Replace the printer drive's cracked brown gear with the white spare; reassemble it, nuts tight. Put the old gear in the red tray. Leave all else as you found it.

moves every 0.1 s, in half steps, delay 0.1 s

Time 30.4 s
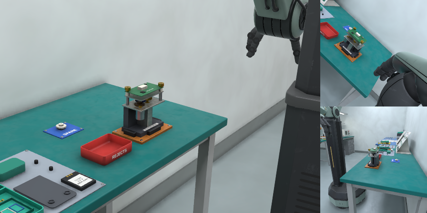C521 R584583582500600500410500543115t519487648i527625649m505626650r484626645e566540504

hold
B500500502
B500500507
B500500514
B500500522
R498500501 B500500529
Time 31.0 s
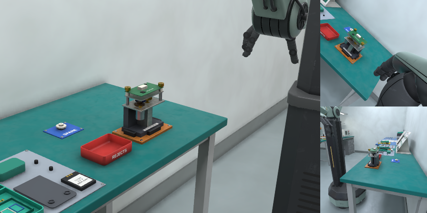C521 R579583583500600500408500539115t519487648i527625649m505626650r484626645e563540505

B500500535
B500500540
B500500545
R497498499 B500500550
B500500555
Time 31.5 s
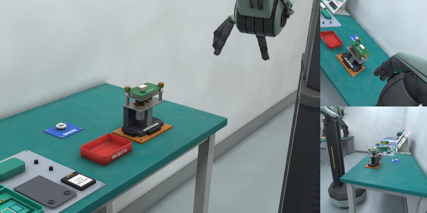C521 R555583587500600500403500524115t519487648i527625649m505626650r484626645e553540507

B500500559
B500500562
B500500565
B500500567
B500500567
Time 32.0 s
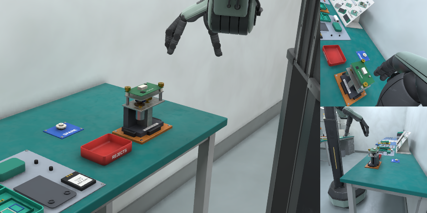C521 R516583584500600500400500497115t519487648i527625649m505626650r484626645e536540507

B500500567
B500500567
R500500500 B500500566
B500500564
B500500561
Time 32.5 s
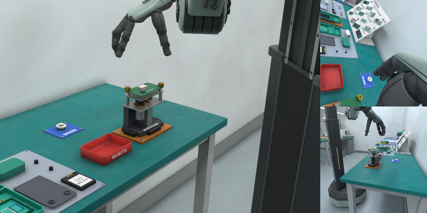C521 R484583574500600500403500474115t519487648i527625649m505626650r484626645e520540502

B500500558
B500500554
B500500549
B500500544
B500500539
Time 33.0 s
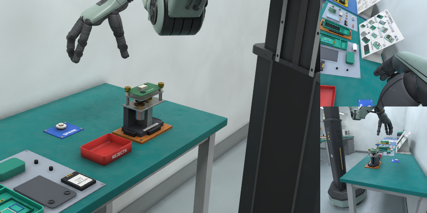C521 R459583559500600500410500456115t519487648i527625649m505626650r484626645e508540496

B500500533
R503500501 B500500526
B500500519
B500500513
hold
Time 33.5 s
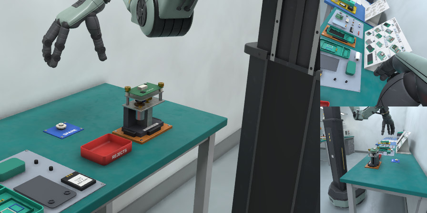C521 R448583550500600500415500447115t519487648i527625649m505626650r484626645e504540492

B495500501
B485500499
B472500500
B461500500
R509498505 B453500500
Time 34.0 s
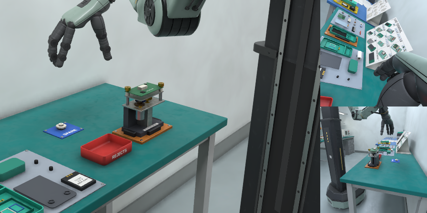C521 R457584556500600500415500447115t519487648i527625649m505626650r484626645e513540498

B448500500
B446500500
B447500500
B451500500
B458500500
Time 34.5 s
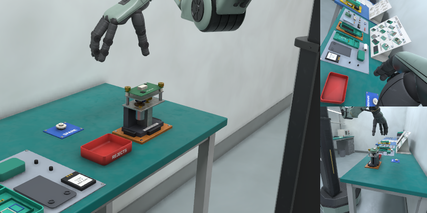C521 R482583571500600500415500447115t519487648i527625649m505626650r484626645e537540513

B467500500
B478500500
B490500500
B499500498
B501500494
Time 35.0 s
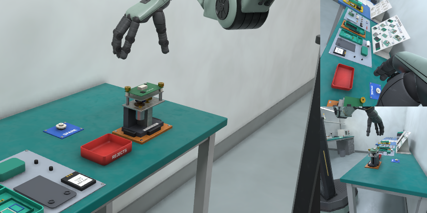C521 R491583577500600500415500447115t519487648i527625649m505626650r484626645e546540519

B501500488
B500500482
B500500476
R503500501 B500500472
B500500468
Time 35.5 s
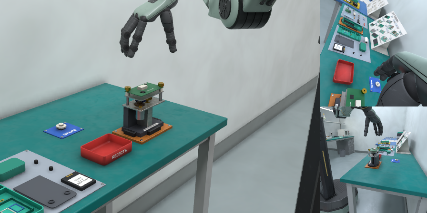C521 R501583585500600500411500455115t519487648i527625649m505626650r484626645e550540522

B500500463
B500500458
R503500501 B500500454
B500500451
B500500447
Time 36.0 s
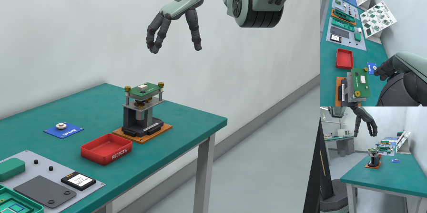C521 R520584597500600500405500469115t519487648i527625649m505626650r484626645e559540527

B500500444
R502498499 B500500441
B500500438
B500500435
B500500434
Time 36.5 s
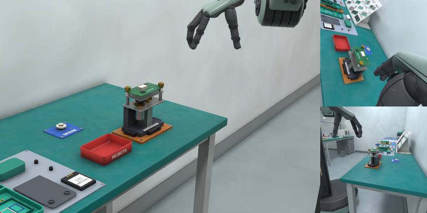C521 R555583610500600500400500494115t519487648i527625649m505626650r484626645e574540532

R500500500 B500500433
B500500432
B500500431
B500500430
B500500430
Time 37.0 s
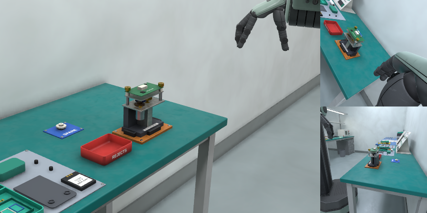C521 R590583613500600500402500518115t519487648i527625649m505626650r484626645e591540534

B500500431
B500500432
B500500434
B500500435
B500500437
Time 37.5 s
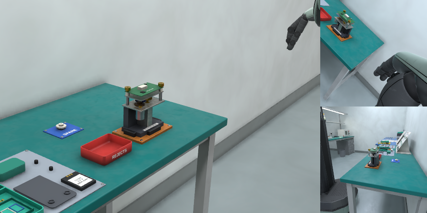C521 R627583608500600500410500543115t519487648i527625649m505626650r484626645e608540530

B500500439
B500500442
B500500445
B500500449
B500500453
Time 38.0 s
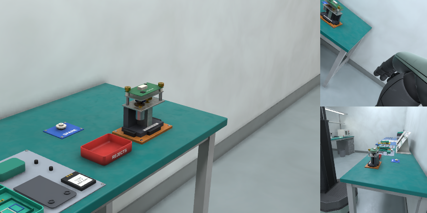C521 R657583596500600500421500561115t519487648i527625649m505626650r484626645e622540524

R498500501 B500500457
B500500461
B500500466
B500500470
B500500475
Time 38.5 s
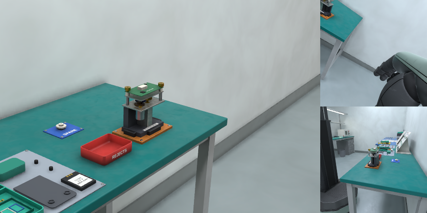C521 R675583585500600500431500572115t519487648i527625649m505626650r484626645e629540519

R498500501 B500500480
B500500486
B500500491
B500500496
hold
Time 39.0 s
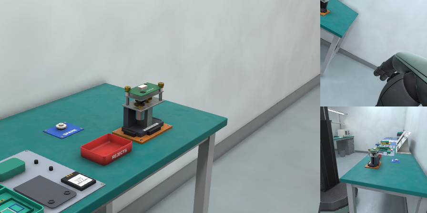C521 R680584580500600500434500576115t519487648i527625649m505626650r484626645e632540517

hold
R500496500
R500484500e500484500
R500468500e500466500
R500458500e500458500
R499456498e500460500
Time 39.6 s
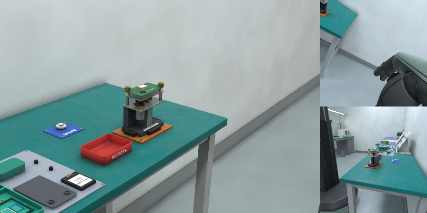C521 R680578580500600500434500575115t519487648i527625649m505626650r484626645e632534517

R499462498e500462500
R500478500e499472498
hold
hold
hold
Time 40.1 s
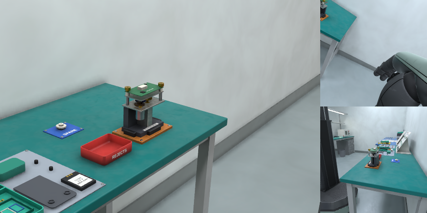C521 R680572580500600500434500575115t519487648i527625649m505626650r484626645e632529517

hold
hold
Rr500498500
Ri502500500m501500500r500477500
Ri503500500m502500500r501439484
Rm503500500r502428448
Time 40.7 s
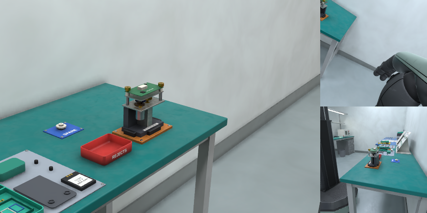C521 R680572580500600500434500575115t519487648i529625649m506626650r484594644e632529517

Rr502454439
Rr502486456
Rr501499487
Rr501500495
R496500501t500502501i500496501m500498500
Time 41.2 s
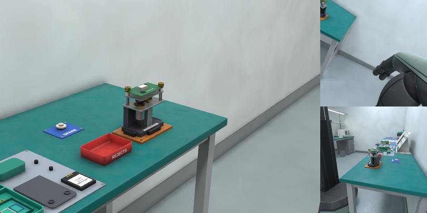C521 R680572580500600500434500575115t519487647i530625649m508626650r487548581e632529517

R484502508t500505501i500492501m500495500
R469504519t500508501i500490500m500492500
R446506532t500510501i501490500m500490500
R427506544t500509501i501491500m500489500
R417508550t500506500i500490500m500489500
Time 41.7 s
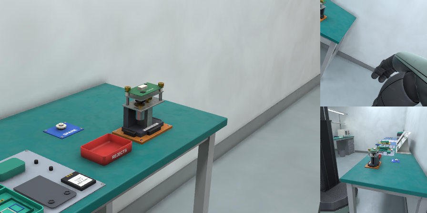C521 R669573587500600500434500575094t520498650i531610650m508613650r487548580e625533518

R413510552t500504499i500490500m500490500
R411510552t500504498i500489500m500490500
R410508550t500507499i500489500m500490500
R409510547t500509500i500489500m500489500
R407510543t500510500i500490500m500489500
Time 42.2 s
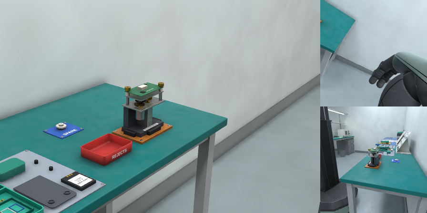C521 R642576602500600499434501575064t520510649i531591650m508595650r487548580e611539521

R405508537t500510500i500490500m500489500
R404508534t500511500i500489500m500489500
R402510530t500511500i500494500m500490500
R401510526t500511500i500496500m500495500
R399510521t500511500m500497500
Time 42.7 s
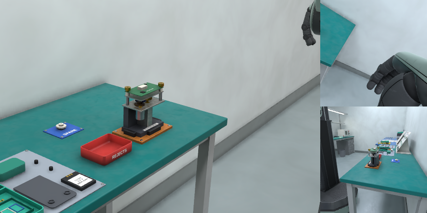C521 R617578610500600499434501575036t520525649i531580650m508580650r487548580e598544520

R399510516t500503499i500497499m500497499
R397510513t501513497i499492498m500491497r500501497
R399508510t500502500i500501500m500499500r499500500
R399510506t500501500i500501500m500501500
R399510499t500508498i500497499m500498499r500500498
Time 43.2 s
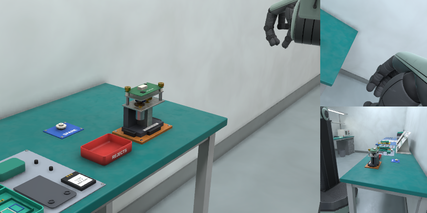C521 R589581613500600499434501575024t520534648i531577649m508577649r486548579e586547516

R399508495t499500501i500502501m500502501r501500500
R398510491i500503501r500500501
R398510487r500500502
R398510482
R401510477
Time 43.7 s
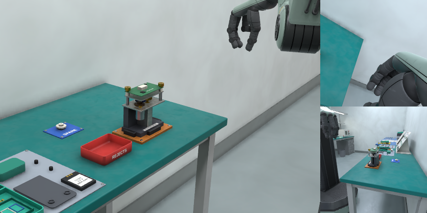C521 R558584609501600500435501576025t519534649i531579650m508578650r487548580e577550508

R401510472
R403510467
R404510465
R407510459
R408510457
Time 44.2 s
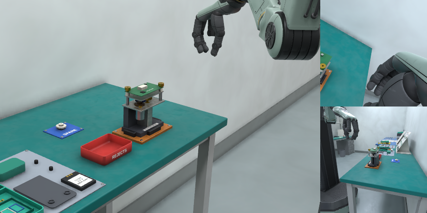C521 R534587601501600500434500576025t519534649i531579650m508578650r487548580e572552499

R409510454
R412510451
R416510450
R421510454
R439508466
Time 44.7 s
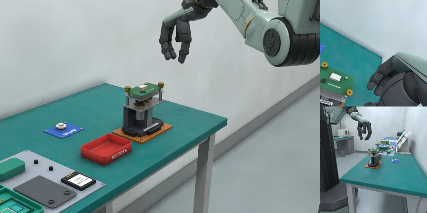C521 R510590587501600500435500576025t519534649i531579650m508578650r487548580e570553492

R461504477
R483502490
R495500498
hold
hold
R501502502500524500500
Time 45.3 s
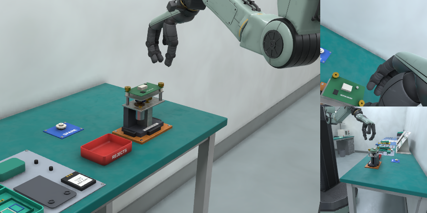C521 R505590584500600500434500575025t519534649i531579650m508578650r487548580e569553492

R500506504500550500500
R498508505500558500500
R500510504500560500500
R500510504500560500500
R498510505502558499500
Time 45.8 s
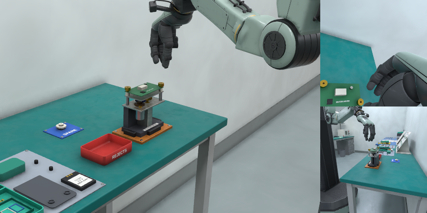C521 R505592585500600499476500597025t519534649i531579650m508578650r487548580e568553491

R498508505501558497500
R500510504499558498500
R498510505500558500500
R498510505500560500500
R498508505500558500500
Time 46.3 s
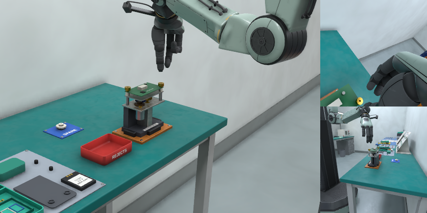C521 R504595587500600500531500595025t519534649i531579650m508578650r487548580e559551498

R500508504500558500500
R500510504499558498500
R500510504499558498500
R497508503498558501500
R497508503498558501500
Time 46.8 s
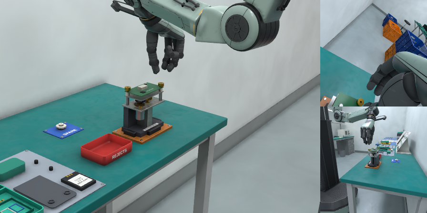C521 R504598588500600501577500563025t519534649i531579650m508578650r487548580e546546508

R499510503500558500500
R501510502499554498500
R501504502497534499500
R501500502
hold
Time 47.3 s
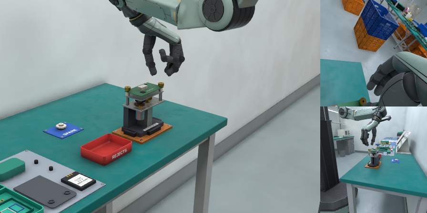C521 R504600588500600500597500525025t519534649i531579650m508578650r487548580e538540517

hold
R500512500500512500500
R501526502500524500500
R501534502500528500500
R501532502500528500500
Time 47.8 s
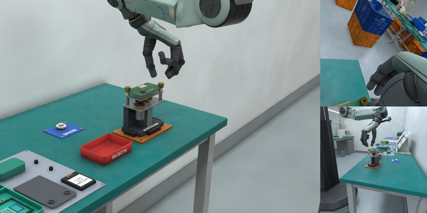C521 R504604588500600500599500514025t519534649i531579650m508578650r487548580e535537521

R500524500500522500500
R500514500501516502500
R502506499
R500502500500502500500
hold
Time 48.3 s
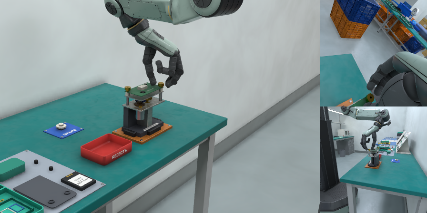C521 R504608588500600500600500498025t519534649i531579650m508578650r487548580e533534525

hold
Rt500503500i500498500m500498500
Rt500507500i500495500m500495500
Ri500495500m500495500
Rt500506500i500495500m500495500
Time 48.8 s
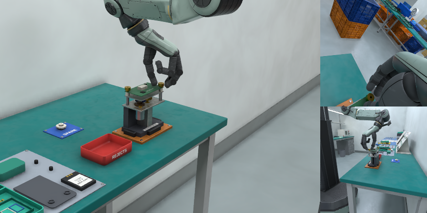C521 R504608588500600500600500498016t519539649i531574650m508574650r487548580e532534525

Rt500501500i500495500m500495500
Ri500495500m500495500
Ri500494500m500495500
Rt500502500i500499500m500499500
Rt501508498i499498499m500498499r500500499
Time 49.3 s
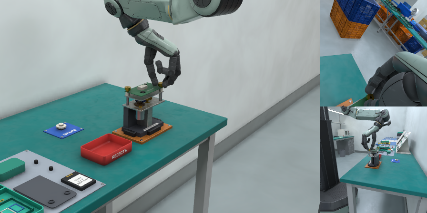C521 R505608588500600500600500498010t519539649i531569651m508569651r487548580e533534525

Rt501514496i499496498m500496497r500500496
R500500500500498500500t502516495i499493498m500494497
R500500500500488500500i499493497r500500496
R503500501500476500500i499492497m499494497r500500497
R503500501500460500500r500500497
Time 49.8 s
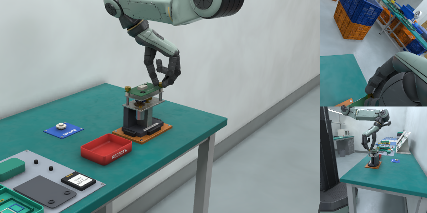C521 R504608589500600500599500511007t520542649i531568650m508568649r487549574e534536522

R500500500500446500500r500500497
R500500500500434500500t501515495m500495498r500501497
R500500500503426501500
R500500500503424501500r500501497
R500500500500424500500
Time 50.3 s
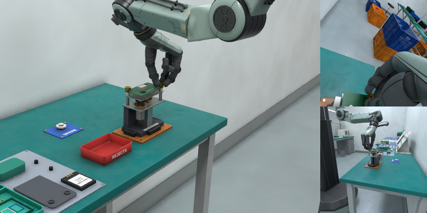C521 R504608588500600499571500570006t519543648i531568650m508568649r487550570e547547507

R501500502500424500500
R501502502503424501500t502514496r500502498
R500500500503426501500
R500500500501430502500
R501502502501436502500
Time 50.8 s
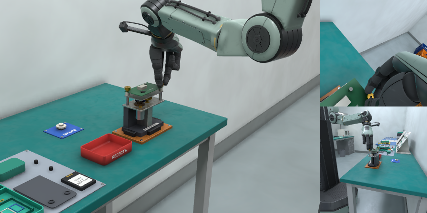C521 R504608588500600500515500599006t519543649i531568650m508568649r487552567e562552495

R501502502501440502500
R500502500500442500500
R500502500500446500500
R500502500501448502500
R500500500501448502500
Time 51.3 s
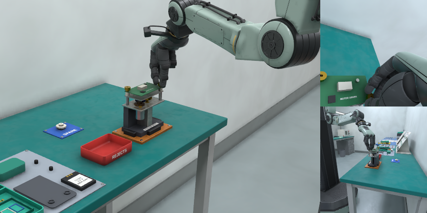C521 R505608589500600500458500591006t519543649i531568650m508568649r487552567e569553491

R500500500500446500500
R498502501500446500500
R498502501498446501500
R500502500498446501500
R500502500500444500500
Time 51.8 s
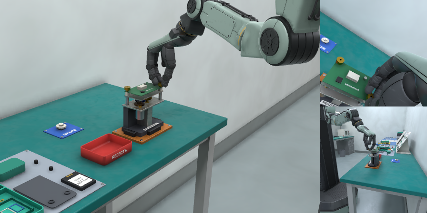C521 R505608589500600500418500558006t519543649i531568650m508568649r487552567e568552496

R497502499500440500500
R497502499498436501500
R498502501498432501500
R498502501499428498500
R499502498499424498500
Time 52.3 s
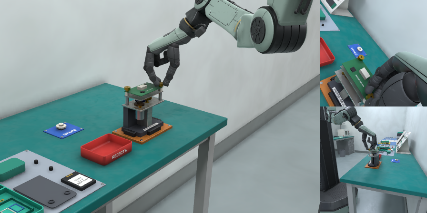C521 R505608589500600501400500504006t519542649i531568650m508568649r487552567e564549511

R499502498497422499500
R497502499497422499500
R497500499499422498500t503515495
R497500499499424498500
R497502499497424499500
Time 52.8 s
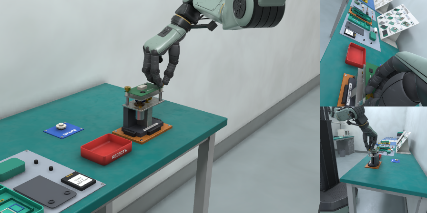C521 R505608589499600501423500436006t519542649i531568650m508567649r487552567e555538533

R499502498499422498500
R499500496499422498500
R499500496499428496500
R499500498499440496500
R499500498499456498500
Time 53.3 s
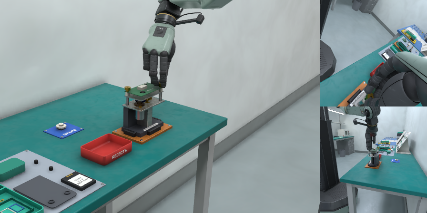C521 R504608589499600500480500402006t520543649i531568650m508567649r487552567e542523548

R499500496501478497500
hold
R501502497
Ri497492497
Rt501509497i498495498m500498499
R501502497499504498500t500501500i500499500m500499500
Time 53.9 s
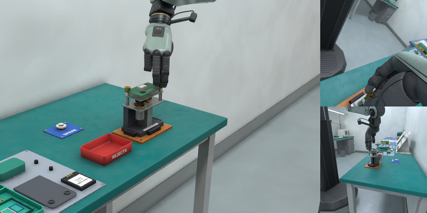C521 R504608589499600500489500401006t520543649i531569650m508567649r487552567e540521549

R499502498499508498500t500499500i501500500m500501500
R499500498499516498500i501501500
R501500497502528499500i500501500m500501500
R502502499502542499500t500500499i500502500m500502500
R502500499500556500500t501497500i500504500m500504500
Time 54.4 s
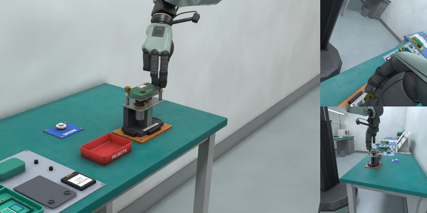C521 R504608589500600500472500404010t519540649i532570650m508569649r487552567e545526545

R502500499500570500500t501496500i500504500m500504500
R502500499500576500500
R500500500500578500500t500499500m500502500r500498505
R500500500501578502500t500501500i499501500m500502500r500497508
R499502498501578502500r500498509
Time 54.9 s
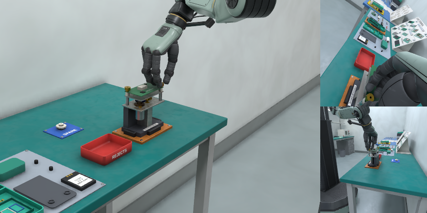C521 R504608589501600500418500443018t520536649i532574650m508573649r487550570e557541529

R499502498500578500500t499501500r500499506
R500500500500578500500r500500504
R500500500503578501500
R500502500503576501500r500500502
R500502500502572499500
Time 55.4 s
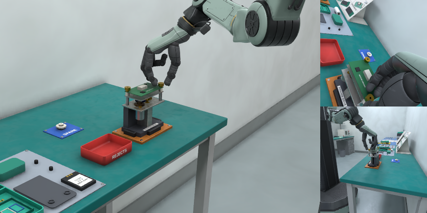C521 R504608588500600499402500520018t519537649i531575650m508575649r487549579e565550507

R500500500502566499500
R500500500502562499500
R500500500502558499500
R500500500502556499500
R500502500502554499500
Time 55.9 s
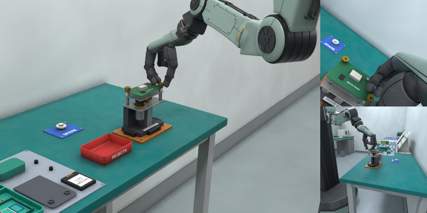C521 R504608588500600499426500567018t519537649i531575650m508575649r487549580e568553494

R500500500502552499500
R500500500502552499500
R498500501500552500500
R498500501500552500500
R498500501500554500500
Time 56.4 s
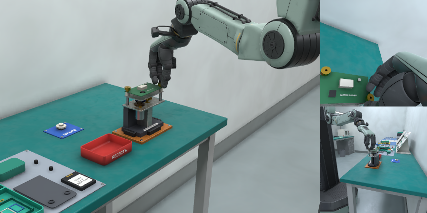C521 R504608588500600500468500595018t519537649i531575650m508575649r487549580e568553491

R498500501500556500500
R500500500499558498500
R500500500499562498500
R498500501500568500500
R497502499500574500500
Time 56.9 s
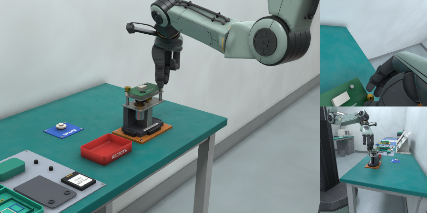C521 R504608589499600500524500597018t519537649i531575650m508575649r487549580e560552497

R499502498499576498500
R500500500497576499500
R498500501497578499500
R498500501497578499500
R500500500497578499500
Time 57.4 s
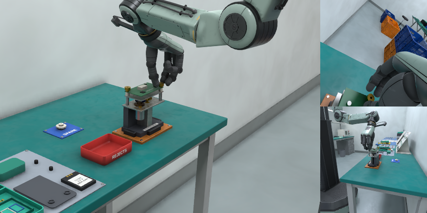C521 R504608589499600501582500557018t519537649i531575650m508575649r487549580e543544511

R500500500497578499500
R500500500497570499500
R502500499498558501500
R502500499496538501500
R502498499496516501500
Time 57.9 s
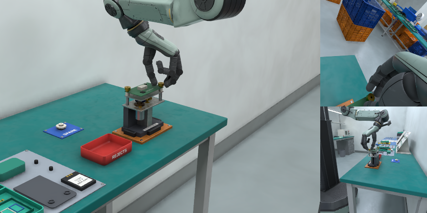C521 R504608589500600501600500497018t519537649i531575650m508575649r487549580e532534525

R500498500498504501500
hold
hold
Rt500504500i500496500m500497500
Rt500505500i500495500m500496500
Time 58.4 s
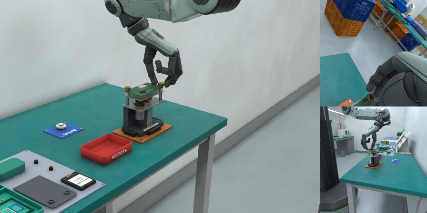C521 R504608589500600500600500493015t519539649i531573650m508573649r487549580e532533526

Rt500505500i500495500m500496500
Rt500500499i500494500m500496501
Rt500499500i500494500m500496501
Rt500502500i500499500m500500499
Rt501507499i499499499m500500499r500500499
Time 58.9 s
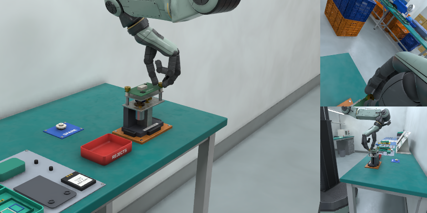C521 R505608589500600500600500493010t519539649i531568651m508569650r487549580e532533526

Rt501512497i499497498m500498498r500500496
Rt501512496i499495498m500496498
Rr500500496
R502502499500494500500i499494498m500496498r500500497
R502502499500482500500r500500497
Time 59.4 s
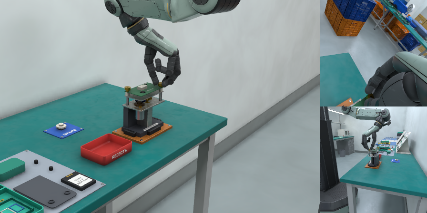C521 R504608589500600500600500494007t520542648i531568650m508569649r487549574e532534526

R502500499500466500500r500500497
R500500500500452500500r500501497
R500500500502440499500
R502502499502430499500m499496499r500501497
R502502499500424500500
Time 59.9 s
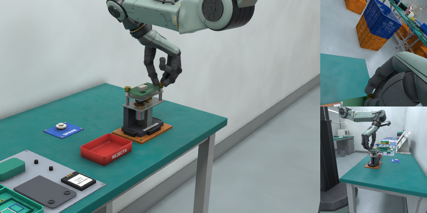C521 R504608589500600499588500548007t519542648i531568650m508569649r487550569e541543514

R502500499500424500500
R502502499503424501500m500497499r500501498
R500502500503424501500
R500500500501424502500
R501502502501428502500
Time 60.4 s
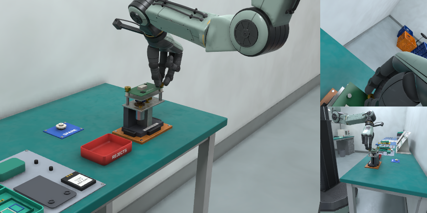C521 R504608588500600499533501594007t519542648i531568650m508568649r487551567e557551499

R501502502501430502500
R500502500501436502500
R500502500501440502500
R500502500501444502500
R500500500501446502500
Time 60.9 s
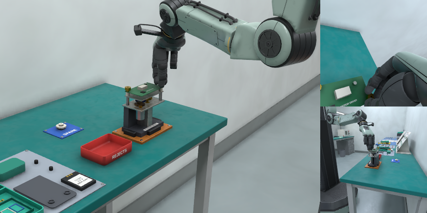C521 R504608588500600500476500597007t519542648i531568650m508568649r487551567e567553492

R500502500501446502500
R499502503500448500500
R499500503500448500500
R498502501500446500500
R500502500500446500500
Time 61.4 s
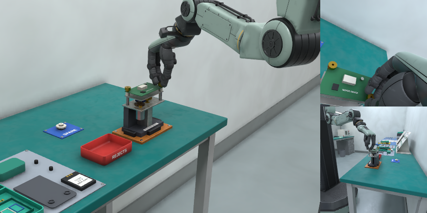C521 R504608589501600500435500576007t519542648i531568650m508568649r487551567e569553493

R500502500500446500500
R500502500498444501500
R498502501498440501500
R498502501500436500500
R498502501500430500500
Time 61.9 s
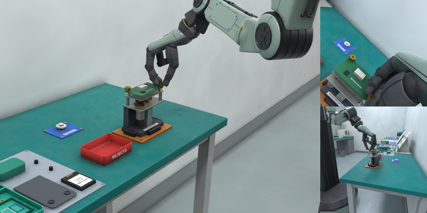C521 R505608589500600501405500530007t519542648i531567650m508568649r487551567e566551504

R500502500497424499500
R498502501497422499500
R498502501497422499500
R497502499497424499500
R497502499499424498500
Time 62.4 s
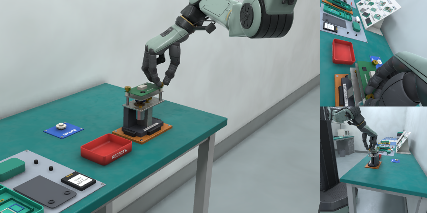C521 R505608589500600500409500459007t519542648i531567650m508568649r487551567e559543525

R499502498499422498500
R499502498499422498500
R497502499499422498500
R497502499499424498500
R497500499499432496500
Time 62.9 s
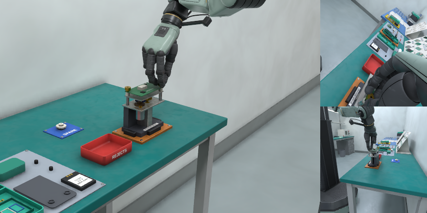C521 R505608589499600501459500409007t520542648i531567650m508568649r487551567e547529543

R499500496499446496500
R499502496499468498500
hold
hold
hold
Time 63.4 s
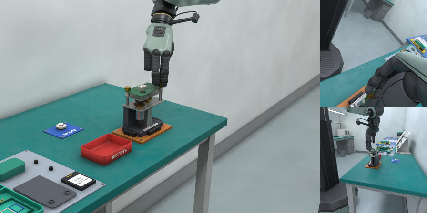C521 R505608589499600500484499401007t520542648i531567650m508568649r487551567e542522548

hold
R498500501500500500500
hold
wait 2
R499502498501502497500t500508498i499495498m500499499r500501500
R499502498500506496500t500503500i500498500m500499500r500501500
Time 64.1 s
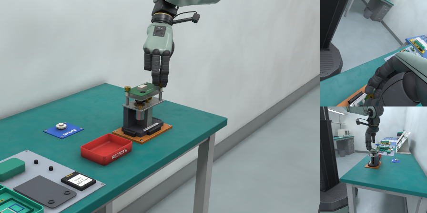C521 R504608589498600499484499401007t520542648i531568650m508568649r487551567e542522548

R499502498500514496500t500499500i500501500m500501500r500499500
R499502498501522497500r500499500
R499502498500538500500i500501500m500501500
R501500497500554500500t500499500i500501500m500501500
R502500499500566500500t500498500i500503500m500503500
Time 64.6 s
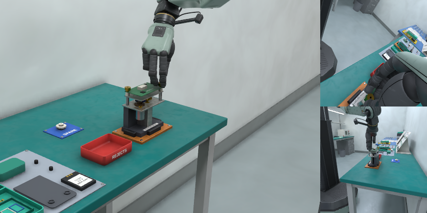C521 R504608589500600500455500411011t519539649i532569650m508569649r487551567e548529543

R502502499500574500500t501497500i499504500m500503500
R502502499500576500500t501497499i500503500
R501500497500576500500t500499500i500503500m500502500r500499504
R499500498500578500500t500501500m500502500r500499506
R500502500500578500500r500498509
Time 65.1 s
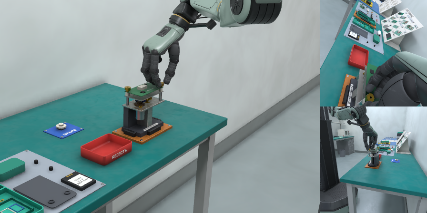C521 R504608589500600500411500455018t520536648i531574650m508573649r487550569e559543525

R502502499502576499500m500502501r500499507
R502502499502576499500r500499505
R500500500503574501500r500500503
R500500500502572499500
R500502500500568500500
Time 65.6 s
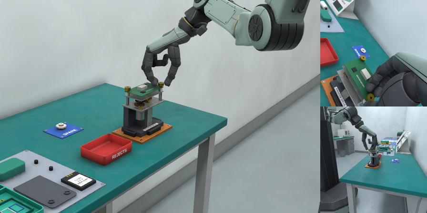C521 R504608589500600500403500525018t520538648i531575650m508575650r487548579e566551504

R500502500502562499500r500500501
R500500500502558499500
R499500498502556499500
R499502498502554499500
R500500500502552499500
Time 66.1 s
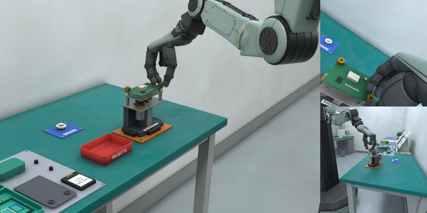C521 R504608588500600499433500574018t520538648i531575650m508575650r487548580e569553493

R500500500502552499500
R498500501502552499500
R498500501500552500500
R500500500500554500500
R500500500500554500500
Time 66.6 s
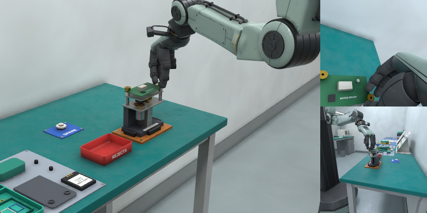C521 R504608589500600500477500597018t520538648i531575650m508575650r487548580e567553492

R498500501499556498500
R498502501499560498500
R498500501500566500500
R500500500500572500500
R500500500499574498500
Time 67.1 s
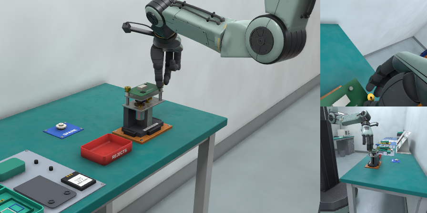C521 R504608589499600501541500591018t520538648i531575650m508575650r487548580e558551499

R499500498497576499500
R497500499497576499500
R498500501497576499500
R500500500497578499500
R500500500498578501500
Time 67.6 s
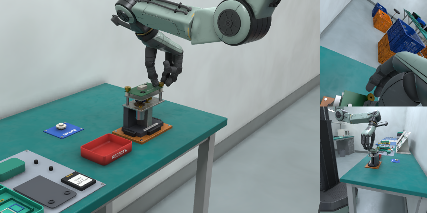C521 R504608589500600501591500541018t520538648i531575650m508575650r487548580e541543513

R501500502498572501500
R501500502497560499500
R500500500497546499500
R502500499498524501500
hold
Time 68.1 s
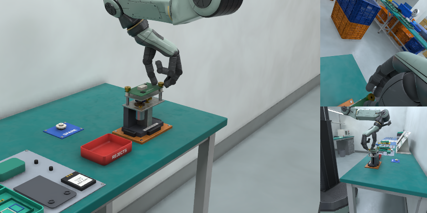C521 R504608589501600501600500493018t520538648i531575650m508575650r487548580e532533526

R499500498
hold
Rt500501500i500497500m500497500
Rt500504501i500494500m500495500
Rm500494500
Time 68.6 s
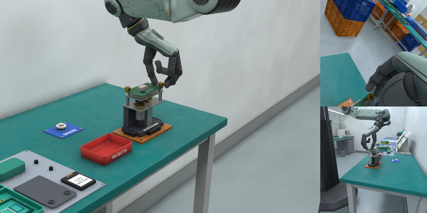C521 R504608589500600500600500493016t520538648i531573650m508574650r487548580e532533526

Rt500505500i499494500m500494500
Rt500499500i499494500m500494500
Rt500504499i499498499m500499499
Rt500509497i499497498m500498498r500500498
Rt500514496i499496498m500497498r500500496
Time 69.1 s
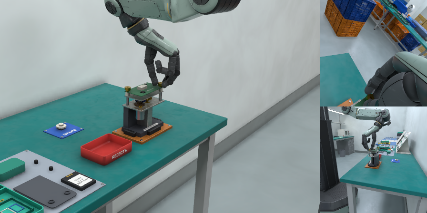C521 R504608589500600500600500493009t520539649i531568651m508568650r487548580e532533526

R500500500500496500500i499495498m500496498
R502500499500486500500r500500496
R502500499500474500500t501511497r500500497
R502500499500458500500r500500497
R500500500500442500500r500501497
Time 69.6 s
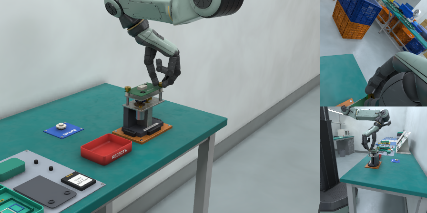C521 R504608589500600500600500508008t519541649i531568650m508568650r487549574e535537521

R500500500500432500500
R502500499502426499500r500501497
R502500499503424501500
R502500499501424502500r500501497
R500500500500422500500
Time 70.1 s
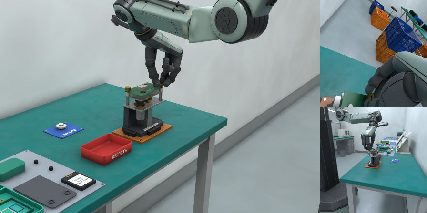C521 R504608589500600499573500568007t520542649i531568650m508568650r487550570e550548505

R500500500502424499500
R500500500501428502500r499501499
R500500500501430502500
R501500502501434502500
R501500502501440502500
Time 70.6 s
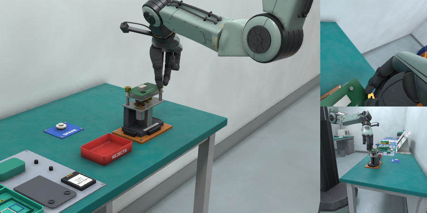C521 R504608588501600499512500599007t520542649i531568650m508569650r486551567e564552494

R500500500501442504500
R500500500501444502500
R501500502501448502500
R499500503499448503500
R498500501500448500500
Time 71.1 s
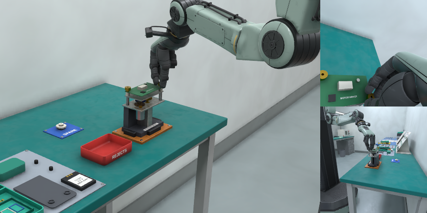C521 R505609588500600500459500591007t520542649i531568650m508569650r486551567e569553491

R498500501500448500500
R500500500498446501500
R500500500498446501500
R500500500500444500500
R500500500500440500500
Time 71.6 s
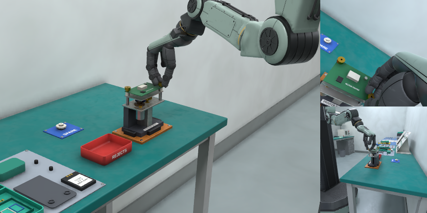C521 R504608589500600500420500560007t519542649i531568650m508569650r486551567e568552498

R500500500500436500500
R498500501500432500500
R498500501498428501500
R500500500498424501500
R500502500499422498500
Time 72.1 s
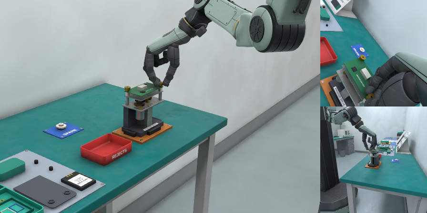C521 R505608589499600501400499492007t519542649i531568650m508568650r486551567e563548515

R497500499499422498500
R497500499497424499500
R499500498497424499500
R499500498499422498500
R497500499499422498500
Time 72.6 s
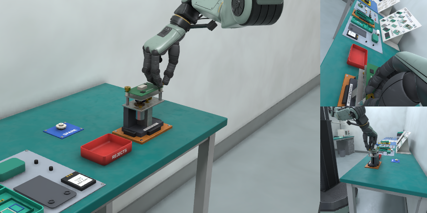C521 R505608589499600500426499433007t519542649i531568650m508568650r486551567e553536536

R497500499499422498500
R499500498501430497500
R499500498501442497500
R499500498499462498500
R499500498499484498500
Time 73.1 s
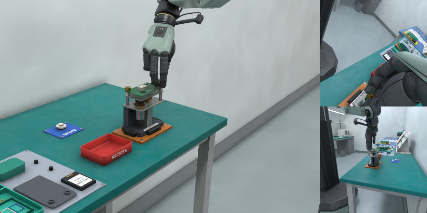C521 R504608589499600500480500402007t520542649i531568650m508568650r486551567e542523548

R499500498501496497500
hold
hold
R499500498499502498500t501506499i500497499m500498499
R499500498499506498500t500501500i500500501m500500501
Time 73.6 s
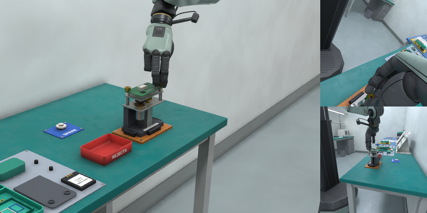C521 R504608589500600500484500401007t520542649i531568650m508568650r486551567e541522548

R500500500500514500500t500499500i500501500m500501500
R500500500500522500500
R499500498500538500500t500499499i500501499m500501499
R500500500502554499500i500502500m500502500
R502500499502566499500t500496500i500506500m500505500r500500501
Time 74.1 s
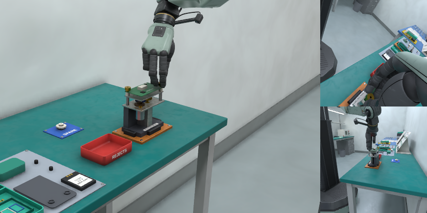C521 R504608589500600500455500411012t520539649i531570650m508570650r486551567e547529543

R502500499500572500500t500497500i499506500m500505500r500498506
R502502499501576502500t500498500i499504500r501497508
R500502500501576502500t500501500i500501500r501497508
R499500498501576502500i500499500r500499506
R499500498501576502500r500500504
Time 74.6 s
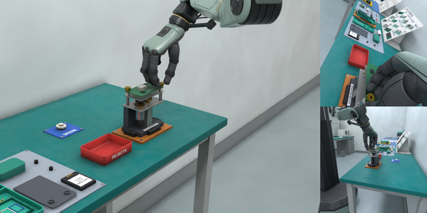C521 R504608589500600500407500462019t519537649i531576650m508575650r487548577e559543525

R502502499500576500500
R502502499500576500500
R500502500502574499500
R500502500502572499500
R500500500502566499500
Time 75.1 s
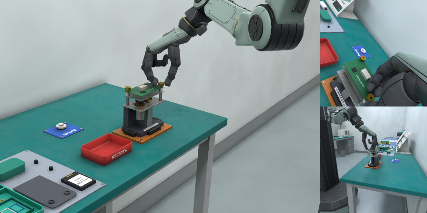C521 R504608589500600499403500526018t519537649i530575650m508575650r487548579e566551504

R500502500502560499500
R500502500502558499500
R500502500502556499500
R500500500502552499500
R498500501502552499500
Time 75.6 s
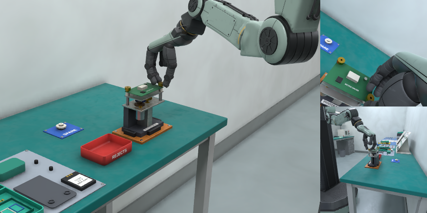C521 R505608589500600500436500577018t519537649i530575650m508575650r487548579e569553493

R499502498502552499500
R499502498500552500500
R498500501500554500500
R498500501500554500500
R500500500500554500500
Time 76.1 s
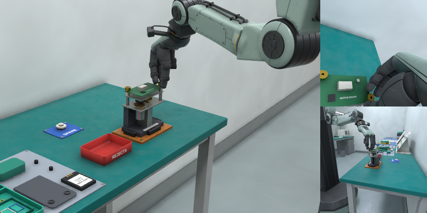C521 R504608589500600500477500597018t519537649i530575650m508575650r487548579e567553492

R500500500499556498500
R498500501499560498500
R498500501499566498500
R499500498499570498500
R500500500500574500500
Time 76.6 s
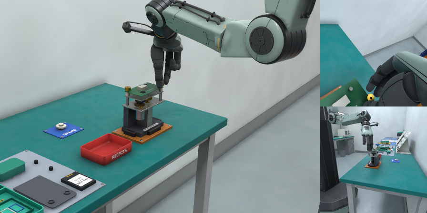C521 R505608589500600500534500594018t519537649i530575650m508575650r487548579e558551499

R498502501498576501500
R498502501497578499500
R500500500497578499500
R500500500497576499500
R500500500497576499500
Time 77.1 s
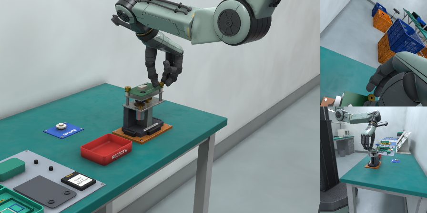C521 R504608589499600501588500547018t519537649i530575650m508575650r487548579e541543513

R500500500497574499500
R500500500498562501500
R500500500496544501500
R502500499496522501500
hold
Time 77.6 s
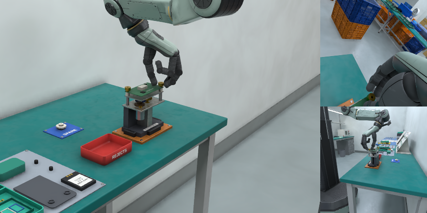C521 R504608589500600500600500493018t519537649i530575650m508575650r487548579e532533526

hold
R499500498500500500500
hold
R498500501
Rt500503500i500498500m500498500
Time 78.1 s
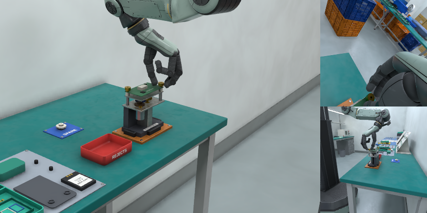C521 R504608589500600500600500493018t519537649i530575650m508575650r487548579e532533526

Rt500506500i500495500m500495500
hold
Rt500501500i500495500m500495500
Ri500495500m500499500
Rt500504499i500499500
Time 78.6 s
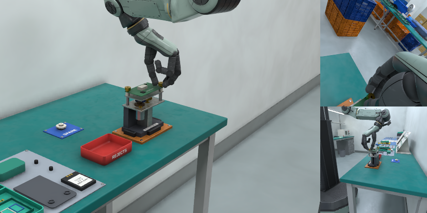C521 R504608589500600500600500493011t520540649i531570650m508571650r487548579e532533526

Rt500509498i500499499m500498499r500500499
R500500500t501511497i499498498m500496498r500500496
R500500500500496500500t501509497
R502500499500486500500r500500496
R502500499500474500500t500508498r500500497
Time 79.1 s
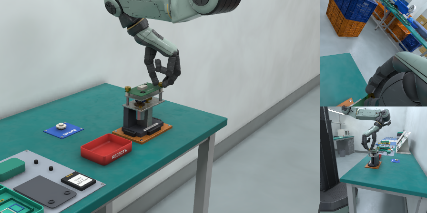C521 R504608589500600500600500498009t520542649i530570650m508570650r487548575e533534525

R502500499500458500500i500496499r500500497
R502500499500442500500t500509497r500501497
R502500499502432499500t500511497r500501497
R500500500502426499500i499496499m499496498r500501497
R503500501500424500500r500501497
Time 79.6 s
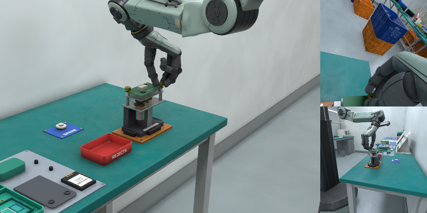C521 R504608588500600500586500551008t520542649i531569650m508570650r487549570e543544511

R503500501501424502500r500501498
R503500501503422501500t501511497r500502499
R501500502503424501500
R501500502501426502500
R501500502501430502500
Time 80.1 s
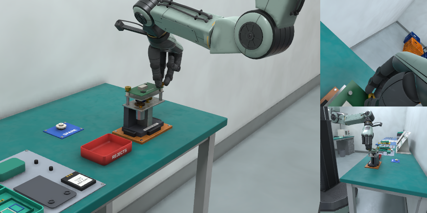C521 R504608588500600499531501595008t519542649i531569650m508570649r487552568e559551498

R501500502503436501500
R501500502501440502500
R501500502501442502500
R499500503501444502500
R499500503501446502500
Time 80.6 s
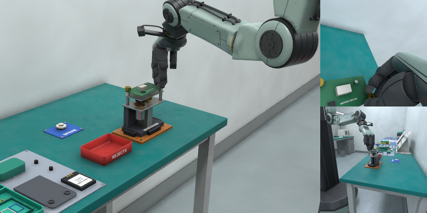C521 R505608588501600500474500596008t520542649i531569650m507570649r487552568e568553491

R499500503501446502500
R499500503499448503500
R499500503499448503500
R499500503501446502500
R499500503500446500500
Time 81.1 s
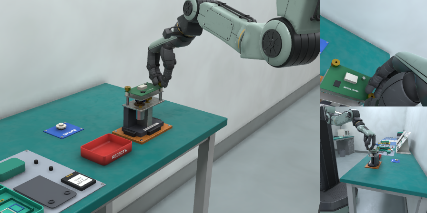C521 R505608588500600501430500571008t520543649i531569650m507570649r487552568e569553494

R499500503498446501500
R499500503498440501500
R498500501498436501500
R498500501498432501500
R498500501498426501500
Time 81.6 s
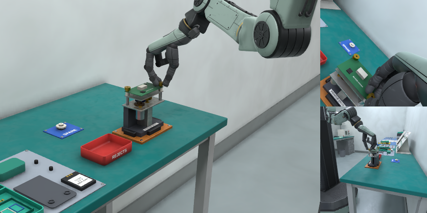C521 R505608589501600501402500521008t520543649i531569650m507570649r487552568e566550506

R496500501498424501500
R496500501496424500500
R498500501496422500500
R497500499498422501500
R497500499498422501500
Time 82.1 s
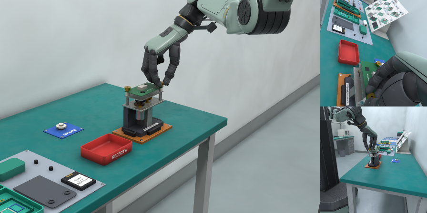C521 R505608589500600501413500450008t520542649i531569650m507569649r487552568e558541528

R497500499497422499500
R496500500497424499500i499495498m501497500r500500499
R497500499499424498500
R497500497499430498500
R497500497497442499500
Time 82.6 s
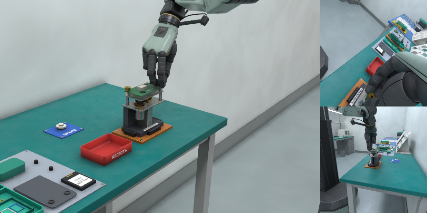C521 R505609589499600501467501406008t520542649i531569650m509569650r487552567e545527545

R499498496497462499500
R499498498499482498500
hold
hold
R499500498499504498500t500508498i499496499m500498499
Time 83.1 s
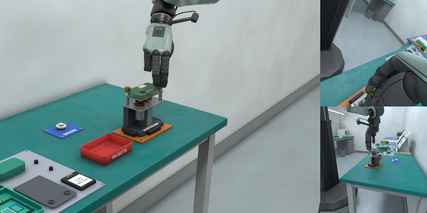C521 R505608589500600500485500401008t520542649i531569649m509569650r487552567e541522548

R499500498499508498500t500503499i500499499m500499499
R499500498500514500500t500499500i500501500m500501500
R499500498500522500500
R499500498500538500500i500501500m500501500
R500500500500554500500t501500500i500501500m500501500
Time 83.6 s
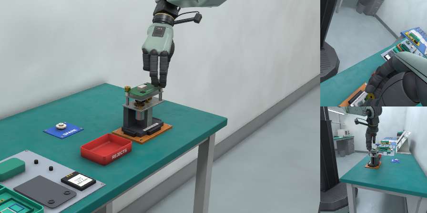C521 R504608589501600500461500408012t519540649i531571649m509571650r487552567e545527545

R502500499500566500500t501498500i500504500m500503500
R502500499501574502500t501496499i500505500m500504500
R501500497501576502500
R499500498501576502500t500498500i500501500m500502500r500499503
R500500500500576500500t499500500r500497507
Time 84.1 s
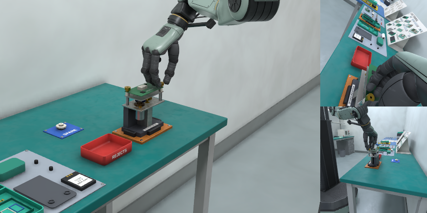C521 R504608589500600500414500449020t520536648i531575650m509575650r487551568e557541529

R500502500500576500500r500497508
R500502500503576501500r500498507
R502500499503576501500t500501500r500500505
R500500500500574500500r500500504
R500502500502570499500
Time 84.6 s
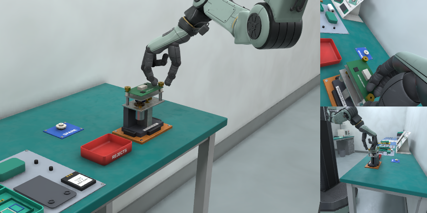C521 R504608588500600499402500519019t520537649i531575649m509575650r487548578e565550508

R500502500502566499500
R500502500502562499500
R500500500502558499500
R500500500502554499500
R500500500502554499500
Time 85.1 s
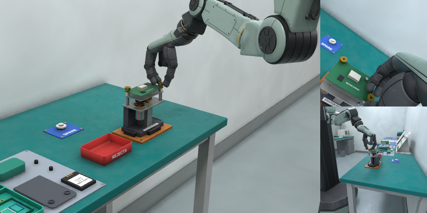C521 R505608589500600499429501570018t520537649i531575649m509575650r487548580e568553495

R498502501502554499500
R498502501502552499500
R500500500502552499500
R500500500500552500500
R498500501500554500500
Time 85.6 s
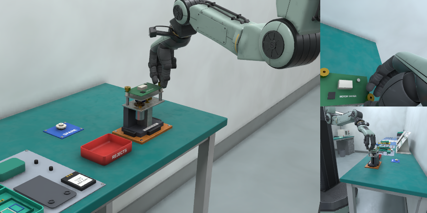C521 R505608589500600500477500597018t520537649i531575649m509575650r487548580e568553491

R498500501500554500500
R499500498500558500500
R499500498499562498500
R498500501499566498500
R498500501500572500500
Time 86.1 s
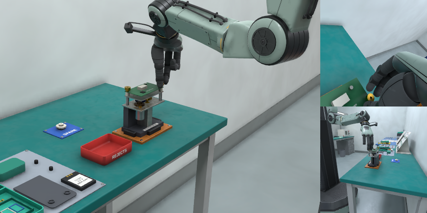C521 R505608589500600500529500596019t520537649i531575649m509575650r487548580e560552497

R498500501498576501500
R500502500497576499500
R500502500497576499500
R500500500497578499500
R499500498497578499500
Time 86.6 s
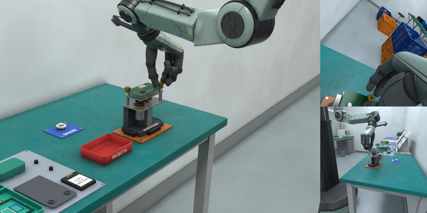C521 R504608589499600501585500552019t520537649i531575649m509575650r487548580e544545510

R500500500497578499500
R500500500497572499500
R500500500496560500500
R500500500496542501500
R502498499498520501500
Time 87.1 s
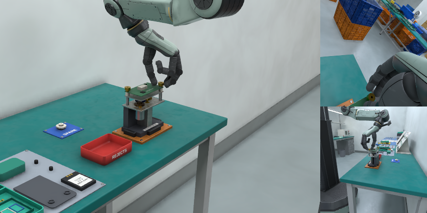C521 R504608589500600501600500495019t520537649i531575649m509575650r487548580e532534525

hold
hold
hold
Rt500502500i500499500m500497500
Rt500505500i500496500m500495500
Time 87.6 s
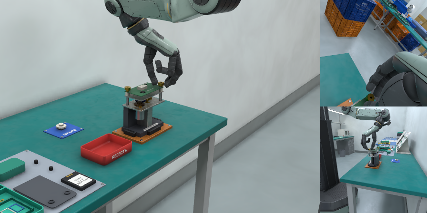C521 R504608589500600500600500493016t520538649i531574650m509573650r487548580e532533526

Rm500495500
R500500500t500499500i500496500m500495500
Rt500499500i500496501m499499500
Ri500496500
Ri500495500
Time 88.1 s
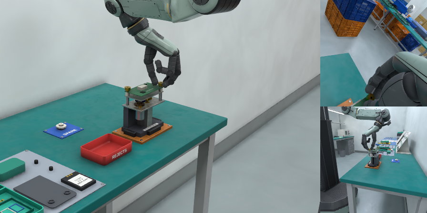C521 R505608589500600500600500493012t520538649i531569650m508570650r487548580e532533526

Rt500502499i500498499m500499499
Rt500506499i499497499m500497499r500500499
Rr500500497
R500500500500496500500t500506499m500497499r500500496
R500500500500486500500i499496499r500500496
R500500500500472500500t500507498m500496499r500500497
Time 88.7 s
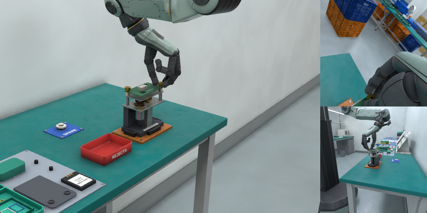C521 R504608589500600500600500498009t520540649i531568650m508569650r487548575e533534525

R499500498500456500500r500500497
R499500498500442500500i499496498m500496498r500501497
R500500500500430500500t500508498i499495498r500501497
R500500500501424502500t500509497m500496498r500501497
R501500497503424501500i499495498m500495498r500501497
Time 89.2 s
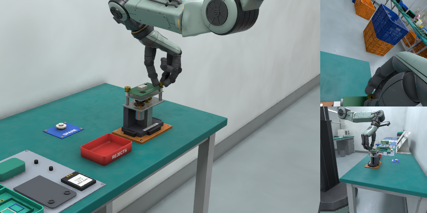C521 R504608589500600499581501558008t520541649i531567650m508569650r487550570e543544511

R501500497503424501500
R500500500502422499500r500501498
R500500500500424500500
R500500500501428502500
R500500500501430502500
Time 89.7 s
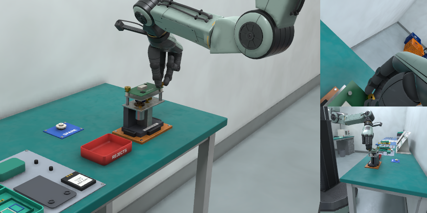C521 R504608589501600499530501595008t519541648i531567650m508569650r487551568e559551498

R502500499501434502500
R502500499501438502500
R500500500501442502500
R501500502501446502500
R501500502501448502500
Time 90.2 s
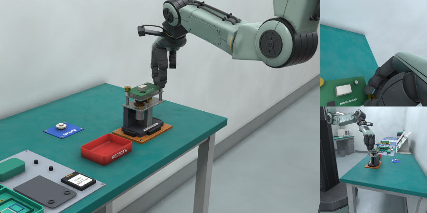C521 R504608589501600500472500596008t519540648i531567650m508568650r487551568e568553492

R500500500501448502500
R500500500499448503500
R501500502499446503500
R501500502500446500500
R500500500500446500500
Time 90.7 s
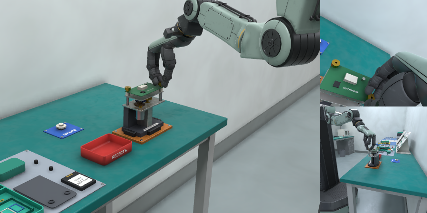C521 R504608589500600500426500567008t519540648i531567649m508568650r487551568e568553494

R500500500500444500500
R500500500500440500500
R500500500500436500500
R500500500498432501500
R500500500497428499500
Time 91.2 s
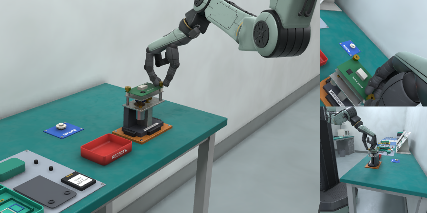C521 R504608589500600501402499519008t519540648i531567649m508568650r487551568e565550507

R500500500499424498500
R500500500499422498500
R500500500497422499500
R500500500497422499500
R498500501499424498500t501510497i499497499r500501500
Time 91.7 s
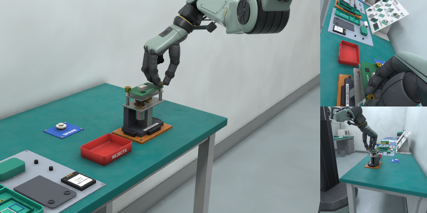C521 R505608589500600500414500448008t519540648i531567649m508568650r487551568e558541529

R498500501499424498500
R500500500499422498500
R500500500499422498500
R497500499499432498500
R497500499501444497500
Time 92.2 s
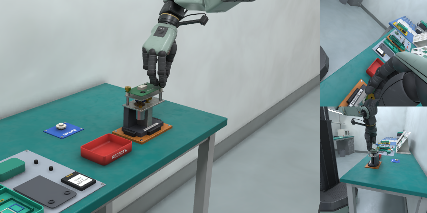C521 R504608589499600500468499405008t520540648i531567650m508568650r487552568e545526546

R499500498501464497500
R499500498501484497500
hold
R500500500
Rt500509498
R500500500500502500500t500504499i500498500m500498499
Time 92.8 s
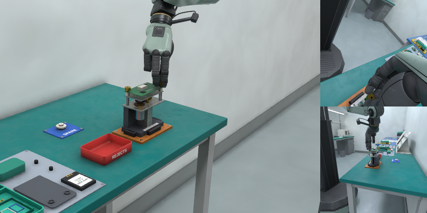C521 R505608589500600500485500401008t520541648i531567650m508568650r487552568e541522548

R500500500500506500500t500499500i500501500m500499500
R500500500500512500500m500501500
R500500500500518500500
R500500500500530500500t500499500i500501500m500501500
R500500500500548500500i500502500m500502500
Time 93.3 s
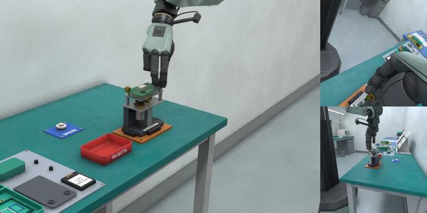C521 R504608589500600500473500404011t520539648i531569650m508569650r487552568e544526546

R500500500500562500500t500497500i500504500m500503500
R501500497500570500500t500498500
R502500499500576500500t500500499m500502500r500499501
R500500500501576502500t500501500i500502500m500503500r500498506
R500502500501576502500i500502500
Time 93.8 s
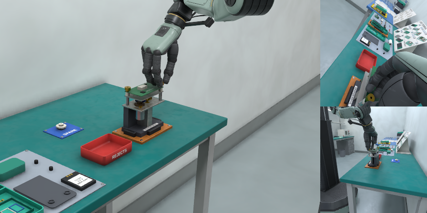C521 R504608589500600500417500444017t520537648i531573650m508573650r487550570e557540531

R499502498500576500500r500499507
R502502499502576499500r500499506
R502500499502576499500r500499505
R499500498503574501500
R499502498503572501500
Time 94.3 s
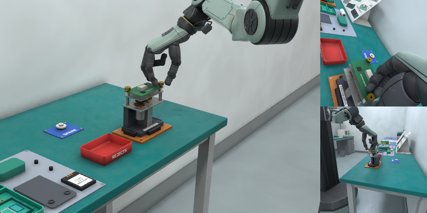C521 R505608589500600499400500507018t520537649i531575650m508575650r487549579e565549509

R500502500502568499500r500500501
R500502500502562499500
R500502500502560499500
R500502500502556499500
R500500500502554499500
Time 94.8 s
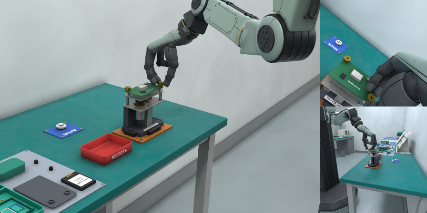C521 R504608589500600500423500563018t520537649i531575650m508575650r487548580e568553495

R500500500500552500500
R500500500500552500500
R498502501502552499500
R498500501502554499500
R500500500500554500500
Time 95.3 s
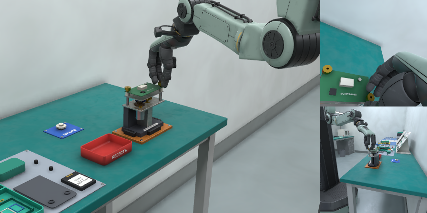C521 R504608589500600500463500593018t520537649i531575650m508575650r487548580e568553491

R500500500499554498500
R498500501499556498500
R498500501500560500500
R500500500500566500500
R500502500499570498500
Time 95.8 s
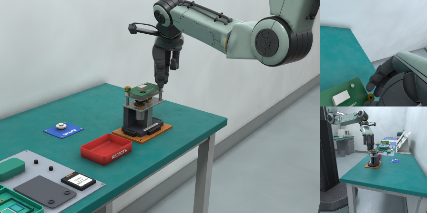C521 R504608589499600500517500599018t520537649i531575650m508575650r487548580e562552496

R498500501499574498500
R498500501498576501500
R497500499498576501500
R500500500497578499500
R500500500497578499500
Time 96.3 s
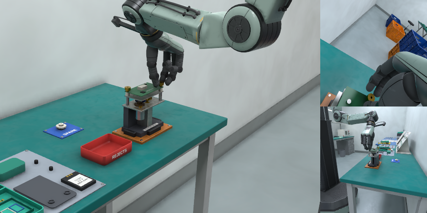C521 R504608589499600501577500563018t520537649i531575650m508575650r487548580e545546509

R500500500497576499500
R500502500497574499500
R500500500496566500500
R500500500496552501500
R502500499498530501500
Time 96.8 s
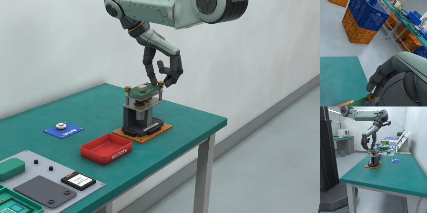C521 R504608589500600501600500501018t520537649i531575650m508575650r487548580e532534525

hold
hold
hold
Rt500503500i500497500m500497500
Rt500505500i500495500m500495500
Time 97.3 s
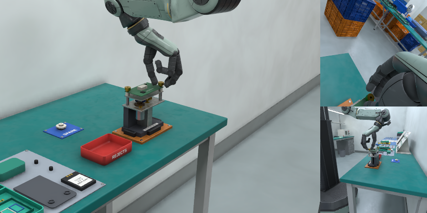C521 R505608588500600500600500493018t520537649i531575650m508575650r487548580e532533526

Ri500495500m500495500
Rt500499500i500495500m500495500
Ri500495500m500495500
R500500500t500503500i500499500m500499500
Rt501508498i499499499m500499499r500500499
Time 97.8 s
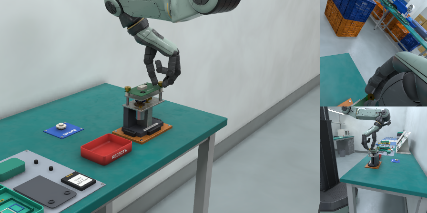C521 R505608589500600500600500493011t519538649i531568650m508568650r487548580e532533526

Rt501512497i499498498m499498498r500500496
R500500500500494500500t501512496i499496498m499496497
R500500500500484500500r500500496
R502500499500470500500t501510497i499494498m500496498r500500497
R502500499500454500500r500500497
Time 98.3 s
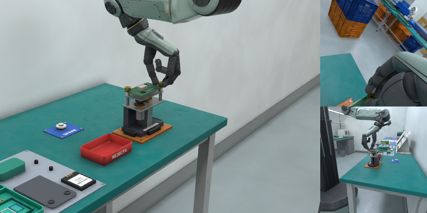C521 R504608589500600500600500502008t520541648i531569650m508569649r487549575e534536523

R502498499500440500500r500500497
R500500500500430500500t500510498r500501497
R500500500503426501500
R502500499503424501500r500501497
R502500499500424500500
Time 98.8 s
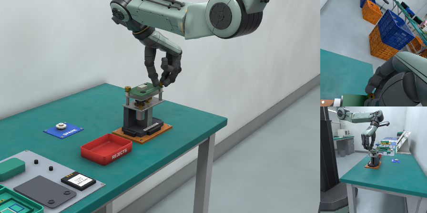C521 R504608589500600500580500559008t519541649i531569650m508569649r487550571e547547507

R500500500500424500500
R500500500501424502500t501510497m500496499r500502498
R500500500501426502500
R500500500503430501500
R500500500501436502500
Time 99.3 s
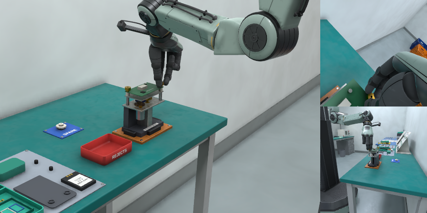C521 R504608588501600500515500599008t519542649i531569650m508569650r487552567e562552495

R501500502501440502500
R501500502501444502500
R500500500501446502500
R500502500501448502500
R500500500501448502500
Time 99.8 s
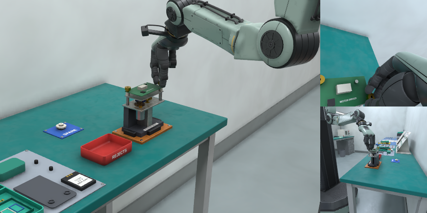C521 R504608588500600500467500594007t518542649i531568649m508569650r487552567e568553491

R500500500500448500500
R500500500500446500500
R500500500500446500500
R500500500500446500500
R500502500498444501500
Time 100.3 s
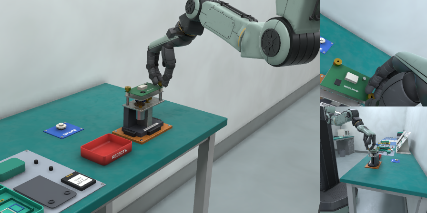C521 R505608588500600501422500562007t518542649i531568649m508569650r487552567e568553496

R498500501498440501500
R498500501500436500500
R500502500500430500500t503510497i499496499m500495498
R500502500497426499500
R498500501497424499500
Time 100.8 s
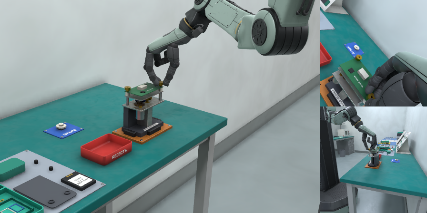C521 R505608589500600501400500503008t519541649i531568650m508568650r487552567e564549512

R498500501499424498500
R499500498500424500500
R499500498499422498500
R499500498499422498500
R500500500497424499500
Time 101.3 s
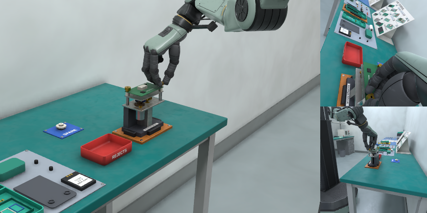C521 R504608589499600501424500436008t519541649i531568650m508568650r487552567e555538533

R499500498499424496500
R499500498499422498500
R499500498499432498500
R499500498500446496500
R499500498501466497500
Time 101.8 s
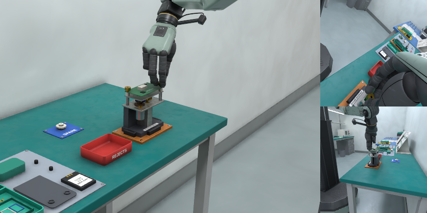C521 R504608589499600500474500404008t519541649i531568650m508568650r487552567e543524547

R499500498499486498500
hold
hold
R499498498
hold
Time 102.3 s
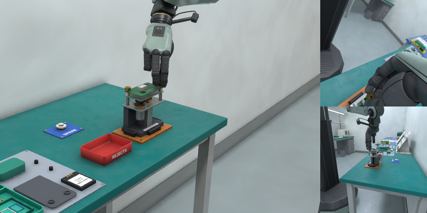C521 R504608589500600499484499401008t519541649i531568650m508568650r487552567e541522548

R500496500t502509497m500497498
R500496500t502508498
R500496500
hold
hold
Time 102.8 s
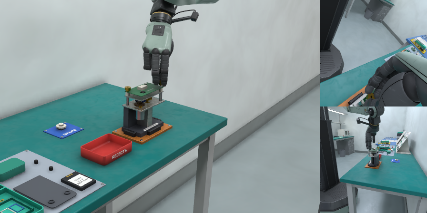C521 R504607589500600500484500401008t519541649i531568650m508568649r487552567e541522548

Ri499496499
R502498499502502499500
R503490501502516499500
R507482502500534500500i499495498
R522484506498550501500
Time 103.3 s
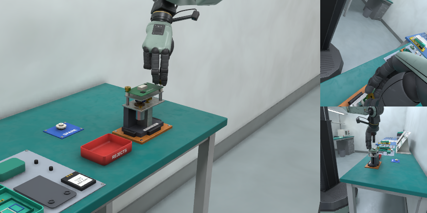C521 R505606589500600500475501403008t520541649i531569650m508568649r487552567e545527545

R535494512500560500500
R536506514500564500500
R533516513501564502500
R530526510501564502500
R525532509500564500500
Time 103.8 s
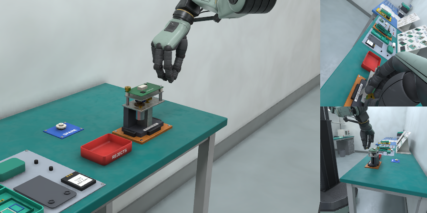C521 R513606592500600500426500432008t520541649i531568650m508568649r487552567e559538534

R523534508500562500500
R520536507502562499500
R515540505503564501500
R510542503503564501500
R510542503502564499500
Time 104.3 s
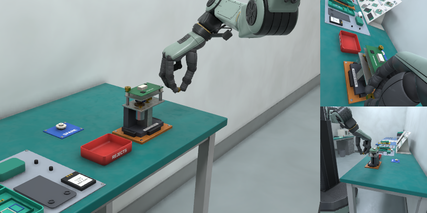C521 R519618594500600499400500493008t520541649i531568650m508568649r487552567e567546519

R507540502502562499500
R505542502502562499500
R503542501502564499500
R503542501502564499500
R502542499502562499500
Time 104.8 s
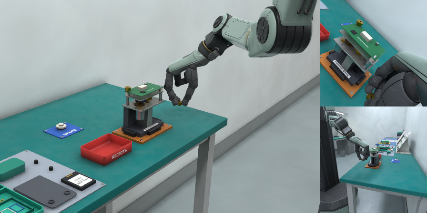C521 R520629595500600499415501552008t520541649i531568650m508568649r487552567e569551503

R502538499504556499500
R500534500504550499500
R500532500502546499500
R499534498502542499500
R499536498501536497500
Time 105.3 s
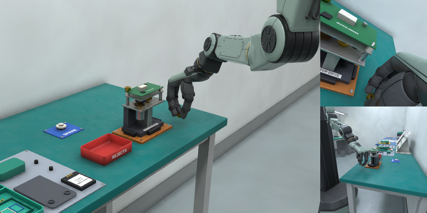C521 R521638595499600499448500586008t520541649i531568650m508568649r487552567e569553496

R497528499501522497500
R498518501
R500510500
hold
Rt502509497m500498499
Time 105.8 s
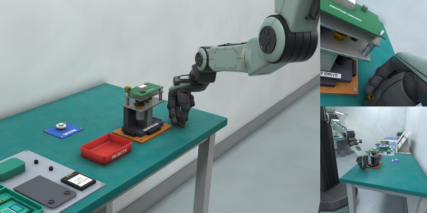C521 R520643595500600500457500590008t520541649i531568650m508568649r487552567e568552497

hold
Rt501507499i499496499
Rt500502500i500498500m500499500
Rt500499500i500500499
Ri500501500m500500499
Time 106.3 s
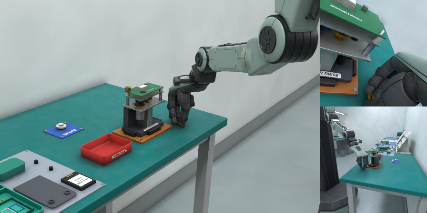C521 R520643595500600500457500590009t519540649i531569650m509569650r487552567e568552497

Rt500499500m500501500
Ri500501500
Rt501497500i500503500m500503500
Rt501493500i500509500m500509500r500499504
Rt501491500i499509500r500497507
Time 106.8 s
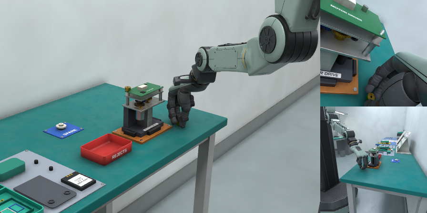C521 R520643595500600500457500590017t520537649i531574650m509574649r487551568e568552497

Rt500492500i499505500r500497508
Rt500494500r500499507
Rr500500505
R500498500t500502500
R500486500t500504500r500500502
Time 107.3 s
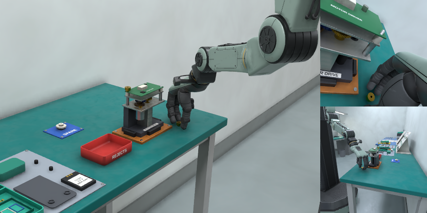C521 R520643595500600500457500590031t520529649i531579650m509579650r487549578e569552497

R500472500500502500500t500504500
R497456499500516500500
R497442499500530500500
R497436499500538500500
R495438498500544500500
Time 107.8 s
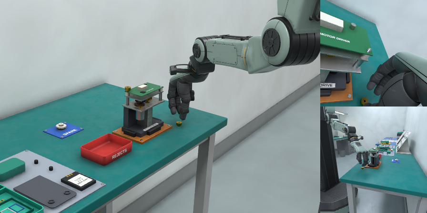C521 R520632595500600500471500596027t520533649i530579650m509579650r487549580e570553492

R490438497500546500500
R484436493500548500500
R477434490499552498500
R464434486499556498500
R449438479499560498500
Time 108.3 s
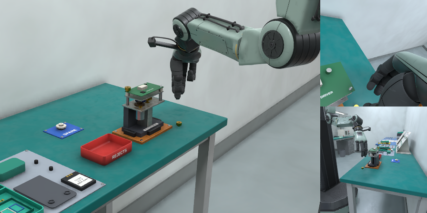C521 R516614593500600501518499598027t520533649i530579650m509579650r487549580e566553494

R438446473497564499500
R432452469497564499500
R427460468497564499500
R422472466497564499500
R421484464497562499500
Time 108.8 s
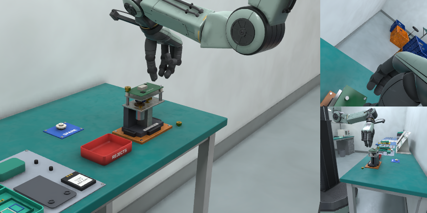C521 R499601585500600501571499570027t520533649i530579650m509579650r487549580e544546506

R424494466496558500500
R432500469496552501500
R447506476498542501500
R466508484497528499500
R484504491496514500500
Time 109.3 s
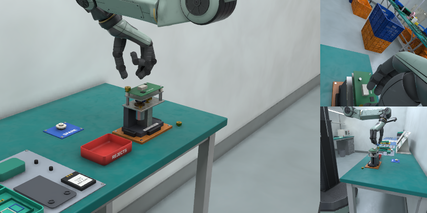C521 R482600577500600501595499530027t520533649i530579650m509579650r487549580e524533516

hold
hold
hold
R500510500500510500500
R500518500500522500500
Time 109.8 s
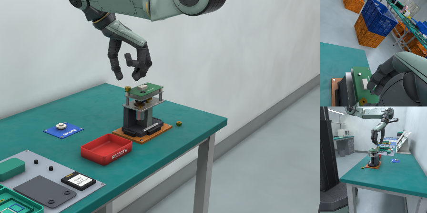C521 R481601576500600500597500525027t520533649i530579650m509579650r487549580e522532517

R500520500500528500500
R501520502501528502500
R501520502501528502500
R500518500500526500500
R500514500500522500500
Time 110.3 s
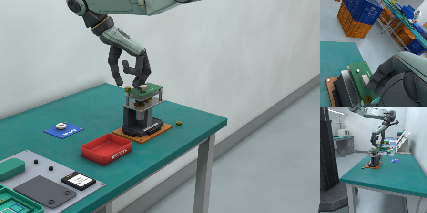C521 R481607576500600500600500497027t520533649i530579650m509579650r487549580e516524524

R500512500498516501500
R500506500498510501500
hold
hold
Rt500501500i500498500m500498500
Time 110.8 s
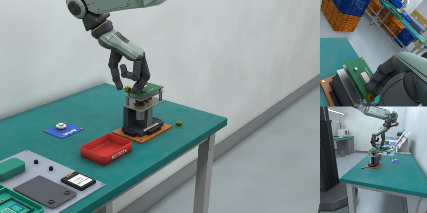C521 R481609576500600500599500488027t520533649i530579650m509579650r487549580e514520527

Rt500505500i500495500m500495500
hold
Rt499504500i500495500m500495500
Rt499504500i500495500m500495500
Rt500504500i500495500m500495500
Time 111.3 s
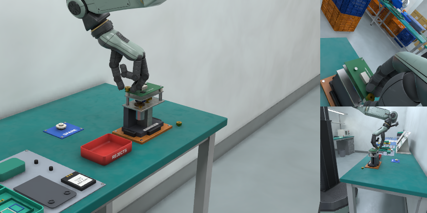C521 R481609576500600500599500489014t519539649i531572650m509572650r487549580e514520527

Rt500505500i500495500m500495500
Rt500499500i500495500m500495500
Rt500502499i500499499m499499499
Rt501508497i499497498m499498498r500500499
Rt501514496i499496498m499496498r500500496
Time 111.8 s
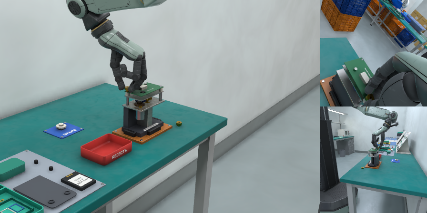C521 R481609576500600500599500489010t519539649i531568650m508568650r487549580e514520527

Rt501516496i499494498m500495498
R500498500500498500500t501514496m500495498r500500496
R502498499500488500500i499493498r500500497
R502500499500476500500r500500497
R502500499502460499500r500501497
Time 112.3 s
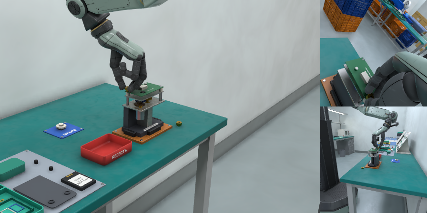C521 R480609576500600500600500495007t520542648i531568650m508568649r487549574e515523525

R500500500502446499500r500501497
R500500500500434500500
R502500499500426500500r500501497
R502500499503424501500
R500500500503424501500
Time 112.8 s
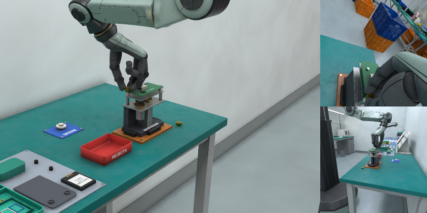C521 R480609576500600499586500551007t520542648i531568650m508568649r487551569e530539510

R500500500500422500500i498493497r500501499
R500500500500422500500
R500500500501424502500
R500500500501424502500
R500500500501428502500
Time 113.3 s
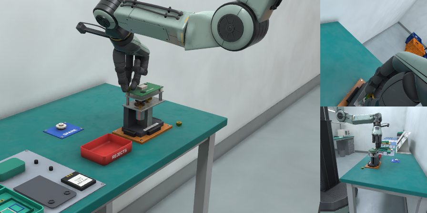C521 R481609576501600499522501597007t520542648i531568650m508568649r487552568e550549499

R500500500501432502500
R501500502501436502500
R498500501501440504500
R498500501501442504500
R500500500499446503500
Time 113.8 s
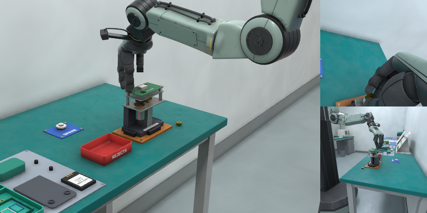C521 R481609576501600500463500593007t520542648i531568650m508568649r487552568e561552493

R500500500498448501500
R498500501500446500500
R500500500501446502500
R500500500501448502500
R500500500500448500500
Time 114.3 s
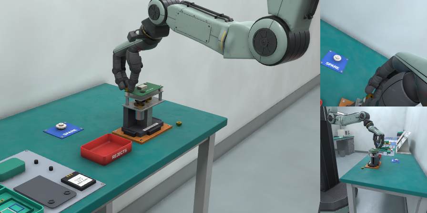C521 R481609576500600500426500567007t520542648i531568650m508568649r487552568e563552495

R498500501500444500500
R498500501498442501500
R500500500498442501500
R500500500500438500500
R500500500500432500500
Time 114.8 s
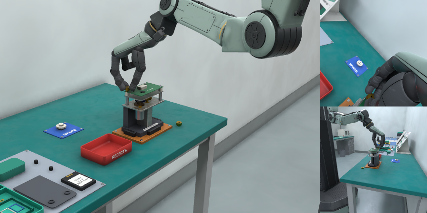C521 R481609576500600500402500519007t519542648i531568650m508568649r487552568e559550505

R498500501499428498500
R498500501499426498500
R499500498498424501500
R499500498497422499500
R499500498499422498500
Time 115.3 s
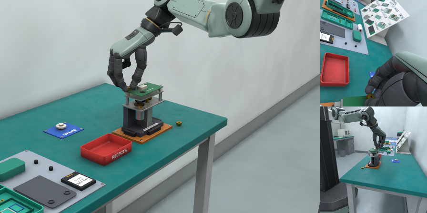C521 R481609576499600500413499451007t519542648i531568649m508568649r487552568e548541525

R499500498499424498500
R499500498499428498500
R499500498499432498500
R499500498499440498500
R501500497499452498500
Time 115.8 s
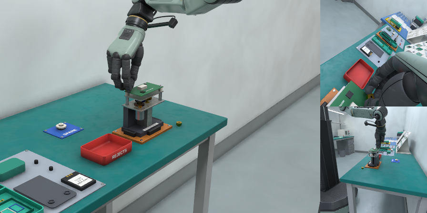C521 R480609576499600500464499407007t519542648i531568649m508568649r487552568e533524541

R501500497501472497500
hold
hold
R501500497500500500500t500513496
hold
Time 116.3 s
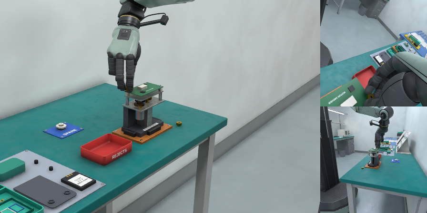C521 R481608576499600500481499402007t519542648i531568649m508568649r487552568e529520543

hold
R500502500501504497500t500510497i499495498m500496498
R500500500502508499500t500503499i500498499m500499499
R501500497500514500500t501500500i500501500m500501500
R501500497500522500500t500499500
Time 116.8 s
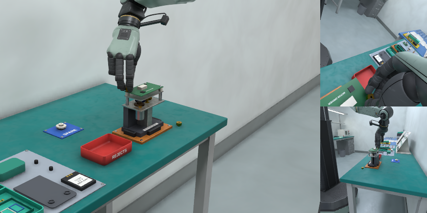C521 R480608576500600500477500403008t519541649i531568649m508568649r487552568e531522542

R499500498500538500500i500502500m500501500
R500500500500554500500m500501500
R502500499500566500500t501498499i500504500m500503500
R502502499500574500500t501497499m500504500
R501502497500576500500
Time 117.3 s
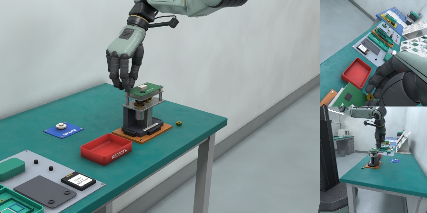C521 R480608576500600500435500424014t519538648i531572649m508571649r487552568e544536530

R500500500502578499500t500499500i500501500m500502500r500499502
R500500500502578499500t500501500i500501500m500502500r500498506
R500502500501576502500t500501501i500502501r500499506
R500502500501576502500r500499507
R500500500502574499500i500501500r500499506
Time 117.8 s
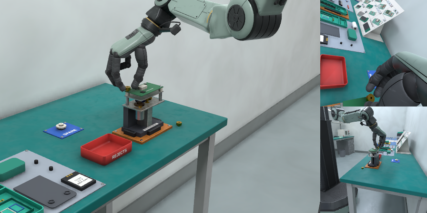C521 R481608576500600499401500487018t519537648i531575650m508575649r487550574e556548511

R500500500502570499500
R500500500503564501500
R500502500503560501500r500499501
R500502500502556499500
R500500500502554499500r500500501
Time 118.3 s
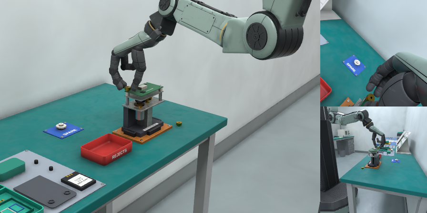C521 R481608576500600499412500547018t519537649i531575650m508575649r487548579e563552497

R498500501502552499500
R500500500502552499500
R500500500502552499500
R500500500500554500500
R498500501500554500500
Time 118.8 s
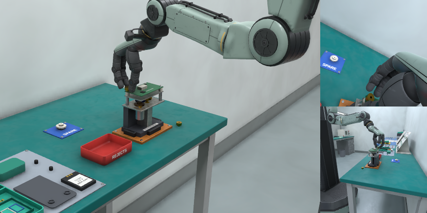C521 R481608576500600500446500584018t519537649i531575650m508575649r487549580e563552493

R498500501500554500500
R499500498500558500500
R499500498499562498500
R498500501499564498500
R498500501500568500500
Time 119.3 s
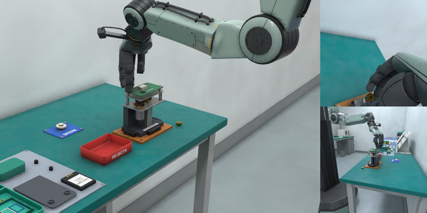C521 R481608576500600500499500600018t519537649i531575650m508575649r487549580e554551496

R498500501499572498500
R500500500499576498500
R498500501499576498500
R500500500499576498500
R499500498497578499500
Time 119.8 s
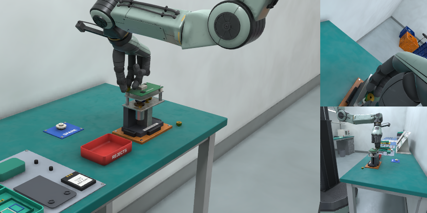C521 R481608576499600501564500577018t519537649i531575650m508575649r487549580e536543506

R499500498497578499500
R498498501497576499500
R501500502497572499500
R501500502498568501500
R500500500498560501500
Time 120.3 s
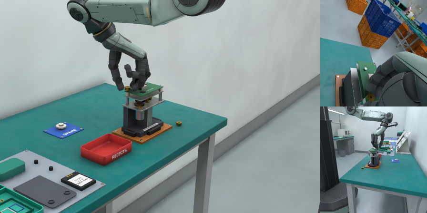C521 R481609576500600501599499517018t519537649i531575650m508575649r487549580e518527521

R502498499498546501500
R502498499498524501500
hold
R499500498498500501500
hold
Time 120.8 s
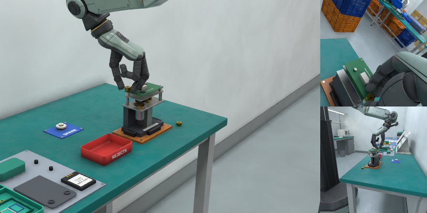C521 R481608576500600500599500489018t519537649i531575650m508575649r487549580e514521527

Rt500503500i500499500m500499500
Rt500505500i500496500m500496500
Rt500505500
Rt500500499i500496500m500496500
Rt500499499i500496500m500496500
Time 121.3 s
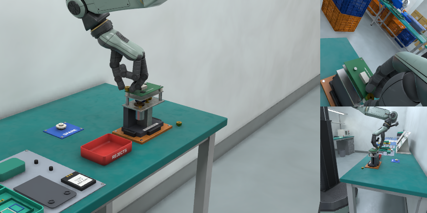C521 R480608576500600500599500489012t519540649i531571650m508571649r487549580e514520527

Ri500496500m500496500
Rm500496500
Ri500501500m500496500
Ri499499500m500501500
Rt501505499i499497499m500499499r500500499
Rt501508498i499495498m500498498r500500496
Rt501504499i500497499m500498499
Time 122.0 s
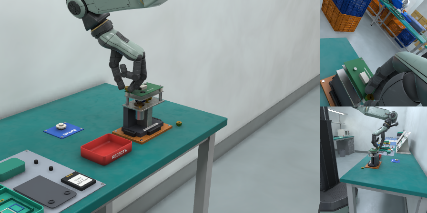C521 R481609576500600500599500489009t519539648i531568650m508567649r487549578e514520527

R500498500500498500500t500504499r500500496
R500498500500488500500t500505499i499497499m500498499r500500497
R501500502500474500500t500506499i499496499r500500497
R500500500500458500500m500497499r500500497
R500500500500444500500r500501497
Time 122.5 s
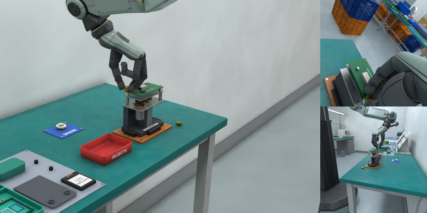C521 R480608576500600499599500514008t519540648i531568650m508567649r487549572e518526522

R500500500500432500500t501506498r500501497
R500500500503426501500t501507498i499495498m499496498r500501497
R500500500503424501500t501508498i499494498
R500500500502424499500r500501498
R500500500500424500500t501509497
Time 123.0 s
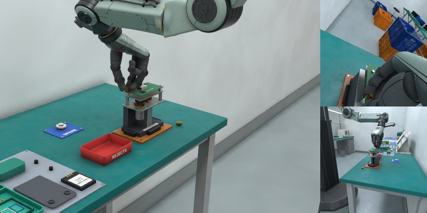C521 R480608576500600500566500575007t519540648i531568650m508566649r487550568e534542507

R499502498500424500500t501509498m500496499r500502499
R499502498501424502500
R500500500501424502500
R500500500501426502500
R499502498501430502500
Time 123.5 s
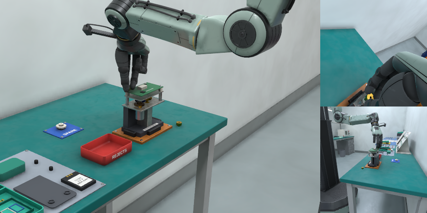C521 R481608576500600499507501600007t519541648i531568650m508566650r487552568e553550497

R499502498501436502500
R500500500501440502500
R500500500500444500500
R499502498500446500500
R499502498501446502500
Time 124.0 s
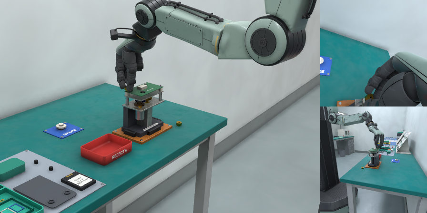C521 R480608576501600500452501588007t519541648i531568650m508566650r487552568e562552494

R500500500501446502500
R500502500500448500500
R499502498500448500500
R499500498500446500500
R499502498498444501500
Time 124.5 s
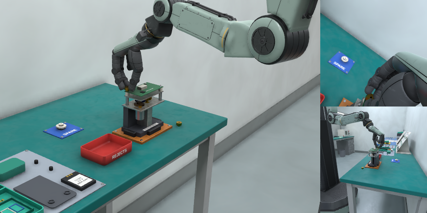C521 R480608576500600501415500553007t519541648i531568650m508566650r487552568e563552497

R500502500498444501500
R502500499500440500500
R501502497500436500500
R499502498499432498500t500509497
R500502500499428498500
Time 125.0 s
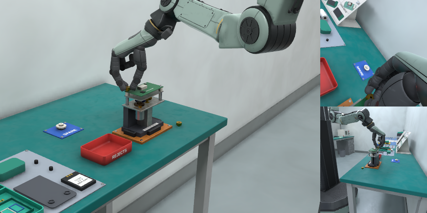C521 R480608576500600501401500490007t519541648i531567650m508566650r487552568e557548509

R500502500498424501500
R502500499498424501500
R501500497499424498500
R499500498499422498500
R500500500499424498500
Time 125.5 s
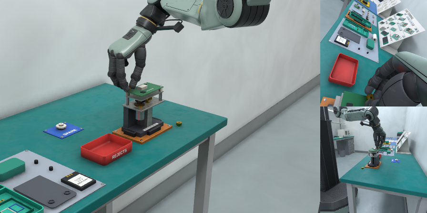C521 R480608576500600500428500430007t518540648i531567650m508566650r487552568e545537529

R500500500500428500500
R500500500500434500500
R500500500499444498500
R500500500499456498500
R500500500500478500500
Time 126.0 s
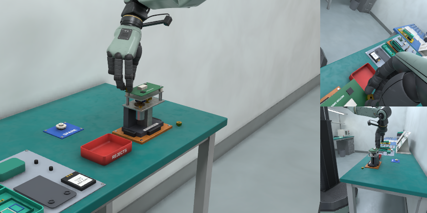C521 R480608576500600500478500402007t518540648i531567650m508566650r487552568e530521543

R500500500500494500500
Rt501508498
hold
R500500500500502500500t501505499i499497499m500498499
R500500500500504500500t500501500i500499500m500499500
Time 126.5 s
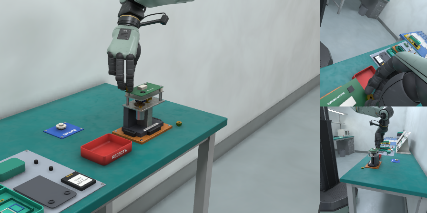C521 R480608576500600500480500402007t518540648i531567650m508566650r487552568e529520543

R500500500500508500500t500500499i500501500m500501500
R500500500500516500500t500500499
R500502500500526500500t500499500i500501500m500501500
R500500500500540500500i500501500m500501500
R502500499500556500500t500496500i500504500m500504500
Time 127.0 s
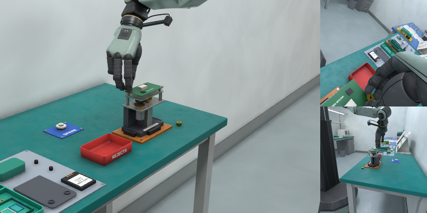C521 R480608576500600500460500408011t518538648i531569650m508568650r487552568e535527539

R502500499500568500500t500497500i500505500m500504500
R500500500500574500500t500499500i500503500
R500500500501576502500t501501500i500503500m500504500r500498505
R500500500503576501500t501502500r500497508
R500502500502576499500m500503500r500497508
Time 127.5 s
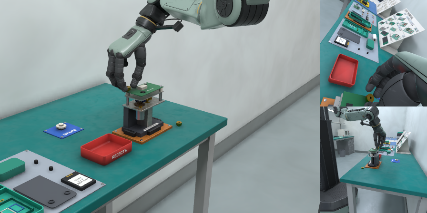C521 R480608576500600500411500455018t519536648i531574650m508574650r487550572e550542522

R500502500500576500500r500499506
R499502498501576502500r500500504
R499500498503572501500
R500500500503566501500
R500500500502562499500
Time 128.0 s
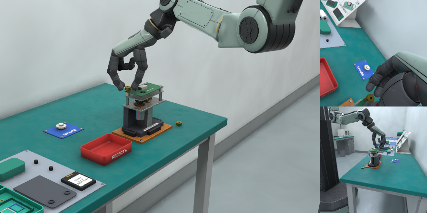C521 R481608576500600499403500523018t519537648i531575650m508575650r487549579e560550504

R500502500502560499500
R498502501502556499500
R500502500502552499500r500499501
R500500500502552499500
R500500500502552499500
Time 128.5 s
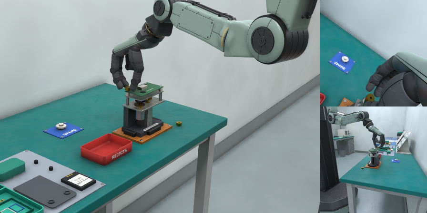C521 R481608576500600500432500573018t519537648i531575650m508575650r487548580e563552495

R500500500500552500500
R499502498500554500500
R497502499502554499500
R498500501502554499500
R500500500500558500500
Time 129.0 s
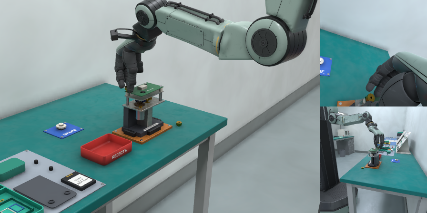C521 R481608576500600500471500596018t519537648i531575650m508575650r487548580e561552494

R500500500500562500500
R498500501499566498500
R498500501497570499500
R497500499497574499500
R497500499499576498500
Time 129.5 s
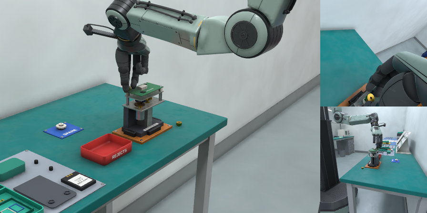C521 R481608576499600500535500594018t519537648i531575650m508575650r487548580e547548500

R498500501499576498500
R500500500499576498500
R500500500497576499500
R500500500497576499500
R500500500497576499500
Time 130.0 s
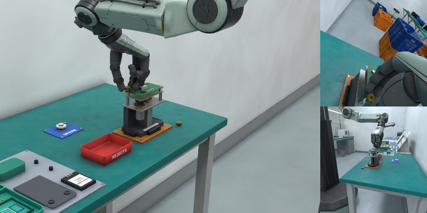C521 R480608576500600501588500547018t519537648i531575650m508575650r487548580e527537512

R500500500498572501500
R500498500498566501500
R502498499497556499500
R500498500498542501500
R500500500498522501500
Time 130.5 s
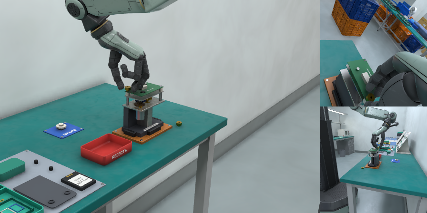C521 R480608576500600501599500490018t519537648i531575650m508575650r487548580e514522526

hold
hold
hold
Rt501501501i500497500m500497500
Rt501504501i500495500m500495500
Ri499495500m500495500
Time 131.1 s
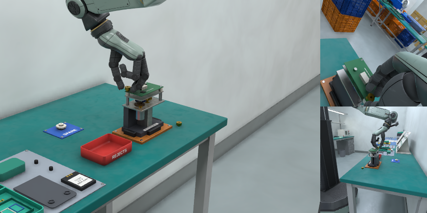C521 R481608576500600500599500489016t519538649i531573650m508574650r487548580e514520527

Rt500506500i499494500m500495500
Rt500501500i500494500m500495500
Ri500499500m500498500
Rt500507498i499498499m500499499r500500499
Rt501512497i499497498m500498498r500500497
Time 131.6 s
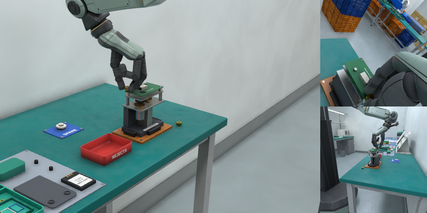C521 R481608576500600500599500489010t520540649i531568651m508568650r487548580e514520527

Rt501514496i499495498m500496498r500500496
Rm500495498r500500496
R502498499500498500500i499494498r500500496
R502500499500486500500r500500497
R500500500500472500500r500500497
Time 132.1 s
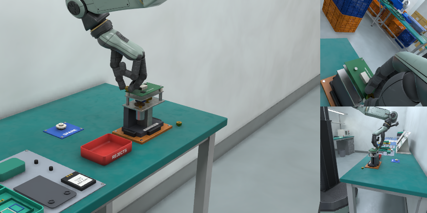C521 R480608576500600500600500494007t520542649i531568650m508568650r487548574e514522526

R500500500500458500500r500501497
R502500499500444500500
R502500499500432500500r500501497
R502500499501426502500
R500500500501424502500
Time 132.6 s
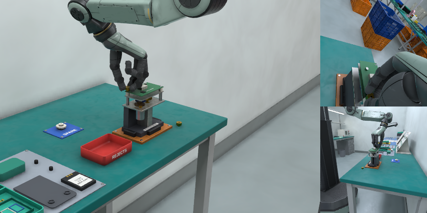C521 R480608576500600499585501553007t520542649i531568650m508568650r487549569e527537512

R500500500502422499500t501511497r500502499
R500500500503422501500
R500500500501424502500
R500500500501424502500
R500500500501424502500
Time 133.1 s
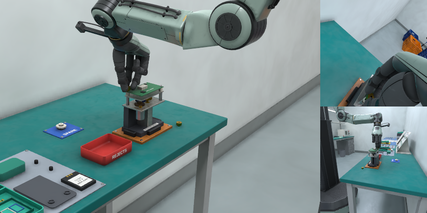C521 R481608576501600499534500594007t520542649i531568650m508568650r487551568e547548500

R500500500501426502500
R498500501501430502500
R498500501501436502500
R498500501501440502500
R500500500501444502500
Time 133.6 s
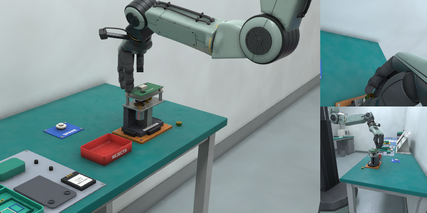C521 R480608576501600500470500595007t520542649i531568650m508568650r487551568e560552494

R500500500501446502500
R500500500499446503500
R500500500498448501500
R500500500500448500500
R500500500500448500500
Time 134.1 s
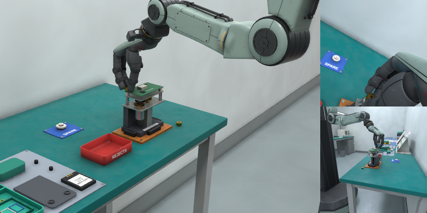C521 R481608576500600500427500569007t520542649i531568650m508568650r487551568e563552495

R498500501500446500500
R498500501500444500500
R500500500498442501500
R500500500498440501500
R500500500500436500500
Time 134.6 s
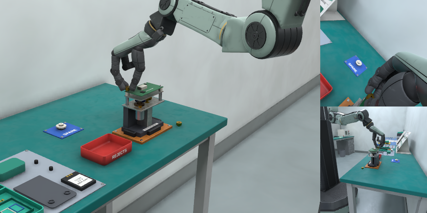C521 R481608576500600500401500515007t520542649i531568650m508568650r487551568e560550504

R500500500500432500500
R497500499500426500500
R500500500499424498500
R500500500497424499500
R497500499497424499500
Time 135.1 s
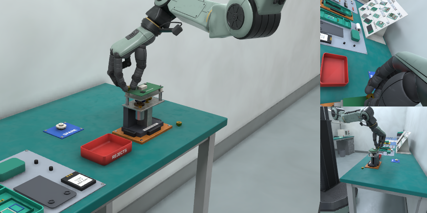C521 R481608576500600500411500454007t520542649i531568650m508568650r487551568e550542522

R499500498499422498500
R499500498499424498500
R499500498499428498500
R499500498499434498500
R499500498499442498500
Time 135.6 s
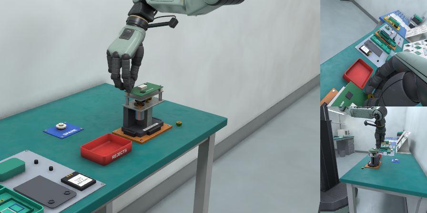C521 R480608576499600500462500408007t520541649i531568650m508568650r487551568e535527539

R501500497501458497500
R501500497502480499500
hold
hold
R499500498499502498500t501507498i499497499m500498499
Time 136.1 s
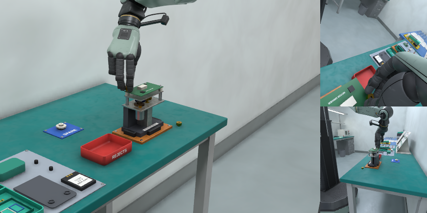C521 R481608576499600500480500402007t520541649i531568650m508568650r487551568e530521543

R499502498499506498500t500501500i500499500m500499500
R500502500502514499500t500499500i500501500m500501500
R500500500502524499500
R502500499500538500500i500501500m500501500
R502500499500554500500t500500499i500502500m500502500
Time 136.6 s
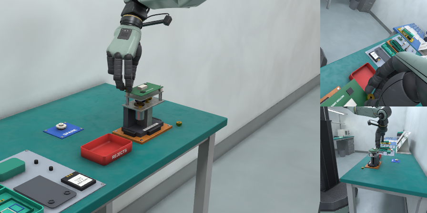C521 R480608576500600500457500410011t519539649i531569650m508569650r487551568e535526539

R500500500500566500500t500496500i500504500m500505500
R500500500500574500500t500496500i500505500m500505500r500498505
R499500498500576500500t500498500r500497507
R501502497501576502500t500500499r500498508
R502502499501576502500t500501500r500499506
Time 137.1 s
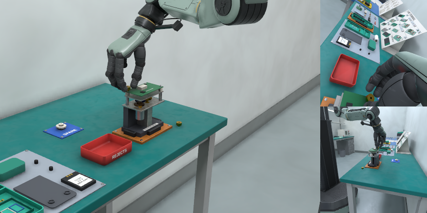C521 R480608576500600500412500452019t519536649i531574650m508575650r487548575e550542523

R500502500500576500500t500501500r500500504
R500500500502576499500
R500500500503574501500r500500501
R500500500503568501500
R500500500502564499500
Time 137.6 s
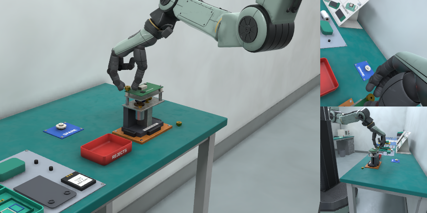C521 R481608576500600499402500520019t519537649i531574650m508575650r487548579e560550504

R500502500502560499500
R498502501502556499500
R498502501502552499500
R500500500502552499500
R500500500502552499500
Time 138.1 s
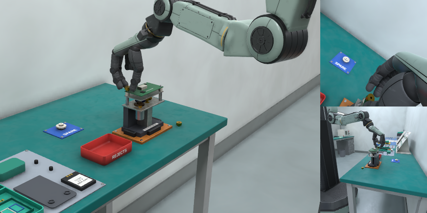C521 R481608576500600499430500571019t519537649i531574650m508575650r487548579e563552495

R500500500502552499500
R499500498500554500500
R499500498500554500500
R498500501500554500500
R498500501500558500500
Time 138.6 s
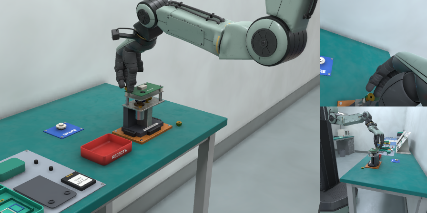C521 R481608576500600500469500595019t519537649i531574650m508575650r487548579e561552494

R498500501500562500500
R500500500499566498500
R500500500499568498500
R497500499499572498500
R498500501499576498500
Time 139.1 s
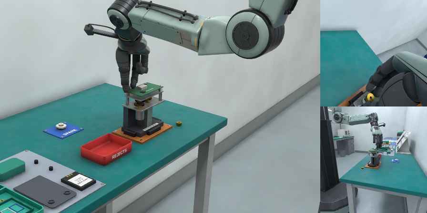C521 R480608576499600500539500592019t519537649i531574650m508575650r487548579e548549499

R498500501499576498500
R500500500499576498500
R500500500497578499500
R500500500497578499500
R500500500497576499500
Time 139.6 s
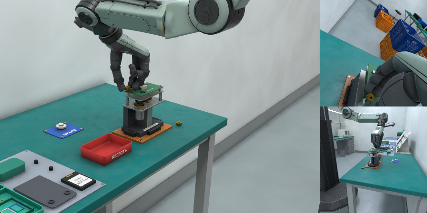C521 R480608576500600501587500549019t519537649i531574650m508575650r487548579e528537512

R500500500498572501500
R500500500498568501500
R502498499496558500500
R500498500496546501500
R500500500498526501500
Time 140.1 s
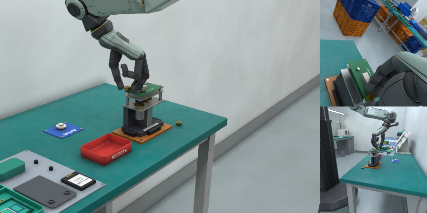C521 R480608576500600501599500490019t519537649i531574650m508575650r487548579e515522526

hold
hold
Rt500502500i500499500m500499500
Rt500505500i500495500m500495500
Rt500506500i500494500m500494500
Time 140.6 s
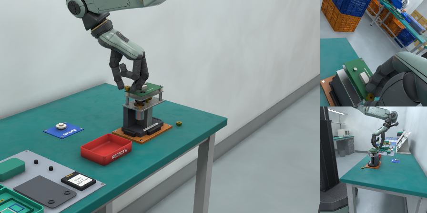C521 R481608576500600500599500489015t519538649i531573650m508573650r487548579e514520527

Rt500501500i500494500m500494500
Ri500494500m500494500
Rt500504499i499498499m500498499
Rt501509498i499498499m500498498r500500499
Rt501514496i499497498m500497497r500500497
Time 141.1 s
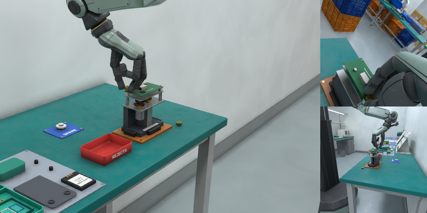C521 R481608576500600500599500489010t519539649i531568650m508568650r487548579e514520527

Rt501514496i499495498m499496498r500500496
R500498500500492500500r500500496
R502498499500482500500r500500497
R502500499500466500500t501511497m500495498r500500497
R500500500500450500500t501508498i499496499m500497499r500501497
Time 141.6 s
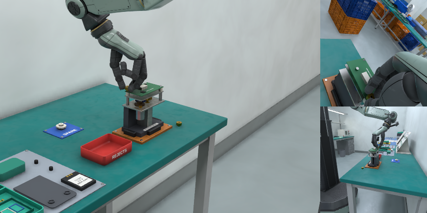C521 R480608576500600500600500503007t519542649i531568650m508568650r487548573e516525523

R500500500500438500500r500501497
R500500500503430501500t501510497i499495498m500496498r500501497
R502500499503426501500i499494498r500501497
R502500499500424500500t501511497m500495498
R500500500500422500500r500501498
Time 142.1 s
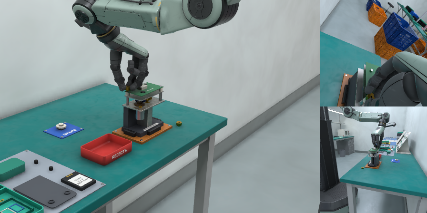C521 R480608576500600499577500564007t519542649i531568650m508568650r487550569e532541508

R500500500503422501500r499502499
R500500500503424501500
R500500500501424502500
R500500500501426502500
R500500500501428502500
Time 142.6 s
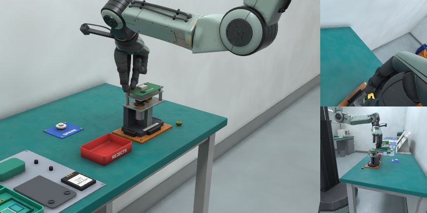C521 R481608576501600500514500599007t519542649i531568650m508568650r486552568e552550498

R500500500501432502500
R500500500501438502500
R500500500499442503500
R499500503499444503500
R499500503501446502500
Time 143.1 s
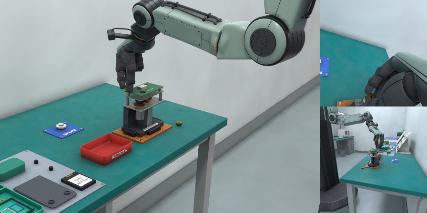C521 R481608576500600500456500590007t519542649i531568650m508568650r486552568e562552494

R500500500500448500500
R500500500500448500500
R498500501500448500500
R500500500498446501500
R500500500498446501500
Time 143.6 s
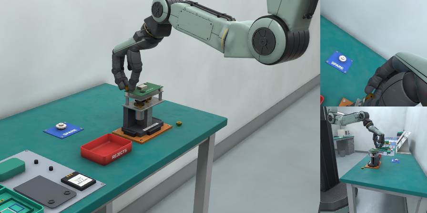C521 R481608576500600500418500557007t519542649i531568650m508568650r486552568e563552496

R500500500500444500500
R500500500500442500500
R498500501498438501500
R498500501498434501500
R500500500500430500500
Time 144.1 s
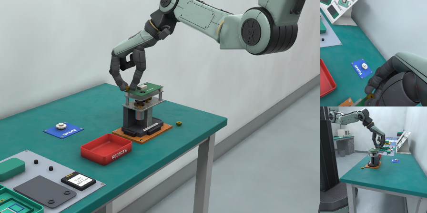C521 R481608576500600500400500504007t519541649i531568650m508568650r486552568e558549508

R500500500500426500500
R498500501499422498500
R497500499499422498500
R499500498499424498500
R499500498499424498500
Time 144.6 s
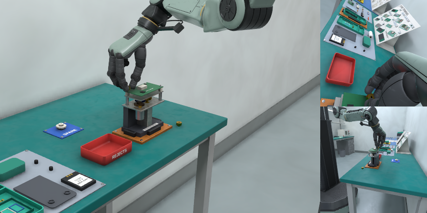C521 R481608576499600501423500436007t519541649i531568650m508568650r486552568e547539527

R499500498499426498500
R499500498499428498500
R499500498499436498500
R499500498501448497500
R499500498501466497500
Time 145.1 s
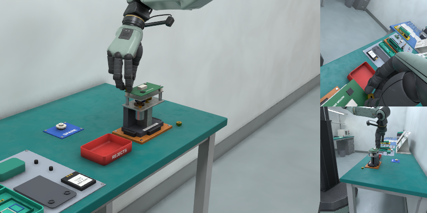C521 R480608576499600500477500403007t519541649i531568650m508568650r486552568e532523542

hold
R501500497
hold
hold
R499500498499502498500t501510497m500497498
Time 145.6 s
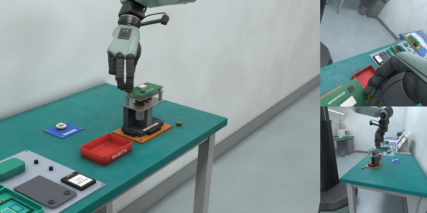C521 R480608576499600500480500402007t519541649i531568650m508568650r486552568e530521543

R499500498499506498500t501505499i499498499m500499499
R500500500502514499500t500499500i500501500m500500501
R502500499502524499500m500501500
R501500497500538500500i500501500
R500500500500552500500t501500500i500501500m500501500
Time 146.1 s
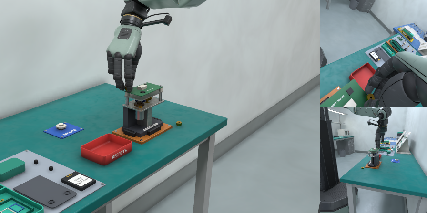C521 R480608576500600500462500408011t519539649i531569650m508569650r486552568e535527539

R500500500500566500500t500499500i500502500m500502500
R502502499500574500500t501495500i500506500m500506500r500499502
R501500497501576502500t501496499i500506500r500498506
R500500500501576502500t501498499i500504500r500499506
R500502500500576500500t500501500r500499507
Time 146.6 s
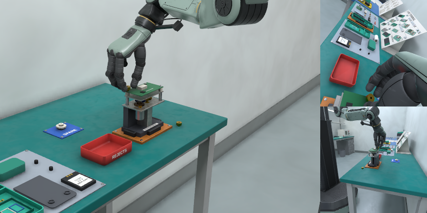C521 R480608576500600500412500452021t519535649i531575650m508575650r486550573e550542523

R500502500500576500500t500502500r501499506
R500502500503576501500i499499500r501498505
R502500499503574501500
R501500497502568499500
R500502500502564499500
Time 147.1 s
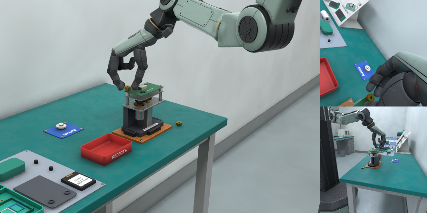C521 R481608576500600499402500520019t520537649i530575650m508575650r487548579e560550504

R498502501502560499500
R498502501503556501500
R500500500502554499500
R500500500502552499500
R500500500502552499500
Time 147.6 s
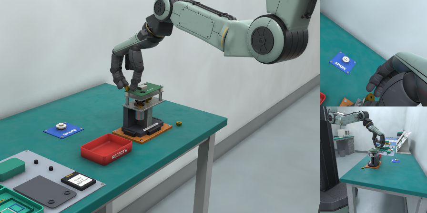C521 R481608576500600500430500572019t520537649i530575650m508575650r487548579e563552495

R500502500500552500500
R498500501500552500500
R498500501500554500500
R499500498502556499500
R499500498502558499500
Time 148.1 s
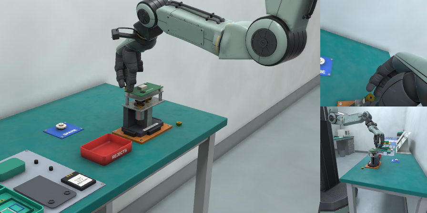C521 R481608576500600500470500595019t520537649i530575650m508575650r487548579e561552494

R498500501499560498500
R498500501499564498500
R498500501500570500500
R500500500500574500500
R500500500497574499500
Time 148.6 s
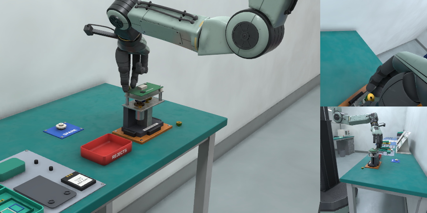C521 R481608576499600501533499595019t520537649i530575650m508575650r487548579e548549499

R497500499497576499500
R498500501497576499500
R500500500497576499500
R500500500497578499500
R500500500497576499500
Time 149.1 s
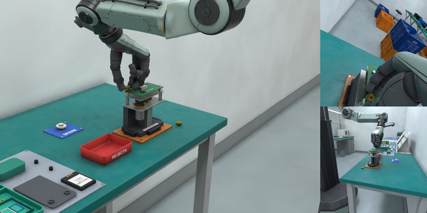C521 R480608576499600501587500549019t520537649i530575650m508575650r487548579e528538511

R500500500497572499500
R500500500497568499500
R500498500497560499500
R500498500498546501500
R502498499498524501500
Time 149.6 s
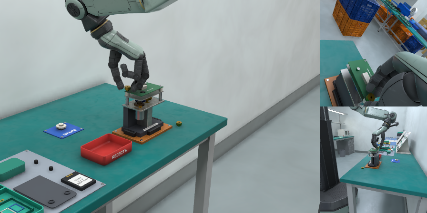C521 R480608576500600501600500492019t520537649i530575650m508575650r487548579e514521526

R502498499498508501500
hold
hold
Rt500502500i500498500m500498500
Rt500505500i500495500m500495500
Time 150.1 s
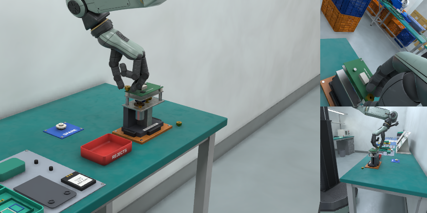C521 R481608576500600500599500489018t520537649i530574650m508575650r487548579e514520527

Ri500495500m500495500
Rt500499500i500495500m500495500
Rt500499500i500494500m500495500
Ri500499500m500495500
Rm500494500
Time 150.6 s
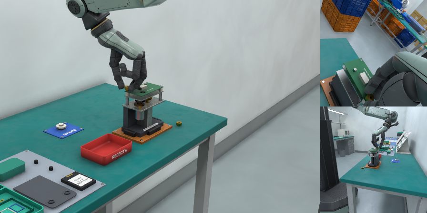C521 R481608576500600500599500489011t519538649i531568651m508567650r487548579e514520527

Rt500505499i500497499m500499499
Rt501509498i499494499m500498498r500501497
Rr500500496
R500500500500498500500t500509498i499494498m500496498
R500502500500488500500t500508498r500500497
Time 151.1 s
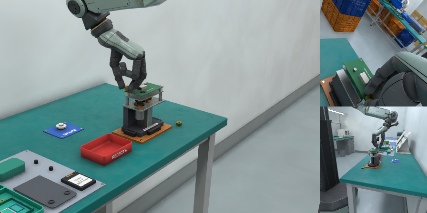C521 R481608576500600500599500489008t520540649i531567651m508567650r487548576e514521527

R500502500500474500500r500500497
R500500500500458500500t501509498r500500497
R500500500500444500500t502510497i499494498m499495498r500501497
R500502500500432500500t502511497r500501497
R500502500500426500500i498493498r500501497
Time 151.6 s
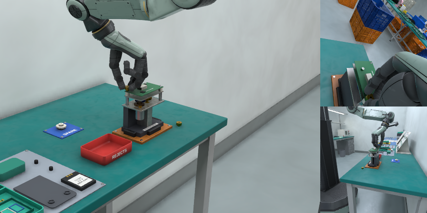C521 R480608576500600499595500533007t519540649i531567650m508566650r487549571e523533516

R499502498503424501500r500501497
R500502500503422501500
R500502500500422500500
R499502498500422500500r499502499
R499502498501422502500
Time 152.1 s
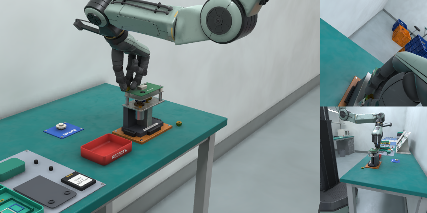C521 R480608576501600499549500587007t519541649i531567651m508566650r487551568e542546502

R500502500501422502500
R500502500501426502500
R499502498501430502500
R499502498501434502500
R502502499501440502500
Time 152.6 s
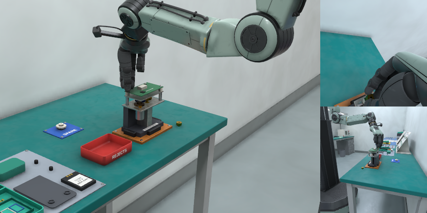C521 R480608576501600499482501598007t519540649i531567651m508566650r486552567e558551495

R502502499501444502500
R499502498501446502500
R499502498501446502500
R500502500500446500500
R500502500500448500500
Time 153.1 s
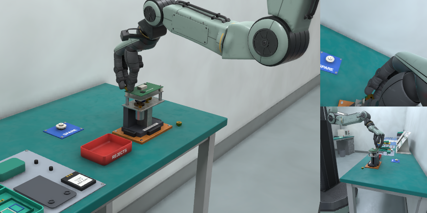C521 R480608576500600500431500573007t519540649i531567651m508566650r486552567e563552494

R500502500498448501500
R500502500498446501500
R500502500500444500500
R502502499500444500500
R500502500500440500500
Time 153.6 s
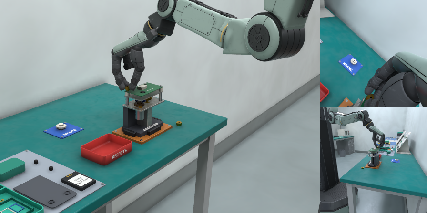C521 R480608576500600500406500534007t519540649i531567651m508566650r486552567e561551501

R500502500500436500500
R500502500499432498500
R500502500499428498500
R500502500498424501500
R500502500498422501500
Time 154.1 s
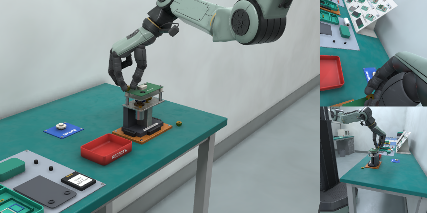C521 R480608576500600500405500468007t519540649i531566651m508566650r486552567e553545517

R500502500499424498500
R500502500499424498500
R500502500499424498500
R500502500500428500500
R500500500500434500500
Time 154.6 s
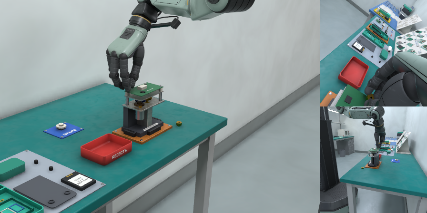C521 R480608576500600500450500413007t519540649i531566651m508566650r486552567e538530536

R500500500500442500500
R500502500499456498500
R500500500499478498500
hold
hold
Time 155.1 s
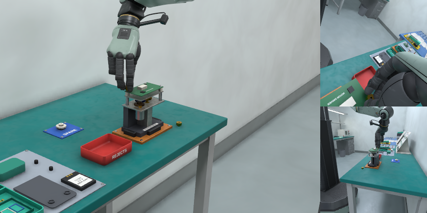C521 R480608576500600499481499402007t519540649i531566651m508566650r486552567e529520543

R500502500502504499500t501507498i499495498m500497499
R500502500502508499500t500502500i500499500m500499500
R500502500500514500500t500499500i500501500m500501500
R500502500500522500500
R501502502500538500500t500499500i500501500m500501500
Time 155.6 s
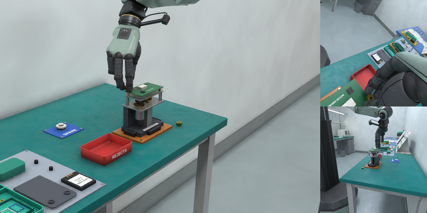C521 R480608576501600500467500406010t519538649i531568651m508567650r486552567e532524541

R501500502501554502500i500501500m500501500
R502498499501566502500t500497500i499504500m500504500
R502500499501574502500t501496499i500509499m500508499r500498504
R500500500501578502500t501498500i499509499m500508499r501497508
R500500500500578500500i500504500m500504500r501497508
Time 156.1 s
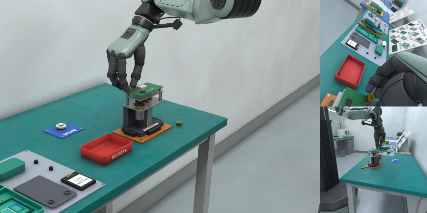C521 R481608576500600500420500440021t520535648i531576650m508575649r486550572e547539526

R500500500500578500500t500502500i500499500m501500500r500499506
R499500498501576502500r500500504
R499500498501574502500m500499500r500500503
R500500500503574501500
R500500500503570501500
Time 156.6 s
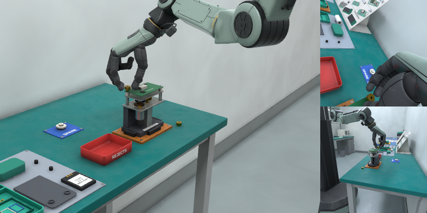C521 R481608576500600500401500515019t520537649i531575650m508575650r487549579e558549507

R499500498501564502500r500500501
R500500500500560500500
R500500500502556499500
R500500500502554499500
R500500500502552499500
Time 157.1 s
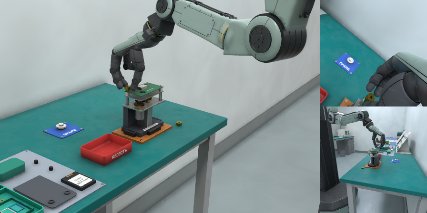C521 R481608576500600499420500560019t520537649i531575650m508575650r487549580e563552496

R499500498502552499500
R497500499502552499500
R498500501500552500500
R500500500500554500500
R500500500500556500500
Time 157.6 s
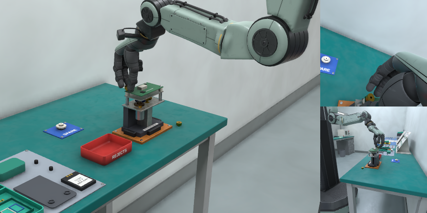C521 R481608576500600500460500591019t520537649i531575650m508575650r487549580e562552494

R498500501500558500500
R497500499500560500500
R499500498499564498500
R500500500499570498500
R498500501499574498500
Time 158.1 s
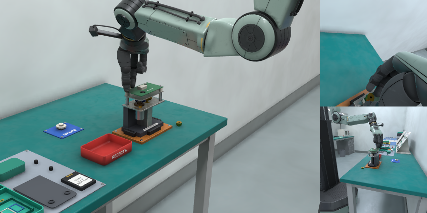C521 R481608576499600500526500597019t520537649i531575650m508575650r487549580e551550498

R498500501499576498500
R498500501499576498500
R500500500497576499500
R499500498498576501500
R500500500497576499500
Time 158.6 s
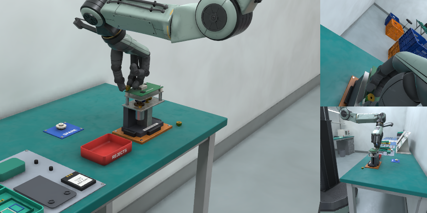C521 R480608576499600501579500561019t520537649i531575650m508575650r487549580e532541508

R500500500497576499500
R500500500497574499500
R500500500497568499500
R500498500498558501500
R502498499498546501500
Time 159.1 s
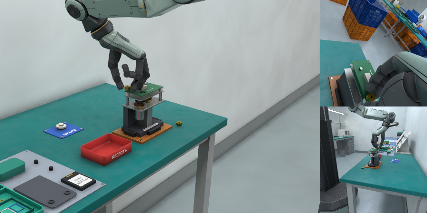C521 R480608576500600501600500500019t520537649i531575650m508575650r487549580e516524524

R502500499498526501500
hold
hold
hold
Rt500503500i500496500m500497500
Rt500504500i500495500m500495500
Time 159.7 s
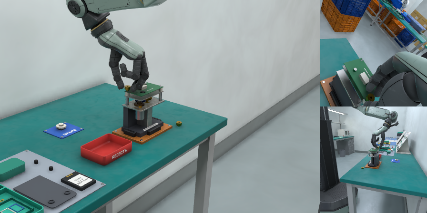C521 R480608576500600501599500489019t520537649i531575650m508575650r487549580e514520527

Rt500504500i500495500
Rt500499500i500495500m500495500
Ri500495500m500495500
Ri500499500m500495500
Rt500504499i500498499m500500499
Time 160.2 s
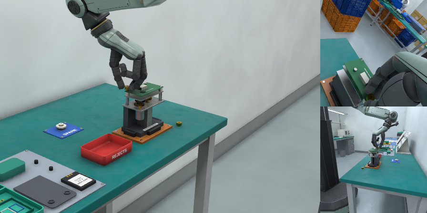C521 R481608576500600500599500489011t520538649i531568651m508568650r487549580e514520527

Rt500509498i499497498m500499498r500500497
Rr500500496
Rm500498499
R500498500500492500500i499496499m500497499r500500497
R500498500500480500500r500500497
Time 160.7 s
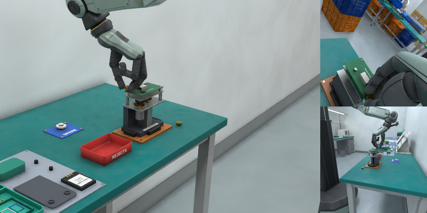C521 R480608576500600500600500491009t519540648i531568650m508569649r487549576e514521526

R500500500500466500500r500500497
R500500500500452500500r500501497
R500500500500438500500r500501497
R499500498500428500500t501507498r500501497
R501500497500426500500t501508498i499495498m500496498r500501497
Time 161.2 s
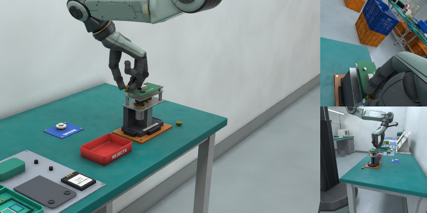C521 R480608576500600499592500540009t519540648i530568650m508568650r487550570e525535514

R502500499503424501500t501509498
R500500500503424501500r500501498
R500500500500422500500
R500500500500422500500r500501499
R500500500501424502500
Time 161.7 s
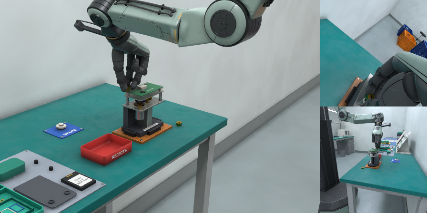C521 R480608576501600499541500591008t520541649i530568650m508568649r487551568e544547501

R500502500501426502500
R500500500501428502500
R500500500501432502500
R500502500501438502500
R500502500499440503500
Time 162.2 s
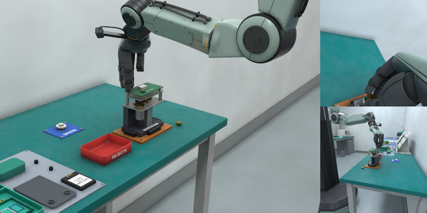C521 R480608576501600500476500597008t519541649i530568650m508568649r487552567e559552494

R500502500499442503500
R501502502499446503500
R501500502499448503500
R500500500501448502500
R500502500501448502500
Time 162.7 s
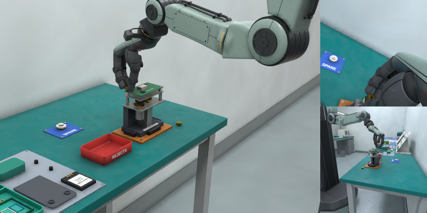C521 R480608576500600500431500572008t519541649i530568650m508568649r487552567e563552494

R500502500498448501500
R501500502498446501500
R501500502500444500500
R500500500500442500500
R500500500500438500500
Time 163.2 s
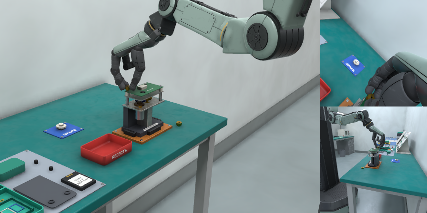C521 R480608576500600500404500527008t519541649i530568650m508568649r487552567e561551502

R500500500500434500500
R501500502497428499500t502509497
R501500502497424499500
R500500500499424498500
R500500500499424498500
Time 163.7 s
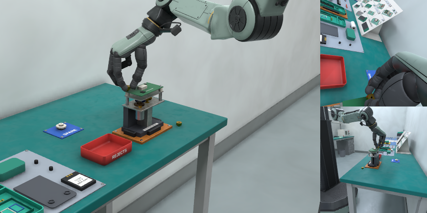C521 R481608576500600500408500460008t519541648i530568650m508568649r487552567e552544520

R500500500499422498500
R500500500499422498500
R500500500499426498500
R500500500499430498500
R499498498499438498500
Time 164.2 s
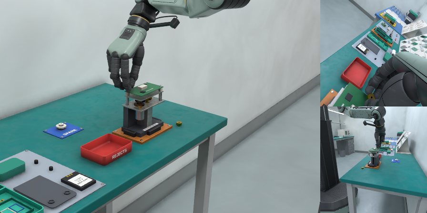C521 R480608576500600500457500410008t519541648i530568650m508568649r487552567e536528538

R499498498499450498500
R500500500500470500500
hold
hold
R500496500
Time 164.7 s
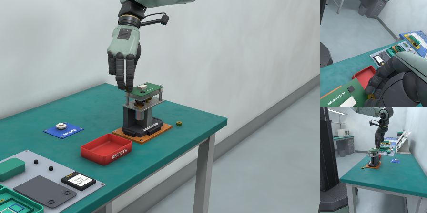C521 R481608576500600500480500402008t519541648i530568650m508568649r487552567e530520543

hold
R500496500t502508498i500497499
R500496500m499497499
Rt502507498
hold
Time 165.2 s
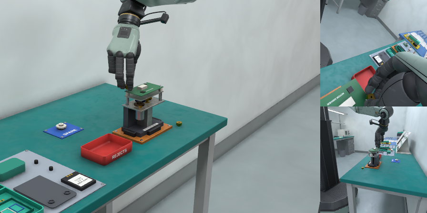C521 R480607576500600500480500402008t520541648i531568650m508568649r487552567e530521542

hold
R501488502500510500500t501504499i499497499m500498499
R507476506500524500500r500500501
R522476517500540500500t501505499
R538480530500554500500t502506498i499496499
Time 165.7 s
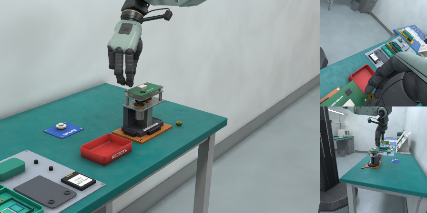C521 R482603578500600500463500407008t520541648i531568650m508568649r487552568e536527539

R548488541500562500500t502508498
R551496547500564500500m500497499r500500499
R550500545500564500500t501507498i499495498
R550500545500564500500
R549500543500564500500
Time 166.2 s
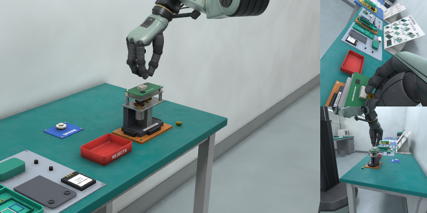C521 R497602591500600499413500450007t520541648i531568650m508568649r487552567e553537533

R549502543500564500500
R545516538502562499500
R539532534502560499500
R528550523502562499500
R519560516502562499500
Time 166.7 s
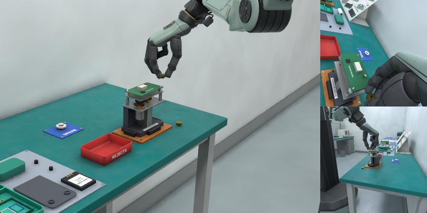C521 R507608600500600499400500502007t520541648i531568650m508568649r487552567e562544523

R513566510502562499500
R507568508502564499500
R506568504504564499500
R503568503504562499500
R500562500504558499500
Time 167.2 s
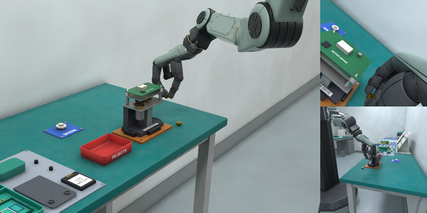C521 R510626602500600499419501559007t520541648i531568650m508568649r487552567e565549510

R500556500504552499500
R499554498502546499500
R499552498502542499500
R497546499502534499500
R497532499
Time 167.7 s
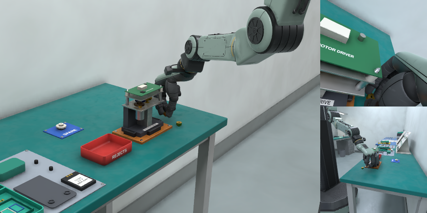C521 R510640602499600499451500587007t520541648i531568650m508568649r487552567e563550507

R497518499502504499500
Rt501505499i499497499m500499499
Rr500500501
hold
R500502500r500499501
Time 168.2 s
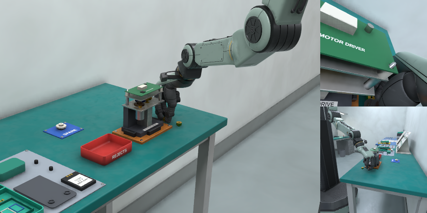C521 R510643602500600500453500588008t520541648i531568650m508568649r487552568e562550508

hold
R500500500
Rt500503499i500498500m500499500
Rt500501500i500499500m500499500
Rt500499500i500500499m500501500
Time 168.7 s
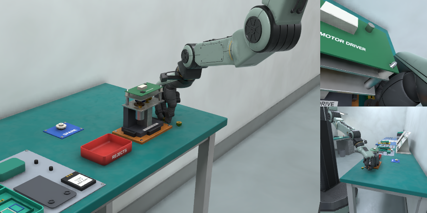C521 R510643602500600500453500588009t520541648i531569650m508569649r487551568e562550508

Ri500501500
Rt500499500m500502500
Rt500499500i500502500
Rt500496500i499504500m500504500
hold
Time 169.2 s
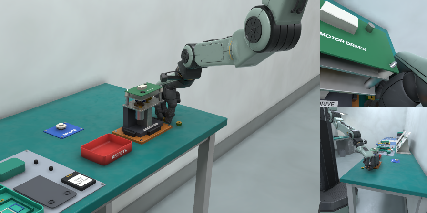C521 R510643602500600500453500588016t519537648i531572650m508572649r487551568e562550508

Ri500504500m500504500r500500502
Rm500502500
R500496500i500501500r500500501
R500486500
R500474500t500501500i500501500r500499504
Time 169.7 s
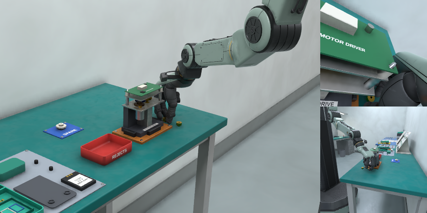C521 R510642602500600500453500588020t519536648i531575650m508575649r487551570e563550507

R500462500m500501500r500499506
R500456500r500499506
R502462499r500499505
R500474500
Rr500499502
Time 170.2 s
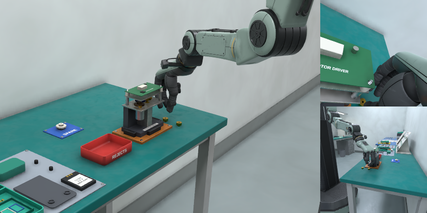C521 R510632602500600500453500588020t519537648i531576650m508576649r487549579e564551503

Rt500499500
R500500500r500500501
hold
Ri500502500
Rt500492502i499512503m500494496
Rt499475503i497529503m499480477
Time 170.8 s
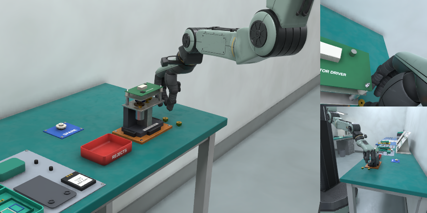C521 R510632602500600500453500588022t519535648i531577650m508575649r487549580e564551503

Rt500463501i494536500m499478458
Rt501463497i491531496m499487452
Rt501475496i492521495m501496468
Ri495511497m502500485
Rm501500495
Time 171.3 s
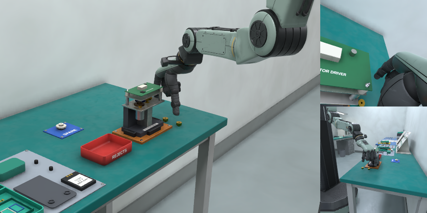C521 R510632602500600500453500588079t520489648i521623649m507552593r487549580e564551503

hold
Rm500500499
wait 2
Re500508500
Re501516497
R500498500e502520495
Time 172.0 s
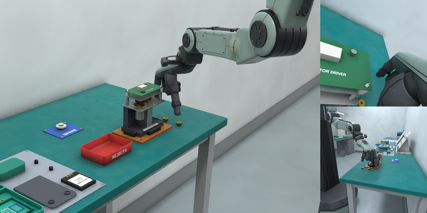C521 R510632602500600500453500588083t519487647i520626648m508552590r487549580e565553503

Re502522495
Re502526495
Re502530495
Re502532495
Re503534497
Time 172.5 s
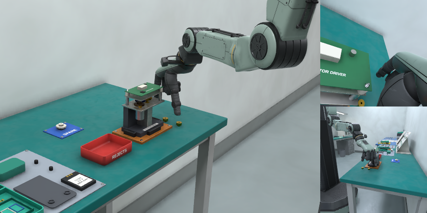C521 R510631602500600500453500588083t519487647i520626648m508552590r487549580e565560501

Re501538497
Re501540497
Re501540497
Re500540500
Re500540500
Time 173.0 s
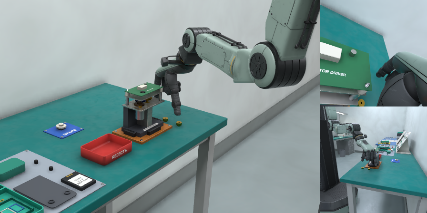C521 R510631602500600500453500588083t519487647i520626648m508552590r487549580e566571500

Re499540503
Re499540503
Re499540503
Re498540505
Re498540505
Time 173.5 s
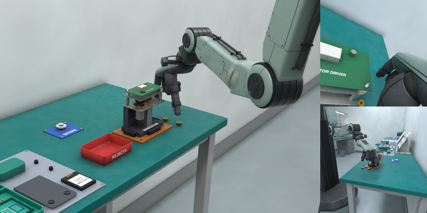C521 R510631602500600500453500588083t519487647i520626648m508552590r487549580e566582501

Re496540506
Re497540508
Re497540508
Re495538509
R500502500e495534509
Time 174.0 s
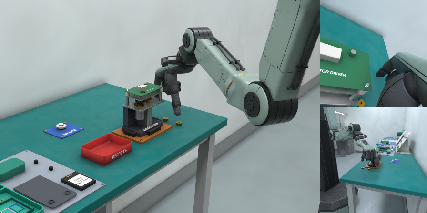C521 R510631602500600500453500588083t519487647i520626648m508552590r487549580e565593502

Re497528508
Re497522508
hold
Re498512505
hold
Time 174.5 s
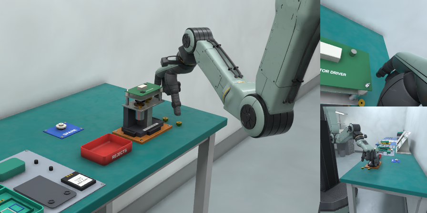C521 R510631602500600500453500588083t519487647i520626648m508552590r487549580e564599504

R500502500
hold
hold
hold
R500486500500496500500t500507501i500497501
R499466498500490500500t500511501i500493502
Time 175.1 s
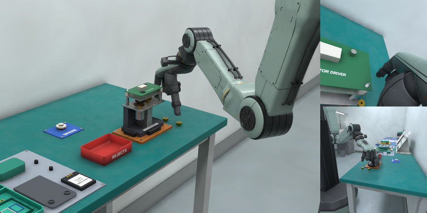C521 R510630602500600500452500588080t520489648i520625648m508552590r487549580e564599504

R497442497500484500500t500513501i500491502
R493426492499478498500t500511500i500490500
R483416483499474498500t500510500i500490500
R473416474500472500500t500509499i500490499
R459426460498472501500t500510495i500490500
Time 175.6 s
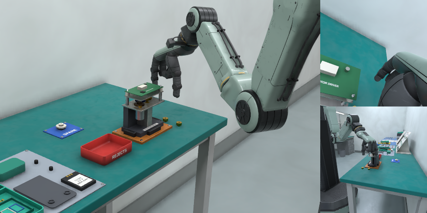C521 R507613600500600501437499577056t520506649i520610650m508552590r487549580e561597511

R450442449498472501500t501511487i500490494
R443464443498474501500t502511482i500490488
R444484445497476499500i501491484
R457500457497482499500t501506493i502492487
R473508474498488501500t500507498i502491493
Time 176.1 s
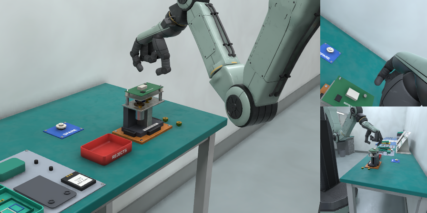C521 R493602586500600500420500560030t522522630i521592635m508552590r487549580e556596512

R489508487t500506499i501491498
Rt500507499
Rt500500501i500499500
Rt501502499i501493498m500500498r500500499
Rt500498500i500498500m500500499r500499500
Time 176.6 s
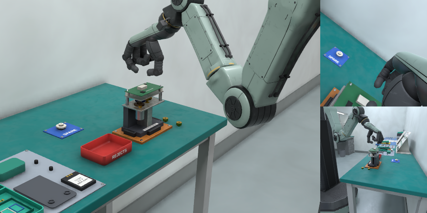C521 R491603583500600500418500557018t522530629i523582631m508552590r487549580e556596512

Rt500502499i500499500m500500501r500500501
R500508500t500503499i500498499m500500501r500501500
R500522500t501509497i502492496m500500497r500500497
R500536500t500501500i500501500m500501500r500499500
R500544500m500500501r500500501
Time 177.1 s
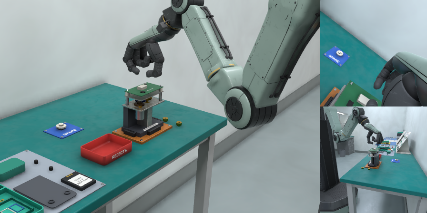C521 R491606583500600499418500557009t523536627i524574628m508552588r487549578e557597510

R500542500
R500530500
R500516500
hold
hold
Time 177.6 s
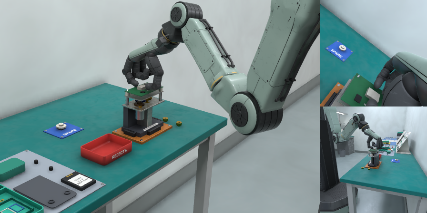C521 R491614583500600500418500557014t522533628i523580630m508552590r487549580e559598507

hold
Rt500503501i500498501
Rt500504501i500496501
Rt500504500i500495500
Rt500503500i501495500
Ri501495500
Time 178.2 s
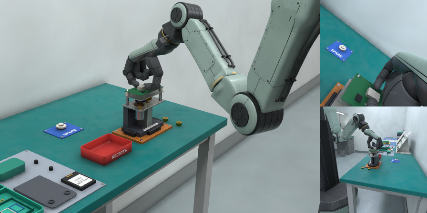C521 R491614583500600500418500557007t522537629i524575630m508552590r487549580e559598507

Rt500502500i501495500
Rt500502500i500495500
Rt500498500i500495500
Rt500500499i500499499
Rt500503498i500498499m500500497r500500497
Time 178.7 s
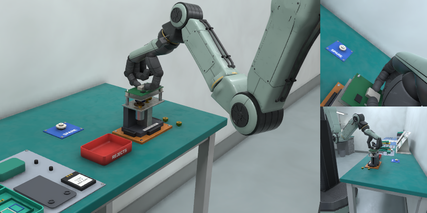C521 R491614583500600500418500557005t522537629i524569630m508552590r487549580e559598507

R500502500t501506497i501497498m500499496r500500496
hold
Rt501506498i501495498m500500496r500500497
Rm500500496r500500497
R500498500t500505499m500500496r500500497
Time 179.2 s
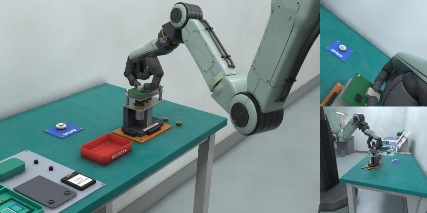C521 R491614583500600500418500557003t523539628i525569630m508552584r487549575e559598507

R500496500m500500496r500501497
R500494500m500500496r500501497
hold
Rm500501497r500501497
hold
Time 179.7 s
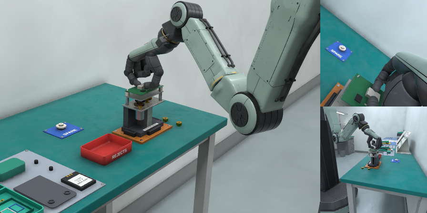C521 R491614583500600500418500557002t522539628i525569630m508552578r487550570e559598507

hold
R500488500m500501499r500501498
R503478503
R518476512t500506498i501494497m500501499
R535480523
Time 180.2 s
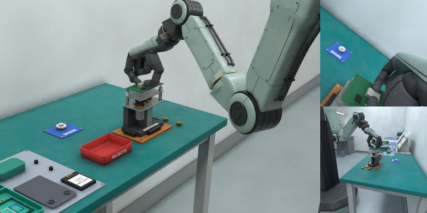C521 R493610585500600500418500557003t522539628i525569630m508554576r487552567e559597509

R555484536501500502500
R573490549
R583496553502500499500
R586500554502500499500
R584510555
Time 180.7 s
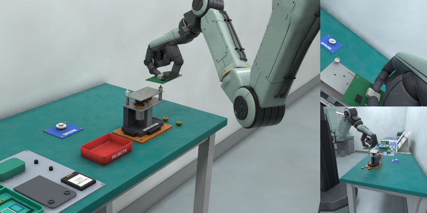C521 R510608596499600501418499557003t522539628i524570630m508554575r487552567e564596515

R579524553
R570548546502500499500
R558568537
R542584524
R528594517503502501500
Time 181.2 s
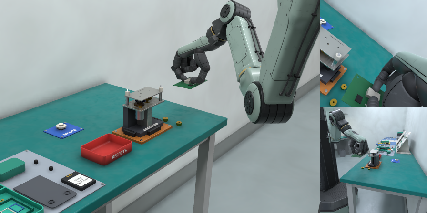C521 R529620609499600501418498557003t522539628i524570630m508554575r487552567e570596516

R517598510
R511594506
R504578500
R499558498
R497536499
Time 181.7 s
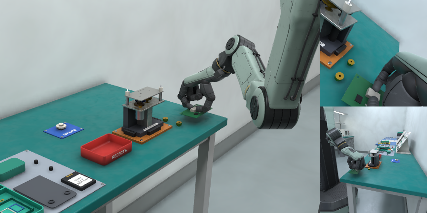C521 R533644611498600502418497558003t522539628i524570630m508554575r487552567e571598512

R497520499
hold
hold
R500500500
hold
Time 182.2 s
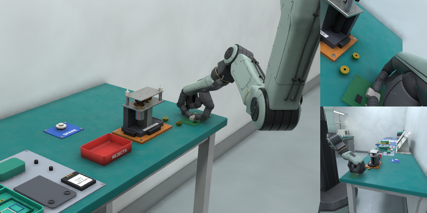C521 R533648611498600502418497558003t522539628i524570630m508554575r487552567e571598511

Rt501504499i501495498
Rt500501499i500498499
Rt500499500i500501500
hold
Rt500499500i500501500
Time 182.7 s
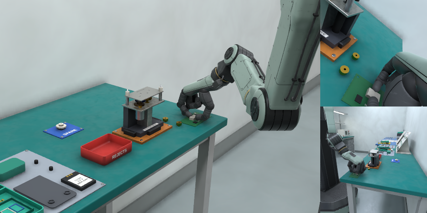C521 R533648611498600502418497558006t522538628i524571631m508554575r487552567e571598511

Ri500501500
Rt500497500i499503500
Rt500495500i499507500m500499504r500499504
Rt500496500m500498508r500498506
Rt501499500m500498509r500499506
R500498500t501501500m500500507r500499507
R500486500m500501506r500499506
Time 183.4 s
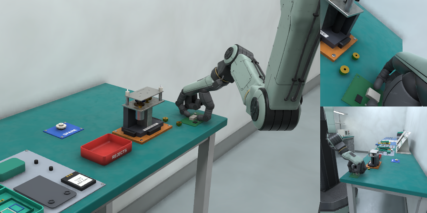C521 R533648611498600502418497558012t522534628i523578631m508552585r487550574e571598511

R497470499t500501500r500499505
R491450495501500502500
R484438487
R469432476501500502500m500500501
R454432466501500502500
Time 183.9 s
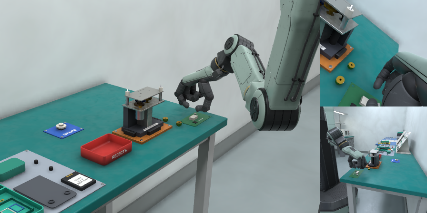C521 R530636609497600503418496558012t523534628i523578631m508553589r487549579e570598510

R449436462501500502500
R446438461
R445438459499498503500
R446438461500498504500
R452444465
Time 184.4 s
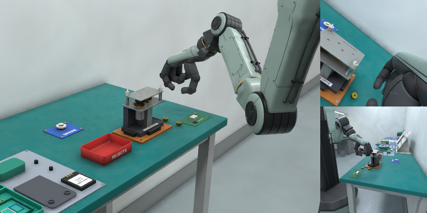C521 R515618598495600504418494557012t523535628i523578631m508553590r487549579e567598507

R458454469501500502500
R468470478
R480484487499500503500
R491494493
hold
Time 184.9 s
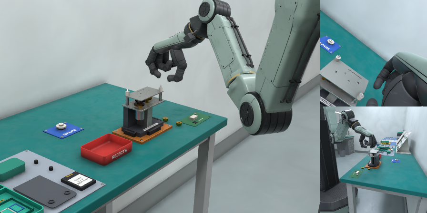C521 R506609592494600505418492557012t523535628i523578631m508553590r487549579e565598507

hold
hold
R496512495t499503500i500496500
R492524490t500502499i500498499
R492532490t500508497i501493497m500500497r500500498
R495534493t500501500i500499500m499500500r500500501
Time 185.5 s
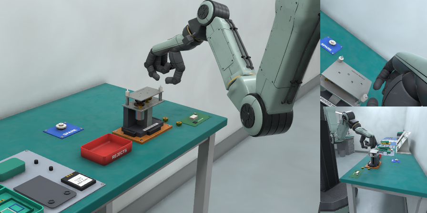C521 R505612590493600504418492557008t522537628i524576630m508553589r487549579e565599504

R497526497t500501500i500498500m499500500r500499500
R500518500t501505499i501494498m500500498r500500497
Rt500499501i500501501m500500501r500500501
Rr500500502
Ri499505502
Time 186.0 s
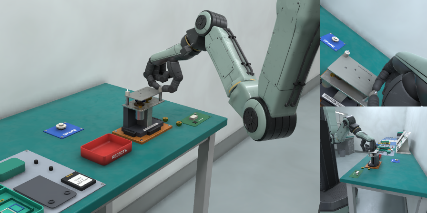C521 R505617590493600504418492557003t522540628i524572630m508552588r487548579e566600502

Ri500502501
Rt500502500i500498500
Rt500506500i500495500
Rt500505500i500495500
Ri500495500
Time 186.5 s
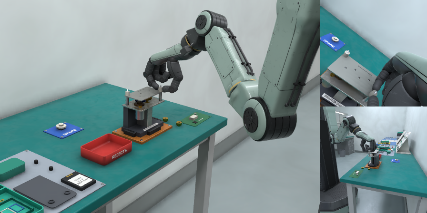C521 R505617590493600504418492557000t522542629i524571631m508552590r487548580e566600502

Rt500497500i500497500
Rt500500499i500498498m500500499r500500499
Rt501503498i501497497m500500497r500500497
Rt501506497i501496497m500500496r500500496
Rm500500496r500500496
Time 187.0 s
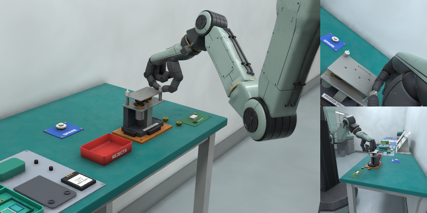C521 R505617590493600504418492557000t522542628i525569630m508553587r487548577e566600502

R499494498i500496499m500500496r500500496
R499488498t500504499m500500496r500500497
R500482500i501495498m500500496r500500497
R500482500i501496498m500500496r500501497
R500488500t500502500i500497499m500500496r500501497
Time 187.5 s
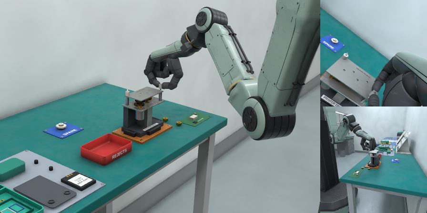C521 R505614590493600505418492557000t522543628i525569630m508553580r487549572e566599504

Ri500498500m500501498r500501498
Rm500501500r500501500
Rm500500502
R500498500
R500488500
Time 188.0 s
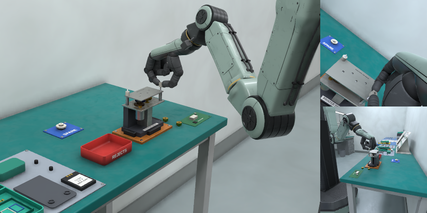C521 R505613590493600504418492557000t522543628i524569631m508553580r487550571e565599504

R501480502
R503484514
R505496528
R509516546
R513536561
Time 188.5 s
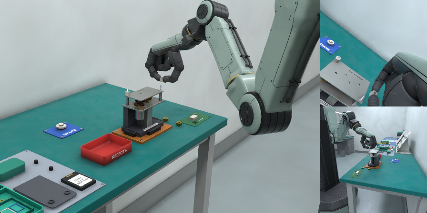C521 R506612596493600504418492557000t522543628i524569631m508553580r487550571e564598509

R515550571499500498500i501497498m500500501r500500501
R517556575i501496498m501500500
R517558577t501503499m500500499r500501499
R518558579t501504498i501496498m500501497r500501497
R518556579t501505498i501495498
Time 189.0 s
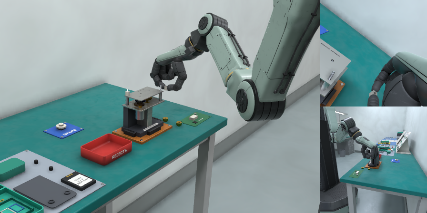C521 R510627616494600503418494557000t523543629i525569631m508553579r487551570e564594521

R516558578i501495497m500501497
R515560571502500499500r500501499
R513562561t500506497i500494497
R509556539
R505546517502502499500
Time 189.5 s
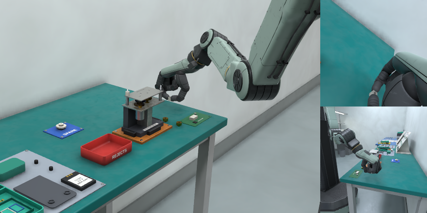C521 R514643633495600502418494557000t522543628i524568630m508554576r487552568e563587535

R500530504
R500518500
R500510500t501505498i501495498r500500499
Rt501503499i501497499
Rt501502499m500499502r500499502
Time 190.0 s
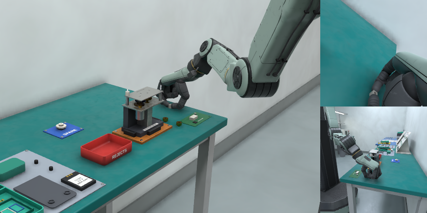C521 R514648634495600503418494557000t522543628i525569631m508554576r487552567e563586535

Rm500499503
Rt500502499i500498499
Rt500501500i500499500m500501499r500500499
Rt500501500i500501500m500501497r500501498
Rt500499500
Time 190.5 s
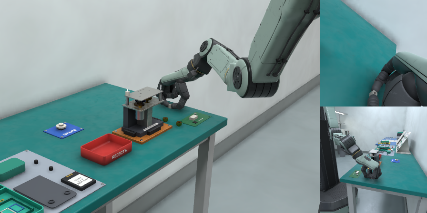C521 R514648634495600503418494558000t523542628i525569631m508554577r487551568e563586535

Ri500501500m500500499
Rt500499500i500501500
Rt500498500i500503500
Rt500497500
hold
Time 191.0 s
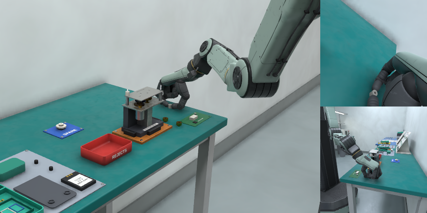C521 R514648634495600503418494558005t523539628i525573631m508554576r487552568e563586535

hold
R500496500
R500482500
R499462498t500501500i499500500m500499505r500498504
R499434496m500499507r500497507
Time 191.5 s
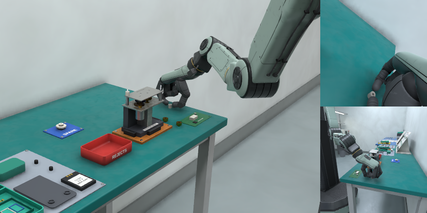C521 R514642634495600503418494558005t523539628i524573631m508553579r487551570e563587535

R495410493m500500507r500497508
R489400483m500500507r500499506
R481404469m500500503r500500505
R472422451m500500503r500500503
R461440434m500500502
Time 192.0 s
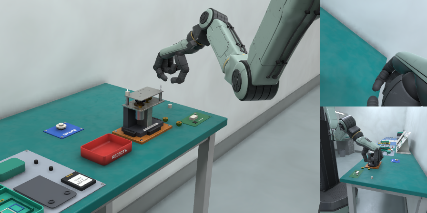C521 R510620627495600504419493558004t523539628i524573631m508553586r487549579e562588532

R454450421
R450454417501498502500m500500502
R446462412
R447472409498500501500
R446484407m500500501r500500501
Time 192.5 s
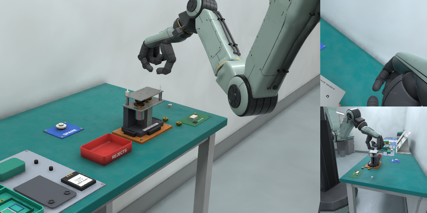C521 R497608604494600505419492557004t523539628i524573631m508553589r487549579e558594519

R444494406
R445500410
R451502418
R465506439
R478510459
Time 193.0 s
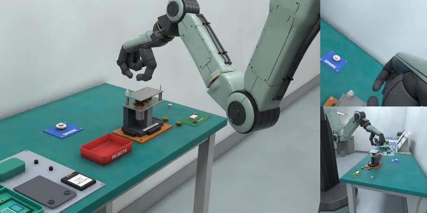C521 R483608580494600505419493558004t523539628i524573631m508553589r487549580e557598506

R488508481
hold
hold
hold
R496510495t500499500i500502499
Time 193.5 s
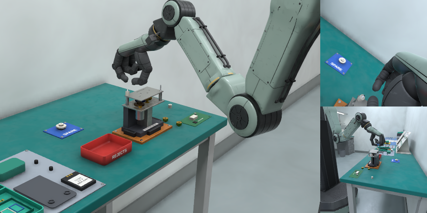C521 R482609579494600504418493557004t523539628i524573631m508553589r487549580e558598505

R494522490
R494532490i500501500
R495534493501498502500
R498526494
R499516498
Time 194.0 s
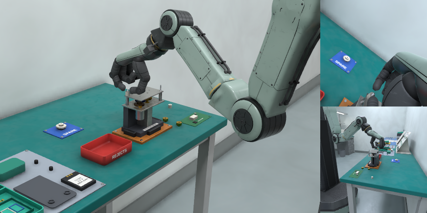C521 R481616577493600504418492557006t522539628i524574631m508553590r487549580e560599501

hold
hold
hold
Rt500503500i500496500
Rt500505500i501495500
Ri501495500
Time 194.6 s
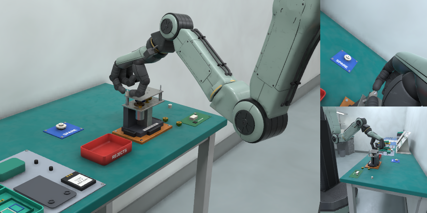C521 R481617577493600504418492557002t522541628i524571631m508553590r487549580e560599500

Rt500503500i501495500
Rt500499500i500499499r500500499
R500502500t500501498i500497497m500500497r500500497
Rt501504497i501495497m500499496r500500496
Ri501496498r500500496
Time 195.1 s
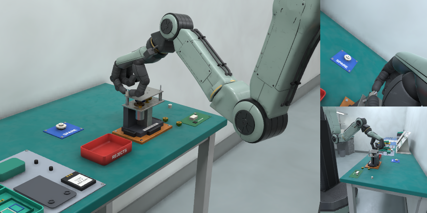C521 R481617577493600504418492557000t522542628i525569630m508553587r487549577e560599500

R500496500t501505498i501495498m500500496r500500497
R500490500m500500496r500500497
R500484500m500500496r500500497
R500480500m500500496r500501497
R500484500m500500496r500501497
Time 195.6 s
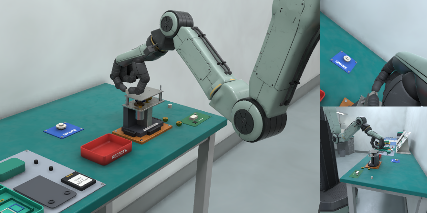C521 R481614577493600504418492557000t523542628i525569630m508552581r487549572e560599501

R500492500
Rm500501497r500501497
hold
hold
R501490502m500501499r500501499
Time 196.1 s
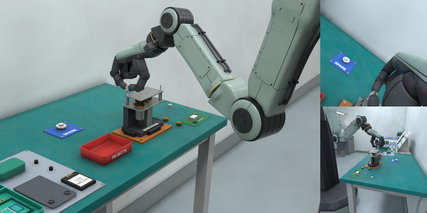C521 R481613577493600504418492557000t523542628i525569630m508553577r487550568e559599502

R505482507
R514482525
R525490546
R536496570
R546502585499500498500
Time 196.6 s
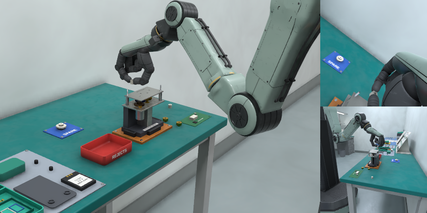C521 R486610587493600504418492557000t523542628i525569630m508554576r487551568e558597508

R549514590
R548526589
R546540585
R544552579
R537566567
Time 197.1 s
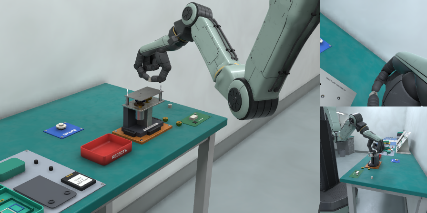C521 R500620613494600503418493556000t523542628i525568630m508554576r487551568e559593521

R528578554
R518590536502502499500
R510596520
R505586507
R502564499502500499500
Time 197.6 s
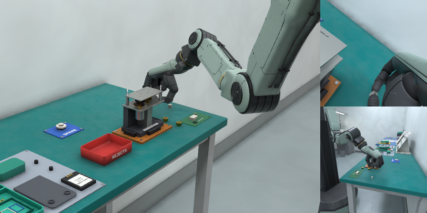C521 R504644620494600503418494557000t523542628i525568630m508554576r487551568e561592524

R499542498
R499524498
R499510498
hold
hold
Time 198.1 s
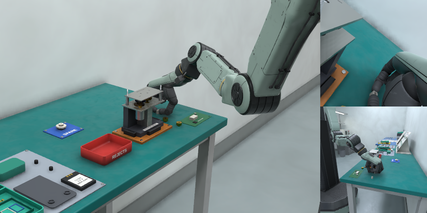C521 R504648620495600504418493557000t523542628i525568630m508554576r487551568e561593523

Ri500497499
Rt500501500i500499500
Rt500499500i500501500
hold
Rt500499500
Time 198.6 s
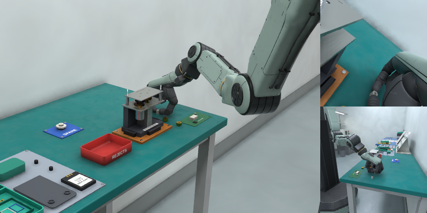C521 R504648620495600504418493557002t522541628i525570630m508554576r487551568e561593523

Rt500499500i500501500
Rt500499500
R500490500t500499500i500501500
R500478500
R501464502i500502500m500499503r500499503
R500456500m500498508r500499506
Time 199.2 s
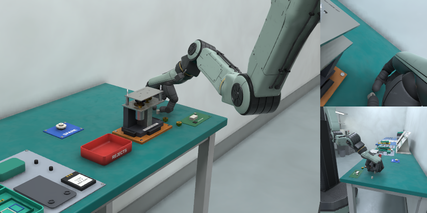C521 R504644620495600504418493557004t522540628i525571630m508554577r487551568e561593523

R498458501t500500501m500498509r500499506
R500470500i499501500m500500508r500499507
R500484500m500500505r500499506
Rm500500504r500499504
Rr500499502
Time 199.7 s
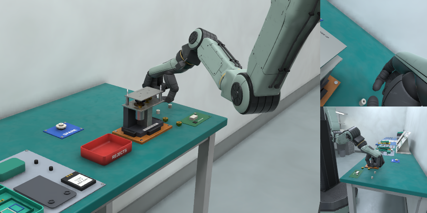C521 R504637620495600504418493557004t522540629i524573630m508552589r487548579e561592524

hold
Ri500500501
Rt500496505i500504506m499500505
Rt500483516i498520517m498506526
Rt499464520i500537519m498533551
Rt499456512i506540510m500560550
Ri505524501m502559530
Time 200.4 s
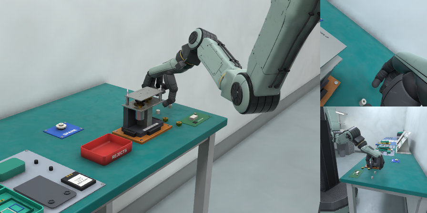C521 R504637620495600504418493557056t522512648i523605651m507570633r487548579e561592524

Rt498484498i506513498m502540508
Rt498493499m501519501
hold
Ri501501500
Rt500504501i500498500
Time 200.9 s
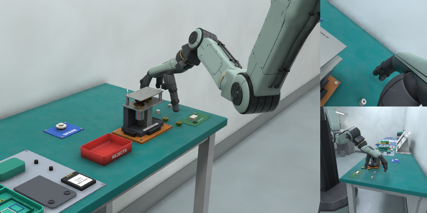C521 R504637620495600504418493557115t519487647i530625649m508625650r487548579e561592524

R500488500t500509501i500494500m500496499
R500472500499500498500t500512501i500493500m500493499
R499446496t500511500i500492499m500491499
R497422493499500498500t500510500i500491500m500490500
R493410483497500499500i500490500m500489501
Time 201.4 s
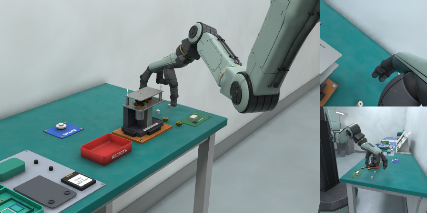C521 R503626619496600504418494557092t520503649i530612650m508615649r487548579e560592525

R490408470497500499500t500507500i500490500m500489500
R485420450t500506500i500496500m500495500
R477436432497500497500t500504500i500496500m500495500
R473452416t500503500m500498500
R472468408t500499500i501500500m500499500
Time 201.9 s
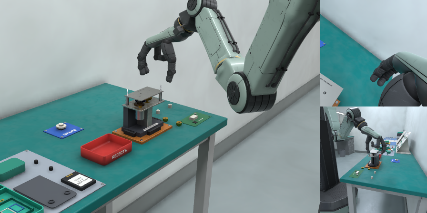C521 R500607606497600503418496558074t520510649i530603650m508604650r487548579e558593521

R472484408497498497500t500499500i501500500m500499500
R472498412t499500500m500498500
R477512432t500501500i500499500
R486520458497500499500
R495516481
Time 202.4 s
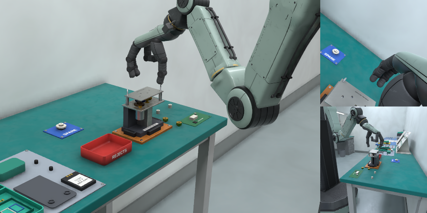C521 R493605585499600502418498557072t519510649i531602650m508602650r487548579e558597509

hold
hold
R498512501
R498524501
R500532500
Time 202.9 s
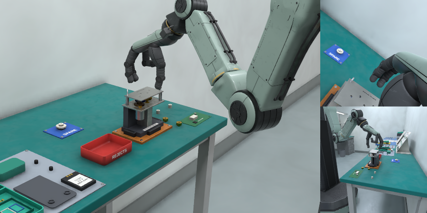C521 R493609583499600501418499557072t519511649i531602650m508602650r487548579e559598507

R500534500
R500528500
R500516500
hold
hold
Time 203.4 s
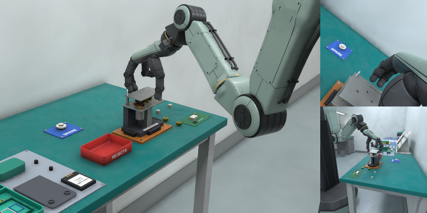C521 R493615583499600501418499557072t519511649i531602650m508602650r487548579e561598505

hold
Rt500504500i500497500m500497500
Rt500507500i500493500m500493500
Rt500505500i500495500m500495500
Rt500504500i500495500m500495500
Rt500499500i500495500m500495500
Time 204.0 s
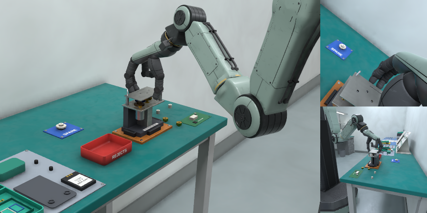C521 R493615583499600501418499557060t520516649i531595650m508595650r487548579e561598505

Rt500503500i500498500m500499500
Rt500508499i499498499m500498499r500501497
Rt501513499i499497500m500497499r500500496
Rt501511499i499496500
R500500500t501512499i500493500m500494499r500500497
R500498500i500493499r500500497
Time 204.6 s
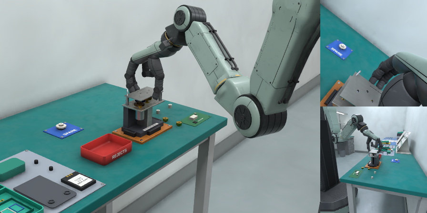C521 R493615583499600501418499557058t520518648i530594650m508595650r487548575e561598505

R500492500r500500497
R500490500m500494499r500501497
R500494500r500501497
hold
Rr500501497
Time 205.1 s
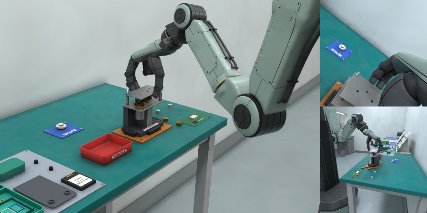C521 R493614583499600501418499557057t520517649i531594650m508594650r487550570e561598505

hold
R500496500
R500490500r500501499
R500486500
R500486500
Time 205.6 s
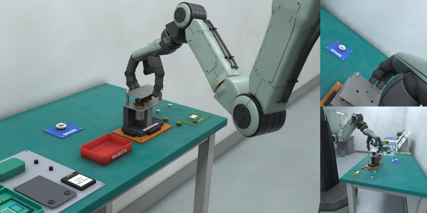C521 R493613583499600501418499557057t520517649i531594650m508594650r487551568e560598506

R500490500
hold
R500498500
hold
hold
R500490500
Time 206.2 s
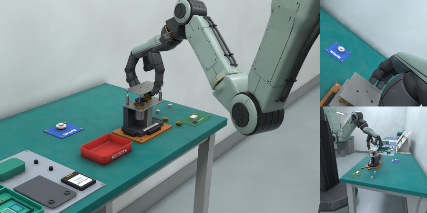C521 R493611583499600501418499557057t520517649i531594650m508594650r487551567e560598507

R501480502
R504474511
R510476524
R515482544
R524490560
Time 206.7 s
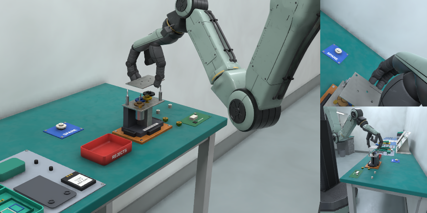C521 R494606587499600501418498557057t520517649i531594650m508594650r487551567e558596513

R528498571
R528506577
R529516579
R530524576
R528534571
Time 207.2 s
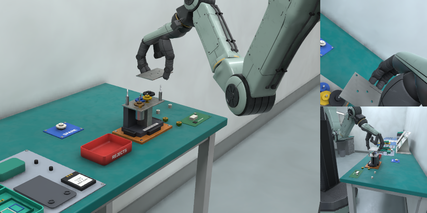C521 R502607607499600500418499557057t520517649i531594650m508594650r487551567e558591525

R525542568
R523550558
R519554548502502499500
R515566537
R508576527502500499500
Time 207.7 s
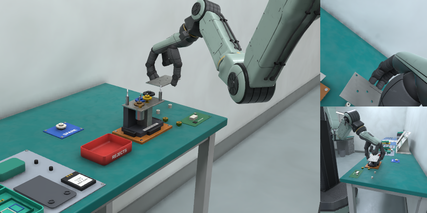C521 R508623625499600500418499558057t520517649i531594650m508594650r487551567e560588532

R506578515
R503570507
R500558500
R499544498
R499528498
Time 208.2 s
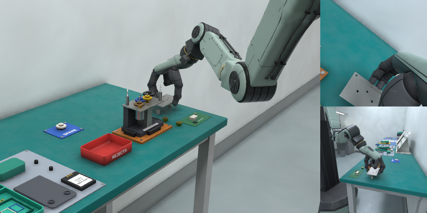C521 R509639627499600500418500557057t520517649i531593650m508594650r487551567e561588531

R500516500
R500508500
hold
hold
hold
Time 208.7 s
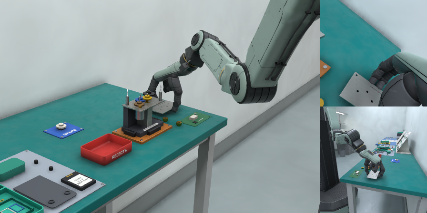C521 R509642627499600500418499557057t520517649i531593650m508594650r487551567e561589531

Rt500509499i500496499m500496499
Rt500503500i500499500m500499500
Rt500499500i500501500m500501500
hold
Rt500499500i500501500m500501500
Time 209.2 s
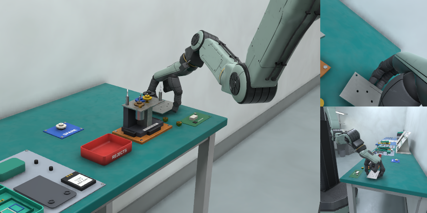C521 R509642627499600500418499557061t519515649i531595650m508596650r487551567e561589531

Rt500499500i500501500m500501500
Rt500497500i500503500m500503500
Rt500494500i500506500m500506500r500499503
Rt500496500r500497507
Rr500497508
Rr500499507
R500490500r500500505
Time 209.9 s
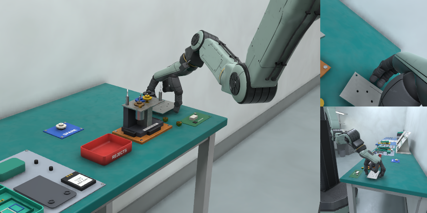C521 R509642627499600500418499557072t519510649i531601650m508601650r487548575e561589531

R500478500
R500464500r500500502
R500456500
R500460500
R500470500
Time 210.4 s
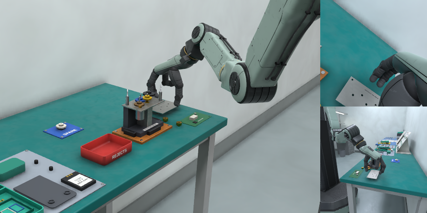C521 R509634627499600501418499557072t519510649i531601650m508602650r487548579e561588532

R498484501
hold
R499500498
hold
hold
Rt500498501i498504501m499494498
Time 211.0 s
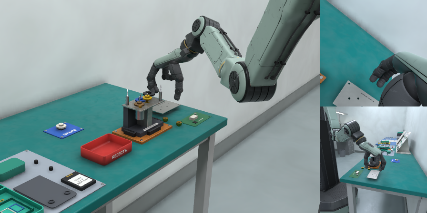C521 R509631627499600500418499557072t519510649i531601650m508602650r487548579e560588532

Rt500491501i495512501m498475488
Rt500483500i493518500m499460467
Rt500481498i493516498m500462450
Rt500487498i493510498m504479461
Ri496505498m501493481
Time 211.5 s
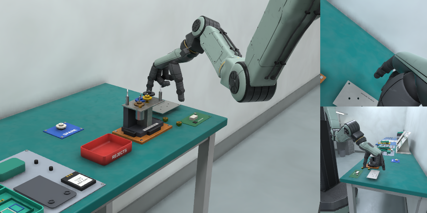C521 R509631627499600500418499557080t519489648i522623649m508554600r487548579e560588532

Rm500497492
Rm500500494
hold
R500498500t500501500i499492502
R499484498t500504501i499489502m500500499
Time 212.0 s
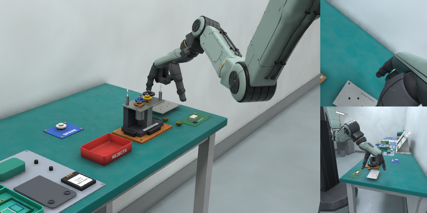C521 R509631627499600500418499557079t519488648i519620649m508553590r487548579e560588532

R498468494t501507501i500487501
R490450476t500509501i500489500
R483438453t500510500i500490500
R477440432t500510500i500490497
R470448417497500499500t500511500i500490492
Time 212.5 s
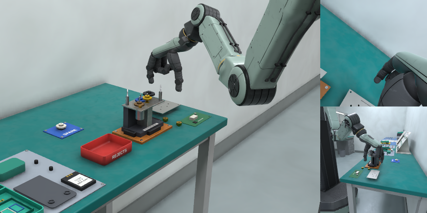C521 R506618617499600501418499558057t520502649i519603649m508553590r487548579e560590527

R467458412t500510499i501490486
R467468410t500510493i502491484
R469480411t501510486i502492489
R472488419t502510482i501497495
R480504443t502509487i501497499
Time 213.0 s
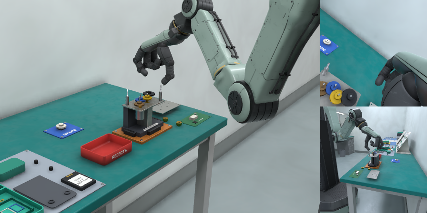C521 R497610594500600501418499558031t521520635i522588630m508553590r487548579e559596514

R488516470t501505493i500498500
R496516489t500503498
hold
Rt500502500
Rt500501500i500499500
R499502498
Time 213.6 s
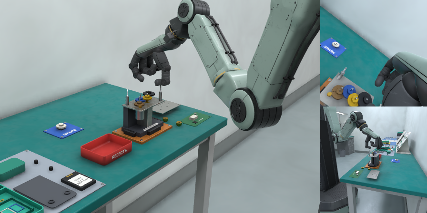C521 R496612590500600500418500558024t522526629i522586630m508553590r487548579e559597510

R497512499t500501500
R498522501
R500530500
R500534500i500501500
R500526500
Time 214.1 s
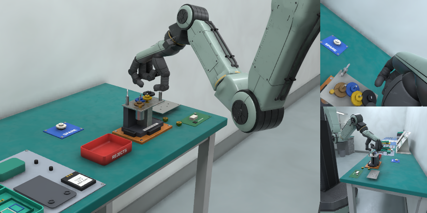C521 R496618590500600500418500557023t522527629i522585630m508553590r487548579e561598508

R500516500
R500508500
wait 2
Rt500501500i500499500
Rt500505500i500495500
hold
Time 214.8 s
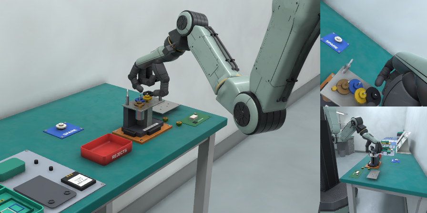C521 R496621590500600500418500558021t522529629i522584630m508553590r487548579e561598507

Ri500495500
Rt500497500i500495500
Ri500495500
Ri500495500
Rt500501499i500498499
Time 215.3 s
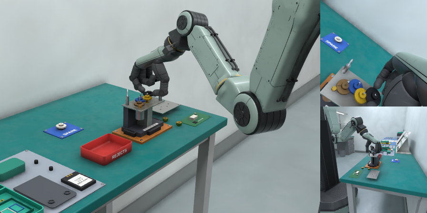C521 R496621590500600500418500558018t522528629i523577631m508553589r487548579e561598507

Rt501506499i501496498m500500497r500500498
Rt501509498i501493496m500500496r500500496
Rm500500496
R499496498t500509497i502490496m500500496r500500496
R499494498t500509496i502489496m500500496r500500497
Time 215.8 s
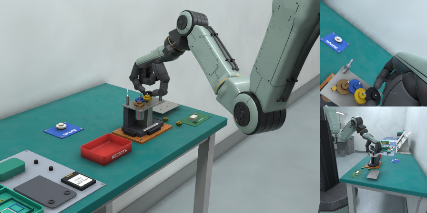C521 R496620590500600500418500558016t522531630i523578631m508553584r487548575e561598507

R500490500m500500496r500500497
R500486500m500500496r500501497
hold
Ri502489495m500500497r500501497
Rm500501497r500501497
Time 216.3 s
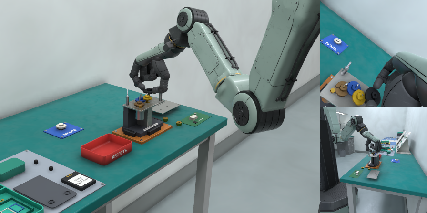C521 R496618590500600500418500558015t522531630i523579632m508553579r487550570e561598508

hold
R500498500
R500490500m500500499r500502499
R499478503
R498468516
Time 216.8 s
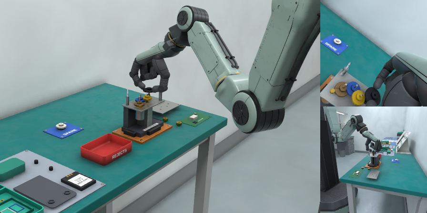C521 R496616590500600500418500558016t522531629i523579632m508554576r487552568e560597509

R496462534
R492472561
R489486586
R489498597
R490508599502500499500
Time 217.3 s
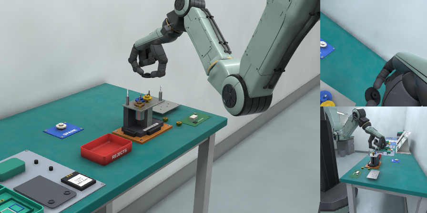C521 R493611611500600499418501557016t522531629i523579632m508554576r487552567e554590525

R490518599
R489524597
R488534591
R490544584
R493558569
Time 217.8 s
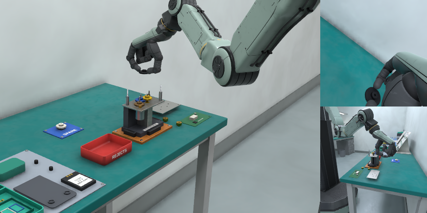C521 R490620635500600499418501557016t522531629i523579632m508554576r487552567e550578543

R495572553
R496584538
R498592527
R499586513
R500570504
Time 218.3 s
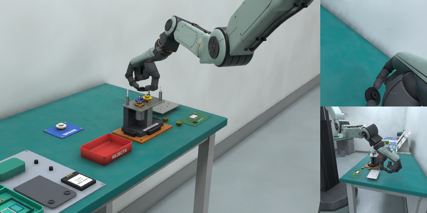C521 R489642643500600499418501557016t522531629i523579632m508554576r487552567e547570551

R500548500
R499530498
R500514500
hold
R500502500
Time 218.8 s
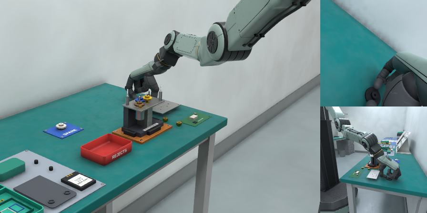C521 R489648643500600500418500557016t522531629i523579632m508554576r487552567e547568553

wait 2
Rt500504498i501494498
Rt500499500i500499500
Ri500501500
Rt500499500
Rt500499500i500502500
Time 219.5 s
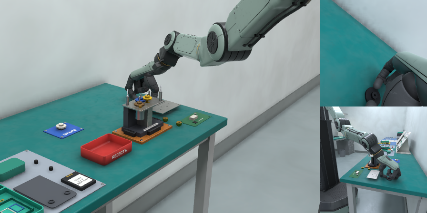C521 R489648643500600500418500557017t522530630i523579631m508554576r487552567e547568553

Rt500498500i500502500
Rt500497500i499504500
Rt500499500
hold
Ri500501500
R500490500
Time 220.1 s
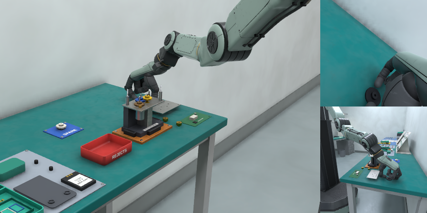C521 R489648643500600500418500557021t522528630i523583631m508554576r487552567e547568553

R500476500
R501452497t500501500i500501500m500499506r500498505
R500428496t500501499i500500499m500500507r500499506
R501418487m500500507r500499506
R503418475m500500507r500499506
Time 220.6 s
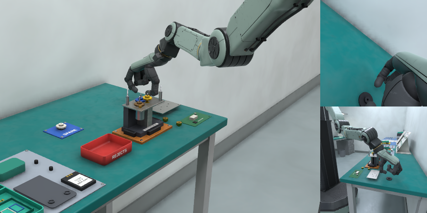C521 R489635643500600501418499558020t522529629i523583631m508553582r487551573e548573549

R504428462m500499506r500498505
R504442445r500498504
R504454429m500500502
R506460418
R507464409r500500501
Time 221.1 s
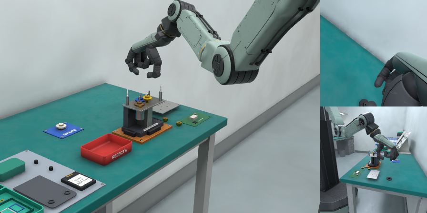C521 R490618629500600501418499558019t522529629i523583630m508552589r487548579e551583536

R509470402
R508478400
R508490400
R510498399
R509502402
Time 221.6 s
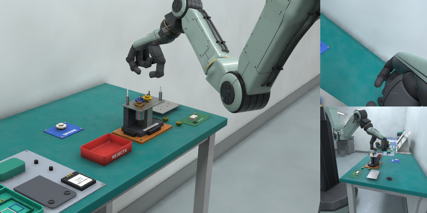C521 R493612602500600501418499558019t522529629i523583630m508553589r487548580e556594517

R508504411
R504508434
R503510458
R501508480
hold
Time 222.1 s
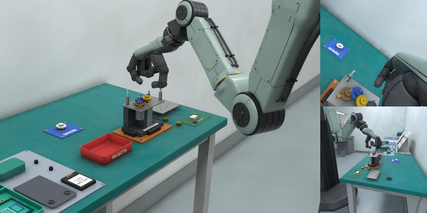C521 R495613584500600501418499558019t522529629i523583630m508553589r487548580e561598506

hold
hold
R500512500i500499500
R499526498t500503499i500497499m500500499r500500499
R499532498t500501500i500499500m500500501r499500500
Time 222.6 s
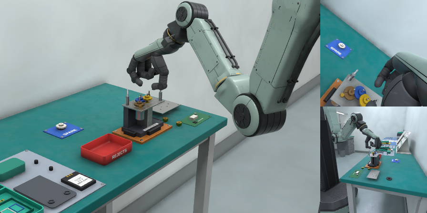C521 R495615583500600500418500557019t522529628i523583630m508553589r487548580e561599505

R500532500t500502500i500498500m500500501r500500499
R500528500t500504499i501496499m500500497r500501497
R500516500t500499500i500499500m499500500r500500501
R500506500t500499501i500502501m500500501
Rr500500502
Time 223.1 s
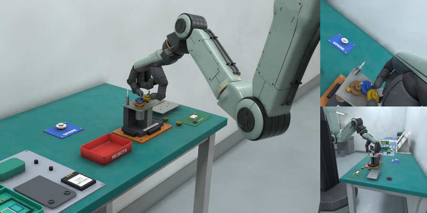C521 R495622583500600500418500557016t522531628i523580630m508552589r486548580e563599503

hold
hold
Rt500504500i500496500
Rt500505500i500495500
Ri501495500
Ri501494500
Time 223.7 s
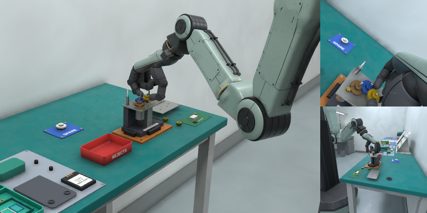C521 R495622583500600500418500557010t522535629i524577631m508552590r486549580e563599502

Rt500497500i501495500
Rt500498499i500499499
Rt500502498i500497498m500500499r500500499
Rt501506498i501494497m500499496r500500496
Rt501509497i502492496
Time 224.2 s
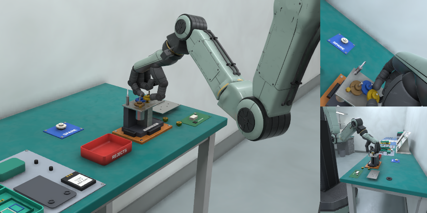C521 R495622583500600500418500557010t523534629i524575631m508552588r486549578e563599502

Rm500500496r500500496
R500498500t500506497i501493497m500500496r500500497
R500492500m500500496r500500497
R500486500m500500496r500501497
R500482500m500500496r500501497
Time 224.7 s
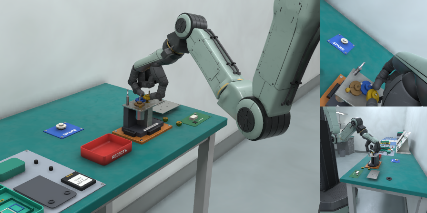C521 R495620583500600500418500557009t523535629i524575631m508552581r486549573e562599503

R500484500
Ri501492497m500501497r500501497
hold
hold
R498488501m500501498r500501498
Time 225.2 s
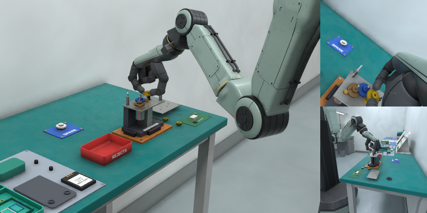C521 R495618583500600500418500557010t523535629i524575631m508553577r486551569e562599504

R498476505
R495474526
R489480549
R481488578
R476498598t500506497i501492496
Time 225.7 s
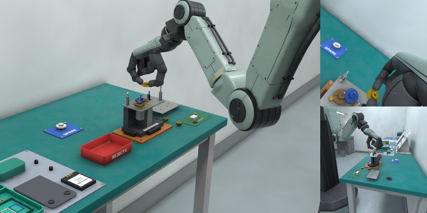C521 R492613594500600500418500557010t523535629i524575631m508554575r486551567e557595514

R477506604t500507497i501491495
R477516604i502490495
R477524599t500509496
R479534594
R483550582
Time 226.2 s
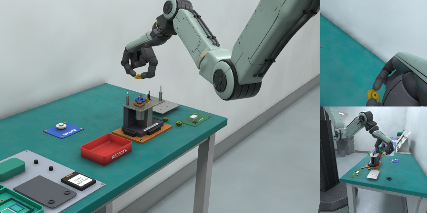C521 R485618621501600499418501557010t522535629i524575631m508554575r486551567e549584535

R484566569
R488582550
R494596533503502501500
R498592516
R498572507
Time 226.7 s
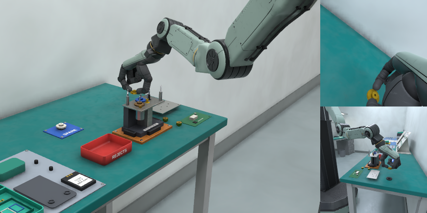C521 R482642634500600499418501558010t522535629i524575631m508554575r486551567e546576544

R500550500
R501530497
R499514498t501507497i501491496
Rt501504498i501494497
R500502500
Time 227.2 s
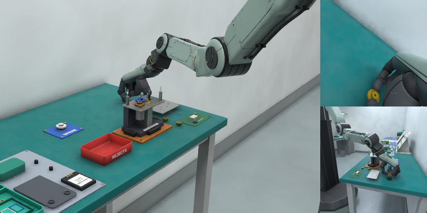C521 R482648634500600500418500558010t523535629i524575631m508554575r486551567e546576544

Rt500503498m500500501r500500501
Ri501495497
Rt500501499i500498499
Rt500499500i499500500m500500499r500500499
R500500500i500501500m500500499
Rt500499500
Rt500498500i500503500m500499502r500499502
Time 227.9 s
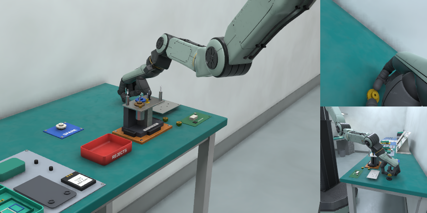C521 R483648634500600500418500558011t523534629i524575631m508554575r486551567e546576544

Ri500504500m500499507r500499506
Rt499500500m500498509r500497508
Rt500501500m500499509r500498508
R500488500m500500507r500499506
R500472500r500500504
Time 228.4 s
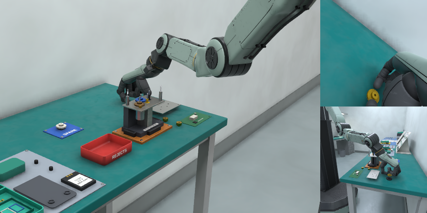C521 R483648634500600500418500558013t522533629i524579631m508552586r486548576e546576544

R501450491
R503430480
R504428462m500500501
R508438445
R510446432
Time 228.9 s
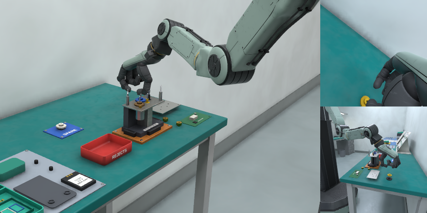C521 R483632628500600501419500558013t523533629i524579631m508552589r486548579e549583536

R510450421
R510456412
R511458408
R513460407
R512464405
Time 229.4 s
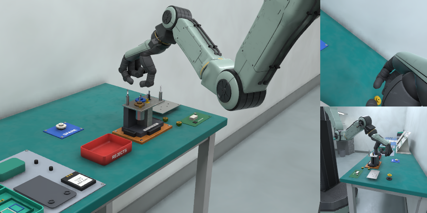C521 R487619605500600501419499558013t523534629i524579631m508552590r486548579e554593519

R511468408
R509476415
R509490430
R506508455
R504516477
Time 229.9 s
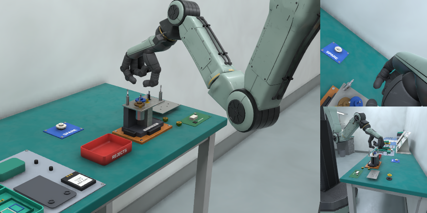C521 R490613583500600501419499558013t523534629i524579631m508552590r486548579e559598506

hold
hold
R498500501
hold
hold
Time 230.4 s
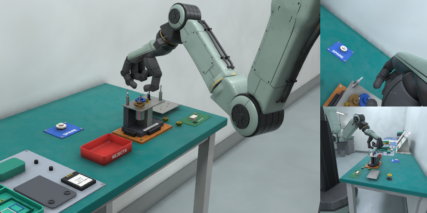C521 R490614582500600500419500558013t523534629i524579631m508552590r486548579e559598505

R500512500t499499500i499501500
R500526500t500496500i499504500
R499534498
R499532498
R502526499
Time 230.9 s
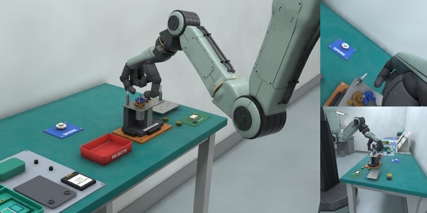C521 R490622581500600500418500558019t523530629i523583631m508552590r486548579e561599503

R502516499
R500506500
hold
hold
Rt499502500i500497500
Rt500505500i501494500
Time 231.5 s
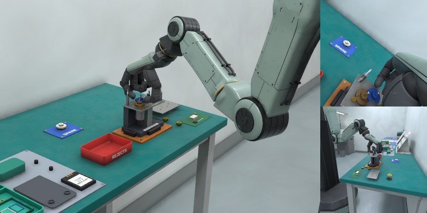C521 R490623582500600500418500558018t522530629i523583631m508552590r486548579e561599502

R500500500
Ri501494500
Rt500497500i501494500
Rt500498499i500499499
Rt500502498i500497497m500500498r500500499
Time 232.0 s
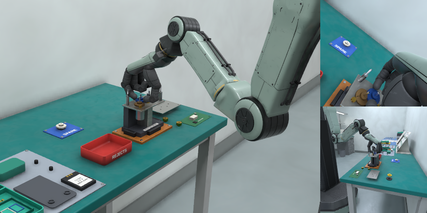C521 R490623582500600500418500558013t522532629i524576631m508552590r486548579e561599502

Rt501506497i501494496m500499496r500500496
Rt500508497i501492496
Rt500507497m500500496r500500496
Ri502491497m500500496r500500497
R500494500t500504498i501494498m500500496r500500497
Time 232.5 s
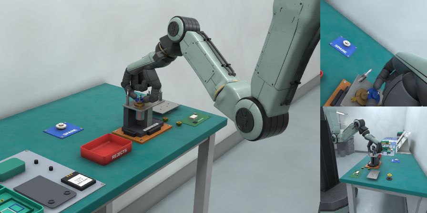C521 R490623581500600500418500558011t523534629i524577631m508552583r486549573e561599502

R500486500t500503498m500500496r500501497
R500478500m500500496r500501497
R500476500r500501497
R500484500t499502499m500501498r500501498
hold
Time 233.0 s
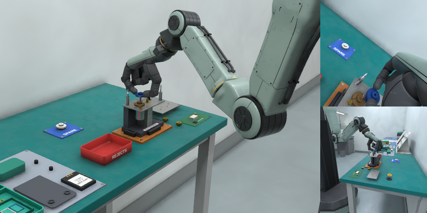C521 R490618582500600500419500558011t523534629i523577631m508552578r486550569e560599504

hold
Rm500501499r500501499
R500498500
R500490500
R499482503
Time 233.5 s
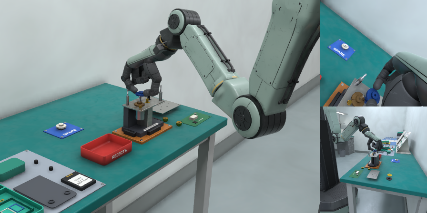C521 R490617582500600500418500558012t523533629i523576631m508553577r486551568e560598504

R495482519
R488486539
R480494564
R475500583
R472510593t499503498
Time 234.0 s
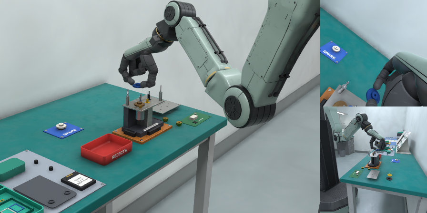C521 R485615597500600499418501558012t523533629i523576631m508553577r486551568e554594516

R470518593t499504497i501493497m500500499
R471530591t500505497
R474544586503500501500t500506497i501491497
R478558575t501507496i502491496r500501499
R481570561t500508496i502490495
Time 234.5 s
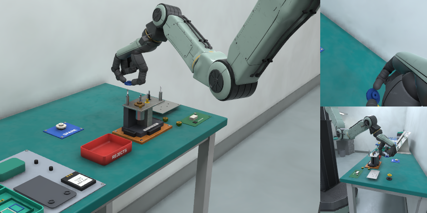C521 R478625618501600499418501557012t522534629i523576631m508553576r486552568e546584532

R488582541
R494588524
R497578510m500501499
R500558504
R500538500
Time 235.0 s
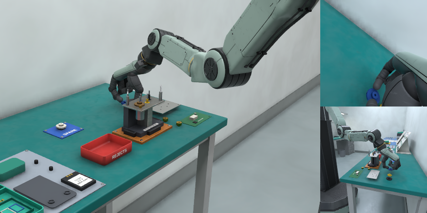C521 R476646625500600499418501558012t522534629i524576631m508554575r486552567e545581537

R501522497
R501510497t500506497i501491496
Rt500504497i501494497
Rt500503498i501495498m500500501
Rr500499501
Rt500502498i501496498
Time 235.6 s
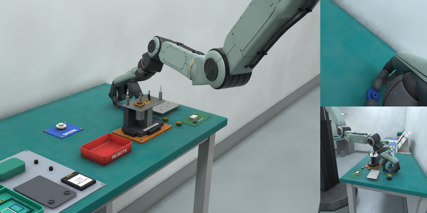C521 R476648625500600500418500558013t522534629i524577631m508554576r486551568e545581537

Rt500501499i500499499r500501500
Rt500499500i499500500m500500499r500501499
Ri500501500
Rt500498500
Rt500498500i500502500
Rt500498500i499503500
Rt500499500
R498496501
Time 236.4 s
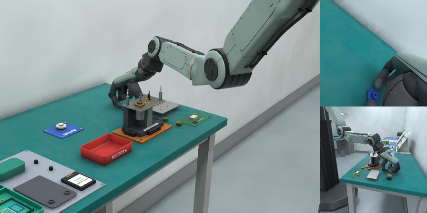C521 R476648625500600500418500558017t522531629i523579631m508554575r486552567e545581536

R498482501
R500464500t500501500i500501500m500499505r500498504
R502440495502500499500m500498508r500497507
R503420490505500496500m500498509r500497508
R506412476506500493500m500500507r500498507
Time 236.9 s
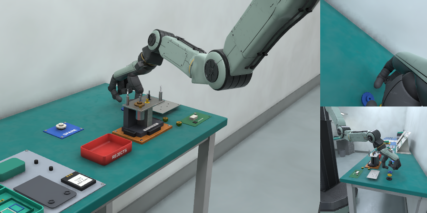C521 R476638624500600501418500558016t522531629i523581631m508553582r486550572e545583534

R510416460506500493500m500500506r500499505
R514430438507500495500r500500503
R519448422506500493500r500500502
R523460411506500493500m500500501
R523466407506498493500
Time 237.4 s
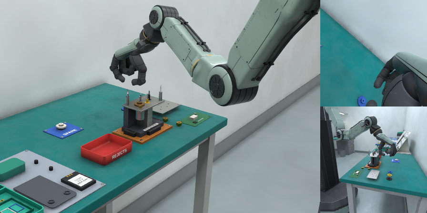C521 R480618609505599509419499558016t522532629i523581631m508552589r486548579e549591521

R525478404506500493500
R526490402504500494500
R525498404504500494500
R522502414504500494500
R517508435502500495500
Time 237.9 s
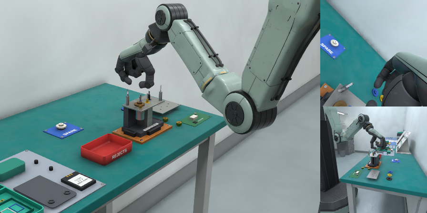C521 R487614584510598516419499558016t522532629i523581631m508552589r486548580e558599502

R512512459502500495500
R505510481
R500504494
hold
hold
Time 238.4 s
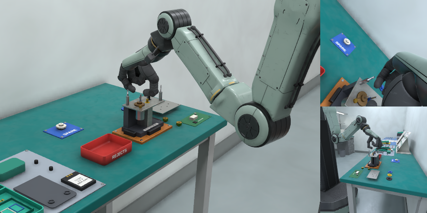C521 R490616576512598517419500558016t522532629i523581631m508552589r486548580e561600497

R500512500t500499500i500501500
R500524500t500498500
R500532500
R500534500
R500526500
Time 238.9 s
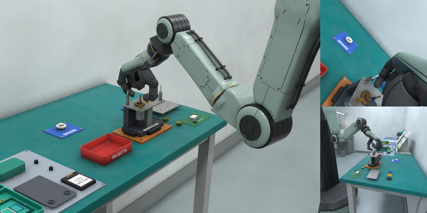C521 R490621576512598517419500558018t522530629i523582631m508552589r486548580e563600495

R500514500
R500508500
hold
hold
hold
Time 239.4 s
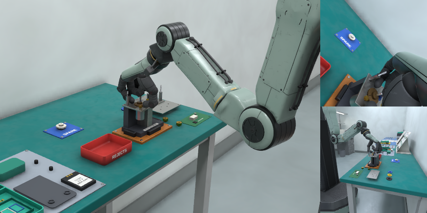C521 R490624576512598517419500558018t522530629i523582631m508552589r486548580e563601495

Rt500504500i500496500
Rt500505500i500494500
Ri501494500
Rt500503500i501494500
Rt500497499i500499499
Rt501501498i501497498m500500499r500500499
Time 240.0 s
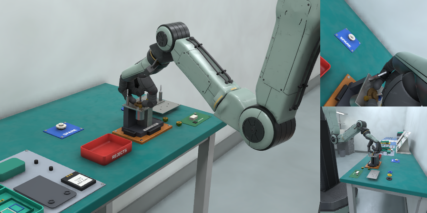C521 R490624576512598517419500558011t522533629i524576631m508552589r486548580e563601495

Rt501505497i501494496m500500496r500500497
Rt501508497i501492496r500500496
Rm500500496r500500496
Rt500508497i502490496m500500496r500500497
R500496500m500500496r500500497
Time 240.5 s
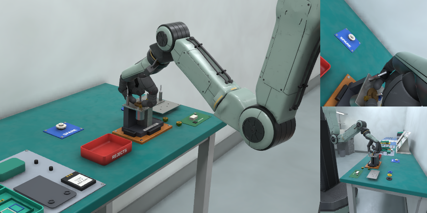C521 R490624576512598517419500558011t523534629i524576630m508552584r486548574e563601495

R500486500t500505497i501492497m500500496r500501497
R500476500t500503498i501495498m500500496r500501497
R500470500m500500496r500501497
R500476500m500501497r500501497
R500488500r500501498
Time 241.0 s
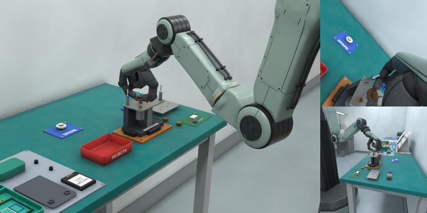C521 R490618576512598517419500558011t523534629i524576631m508553577r486550570e562600496

hold
hold
hold
R499484498500496500500
R499466496500490500500
R492456486498482501500
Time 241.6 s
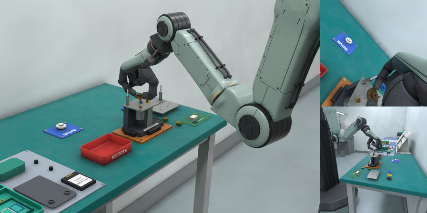C521 R489616576512598517417500556011t523534629i524576631m508553577r486550569e561600498

R483454472498474501500
R472468455500468500500i501494498r500501499
R464486441500466500500t500504497i501493497
R462500436498466501500t500505497i501492497m500501499
R462510437497466499500t500506497i501491496
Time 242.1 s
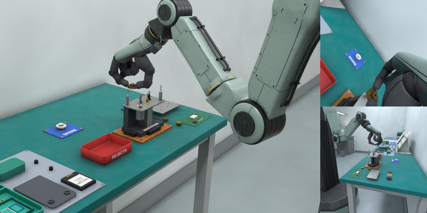C521 R482607565506598520405500532011t523534629i524576631m508553577r486551568e559599498

R463518439498466501500t500507497
R462526442498464501500t500508496i502490495
R465536445498464501500
R470544452496466501500
R476556462496466501500
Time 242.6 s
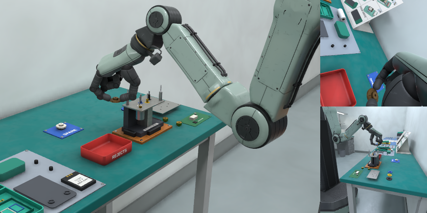C521 R471616548499598520400500495012t522534629i524576631m508554576r486551568e560600495

R483564474499466503500
R492570484499466503500
R496570491498468501500
R499558496498474501500
R500542500498480501500
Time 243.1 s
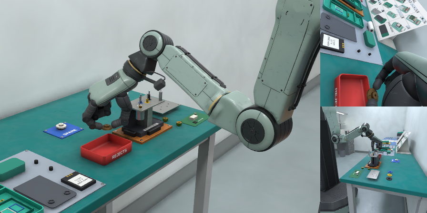C521 R469632543494598518405500468012t522534629i524576631m508554576r486551568e562600494

R500522500
hold
hold
hold
R500516500
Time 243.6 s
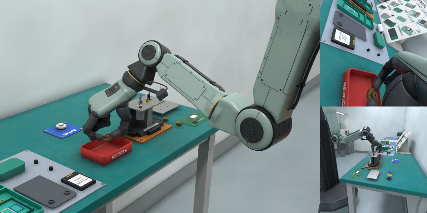C521 R469636543492598517408499462012t522534629i524576631m508554576r486551568e561600494

R498532501
R499538498
R500536500
R500528500
R500518500
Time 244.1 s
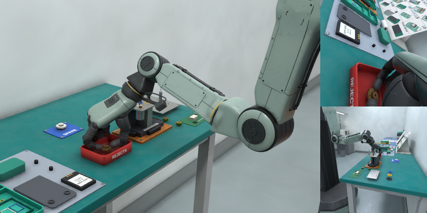C521 R468645543492598516408499462012t522534629i524576631m508554576r486551568e562601493

R500508500
hold
hold
Rt501506497i501492497
Rt500502499i500497499
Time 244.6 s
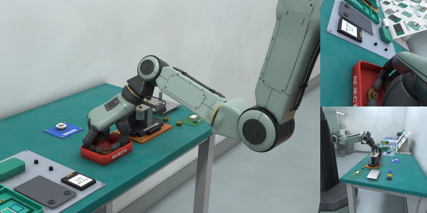C521 R468646543492598517408499462012t522534629i524576631m508554576r486551568e563601493

Rt500499500i500501500
hold
Rt500498500i500502500
Rt500497500i499504500m500499504r500499504
Rt500499500
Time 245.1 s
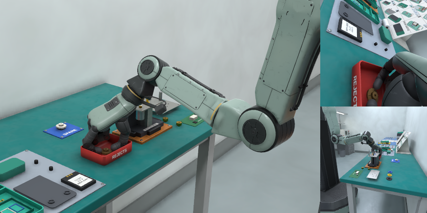C521 R468646543492598517408499462016t522531629i524579631m508554578r486550570e563601493

Rr500499503
R500498500
R500484500
R500468500m500499504r500499503
R498458501500502500500m500499506r500499505
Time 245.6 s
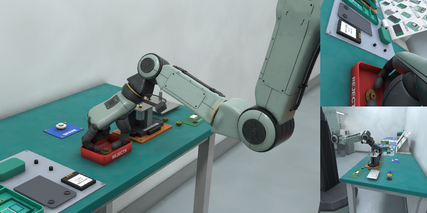C521 R468642543492598517408499462015t522532629i523580631m508553582r487549574e562601493

R495456504500504500500i500500499m500500507r500499506
R479466519502512499500m500500505
R463480536502520499500m500500503r500500503
R447490551500526500500m500500502
R436496562500530500500
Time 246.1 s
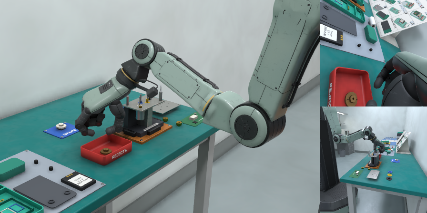C521 R461635550495598518403500475015t522532629i523580630m508552589r487549579e556599498

R431500566502534499500
R430500567503534501500
R430498567503534501500
R431498566503534501500
R433500563503534501500
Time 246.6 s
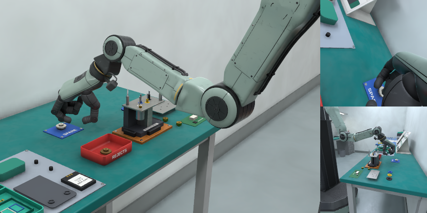C521 R442635568502598519400501507015t522532629i523580630m508552589r487549579e539592509

R439502558503530501500
R455506544504522500500
R472508526503516501500
R487506511
R497502503503502501500
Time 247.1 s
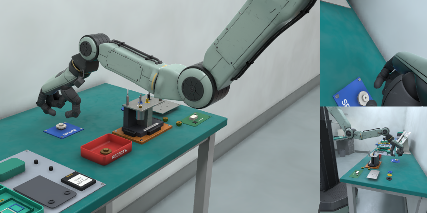C521 R431637578506598519404501526015t522532629i523580630m508552589r486549579e528585515

R500500500503500501500
hold
R500502500t500499499i500502500
R500512500t500498499
R500524500t500498500
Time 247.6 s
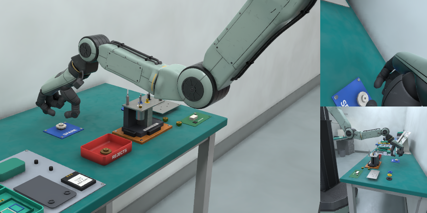C521 R431638578506598520404500526017t522531628i523582630m508553589r486549579e529585514

R500532500
R500532500
R500526500
R500516500
hold
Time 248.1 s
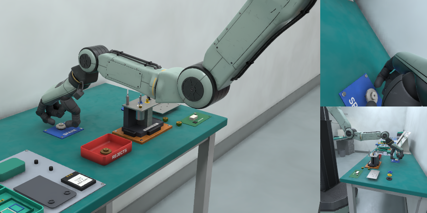C521 R431645578506598520404500526018t522530629i523582630m508553589r486549579e529585514

hold
hold
R500500500t500504500i500497500
Rt500505500i500495500
hold
Ri501495500
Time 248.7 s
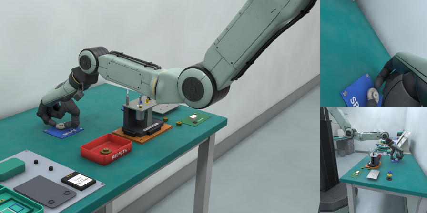C521 R431645578506598520404500526011t522534629i523578630m508553589r486549579e529585514

Rt500501500i501495500
Rt500498499i500499499
Rt500502498i500497498m500500498r500500498
Rt501507497i501495497m500500496r500500496
R500496500t501508497i501494497
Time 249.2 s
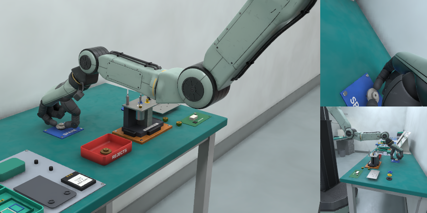C521 R431645578506598520404500526011t522534629i524576630m508553586r487549577e529585514

R500490500t501509497i501491497m500500496r500500497
R500486500m500500496r500500497
R500482500m500500496r500500497
R500484500m500500496r500501497
R500490500m500500496r500501497
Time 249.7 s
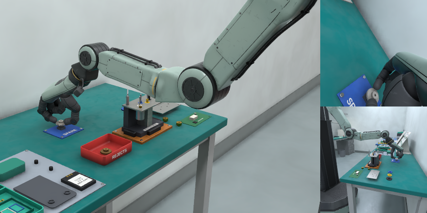C521 R431642578505598520404500526011t523534629i523576631m508553581r487549572e529585514

hold
Rm500501497r500501497
hold
R500492500
R500474500500502500500m500501499r500501498
R504450500498506501500
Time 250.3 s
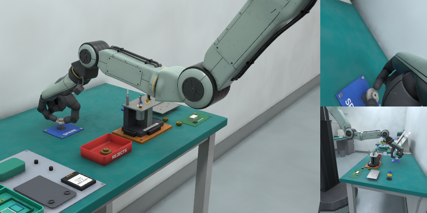C521 R431639578506598520404500527011t523534629i524576631m508554576r486551568e529585514

R511426500498510501500
R523414499498512501500
R538410498497512499500
R559422498497512499500
R579438499497512499500
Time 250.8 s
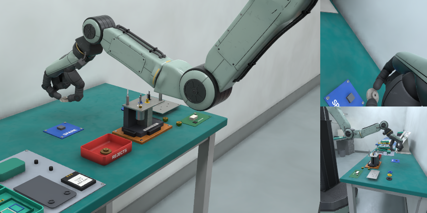C521 R438619578506598518407499536012t523534629i524576631m508555576r486551567e532587513

R594454497497514499500
R599466495497514499500
R602478496497514499500
R602484496497512497500
R604492496497512497500
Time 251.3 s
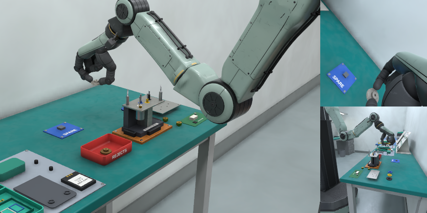C521 R464608577507598516412499547012t523534629i524576631m508555576r486551567e546594508

R604502497497514497500
R595516497497512499500
R576532496497510499500
R549538498499508498500
R522534500499506498500
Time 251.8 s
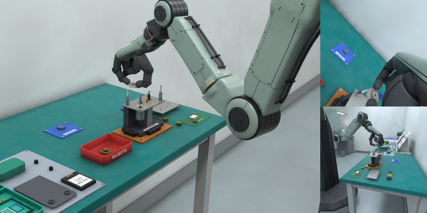C521 R488612576509599513417500556012t523534629i524576631m508555576r486551567e559599500

R506522500
R502510499499502498500
hold
hold
R500502500502500499500
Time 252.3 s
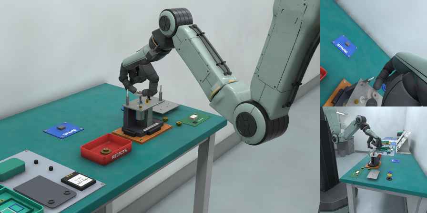C521 R490616576510599512418501558012t523534629i524576631m508555576r486551567e560600499

R500504500
R500506500503500501500
R500506500
R500508500
R500508500
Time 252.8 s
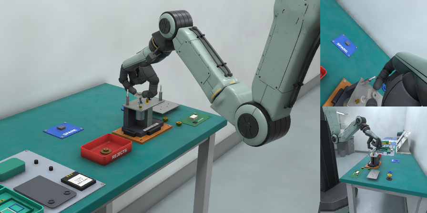C521 R490617576510599514418500558012t523534629i524576631m508555576r486551567e561600497

R500506500
hold
hold
R500512500
R500526500
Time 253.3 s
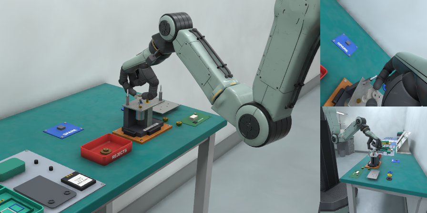C521 R489618576510599514418500558012t523534629i524576631m508555576r486551567e562600497

R500528500
R500522500
R500512500
hold
hold
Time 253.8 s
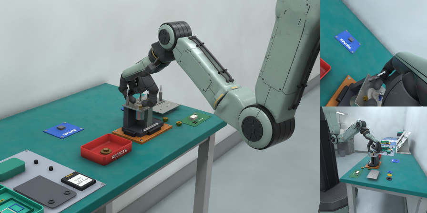C521 R490624576510599514418500558012t523534629i524576631m508555576r486551567e563600495

Rt500505498i501496499
Rt500500499i500499500
Rt500499500i500501500
hold
Rt500498501i500502500
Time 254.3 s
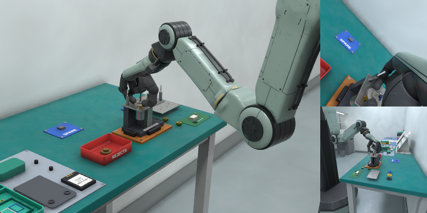C521 R490624576510599514418500558013t523533629i523576631m508555576r486551567e563600495

Rt500498500i500504500m500499505r500498505
Rt500499500m500499507r500497507
Rt500500499m500500507r500498509
R500490500m500500507r500499507
R500476500m500499506r500500505
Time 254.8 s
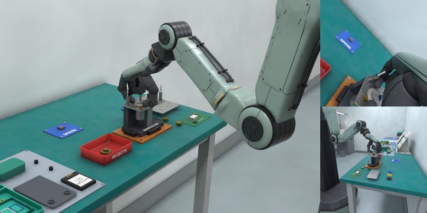C521 R490624576510599514418500558016t522532629i523580631m508554583r487549575e563600495

R500464500m500499505
R499458503
R497464514498500501500r500500501
R491480536496500501500
R484492562496500501500
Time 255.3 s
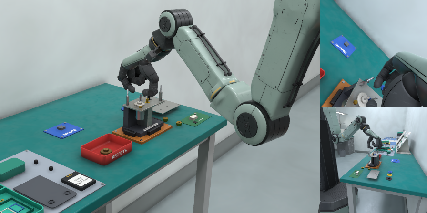C521 R489614579509599513418500558015t522532629i523580631m508553589r487548579e559599501

R478498582494500502500
R477502593493500505500
R476508598494500507500
R476518598496500506500
R475528596496500506500
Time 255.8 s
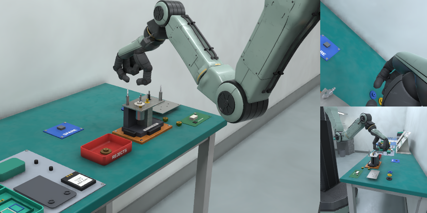C521 R482616605506600506418501558015t522532629i523580631m508553589r487548580e550591521

R475538589496500506500
R478548582496500506500
R484562564498500505500
R491574542498500505500
R495572521498500505500
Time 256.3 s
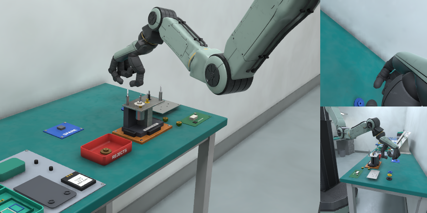C521 R477629623502600501418501557015t522532629i523580631m508553589r487549580e545582535

R498558507
R499536503501502502500
hold
R499502498
hold
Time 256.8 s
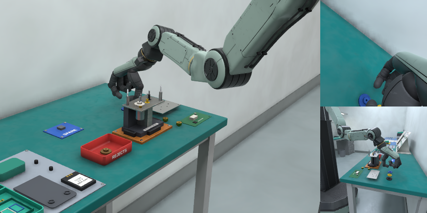C521 R476639625500600500418500558015t522532629i523580631m508553589r487548580e545581536

hold
R500512500t500498500i499503500
R502524499
R502532499t500498500
R501534502
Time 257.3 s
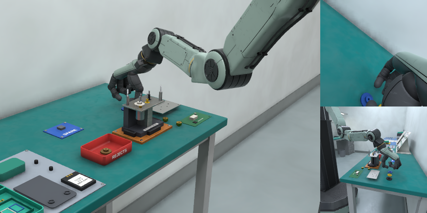C521 R476643625500600500418500558018t522530629i523583631m508553589r487548580e545581536

R500526500
R500514500
R500506500
hold
hold
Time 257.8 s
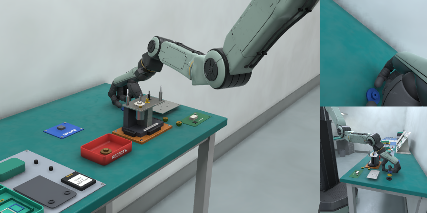C521 R476648625500600500418500558019t522530629i523583631m508553589r487548580e545581537

Rt500503500i501496500
Rt500505500i501495500
Ri501495500
Ri500495500
Ri500495500
Rt500498499i500498499
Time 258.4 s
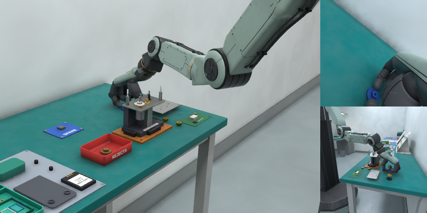C521 R476648625500600500419500558012t522534629i523577631m508553589r487548580e545581536

Rt500502498i501496497m500500498r500500498
Rt501506497i501494496m500499496r500500496
R500498500t501508497i501493497
R500492500t500508497i501491497m500500496r500500496
R500484500t500508497m500500496r500500497
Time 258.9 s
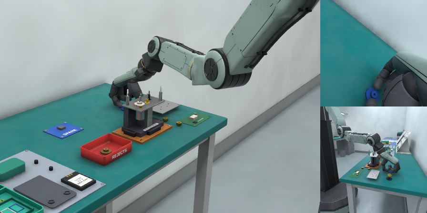C521 R476648625500600500419500558011t523534628i523577630m508552586r487549576e545581536

R500480500i502490496m500500496r500500497
R500482500m500500496r500501497
hold
R500498500m500500496r500501497
hold
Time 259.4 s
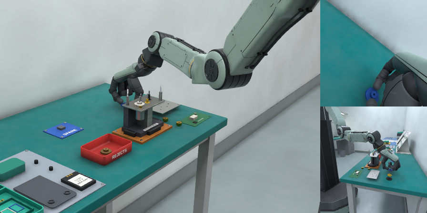C521 R476644625500600500419500558011t523534629i524576631m508552580r486550571e545581536

Rm500501497r500501497
R500490500
R499472498
R502448493
R506424487
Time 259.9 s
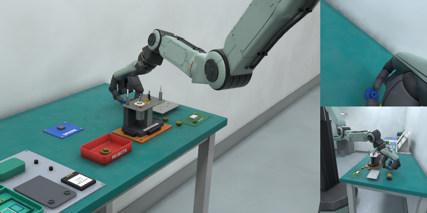C521 R476638624500600500419500558011t523534629i524576631m508553576r486551568e545582535

R510416470
R515422451
R521436434
R525448417
R529460405
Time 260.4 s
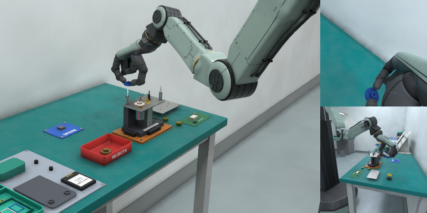C521 R480619612500600501419499558011t523534629i524576631m508553576r486551568e550589525

R531474399
R530488402
R529498409
R523506427
R516510453
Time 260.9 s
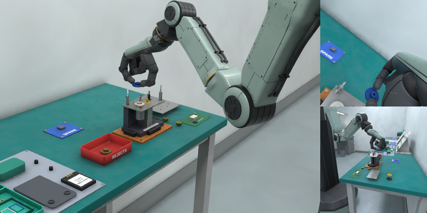C521 R489614585500600501419499558011t523534629i524576631m508553576r486551568e558597507

R508510476
hold
R499502498
hold
hold
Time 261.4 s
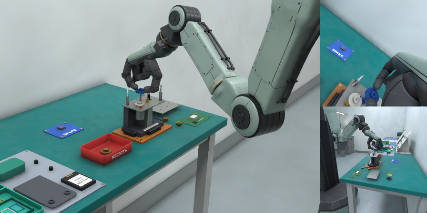C521 R490616582500600500419500558011t523534629i524576631m508553576r486551568e560598505

R500502500
R500506500
R500506500
R500506500
R500508500
R500508500
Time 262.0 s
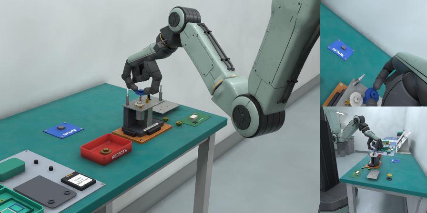C521 R490618582500600500419500558011t523534629i524576631m508553576r486551568e560598504

hold
R500502500
hold
hold
R500510500
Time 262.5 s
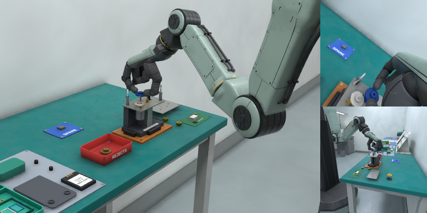C521 R490618582500600500419500558011t523534629i524576631m508553576r486551568e560598504

R502520499
R501522497
R499518498
R500510500
hold
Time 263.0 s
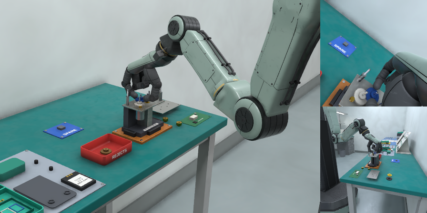C521 R490623582500600500418500558011t523534629i524576631m508553576r486551568e561599503

hold
Rt499506497i501493497m500501500r500501500
Rt500502499i501498499m500501500
Rt500499500i500501500m500499500r500499500
Rm500499500r500499500
Rt500498500
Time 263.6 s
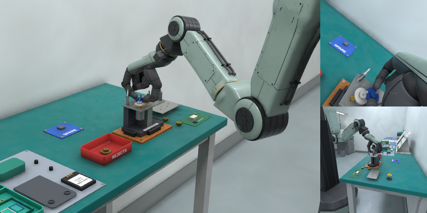C521 R490623582500600500419500558012t523534629i524577631m508553576r486550568e561599503

Rt500497500i499504500m500499504r500499504
Rt499499500m500500507r500499506
Rm500501509r500500508
R500498500m500500508r500499507
R500484500m500500506r500499505
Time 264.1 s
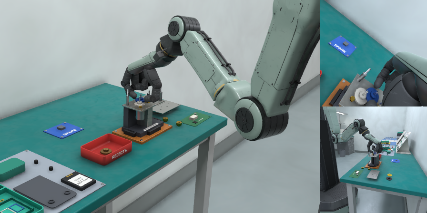C521 R490623582500600500419500558016t522532629i523581631m508553586r487549576e561599503

R500468500r500499503
R500460500
R500460504
R496474523
R494492543m500500501
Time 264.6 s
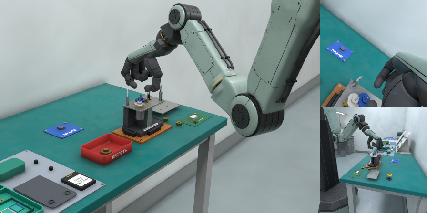C521 R490614585500600500418500558016t522532629i523581631m508553589r487548579e558597507

R492510566
R489520582
R487526591
R487528593
R487530593
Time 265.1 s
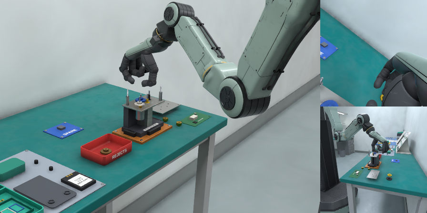C521 R487619606501600499418501558016t522532629i523581631m508553590r487548579e553591522

R487532593
R488536589
R490542584
R489552571
R492560557
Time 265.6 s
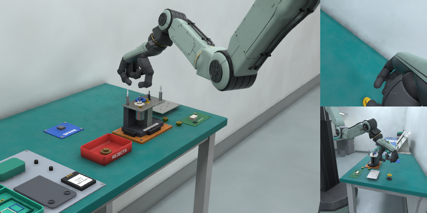C521 R483630629501600499418501558016t522532629i523581631m508553590r487548579e547580539

R497556536
R500542515
R499522503
hold
hold
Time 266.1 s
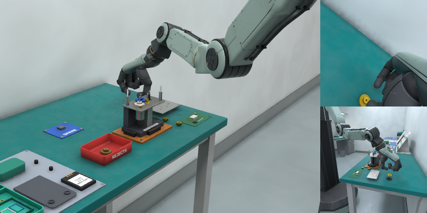C521 R482639634500600500418501558016t522532629i523581631m508553590r487548579e546577543

R500502500
Rt500499500
R500510500
R500522500
R500532500
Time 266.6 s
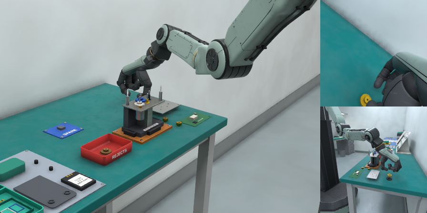C521 R483642634500600500418500558016t522531629i523581631m508553590r487548579e546577543

R500534500
R502528499
R502518499
hold
Ri500501500
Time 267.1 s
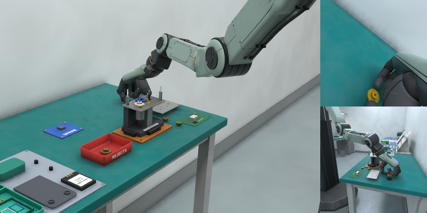C521 R483648634500600500419500558016t522531629i523581631m508553590r487548579e546576544

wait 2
Rt500503500i500496500
Rt500505500i500495500
Ri500495500
Ri501495500
Rt500502500i500495500
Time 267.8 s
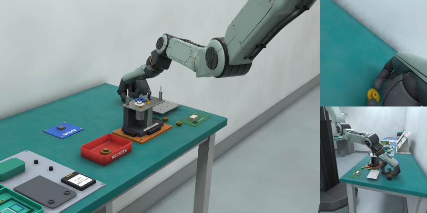C521 R483648634500600500419500558010t522535629i523576631m508553590r487548579e546576544

Rt500499499i500498499
Rt501501498i501497498m500500498r500500498
R500502500t501502498m500499496r500500497
R500498500t501506498i501495498r500500496
R500492500m500500496r500500496
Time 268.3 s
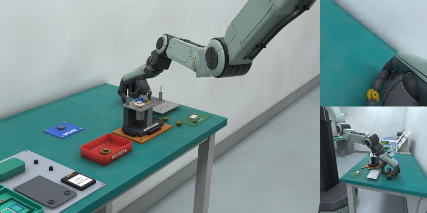C521 R483648634500600500419500558009t523535629i524575631m508552587r487548577e546576544

R498486501t500506498i501493498m500500496
R500480500t500507497i501493497m500500496r500501497
R500482500
Rt500508496i501491496m500500497r500501497
R500498500
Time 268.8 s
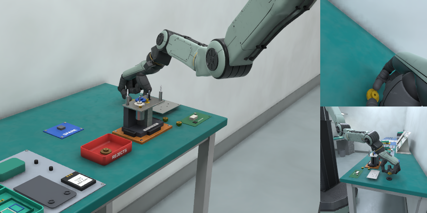C521 R483644634500600500419500558009t523535629i524575631m508552581r487549572e546577543

Rt501509496i502490496m500501497r500501497
hold
R500492500i502490495m500501497r500501498
R500476500
R500452496
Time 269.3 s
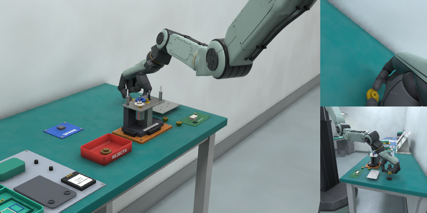C521 R483643634500600500419500558010t523535629i524575631m508553577r487551568e546577543

R502428488
R505414479
R509416462
R511428446
R517444429
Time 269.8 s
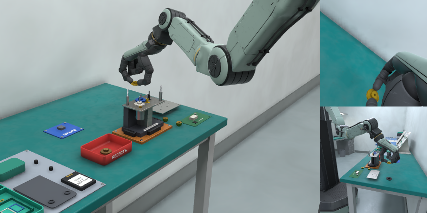C521 R484621626500600501419499558010t523535629i524575631m508553576r487551568e549582536

R521458417
R523470405
R523478401
R522488399
R522496399
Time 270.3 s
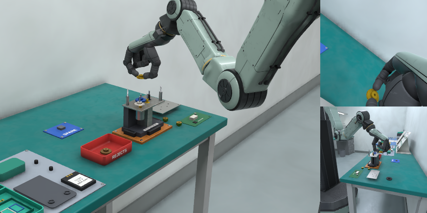C521 R491613601500600501419499558010t523535629i524575631m508553576r487551568e555593519

R522504408
R517512424
R511518451
R506518476
R502512493
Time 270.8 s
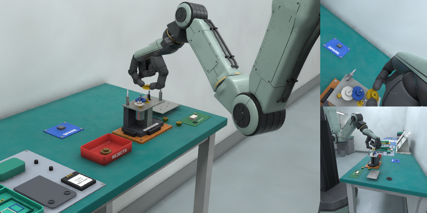C521 R495615584500600501419500558010t523535629i524575631m508553576r487551568e561599505

hold
hold
hold
R500502500
R500504500
R500506500
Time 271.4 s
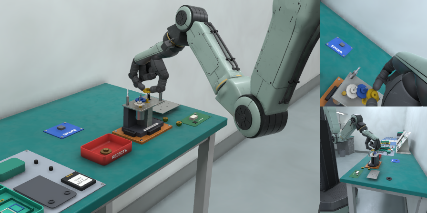C521 R495616583500600500419500558010t523535629i524575631m508553576r487551568e561599505

R500506500
R500508500t499509496m500501499r500501499
R500508500
R500506500
hold
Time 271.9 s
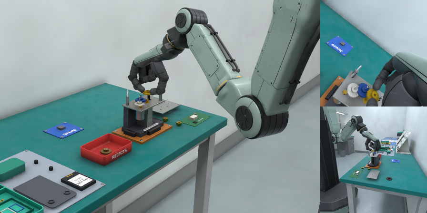C521 R495618584500600500418500558010t522535629i524575631m508554575r486552567e562599504

hold
hold
R500508500
R500516500
R500516500
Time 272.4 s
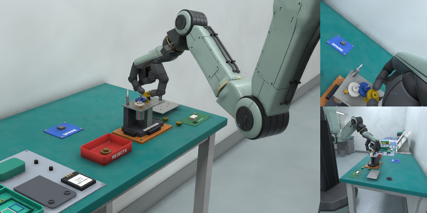C521 R495620583500600500418500558010t522535629i524575631m508554575r486552567e562599503

R500510500
R500506500
hold
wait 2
Rt501505498i501495497
Rt501500500i500499500
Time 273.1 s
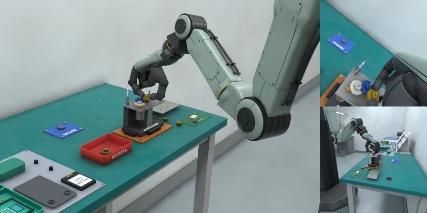C521 R495622584500600500419500558010t522535629i524575631m508554575r486552567e562599503

Rt500499500i500501500
hold
Rt499498500i500502500
Rt500497500i499505500m500499505r500498504
Rt500499500i499504500m500499507r500498506
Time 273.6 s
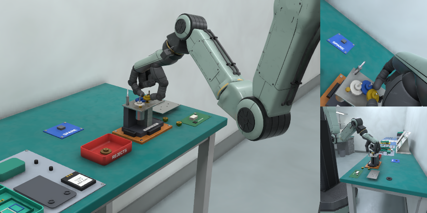C521 R495622583500600500419500558014t522533629i523577631m508554577r487551568e562599503

Ri500502499m500500507r500499507
R500490500i500500499m500500507r500499507
R500476500m500499506r500499506
R501464502t501501499m500499505r500499504
R501458502
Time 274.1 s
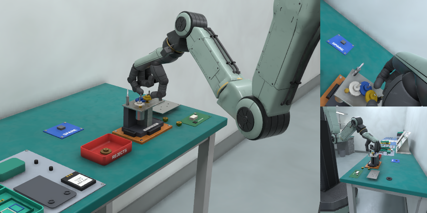C521 R495618584500600500419500558014t522533629i523579630m508553587r487549578e561599504

R500464515r500500501
R495478536
R494492561
R492498583
R491500596
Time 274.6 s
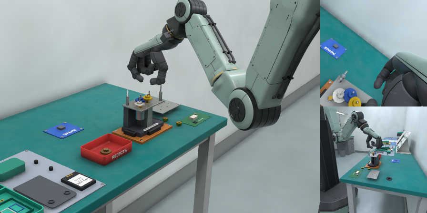C521 R494612594500600500418500558013t523534628i523579630m508552589r487549579e557595516

R490502601
R490510601
R490518599
R493526597503500501500
R492530594
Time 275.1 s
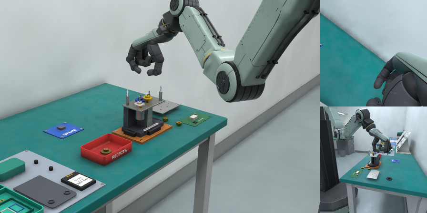C521 R491615621501600499418501558013t523534628i523579630m508552589r487549579e551584536

R493538585
R493546574
R494556561
R495570541
R499578524
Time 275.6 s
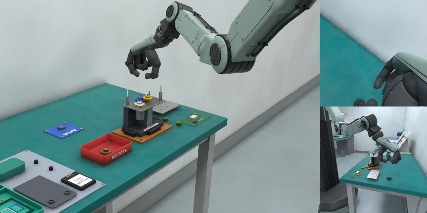C521 R489627641500600499418501558013t523534628i523579630m508552589r487549579e548572550

R500564511
R501542502
R499520498
hold
hold
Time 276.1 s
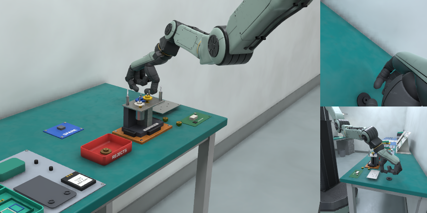C521 R489639644500600500418500558013t523534628i523579630m508552589r487549579e548571551

hold
R500512500t500497500i500503500
R500524500t499493501i499506500
R500530500
R499532498t500496500
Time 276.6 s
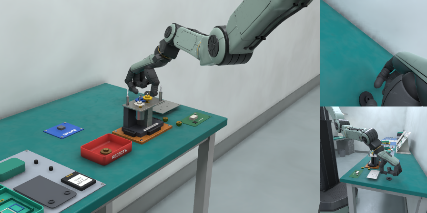C521 R489643644500600500418500558020t522529629i523584630m508552589r487549579e547570552

R501526497
R502518499
hold
R500502500
hold
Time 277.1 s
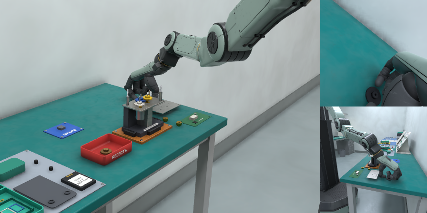C521 R489648643500600500418500558023t522527629i522585630m508552589r487549579e547569553

hold
Rt500502500i500498500
Rt500505500i501495500
hold
Ri501495500
Rt500502500i500495500
Rt500498500i499500500
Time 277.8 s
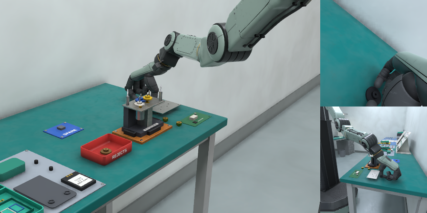C521 R489648643500600500418500558016t522531629i523580631m508552589r487549579e547569552

Rt500501499i500497499r500500499
Rt500505498i501495497m500500496r500500496
Rt501509497i502491496
R500494500m500500496r500500496
R498488501i502490496m500500496r500500497
R498482501m500500496r500500497
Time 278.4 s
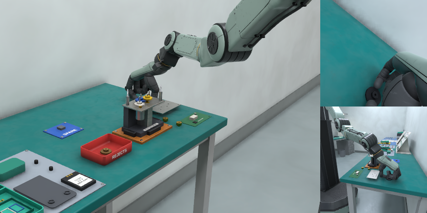C521 R489647643500600500418500558015t523531629i524579631m508553584r487549574e547569552

R502482499m500500496r500501497
R502488499m500500496r500501497
hold
Rm500501497r500501497
hold
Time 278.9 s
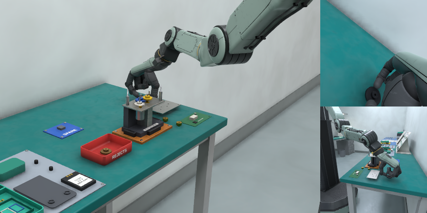C521 R489644643500600500418500558015t523531629i524579631m508553578r487550570e547570551

R500496500
R500484500m500501499r500501499
R499466498
R500442494
R500424489
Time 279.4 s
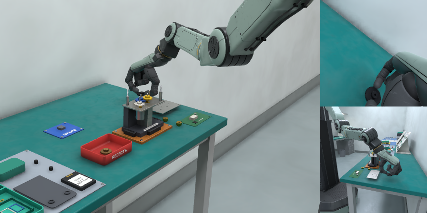C521 R489637643500600500418500558016t523531629i524579631m508554576r486551568e548572549

R504420477
R506420465
R506432450
R507444435
R510456421
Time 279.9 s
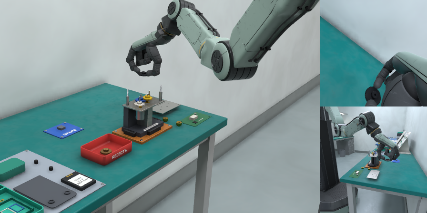C521 R490617632500600501418499558016t523531629i524579631m508554576r486552568e550580540

R510466412
R511476408
R512482405
R511490403
R510498401
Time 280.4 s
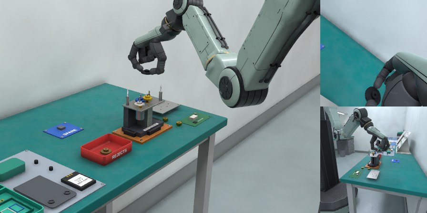C521 R494610606500600501419499558016t523531629i524579631m508554576r486552568e555591523

R510510412
R509522425
R506526450
R501526476
R500518494
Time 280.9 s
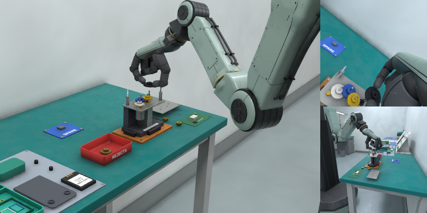C521 R496615590500600501418500558016t523531629i524579631m508554576r486552568e560597509

hold
hold
hold
R500502500
R500504500
R500506500
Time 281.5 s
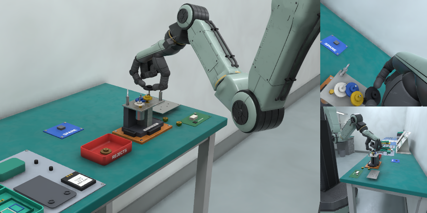C521 R496616590500600500418500558016t523531629i524579631m508554576r486552568e560597509

R500508500
R500508500
R500508500
hold
hold
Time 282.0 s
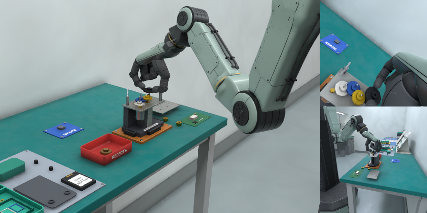C521 R496618590500600500418500558016t523531629i524579631m508554576r486552568e561598508

hold
R500508500
R500516500
R502512499
R500504500
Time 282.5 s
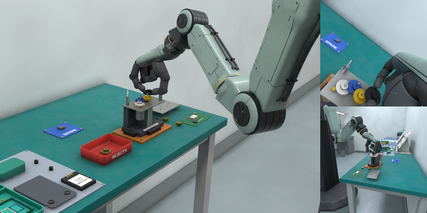C521 R496620590500600500418500558016t523531629i524579631m508554576r486552568e561598507

hold
hold
Rt499506497i501492497
Rt500502499i500497499
Rt500499500i500501500
hold
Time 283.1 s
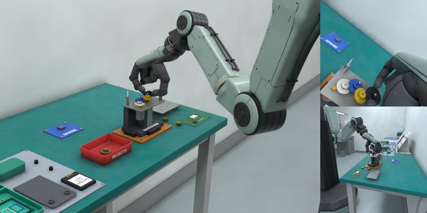C521 R496621590500600500418500558016t523531629i523579631m508554576r486552568e561598507

Rt500498500i500501500
Rt500498500i500503500m500499504r500498504
Ri499503500m500500507r500499506
Rt499500500m500500507r500499506
R500498500m500500507r500499506
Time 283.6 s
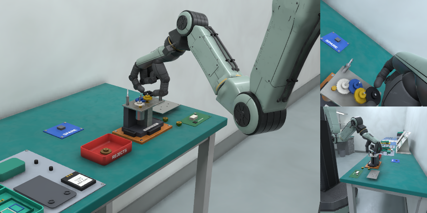C521 R496621590500600500418500558020t523529629i523583631m508554581r487550572e561598507

R500490500m500499506r500499505
R500478500m500499505r500499504
R500464500
R500456500
R500460500r500500501
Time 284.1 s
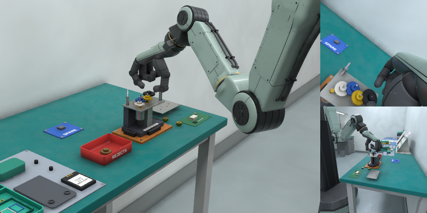C521 R496615590500600500418500558019t522529629i523583631m508553589r487549579e560597510

R500470500
R500484500
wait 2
R500500500
Rt500497504i500505506m499500505
Rt500487515i501518517m498505526
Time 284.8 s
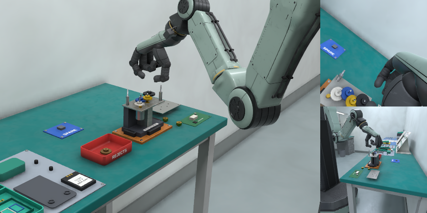C521 R496609590500600500418500558019t522529629i523583631m508553590r487549580e559596511

Rt502471519i503531518m498531550
Rt499467513i504530510m500560551
Rt498474503i505521501m502563530
Rt497487499i506509499m502538507
Rt498493499i504504500m501518500
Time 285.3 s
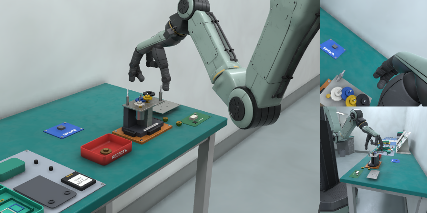C521 R496609590500600500418500558109t521491648i528623650m508615651r487549580e559596511

hold
hold
R503488507t500504501i500498501m500498500
R507478519t500507502i500496501m500494500
R515480544t500510501i500492500m500491499
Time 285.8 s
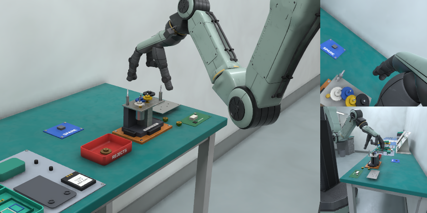C521 R496607591500600500418500558115t520489648i530624650m508624650r487549580e558596514

R525490568t500510501i500491500m500489500
R529502585t500508500i500491499m500489500
R533514588501500502500t500506500i500491500m500489500
R532528586t500503498i500490500m500490500
R530542583t499502498i500494500m500495500
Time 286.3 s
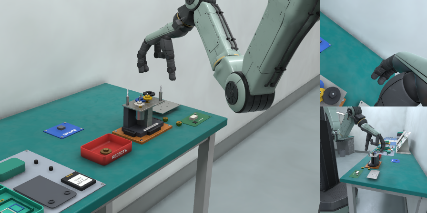C521 R504609613499600500418500557084t520503649i530607650m508605650r487549580e558590528

R525558570t499505499i500495500m500497500
R519570555t500504500
R512580536t500505500
R508582520i500498500m500498500
R503566507t500509500i500495500m500495500r500500497
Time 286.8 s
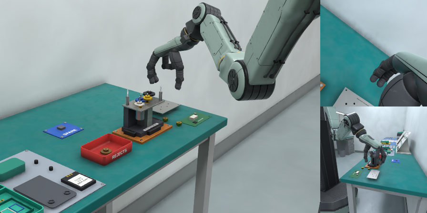C521 R509626626499600499418500557074t519509649i530602650m508602650r487549580e560587533

R500544500503500501500t500501500i501500500m500499500r500499500
R499522498503500501500m500502500r500500501
Ri500503500
Rt500499500
hold
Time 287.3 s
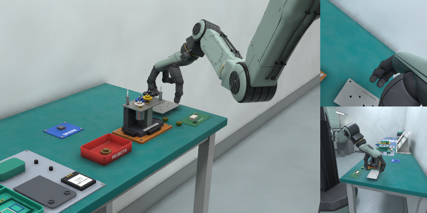C521 R509634627499600501418499558072t519511649i531602650m508602650r487549580e561588532

R500502500
R499512498
R499524498
R500532500500498500500
R500534500
R500524500
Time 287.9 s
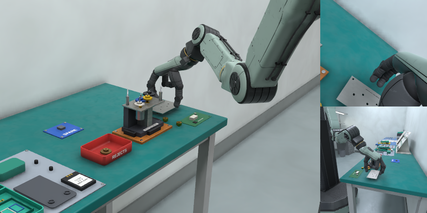C521 R509639627499600500418499557072t519511649i531602650m508602650r487549580e561588531

R500516500
hold
hold
hold
hold
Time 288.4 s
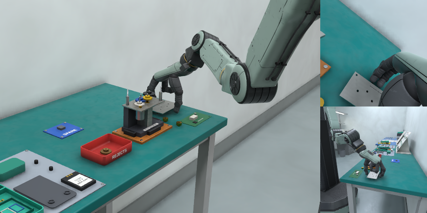C521 R509642627499600501418499557072t519511649i531602650m508602650r487549580e561589531

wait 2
Rt500504500i500497500m500497500
Rt500507500i500493500m500493500
Rt500505500i500490500m500490500
Rt500504500i500495500m500495500
Rt500499500i501500500m500499500
Rt501505500i500499500r500500499
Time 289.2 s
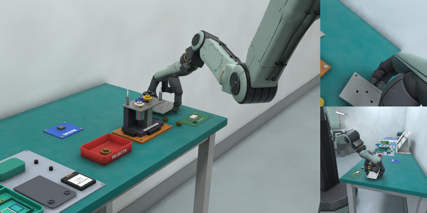C521 R509642627499600501418499557060t519515649i531594650m508594650r487549580e561589531

Rt501509499i500497499m500497499r500500496
Rt501512499i499495499m500495499
Rr500500496
Rt500511499i499493500m500493499r500500497
R500496500r500500497
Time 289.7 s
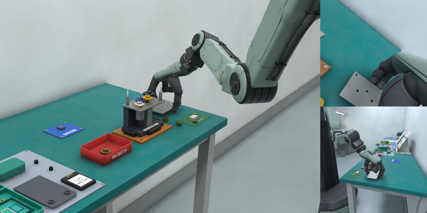C521 R509642627499600501418499557058t520517649i530594650m508594650r487549575e561589531

R500492500m500494499r500500497
R500486500t500512499r500501497
R500482500
R500484500i500494499r500501497
hold
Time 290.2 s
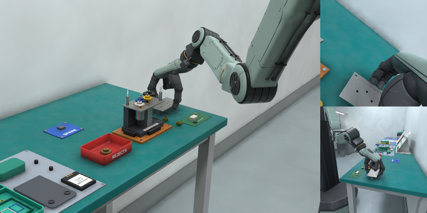C521 R509639627499600501418499557057t519517649i531593650m508594650r487550570e561588531

hold
Rr500501498
hold
R500494500
R499482498
R497468499502500499500
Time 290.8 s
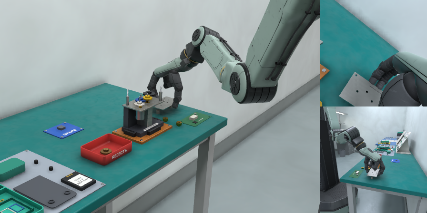C521 R509638627499600501418499557057t519517649i531593650m508594650r487551567e561588531

R497454497
R497440493
R496428489501500497500
R492424480
R488428468501502497500
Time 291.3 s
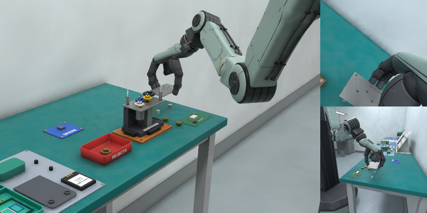C521 R508622625500600503418499557057t519517649i531593650m508594650r487551567e560588531

R482438455501500497500
R478448444501500497500
R477460436501500497500
R474470429501500497500
R471478426
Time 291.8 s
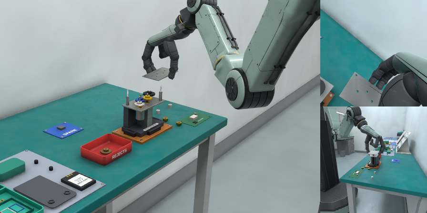C521 R503607611502600505418499558057t519517649i531593650m508594650r487551567e557592523

R471484426501500497500
R472492425
R473498427499500498500
R474502435501500497500
R479508446
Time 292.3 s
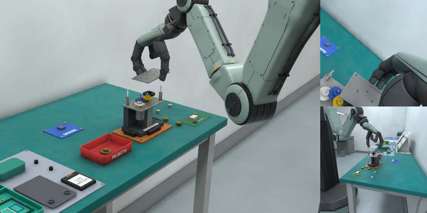C521 R496605590504600507418499558057t519517649i531593650m508594650r487551567e557596511

R485514463499500498500
R492516480
R496512491
hold
hold
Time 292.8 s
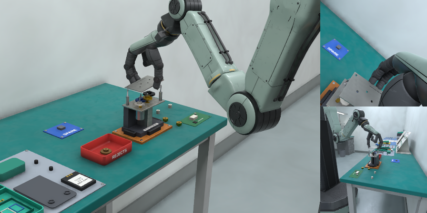C521 R493608583505600507418500558057t519517649i531593650m508594650r487551567e558598507

hold
R500502500
R500504500
R502506499
R502506499
R500506500
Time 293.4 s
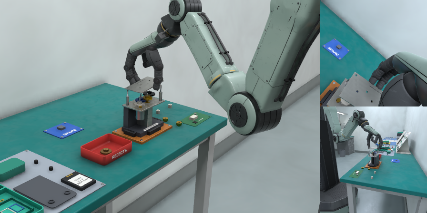C521 R493609583505600507418500558057t519517649i531593650m508594650r487551567e558598506

R500506500
hold
hold
hold
R500502500499502503500
R500506500495502504500
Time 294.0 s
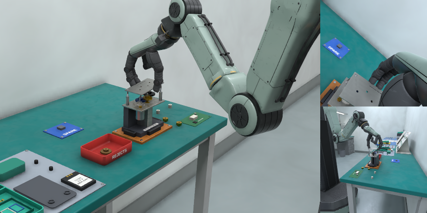C521 R493610583505600507419500558057t519517649i531593650m508594650r487551567e559598506

R503506501493500505500
R501504502493500505500
R501502502
hold
hold
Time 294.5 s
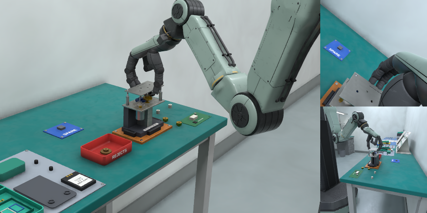C521 R493611583502600502419500559057t519517649i531593650m508594650r487551567e559598506

hold
R500508500498500501500t502512499m499494499r500501500
R500514500497500503500
R500516500497500503500
R500514500
R500512500498500501500
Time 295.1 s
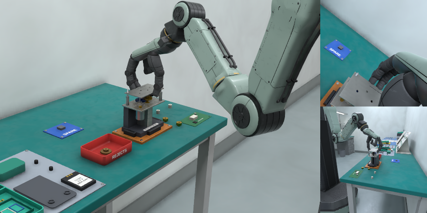C521 R493614583500600500419500559057t520517649i531593650m508593650r487552567e560598505

R500508500
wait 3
R500500500t500506500i500497500m500497500
Rt501500500i500499500m500499500
Rt500499500i500501500m500501500
hold
Rt500499500i500501500m500501500
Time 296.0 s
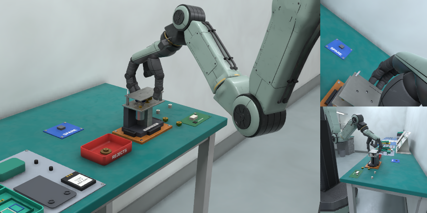C521 R493615583500600500419500559061t520515649i531595650m508595650r487552567e560598505

Ri500502500m500501500
Rt500495500i500505500m500505500r500500501
Ri500506500m500506500r500498505
Rt500497500r500497508
Rr500497508
R500494500r500499506
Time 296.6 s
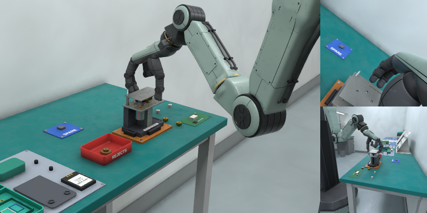C521 R493615583500600500419500559071t520510649i531601650m508601650r487549574e560598505

R500486500r500500504
R500472500
R500458500r500500502
R500456500
R500464500
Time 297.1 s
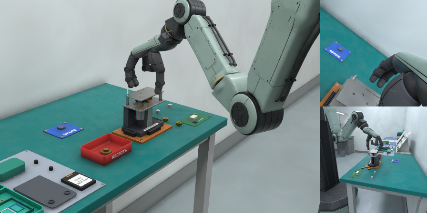C521 R493608583500600500419500559072t520510649i531601650m508601650r487548579e558597509

R500476500
hold
hold
hold
Ri499502500
Rt500495501i497508501m499486495
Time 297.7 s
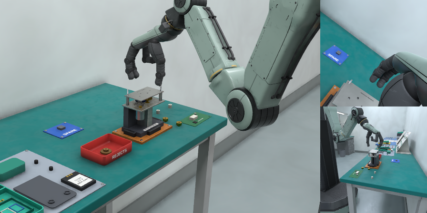C521 R493604583500600500419500559072t520510649i530602650m508600650r487548580e557597510

Rt500486501i494514501m499464477
Rt500481499i493519499m500457456
Rt500483498i493514498m501470453
Ri495508498
Ri497502499
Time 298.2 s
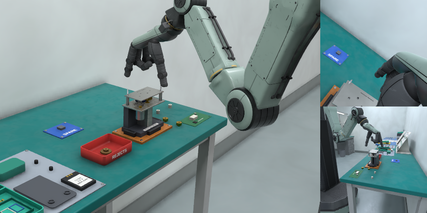C521 R493604583500600500419500559082t520488648i521624649m508553596r487548580e557597510

Rm500499493
Rm500500495
Rm500500496
R502498506t500508501i500497501
R505498513t500512501i500494501
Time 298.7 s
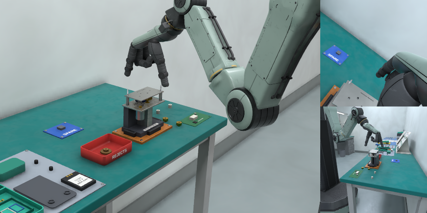C521 R493604584500600500419500559080t520489648i520624649m508552590r487548580e557596510

R509506529t500513501i500491501
R515520548503500501500t500511500i500490500
R521536563503500503500t500510500i500490500
R524548572501500504500t500509499i500490500
R526552576503500503500t500510493i499490499
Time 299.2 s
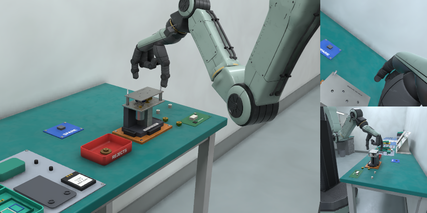C521 R498613600498600500419498558050t520509648i520606650m508552590r487548580e559595516

R526554576504500505500t500503498i499490493
R525560574504500505500t500496502i501490488
R523564570i502491484
R522568560505500502500t500496502i503492488
R517570547t500497500i502491493
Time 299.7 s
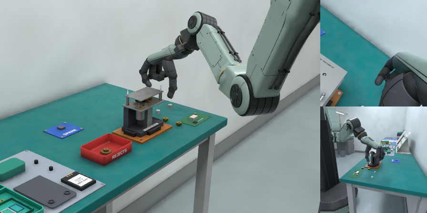C521 R504628617495600502419495558045t520507649i522590632m508552590r487548580e561592523

R510564530505500502500i502491498
R506550515503500503500i501490500
R501530504t500501500i500496500
R500512500503500501500t500516497i500496498m500500499r500500499
Rt500508497i500499500m500501500r500500499
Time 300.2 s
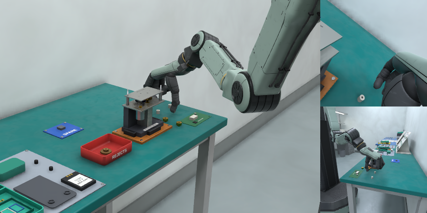C521 R505639622494600504419492558037t520510648i523579630m508552589r487548580e562592524

Rt500506492i500496501r500499500
Rt501504487m500500501r500500501
Rt502508484
R499502498t502509489
R497506497t501510495
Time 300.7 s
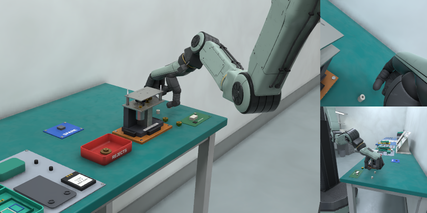C521 R505640622493600505419492558021t522524630i523575631m508552590r487548580e562592524

R496510495t500509499
R495512493t500508500
R496514495t500504500
R496512495t500504500
R497512497t500504500
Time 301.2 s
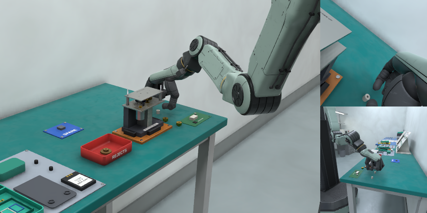C521 R504643620494600505419492558010t522534629i524575631m508552590r487548580e562593523

R499512496t501501499i501497499r500500499
R499512498t501508496i502491495m500500497r500500497
R499514498t500500499i500500499m500500499r500500499
R500514500t500500501i499503501m500500501r500500501
R500512500
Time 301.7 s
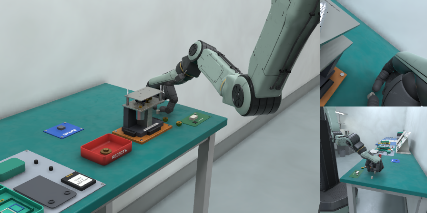C521 R504647620493600505419492558005t522538628i524573629m508552589r487548579e562593522

R500508500m500500501
R500504500
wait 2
Rt500502500i500498500
Rt500505500i501496501
Ri501496500
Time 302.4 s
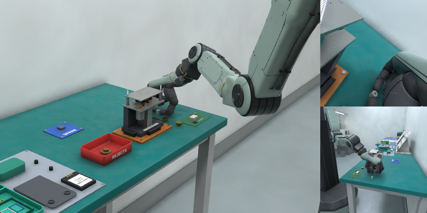C521 R504648620493600505419492558005t523539629i524573630m508552590r487548580e562593522

Rt500504500i501495500
Rt500498500i500499500
Rt500500499i500498499m500500499r500500499
Rt500503497i500496497m500500496r500500496
Rt501506497i501495497
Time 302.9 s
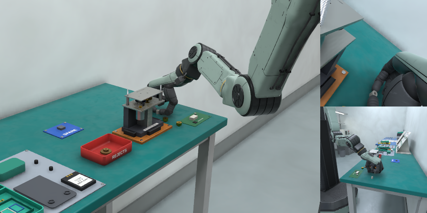C521 R504648620493600505419492558001t522541629i525570631m508552589r487548579e562593522

R500498500m500500496r500500496
R500494500m500500496r500500497
R500488500m500500496r500500497
R500484500m500500496r500501497
R500484500m500500496r500501497
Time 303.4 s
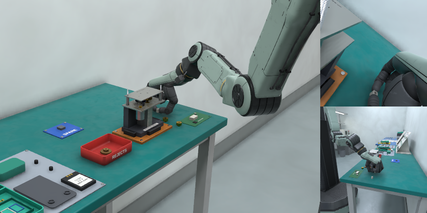C521 R504646620493600505419492558000t523542628i525569630m508552582r487549573e562593522

R500490500
Ri500495499m500500497r500501497
hold
Rm500501498r500501498
R500496500
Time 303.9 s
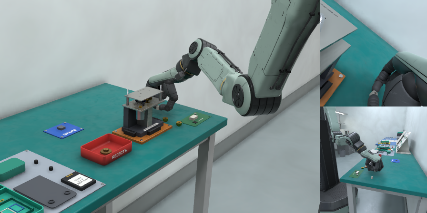C521 R504644620493600505419492558000t523542628i524569631m508553577r487550569e562593522

R500482500t500505498i501495497m500501499r500501499
R499462498
R496438495
R493418488
R485412474
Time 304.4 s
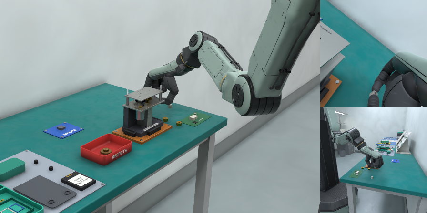C521 R503631619493600505419492558000t522542628i524568630m508554576r487551568e561593522

R478416459497500499500
R469430443
R461444429
R455458419
R454466417
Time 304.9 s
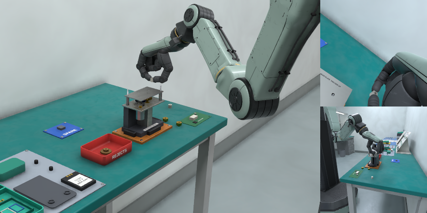C521 R495614604494600505419492558000t522542628i524568630m508554576r487551568e559595516

R453478413
R453488413497498499500
R458498420
R464504435
R476508456
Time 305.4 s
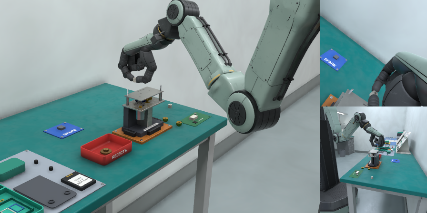C521 R484610582495600504418493558000t522542628i524568630m508554576r487551568e558598505

R486510475
R494506491
hold
hold
R500500500
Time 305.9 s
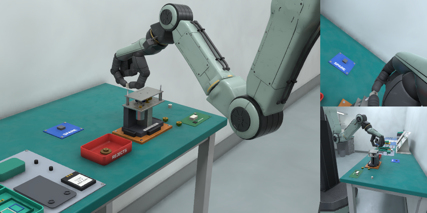C521 R481611577494600503418493557000t522542628i524568630m508554576r487551568e558598503

R500502500
R499504498500498500500
R499506498
R500508500
R500508500
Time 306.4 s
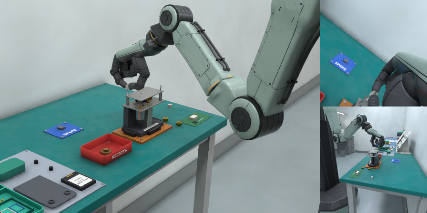C521 R481613577494600503418493557000t522542628i524568630m508554576r487551568e559599503

R500508500
hold
hold
hold
R500508500
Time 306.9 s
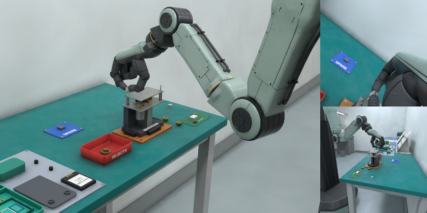C521 R481614577494600503418493557000t522542628i524568630m508554576r487551568e559599502

R500518500
R500518500
R500514500
hold
hold
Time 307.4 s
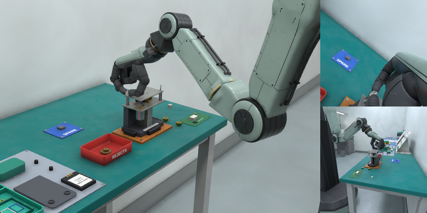C521 R481617577494600503418493557000t522542628i524568630m508554576r487551568e560599501

hold
Rt501504499i500496499
Rt500501500i500499500
Rt500499500i500500499
Ri500501499
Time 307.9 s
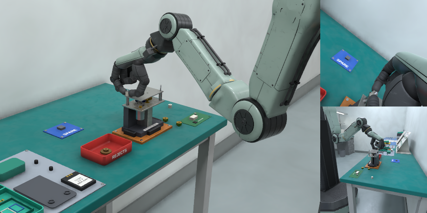C521 R481617577494600503418493557001t522541628i524569631m508554576r487551568e560599501

Rt500499499
Ri500501500
Rt500498500i500502500
hold
R500498500t500499500m500500501r500499501
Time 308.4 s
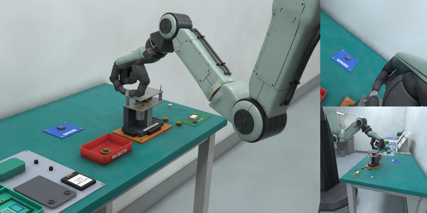C521 R481617577494600503418493557004t522539628i524572630m508554576r487551568e560599501

R500484500t500501500i499501500m500499506r500498506
R501468502t500501501m500498509r500497508
R506468509m500499509r500498508
R513478521m500500506r500499506
R526488544
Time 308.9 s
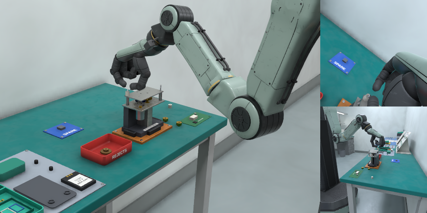C521 R482611579494600504418493557003t522540629i524573630m508552587r487548578e558598504

R539494566m500500503
R549498580
R552498587r500500501
R555504590
R555510590
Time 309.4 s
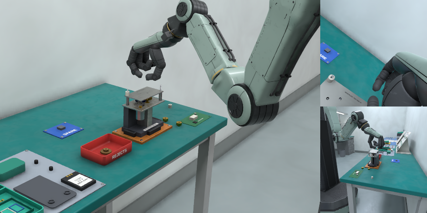C521 R495611601494600503418494556003t522540629i524573630m508552589r487548580e558595517

R552518589
R552524587
R551530585
R548534584503500501500
R545542575
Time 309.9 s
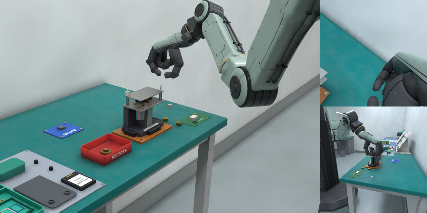C521 R509618625494600503418493556003t522540629i524573630m508552589r487548580e561588531

R538554563
R526570544
R515582526504502500500
R506570510
R501548502
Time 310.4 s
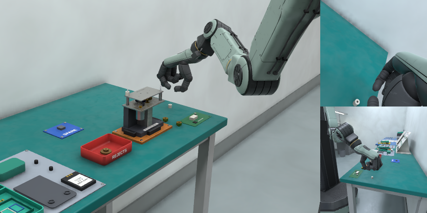C521 R515636636493600504418492557003t522540629i524573630m508552589r487548580e564585537

R500524500
hold
R499502498
hold
hold
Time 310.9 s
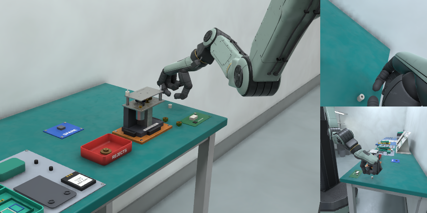C521 R515639636493600505418492557003t522540629i524573630m508552589r487548580e564586536

hold
R496510495t501498500i500502500
R492522490
R491532488t500498500
R493534492
R496526495
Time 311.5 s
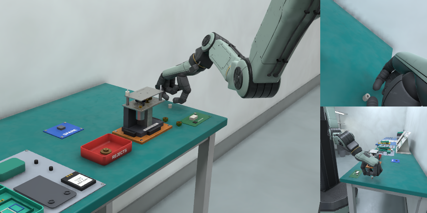C521 R514645634494600505418492557006t522538629i524575630m508552590r487548580e563587535

R499514498
R500506500
hold
hold
Rt500502500i500499500
Rt500506500i500496501
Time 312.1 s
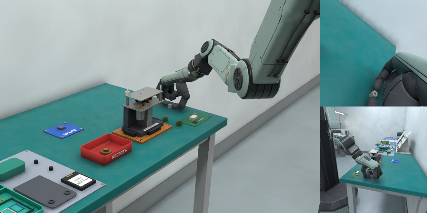C521 R514648634493600505418492557005t522539629i524574630m508552590r487548580e563587535

hold
Ri500495500
Rt500502500i501494500
Rt500499499i500498499
Rt501501498i501497498m500500498r500501498
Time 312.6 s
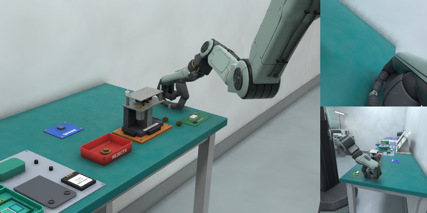C521 R514648634493600505418492557000t522542629i524569632m508552590r487548580e563587535

Rt501505497i501496497m500499496r500500496
hold
R500494500t500506498i500495498m500500496r500500496
R500488500i501495498m500500496r500500497
R500484500m500500496r500500497
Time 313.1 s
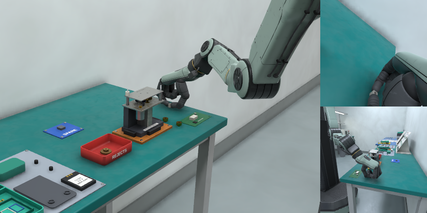C521 R514647634493600505418492557000t522543628i524569631m508552584r487548574e563587535

R500484500m500500496r500501497
R500490500m500500496r500501497
R500496500
Rt501505498m500501497r500501497
hold
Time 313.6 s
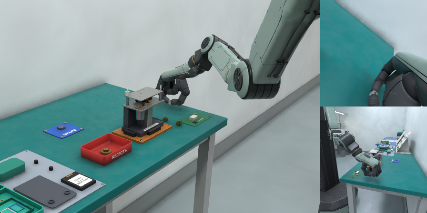C521 R514644634493600505418492557000t522543628i525569631m508552578r487550570e563587534

R499496498
R499482496m500502499r500502499
R497468488
R492452464
R487440441497500499500
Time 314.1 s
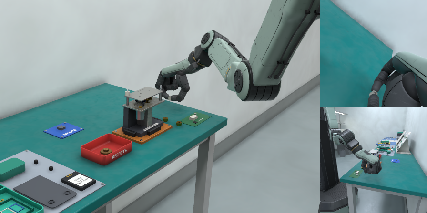C521 R513638631493600505418492557000t522543628i525569631m508554576r487552568e564589531

R485438424
R483440419
R481442415
R481440415
R481440415497498499500
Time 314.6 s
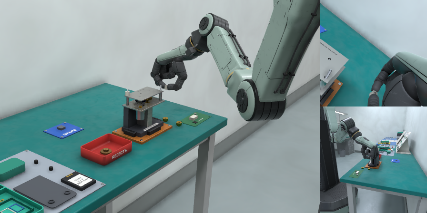C521 R509620608494600505418492557000t522543628i525569631m508554576r487552568e564596516

R482444417
R485456424497500499500
R488470438
R491490461
R495506481
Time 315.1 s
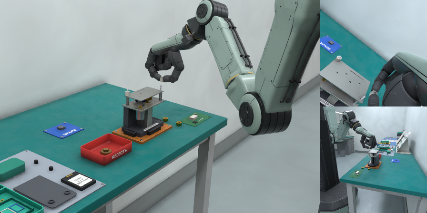C521 R505610590495600505418493557000t522543628i525569631m508554576r487552568e565599506

R498508494
R499504498
hold
hold
R500502500
R501506502
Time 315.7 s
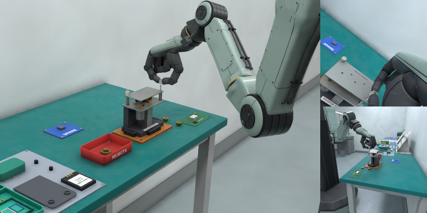C521 R505612589495600504418493557000t522543628i525569631m508554576r487552568e565599505

R501508502
R500506500
R499506498
R500508500
R500506500
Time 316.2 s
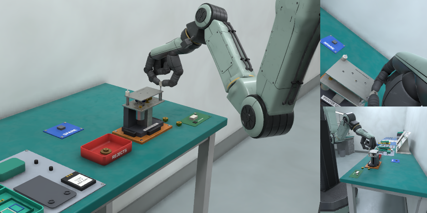C521 R505614590495600504418493557000t522543628i525569631m508554576r487552568e565599505

hold
hold
R500508500
R500516500
R500518500
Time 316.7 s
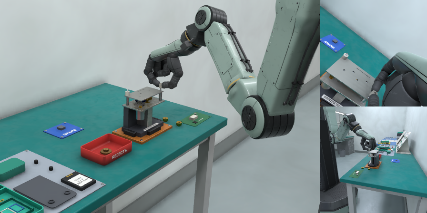C521 R505616590495600504418493557000t522543628i525569631m508554576r487552568e566599504

R500514500
hold
R500502500
Rt502505498
hold
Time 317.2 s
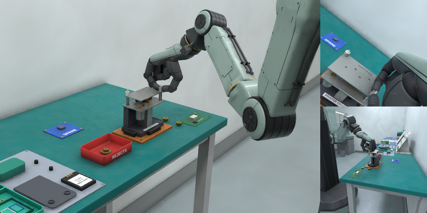C521 R505617590495600504418493557000t523543628i525569631m508554576r487552568e566599503

hold
Rt500503499i500497499
Rt499500500i500499500
Ri500501500
Rt500499500
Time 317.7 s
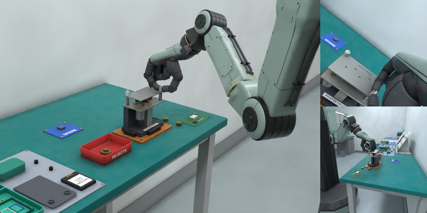C521 R505617590495600504418493557000t522542628i525570631m508554576r487552568e566599503

Ri500501500
Rt500498500i500501500
Rt500497500i500502500
hold
Rt500499500i500502500m500499503r500499502
Rm500499506r500498506
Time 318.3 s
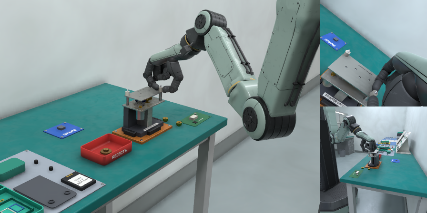C521 R505618590495600504418493557005t523539628i525572631m508554576r487552568e566599503

R500494500i499501500m500499508r500497507
R500480500m500499508r500498507
R503472501m500499506r500499505
R507478506m500500503r500500504
R516494513499500498500m500500502
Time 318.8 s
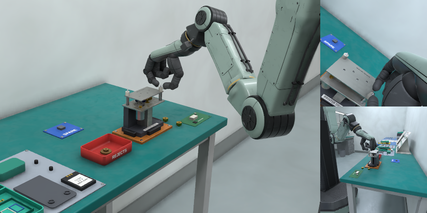C521 R506613590495600504418493557004t522539628i524573631m508552588r487549578e565599505

R531512524m500500502
R547530537497500497500
R559542546497500497500
R566548552499500496500
R566548552499500496500
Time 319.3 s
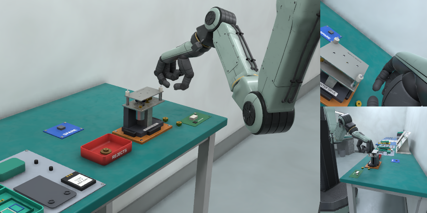C521 R519622601497600502418497557004t522539628i524573631m508552589r487549579e568598510

R564550548499502496500
R558552544499502496500
R544550534
R524542518
R509528507501500497500
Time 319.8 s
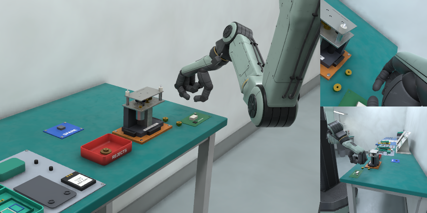C521 R532635611499600500418499557004t522539628i524573631m508552589r487549579e571597514

R503512501
hold
hold
hold
R500510500t500497500i500503499
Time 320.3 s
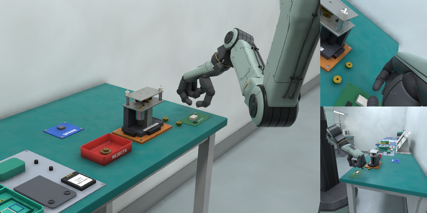C521 R533637611500600500418500557004t522539628i524573631m508552589r487549579e571597514

R500522500500498500500t500493501i499506500
R500528500i499506500
R500530500500498500500t500496500
R499530498500498500500
R500528500500498500500
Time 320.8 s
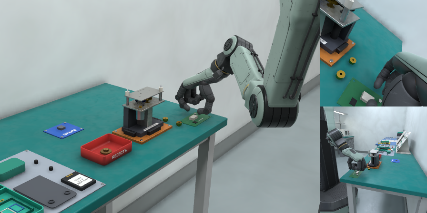C521 R533644611500600500417500556014t522533629i523580631m508552589r487549579e571597514

R500524500
R500516500
R502508499
hold
hold
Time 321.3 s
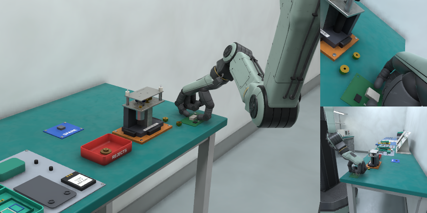C521 R533648611500600500417500555014t522533629i523580630m508552589r487549579e571597514

hold
Rt500503500i501497500
Rt500505500i501495500
hold
Ri500495500
Ri500495500
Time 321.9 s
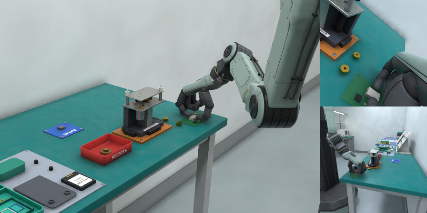C521 R533648611500600500417500555007t522537629i524575630m508552589r487549579e571597513

Rt500501500i501495500
Rt500502500i501495500
Rt500503500i499500500
Rt500500499i500499499
Rt500502498i500497498m500500497r500500498
Rt500504497i501494497m500499496r500500496
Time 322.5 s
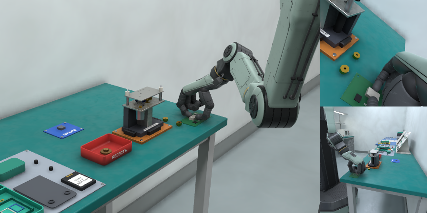C521 R533648611500600500417500555004t522538628i524570630m508552589r487549579e571597513

Rm500500496
Rt501505498i501494498m500500496r500500497
Rm500500496r500500497
R498498501m500500496r500500497
R498492501m500500496r500501497
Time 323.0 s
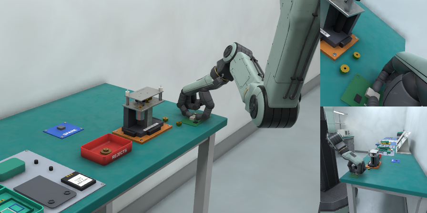C521 R533648611500600500417500555002t523539628i524569630m508552582r487549574e571597514

R500486500m500500496r500501497
R500482500
R500486500m500501497r500501497
hold
hold
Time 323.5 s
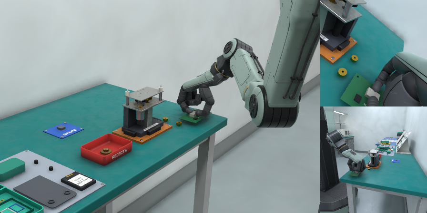C521 R533644611500600500417500555003t523539628i524569630m508553577r487550569e571597514

Rm500501499r500501499
hold
R500490500
R500476500
R499456498
R497434497
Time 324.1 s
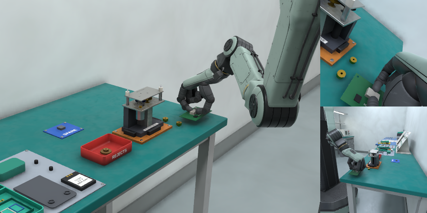C521 R533639611500600500417500555003t523539628i524569630m508554576r487552568e571597514

R491418495
R486410491
R474410484501502502500
R463414476
R448430467498500501500
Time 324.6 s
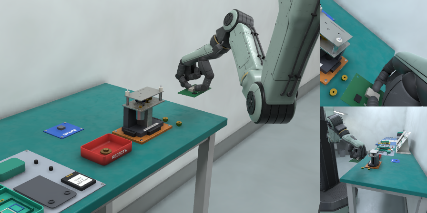C521 R528618608499600501417499556003t523539628i524569630m508554576r487552568e569596517

R436448459
R428468453498500501500
R422486449
R419498446
R419502446
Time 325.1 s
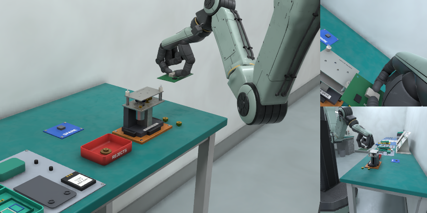C521 R509608596499600501417499556003t523539628i524569630m508554576r487552568e562596513

R424504450501502502500
R434508457
R453514467
R474514482
R488510492
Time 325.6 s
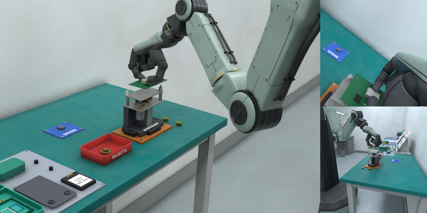C521 R492610584499600501418499557003t523539628i524569630m508554576r487552568e559598507

hold
R500502500
hold
hold
R500502500501500502500
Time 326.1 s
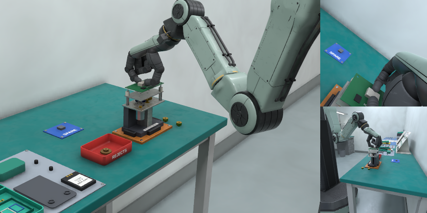C521 R491611583499600501418498557003t523539628i524569630m508554576r487552568e559598507

R500504500
R500506500
R500506500
R500508500
R500508500
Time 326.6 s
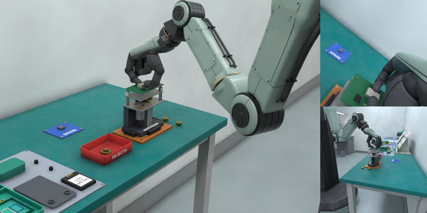C521 R491612583498600501418498557003t523539628i524569630m508554576r487552568e560598506

hold
hold
hold
R500502500
R500504500
R500504500
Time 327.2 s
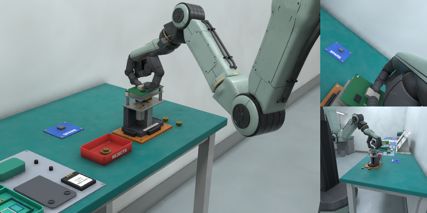C521 R491614583498600501418498557003t523539628i524569630m508554576r487552568e560598506

hold
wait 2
Rt500502499i501497498
Rt500500499i500499500
Rt500499500i500501500
hold
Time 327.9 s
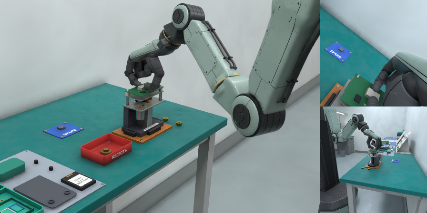C521 R491614584498600501418498557005t523538628i524570631m508554576r487552568e560598505

Rt500499500i500501500
Rt500498500i500501500
Rt500494501i499506499m500500501r500500501
Rt500495500i499508499m500499506r500498505
Rt500498500i499506500m500498509r500497508
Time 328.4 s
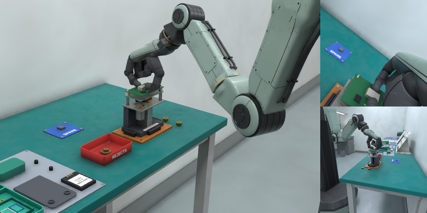C521 R491614584498600501418498557013t522532628i524576630m508553578r487551569e560598505

Rt500502500m500498509r500497508
R500494500m500500507r500499506
R500486500m500501505r500500504
R500472500
R499458498
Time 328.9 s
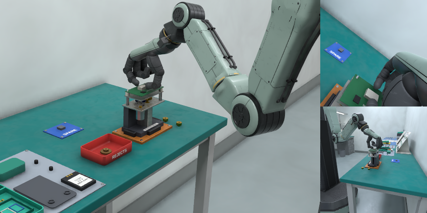C521 R491612583498600501418498557012t522534628i523578630m508552589r487548579e559598507

R499456498
R500464500
R501478502
R500490500
hold
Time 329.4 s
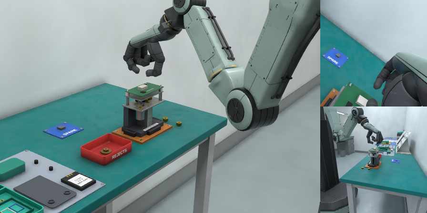C521 R491603583498600501418498557012t522534628i523578630m508553589r487548579e557596510

R500500500
hold
Rt500500501i500501502m499500501
Rt500493510i499511513m499501514
Rt501480519i500526519m498512537
Rt499463518i504539515m498546554
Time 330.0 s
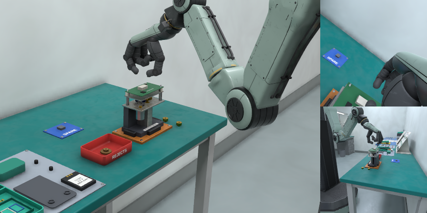C521 R491603583498600501418498557028t523526640i522592645m507554608r487548579e557596510

Rt500462508i508532505m501562543
Rt497475500m502551519
Ri504506499m502529502
Rm501514499
hold
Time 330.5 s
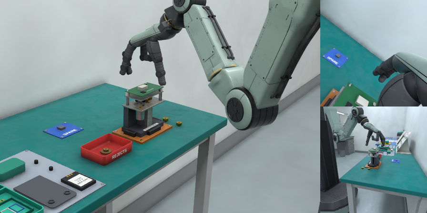C521 R491603583498600501418498557115t520488648i530625649m508622650r487548579e557596510

hold
Rt500499500
hold
hold
Re502494495
R500502500e505488491
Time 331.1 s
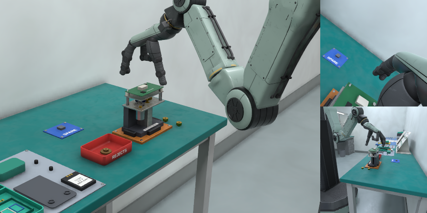C521 R491603583498600501418498557115t520487647i530624650m508625649r487548579e557596510

R500502500e506484489
Re506482489
Re507480486
Re509476484
Re509472484
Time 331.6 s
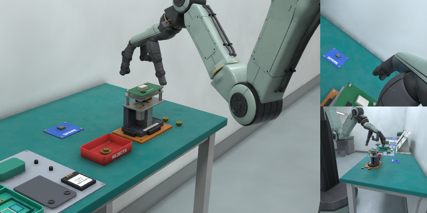C521 R491603583498600501418498557115t520487647i530624650m508625649r487548579e559590507

Re510470483
Re510468483
Re510466483
Re510464483
Re510462483
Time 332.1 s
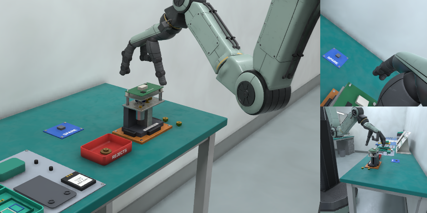C521 R491603583498600501418498557115t520487647i530624650m508625649r487548579e562581503

Re509462484
Re507462486
Re507462486
Re507462486
Re506462489
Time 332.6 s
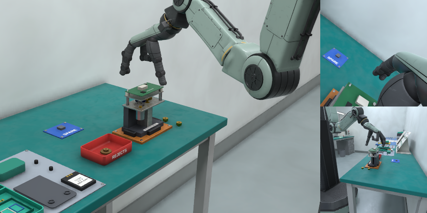C521 R491603583498600501418498557115t520487647i530624650m508625649r487548579e564570500

Re506462489
Re505462491
Re505462491
Re505462491
Re504466494
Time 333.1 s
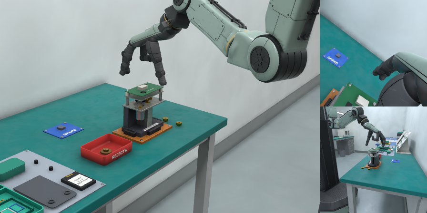C521 R491603583498600501418498557115t520487647i530624650m508625649r487548579e565560498

R500498500e502472495
Re503478497
Re501482497
Re501486497
hold
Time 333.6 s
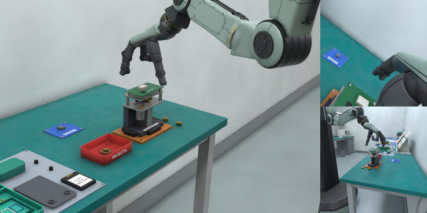C521 R491603583498600501418498557115t520487647i530624650m508625649r487548579e565554497

R500498500e501494497
hold
hold
hold
hold
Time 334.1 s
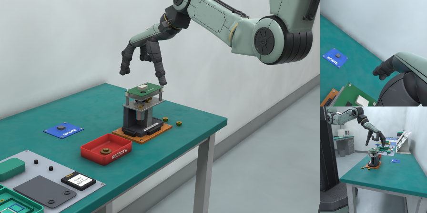C521 R491603583498600501418498557115t520487647i530624650m508625649r487548579e566553497

R510494505t500504501i500498500m500497500
R526490511t500507501i500495500m500493500
R547492520t500510501i500492500m500490500
R563500529499498498500t500511501i501494499m500489501
R573514533i501495498m500490500
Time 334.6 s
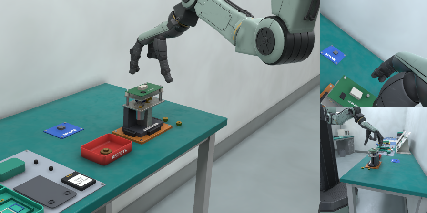C521 R501602588498600501418498557097t520497650i530613651m508615650r487548579e567553497

R576530534499498498500t499505499i500495499m500490500
R571546532t499503498i500493500m500490500
R563558529499498498500t500506499i500490500m500489500
R549572521t500509500i500489500m500489500
R534580516501498497500t500510500i500489500m500489500
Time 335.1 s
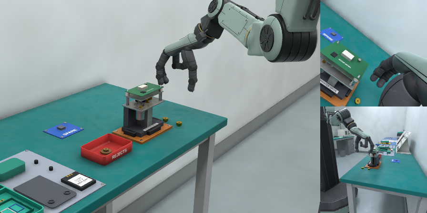C521 R519616596499600500417499555072t520508649i531601650m508597650r487548579e570552501

R521582509501498497500t500511500i500490500m500489500
R510576505t500510500i500490500m500489500
R503558501502498499500t500510500i500489500m500489500
R502538499t500510500i500489500m500495500
R500518500t500510500i500494500m500496500
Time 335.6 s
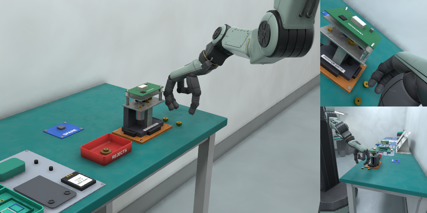C521 R522634597500600500415500553039t519524649i531583650m508581650r487548579e569552505

R500504500500500500500t500506500m500499500
Rt501507498i499494498m500494498r500500499
Rt500501500i500498500m500499500r500500501
R499502498t500503500i500499500r500500501
R495512493t500507499i500498500m500498500r500500499
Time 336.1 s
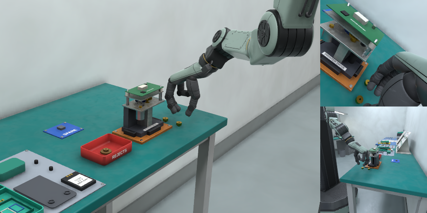C521 R522635597500600500415500553028t520532649i530579650m508578650r487548580e569551506

R494522490t501519495i499491498m500492497r500500496
R494530490t500499500i500501500m500501500r500500501
R494532491r500500502
R496526495
R497516499
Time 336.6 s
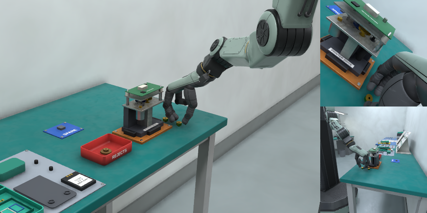C521 R520642595500600500415500553026t520534648i530579650m508578649r487548580e568551506

R500508500
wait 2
Rt500501500i500499500m500499500
Rt500504500i500496500m500496500
hold
Rt500504500i500496500m500496500
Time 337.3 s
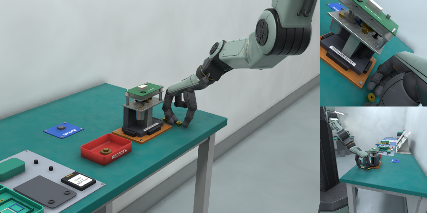C521 R520643595500600500415500553022t520535648i530576650m508576650r487548580e568551507

Ri500496500m500496500
Rt499503500i500496500m500496500
Rt499503500i500496500m500496500
Rt500503500i500496500m500496500
Rt500503500i500496500m500495500
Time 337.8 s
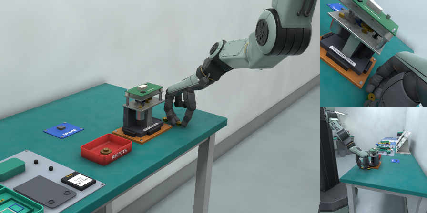C521 R520643595500600500415500553012t519540648i530570650m508570650r487548580e568551507

Rt500499500i500495500m500501500
Rt500501500i500499500m500499500
Rt500505499i500499499m500498499r500500499
R500500500t501508498m500496499r500500496
R500494500m500497499
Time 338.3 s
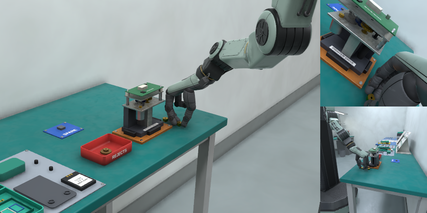C521 R520643595500600500415500553009t519540649i531568650m508569650r487549579e568551507

R500488500i499497499r500500496
R500484500i499496499m500496498r500500497
R500484500r500500497
R500490500r500501497
hold
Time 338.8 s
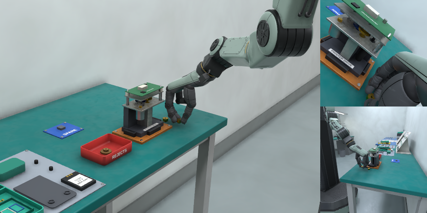C521 R520640595500600500415500553008t520541648i531568650m508568650r487549573e569552505

Rr500501497
hold
R500496500
R500480500r500501499
R500464500500496500500
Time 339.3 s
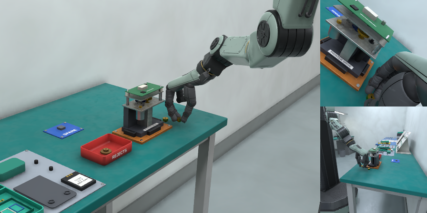C521 R520638595500600500415500553008t520541648i531568650m509568650r487550569e569552505

R498454501500474500500
R499450498500452500500
R498448501500440500500t500507498r500501499
R498448501497434499500t500508498i499496499m499496498
R496446501497434499500t500509498
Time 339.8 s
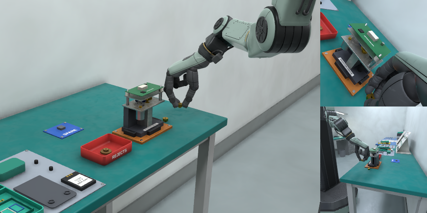C521 R520624595500600501401500513008t520541648i531568650m508568650r487552568e568549513

R496446500498434501500r500500499
R495446498498434501500t500508498
R493446498497434499500
R490448497497434499500
R486448497497434499500
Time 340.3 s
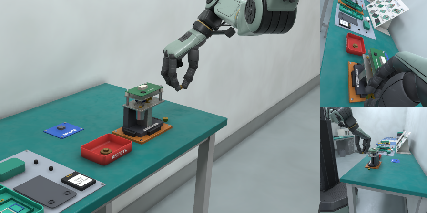C521 R518610594500600501412500453007t520542649i531568650m508568650r487552567e563542530

R480450493498434501500
R475454491498434501500
R464470486497434499500
R457488483499434498500
R454508482499434498500
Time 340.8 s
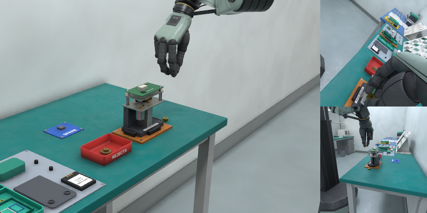C521 R511600591500600500456500410007t520542649i531568650m508568650r487552567e551532542

R459522484499436498500
R475526491500448500500
R490524495500464500500
R497514499500480500500
hold
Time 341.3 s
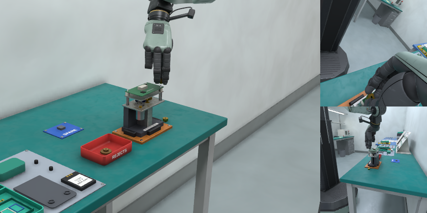C521 R505606589500600500497500400007t520542649i531568650m508568650r487552567e539522548

hold
hold
R500502500
R502504499
R501506502
R501508502
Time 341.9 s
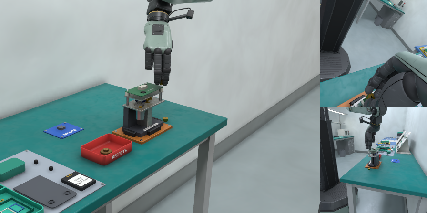C521 R505607589500600500497500400007t520542649i531568650m508568650r487552567e539521549

R500506500
R500504500t499508498i499495498m500496499
hold
hold
R500502500500510500500t499506498i499497499m500497499
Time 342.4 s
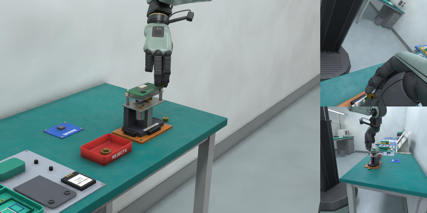C521 R505608589500600500497500400007t519541649i531567650m508568650r487552567e539521549

R500502500500522500500
R500502500500536500500t499507498
R500502500500550500500t500508498i499496499m500496498
R500502500501566502500t501509497
R501502497501576502500m500495498
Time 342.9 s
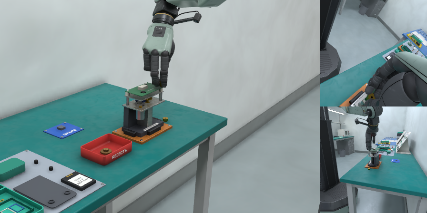C521 R505608589501600500465500406007t518541648i530567650m508568650r487552567e547529543

R501502497501580502500t501509497i499495498
R501502497500582500500
R499502498500582500500
R499502498501582502500
R501502497501582502500
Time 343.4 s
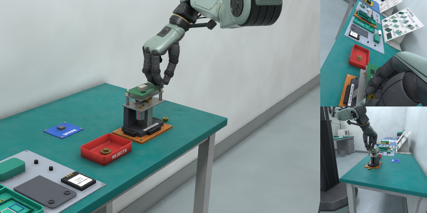C521 R505608589501600500410501456007t518541648i530567649m508568650r487552567e560544524

R501502497501582502500
R499502498500580500500
R499502498500578500500
R501502497503572501500
R501500497502566499500
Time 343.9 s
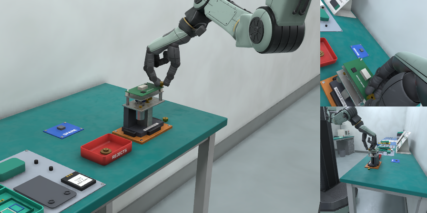C521 R505608588500600499404500529007t518541648i530567649m508568650r487552567e566552503

R499502498500562500500
R499502498500558500500
R499500498502554499500
R499502498502554499500t503510498i500497499
R499502498502554499500
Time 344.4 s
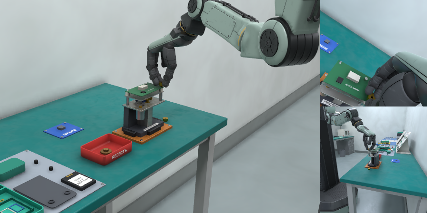C521 R505608588500600500438500579007t518541648i530567649m508568650r487552567e569554493

R499500498500552500500
R499502498500552500500
R498502501502554499500
R497502499502554499500
R497502499500556500500
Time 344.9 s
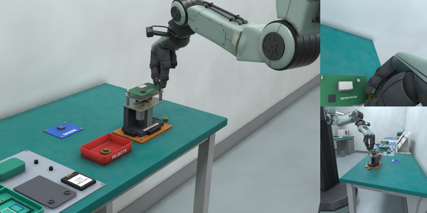C521 R505608588500600500479500598007t519542649i531567650m508568650r487552567e567554491

R498502501499560498500
R498502501499564498500
R498502501499568498500
R498502501499574498500
R498502501499578498500
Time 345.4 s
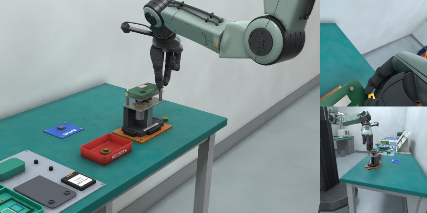C521 R504608588500600500538500593007t520542649i531567650m508568650r487552567e557551499

R499502503500580500500
R499502503500580500500
R499500503497580499500
R499500503497582499500
R501502502497582499500
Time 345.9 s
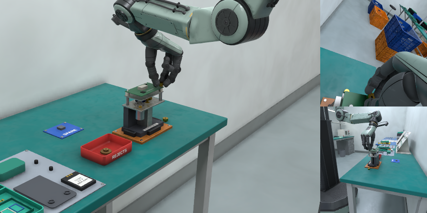C521 R504608589499600501591501542007t520542649i531567650m508568650r487552567e540542515

R500500500497572499500
R500500500499558498500
R501500502499538498500
hold
hold
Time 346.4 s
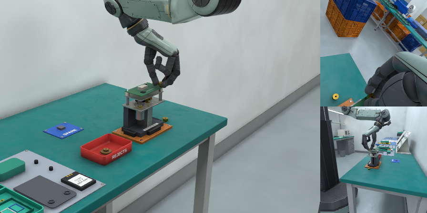C521 R504608589500600501600500490007t520542649i531567650m508568650r487552567e531533527

Rt501508497i499495498
R500502500498498501500t500504499i499498499m500497499
R500502500500494500500t500501500i500501500m500501500
R501500497500486500500t500499500
R501500497500478500500i500501500m500501500
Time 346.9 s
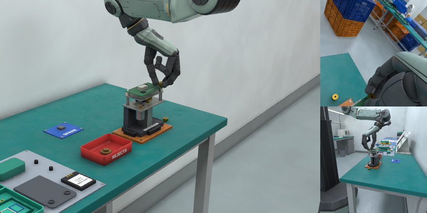C521 R504608589500600500600500496009t520540649i531569650m508569650r487552567e532535525

R502500499500462500500t500499500i500501500m500501500
R502500499500446500500t500499500i500502500m500502500
R501500497500432500500t500496500i500504500m500505500
R501500497501424502500t500496500m500505500
R502500499503420501500i500503500r500499501
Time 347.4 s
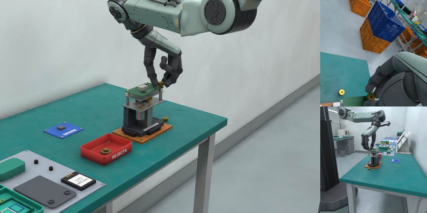C521 R504608588500600499588501548018t520536649i531573650m508574650r487552567e542544512

R502500499503418501500t500501500i500502500r500498506
R500500500502418499500
R500500500502420499500r500499507
R500500500501424502500r500499506
R500500500501428502500r500499505
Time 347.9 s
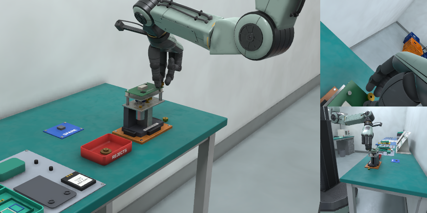C521 R505608588501600499530500595018t520537649i531575650m508575650r487549576e560552497

R501500502501434502500
R500500500501440502500r500500502
R500500500501444502500
R500500500501446502500
R500500500501448502500
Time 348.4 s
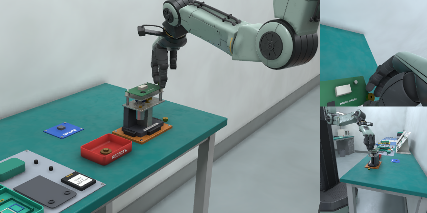C521 R505608588501600500473500596018t520537649i531575650m508575650r487549580e568554491

R501498502501448502500
R501500502499448503500
R500500500498448501500
R500500500500448500500
R500500500500446500500
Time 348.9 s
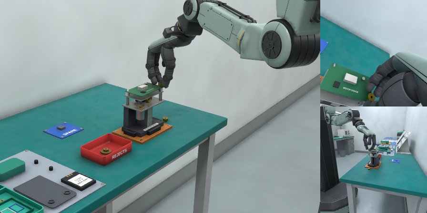C521 R505608588500600500430500572018t520537649i531575650m508575650r487549580e569553494

R500500500500444500500
R501500502500442500500
R500502500498438501500
R501500502498432501500
R501500502500428500500
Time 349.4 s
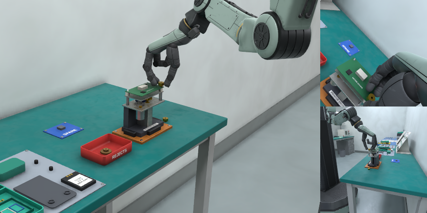C521 R505608588500600500402500521018t520537649i531575650m508575650r487549580e566551506

R500500500499424498500
R500500500499420498500
R500498500497418499500
R500498500497418499500
R500500500499418498500
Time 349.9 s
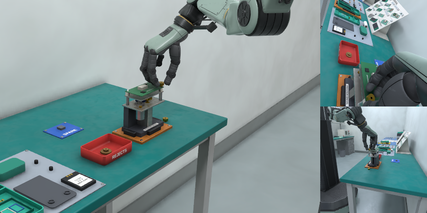C521 R505608588499600500414500449018t520537649i531575650m508575650r487549580e558542528

R500500500499418498500
R500500500499418498500
R500500500499424498500
R499500498499440496500
R499498498500460496500
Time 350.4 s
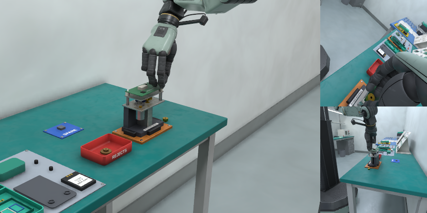C521 R505608589499600500468499405018t520537649i531575650m508575650r487549580e545527545

R500498500501480497500
R502500499
hold
hold
Rt499504500i500498500m500496500
Rt499505500i500496500m500494500
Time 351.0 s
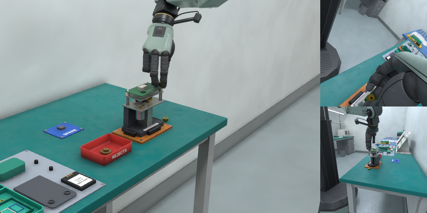C521 R505608589500600500477500403017t520538649i531574650m508574650r487549580e543525546

Rt500503500i499496500m500494500
Rt500500499i499495500m500494499
Ri500495500m500494499
Ri500495500m500499499
Rt500502500i500500499m500499500
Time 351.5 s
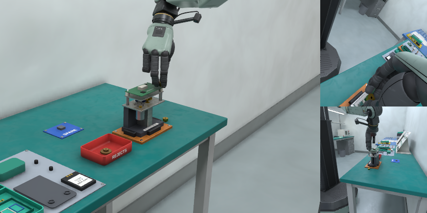C521 R505608588500600500477500403011t520538649i531568650m508568650r487549580e543525546

Rt500507499i499500499m500498499r500500499
Rt501509498i499499499m500496498r500500496
hold
R500500500500506500500i500497499m500495498r500500496
R500498500500516500500r500500497
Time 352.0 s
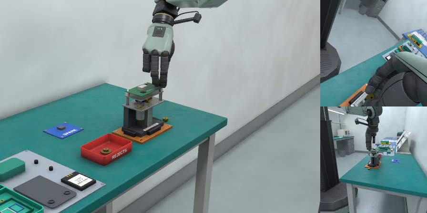C521 R505608589500600500476500403009t520540648i530568650m508568650r487549576e543526546

R500498500500530500500r500500497
R502500499500546500500t500507498r500500497
R502500499501560502500m499496498r500501497
R500500500501572502500t500508498i499497499m499495498r500501497
R500500500500580500500t500509498i499496499r500501497
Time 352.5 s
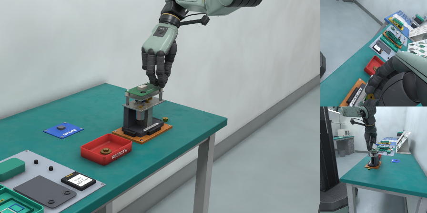C521 R505608589500600500439500421008t520540648i531568649m508568650r487549571e553536537

R500500500500582500500m500494498
R499500498501582502500t500509497m500494497r500501498
R499500498501582502500r500502499
R501500497500582500500t500510497r500502499
R502500499502580499500
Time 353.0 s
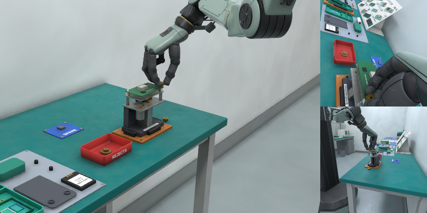C521 R505608589500600499401500487008t520540648i531568650m509567650r487551568e563548515

R499500498503576501500
R499500498503570501500
R500500500502566499500
R500500500502560499500
R500500500502556499500
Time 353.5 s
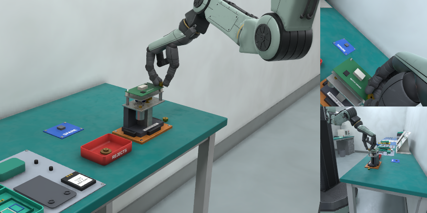C521 R505608589500600499415500553008t520541648i531568650m509567650r487552568e568553497

R500500500502554499500
R500500500502554499500
R500500500500554500500
R500500500500552500500
R500500500499552498500
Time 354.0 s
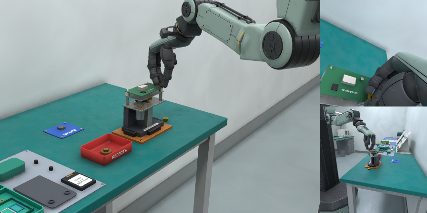C521 R505608589499600500452500588008t520541648i531568650m509567650r487552568e569554491

R499500498499554498500
R499500498500556500500
R500500500500558500500
R500500500500560500500
R500500500499564498500
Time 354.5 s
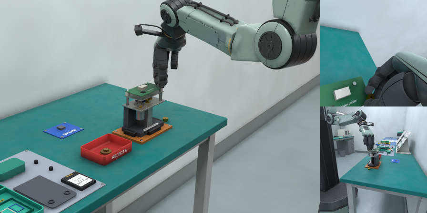C521 R505608588499600500504500600008t520541648i531568650m509567650r487552568e564553494

R500500500499568498500
R498500501500572500500
R500500500500576500500
R500500500497580499500
R498500501497582499500
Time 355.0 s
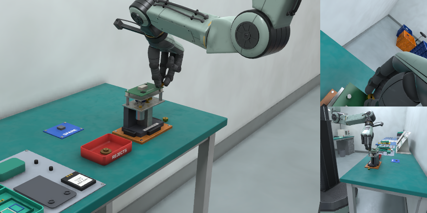C521 R505608588499600500572500570008t520541648i531568650m509567650r487552568e549548506

R498500501499580498500
R500498500500568500500
R500498500498552501500
R500500500498530501500
Rt501508498m499495498
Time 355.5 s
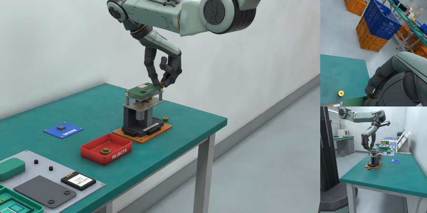C521 R505608588500600501597500522008t520541648i531568650m509567650r487552568e537540518

Rt501507498i499497499
Rt501506498m499496498
Rt500505499i500498500m500497499
R500500500498496501500t500502500i500499500m500499500
R500500500498494501500t499500500i500500499m500501500
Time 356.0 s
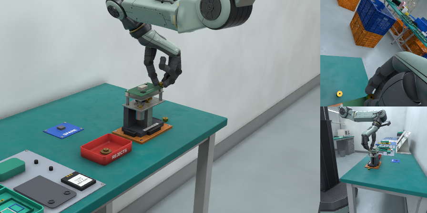C521 R505608588500600500598500521008t520540648i531568650m508567650r487552568e537540518

R500500500500488500500t500499500i500501500
R500500500500478500500i500501500m500501500
R500498500500464500500t500499500i500501500m500501500
R500498500502448499500t500497500i500503500m500503500
R500500500502434499500m500504500
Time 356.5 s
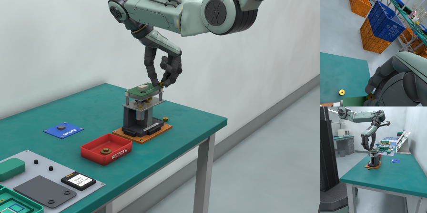C521 R504608589500600499590500543012t520538649i531570650m508569650r487552568e543545512

R502500499500424500500m500504500
R502500499501420502500t500501500i500502500r500499502
R500500500501420502500i500502500m500503500r500498506
R500500500501424502500i500502500r500499506
R500500500501428502500m500501500r500499507
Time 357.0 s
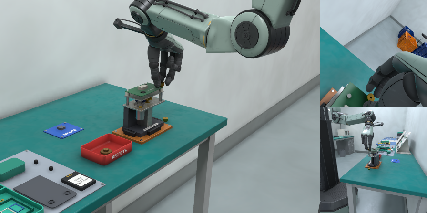C521 R505608588501600499538501592018t520537649i531574650m508575650r487550572e559552498

R502500499503434501500r500499506
R500500500501438502500r500498505
R500500500501442502500
R500500500501444502500
R500502500501446502500
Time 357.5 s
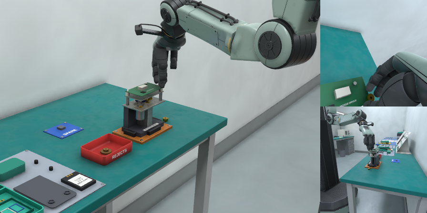C521 R505608588501600500479500598018t520538649i531574650m508575650r487548579e568554491

R501500502501448502500
R500500500498448501500
R500500500498448501500
R501500502500448500500
R500500500500446500500
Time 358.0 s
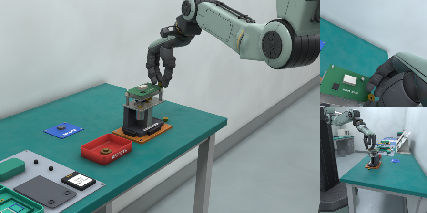C521 R505608588500600500434500575018t520538649i531574650m508575650r487548579e569553494

R500502500500444500500
R500500500498442501500
R500500500498438501500
R501500502500434500500
R501500502500428500500
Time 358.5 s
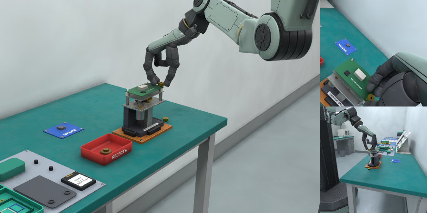C521 R504608588500600500404500528018t520538649i531574650m508575650r487548579e566551506

R500500500497422499500
R501500502497420499500
R501500502499418498500
R500500500499418498500
R499500498499418498500
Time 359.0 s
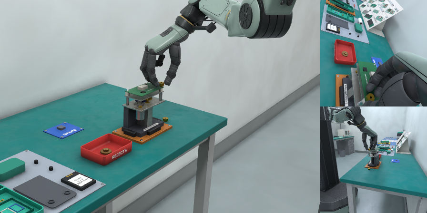C521 R505608589500600501411500455018t520537649i531574650m508575650r487548579e558542528

R500500500499418498500
R500500500499418498500
R500498500499426498500
R499498498499440496500
R501500497499458496500
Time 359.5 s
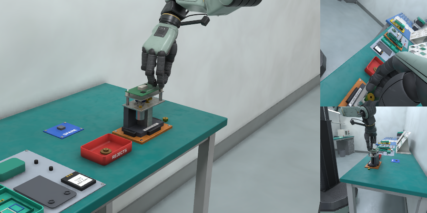C521 R504608589499600500468500405018t520537649i531574650m508575650r487548579e545527545

R501500497499480498500
hold
hold
hold
Rt500504500i500497500m500497500
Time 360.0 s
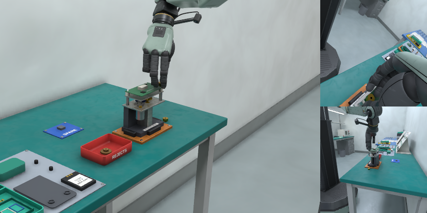C521 R505608588500600500477500403018t520537649i531574650m508575650r487548579e543525546

Rt500505500i500495500m500495500
Rt500501500i500495500m500495500
R500500500i500494500m500495500
Ri500494500m500495500
Ri500494500m500497500
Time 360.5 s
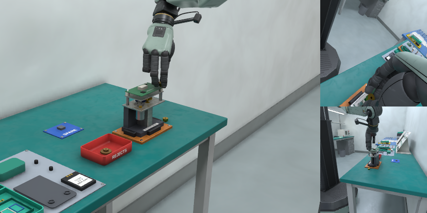C521 R505608588500600500477500403011t520538649i531567651m508569651r487548579e543525547

Rt500505499i499499499m500499499
Rt500510497i499498498m500498498r500500498
Rr500500496
Ri499497499
R499498498500506500500i499496499m500497499r500500496
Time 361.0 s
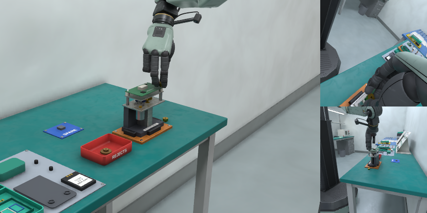C521 R505608589500600500477500403008t520540648i531568650m508568650r487548576e543525547

R499498498500516500500t500507499r500500497
R500500500500530500500r500500497
R500500500500546500500r500501497
R500500500500560500500
R500500500501572502500t502507498m500496498r500501497
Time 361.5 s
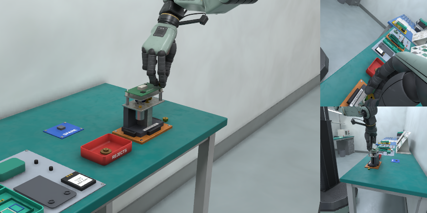C521 R505608589500600500439500421008t519541649i531567650m508568650r487549571e550533540

R500502500503580501500t502508498
R501502497500582500500t503509497i499495498m500495498r500501498
R501500497500580500500
R500500500501580502500r500502499
R500500500503582501500
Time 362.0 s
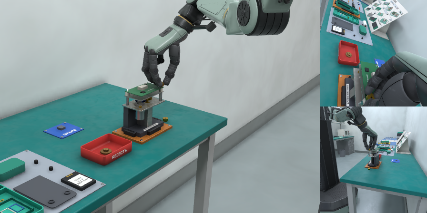C521 R505608589500600499402500479007t519541648i531567650m508568650r487551568e562546519

R500500500502580499500r500501499
R499500498500576500500
R500500500500570500500
R500500500502566499500
R500500500502562499500
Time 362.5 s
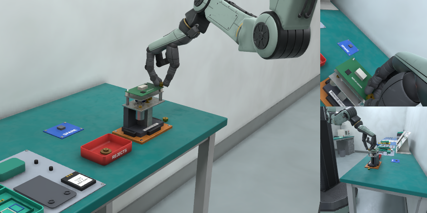C521 R505608588500600499412501547007t519541648i531567650m508568650r487552567e567552500

R500500500502556499500
R500500500502554499500
R500500500502554499500
R500500500502554499500
R500500500500552500500
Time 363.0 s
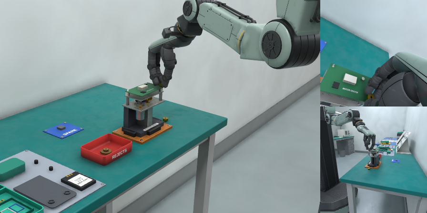C521 R505608588500600500453500588007t519541648i531567650m508568650r487552567e569554492

R500500500500552500500
R500500500500554500500
R500500500500556500500
R500500500500558500500
R500500500499560498500
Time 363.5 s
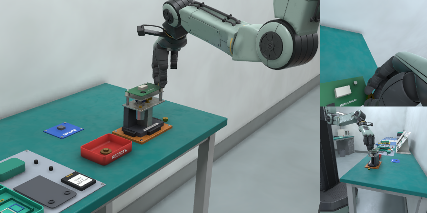C521 R505608588499600500498500600007t520541648i531567650m508568650r487552567e566553493

R500500500499562498500
R500500500500568500500t503509497i498495498
R500500500500574500500
R500500500499576498500
R498500501499580498500
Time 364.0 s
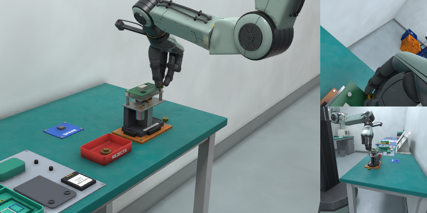C521 R505609588500600501566500575007t520541648i531567650m508567650r487552567e553550503

R500500500498582501500
R500498500498580501500
R500498500497566499500
R500498500497550499500
R500498500500530500500
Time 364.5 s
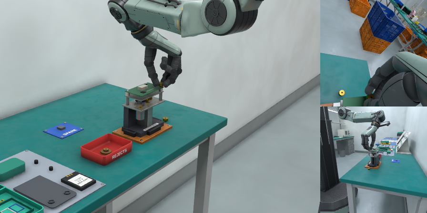C521 R505608588500600500597500525007t520541648i531567650m508567650r487552567e538541517

hold
hold
R500500500498496501500t502508498i499496498m499497498
R500500500498492501500t501503499i500498499m500499499
R500498500500486500500t500499500i500501500m500501500
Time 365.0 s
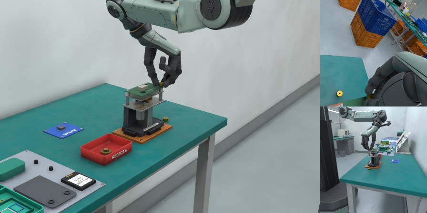C521 R505609589500600500597500523008t520541648i531567650m508567649r487552567e537540518

R500498500500478500500
R500498500500462500500t500499500m500501500
R500498500500446500500i500501500m500501500
R500500500501432502500t500498500i500502500m500503500
R500500500503424501500t500497500i500503500m500504500
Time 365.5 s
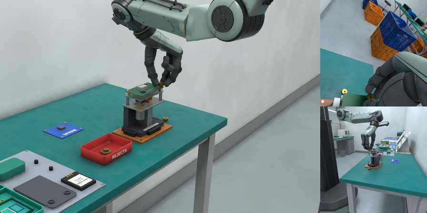C521 R504608589500600499574501567014t520538648i531571650m508571650r487552567e546547509

R501500497503420501500m501504500
R502500499501420502500t500499500i500503500m500503500r500499503
R502500499500424500500t499501500m500502500r500499506
R500500500503430501500i500502500r500499506
R500502500501434502500m500501500r500499507
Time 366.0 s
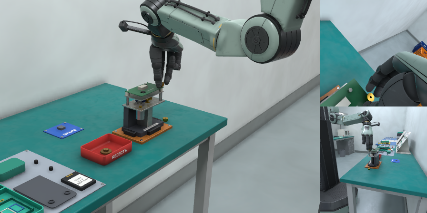C521 R505608589501600500518500598018t520537648i531574650m508574650r487551573e562553495

R500502500501438502500r500499505
R500500500501442502500r500498505
R500500500501446502500
R502502499501446502500
R500500500501448502500
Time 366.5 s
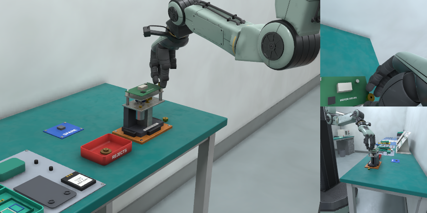C521 R505608588500600500458500591019t520537648i531575650m508575650r487548579e569554491

R500500500498448501500
R501500502498448501500
R501500502500448500500
R500500500500446500500
R500502500500444500500
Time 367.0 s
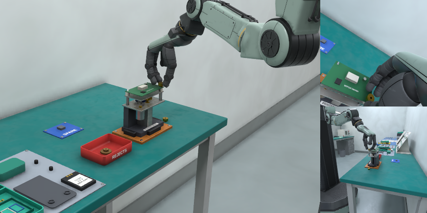C521 R505608588500600500423500563019t520537648i531575650m508575650r487548580e568553495

R500500500500442500500
R502500499498436501500
R501500502498432501500
R501500502499428498500
R500500500499422498500
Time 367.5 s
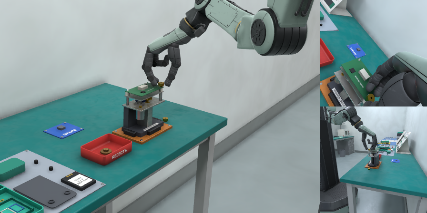C521 R505608588500600501400500506019t520537648i531575650m508575650r487548580e564550510

R500500500497420499500
R500500500497418499500
R500500500499418498500
R500500500499418498500
R500500500499418498500
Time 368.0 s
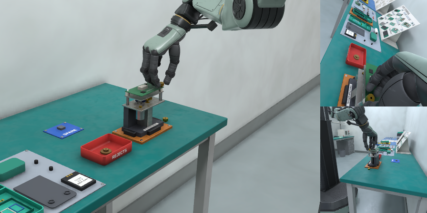C521 R505608589499600501425500434019t520537648i531575650m508575650r487548580e555539533

R500500500499418498500
R500500500499426498500
R499498498499442496500
R501498497499462496500
R502498499499482498500
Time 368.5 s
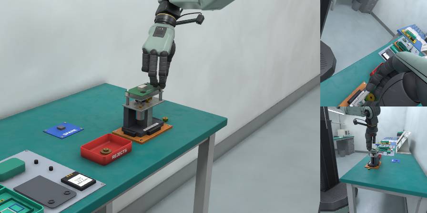C521 R504608589500600500475500403019t520537648i531575650m508575650r487548580e544526546

R502500499
hold
hold
Rt500503500i500496500m500497500
Rt500504500i500495500m500495500
Rt500501500i500494500m500495500
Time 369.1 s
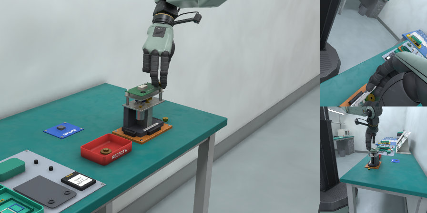C521 R505608588500600500477500403016t520538648i531573650m508573650r487548580e543525547

Rt500499500i500494500m500495500
Ri500494500m500495500
Rt500499500i499494500m500500499
Rt500504499i499499499m500499499
Rt501508498i499498498m500498498r500500498
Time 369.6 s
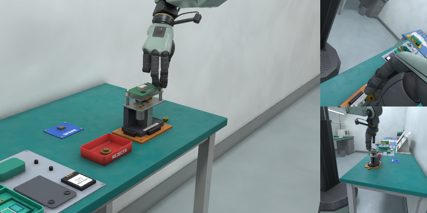C521 R505608588500600499477500403011t520537649i531566651m508569650r487548580e543525547

Rt501509498m500497499r500500496
Rt500506499
R500498500500506500500t500506499i499497499r500500496
R500500500500518500500m499496499r500500497
R500500500500532500500r500500497
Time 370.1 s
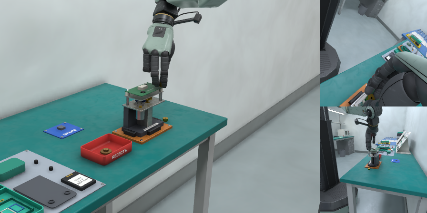C521 R505608588500600500473500404009t520539649i531567650m509569650r487548574e544526546

R500500500500548500500r500501497
R500500500502562499500r500501497
R500500500503574501500t501506498i499496499r500501497
R500502500501580502500t502507498m500496498
R500500500501580502500t502508498i499495499m500495498r500501498
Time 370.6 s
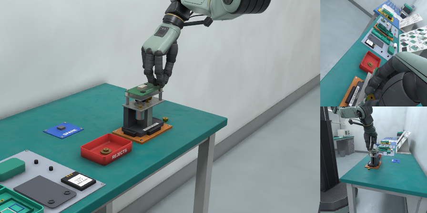C521 R505608589501600500426501433008t518540648i531566650m508568650r487550570e556539532

R500500500500580500500i499495498
R500502500500582500500r500502499
R500500500501582502500
R502500499501580502500
R502500499502574499500
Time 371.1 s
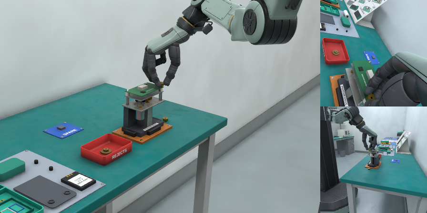C521 R505608588500600499401500511007t518541648i531566650m508568650r487552568e565550510

R500500500502570499500
R500500500500566500500
R500500500500560500500
R500500500502556499500
R500500500502554499500
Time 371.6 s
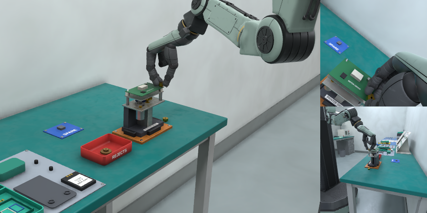C521 R505608589500600499422500562007t518541648i531566650m508568650r487552568e568553495

R502500499502554499500
R502500499500554500500
R500500500500552500500
R500500500500552500500
R500500500500554500500
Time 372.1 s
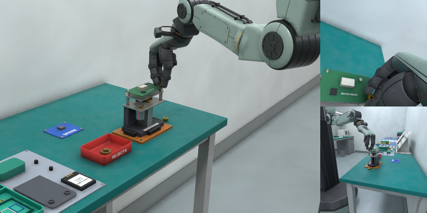C521 R505608589500600500462500593007t518541648i531566650m508568650r487552568e568554491

R500500500500556500500t503508498
R502500499500558500500
R502500499500560500500
R500500500499564498500
R500500500499570498500
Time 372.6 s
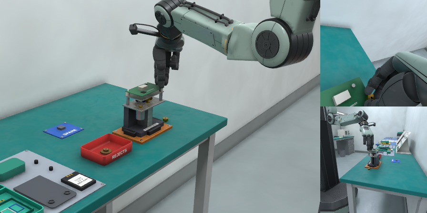C521 R505608589499600500517500599007t519541648i531566650m508568650r487552568e562553496

R500500500499574498500
R500500500500576500500
R500500500500580500500
R500500500497582499500
R500500500497578499500
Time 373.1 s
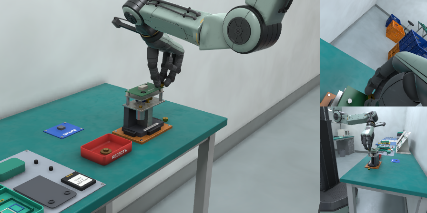C521 R505609589499600501578500562007t519541648i531566650m508568650r487552568e545546509

R500500500499566498500
R499500498500550500500
R499498498498526501500
R500498500498508501500
Rt502506498m500496498r500500499
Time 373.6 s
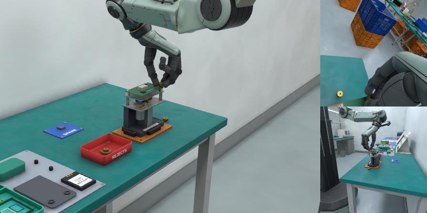C521 R505608589500600500598500521007t519541648i531566650m508568650r487552568e537540519

Ri499496499
R499500498500498500500t502505499i499497499m500497499
R499500498500496500500t501502500i500499500m500499500r500500501
R499500498500492500500t499500500i500500499m500501500r500500501
R500500500500486500500t500499500i500501500
R500500500500478500500m500501500
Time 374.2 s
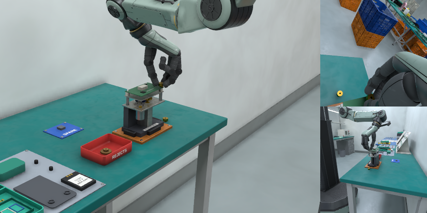C521 R505608589500600500597500525010t519539648i531567650m508569650r487552568e538541517

R500498500500462500500t500499500i500501500m500501500
R500500500500446500500t500497500i500503500m500503500
R500500500500434500500t500496500m500504500
R500498500503424501500t500498500i499502500
R502500499503420501500i499504500m500503500r500498504
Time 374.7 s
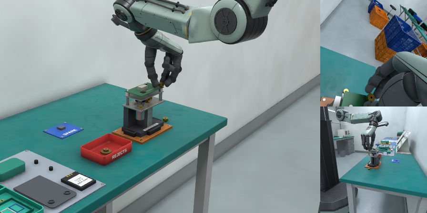C521 R504608589500600499574500567017t519536648i531571650m508573650r487552568e550548505

R502500499501420502500t500502500r500497507
R502500499501424502500r500497508
R500500500501430502500r500499506
R500500500501434502500r500500504
R500500500501440502500r500500503
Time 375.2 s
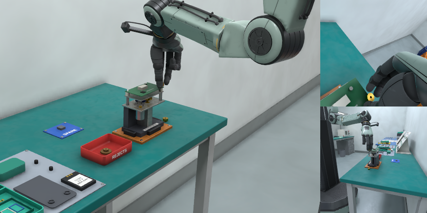C521 R505608588501600499511501599018t519537648i530575650m508575650r487548577e564553494

R500500500501444502500
R501500502501446502500
R503502501501448502500
R500500500501448502500
R500500500500448500500
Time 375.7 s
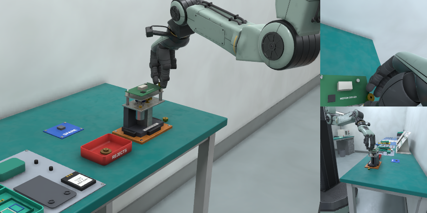C521 R505608588500600500459500591018t519537648i530575650m508575650r487548579e569554491

R500500500500448500500
R500500500500448500500
R501500502500446500500
R500500500498444501500
R500500500498442501500
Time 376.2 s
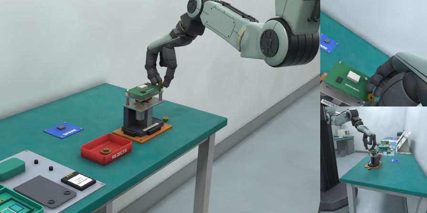C521 R505608588500600500417500555018t519537648i530575650m508575650r487548580e568553497

R500500500500438500500
R501500502500432500500
R501500502498428501500
R500500500497422499500
R500500500499420498500
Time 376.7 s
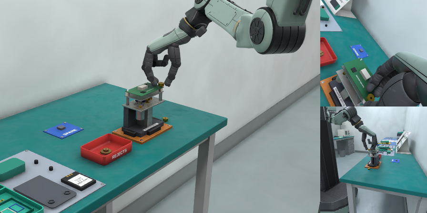C521 R505608588499600500400499500018t519537648i530575650m508575650r487548580e563548515

R500500500499418498500
R500500500499418498500
R500500500499418498500
R500500500499418498500
R500500500499418498500
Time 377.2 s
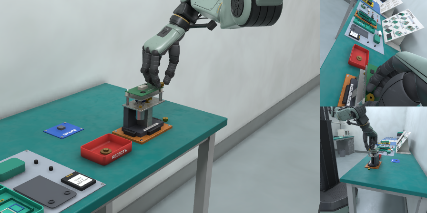C521 R504608589499600501435500424018t519537648i530575650m508575650r487548580e553536536

R500500500499426496500
R499500498499440496500
R501500497499458498500
hold
R502498499499496498500
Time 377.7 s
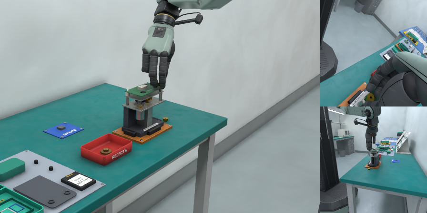C521 R504609588499600500476500403018t519537648i530575650m508575650r487548580e543526546

hold
hold
Rt500503500i500496500m500497500
Rt500504500i500494500m500495500
Rt500504500i500494500m500495500
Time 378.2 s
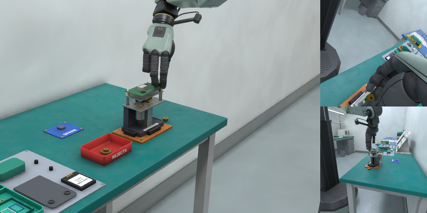C521 R505608588500600500477500403014t519539649i531571650m508572650r487548580e543525547

Rt500499500i500494500m500495500
Rm500495500
Rt500503499i500498499m500499499
Rt501509498i499498498m500499498r500500499
Rt501513497i499496498m500498498r500500496
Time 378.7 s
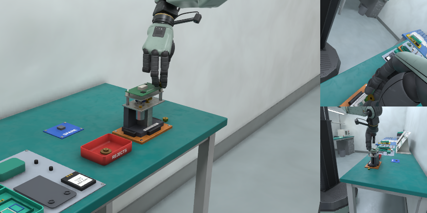C521 R505608588500600500477500403011t519538649i531567650m508568650r487548579e543525546

R500500500500506500500m500496498
R500500500500516500500i499495498r500500496
R499500498500530500500r500500497
R499500498500546500500r500500497
R500500500500560500500t502510497r500501497
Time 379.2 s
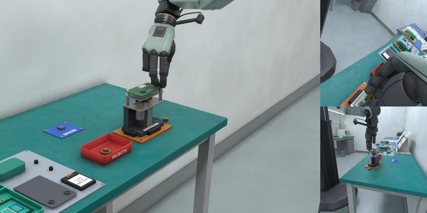C521 R505608588500600500460500408009t519540649i531568650m508569649r487548574e548530543

R500500500501572502500
R500502500501580502500r500501497
R502500499500582500500
R500500500500582500500r500501497
R500502500503582501500
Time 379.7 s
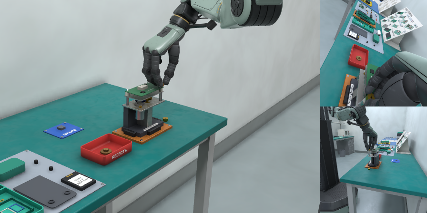C521 R505608589500600499407500464009t519541648i531568650m508569650r487550569e560544524

R500500500503580501500
R499500498500578500500m499495498r499502499
R499502498500576500500
R500500500502572499500
R500500500502566499500
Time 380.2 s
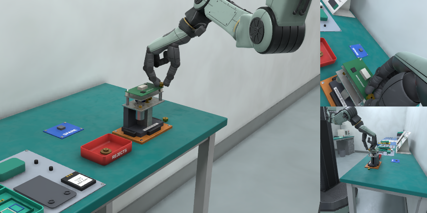C521 R505608588500600499407500537008t519541648i531568650m508569650r486552567e566552503

R500500500502560499500
R500500500502556499500
R500500500502554499500
R500500500500554500500
R500500500500554500500
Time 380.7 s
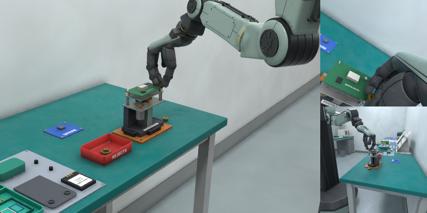C521 R505608588500600500435500576007t519542648i531568650m508569649r486552567e569554493

R500500500502554499500
R500500500502552499500
R500500500500554500500
R500500500500554500500
R500500500500556500500
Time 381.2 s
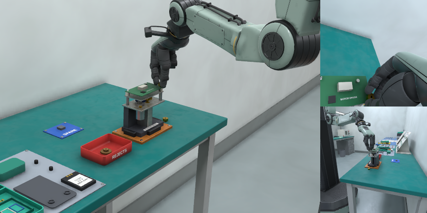C521 R505608588500600500481500598007t519542648i531568650m508569649r486552567e567554492

R500500500500560500500
R500500500500564500500
R501500502500570500500
R501500502499574498500
R500500500497576499500
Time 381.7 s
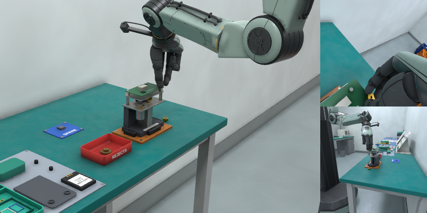C521 R505609588500600501548500588007t519542648i531568650m508568649r486552567e556551500

R500500500498580501500
R500500500499582498500
R500500500499580498500t504509498i499494498
R500500500498568501500
R502500499498550501500
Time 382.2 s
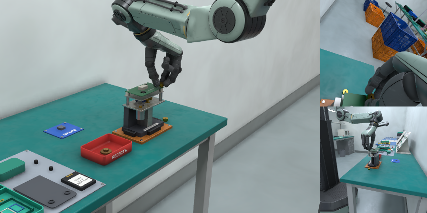C521 R504609589500600501592500538007t519542648i531568650m508568649r486552567e539542515

R502500499497528499500
Rt503507498i498495499m500497499
Rt502506498i499496499m500498499
R502500499500500500500
Rt502508498i499495498m500497499
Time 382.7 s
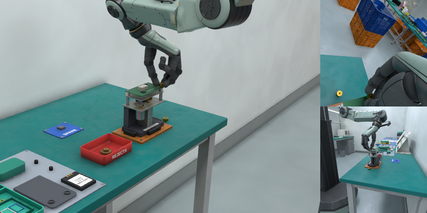C521 R505609588500600500598500521008t520541648i531567650m508568649r486552567e537540519

R500500500t502507499i499496499
R500500500500496500500t501503500i499499500m500499500
R500500500500494500500t500500499i500501500m500501500
R500500500500488500500t500499500
R500500500500478500500i500501500m500501500
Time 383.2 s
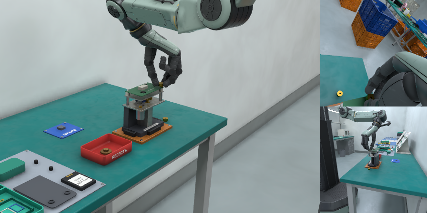C521 R505609589500600500597500526010t519539648i531569650m508569649r486552567e538541518

R500500500500464500500t500499500i500501500m500502500
R500500500500448500500t500498500i500503500m500504500
R500500500501434502500t500497500i500503500m500504500
R502498499501424502500
R501500497503418501500t500500499i500504500m500502500r500498505
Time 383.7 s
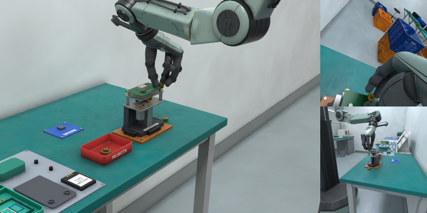C521 R505608588500600499564501577018t519536649i531573650m508573649r486552567e549548506

R500500500503418501500t500501500i500503500r500499506
R500500500501424502500r501499506
R500500500501430502500r501499506
R501500502503434501500m500501500r500498505
R500500500501440502500r500498505
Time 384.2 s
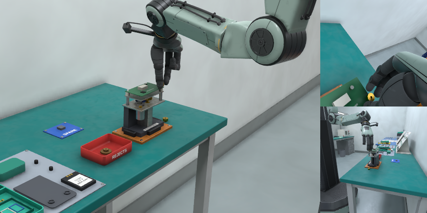C521 R505608588501600500507500600019t519537649i531575650m508574649r487549577e564553494

R500500500501444502500
R501500502501446502500
R500500500501446502500
R500498500501446502500
R500500500500448500500
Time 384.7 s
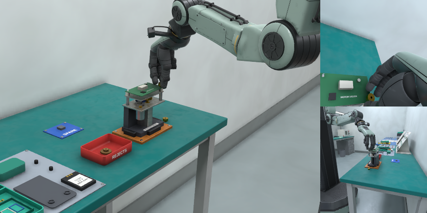C521 R505608588500600500451500587019t519537649i531575650m508575649r487548580e569554491

R500500500500448500500
R501500502500448500500
R501500502498446501500
R500500500498444501500
R500500500500442500500
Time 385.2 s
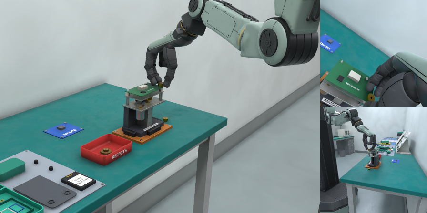C521 R505608588500600500414500551019t519537649i531575650m508575649r487548580e568553497

R500502500500438500500
R501500502498434501500
R501500502497430499500
R500500500499424498500
R500500500500420500500
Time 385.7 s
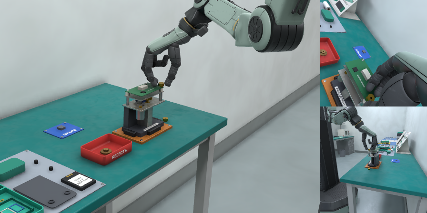C521 R505608589500600501401500487019t519537649i531575650m508575649r487548580e563549514

R500500500497418499500
R500500500497418499500
R500500500499418498500
R500500500499418498500
R500498500499418498500
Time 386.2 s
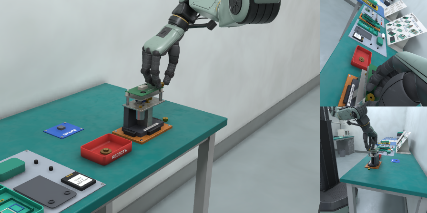C521 R504609589499600500439500421019t519537649i531575650m508575649r487548580e553536536

R499498498499424498500
R499500498499438496500
R502500499499456496500
R502498499499478498500
hold
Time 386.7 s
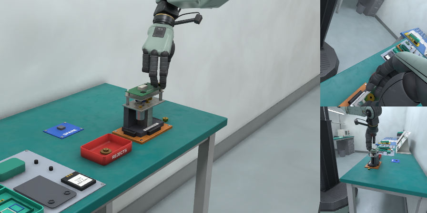C521 R505609589500600499477499403019t519537649i531575650m508575649r487548580e543525547

R500500500
hold
hold
Rt500503500i499496500m500498501
Rt500505500i499494500m500496501
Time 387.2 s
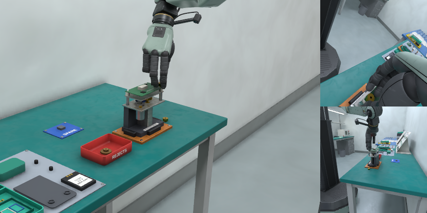C521 R505609589500600499477500403018t519538649i531574650m508575650r487548580e543525547

Rt500505500i500494500m500495500
Rt500500499i500493500m500494500
Rt500499499i500498499m500494499
Rm500495500
Rt501505499i500496499m500500499
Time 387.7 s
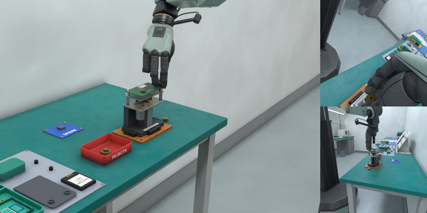C521 R505609588500600499477499403011t519538648i531568650m508567650r487548580e543525547

Rt501510498i499494499m500499498r500501497
R500500500500504500500t501510498r500500496
R500500500500514500500m500497499
R500500500502528499500r500500497
R500500500503546501500r500500497
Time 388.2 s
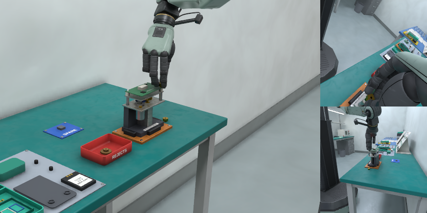C521 R505609589501600500466500406009t519540648i531567651m508568650r487548575e545528545

R500500500501560502500r500500497
R500500500500570500500t502509498i499494498r500501497
R500502500500578500500t502511497m500496498r500501497
R500500500501582502500r500501497
R499500498501582502500r500501497
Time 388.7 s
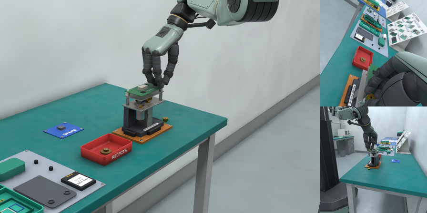C521 R505609589501600500414500449008t519540648i531567650m508568650r487550570e557541529

R499500498501582502500
R500500500501582502500
R500502500502580499500i498494498r500501499
R499500498502576499500
R499500498502570499500
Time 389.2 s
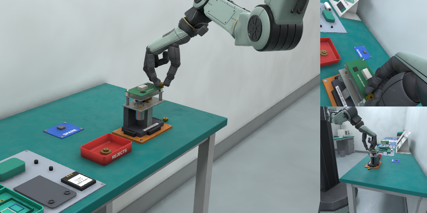C521 R505608588500600499404500529008t519540648i531567651m508568650r487551568e565551507

R500502500502566499500
R500500500502562499500
R500500500502558499500
R500500500502554499500
R500500500502554499500
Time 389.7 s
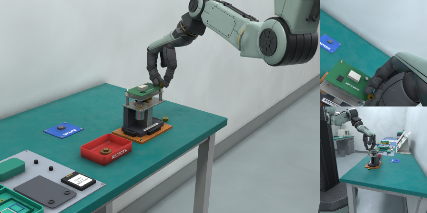C521 R505608588500600499431500572008t519541648i531567651m508568650r487551568e569553494

R500500500502554499500
R500500500500552500500
R500500500500552500500
R500500500502554499500
R500500500502554499500
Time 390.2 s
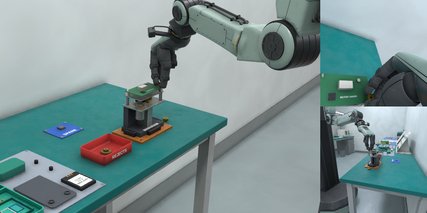C521 R505609588500600500480500598008t519541648i531567651m508568650r487551568e568554491

R500500500500556500500
R500500500500560500500
R500500500500564500500
R500500500497568499500
R500500500497572499500
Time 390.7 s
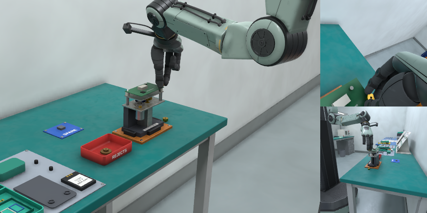C521 R505609588500600500540500592008t519541648i531567651m508568650r487551568e560552497

R500500500499576498500
R500500500500580500500
R500500500500582500500
R500500500497580499500
R500500500497568499500
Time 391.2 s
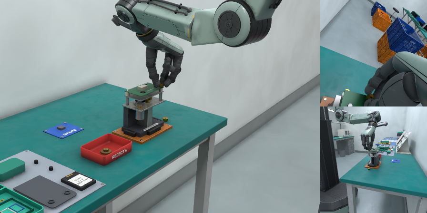C521 R505609588500600501589500546008t519541648i531567651m508568650r487551568e542545512

R501500502499554498500
R500500500500532500500t503510497
hold
R500500500498502501500t503508498m500497499
Rt503507498i499495498
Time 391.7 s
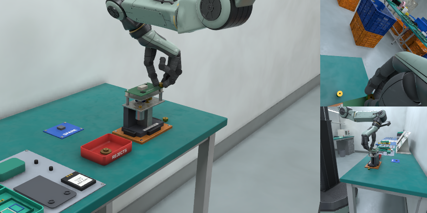C521 R505609588500600500598500521008t519540648i531567651m508568650r487551568e537540519

R500500500
R500500500500498500500t502506499i499496499
R500500500500496500500t501503500i500498500m500499500
R500500500500494500500t499500500i499500500m500501500
R500500500500488500500t500500499i500501500
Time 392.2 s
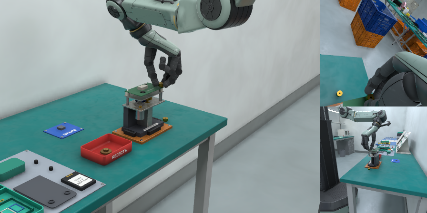C521 R505608588500600500597500523010t519539649i531568651m508569650r487551568e537540518

R500500500500480500500t500499500m500501500
R500500500500466500500t500499500i500501500m500501500
R500500500500450500500t500498500i500502500m500503500
R500500500501436502500t500497500i500504500m500504500
R502498499501424502500t500498500r500500501
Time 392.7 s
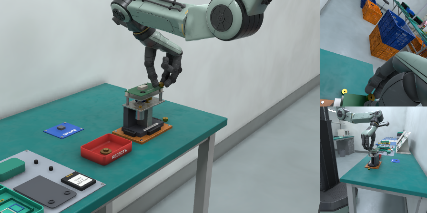C521 R504609589500600499581501559016t519537649i531571651m508572650r487551568e545546509

R502500499502420499500t501500500i500505499m500503500r500498505
R502500499502420499500t501501500r500499506
R500500500501424502500i500502500r500499507
R500500500501428502500t500501500r500499506
R500500500501434502500r500499505
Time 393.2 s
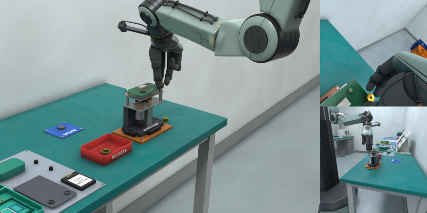C521 R505608588501600499520501598019t519537649i531576650m508575650r487549576e562553496

R500500500501438502500r500499503
R500500500501442502500
R500500500501446502500r500500501
R500500500501446502500
R501500502501448502500
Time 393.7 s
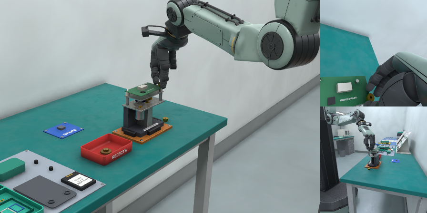C521 R505608588501600500466500594019t519537649i531575651m508575650r487549580e568554491

R501500502501448502500
R500500500498448501500
R500500500500448500500
R501500502500446500500
R500502500498444501500
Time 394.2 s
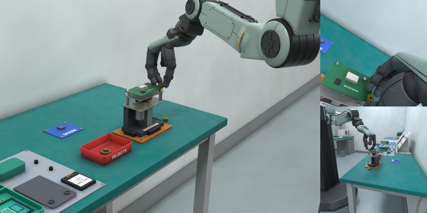C521 R505608588501600500424500566019t519537649i531575651m508575650r487549580e568553495

R500500500498442501500
R500500500500440500500
R501500502500434500500
R501500502500428500500
R500500500498424501500
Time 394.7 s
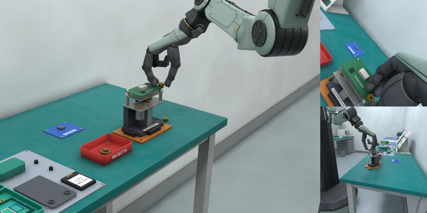C521 R504608588500600501400500503019t519537649i531575651m508575650r487549580e565550509

R500500500497420499500i500500499
R501500502499418498500
R500500500499418498500
R499500498499418498500
R500500500499418498500
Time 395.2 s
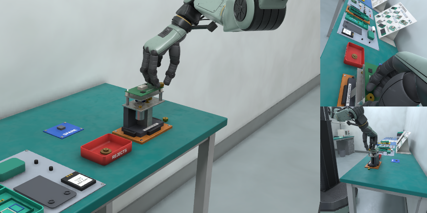C521 R504609589499600501422500438019t519537649i531575650m508575650r487549580e556540532

R500500500499418496500
R500500500499424496500
R502498499499436498500
R501498497499454498500
R499500498499478498500
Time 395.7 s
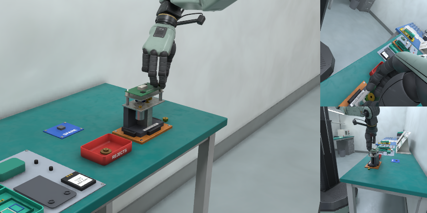C521 R505609589499600500474500403019t519537649i531575650m508575650r487549580e544526546

R500500500499494498500
hold
hold
Rt500502500i500499500m500497500
Rt500505500i500496500m500495500
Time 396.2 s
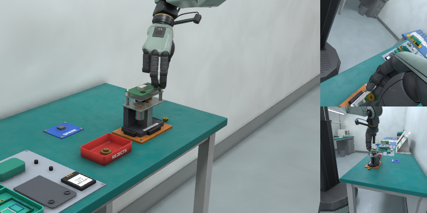C521 R505609589500600499477499403018t519538649i531575650m508575650r487549580e543525547

Rm500495500
Rt500504500i500496500m500495500
Rt500499500i500496501m500495500
Ri500496501m500497500
Ri500495500m500500499
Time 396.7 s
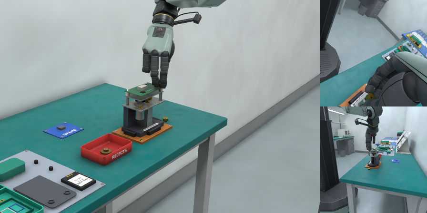C521 R505609589500600499477499403010t519539649i531569651m508568651r487549580e543525547

Ri499493499
Rt500506499i499497499m500496499r500500499
Rt501509498m499495499r500500496
R500500500502504499500t501507498
R500500500502514499500t501507498i499497498r500500496
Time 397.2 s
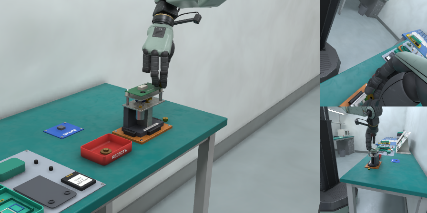C521 R505609589500600500475500403008t519540649i531567651m508567650r487549576e543525546

R500500500500526500500t501508498i499496498r500500497
R500500500500542500500r500500497
R502500499501558502500m500496498r500501497
R502500499501570502500r500501497
R500500500500578500500t501509498i499496499m500495498r500501497
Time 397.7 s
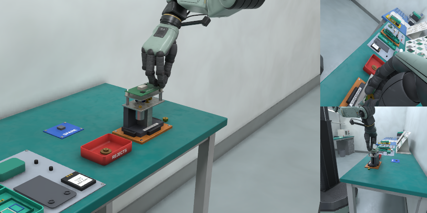C521 R505609589500600500436500424007t519541649i531567650m508567650r487550571e552535537

R500500500500582500500t502510497i499495498r500501497
R500500500501582502500m500494497
R500500500501582502500r500501498
R500500500501582502500r500501499
R500500500502580499500i499495499
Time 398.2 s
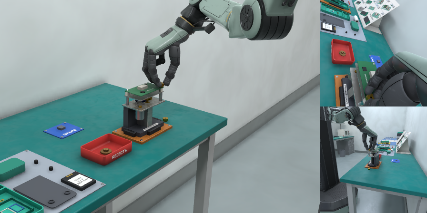C521 R505609589500600499400500491007t519541648i531567650m508567650r487551568e563548516

R500500500502576499500
R500500500503572501500
R500500500503568501500
R500500500502564499500
R500500500502558499500
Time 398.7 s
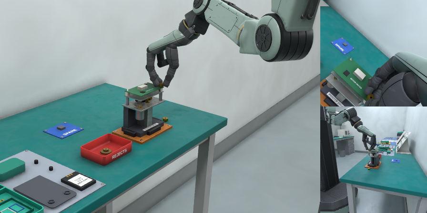C521 R505609588500600499420500560007t517541648i531566650m508568650r487551568e568553498

R500500500502554499500
R500500500502554499500t505509498i499497499
R500500500502554499500t505507498
R500500500500554500500
R500500500500554500500
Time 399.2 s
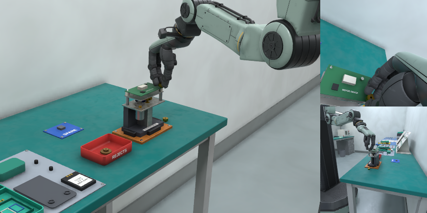C521 R505609588500600500455500589007t518540648i531566650m508568650r487551568e569554491

R500500500500554500500
R500500500500554500500
R500500500500556500500
R500500500499560498500
R500500500499564498500t505510498
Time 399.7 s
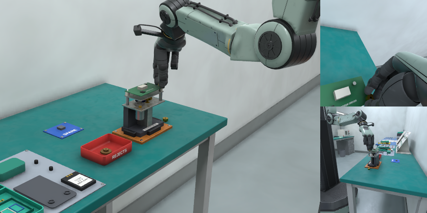C521 R505609588500600500507500600007t518541648i531567650m508567650r487551568e565553494

R498500501500568500500t504509498
R498502501500572500500
R500502500499566498500t506510498
R500500500499554498500i499497499m499492497
R500500500497534499500t507511497
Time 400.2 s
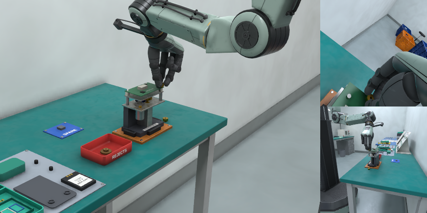C521 R505608589500600501562499578007t517540649i531566650m508568650r487551568e552550503

R500502500m499492496
hold
R500502500500500500500i498496498
Rt508511497i498495498
Rt508515496i498493497m500492496
Ri498492497
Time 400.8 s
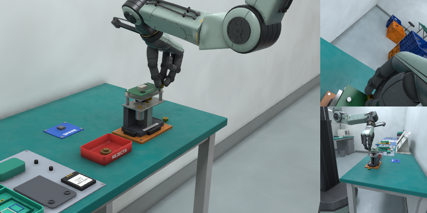C521 R505608588500600500566500575006t517541648i531567650m508566649r487551568e551549504

R500502500500510500500
R500502500500520500500
R501502502500532500500
R500502500500544500500
R500502500500550500500t509515495
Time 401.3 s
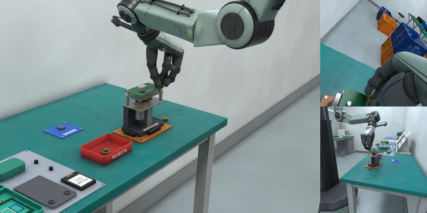C521 R505608588500600501584500553005t517542648i531566650m508566649r487551568e545546509

R499502503500552500500
R500502500498548501500
R500502500497540499500
R500504500497526499500t506514496i498494498m499490495
Rt506510498i499497499m499491496
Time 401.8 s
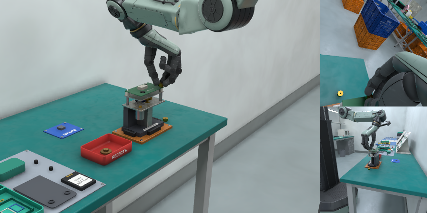C521 R505608589500600500597500522004t519542648i531564649m508567650r487551568e537540518

R502504499500504500500t504505499i499500500m500494498r500500502
Rr500499503
Rr500498504
R500500500
Rr500499502
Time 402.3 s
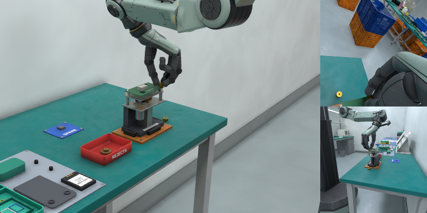C521 R505608589500600500598500521006t520541648i530565650m508567650r487549572e537540519

Ri500499500r500500502
Rt502506499
hold
R500500500
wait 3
Rt501503499m500497499
Rt500501500i500499500m500499500
Rt500499500i500501500m500501500
hold
Rt500499500i500502500m500502500
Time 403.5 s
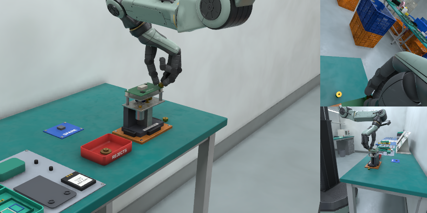C521 R505607589500600500598500521008t520540649i531566650m508568650r487550574e537540519

Ri500502500
Rt501496500i500505500m500505500
Rt500492500i500511500m500510500r500499503
Rt500494500m500507500r500499504
Rt499498500i500505500r500499504
R500494500t500502500r500500503
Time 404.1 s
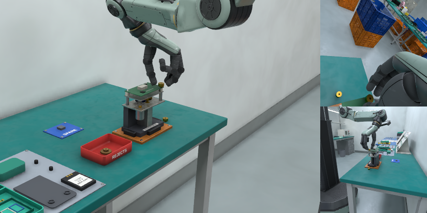C521 R505608589500600500598500521024t520533649i531577650m509576650r487548578e537540519

R500482500i500499500
R501470504500490500500t500502500
R504464511500466500500
R508470520500446500500
R512488532500438500500
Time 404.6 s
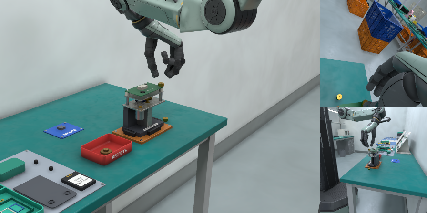C521 R506600591500600500590500543021t520536649i531576650m509576650r487549579e541543514

R517508538500436500500
R517524536500434500500
R512534532503434501500
R511538528503434501500
R511542522503434501500
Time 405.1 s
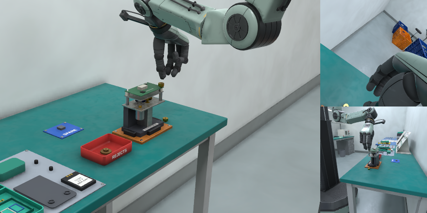C521 R510608601501600499543500590021t520536649i531576650m509576650r487549579e554549507

R508544516503434501500
R505546513501436502500
R504544509501440504500
R505544507501444504500
R504540505501448502500
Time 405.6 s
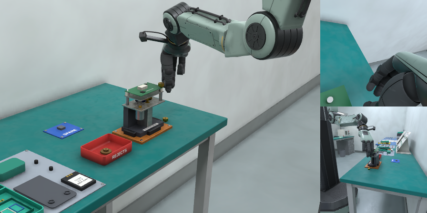C521 R511619603501600499491501600021t520536649i531576650m509576650r487549579e563552501

R501538504501452502500
R501536504501454502500
R501534504501456502500
R501532502501456502500
R500532500501456502500
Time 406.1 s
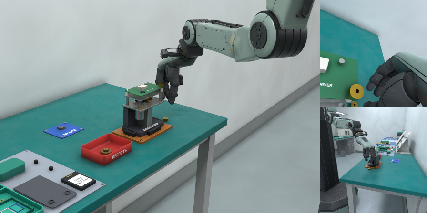C521 R511628604501600500449500586021t520536649i531576650m509576650r487549579e565551504

R501532502501456502500
R503532501500458500500
R500520500500474500500
R500506500
hold
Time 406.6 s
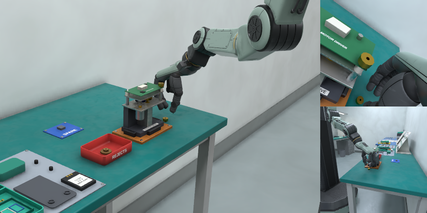C521 R511635604500600500427500568021t520536649i531576650m509576650r487549579e564550511

hold
R495510493t500499500i500501500m500501500
R492522490t500498500i500503500m500502500
R494532490
R495534493
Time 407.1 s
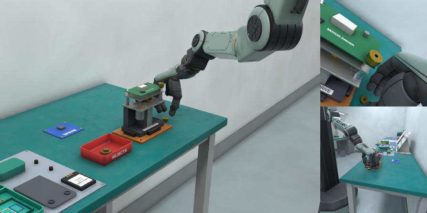C521 R510639603500600500427500568025t520534649i531578650m509578650r487549579e564550511

R496526495
R497516499
hold
hold
hold
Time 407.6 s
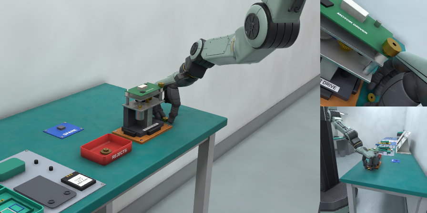C521 R510643602500600500427500568025t520534649i531579650m509578650r487549579e563549512

Rt500503500i500499500m500498500
Rt500506500i500496500m500495500
Rt500506500m500495500
Rt500506500i500496500m500495500
Rt500505500i500496500m500495500
Rt500505500i500496500m500494500
Rt499500499i500495500m500500499
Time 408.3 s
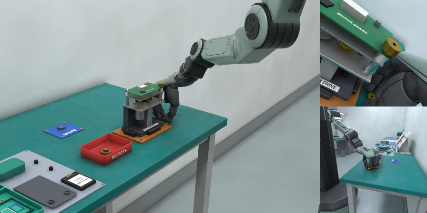C521 R510643602500600500427500568012t520541649i531573650m509572651r487549579e563549512

Ri500495500
Rt500504499i500500499m499497499
Rt501509498i500500499m499494499r500500499
Rt501510498r500500496
R500494500t500507499i499498500
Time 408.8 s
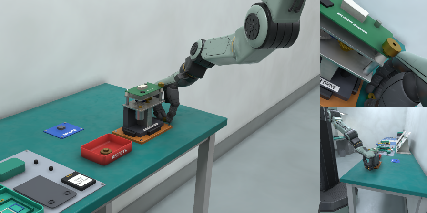C521 R510643602500600500427500568008t521543649i531571649m508570650r487549578e563549512

R500488500t499506498r500500496
R500484500t499506498i499497499m500495498r500500497
R500484500r500500497
R500490500r500501497
R500496500
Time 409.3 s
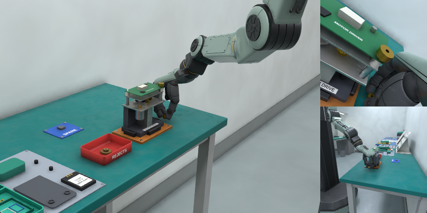C521 R510639602500600500427500568008t521543649i530571650m508570650r487549572e564550511

hold
Rt498507498r500501498
R500498500
R500482500
R500466500500496500500
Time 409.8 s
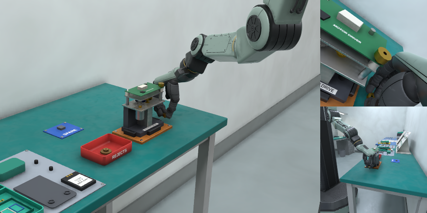C521 R510637602500600500427500568008t520543649i530571649m508570650r487551569e564550510

R500450500500476500500
R499440498500454500500
R497434499498442501500i500497499
R496436500498438501500t499508498m500495498r500501499
R495436498498436501500t499509497m500494497
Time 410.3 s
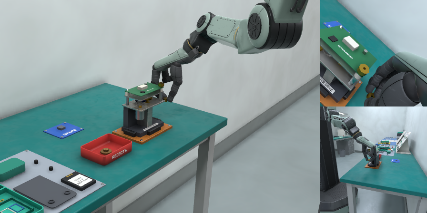C521 R509622602500600501406500533008t520543649i531570649m508570650r486551569e564548515

R491436495497436499500i499497499r500501499
R490436491497438499500
R487438488498438501500r500500499
R477446481498438501500
R468456474497438499500
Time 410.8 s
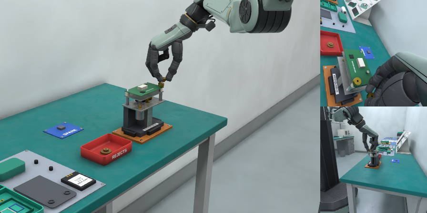C521 R506605598500600501403500475007t520543649i530570649m508570650r487552568e560542529

R458474465497438499500
R452490461498438501500
R449500458498438501500
R451500457499438498500
R451498457499438498500
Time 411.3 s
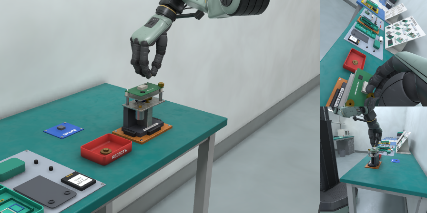C521 R492602586500600501438501421007t520543649i530570649m508570650r487552567e547534537

R451500457498438501500
R453506458498438501500
R457512461500442500500
R470514473500456500500t498509497m500495498
R484516487500472500500
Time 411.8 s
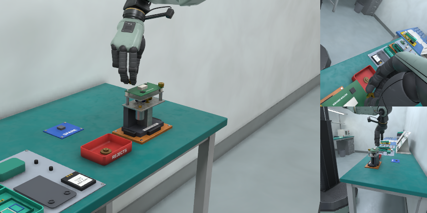C521 R482605577500600500482500402007t520543649i530570649m508570650r487552567e531523542

R496510495500486500500
R500504500
Rt498507498
Rt498506499i500498500m500496499
R500500500r500500501
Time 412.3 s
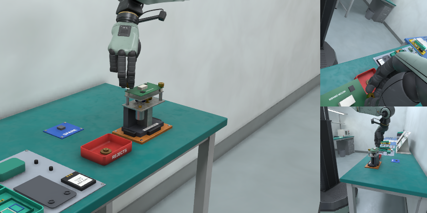C521 R481606577500600500488500401008t519543649i531570650m508571651r487552567e528520543

R499500503
R500500504m500495498
R500502504
R499504503
R500504500
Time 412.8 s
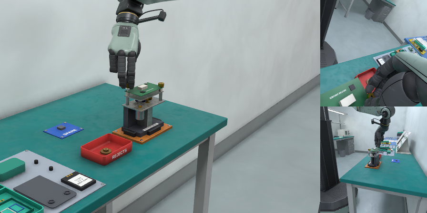C521 R481607577500600500488500401008t519543649i531570650m509571651r486552568e527518545

R499506498
R499506498
R500506500
Rt499508498i499497499m499494498
Rt500509497
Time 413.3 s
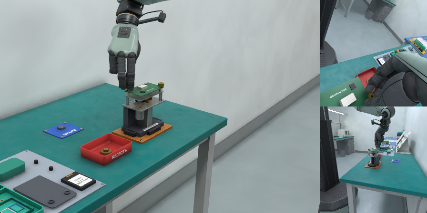C521 R481607577500600500488500401008t519543649i531570650m508570650r486552568e527517546

Rt500510497r500500499
hold
Rm500494497
R500498500
R500490500
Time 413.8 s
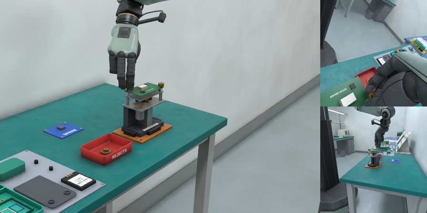C521 R481607577500600500488500401007t520543649i530570650m508570650r487552567e527517545

Rt499508498m500495498
R501496497t499506498i500498499m500496498
Rr500500501
Rt499507498
hold
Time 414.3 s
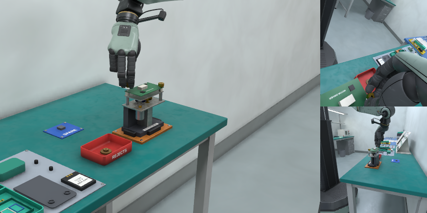C521 R481606577500600500488500401008t519543649i531570649m508570650r487552568e528519544

R498502501
R497504499
R497506499
R500506500
R500506500
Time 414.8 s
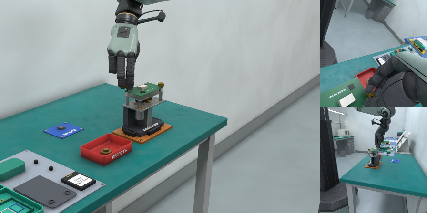C521 R480607577500600500488500401008t519543649i531570649m508570650r486552568e527517545

R500506500
hold
hold
Rt500507498i499496499m500496499
hold
R500500500500502500500
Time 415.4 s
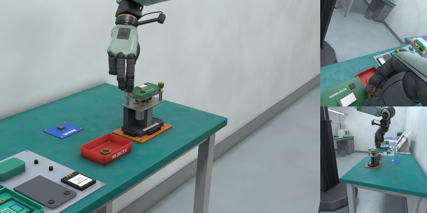C521 R480608577500600500488500401008t519544649i531571650m508570650r486552568e527517546

R500500500500510500500t500508497i499495498m500495498
R500500500500520500500r500500499
R502502499500536500500t501508498
R503500501500550500500t501509498
R504500500500560500500
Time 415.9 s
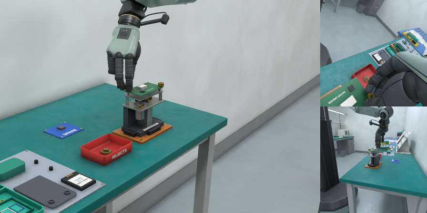C521 R481608577501600500463500407007t519544649i531570649m509570650r487552567e534526540

R504500499500566500500t501510497m499494498
R502500499501572502500i498495499
R502502499501578502500
R503500497501580502500m500495498
R503500497501580502500
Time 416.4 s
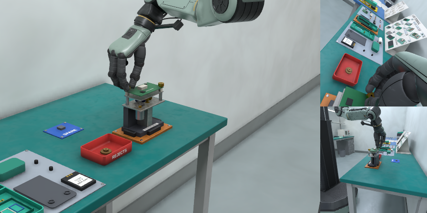C521 R481608577500600500415500447007t520544649i530571650m508569650r487552567e550543523

R501502497500578500500
R501502497500576500500
R501500497500572500500
R501500497502568499500
R499502498502564499500
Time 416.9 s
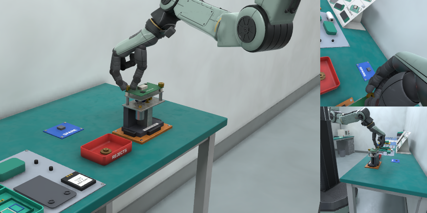C521 R481608576500600499401500516007t520544649i530571650m508569650r487552567e560551504

R499502498502560499500
R499502498502556499500
R499500498502554499500
R499500498500554500500
R499502498500554500500
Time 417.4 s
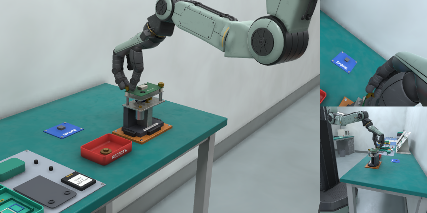C521 R481608576500600500425500566007t520544649i530571650m508569650r487552567e564553494

R499500498502552499500
R499500498502552499500i499494498
R497502499500554500500
R497500499500554500500
R497500499500556500500
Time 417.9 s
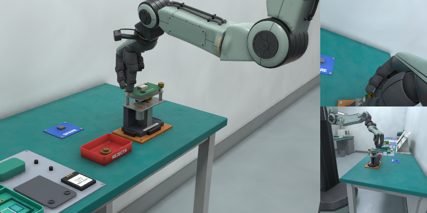C521 R481608575500600500466500594007t519544649i530570650m508569650r487552567e561553493

R497500499500560500500
R497500499500564500500
R496500500497570499500
R496500500497574499500
R496500500499576498500
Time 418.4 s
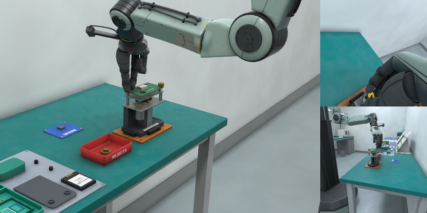C521 R480608575500600500527500596007t519544649i530570650m508569650r487552567e547549499

R496500501499578498500
R496500501498580501500
R496500501498580501500
R496500501497578499500
R497500503497574499500
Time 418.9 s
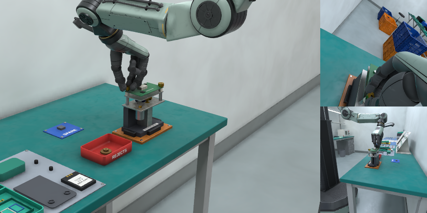C521 R480608576500600501585500552007t519544649i530570650m508569650r487552567e526537512

R497500503498568501500
R499500503496564501500
R500500500496558501500
R499500503496550501500
R499500503498532501500
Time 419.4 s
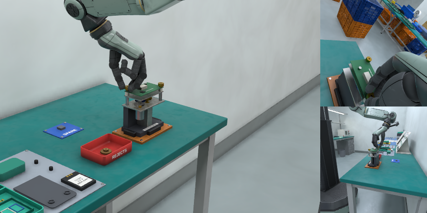C521 R480608576500600501600500494007t519544649i530570650m508569650r487552567e513520527

R498500501498514501500
hold
hold
R500500500498496501500t502509498
R500500500500492500500t501504499i500497499m500498499
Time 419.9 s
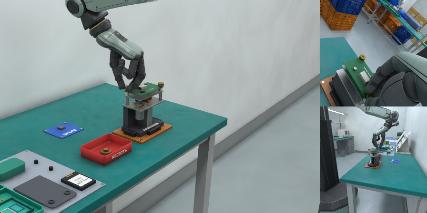C521 R480608576500600500599500484007t519544649i530570650m508569650r487552567e512517529

R502500499500486500500t499500500i500501500m500501500
R502500499500480500500t499500500
R504500500500472500500t500499500m500501500
R504500500500462500500i500501500m500501500
R503500501500448500500t500498499i500502500m500502500
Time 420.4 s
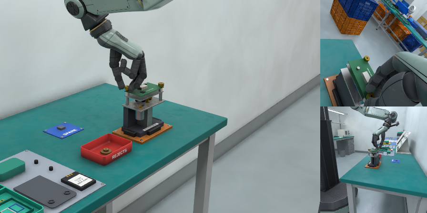C521 R480608576500600500600500508011t520541649i530572650m508571650r487552567e517527522

R502500499500436500500t500495499i500504500m500506500r500499502
R502500499503428501500r500498506
R502500499503422501500i500501500m500503500r500497508
R500502500500418500500t499500500m500500499r500498508
R500502500500418500500t500501500m500499499r500499506
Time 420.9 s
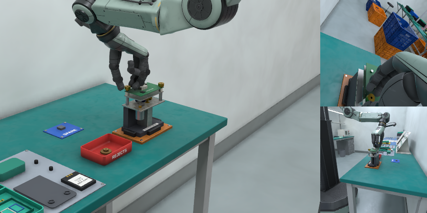C521 R480608576500600499576500565020t520536648i530575650m508576650r487549574e534543507

R500502500501418502500m500499500
R500500500503418501500
R500500500503422501500r500500501
R500502500501426502500
R500502500499432503500
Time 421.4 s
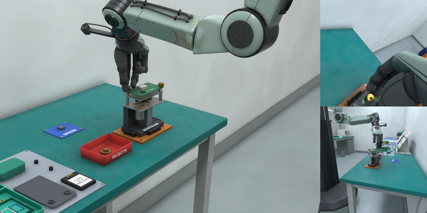C521 R480608576501600500510500599019t519537648i531575650m508575650r487548579e554551497

R500502500499438503500
R498500501501440502500
R498500501501444502500
R500500500499446503500
R500502500499446503500
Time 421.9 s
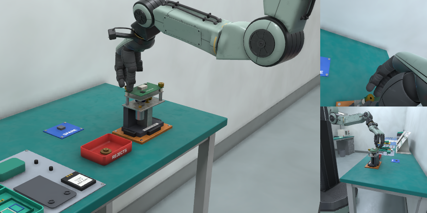C521 R480608576501600500454500589019t519537648i531575650m508575650r487548580e562553494

R499500503501448502500
R501500502501448502500
R500500500498448501500
R500500500498448501500
R500500500500444500500
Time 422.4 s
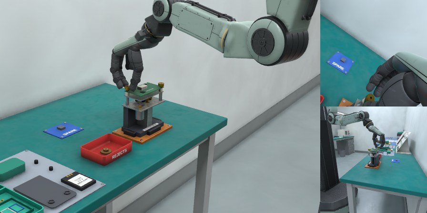C521 R480608576500600500417500555019t519537649i531575650m508575650r487548580e562552498

R500502500500442500500
R501500502500440500500
R501500502500436500500
R500500500497430499500
R500500500497424499500
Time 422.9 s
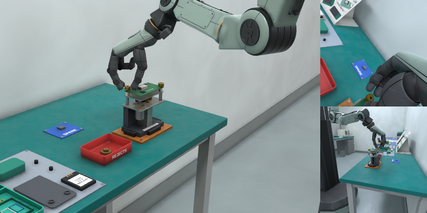C521 R480608576500600501400500500019t519537649i531575650m508575650r487548580e556549511

R501500502499422498500
R500500500499420498500
R500500500499418498500
R500500500499420498500
R499500498499424498500
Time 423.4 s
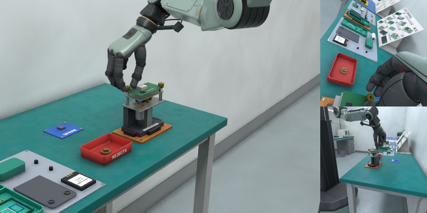C521 R480608577499600501427500431019t519537649i531575650m508575650r487548580e543536531

R499500498499436498500
R500500500499454498500
R502498499499476498500
R502498499499492498500
hold
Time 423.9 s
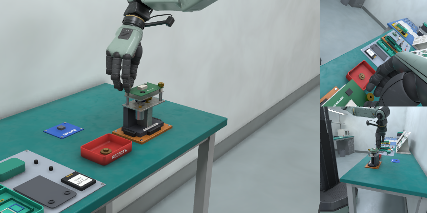C521 R480608576500600500463500407019t519537649i530575650m508575650r487548580e534527540

hold
Rt500502500i500498500m500497500
Rt500504500i500495500m500494500
Rt500504500i500495500
Rt500504500i500495500m500494500
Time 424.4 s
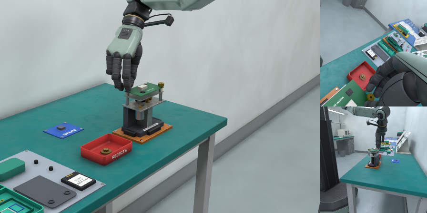C521 R480608576500600500463500407013t520539649i531572650m508571650r487548580e534527540

Rt500499500i500499500m500494500
Rt500501499i500498499m500499499
Rt501506498i499497499m500498498r500500499
Rt501510498i499496499r500500496
R500500500500502500500t501507498i500497499
R500500500500512500500t501507499i500496499m500497499r500500496
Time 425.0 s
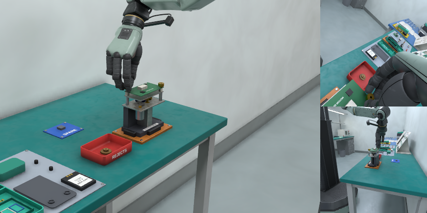C521 R480608576500600500462500407009t519541648i531570650m508568650r487548576e534527540

R500500500500526500500t501507498r500500497
R500500500500542500500r500500497
R502500499500556500500t501509497m499496498r500501497
R501500497501570502500t502510497i499496498r500501497
R499502498501578502500i498495498r500501497
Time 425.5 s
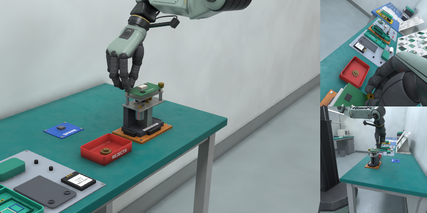C521 R480608577500600500426500433008t518541648i531569650m508567649r487549571e545538529

R499500498500582500500r500501497
R499500498500582500500
R497500499503578501500
R497500499503574501500t504510498r500502499
R497500499501570502500
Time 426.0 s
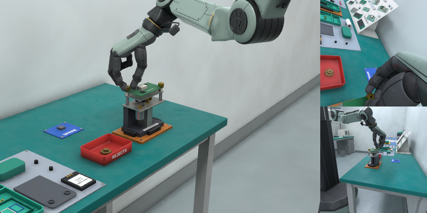C521 R481608576501600500400501494008t518541648i530569650m508567649r487550568e557549509

R497500499501566502500
R497500499502562499500
R497500499502558499500
R497500499502556499500
R498500501502554499500
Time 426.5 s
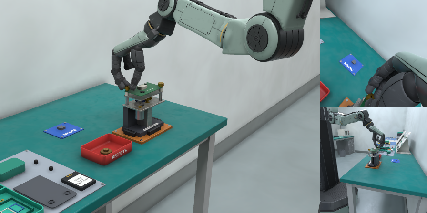C521 R481608576500600499415500552008t518541649i530569650m508567649r487552568e563553497

R498500501502552499500
R496500501502552499500
R496500501502554499500
R498500501502554499500
R498500501502554499500
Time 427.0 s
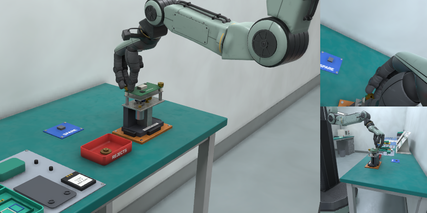C521 R481608576500600499451500587008t519541649i530569650m508567649r487552568e562553494

R498500501502556499500
R498500501501558497500
R496500501499562498500
R497500503499566498500
R499500503501570497500
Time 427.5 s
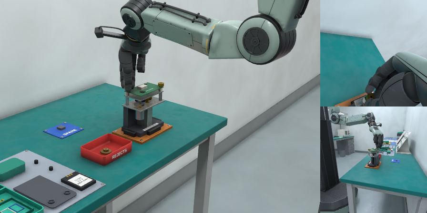C521 R480608576499600500512501599008t519541649i530569650m508567649r487552568e553551497

R498500501501576497500
R499500503499580498500
R499500503499582498500
R499500503499582496500
R499500503497580497500
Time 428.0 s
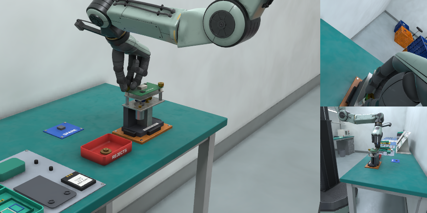C521 R480608576499600501571500570008t519541649i530569650m508567649r487552568e533542508

R499500503497578499500
R501500502499572498500
R501498502499560498500t504510497m500498499
R501498502497544499500
R501498502497522499500
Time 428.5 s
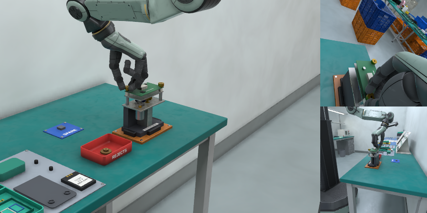C521 R480608576499600501599500513007t519542648i530569650m508567649r487552568e518528521

hold
hold
Rt502506498i500496499m500498499
R501500502499494498500t500501500i500499500m500499500
R503500501500486500500t500499500i500501500m500501500
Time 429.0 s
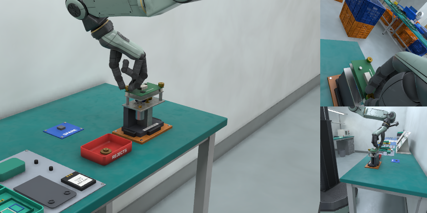C521 R480608576500600500600500507008t519541648i531569650m508568649r487552568e517527522

R503500501500476500500
R501500502500462500500i500501500m500502500
R501500502500446500500t501500500i500502500m500502500
R500500500500432500500t500497500i500504500m500504500
R502500499500422500500m500504500
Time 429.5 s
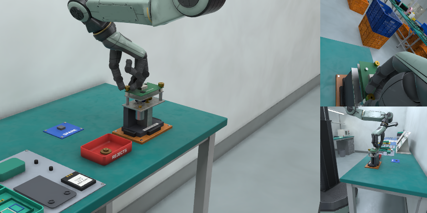C521 R480608577500600499591500542013t519539649i531571650m508570649r487552568e527538512

R502500499503418501500m500502500
R501500497503418501500t500500499m500502500r500498505
R499500498500418500500t500501500r500499506
R500500500500420500500r500499506
R500502500501424502500r500499506
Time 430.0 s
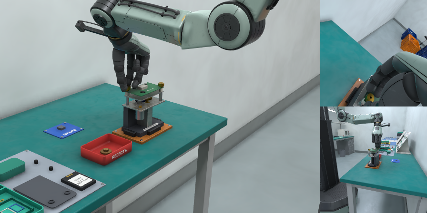C521 R481608576501600499528500596018t519537649i531574650m508574649r487550573e548549500

R500502500501428502500m501501500r500498505
R500500500501432502500r500499504
R500500500501438502500
R500502500499442503500r500500501
R498502501499444503500
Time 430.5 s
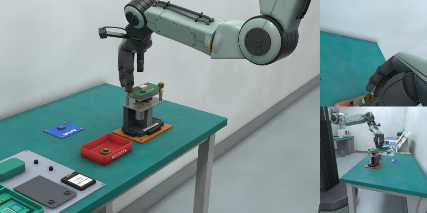C521 R481608576501600500471500596018t519537649i531574650m509575649r487549579e560553494

R500502500501446502500
R500500500501448502500
R500500500499448503500
R501500502498448501500
R501500502500448500500
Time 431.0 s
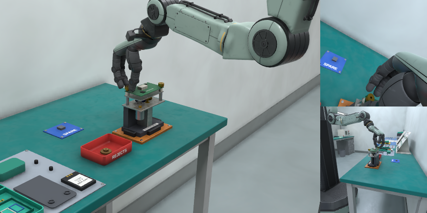C521 R481608576500600500428500569018t519537649i531574650m509575649r487549579e563553495

R501500502500446500500
R500500500498444501500
R500500500498442501500
R500500500500438500500
R500500500500434500500
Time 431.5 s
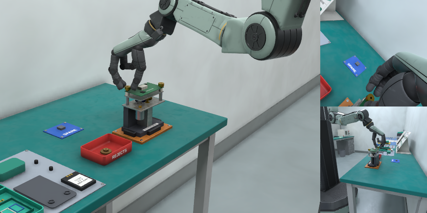C521 R481608576500600500402500522018t519537649i531574650m509575650r487549579e559551505

R501500502500430500500
R501500502499422498500
R500500500497418499500
R500500500497418499500
R500500500499420498500
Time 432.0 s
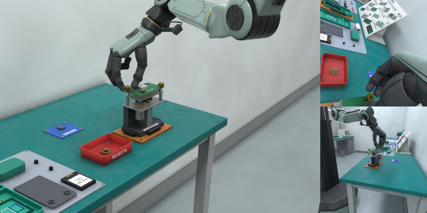C521 R480608576499600500412499453018t519537649i531574650m509575650r487549579e549542524

R500500500499420498500
R500500500499428498500
R500500500499442498500
R501500497499458498500
hold
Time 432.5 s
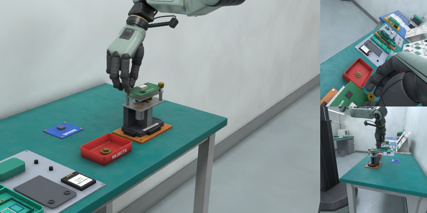C521 R480608576499600500461499408018t519537649i531574650m509575650r487549579e535527539

R502498499501496497500
hold
hold
Rt500504500i500497500m500497500
Rt500505500i500495500m500496500
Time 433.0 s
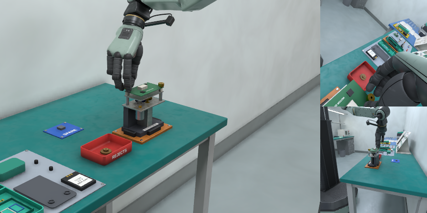C521 R481608576500600500463500407017t519538649i531574650m509575650r487549579e535527539

Rt500505500i500495500m500496500
Rt501500500i500495500m500495500
Ri500499500
Rt501504499i500499499m499500500
Rt501509498i499498499m499499499r500500499
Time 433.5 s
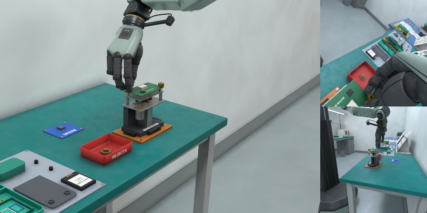C521 R481608576500600500463500407011t519539649i531569650m509570650r487549579e535527539

Rt501513497i499496499m500498499r500500496
R500500500498506501500t501513496i499495498m500496498
R499500498500516500500t501511497i499494498r500500496
R499500498500530500500r500500497
R499500498500546500500r500500497
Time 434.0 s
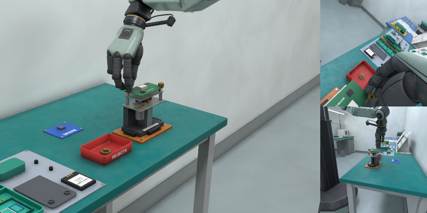C521 R481608576500600500455500411008t519542649i531569650m508570649r487549574e538530537

R499500498500560500500r500501497
R499500498501572502500
R500500500501580502500r500501497
R498500501500582500500
R498500501502580499500r500501497
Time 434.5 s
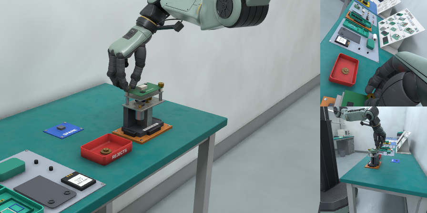C521 R481608576501600499407500463008t519542649i531569650m508570649r487550570e551544520

R500500500503578501500
R500500500501574502500
R500500500501568502500
R500500500503564501500
R498500501502560499500
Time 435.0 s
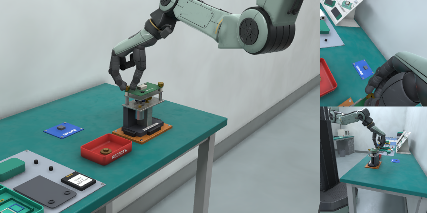C521 R481608576500600500405500530008t519542649i531569650m508570649r487551568e561551502

R498500501500558500500
R500502500500556500500
R500500500502554499500
R500500500502552499500
R501500502500552500500
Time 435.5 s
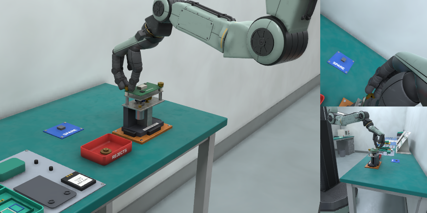C521 R481608576500600500429500571008t519542649i531569650m508570649r487551568e563553494

R501500502500554500500
R498500501500554500500
R500502500500554500500
R501502502500556500500t500510497r500501500
R501500502502560499500
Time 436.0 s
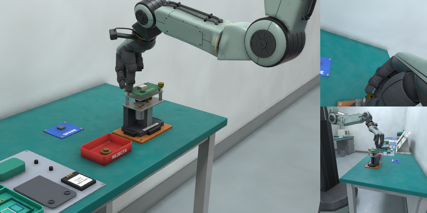C521 R481608576499600500473500596008t519542649i531569650m508570649r487551568e559552494

R499500503499564498500
R499502503499568498500
R501502502499572498500
R501502502499576498500
R501502502497580499500
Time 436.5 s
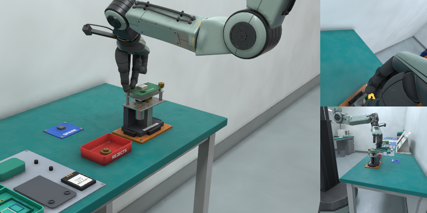C521 R480608576499600501536500593008t518541649i531568650m508570649r487552568e544548501

R501502502497582499500
R501500502497582499500
R503500501497582499500
R503500501497580499500
R502500499497570499500
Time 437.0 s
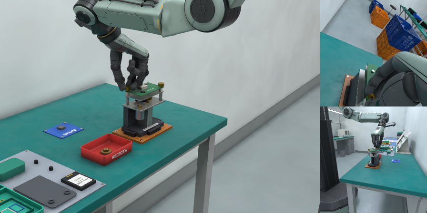C521 R480608576499600501591500542008t518541649i531568650m508570649r487552568e524535515

R502500499497558499500
R504500499496538500500
hold
hold
R502500499
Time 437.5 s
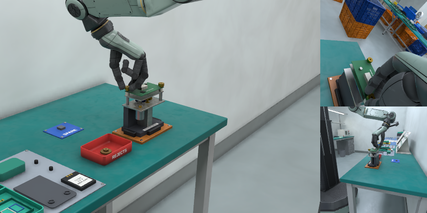C521 R480608576500600501600500506008t518541649i531568650m508570649r487552568e517527522

R502500499t502508498i499497499m500497499
R502500499500498500500t501503500i500499500m500499500
R502500499500494500500t500499500i500501500m500501500
R502500499500486500500
R500500500500478500500i500501500m500501500
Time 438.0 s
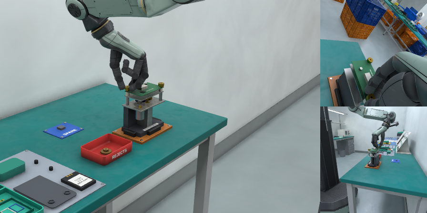C521 R480608576500600500599500512011t518539649i531569650m508571649r487552568e519528521

R500500500500462500500t500500499i500501500m500502500
R500500500500446500500t500497500i500503500m500503500
R502500499500432500500t500496500i500504500m500503500
R502500499500422500500t500497500r500499501
R501500497502418499500t501500500i500503500r500498506
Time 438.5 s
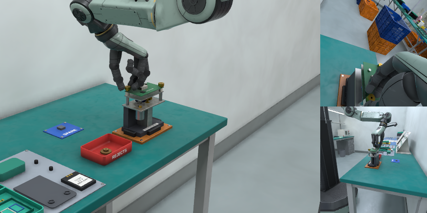C521 R480608576500600499583500555017t518536649i531572650m508574649r487552568e531541509

R500500500503418501500
R500500500501418502500r500499507
R500500500501420502500r500499506
R500500500501424502500r500499505
R500500500501428502500m500501500
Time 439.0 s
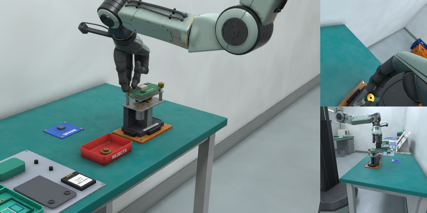C521 R481608576501600499521500598018t519537649i531574650m508574650r487549577e552550498

R500500500501432502500
R498502501501438502500r500500501
R498500501501442502500
R501500502499444503500
R501500502499446503500
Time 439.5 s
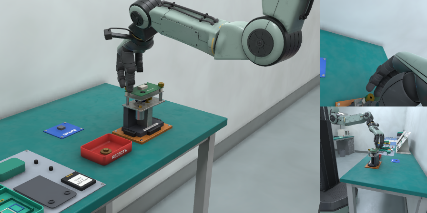C521 R481608576501600500461500592019t519537649i531574650m508575650r487549580e562553494

R498500501501448502500
R500500500501448502500
R501500502499448503500
R501500502498448501500
R501500502500446500500
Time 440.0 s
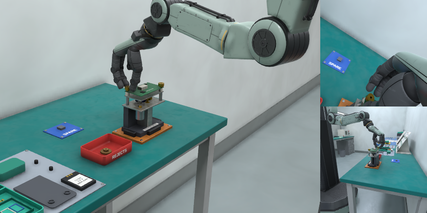C521 R481608576500600500421500562019t519537649i531574650m508575650r487549580e563553497

R500500500500444500500
R500500500500442500500
R500500500498438501500
R500500500498434501500
R501500502499430498500
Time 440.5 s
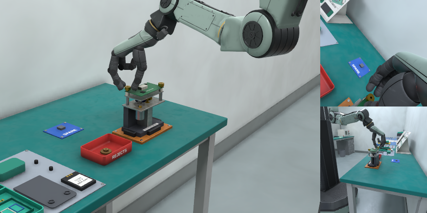C521 R481608576500600500400500510019t519537649i531574650m508575650r487549580e558550508

R501500502499424498500
R501500502499418498500
R500500500499418498500
R500500500497420499500
R500500500497420499500
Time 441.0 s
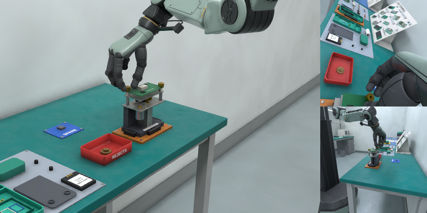C521 R481608576499600501420500440019t519537649i531574650m508575650r487549580e546539528

R500500500499426498500
R499500498499440498500
R499500498499460498500
R500498500501482497500
R502498499
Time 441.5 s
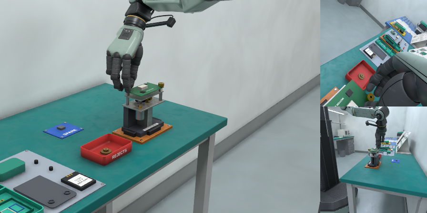C521 R480608576499600500463500407019t519537649i531574650m508575650r487549580e534527540

hold
hold
Rt501504500i500498500m500497500
Rt501506500i500496500m500496500
Rt500506500i500496500m500496500
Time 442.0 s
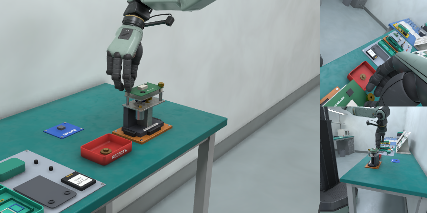C521 R480608576500600500463500407014t519540649i531573650m508573650r487549580e534527539

Rt500501500i500496500m500495500
Rt500500499i500495500m500496500
Ri500495500m500495500
Rt501505499i500500499m500500499
Rt501510498i499500499m500499499r500500498
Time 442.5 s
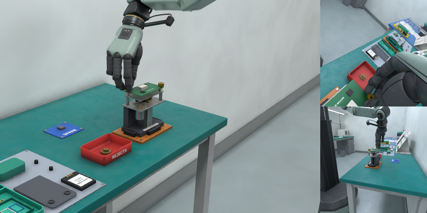C521 R480608576500600500463500407009t519540649i531568650m508568650r487549580e534527539

Rt501513497i499498499m500498498r500500496
Ri499496499m500496498
R499500498500504500500i499495498r500500496
R499500498500516500500r500500497
R500500500500530500500r500500497
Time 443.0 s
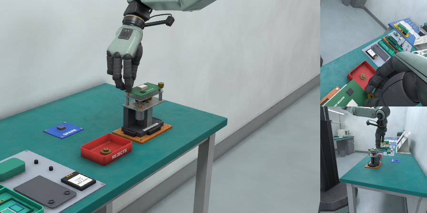C521 R481608576500600500460500408007t519542649i531569650m508569649r487549575e536528538

R500500500500546500500r500501497
R500500500501560502500
R500500500501572502500r500501497
R500500500500580500500
R500500500500582500500m499495498r500501497
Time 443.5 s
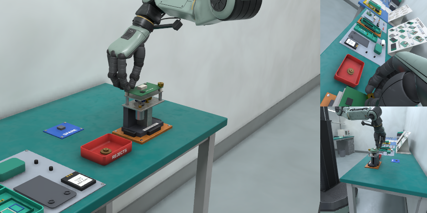C521 R481608576501600500418500442007t519543649i531569649m508569649r487550570e549542524

R500500500501580502500
R500500500501578502500
R500500500503574501500
R500500500502568499500
R500500500500564500500
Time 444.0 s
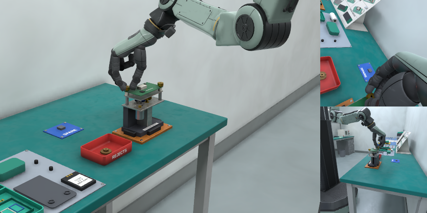C521 R481608576501600500402501519007t519543649i531569649m508569649r487551568e559551505

R498500501501560502500
R500500500501556502500
R500500500500554500500
R500500500502554499500
R500500500502554499500
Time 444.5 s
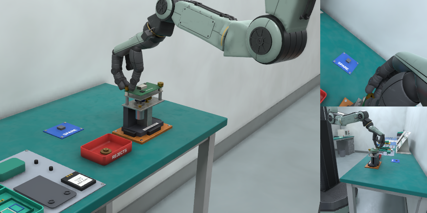C521 R481608576500600500426500567007t519543649i531569649m508569649r487551568e563553495

R498500501500554500500
R498502501500554500500
R500500500500554500500
R501500502500554500500
R499500503500556500500
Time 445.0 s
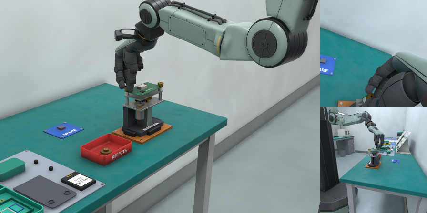C521 R481608576499600500468500595007t519543649i531569649m508568649r487551568e561553494

R499500503499560498500
R501502502499562498500
R501502502499568498500
R500502500499574498500
R501502502499576498500
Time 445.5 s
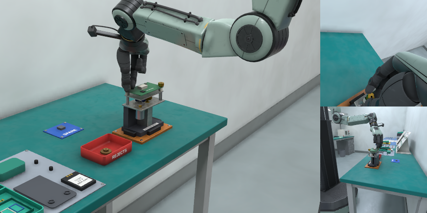C521 R480608576499600500530500595007t519542649i531569649m508568649r487551568e548549499

R501500502499580498500
R501500502497582499500
R501502502497582499500
R501500502497582499500
R501500502497580499500
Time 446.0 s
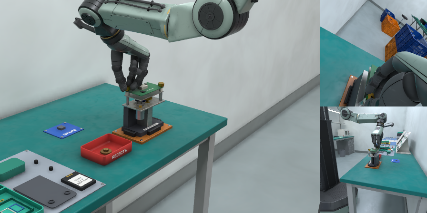C521 R480609576499600501584500555007t518542649i531568649m508568649r487551568e528538512

R503500501497570499500
R503500501497556499500
R503500501496536500500
R503498501496516500500
hold
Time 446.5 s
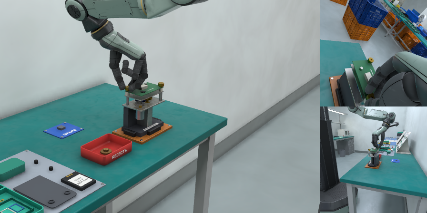C521 R480608576500600501600500507007t518542649i531568649m508568649r487551568e517527522

hold
R502502499500498500500t502507498i499497499m500498499r500501500
R502502499500494500500t501502500i500499500m500499500r500501500
R502500499500486500500t500499500i500501500m500501500r500499500
R502500499500478500500r500499500
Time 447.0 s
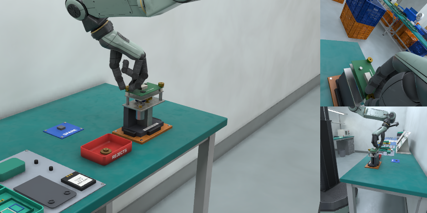C521 R480608576500600500599500510009t518541649i531569649m508569649r487551568e518528521

R500500500498462501500i500501500m500501500
R500500500500446500500t500500499i500502500m500502500
R502500499500432500500t500497500i500504500m500504500
R502500499500422500500t500497500i500503500m500505500
R502500499501420502500t500497500i500501500m500503500
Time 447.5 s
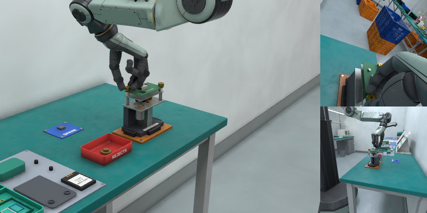C521 R480608576501600499579500562016t518538649i531573649m507573649r487550568e531541509

R500500500501418502500t500499500i500501500m500501500r500499503
R500500500503418501500t501500500r500499506
R500502500503418501500i500502501r500499507
R500502500501422502500r500499507
R500500500501428502500m501501501r500499506
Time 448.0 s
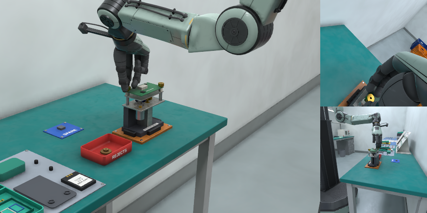C521 R481608576501600500520500598019t519537649i531574650m508574649r487549575e552550498

R500500500501434502500
R500502500499438503500
R500502500499442503500
R498500501501444502500
R498500501501446502500
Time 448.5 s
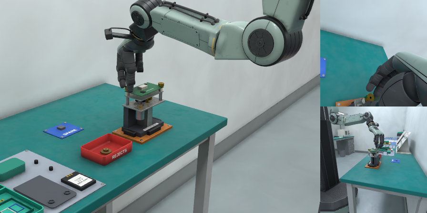C521 R481608576501600500456500590019t519537649i531575650m508575650r487548579e562553494

R500500500499448503500
R500500500498448501500
R501500502500448500500
R501500502500448500500
R500500500498446501500
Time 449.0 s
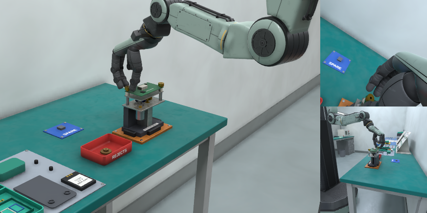C521 R481608576501600500418500557019t519537649i531575650m508575650r487548579e563553497

R500500500498444501500
R501500502500442500500
R501500502500438500500
R500502500498434501500
R500502500498428501500
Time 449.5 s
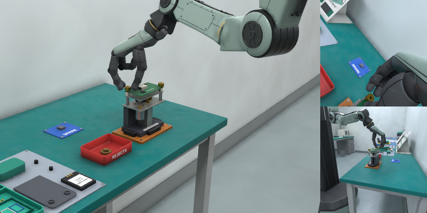C521 R481608576500600501400500510019t519537649i531575650m508575650r487548579e558550508

R500500500499424498500
R501498502499420498500
R500500500499418498500
R500500500499418498500
R500500500499420498500
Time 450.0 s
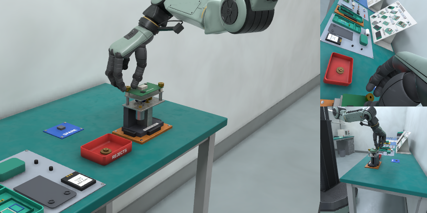C521 R480608576499600501425500434019t519537649i531575650m508575650r487548579e546539528

R500500500499428498500
R500500500499442498500
R501498497499460498500
R501498497499480498500
hold
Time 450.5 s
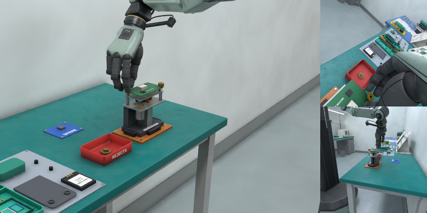C521 R481608576499600500463500407019t519537649i531575650m508575650r487548579e535527539

hold
hold
Rt500504500i500496500m500496500
Rt500506500i500494500m500494500
Ri500494500m500494500
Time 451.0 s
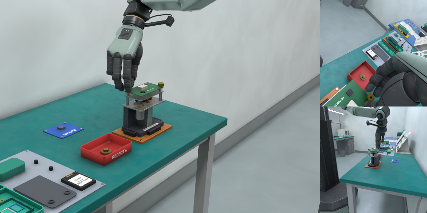C521 R481608576500600500463500407013t519539649i531572650m508572650r487548579e535527539

R500500500t500500499i500494500m500494500
Rt500502499i500497499m500498499
Rt501506498m499498498
Rt501511497i499497498m499497497r500500497
Rt501513497i499495498m500496498r500500496
R500500500500506500500
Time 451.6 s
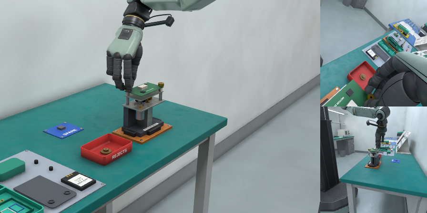C521 R481609576500600500463500407008t520541648i531569650m508568649r487548577e534527540

R499500498500516500500t500507499i499496499m500498500r500500497
R499500498500530500500r500500497
R500500500500546500500t501509498i499496499m500497499r500500497
R500500500500560500500t502510497i499495498m500496498r500501497
R500500500500572500500t503510497r500501497
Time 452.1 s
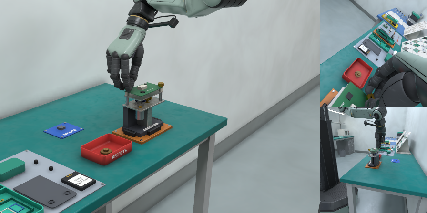C521 R481608576501600500433500425007t518542649i531568650m508569650r487549572e543536532

R500502500501580502500r500501497
R500500500501582502500r500501497
R499500498500580500500
R500500500502578499500
R498500501503574501500r500502499
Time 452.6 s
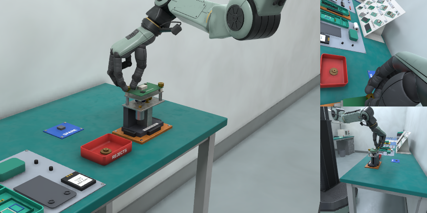C521 R481608576501600499401501485007t519542649i531568650m508569650r487550568e556548512

R498500501503568501500
R500500500501564502500
R500500500500560500500
R500500500500556500500
R500500500502554499500
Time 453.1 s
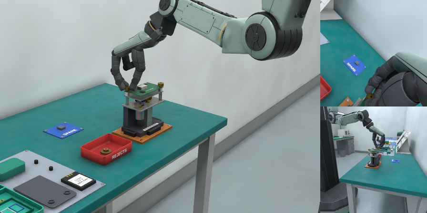C521 R481608576500600499411501545007t519542649i531568650m508569650r487552567e562552498

R500500500502554499500
R500500500500554500500
R498500501501554502500
R498500501500554500500
R498500501500554500500
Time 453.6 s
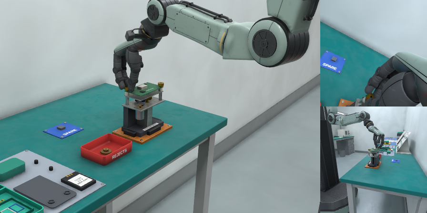C521 R481608576500600500445500584007t519542649i531568650m508568650r487552567e563553494

R499500503502554499500
R500500500502556499500
R500500500500560500500
R501502502497562499500
R499502503499568498500
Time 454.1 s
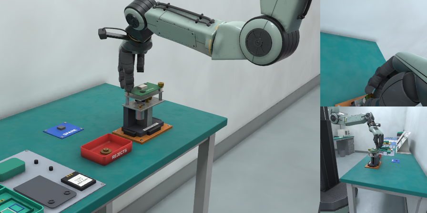C521 R481608576499600500496500600007t519542649i531568650m508568650r487552567e555551496

R501500502499574498500
R501500502499576498500
R501502502497580499500
R501502502497582499500t504511497
R501500502497582499500
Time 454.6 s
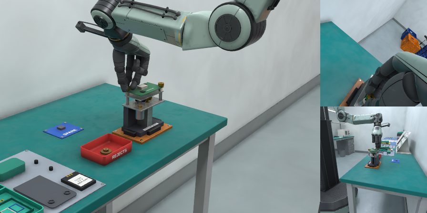C521 R480609576499600501563500578007t518542649i531568650m508568649r487552567e536544506

R501500502497582499500
R501500502497580499500
R503500501497570499500
R503500501497558499500
R503500501497538499500
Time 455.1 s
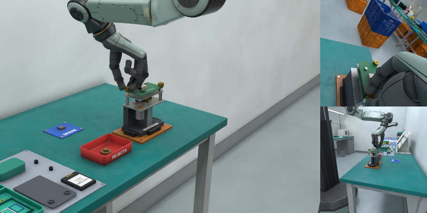C521 R480609576500600501598500518007t519542649i531568650m508568649r487552567e519529520

hold
hold
hold
R502502499498498501500t502505499i499498500m500498500
R500502500498494501500t500499500i500501500m500501500
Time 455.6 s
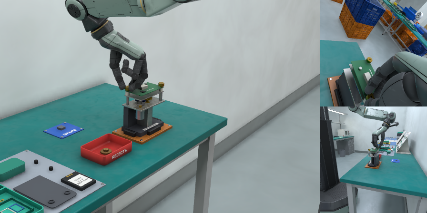C521 R480608576500600501600500507007t519542649i531568650m508568649r487552567e517527522

R502502499498486501500
R503500501498476501500
R500500500497462499500t501500500i500501500m500501500
R500500500498446501500t500499500i500502500m500502500
R500500500500432500500t500496500i500504500m500505500
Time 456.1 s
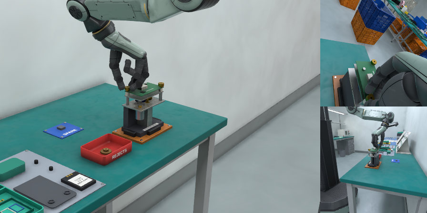C521 R480608576500600500593500536012t519539649i531570650m508571650r487552567e524535515

R502500499500424500500
R501502497500420500500i500503500r500499501
R502502499501418502500t500501500i500502500r500498506
R502502499501418502500r500497508
R502502499503418501500r500497508
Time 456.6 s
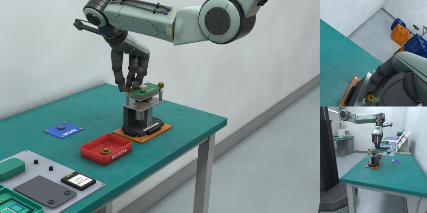C521 R480608576500600499550501587019t519536649i531574650m508575650r487550571e544548502

R500502500501422502500i500501500r500499506
R499502498501428502500
R500502500501432502500r500500502
R500502500501438502500
R500500500499442503500r500500501
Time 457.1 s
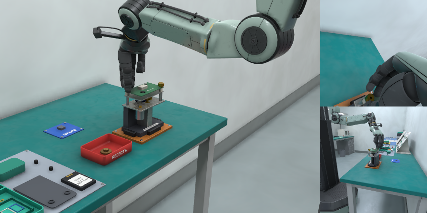C521 R481608576501600500476500597019t519537649i531575650m508575650r487548579e559552494

R500500500499444503500
R500502500501446502500
R500502500500448500500
R500500500498448501500
R500500500498448501500
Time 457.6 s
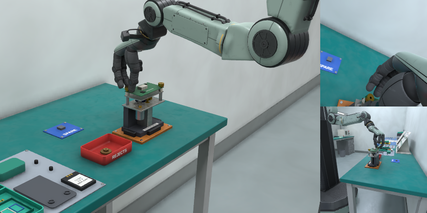C521 R481608576501600500435500576019t519537649i531575650m508575650r487548580e563553495

R501500502498448501500
R501500502500446500500
R500500500500444500500
R500500500498442501500
R500500500498438501500
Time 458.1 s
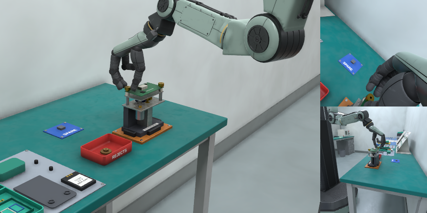C521 R480608576500600500406500533019t519537649i531575650m508575650r487548580e560551502

R500502500500434500500
R501500502500428500500
R501500502497424499500
R501500502497420499500
R500500500499418498500
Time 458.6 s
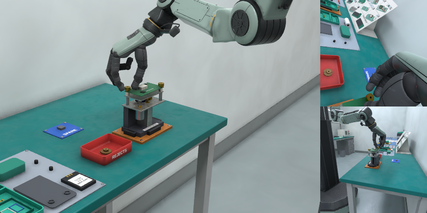C521 R481608576500600500406500467019t519537649i531575650m508575650r487548580e551544520

R500500500499420498500
R499500498499422498500
R499500498499428498500
R500500500499442498500
R502498499499458498500
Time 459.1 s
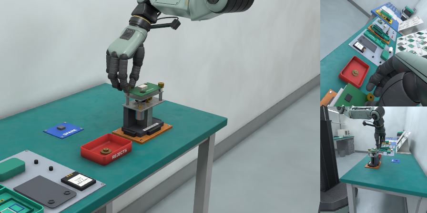C521 R480609576499600500451500413019t519537649i531575650m508575650r487548580e537529538

R502498499499480498500
hold
hold
R500500500500500500500t501503499m500499500
Rt501506499i500496500m500496500
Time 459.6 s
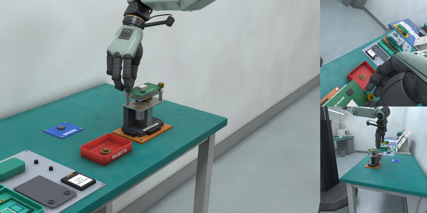C521 R481608576500600500463500407018t519538649i531575650m508575650r487548580e534527540

Rt500506500m500495500
Rt500499500i500496500m500495500
Ri500495500m500495500
Rm500500499
Ri499495500m500501500
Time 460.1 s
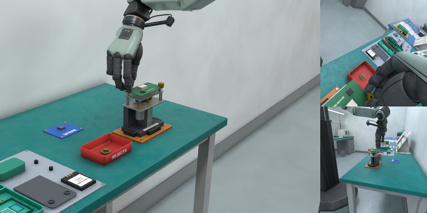C521 R480608576500600500463500407012t519538649i531569650m508569650r487548580e534527540

Rt500504499i499499499m500498499
Rt501508499i499498499m500495499r500500497
Rt501505499i499499499m500496499r500500496
R500500500t501505499i499497499
R500500500500510500500t500505498m499496498r500500497
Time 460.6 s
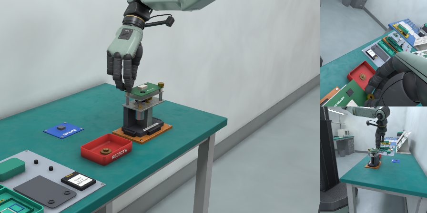C521 R480608576500600500462500407010t520540649i530569650m509569650r487548576e534527540

R500500500500522500500t500506498r500500497
R500500500500536500500i500496499r500500497
R500500500500552500500m500497499r500501497
R500500500500566500500t501506499r500501497
R500500500500576500500t502507499m500497499r500501497
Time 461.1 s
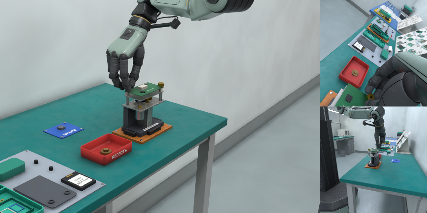C521 R481608576501600500424500435008t518541648i531568650m508568649r487549571e544537531

R500502500501580502500t502508498i499496498m500496498r500501497
R500502500503580501500
R500500500502580499500r500501498
R499500498500576500500t502508498r499502499
R499500498501572502500
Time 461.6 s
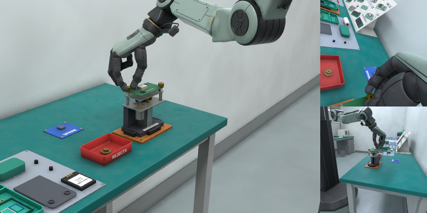C521 R481609576501600500400501498007t518541648i531568649m508568649r486551568e557549510

R500500500501566502500
R500500500500562500500
R498500501502560499500
R498500501502556499500
R500500500500554500500
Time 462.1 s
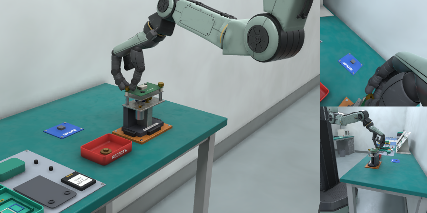C521 R481608576500600500419501558007t518541648i531568649m508568649r486552567e562552497

R500500500501554502500
R500500500503554501500
R498500501502552499500
R498500501500552500500
R500500500500554500500
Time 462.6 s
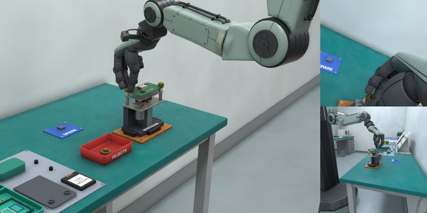C521 R480608576500600500452500588007t518541648i531568649m508568649r486552567e562553494

R500500500500556500500
R498500501499558498500
R499500503499562498500
R501502502500566500500
R500502500500570500500t503509497i499497499
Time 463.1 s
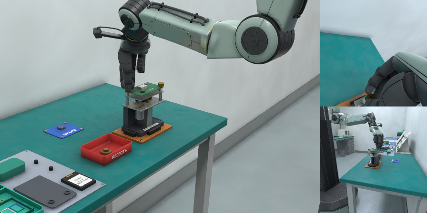C521 R481609576499600501508499600007t518541648i531567649m508567649r486552567e554551497

R500500500497574499500
R501500502497578499500
R499502503497580499500
R499500503497582499500
R500500500497582497500
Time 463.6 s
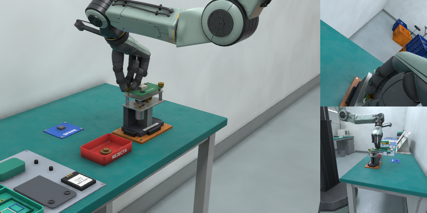C521 R480609576499600501573500568007t519541648i531568649m508567649r486552567e535543507

R502500499497580497500
R503500501497576499500
R501500502497564499500
R501500502497550499500
R503500501497530499500
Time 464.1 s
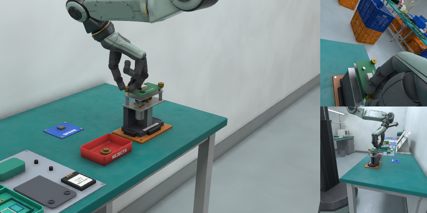C521 R480609576500600501599500511007t518541648i531568649m508568649r486552567e518528521

hold
R502500499496502501500
hold
hold
R501500502500498500500t503506499i499498500m500497499
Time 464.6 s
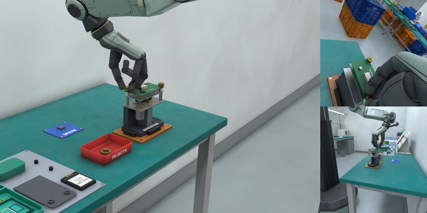C521 R480609576500600500600500506007t518541648i531568649m508568649r486552567e517527522

R501500502500494500500t501502500i500499500m500499500
R502500499500486500500t500500499i500500499m500501500
R502500499500476500500t500500499i500501500
R500500500500462500500t500500499m500501500
R500500500500448500500t500499500i500501500m500502500
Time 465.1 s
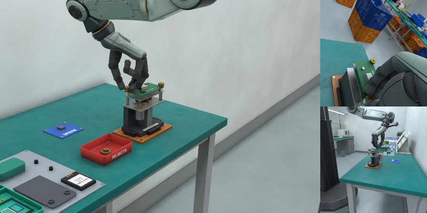C521 R480608576500600500597500525011t518539648i531569650m508569649r486552567e521532518

R500500500500432500500t500498501i500502500m500503500
R500500500500422500500m500503500
R502500499500420500500t500499500
R502502499500418500500t501501500i500503500m500503500r500498503
R500502500501418502500i500503500r501497507
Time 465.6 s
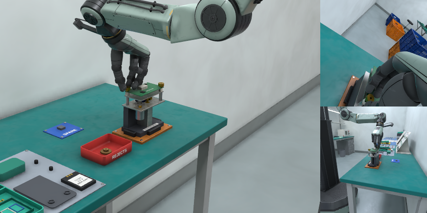C521 R480608576501600499549500587016t518538648i531572650m508573649r486551569e540546504

R500502500501420502500t501500500i500503500r501497508
R502500499501424502500r500499507
R502500499501426502500r500500504
R500502500501432502500
R500502500501438502500r500500502
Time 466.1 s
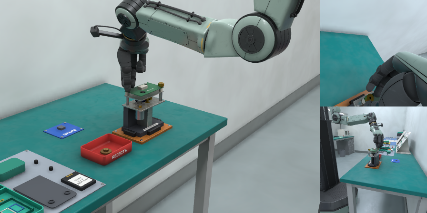C521 R481608576501600500488500599018t519538648i531575650m508574649r487549578e557552495

R500502500501442502500
R500502500499446503500
R500502500499446503500
R498500501499448503500
R500500500500448500500
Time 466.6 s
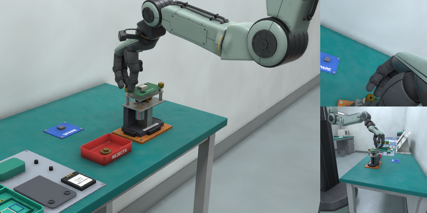C521 R480608576500600500439500579018t519538648i531575650m508574649r486549579e563553494

R501500502500448500500
R501500502498448501500
R500500500498446501500
R500502500500444500500
R500500500500442500500
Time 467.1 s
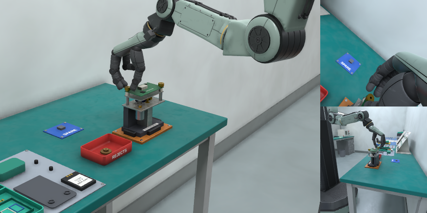C521 R481609576500600500408500539018t519538648i531575650m508574649r486549579e561552500

R500500500498438501500
R501500502498434501500
R501500502500428500500
R500500500499422498500
R500500500499420498500
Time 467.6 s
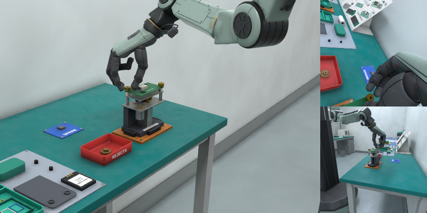C521 R480608576500600501403500474018t519538648i531575650m508574649r486549579e554546516

R500500500497418499500
R500500500497420499500
R500500500499424498500
R502500499499428498500
R500500500499440498500
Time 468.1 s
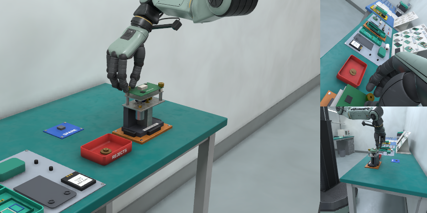C521 R481609576499600500446500416018t519538648i531575650m508574649r486549579e540532535

R499498498499458498500
R501498497499480498500
hold
hold
hold
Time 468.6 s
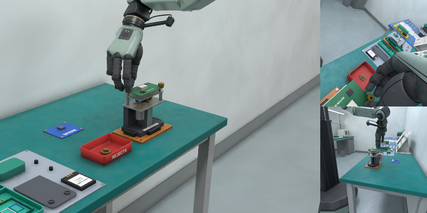C521 R481608576500600500463500407018t519538648i531575650m508574649r486549579e534527540

Rt500501500i500498500m500498500
Rt500503500i500496500m500496500
hold
R500500500t500498500i500496500m500496500
Rt500498500i500496500m500496500
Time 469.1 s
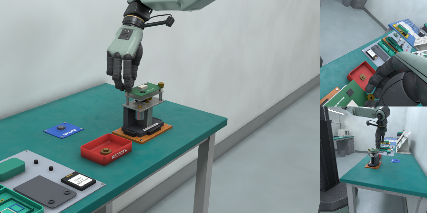C521 R481609576500600500463500407013t519539648i531570650m508570649r486549579e534526540

Ri500496500m500501500
Ri500495500
Rt501502500i499499500m500499500
Rt501506499i499498499m500496499r500500498
Rt501504499i499499499r500500496
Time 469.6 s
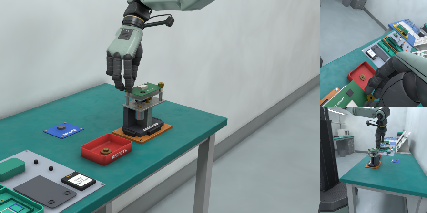C521 R481609576500600500463500407011t519539648i531568650m508569650r486549579e534527540

R501500502500504500500t500504499i500497499m500497499
R501500502500514500500t500505499m500496499r500500497
R500500500502528499500t500506499i499496499r500500497
R500500500502546499500r500500497
R500502500501560502500t501506498i499496498m499495498r500501497
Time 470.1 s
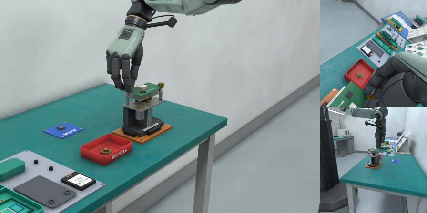C521 R481609576501600500439501421008t518540648i531567650m509568650r486549573e540533535

R500500500501570502500t502507498i499495498r500501497
R501500502500578500500t503508498r500501497
R500500500500582500500r500501497
R500500500501580502500
R500500500501578502500r500501498
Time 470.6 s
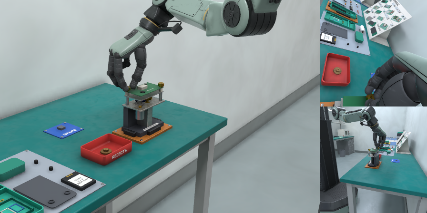C521 R481609576500600500401500483007t519541648i531567650m508568650r486551568e554546516

R500502500501574502500
R500500500502570499500
R500500500502566499500
R500502500501560502500
R500502500501556502500
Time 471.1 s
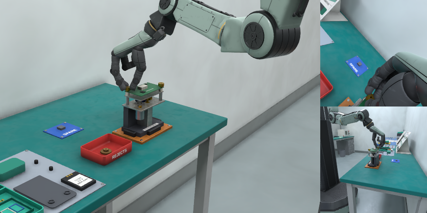C521 R481609576500600500408500540007t518541648i531566650m508568650r486551567e562552500

R500500500500556500500t503504499i499498499m500497498
R500500500500554500500
R500502500500554500500
R501500502502554499500
R501500502502554499500
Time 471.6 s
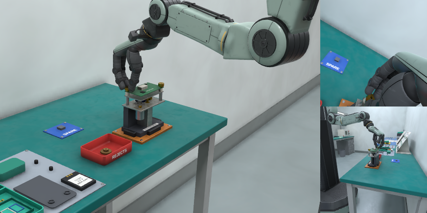C521 R480608576500600500440500580008t518540648i531566649m508568649r486551567e563553494

R500502500500554500500
R500502500500554500500
R501500502499556498500
R501502502499560498500
R502502499500564500500t504506498m500495498r500500501
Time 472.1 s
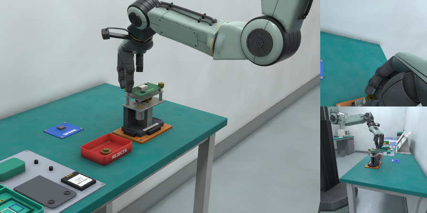C521 R480608576500600500489500599008t519540648i531567649m508567649r486551567e557552495

R500502500500568500500t504508498i499497499
R500502500499572498500i499496499
R500502500499576498500t503505499i500498499m500497499r500500499
R500502500499578498500t504506499
R500502500499572498500i499499500
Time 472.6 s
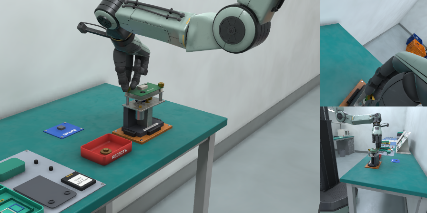C521 R480608576500600501555500583008t518540648i531566649m509568649r486551567e541546503

R500502500497558499500i499499500m499495498
R502502499498536501500
R502500499500514500500
R500500500t502508498i499497499
hold
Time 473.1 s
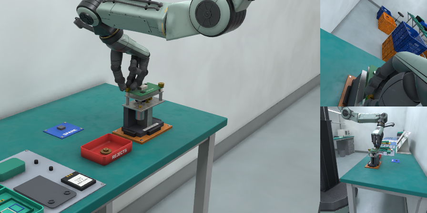C521 R481608576500600500577500564007t520540648i530567649m508566649r486551567e532541508

hold
Rm500497499
R500502500t502508498i499496499
R500502500500508500500t502509498
R500502500500518500500t502511497i499495498m500496498
R500502500500532500500t502512496i499494498m500495498
R500502500498544501500t503512496m500494498
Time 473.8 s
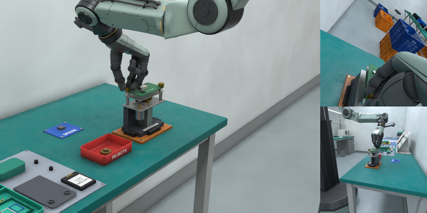C521 R480608576500600501583500556006t519541648i530566650m508567649r486551567e529539511

R500502500498548501500m500494497
R500502500500550500500m499493497
R500502500499548498500
R502502499497542499500
R502502499498528501500
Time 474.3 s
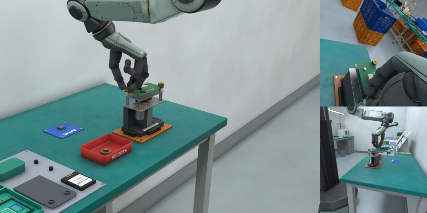C521 R480608577500600500599500512006t516542648i530565649m508568650r486551567e518528521

R501502497500512500500t507512496m500491496
R501502497
hold
R500500500t508512497i499498499
Rt508510498i499499500m499492497
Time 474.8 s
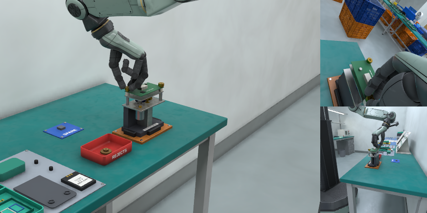C521 R481608576500600501600500506005t516542647i530564649m508568650r486551567e517527522

Rt507504499i500501500m500495497r500500502
Rt505502500i500501500m500495498r500499503
Rt501501500r500499504
Rr500499504
Rt500502499
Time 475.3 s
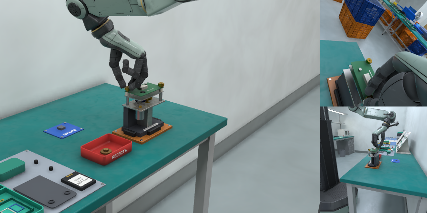C521 R481608576500600500600500506005t522542648i530565649m508567649r486550571e517527522

Rt500501500m500498499r500499500
Rt501500500m500500499r500500498
Rt500499500i500501500m500501500
Rm500501500
Rt500499500i500502500m500501500
Rt500498500i500503500m500502500
Rt500494500i500508500m500506500r500500501
Rt499488500i501515500m500513500r500499504
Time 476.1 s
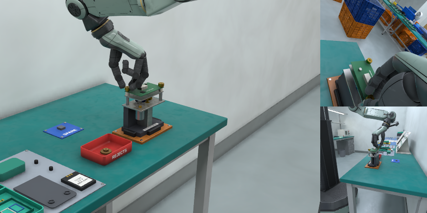C521 R481608577500600500600500506011t521539648i530568649m508571649r486550571e517527523

Rt499486501i500516501m500513500r500499506
Rt499490501i500511501m500510500r500499506
Rt499496501i500506501r500500505
Rt499500500i501506501r500500503
Ri501507501
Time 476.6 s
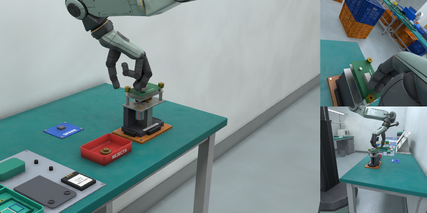C521 R480608576500600500600500507039t520525649i530582649m508586649r486549579e517526522

Rt500501500
R502494499500490500500i501508501
R502480499500474500500i501508501
R504472499500460500500i500507501
R504468499500450500500i500500501
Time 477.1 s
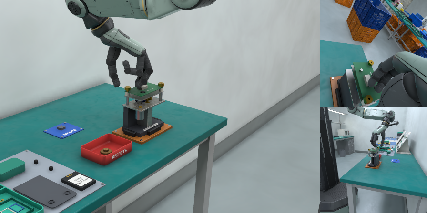C521 R480604576500600500597500524043t520526649i531590650m508586649r486549579e522532517

R505466496500446500500i499496500
R507468491500444500500
R512470487500442500500i500497499
R518470484500440500500
R521470481502436499500
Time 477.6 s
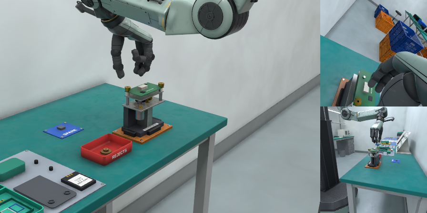C521 R483596574500600499571501570040t520526649i531585650m508586649r486549579e538545505

R522472479503434501500
R523474476501436502500
R522480479500442500500
R517488483502450499500
R511496489500468500500
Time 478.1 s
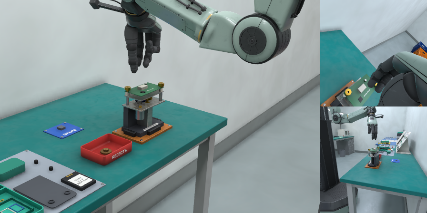C521 R489590568500600500522500598040t520526649i531585650m508586649r486549579e557552493

hold
hold
hold
hold
hold
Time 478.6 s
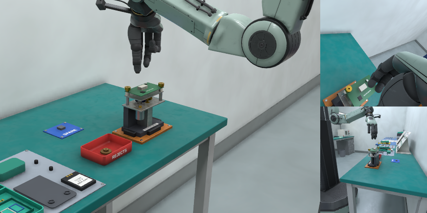C521 R489590567500600500517500599040t520526649i531585650m508586649r486549579e559553492

hold
hold
hold
hold
hold
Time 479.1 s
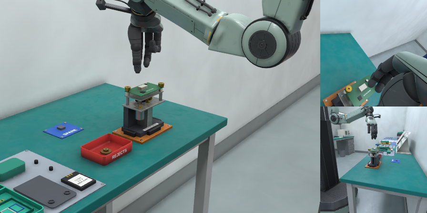C521 R489590567500600500517500598040t520526649i531585650m508586649r486549579e559553492

hold
hold
hold
hold
hold
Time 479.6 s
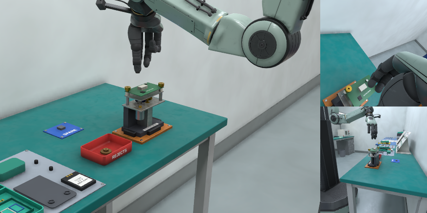C521 R489590567500600500517500598040t520526649i531585650m508586649r486549579e559553492

done
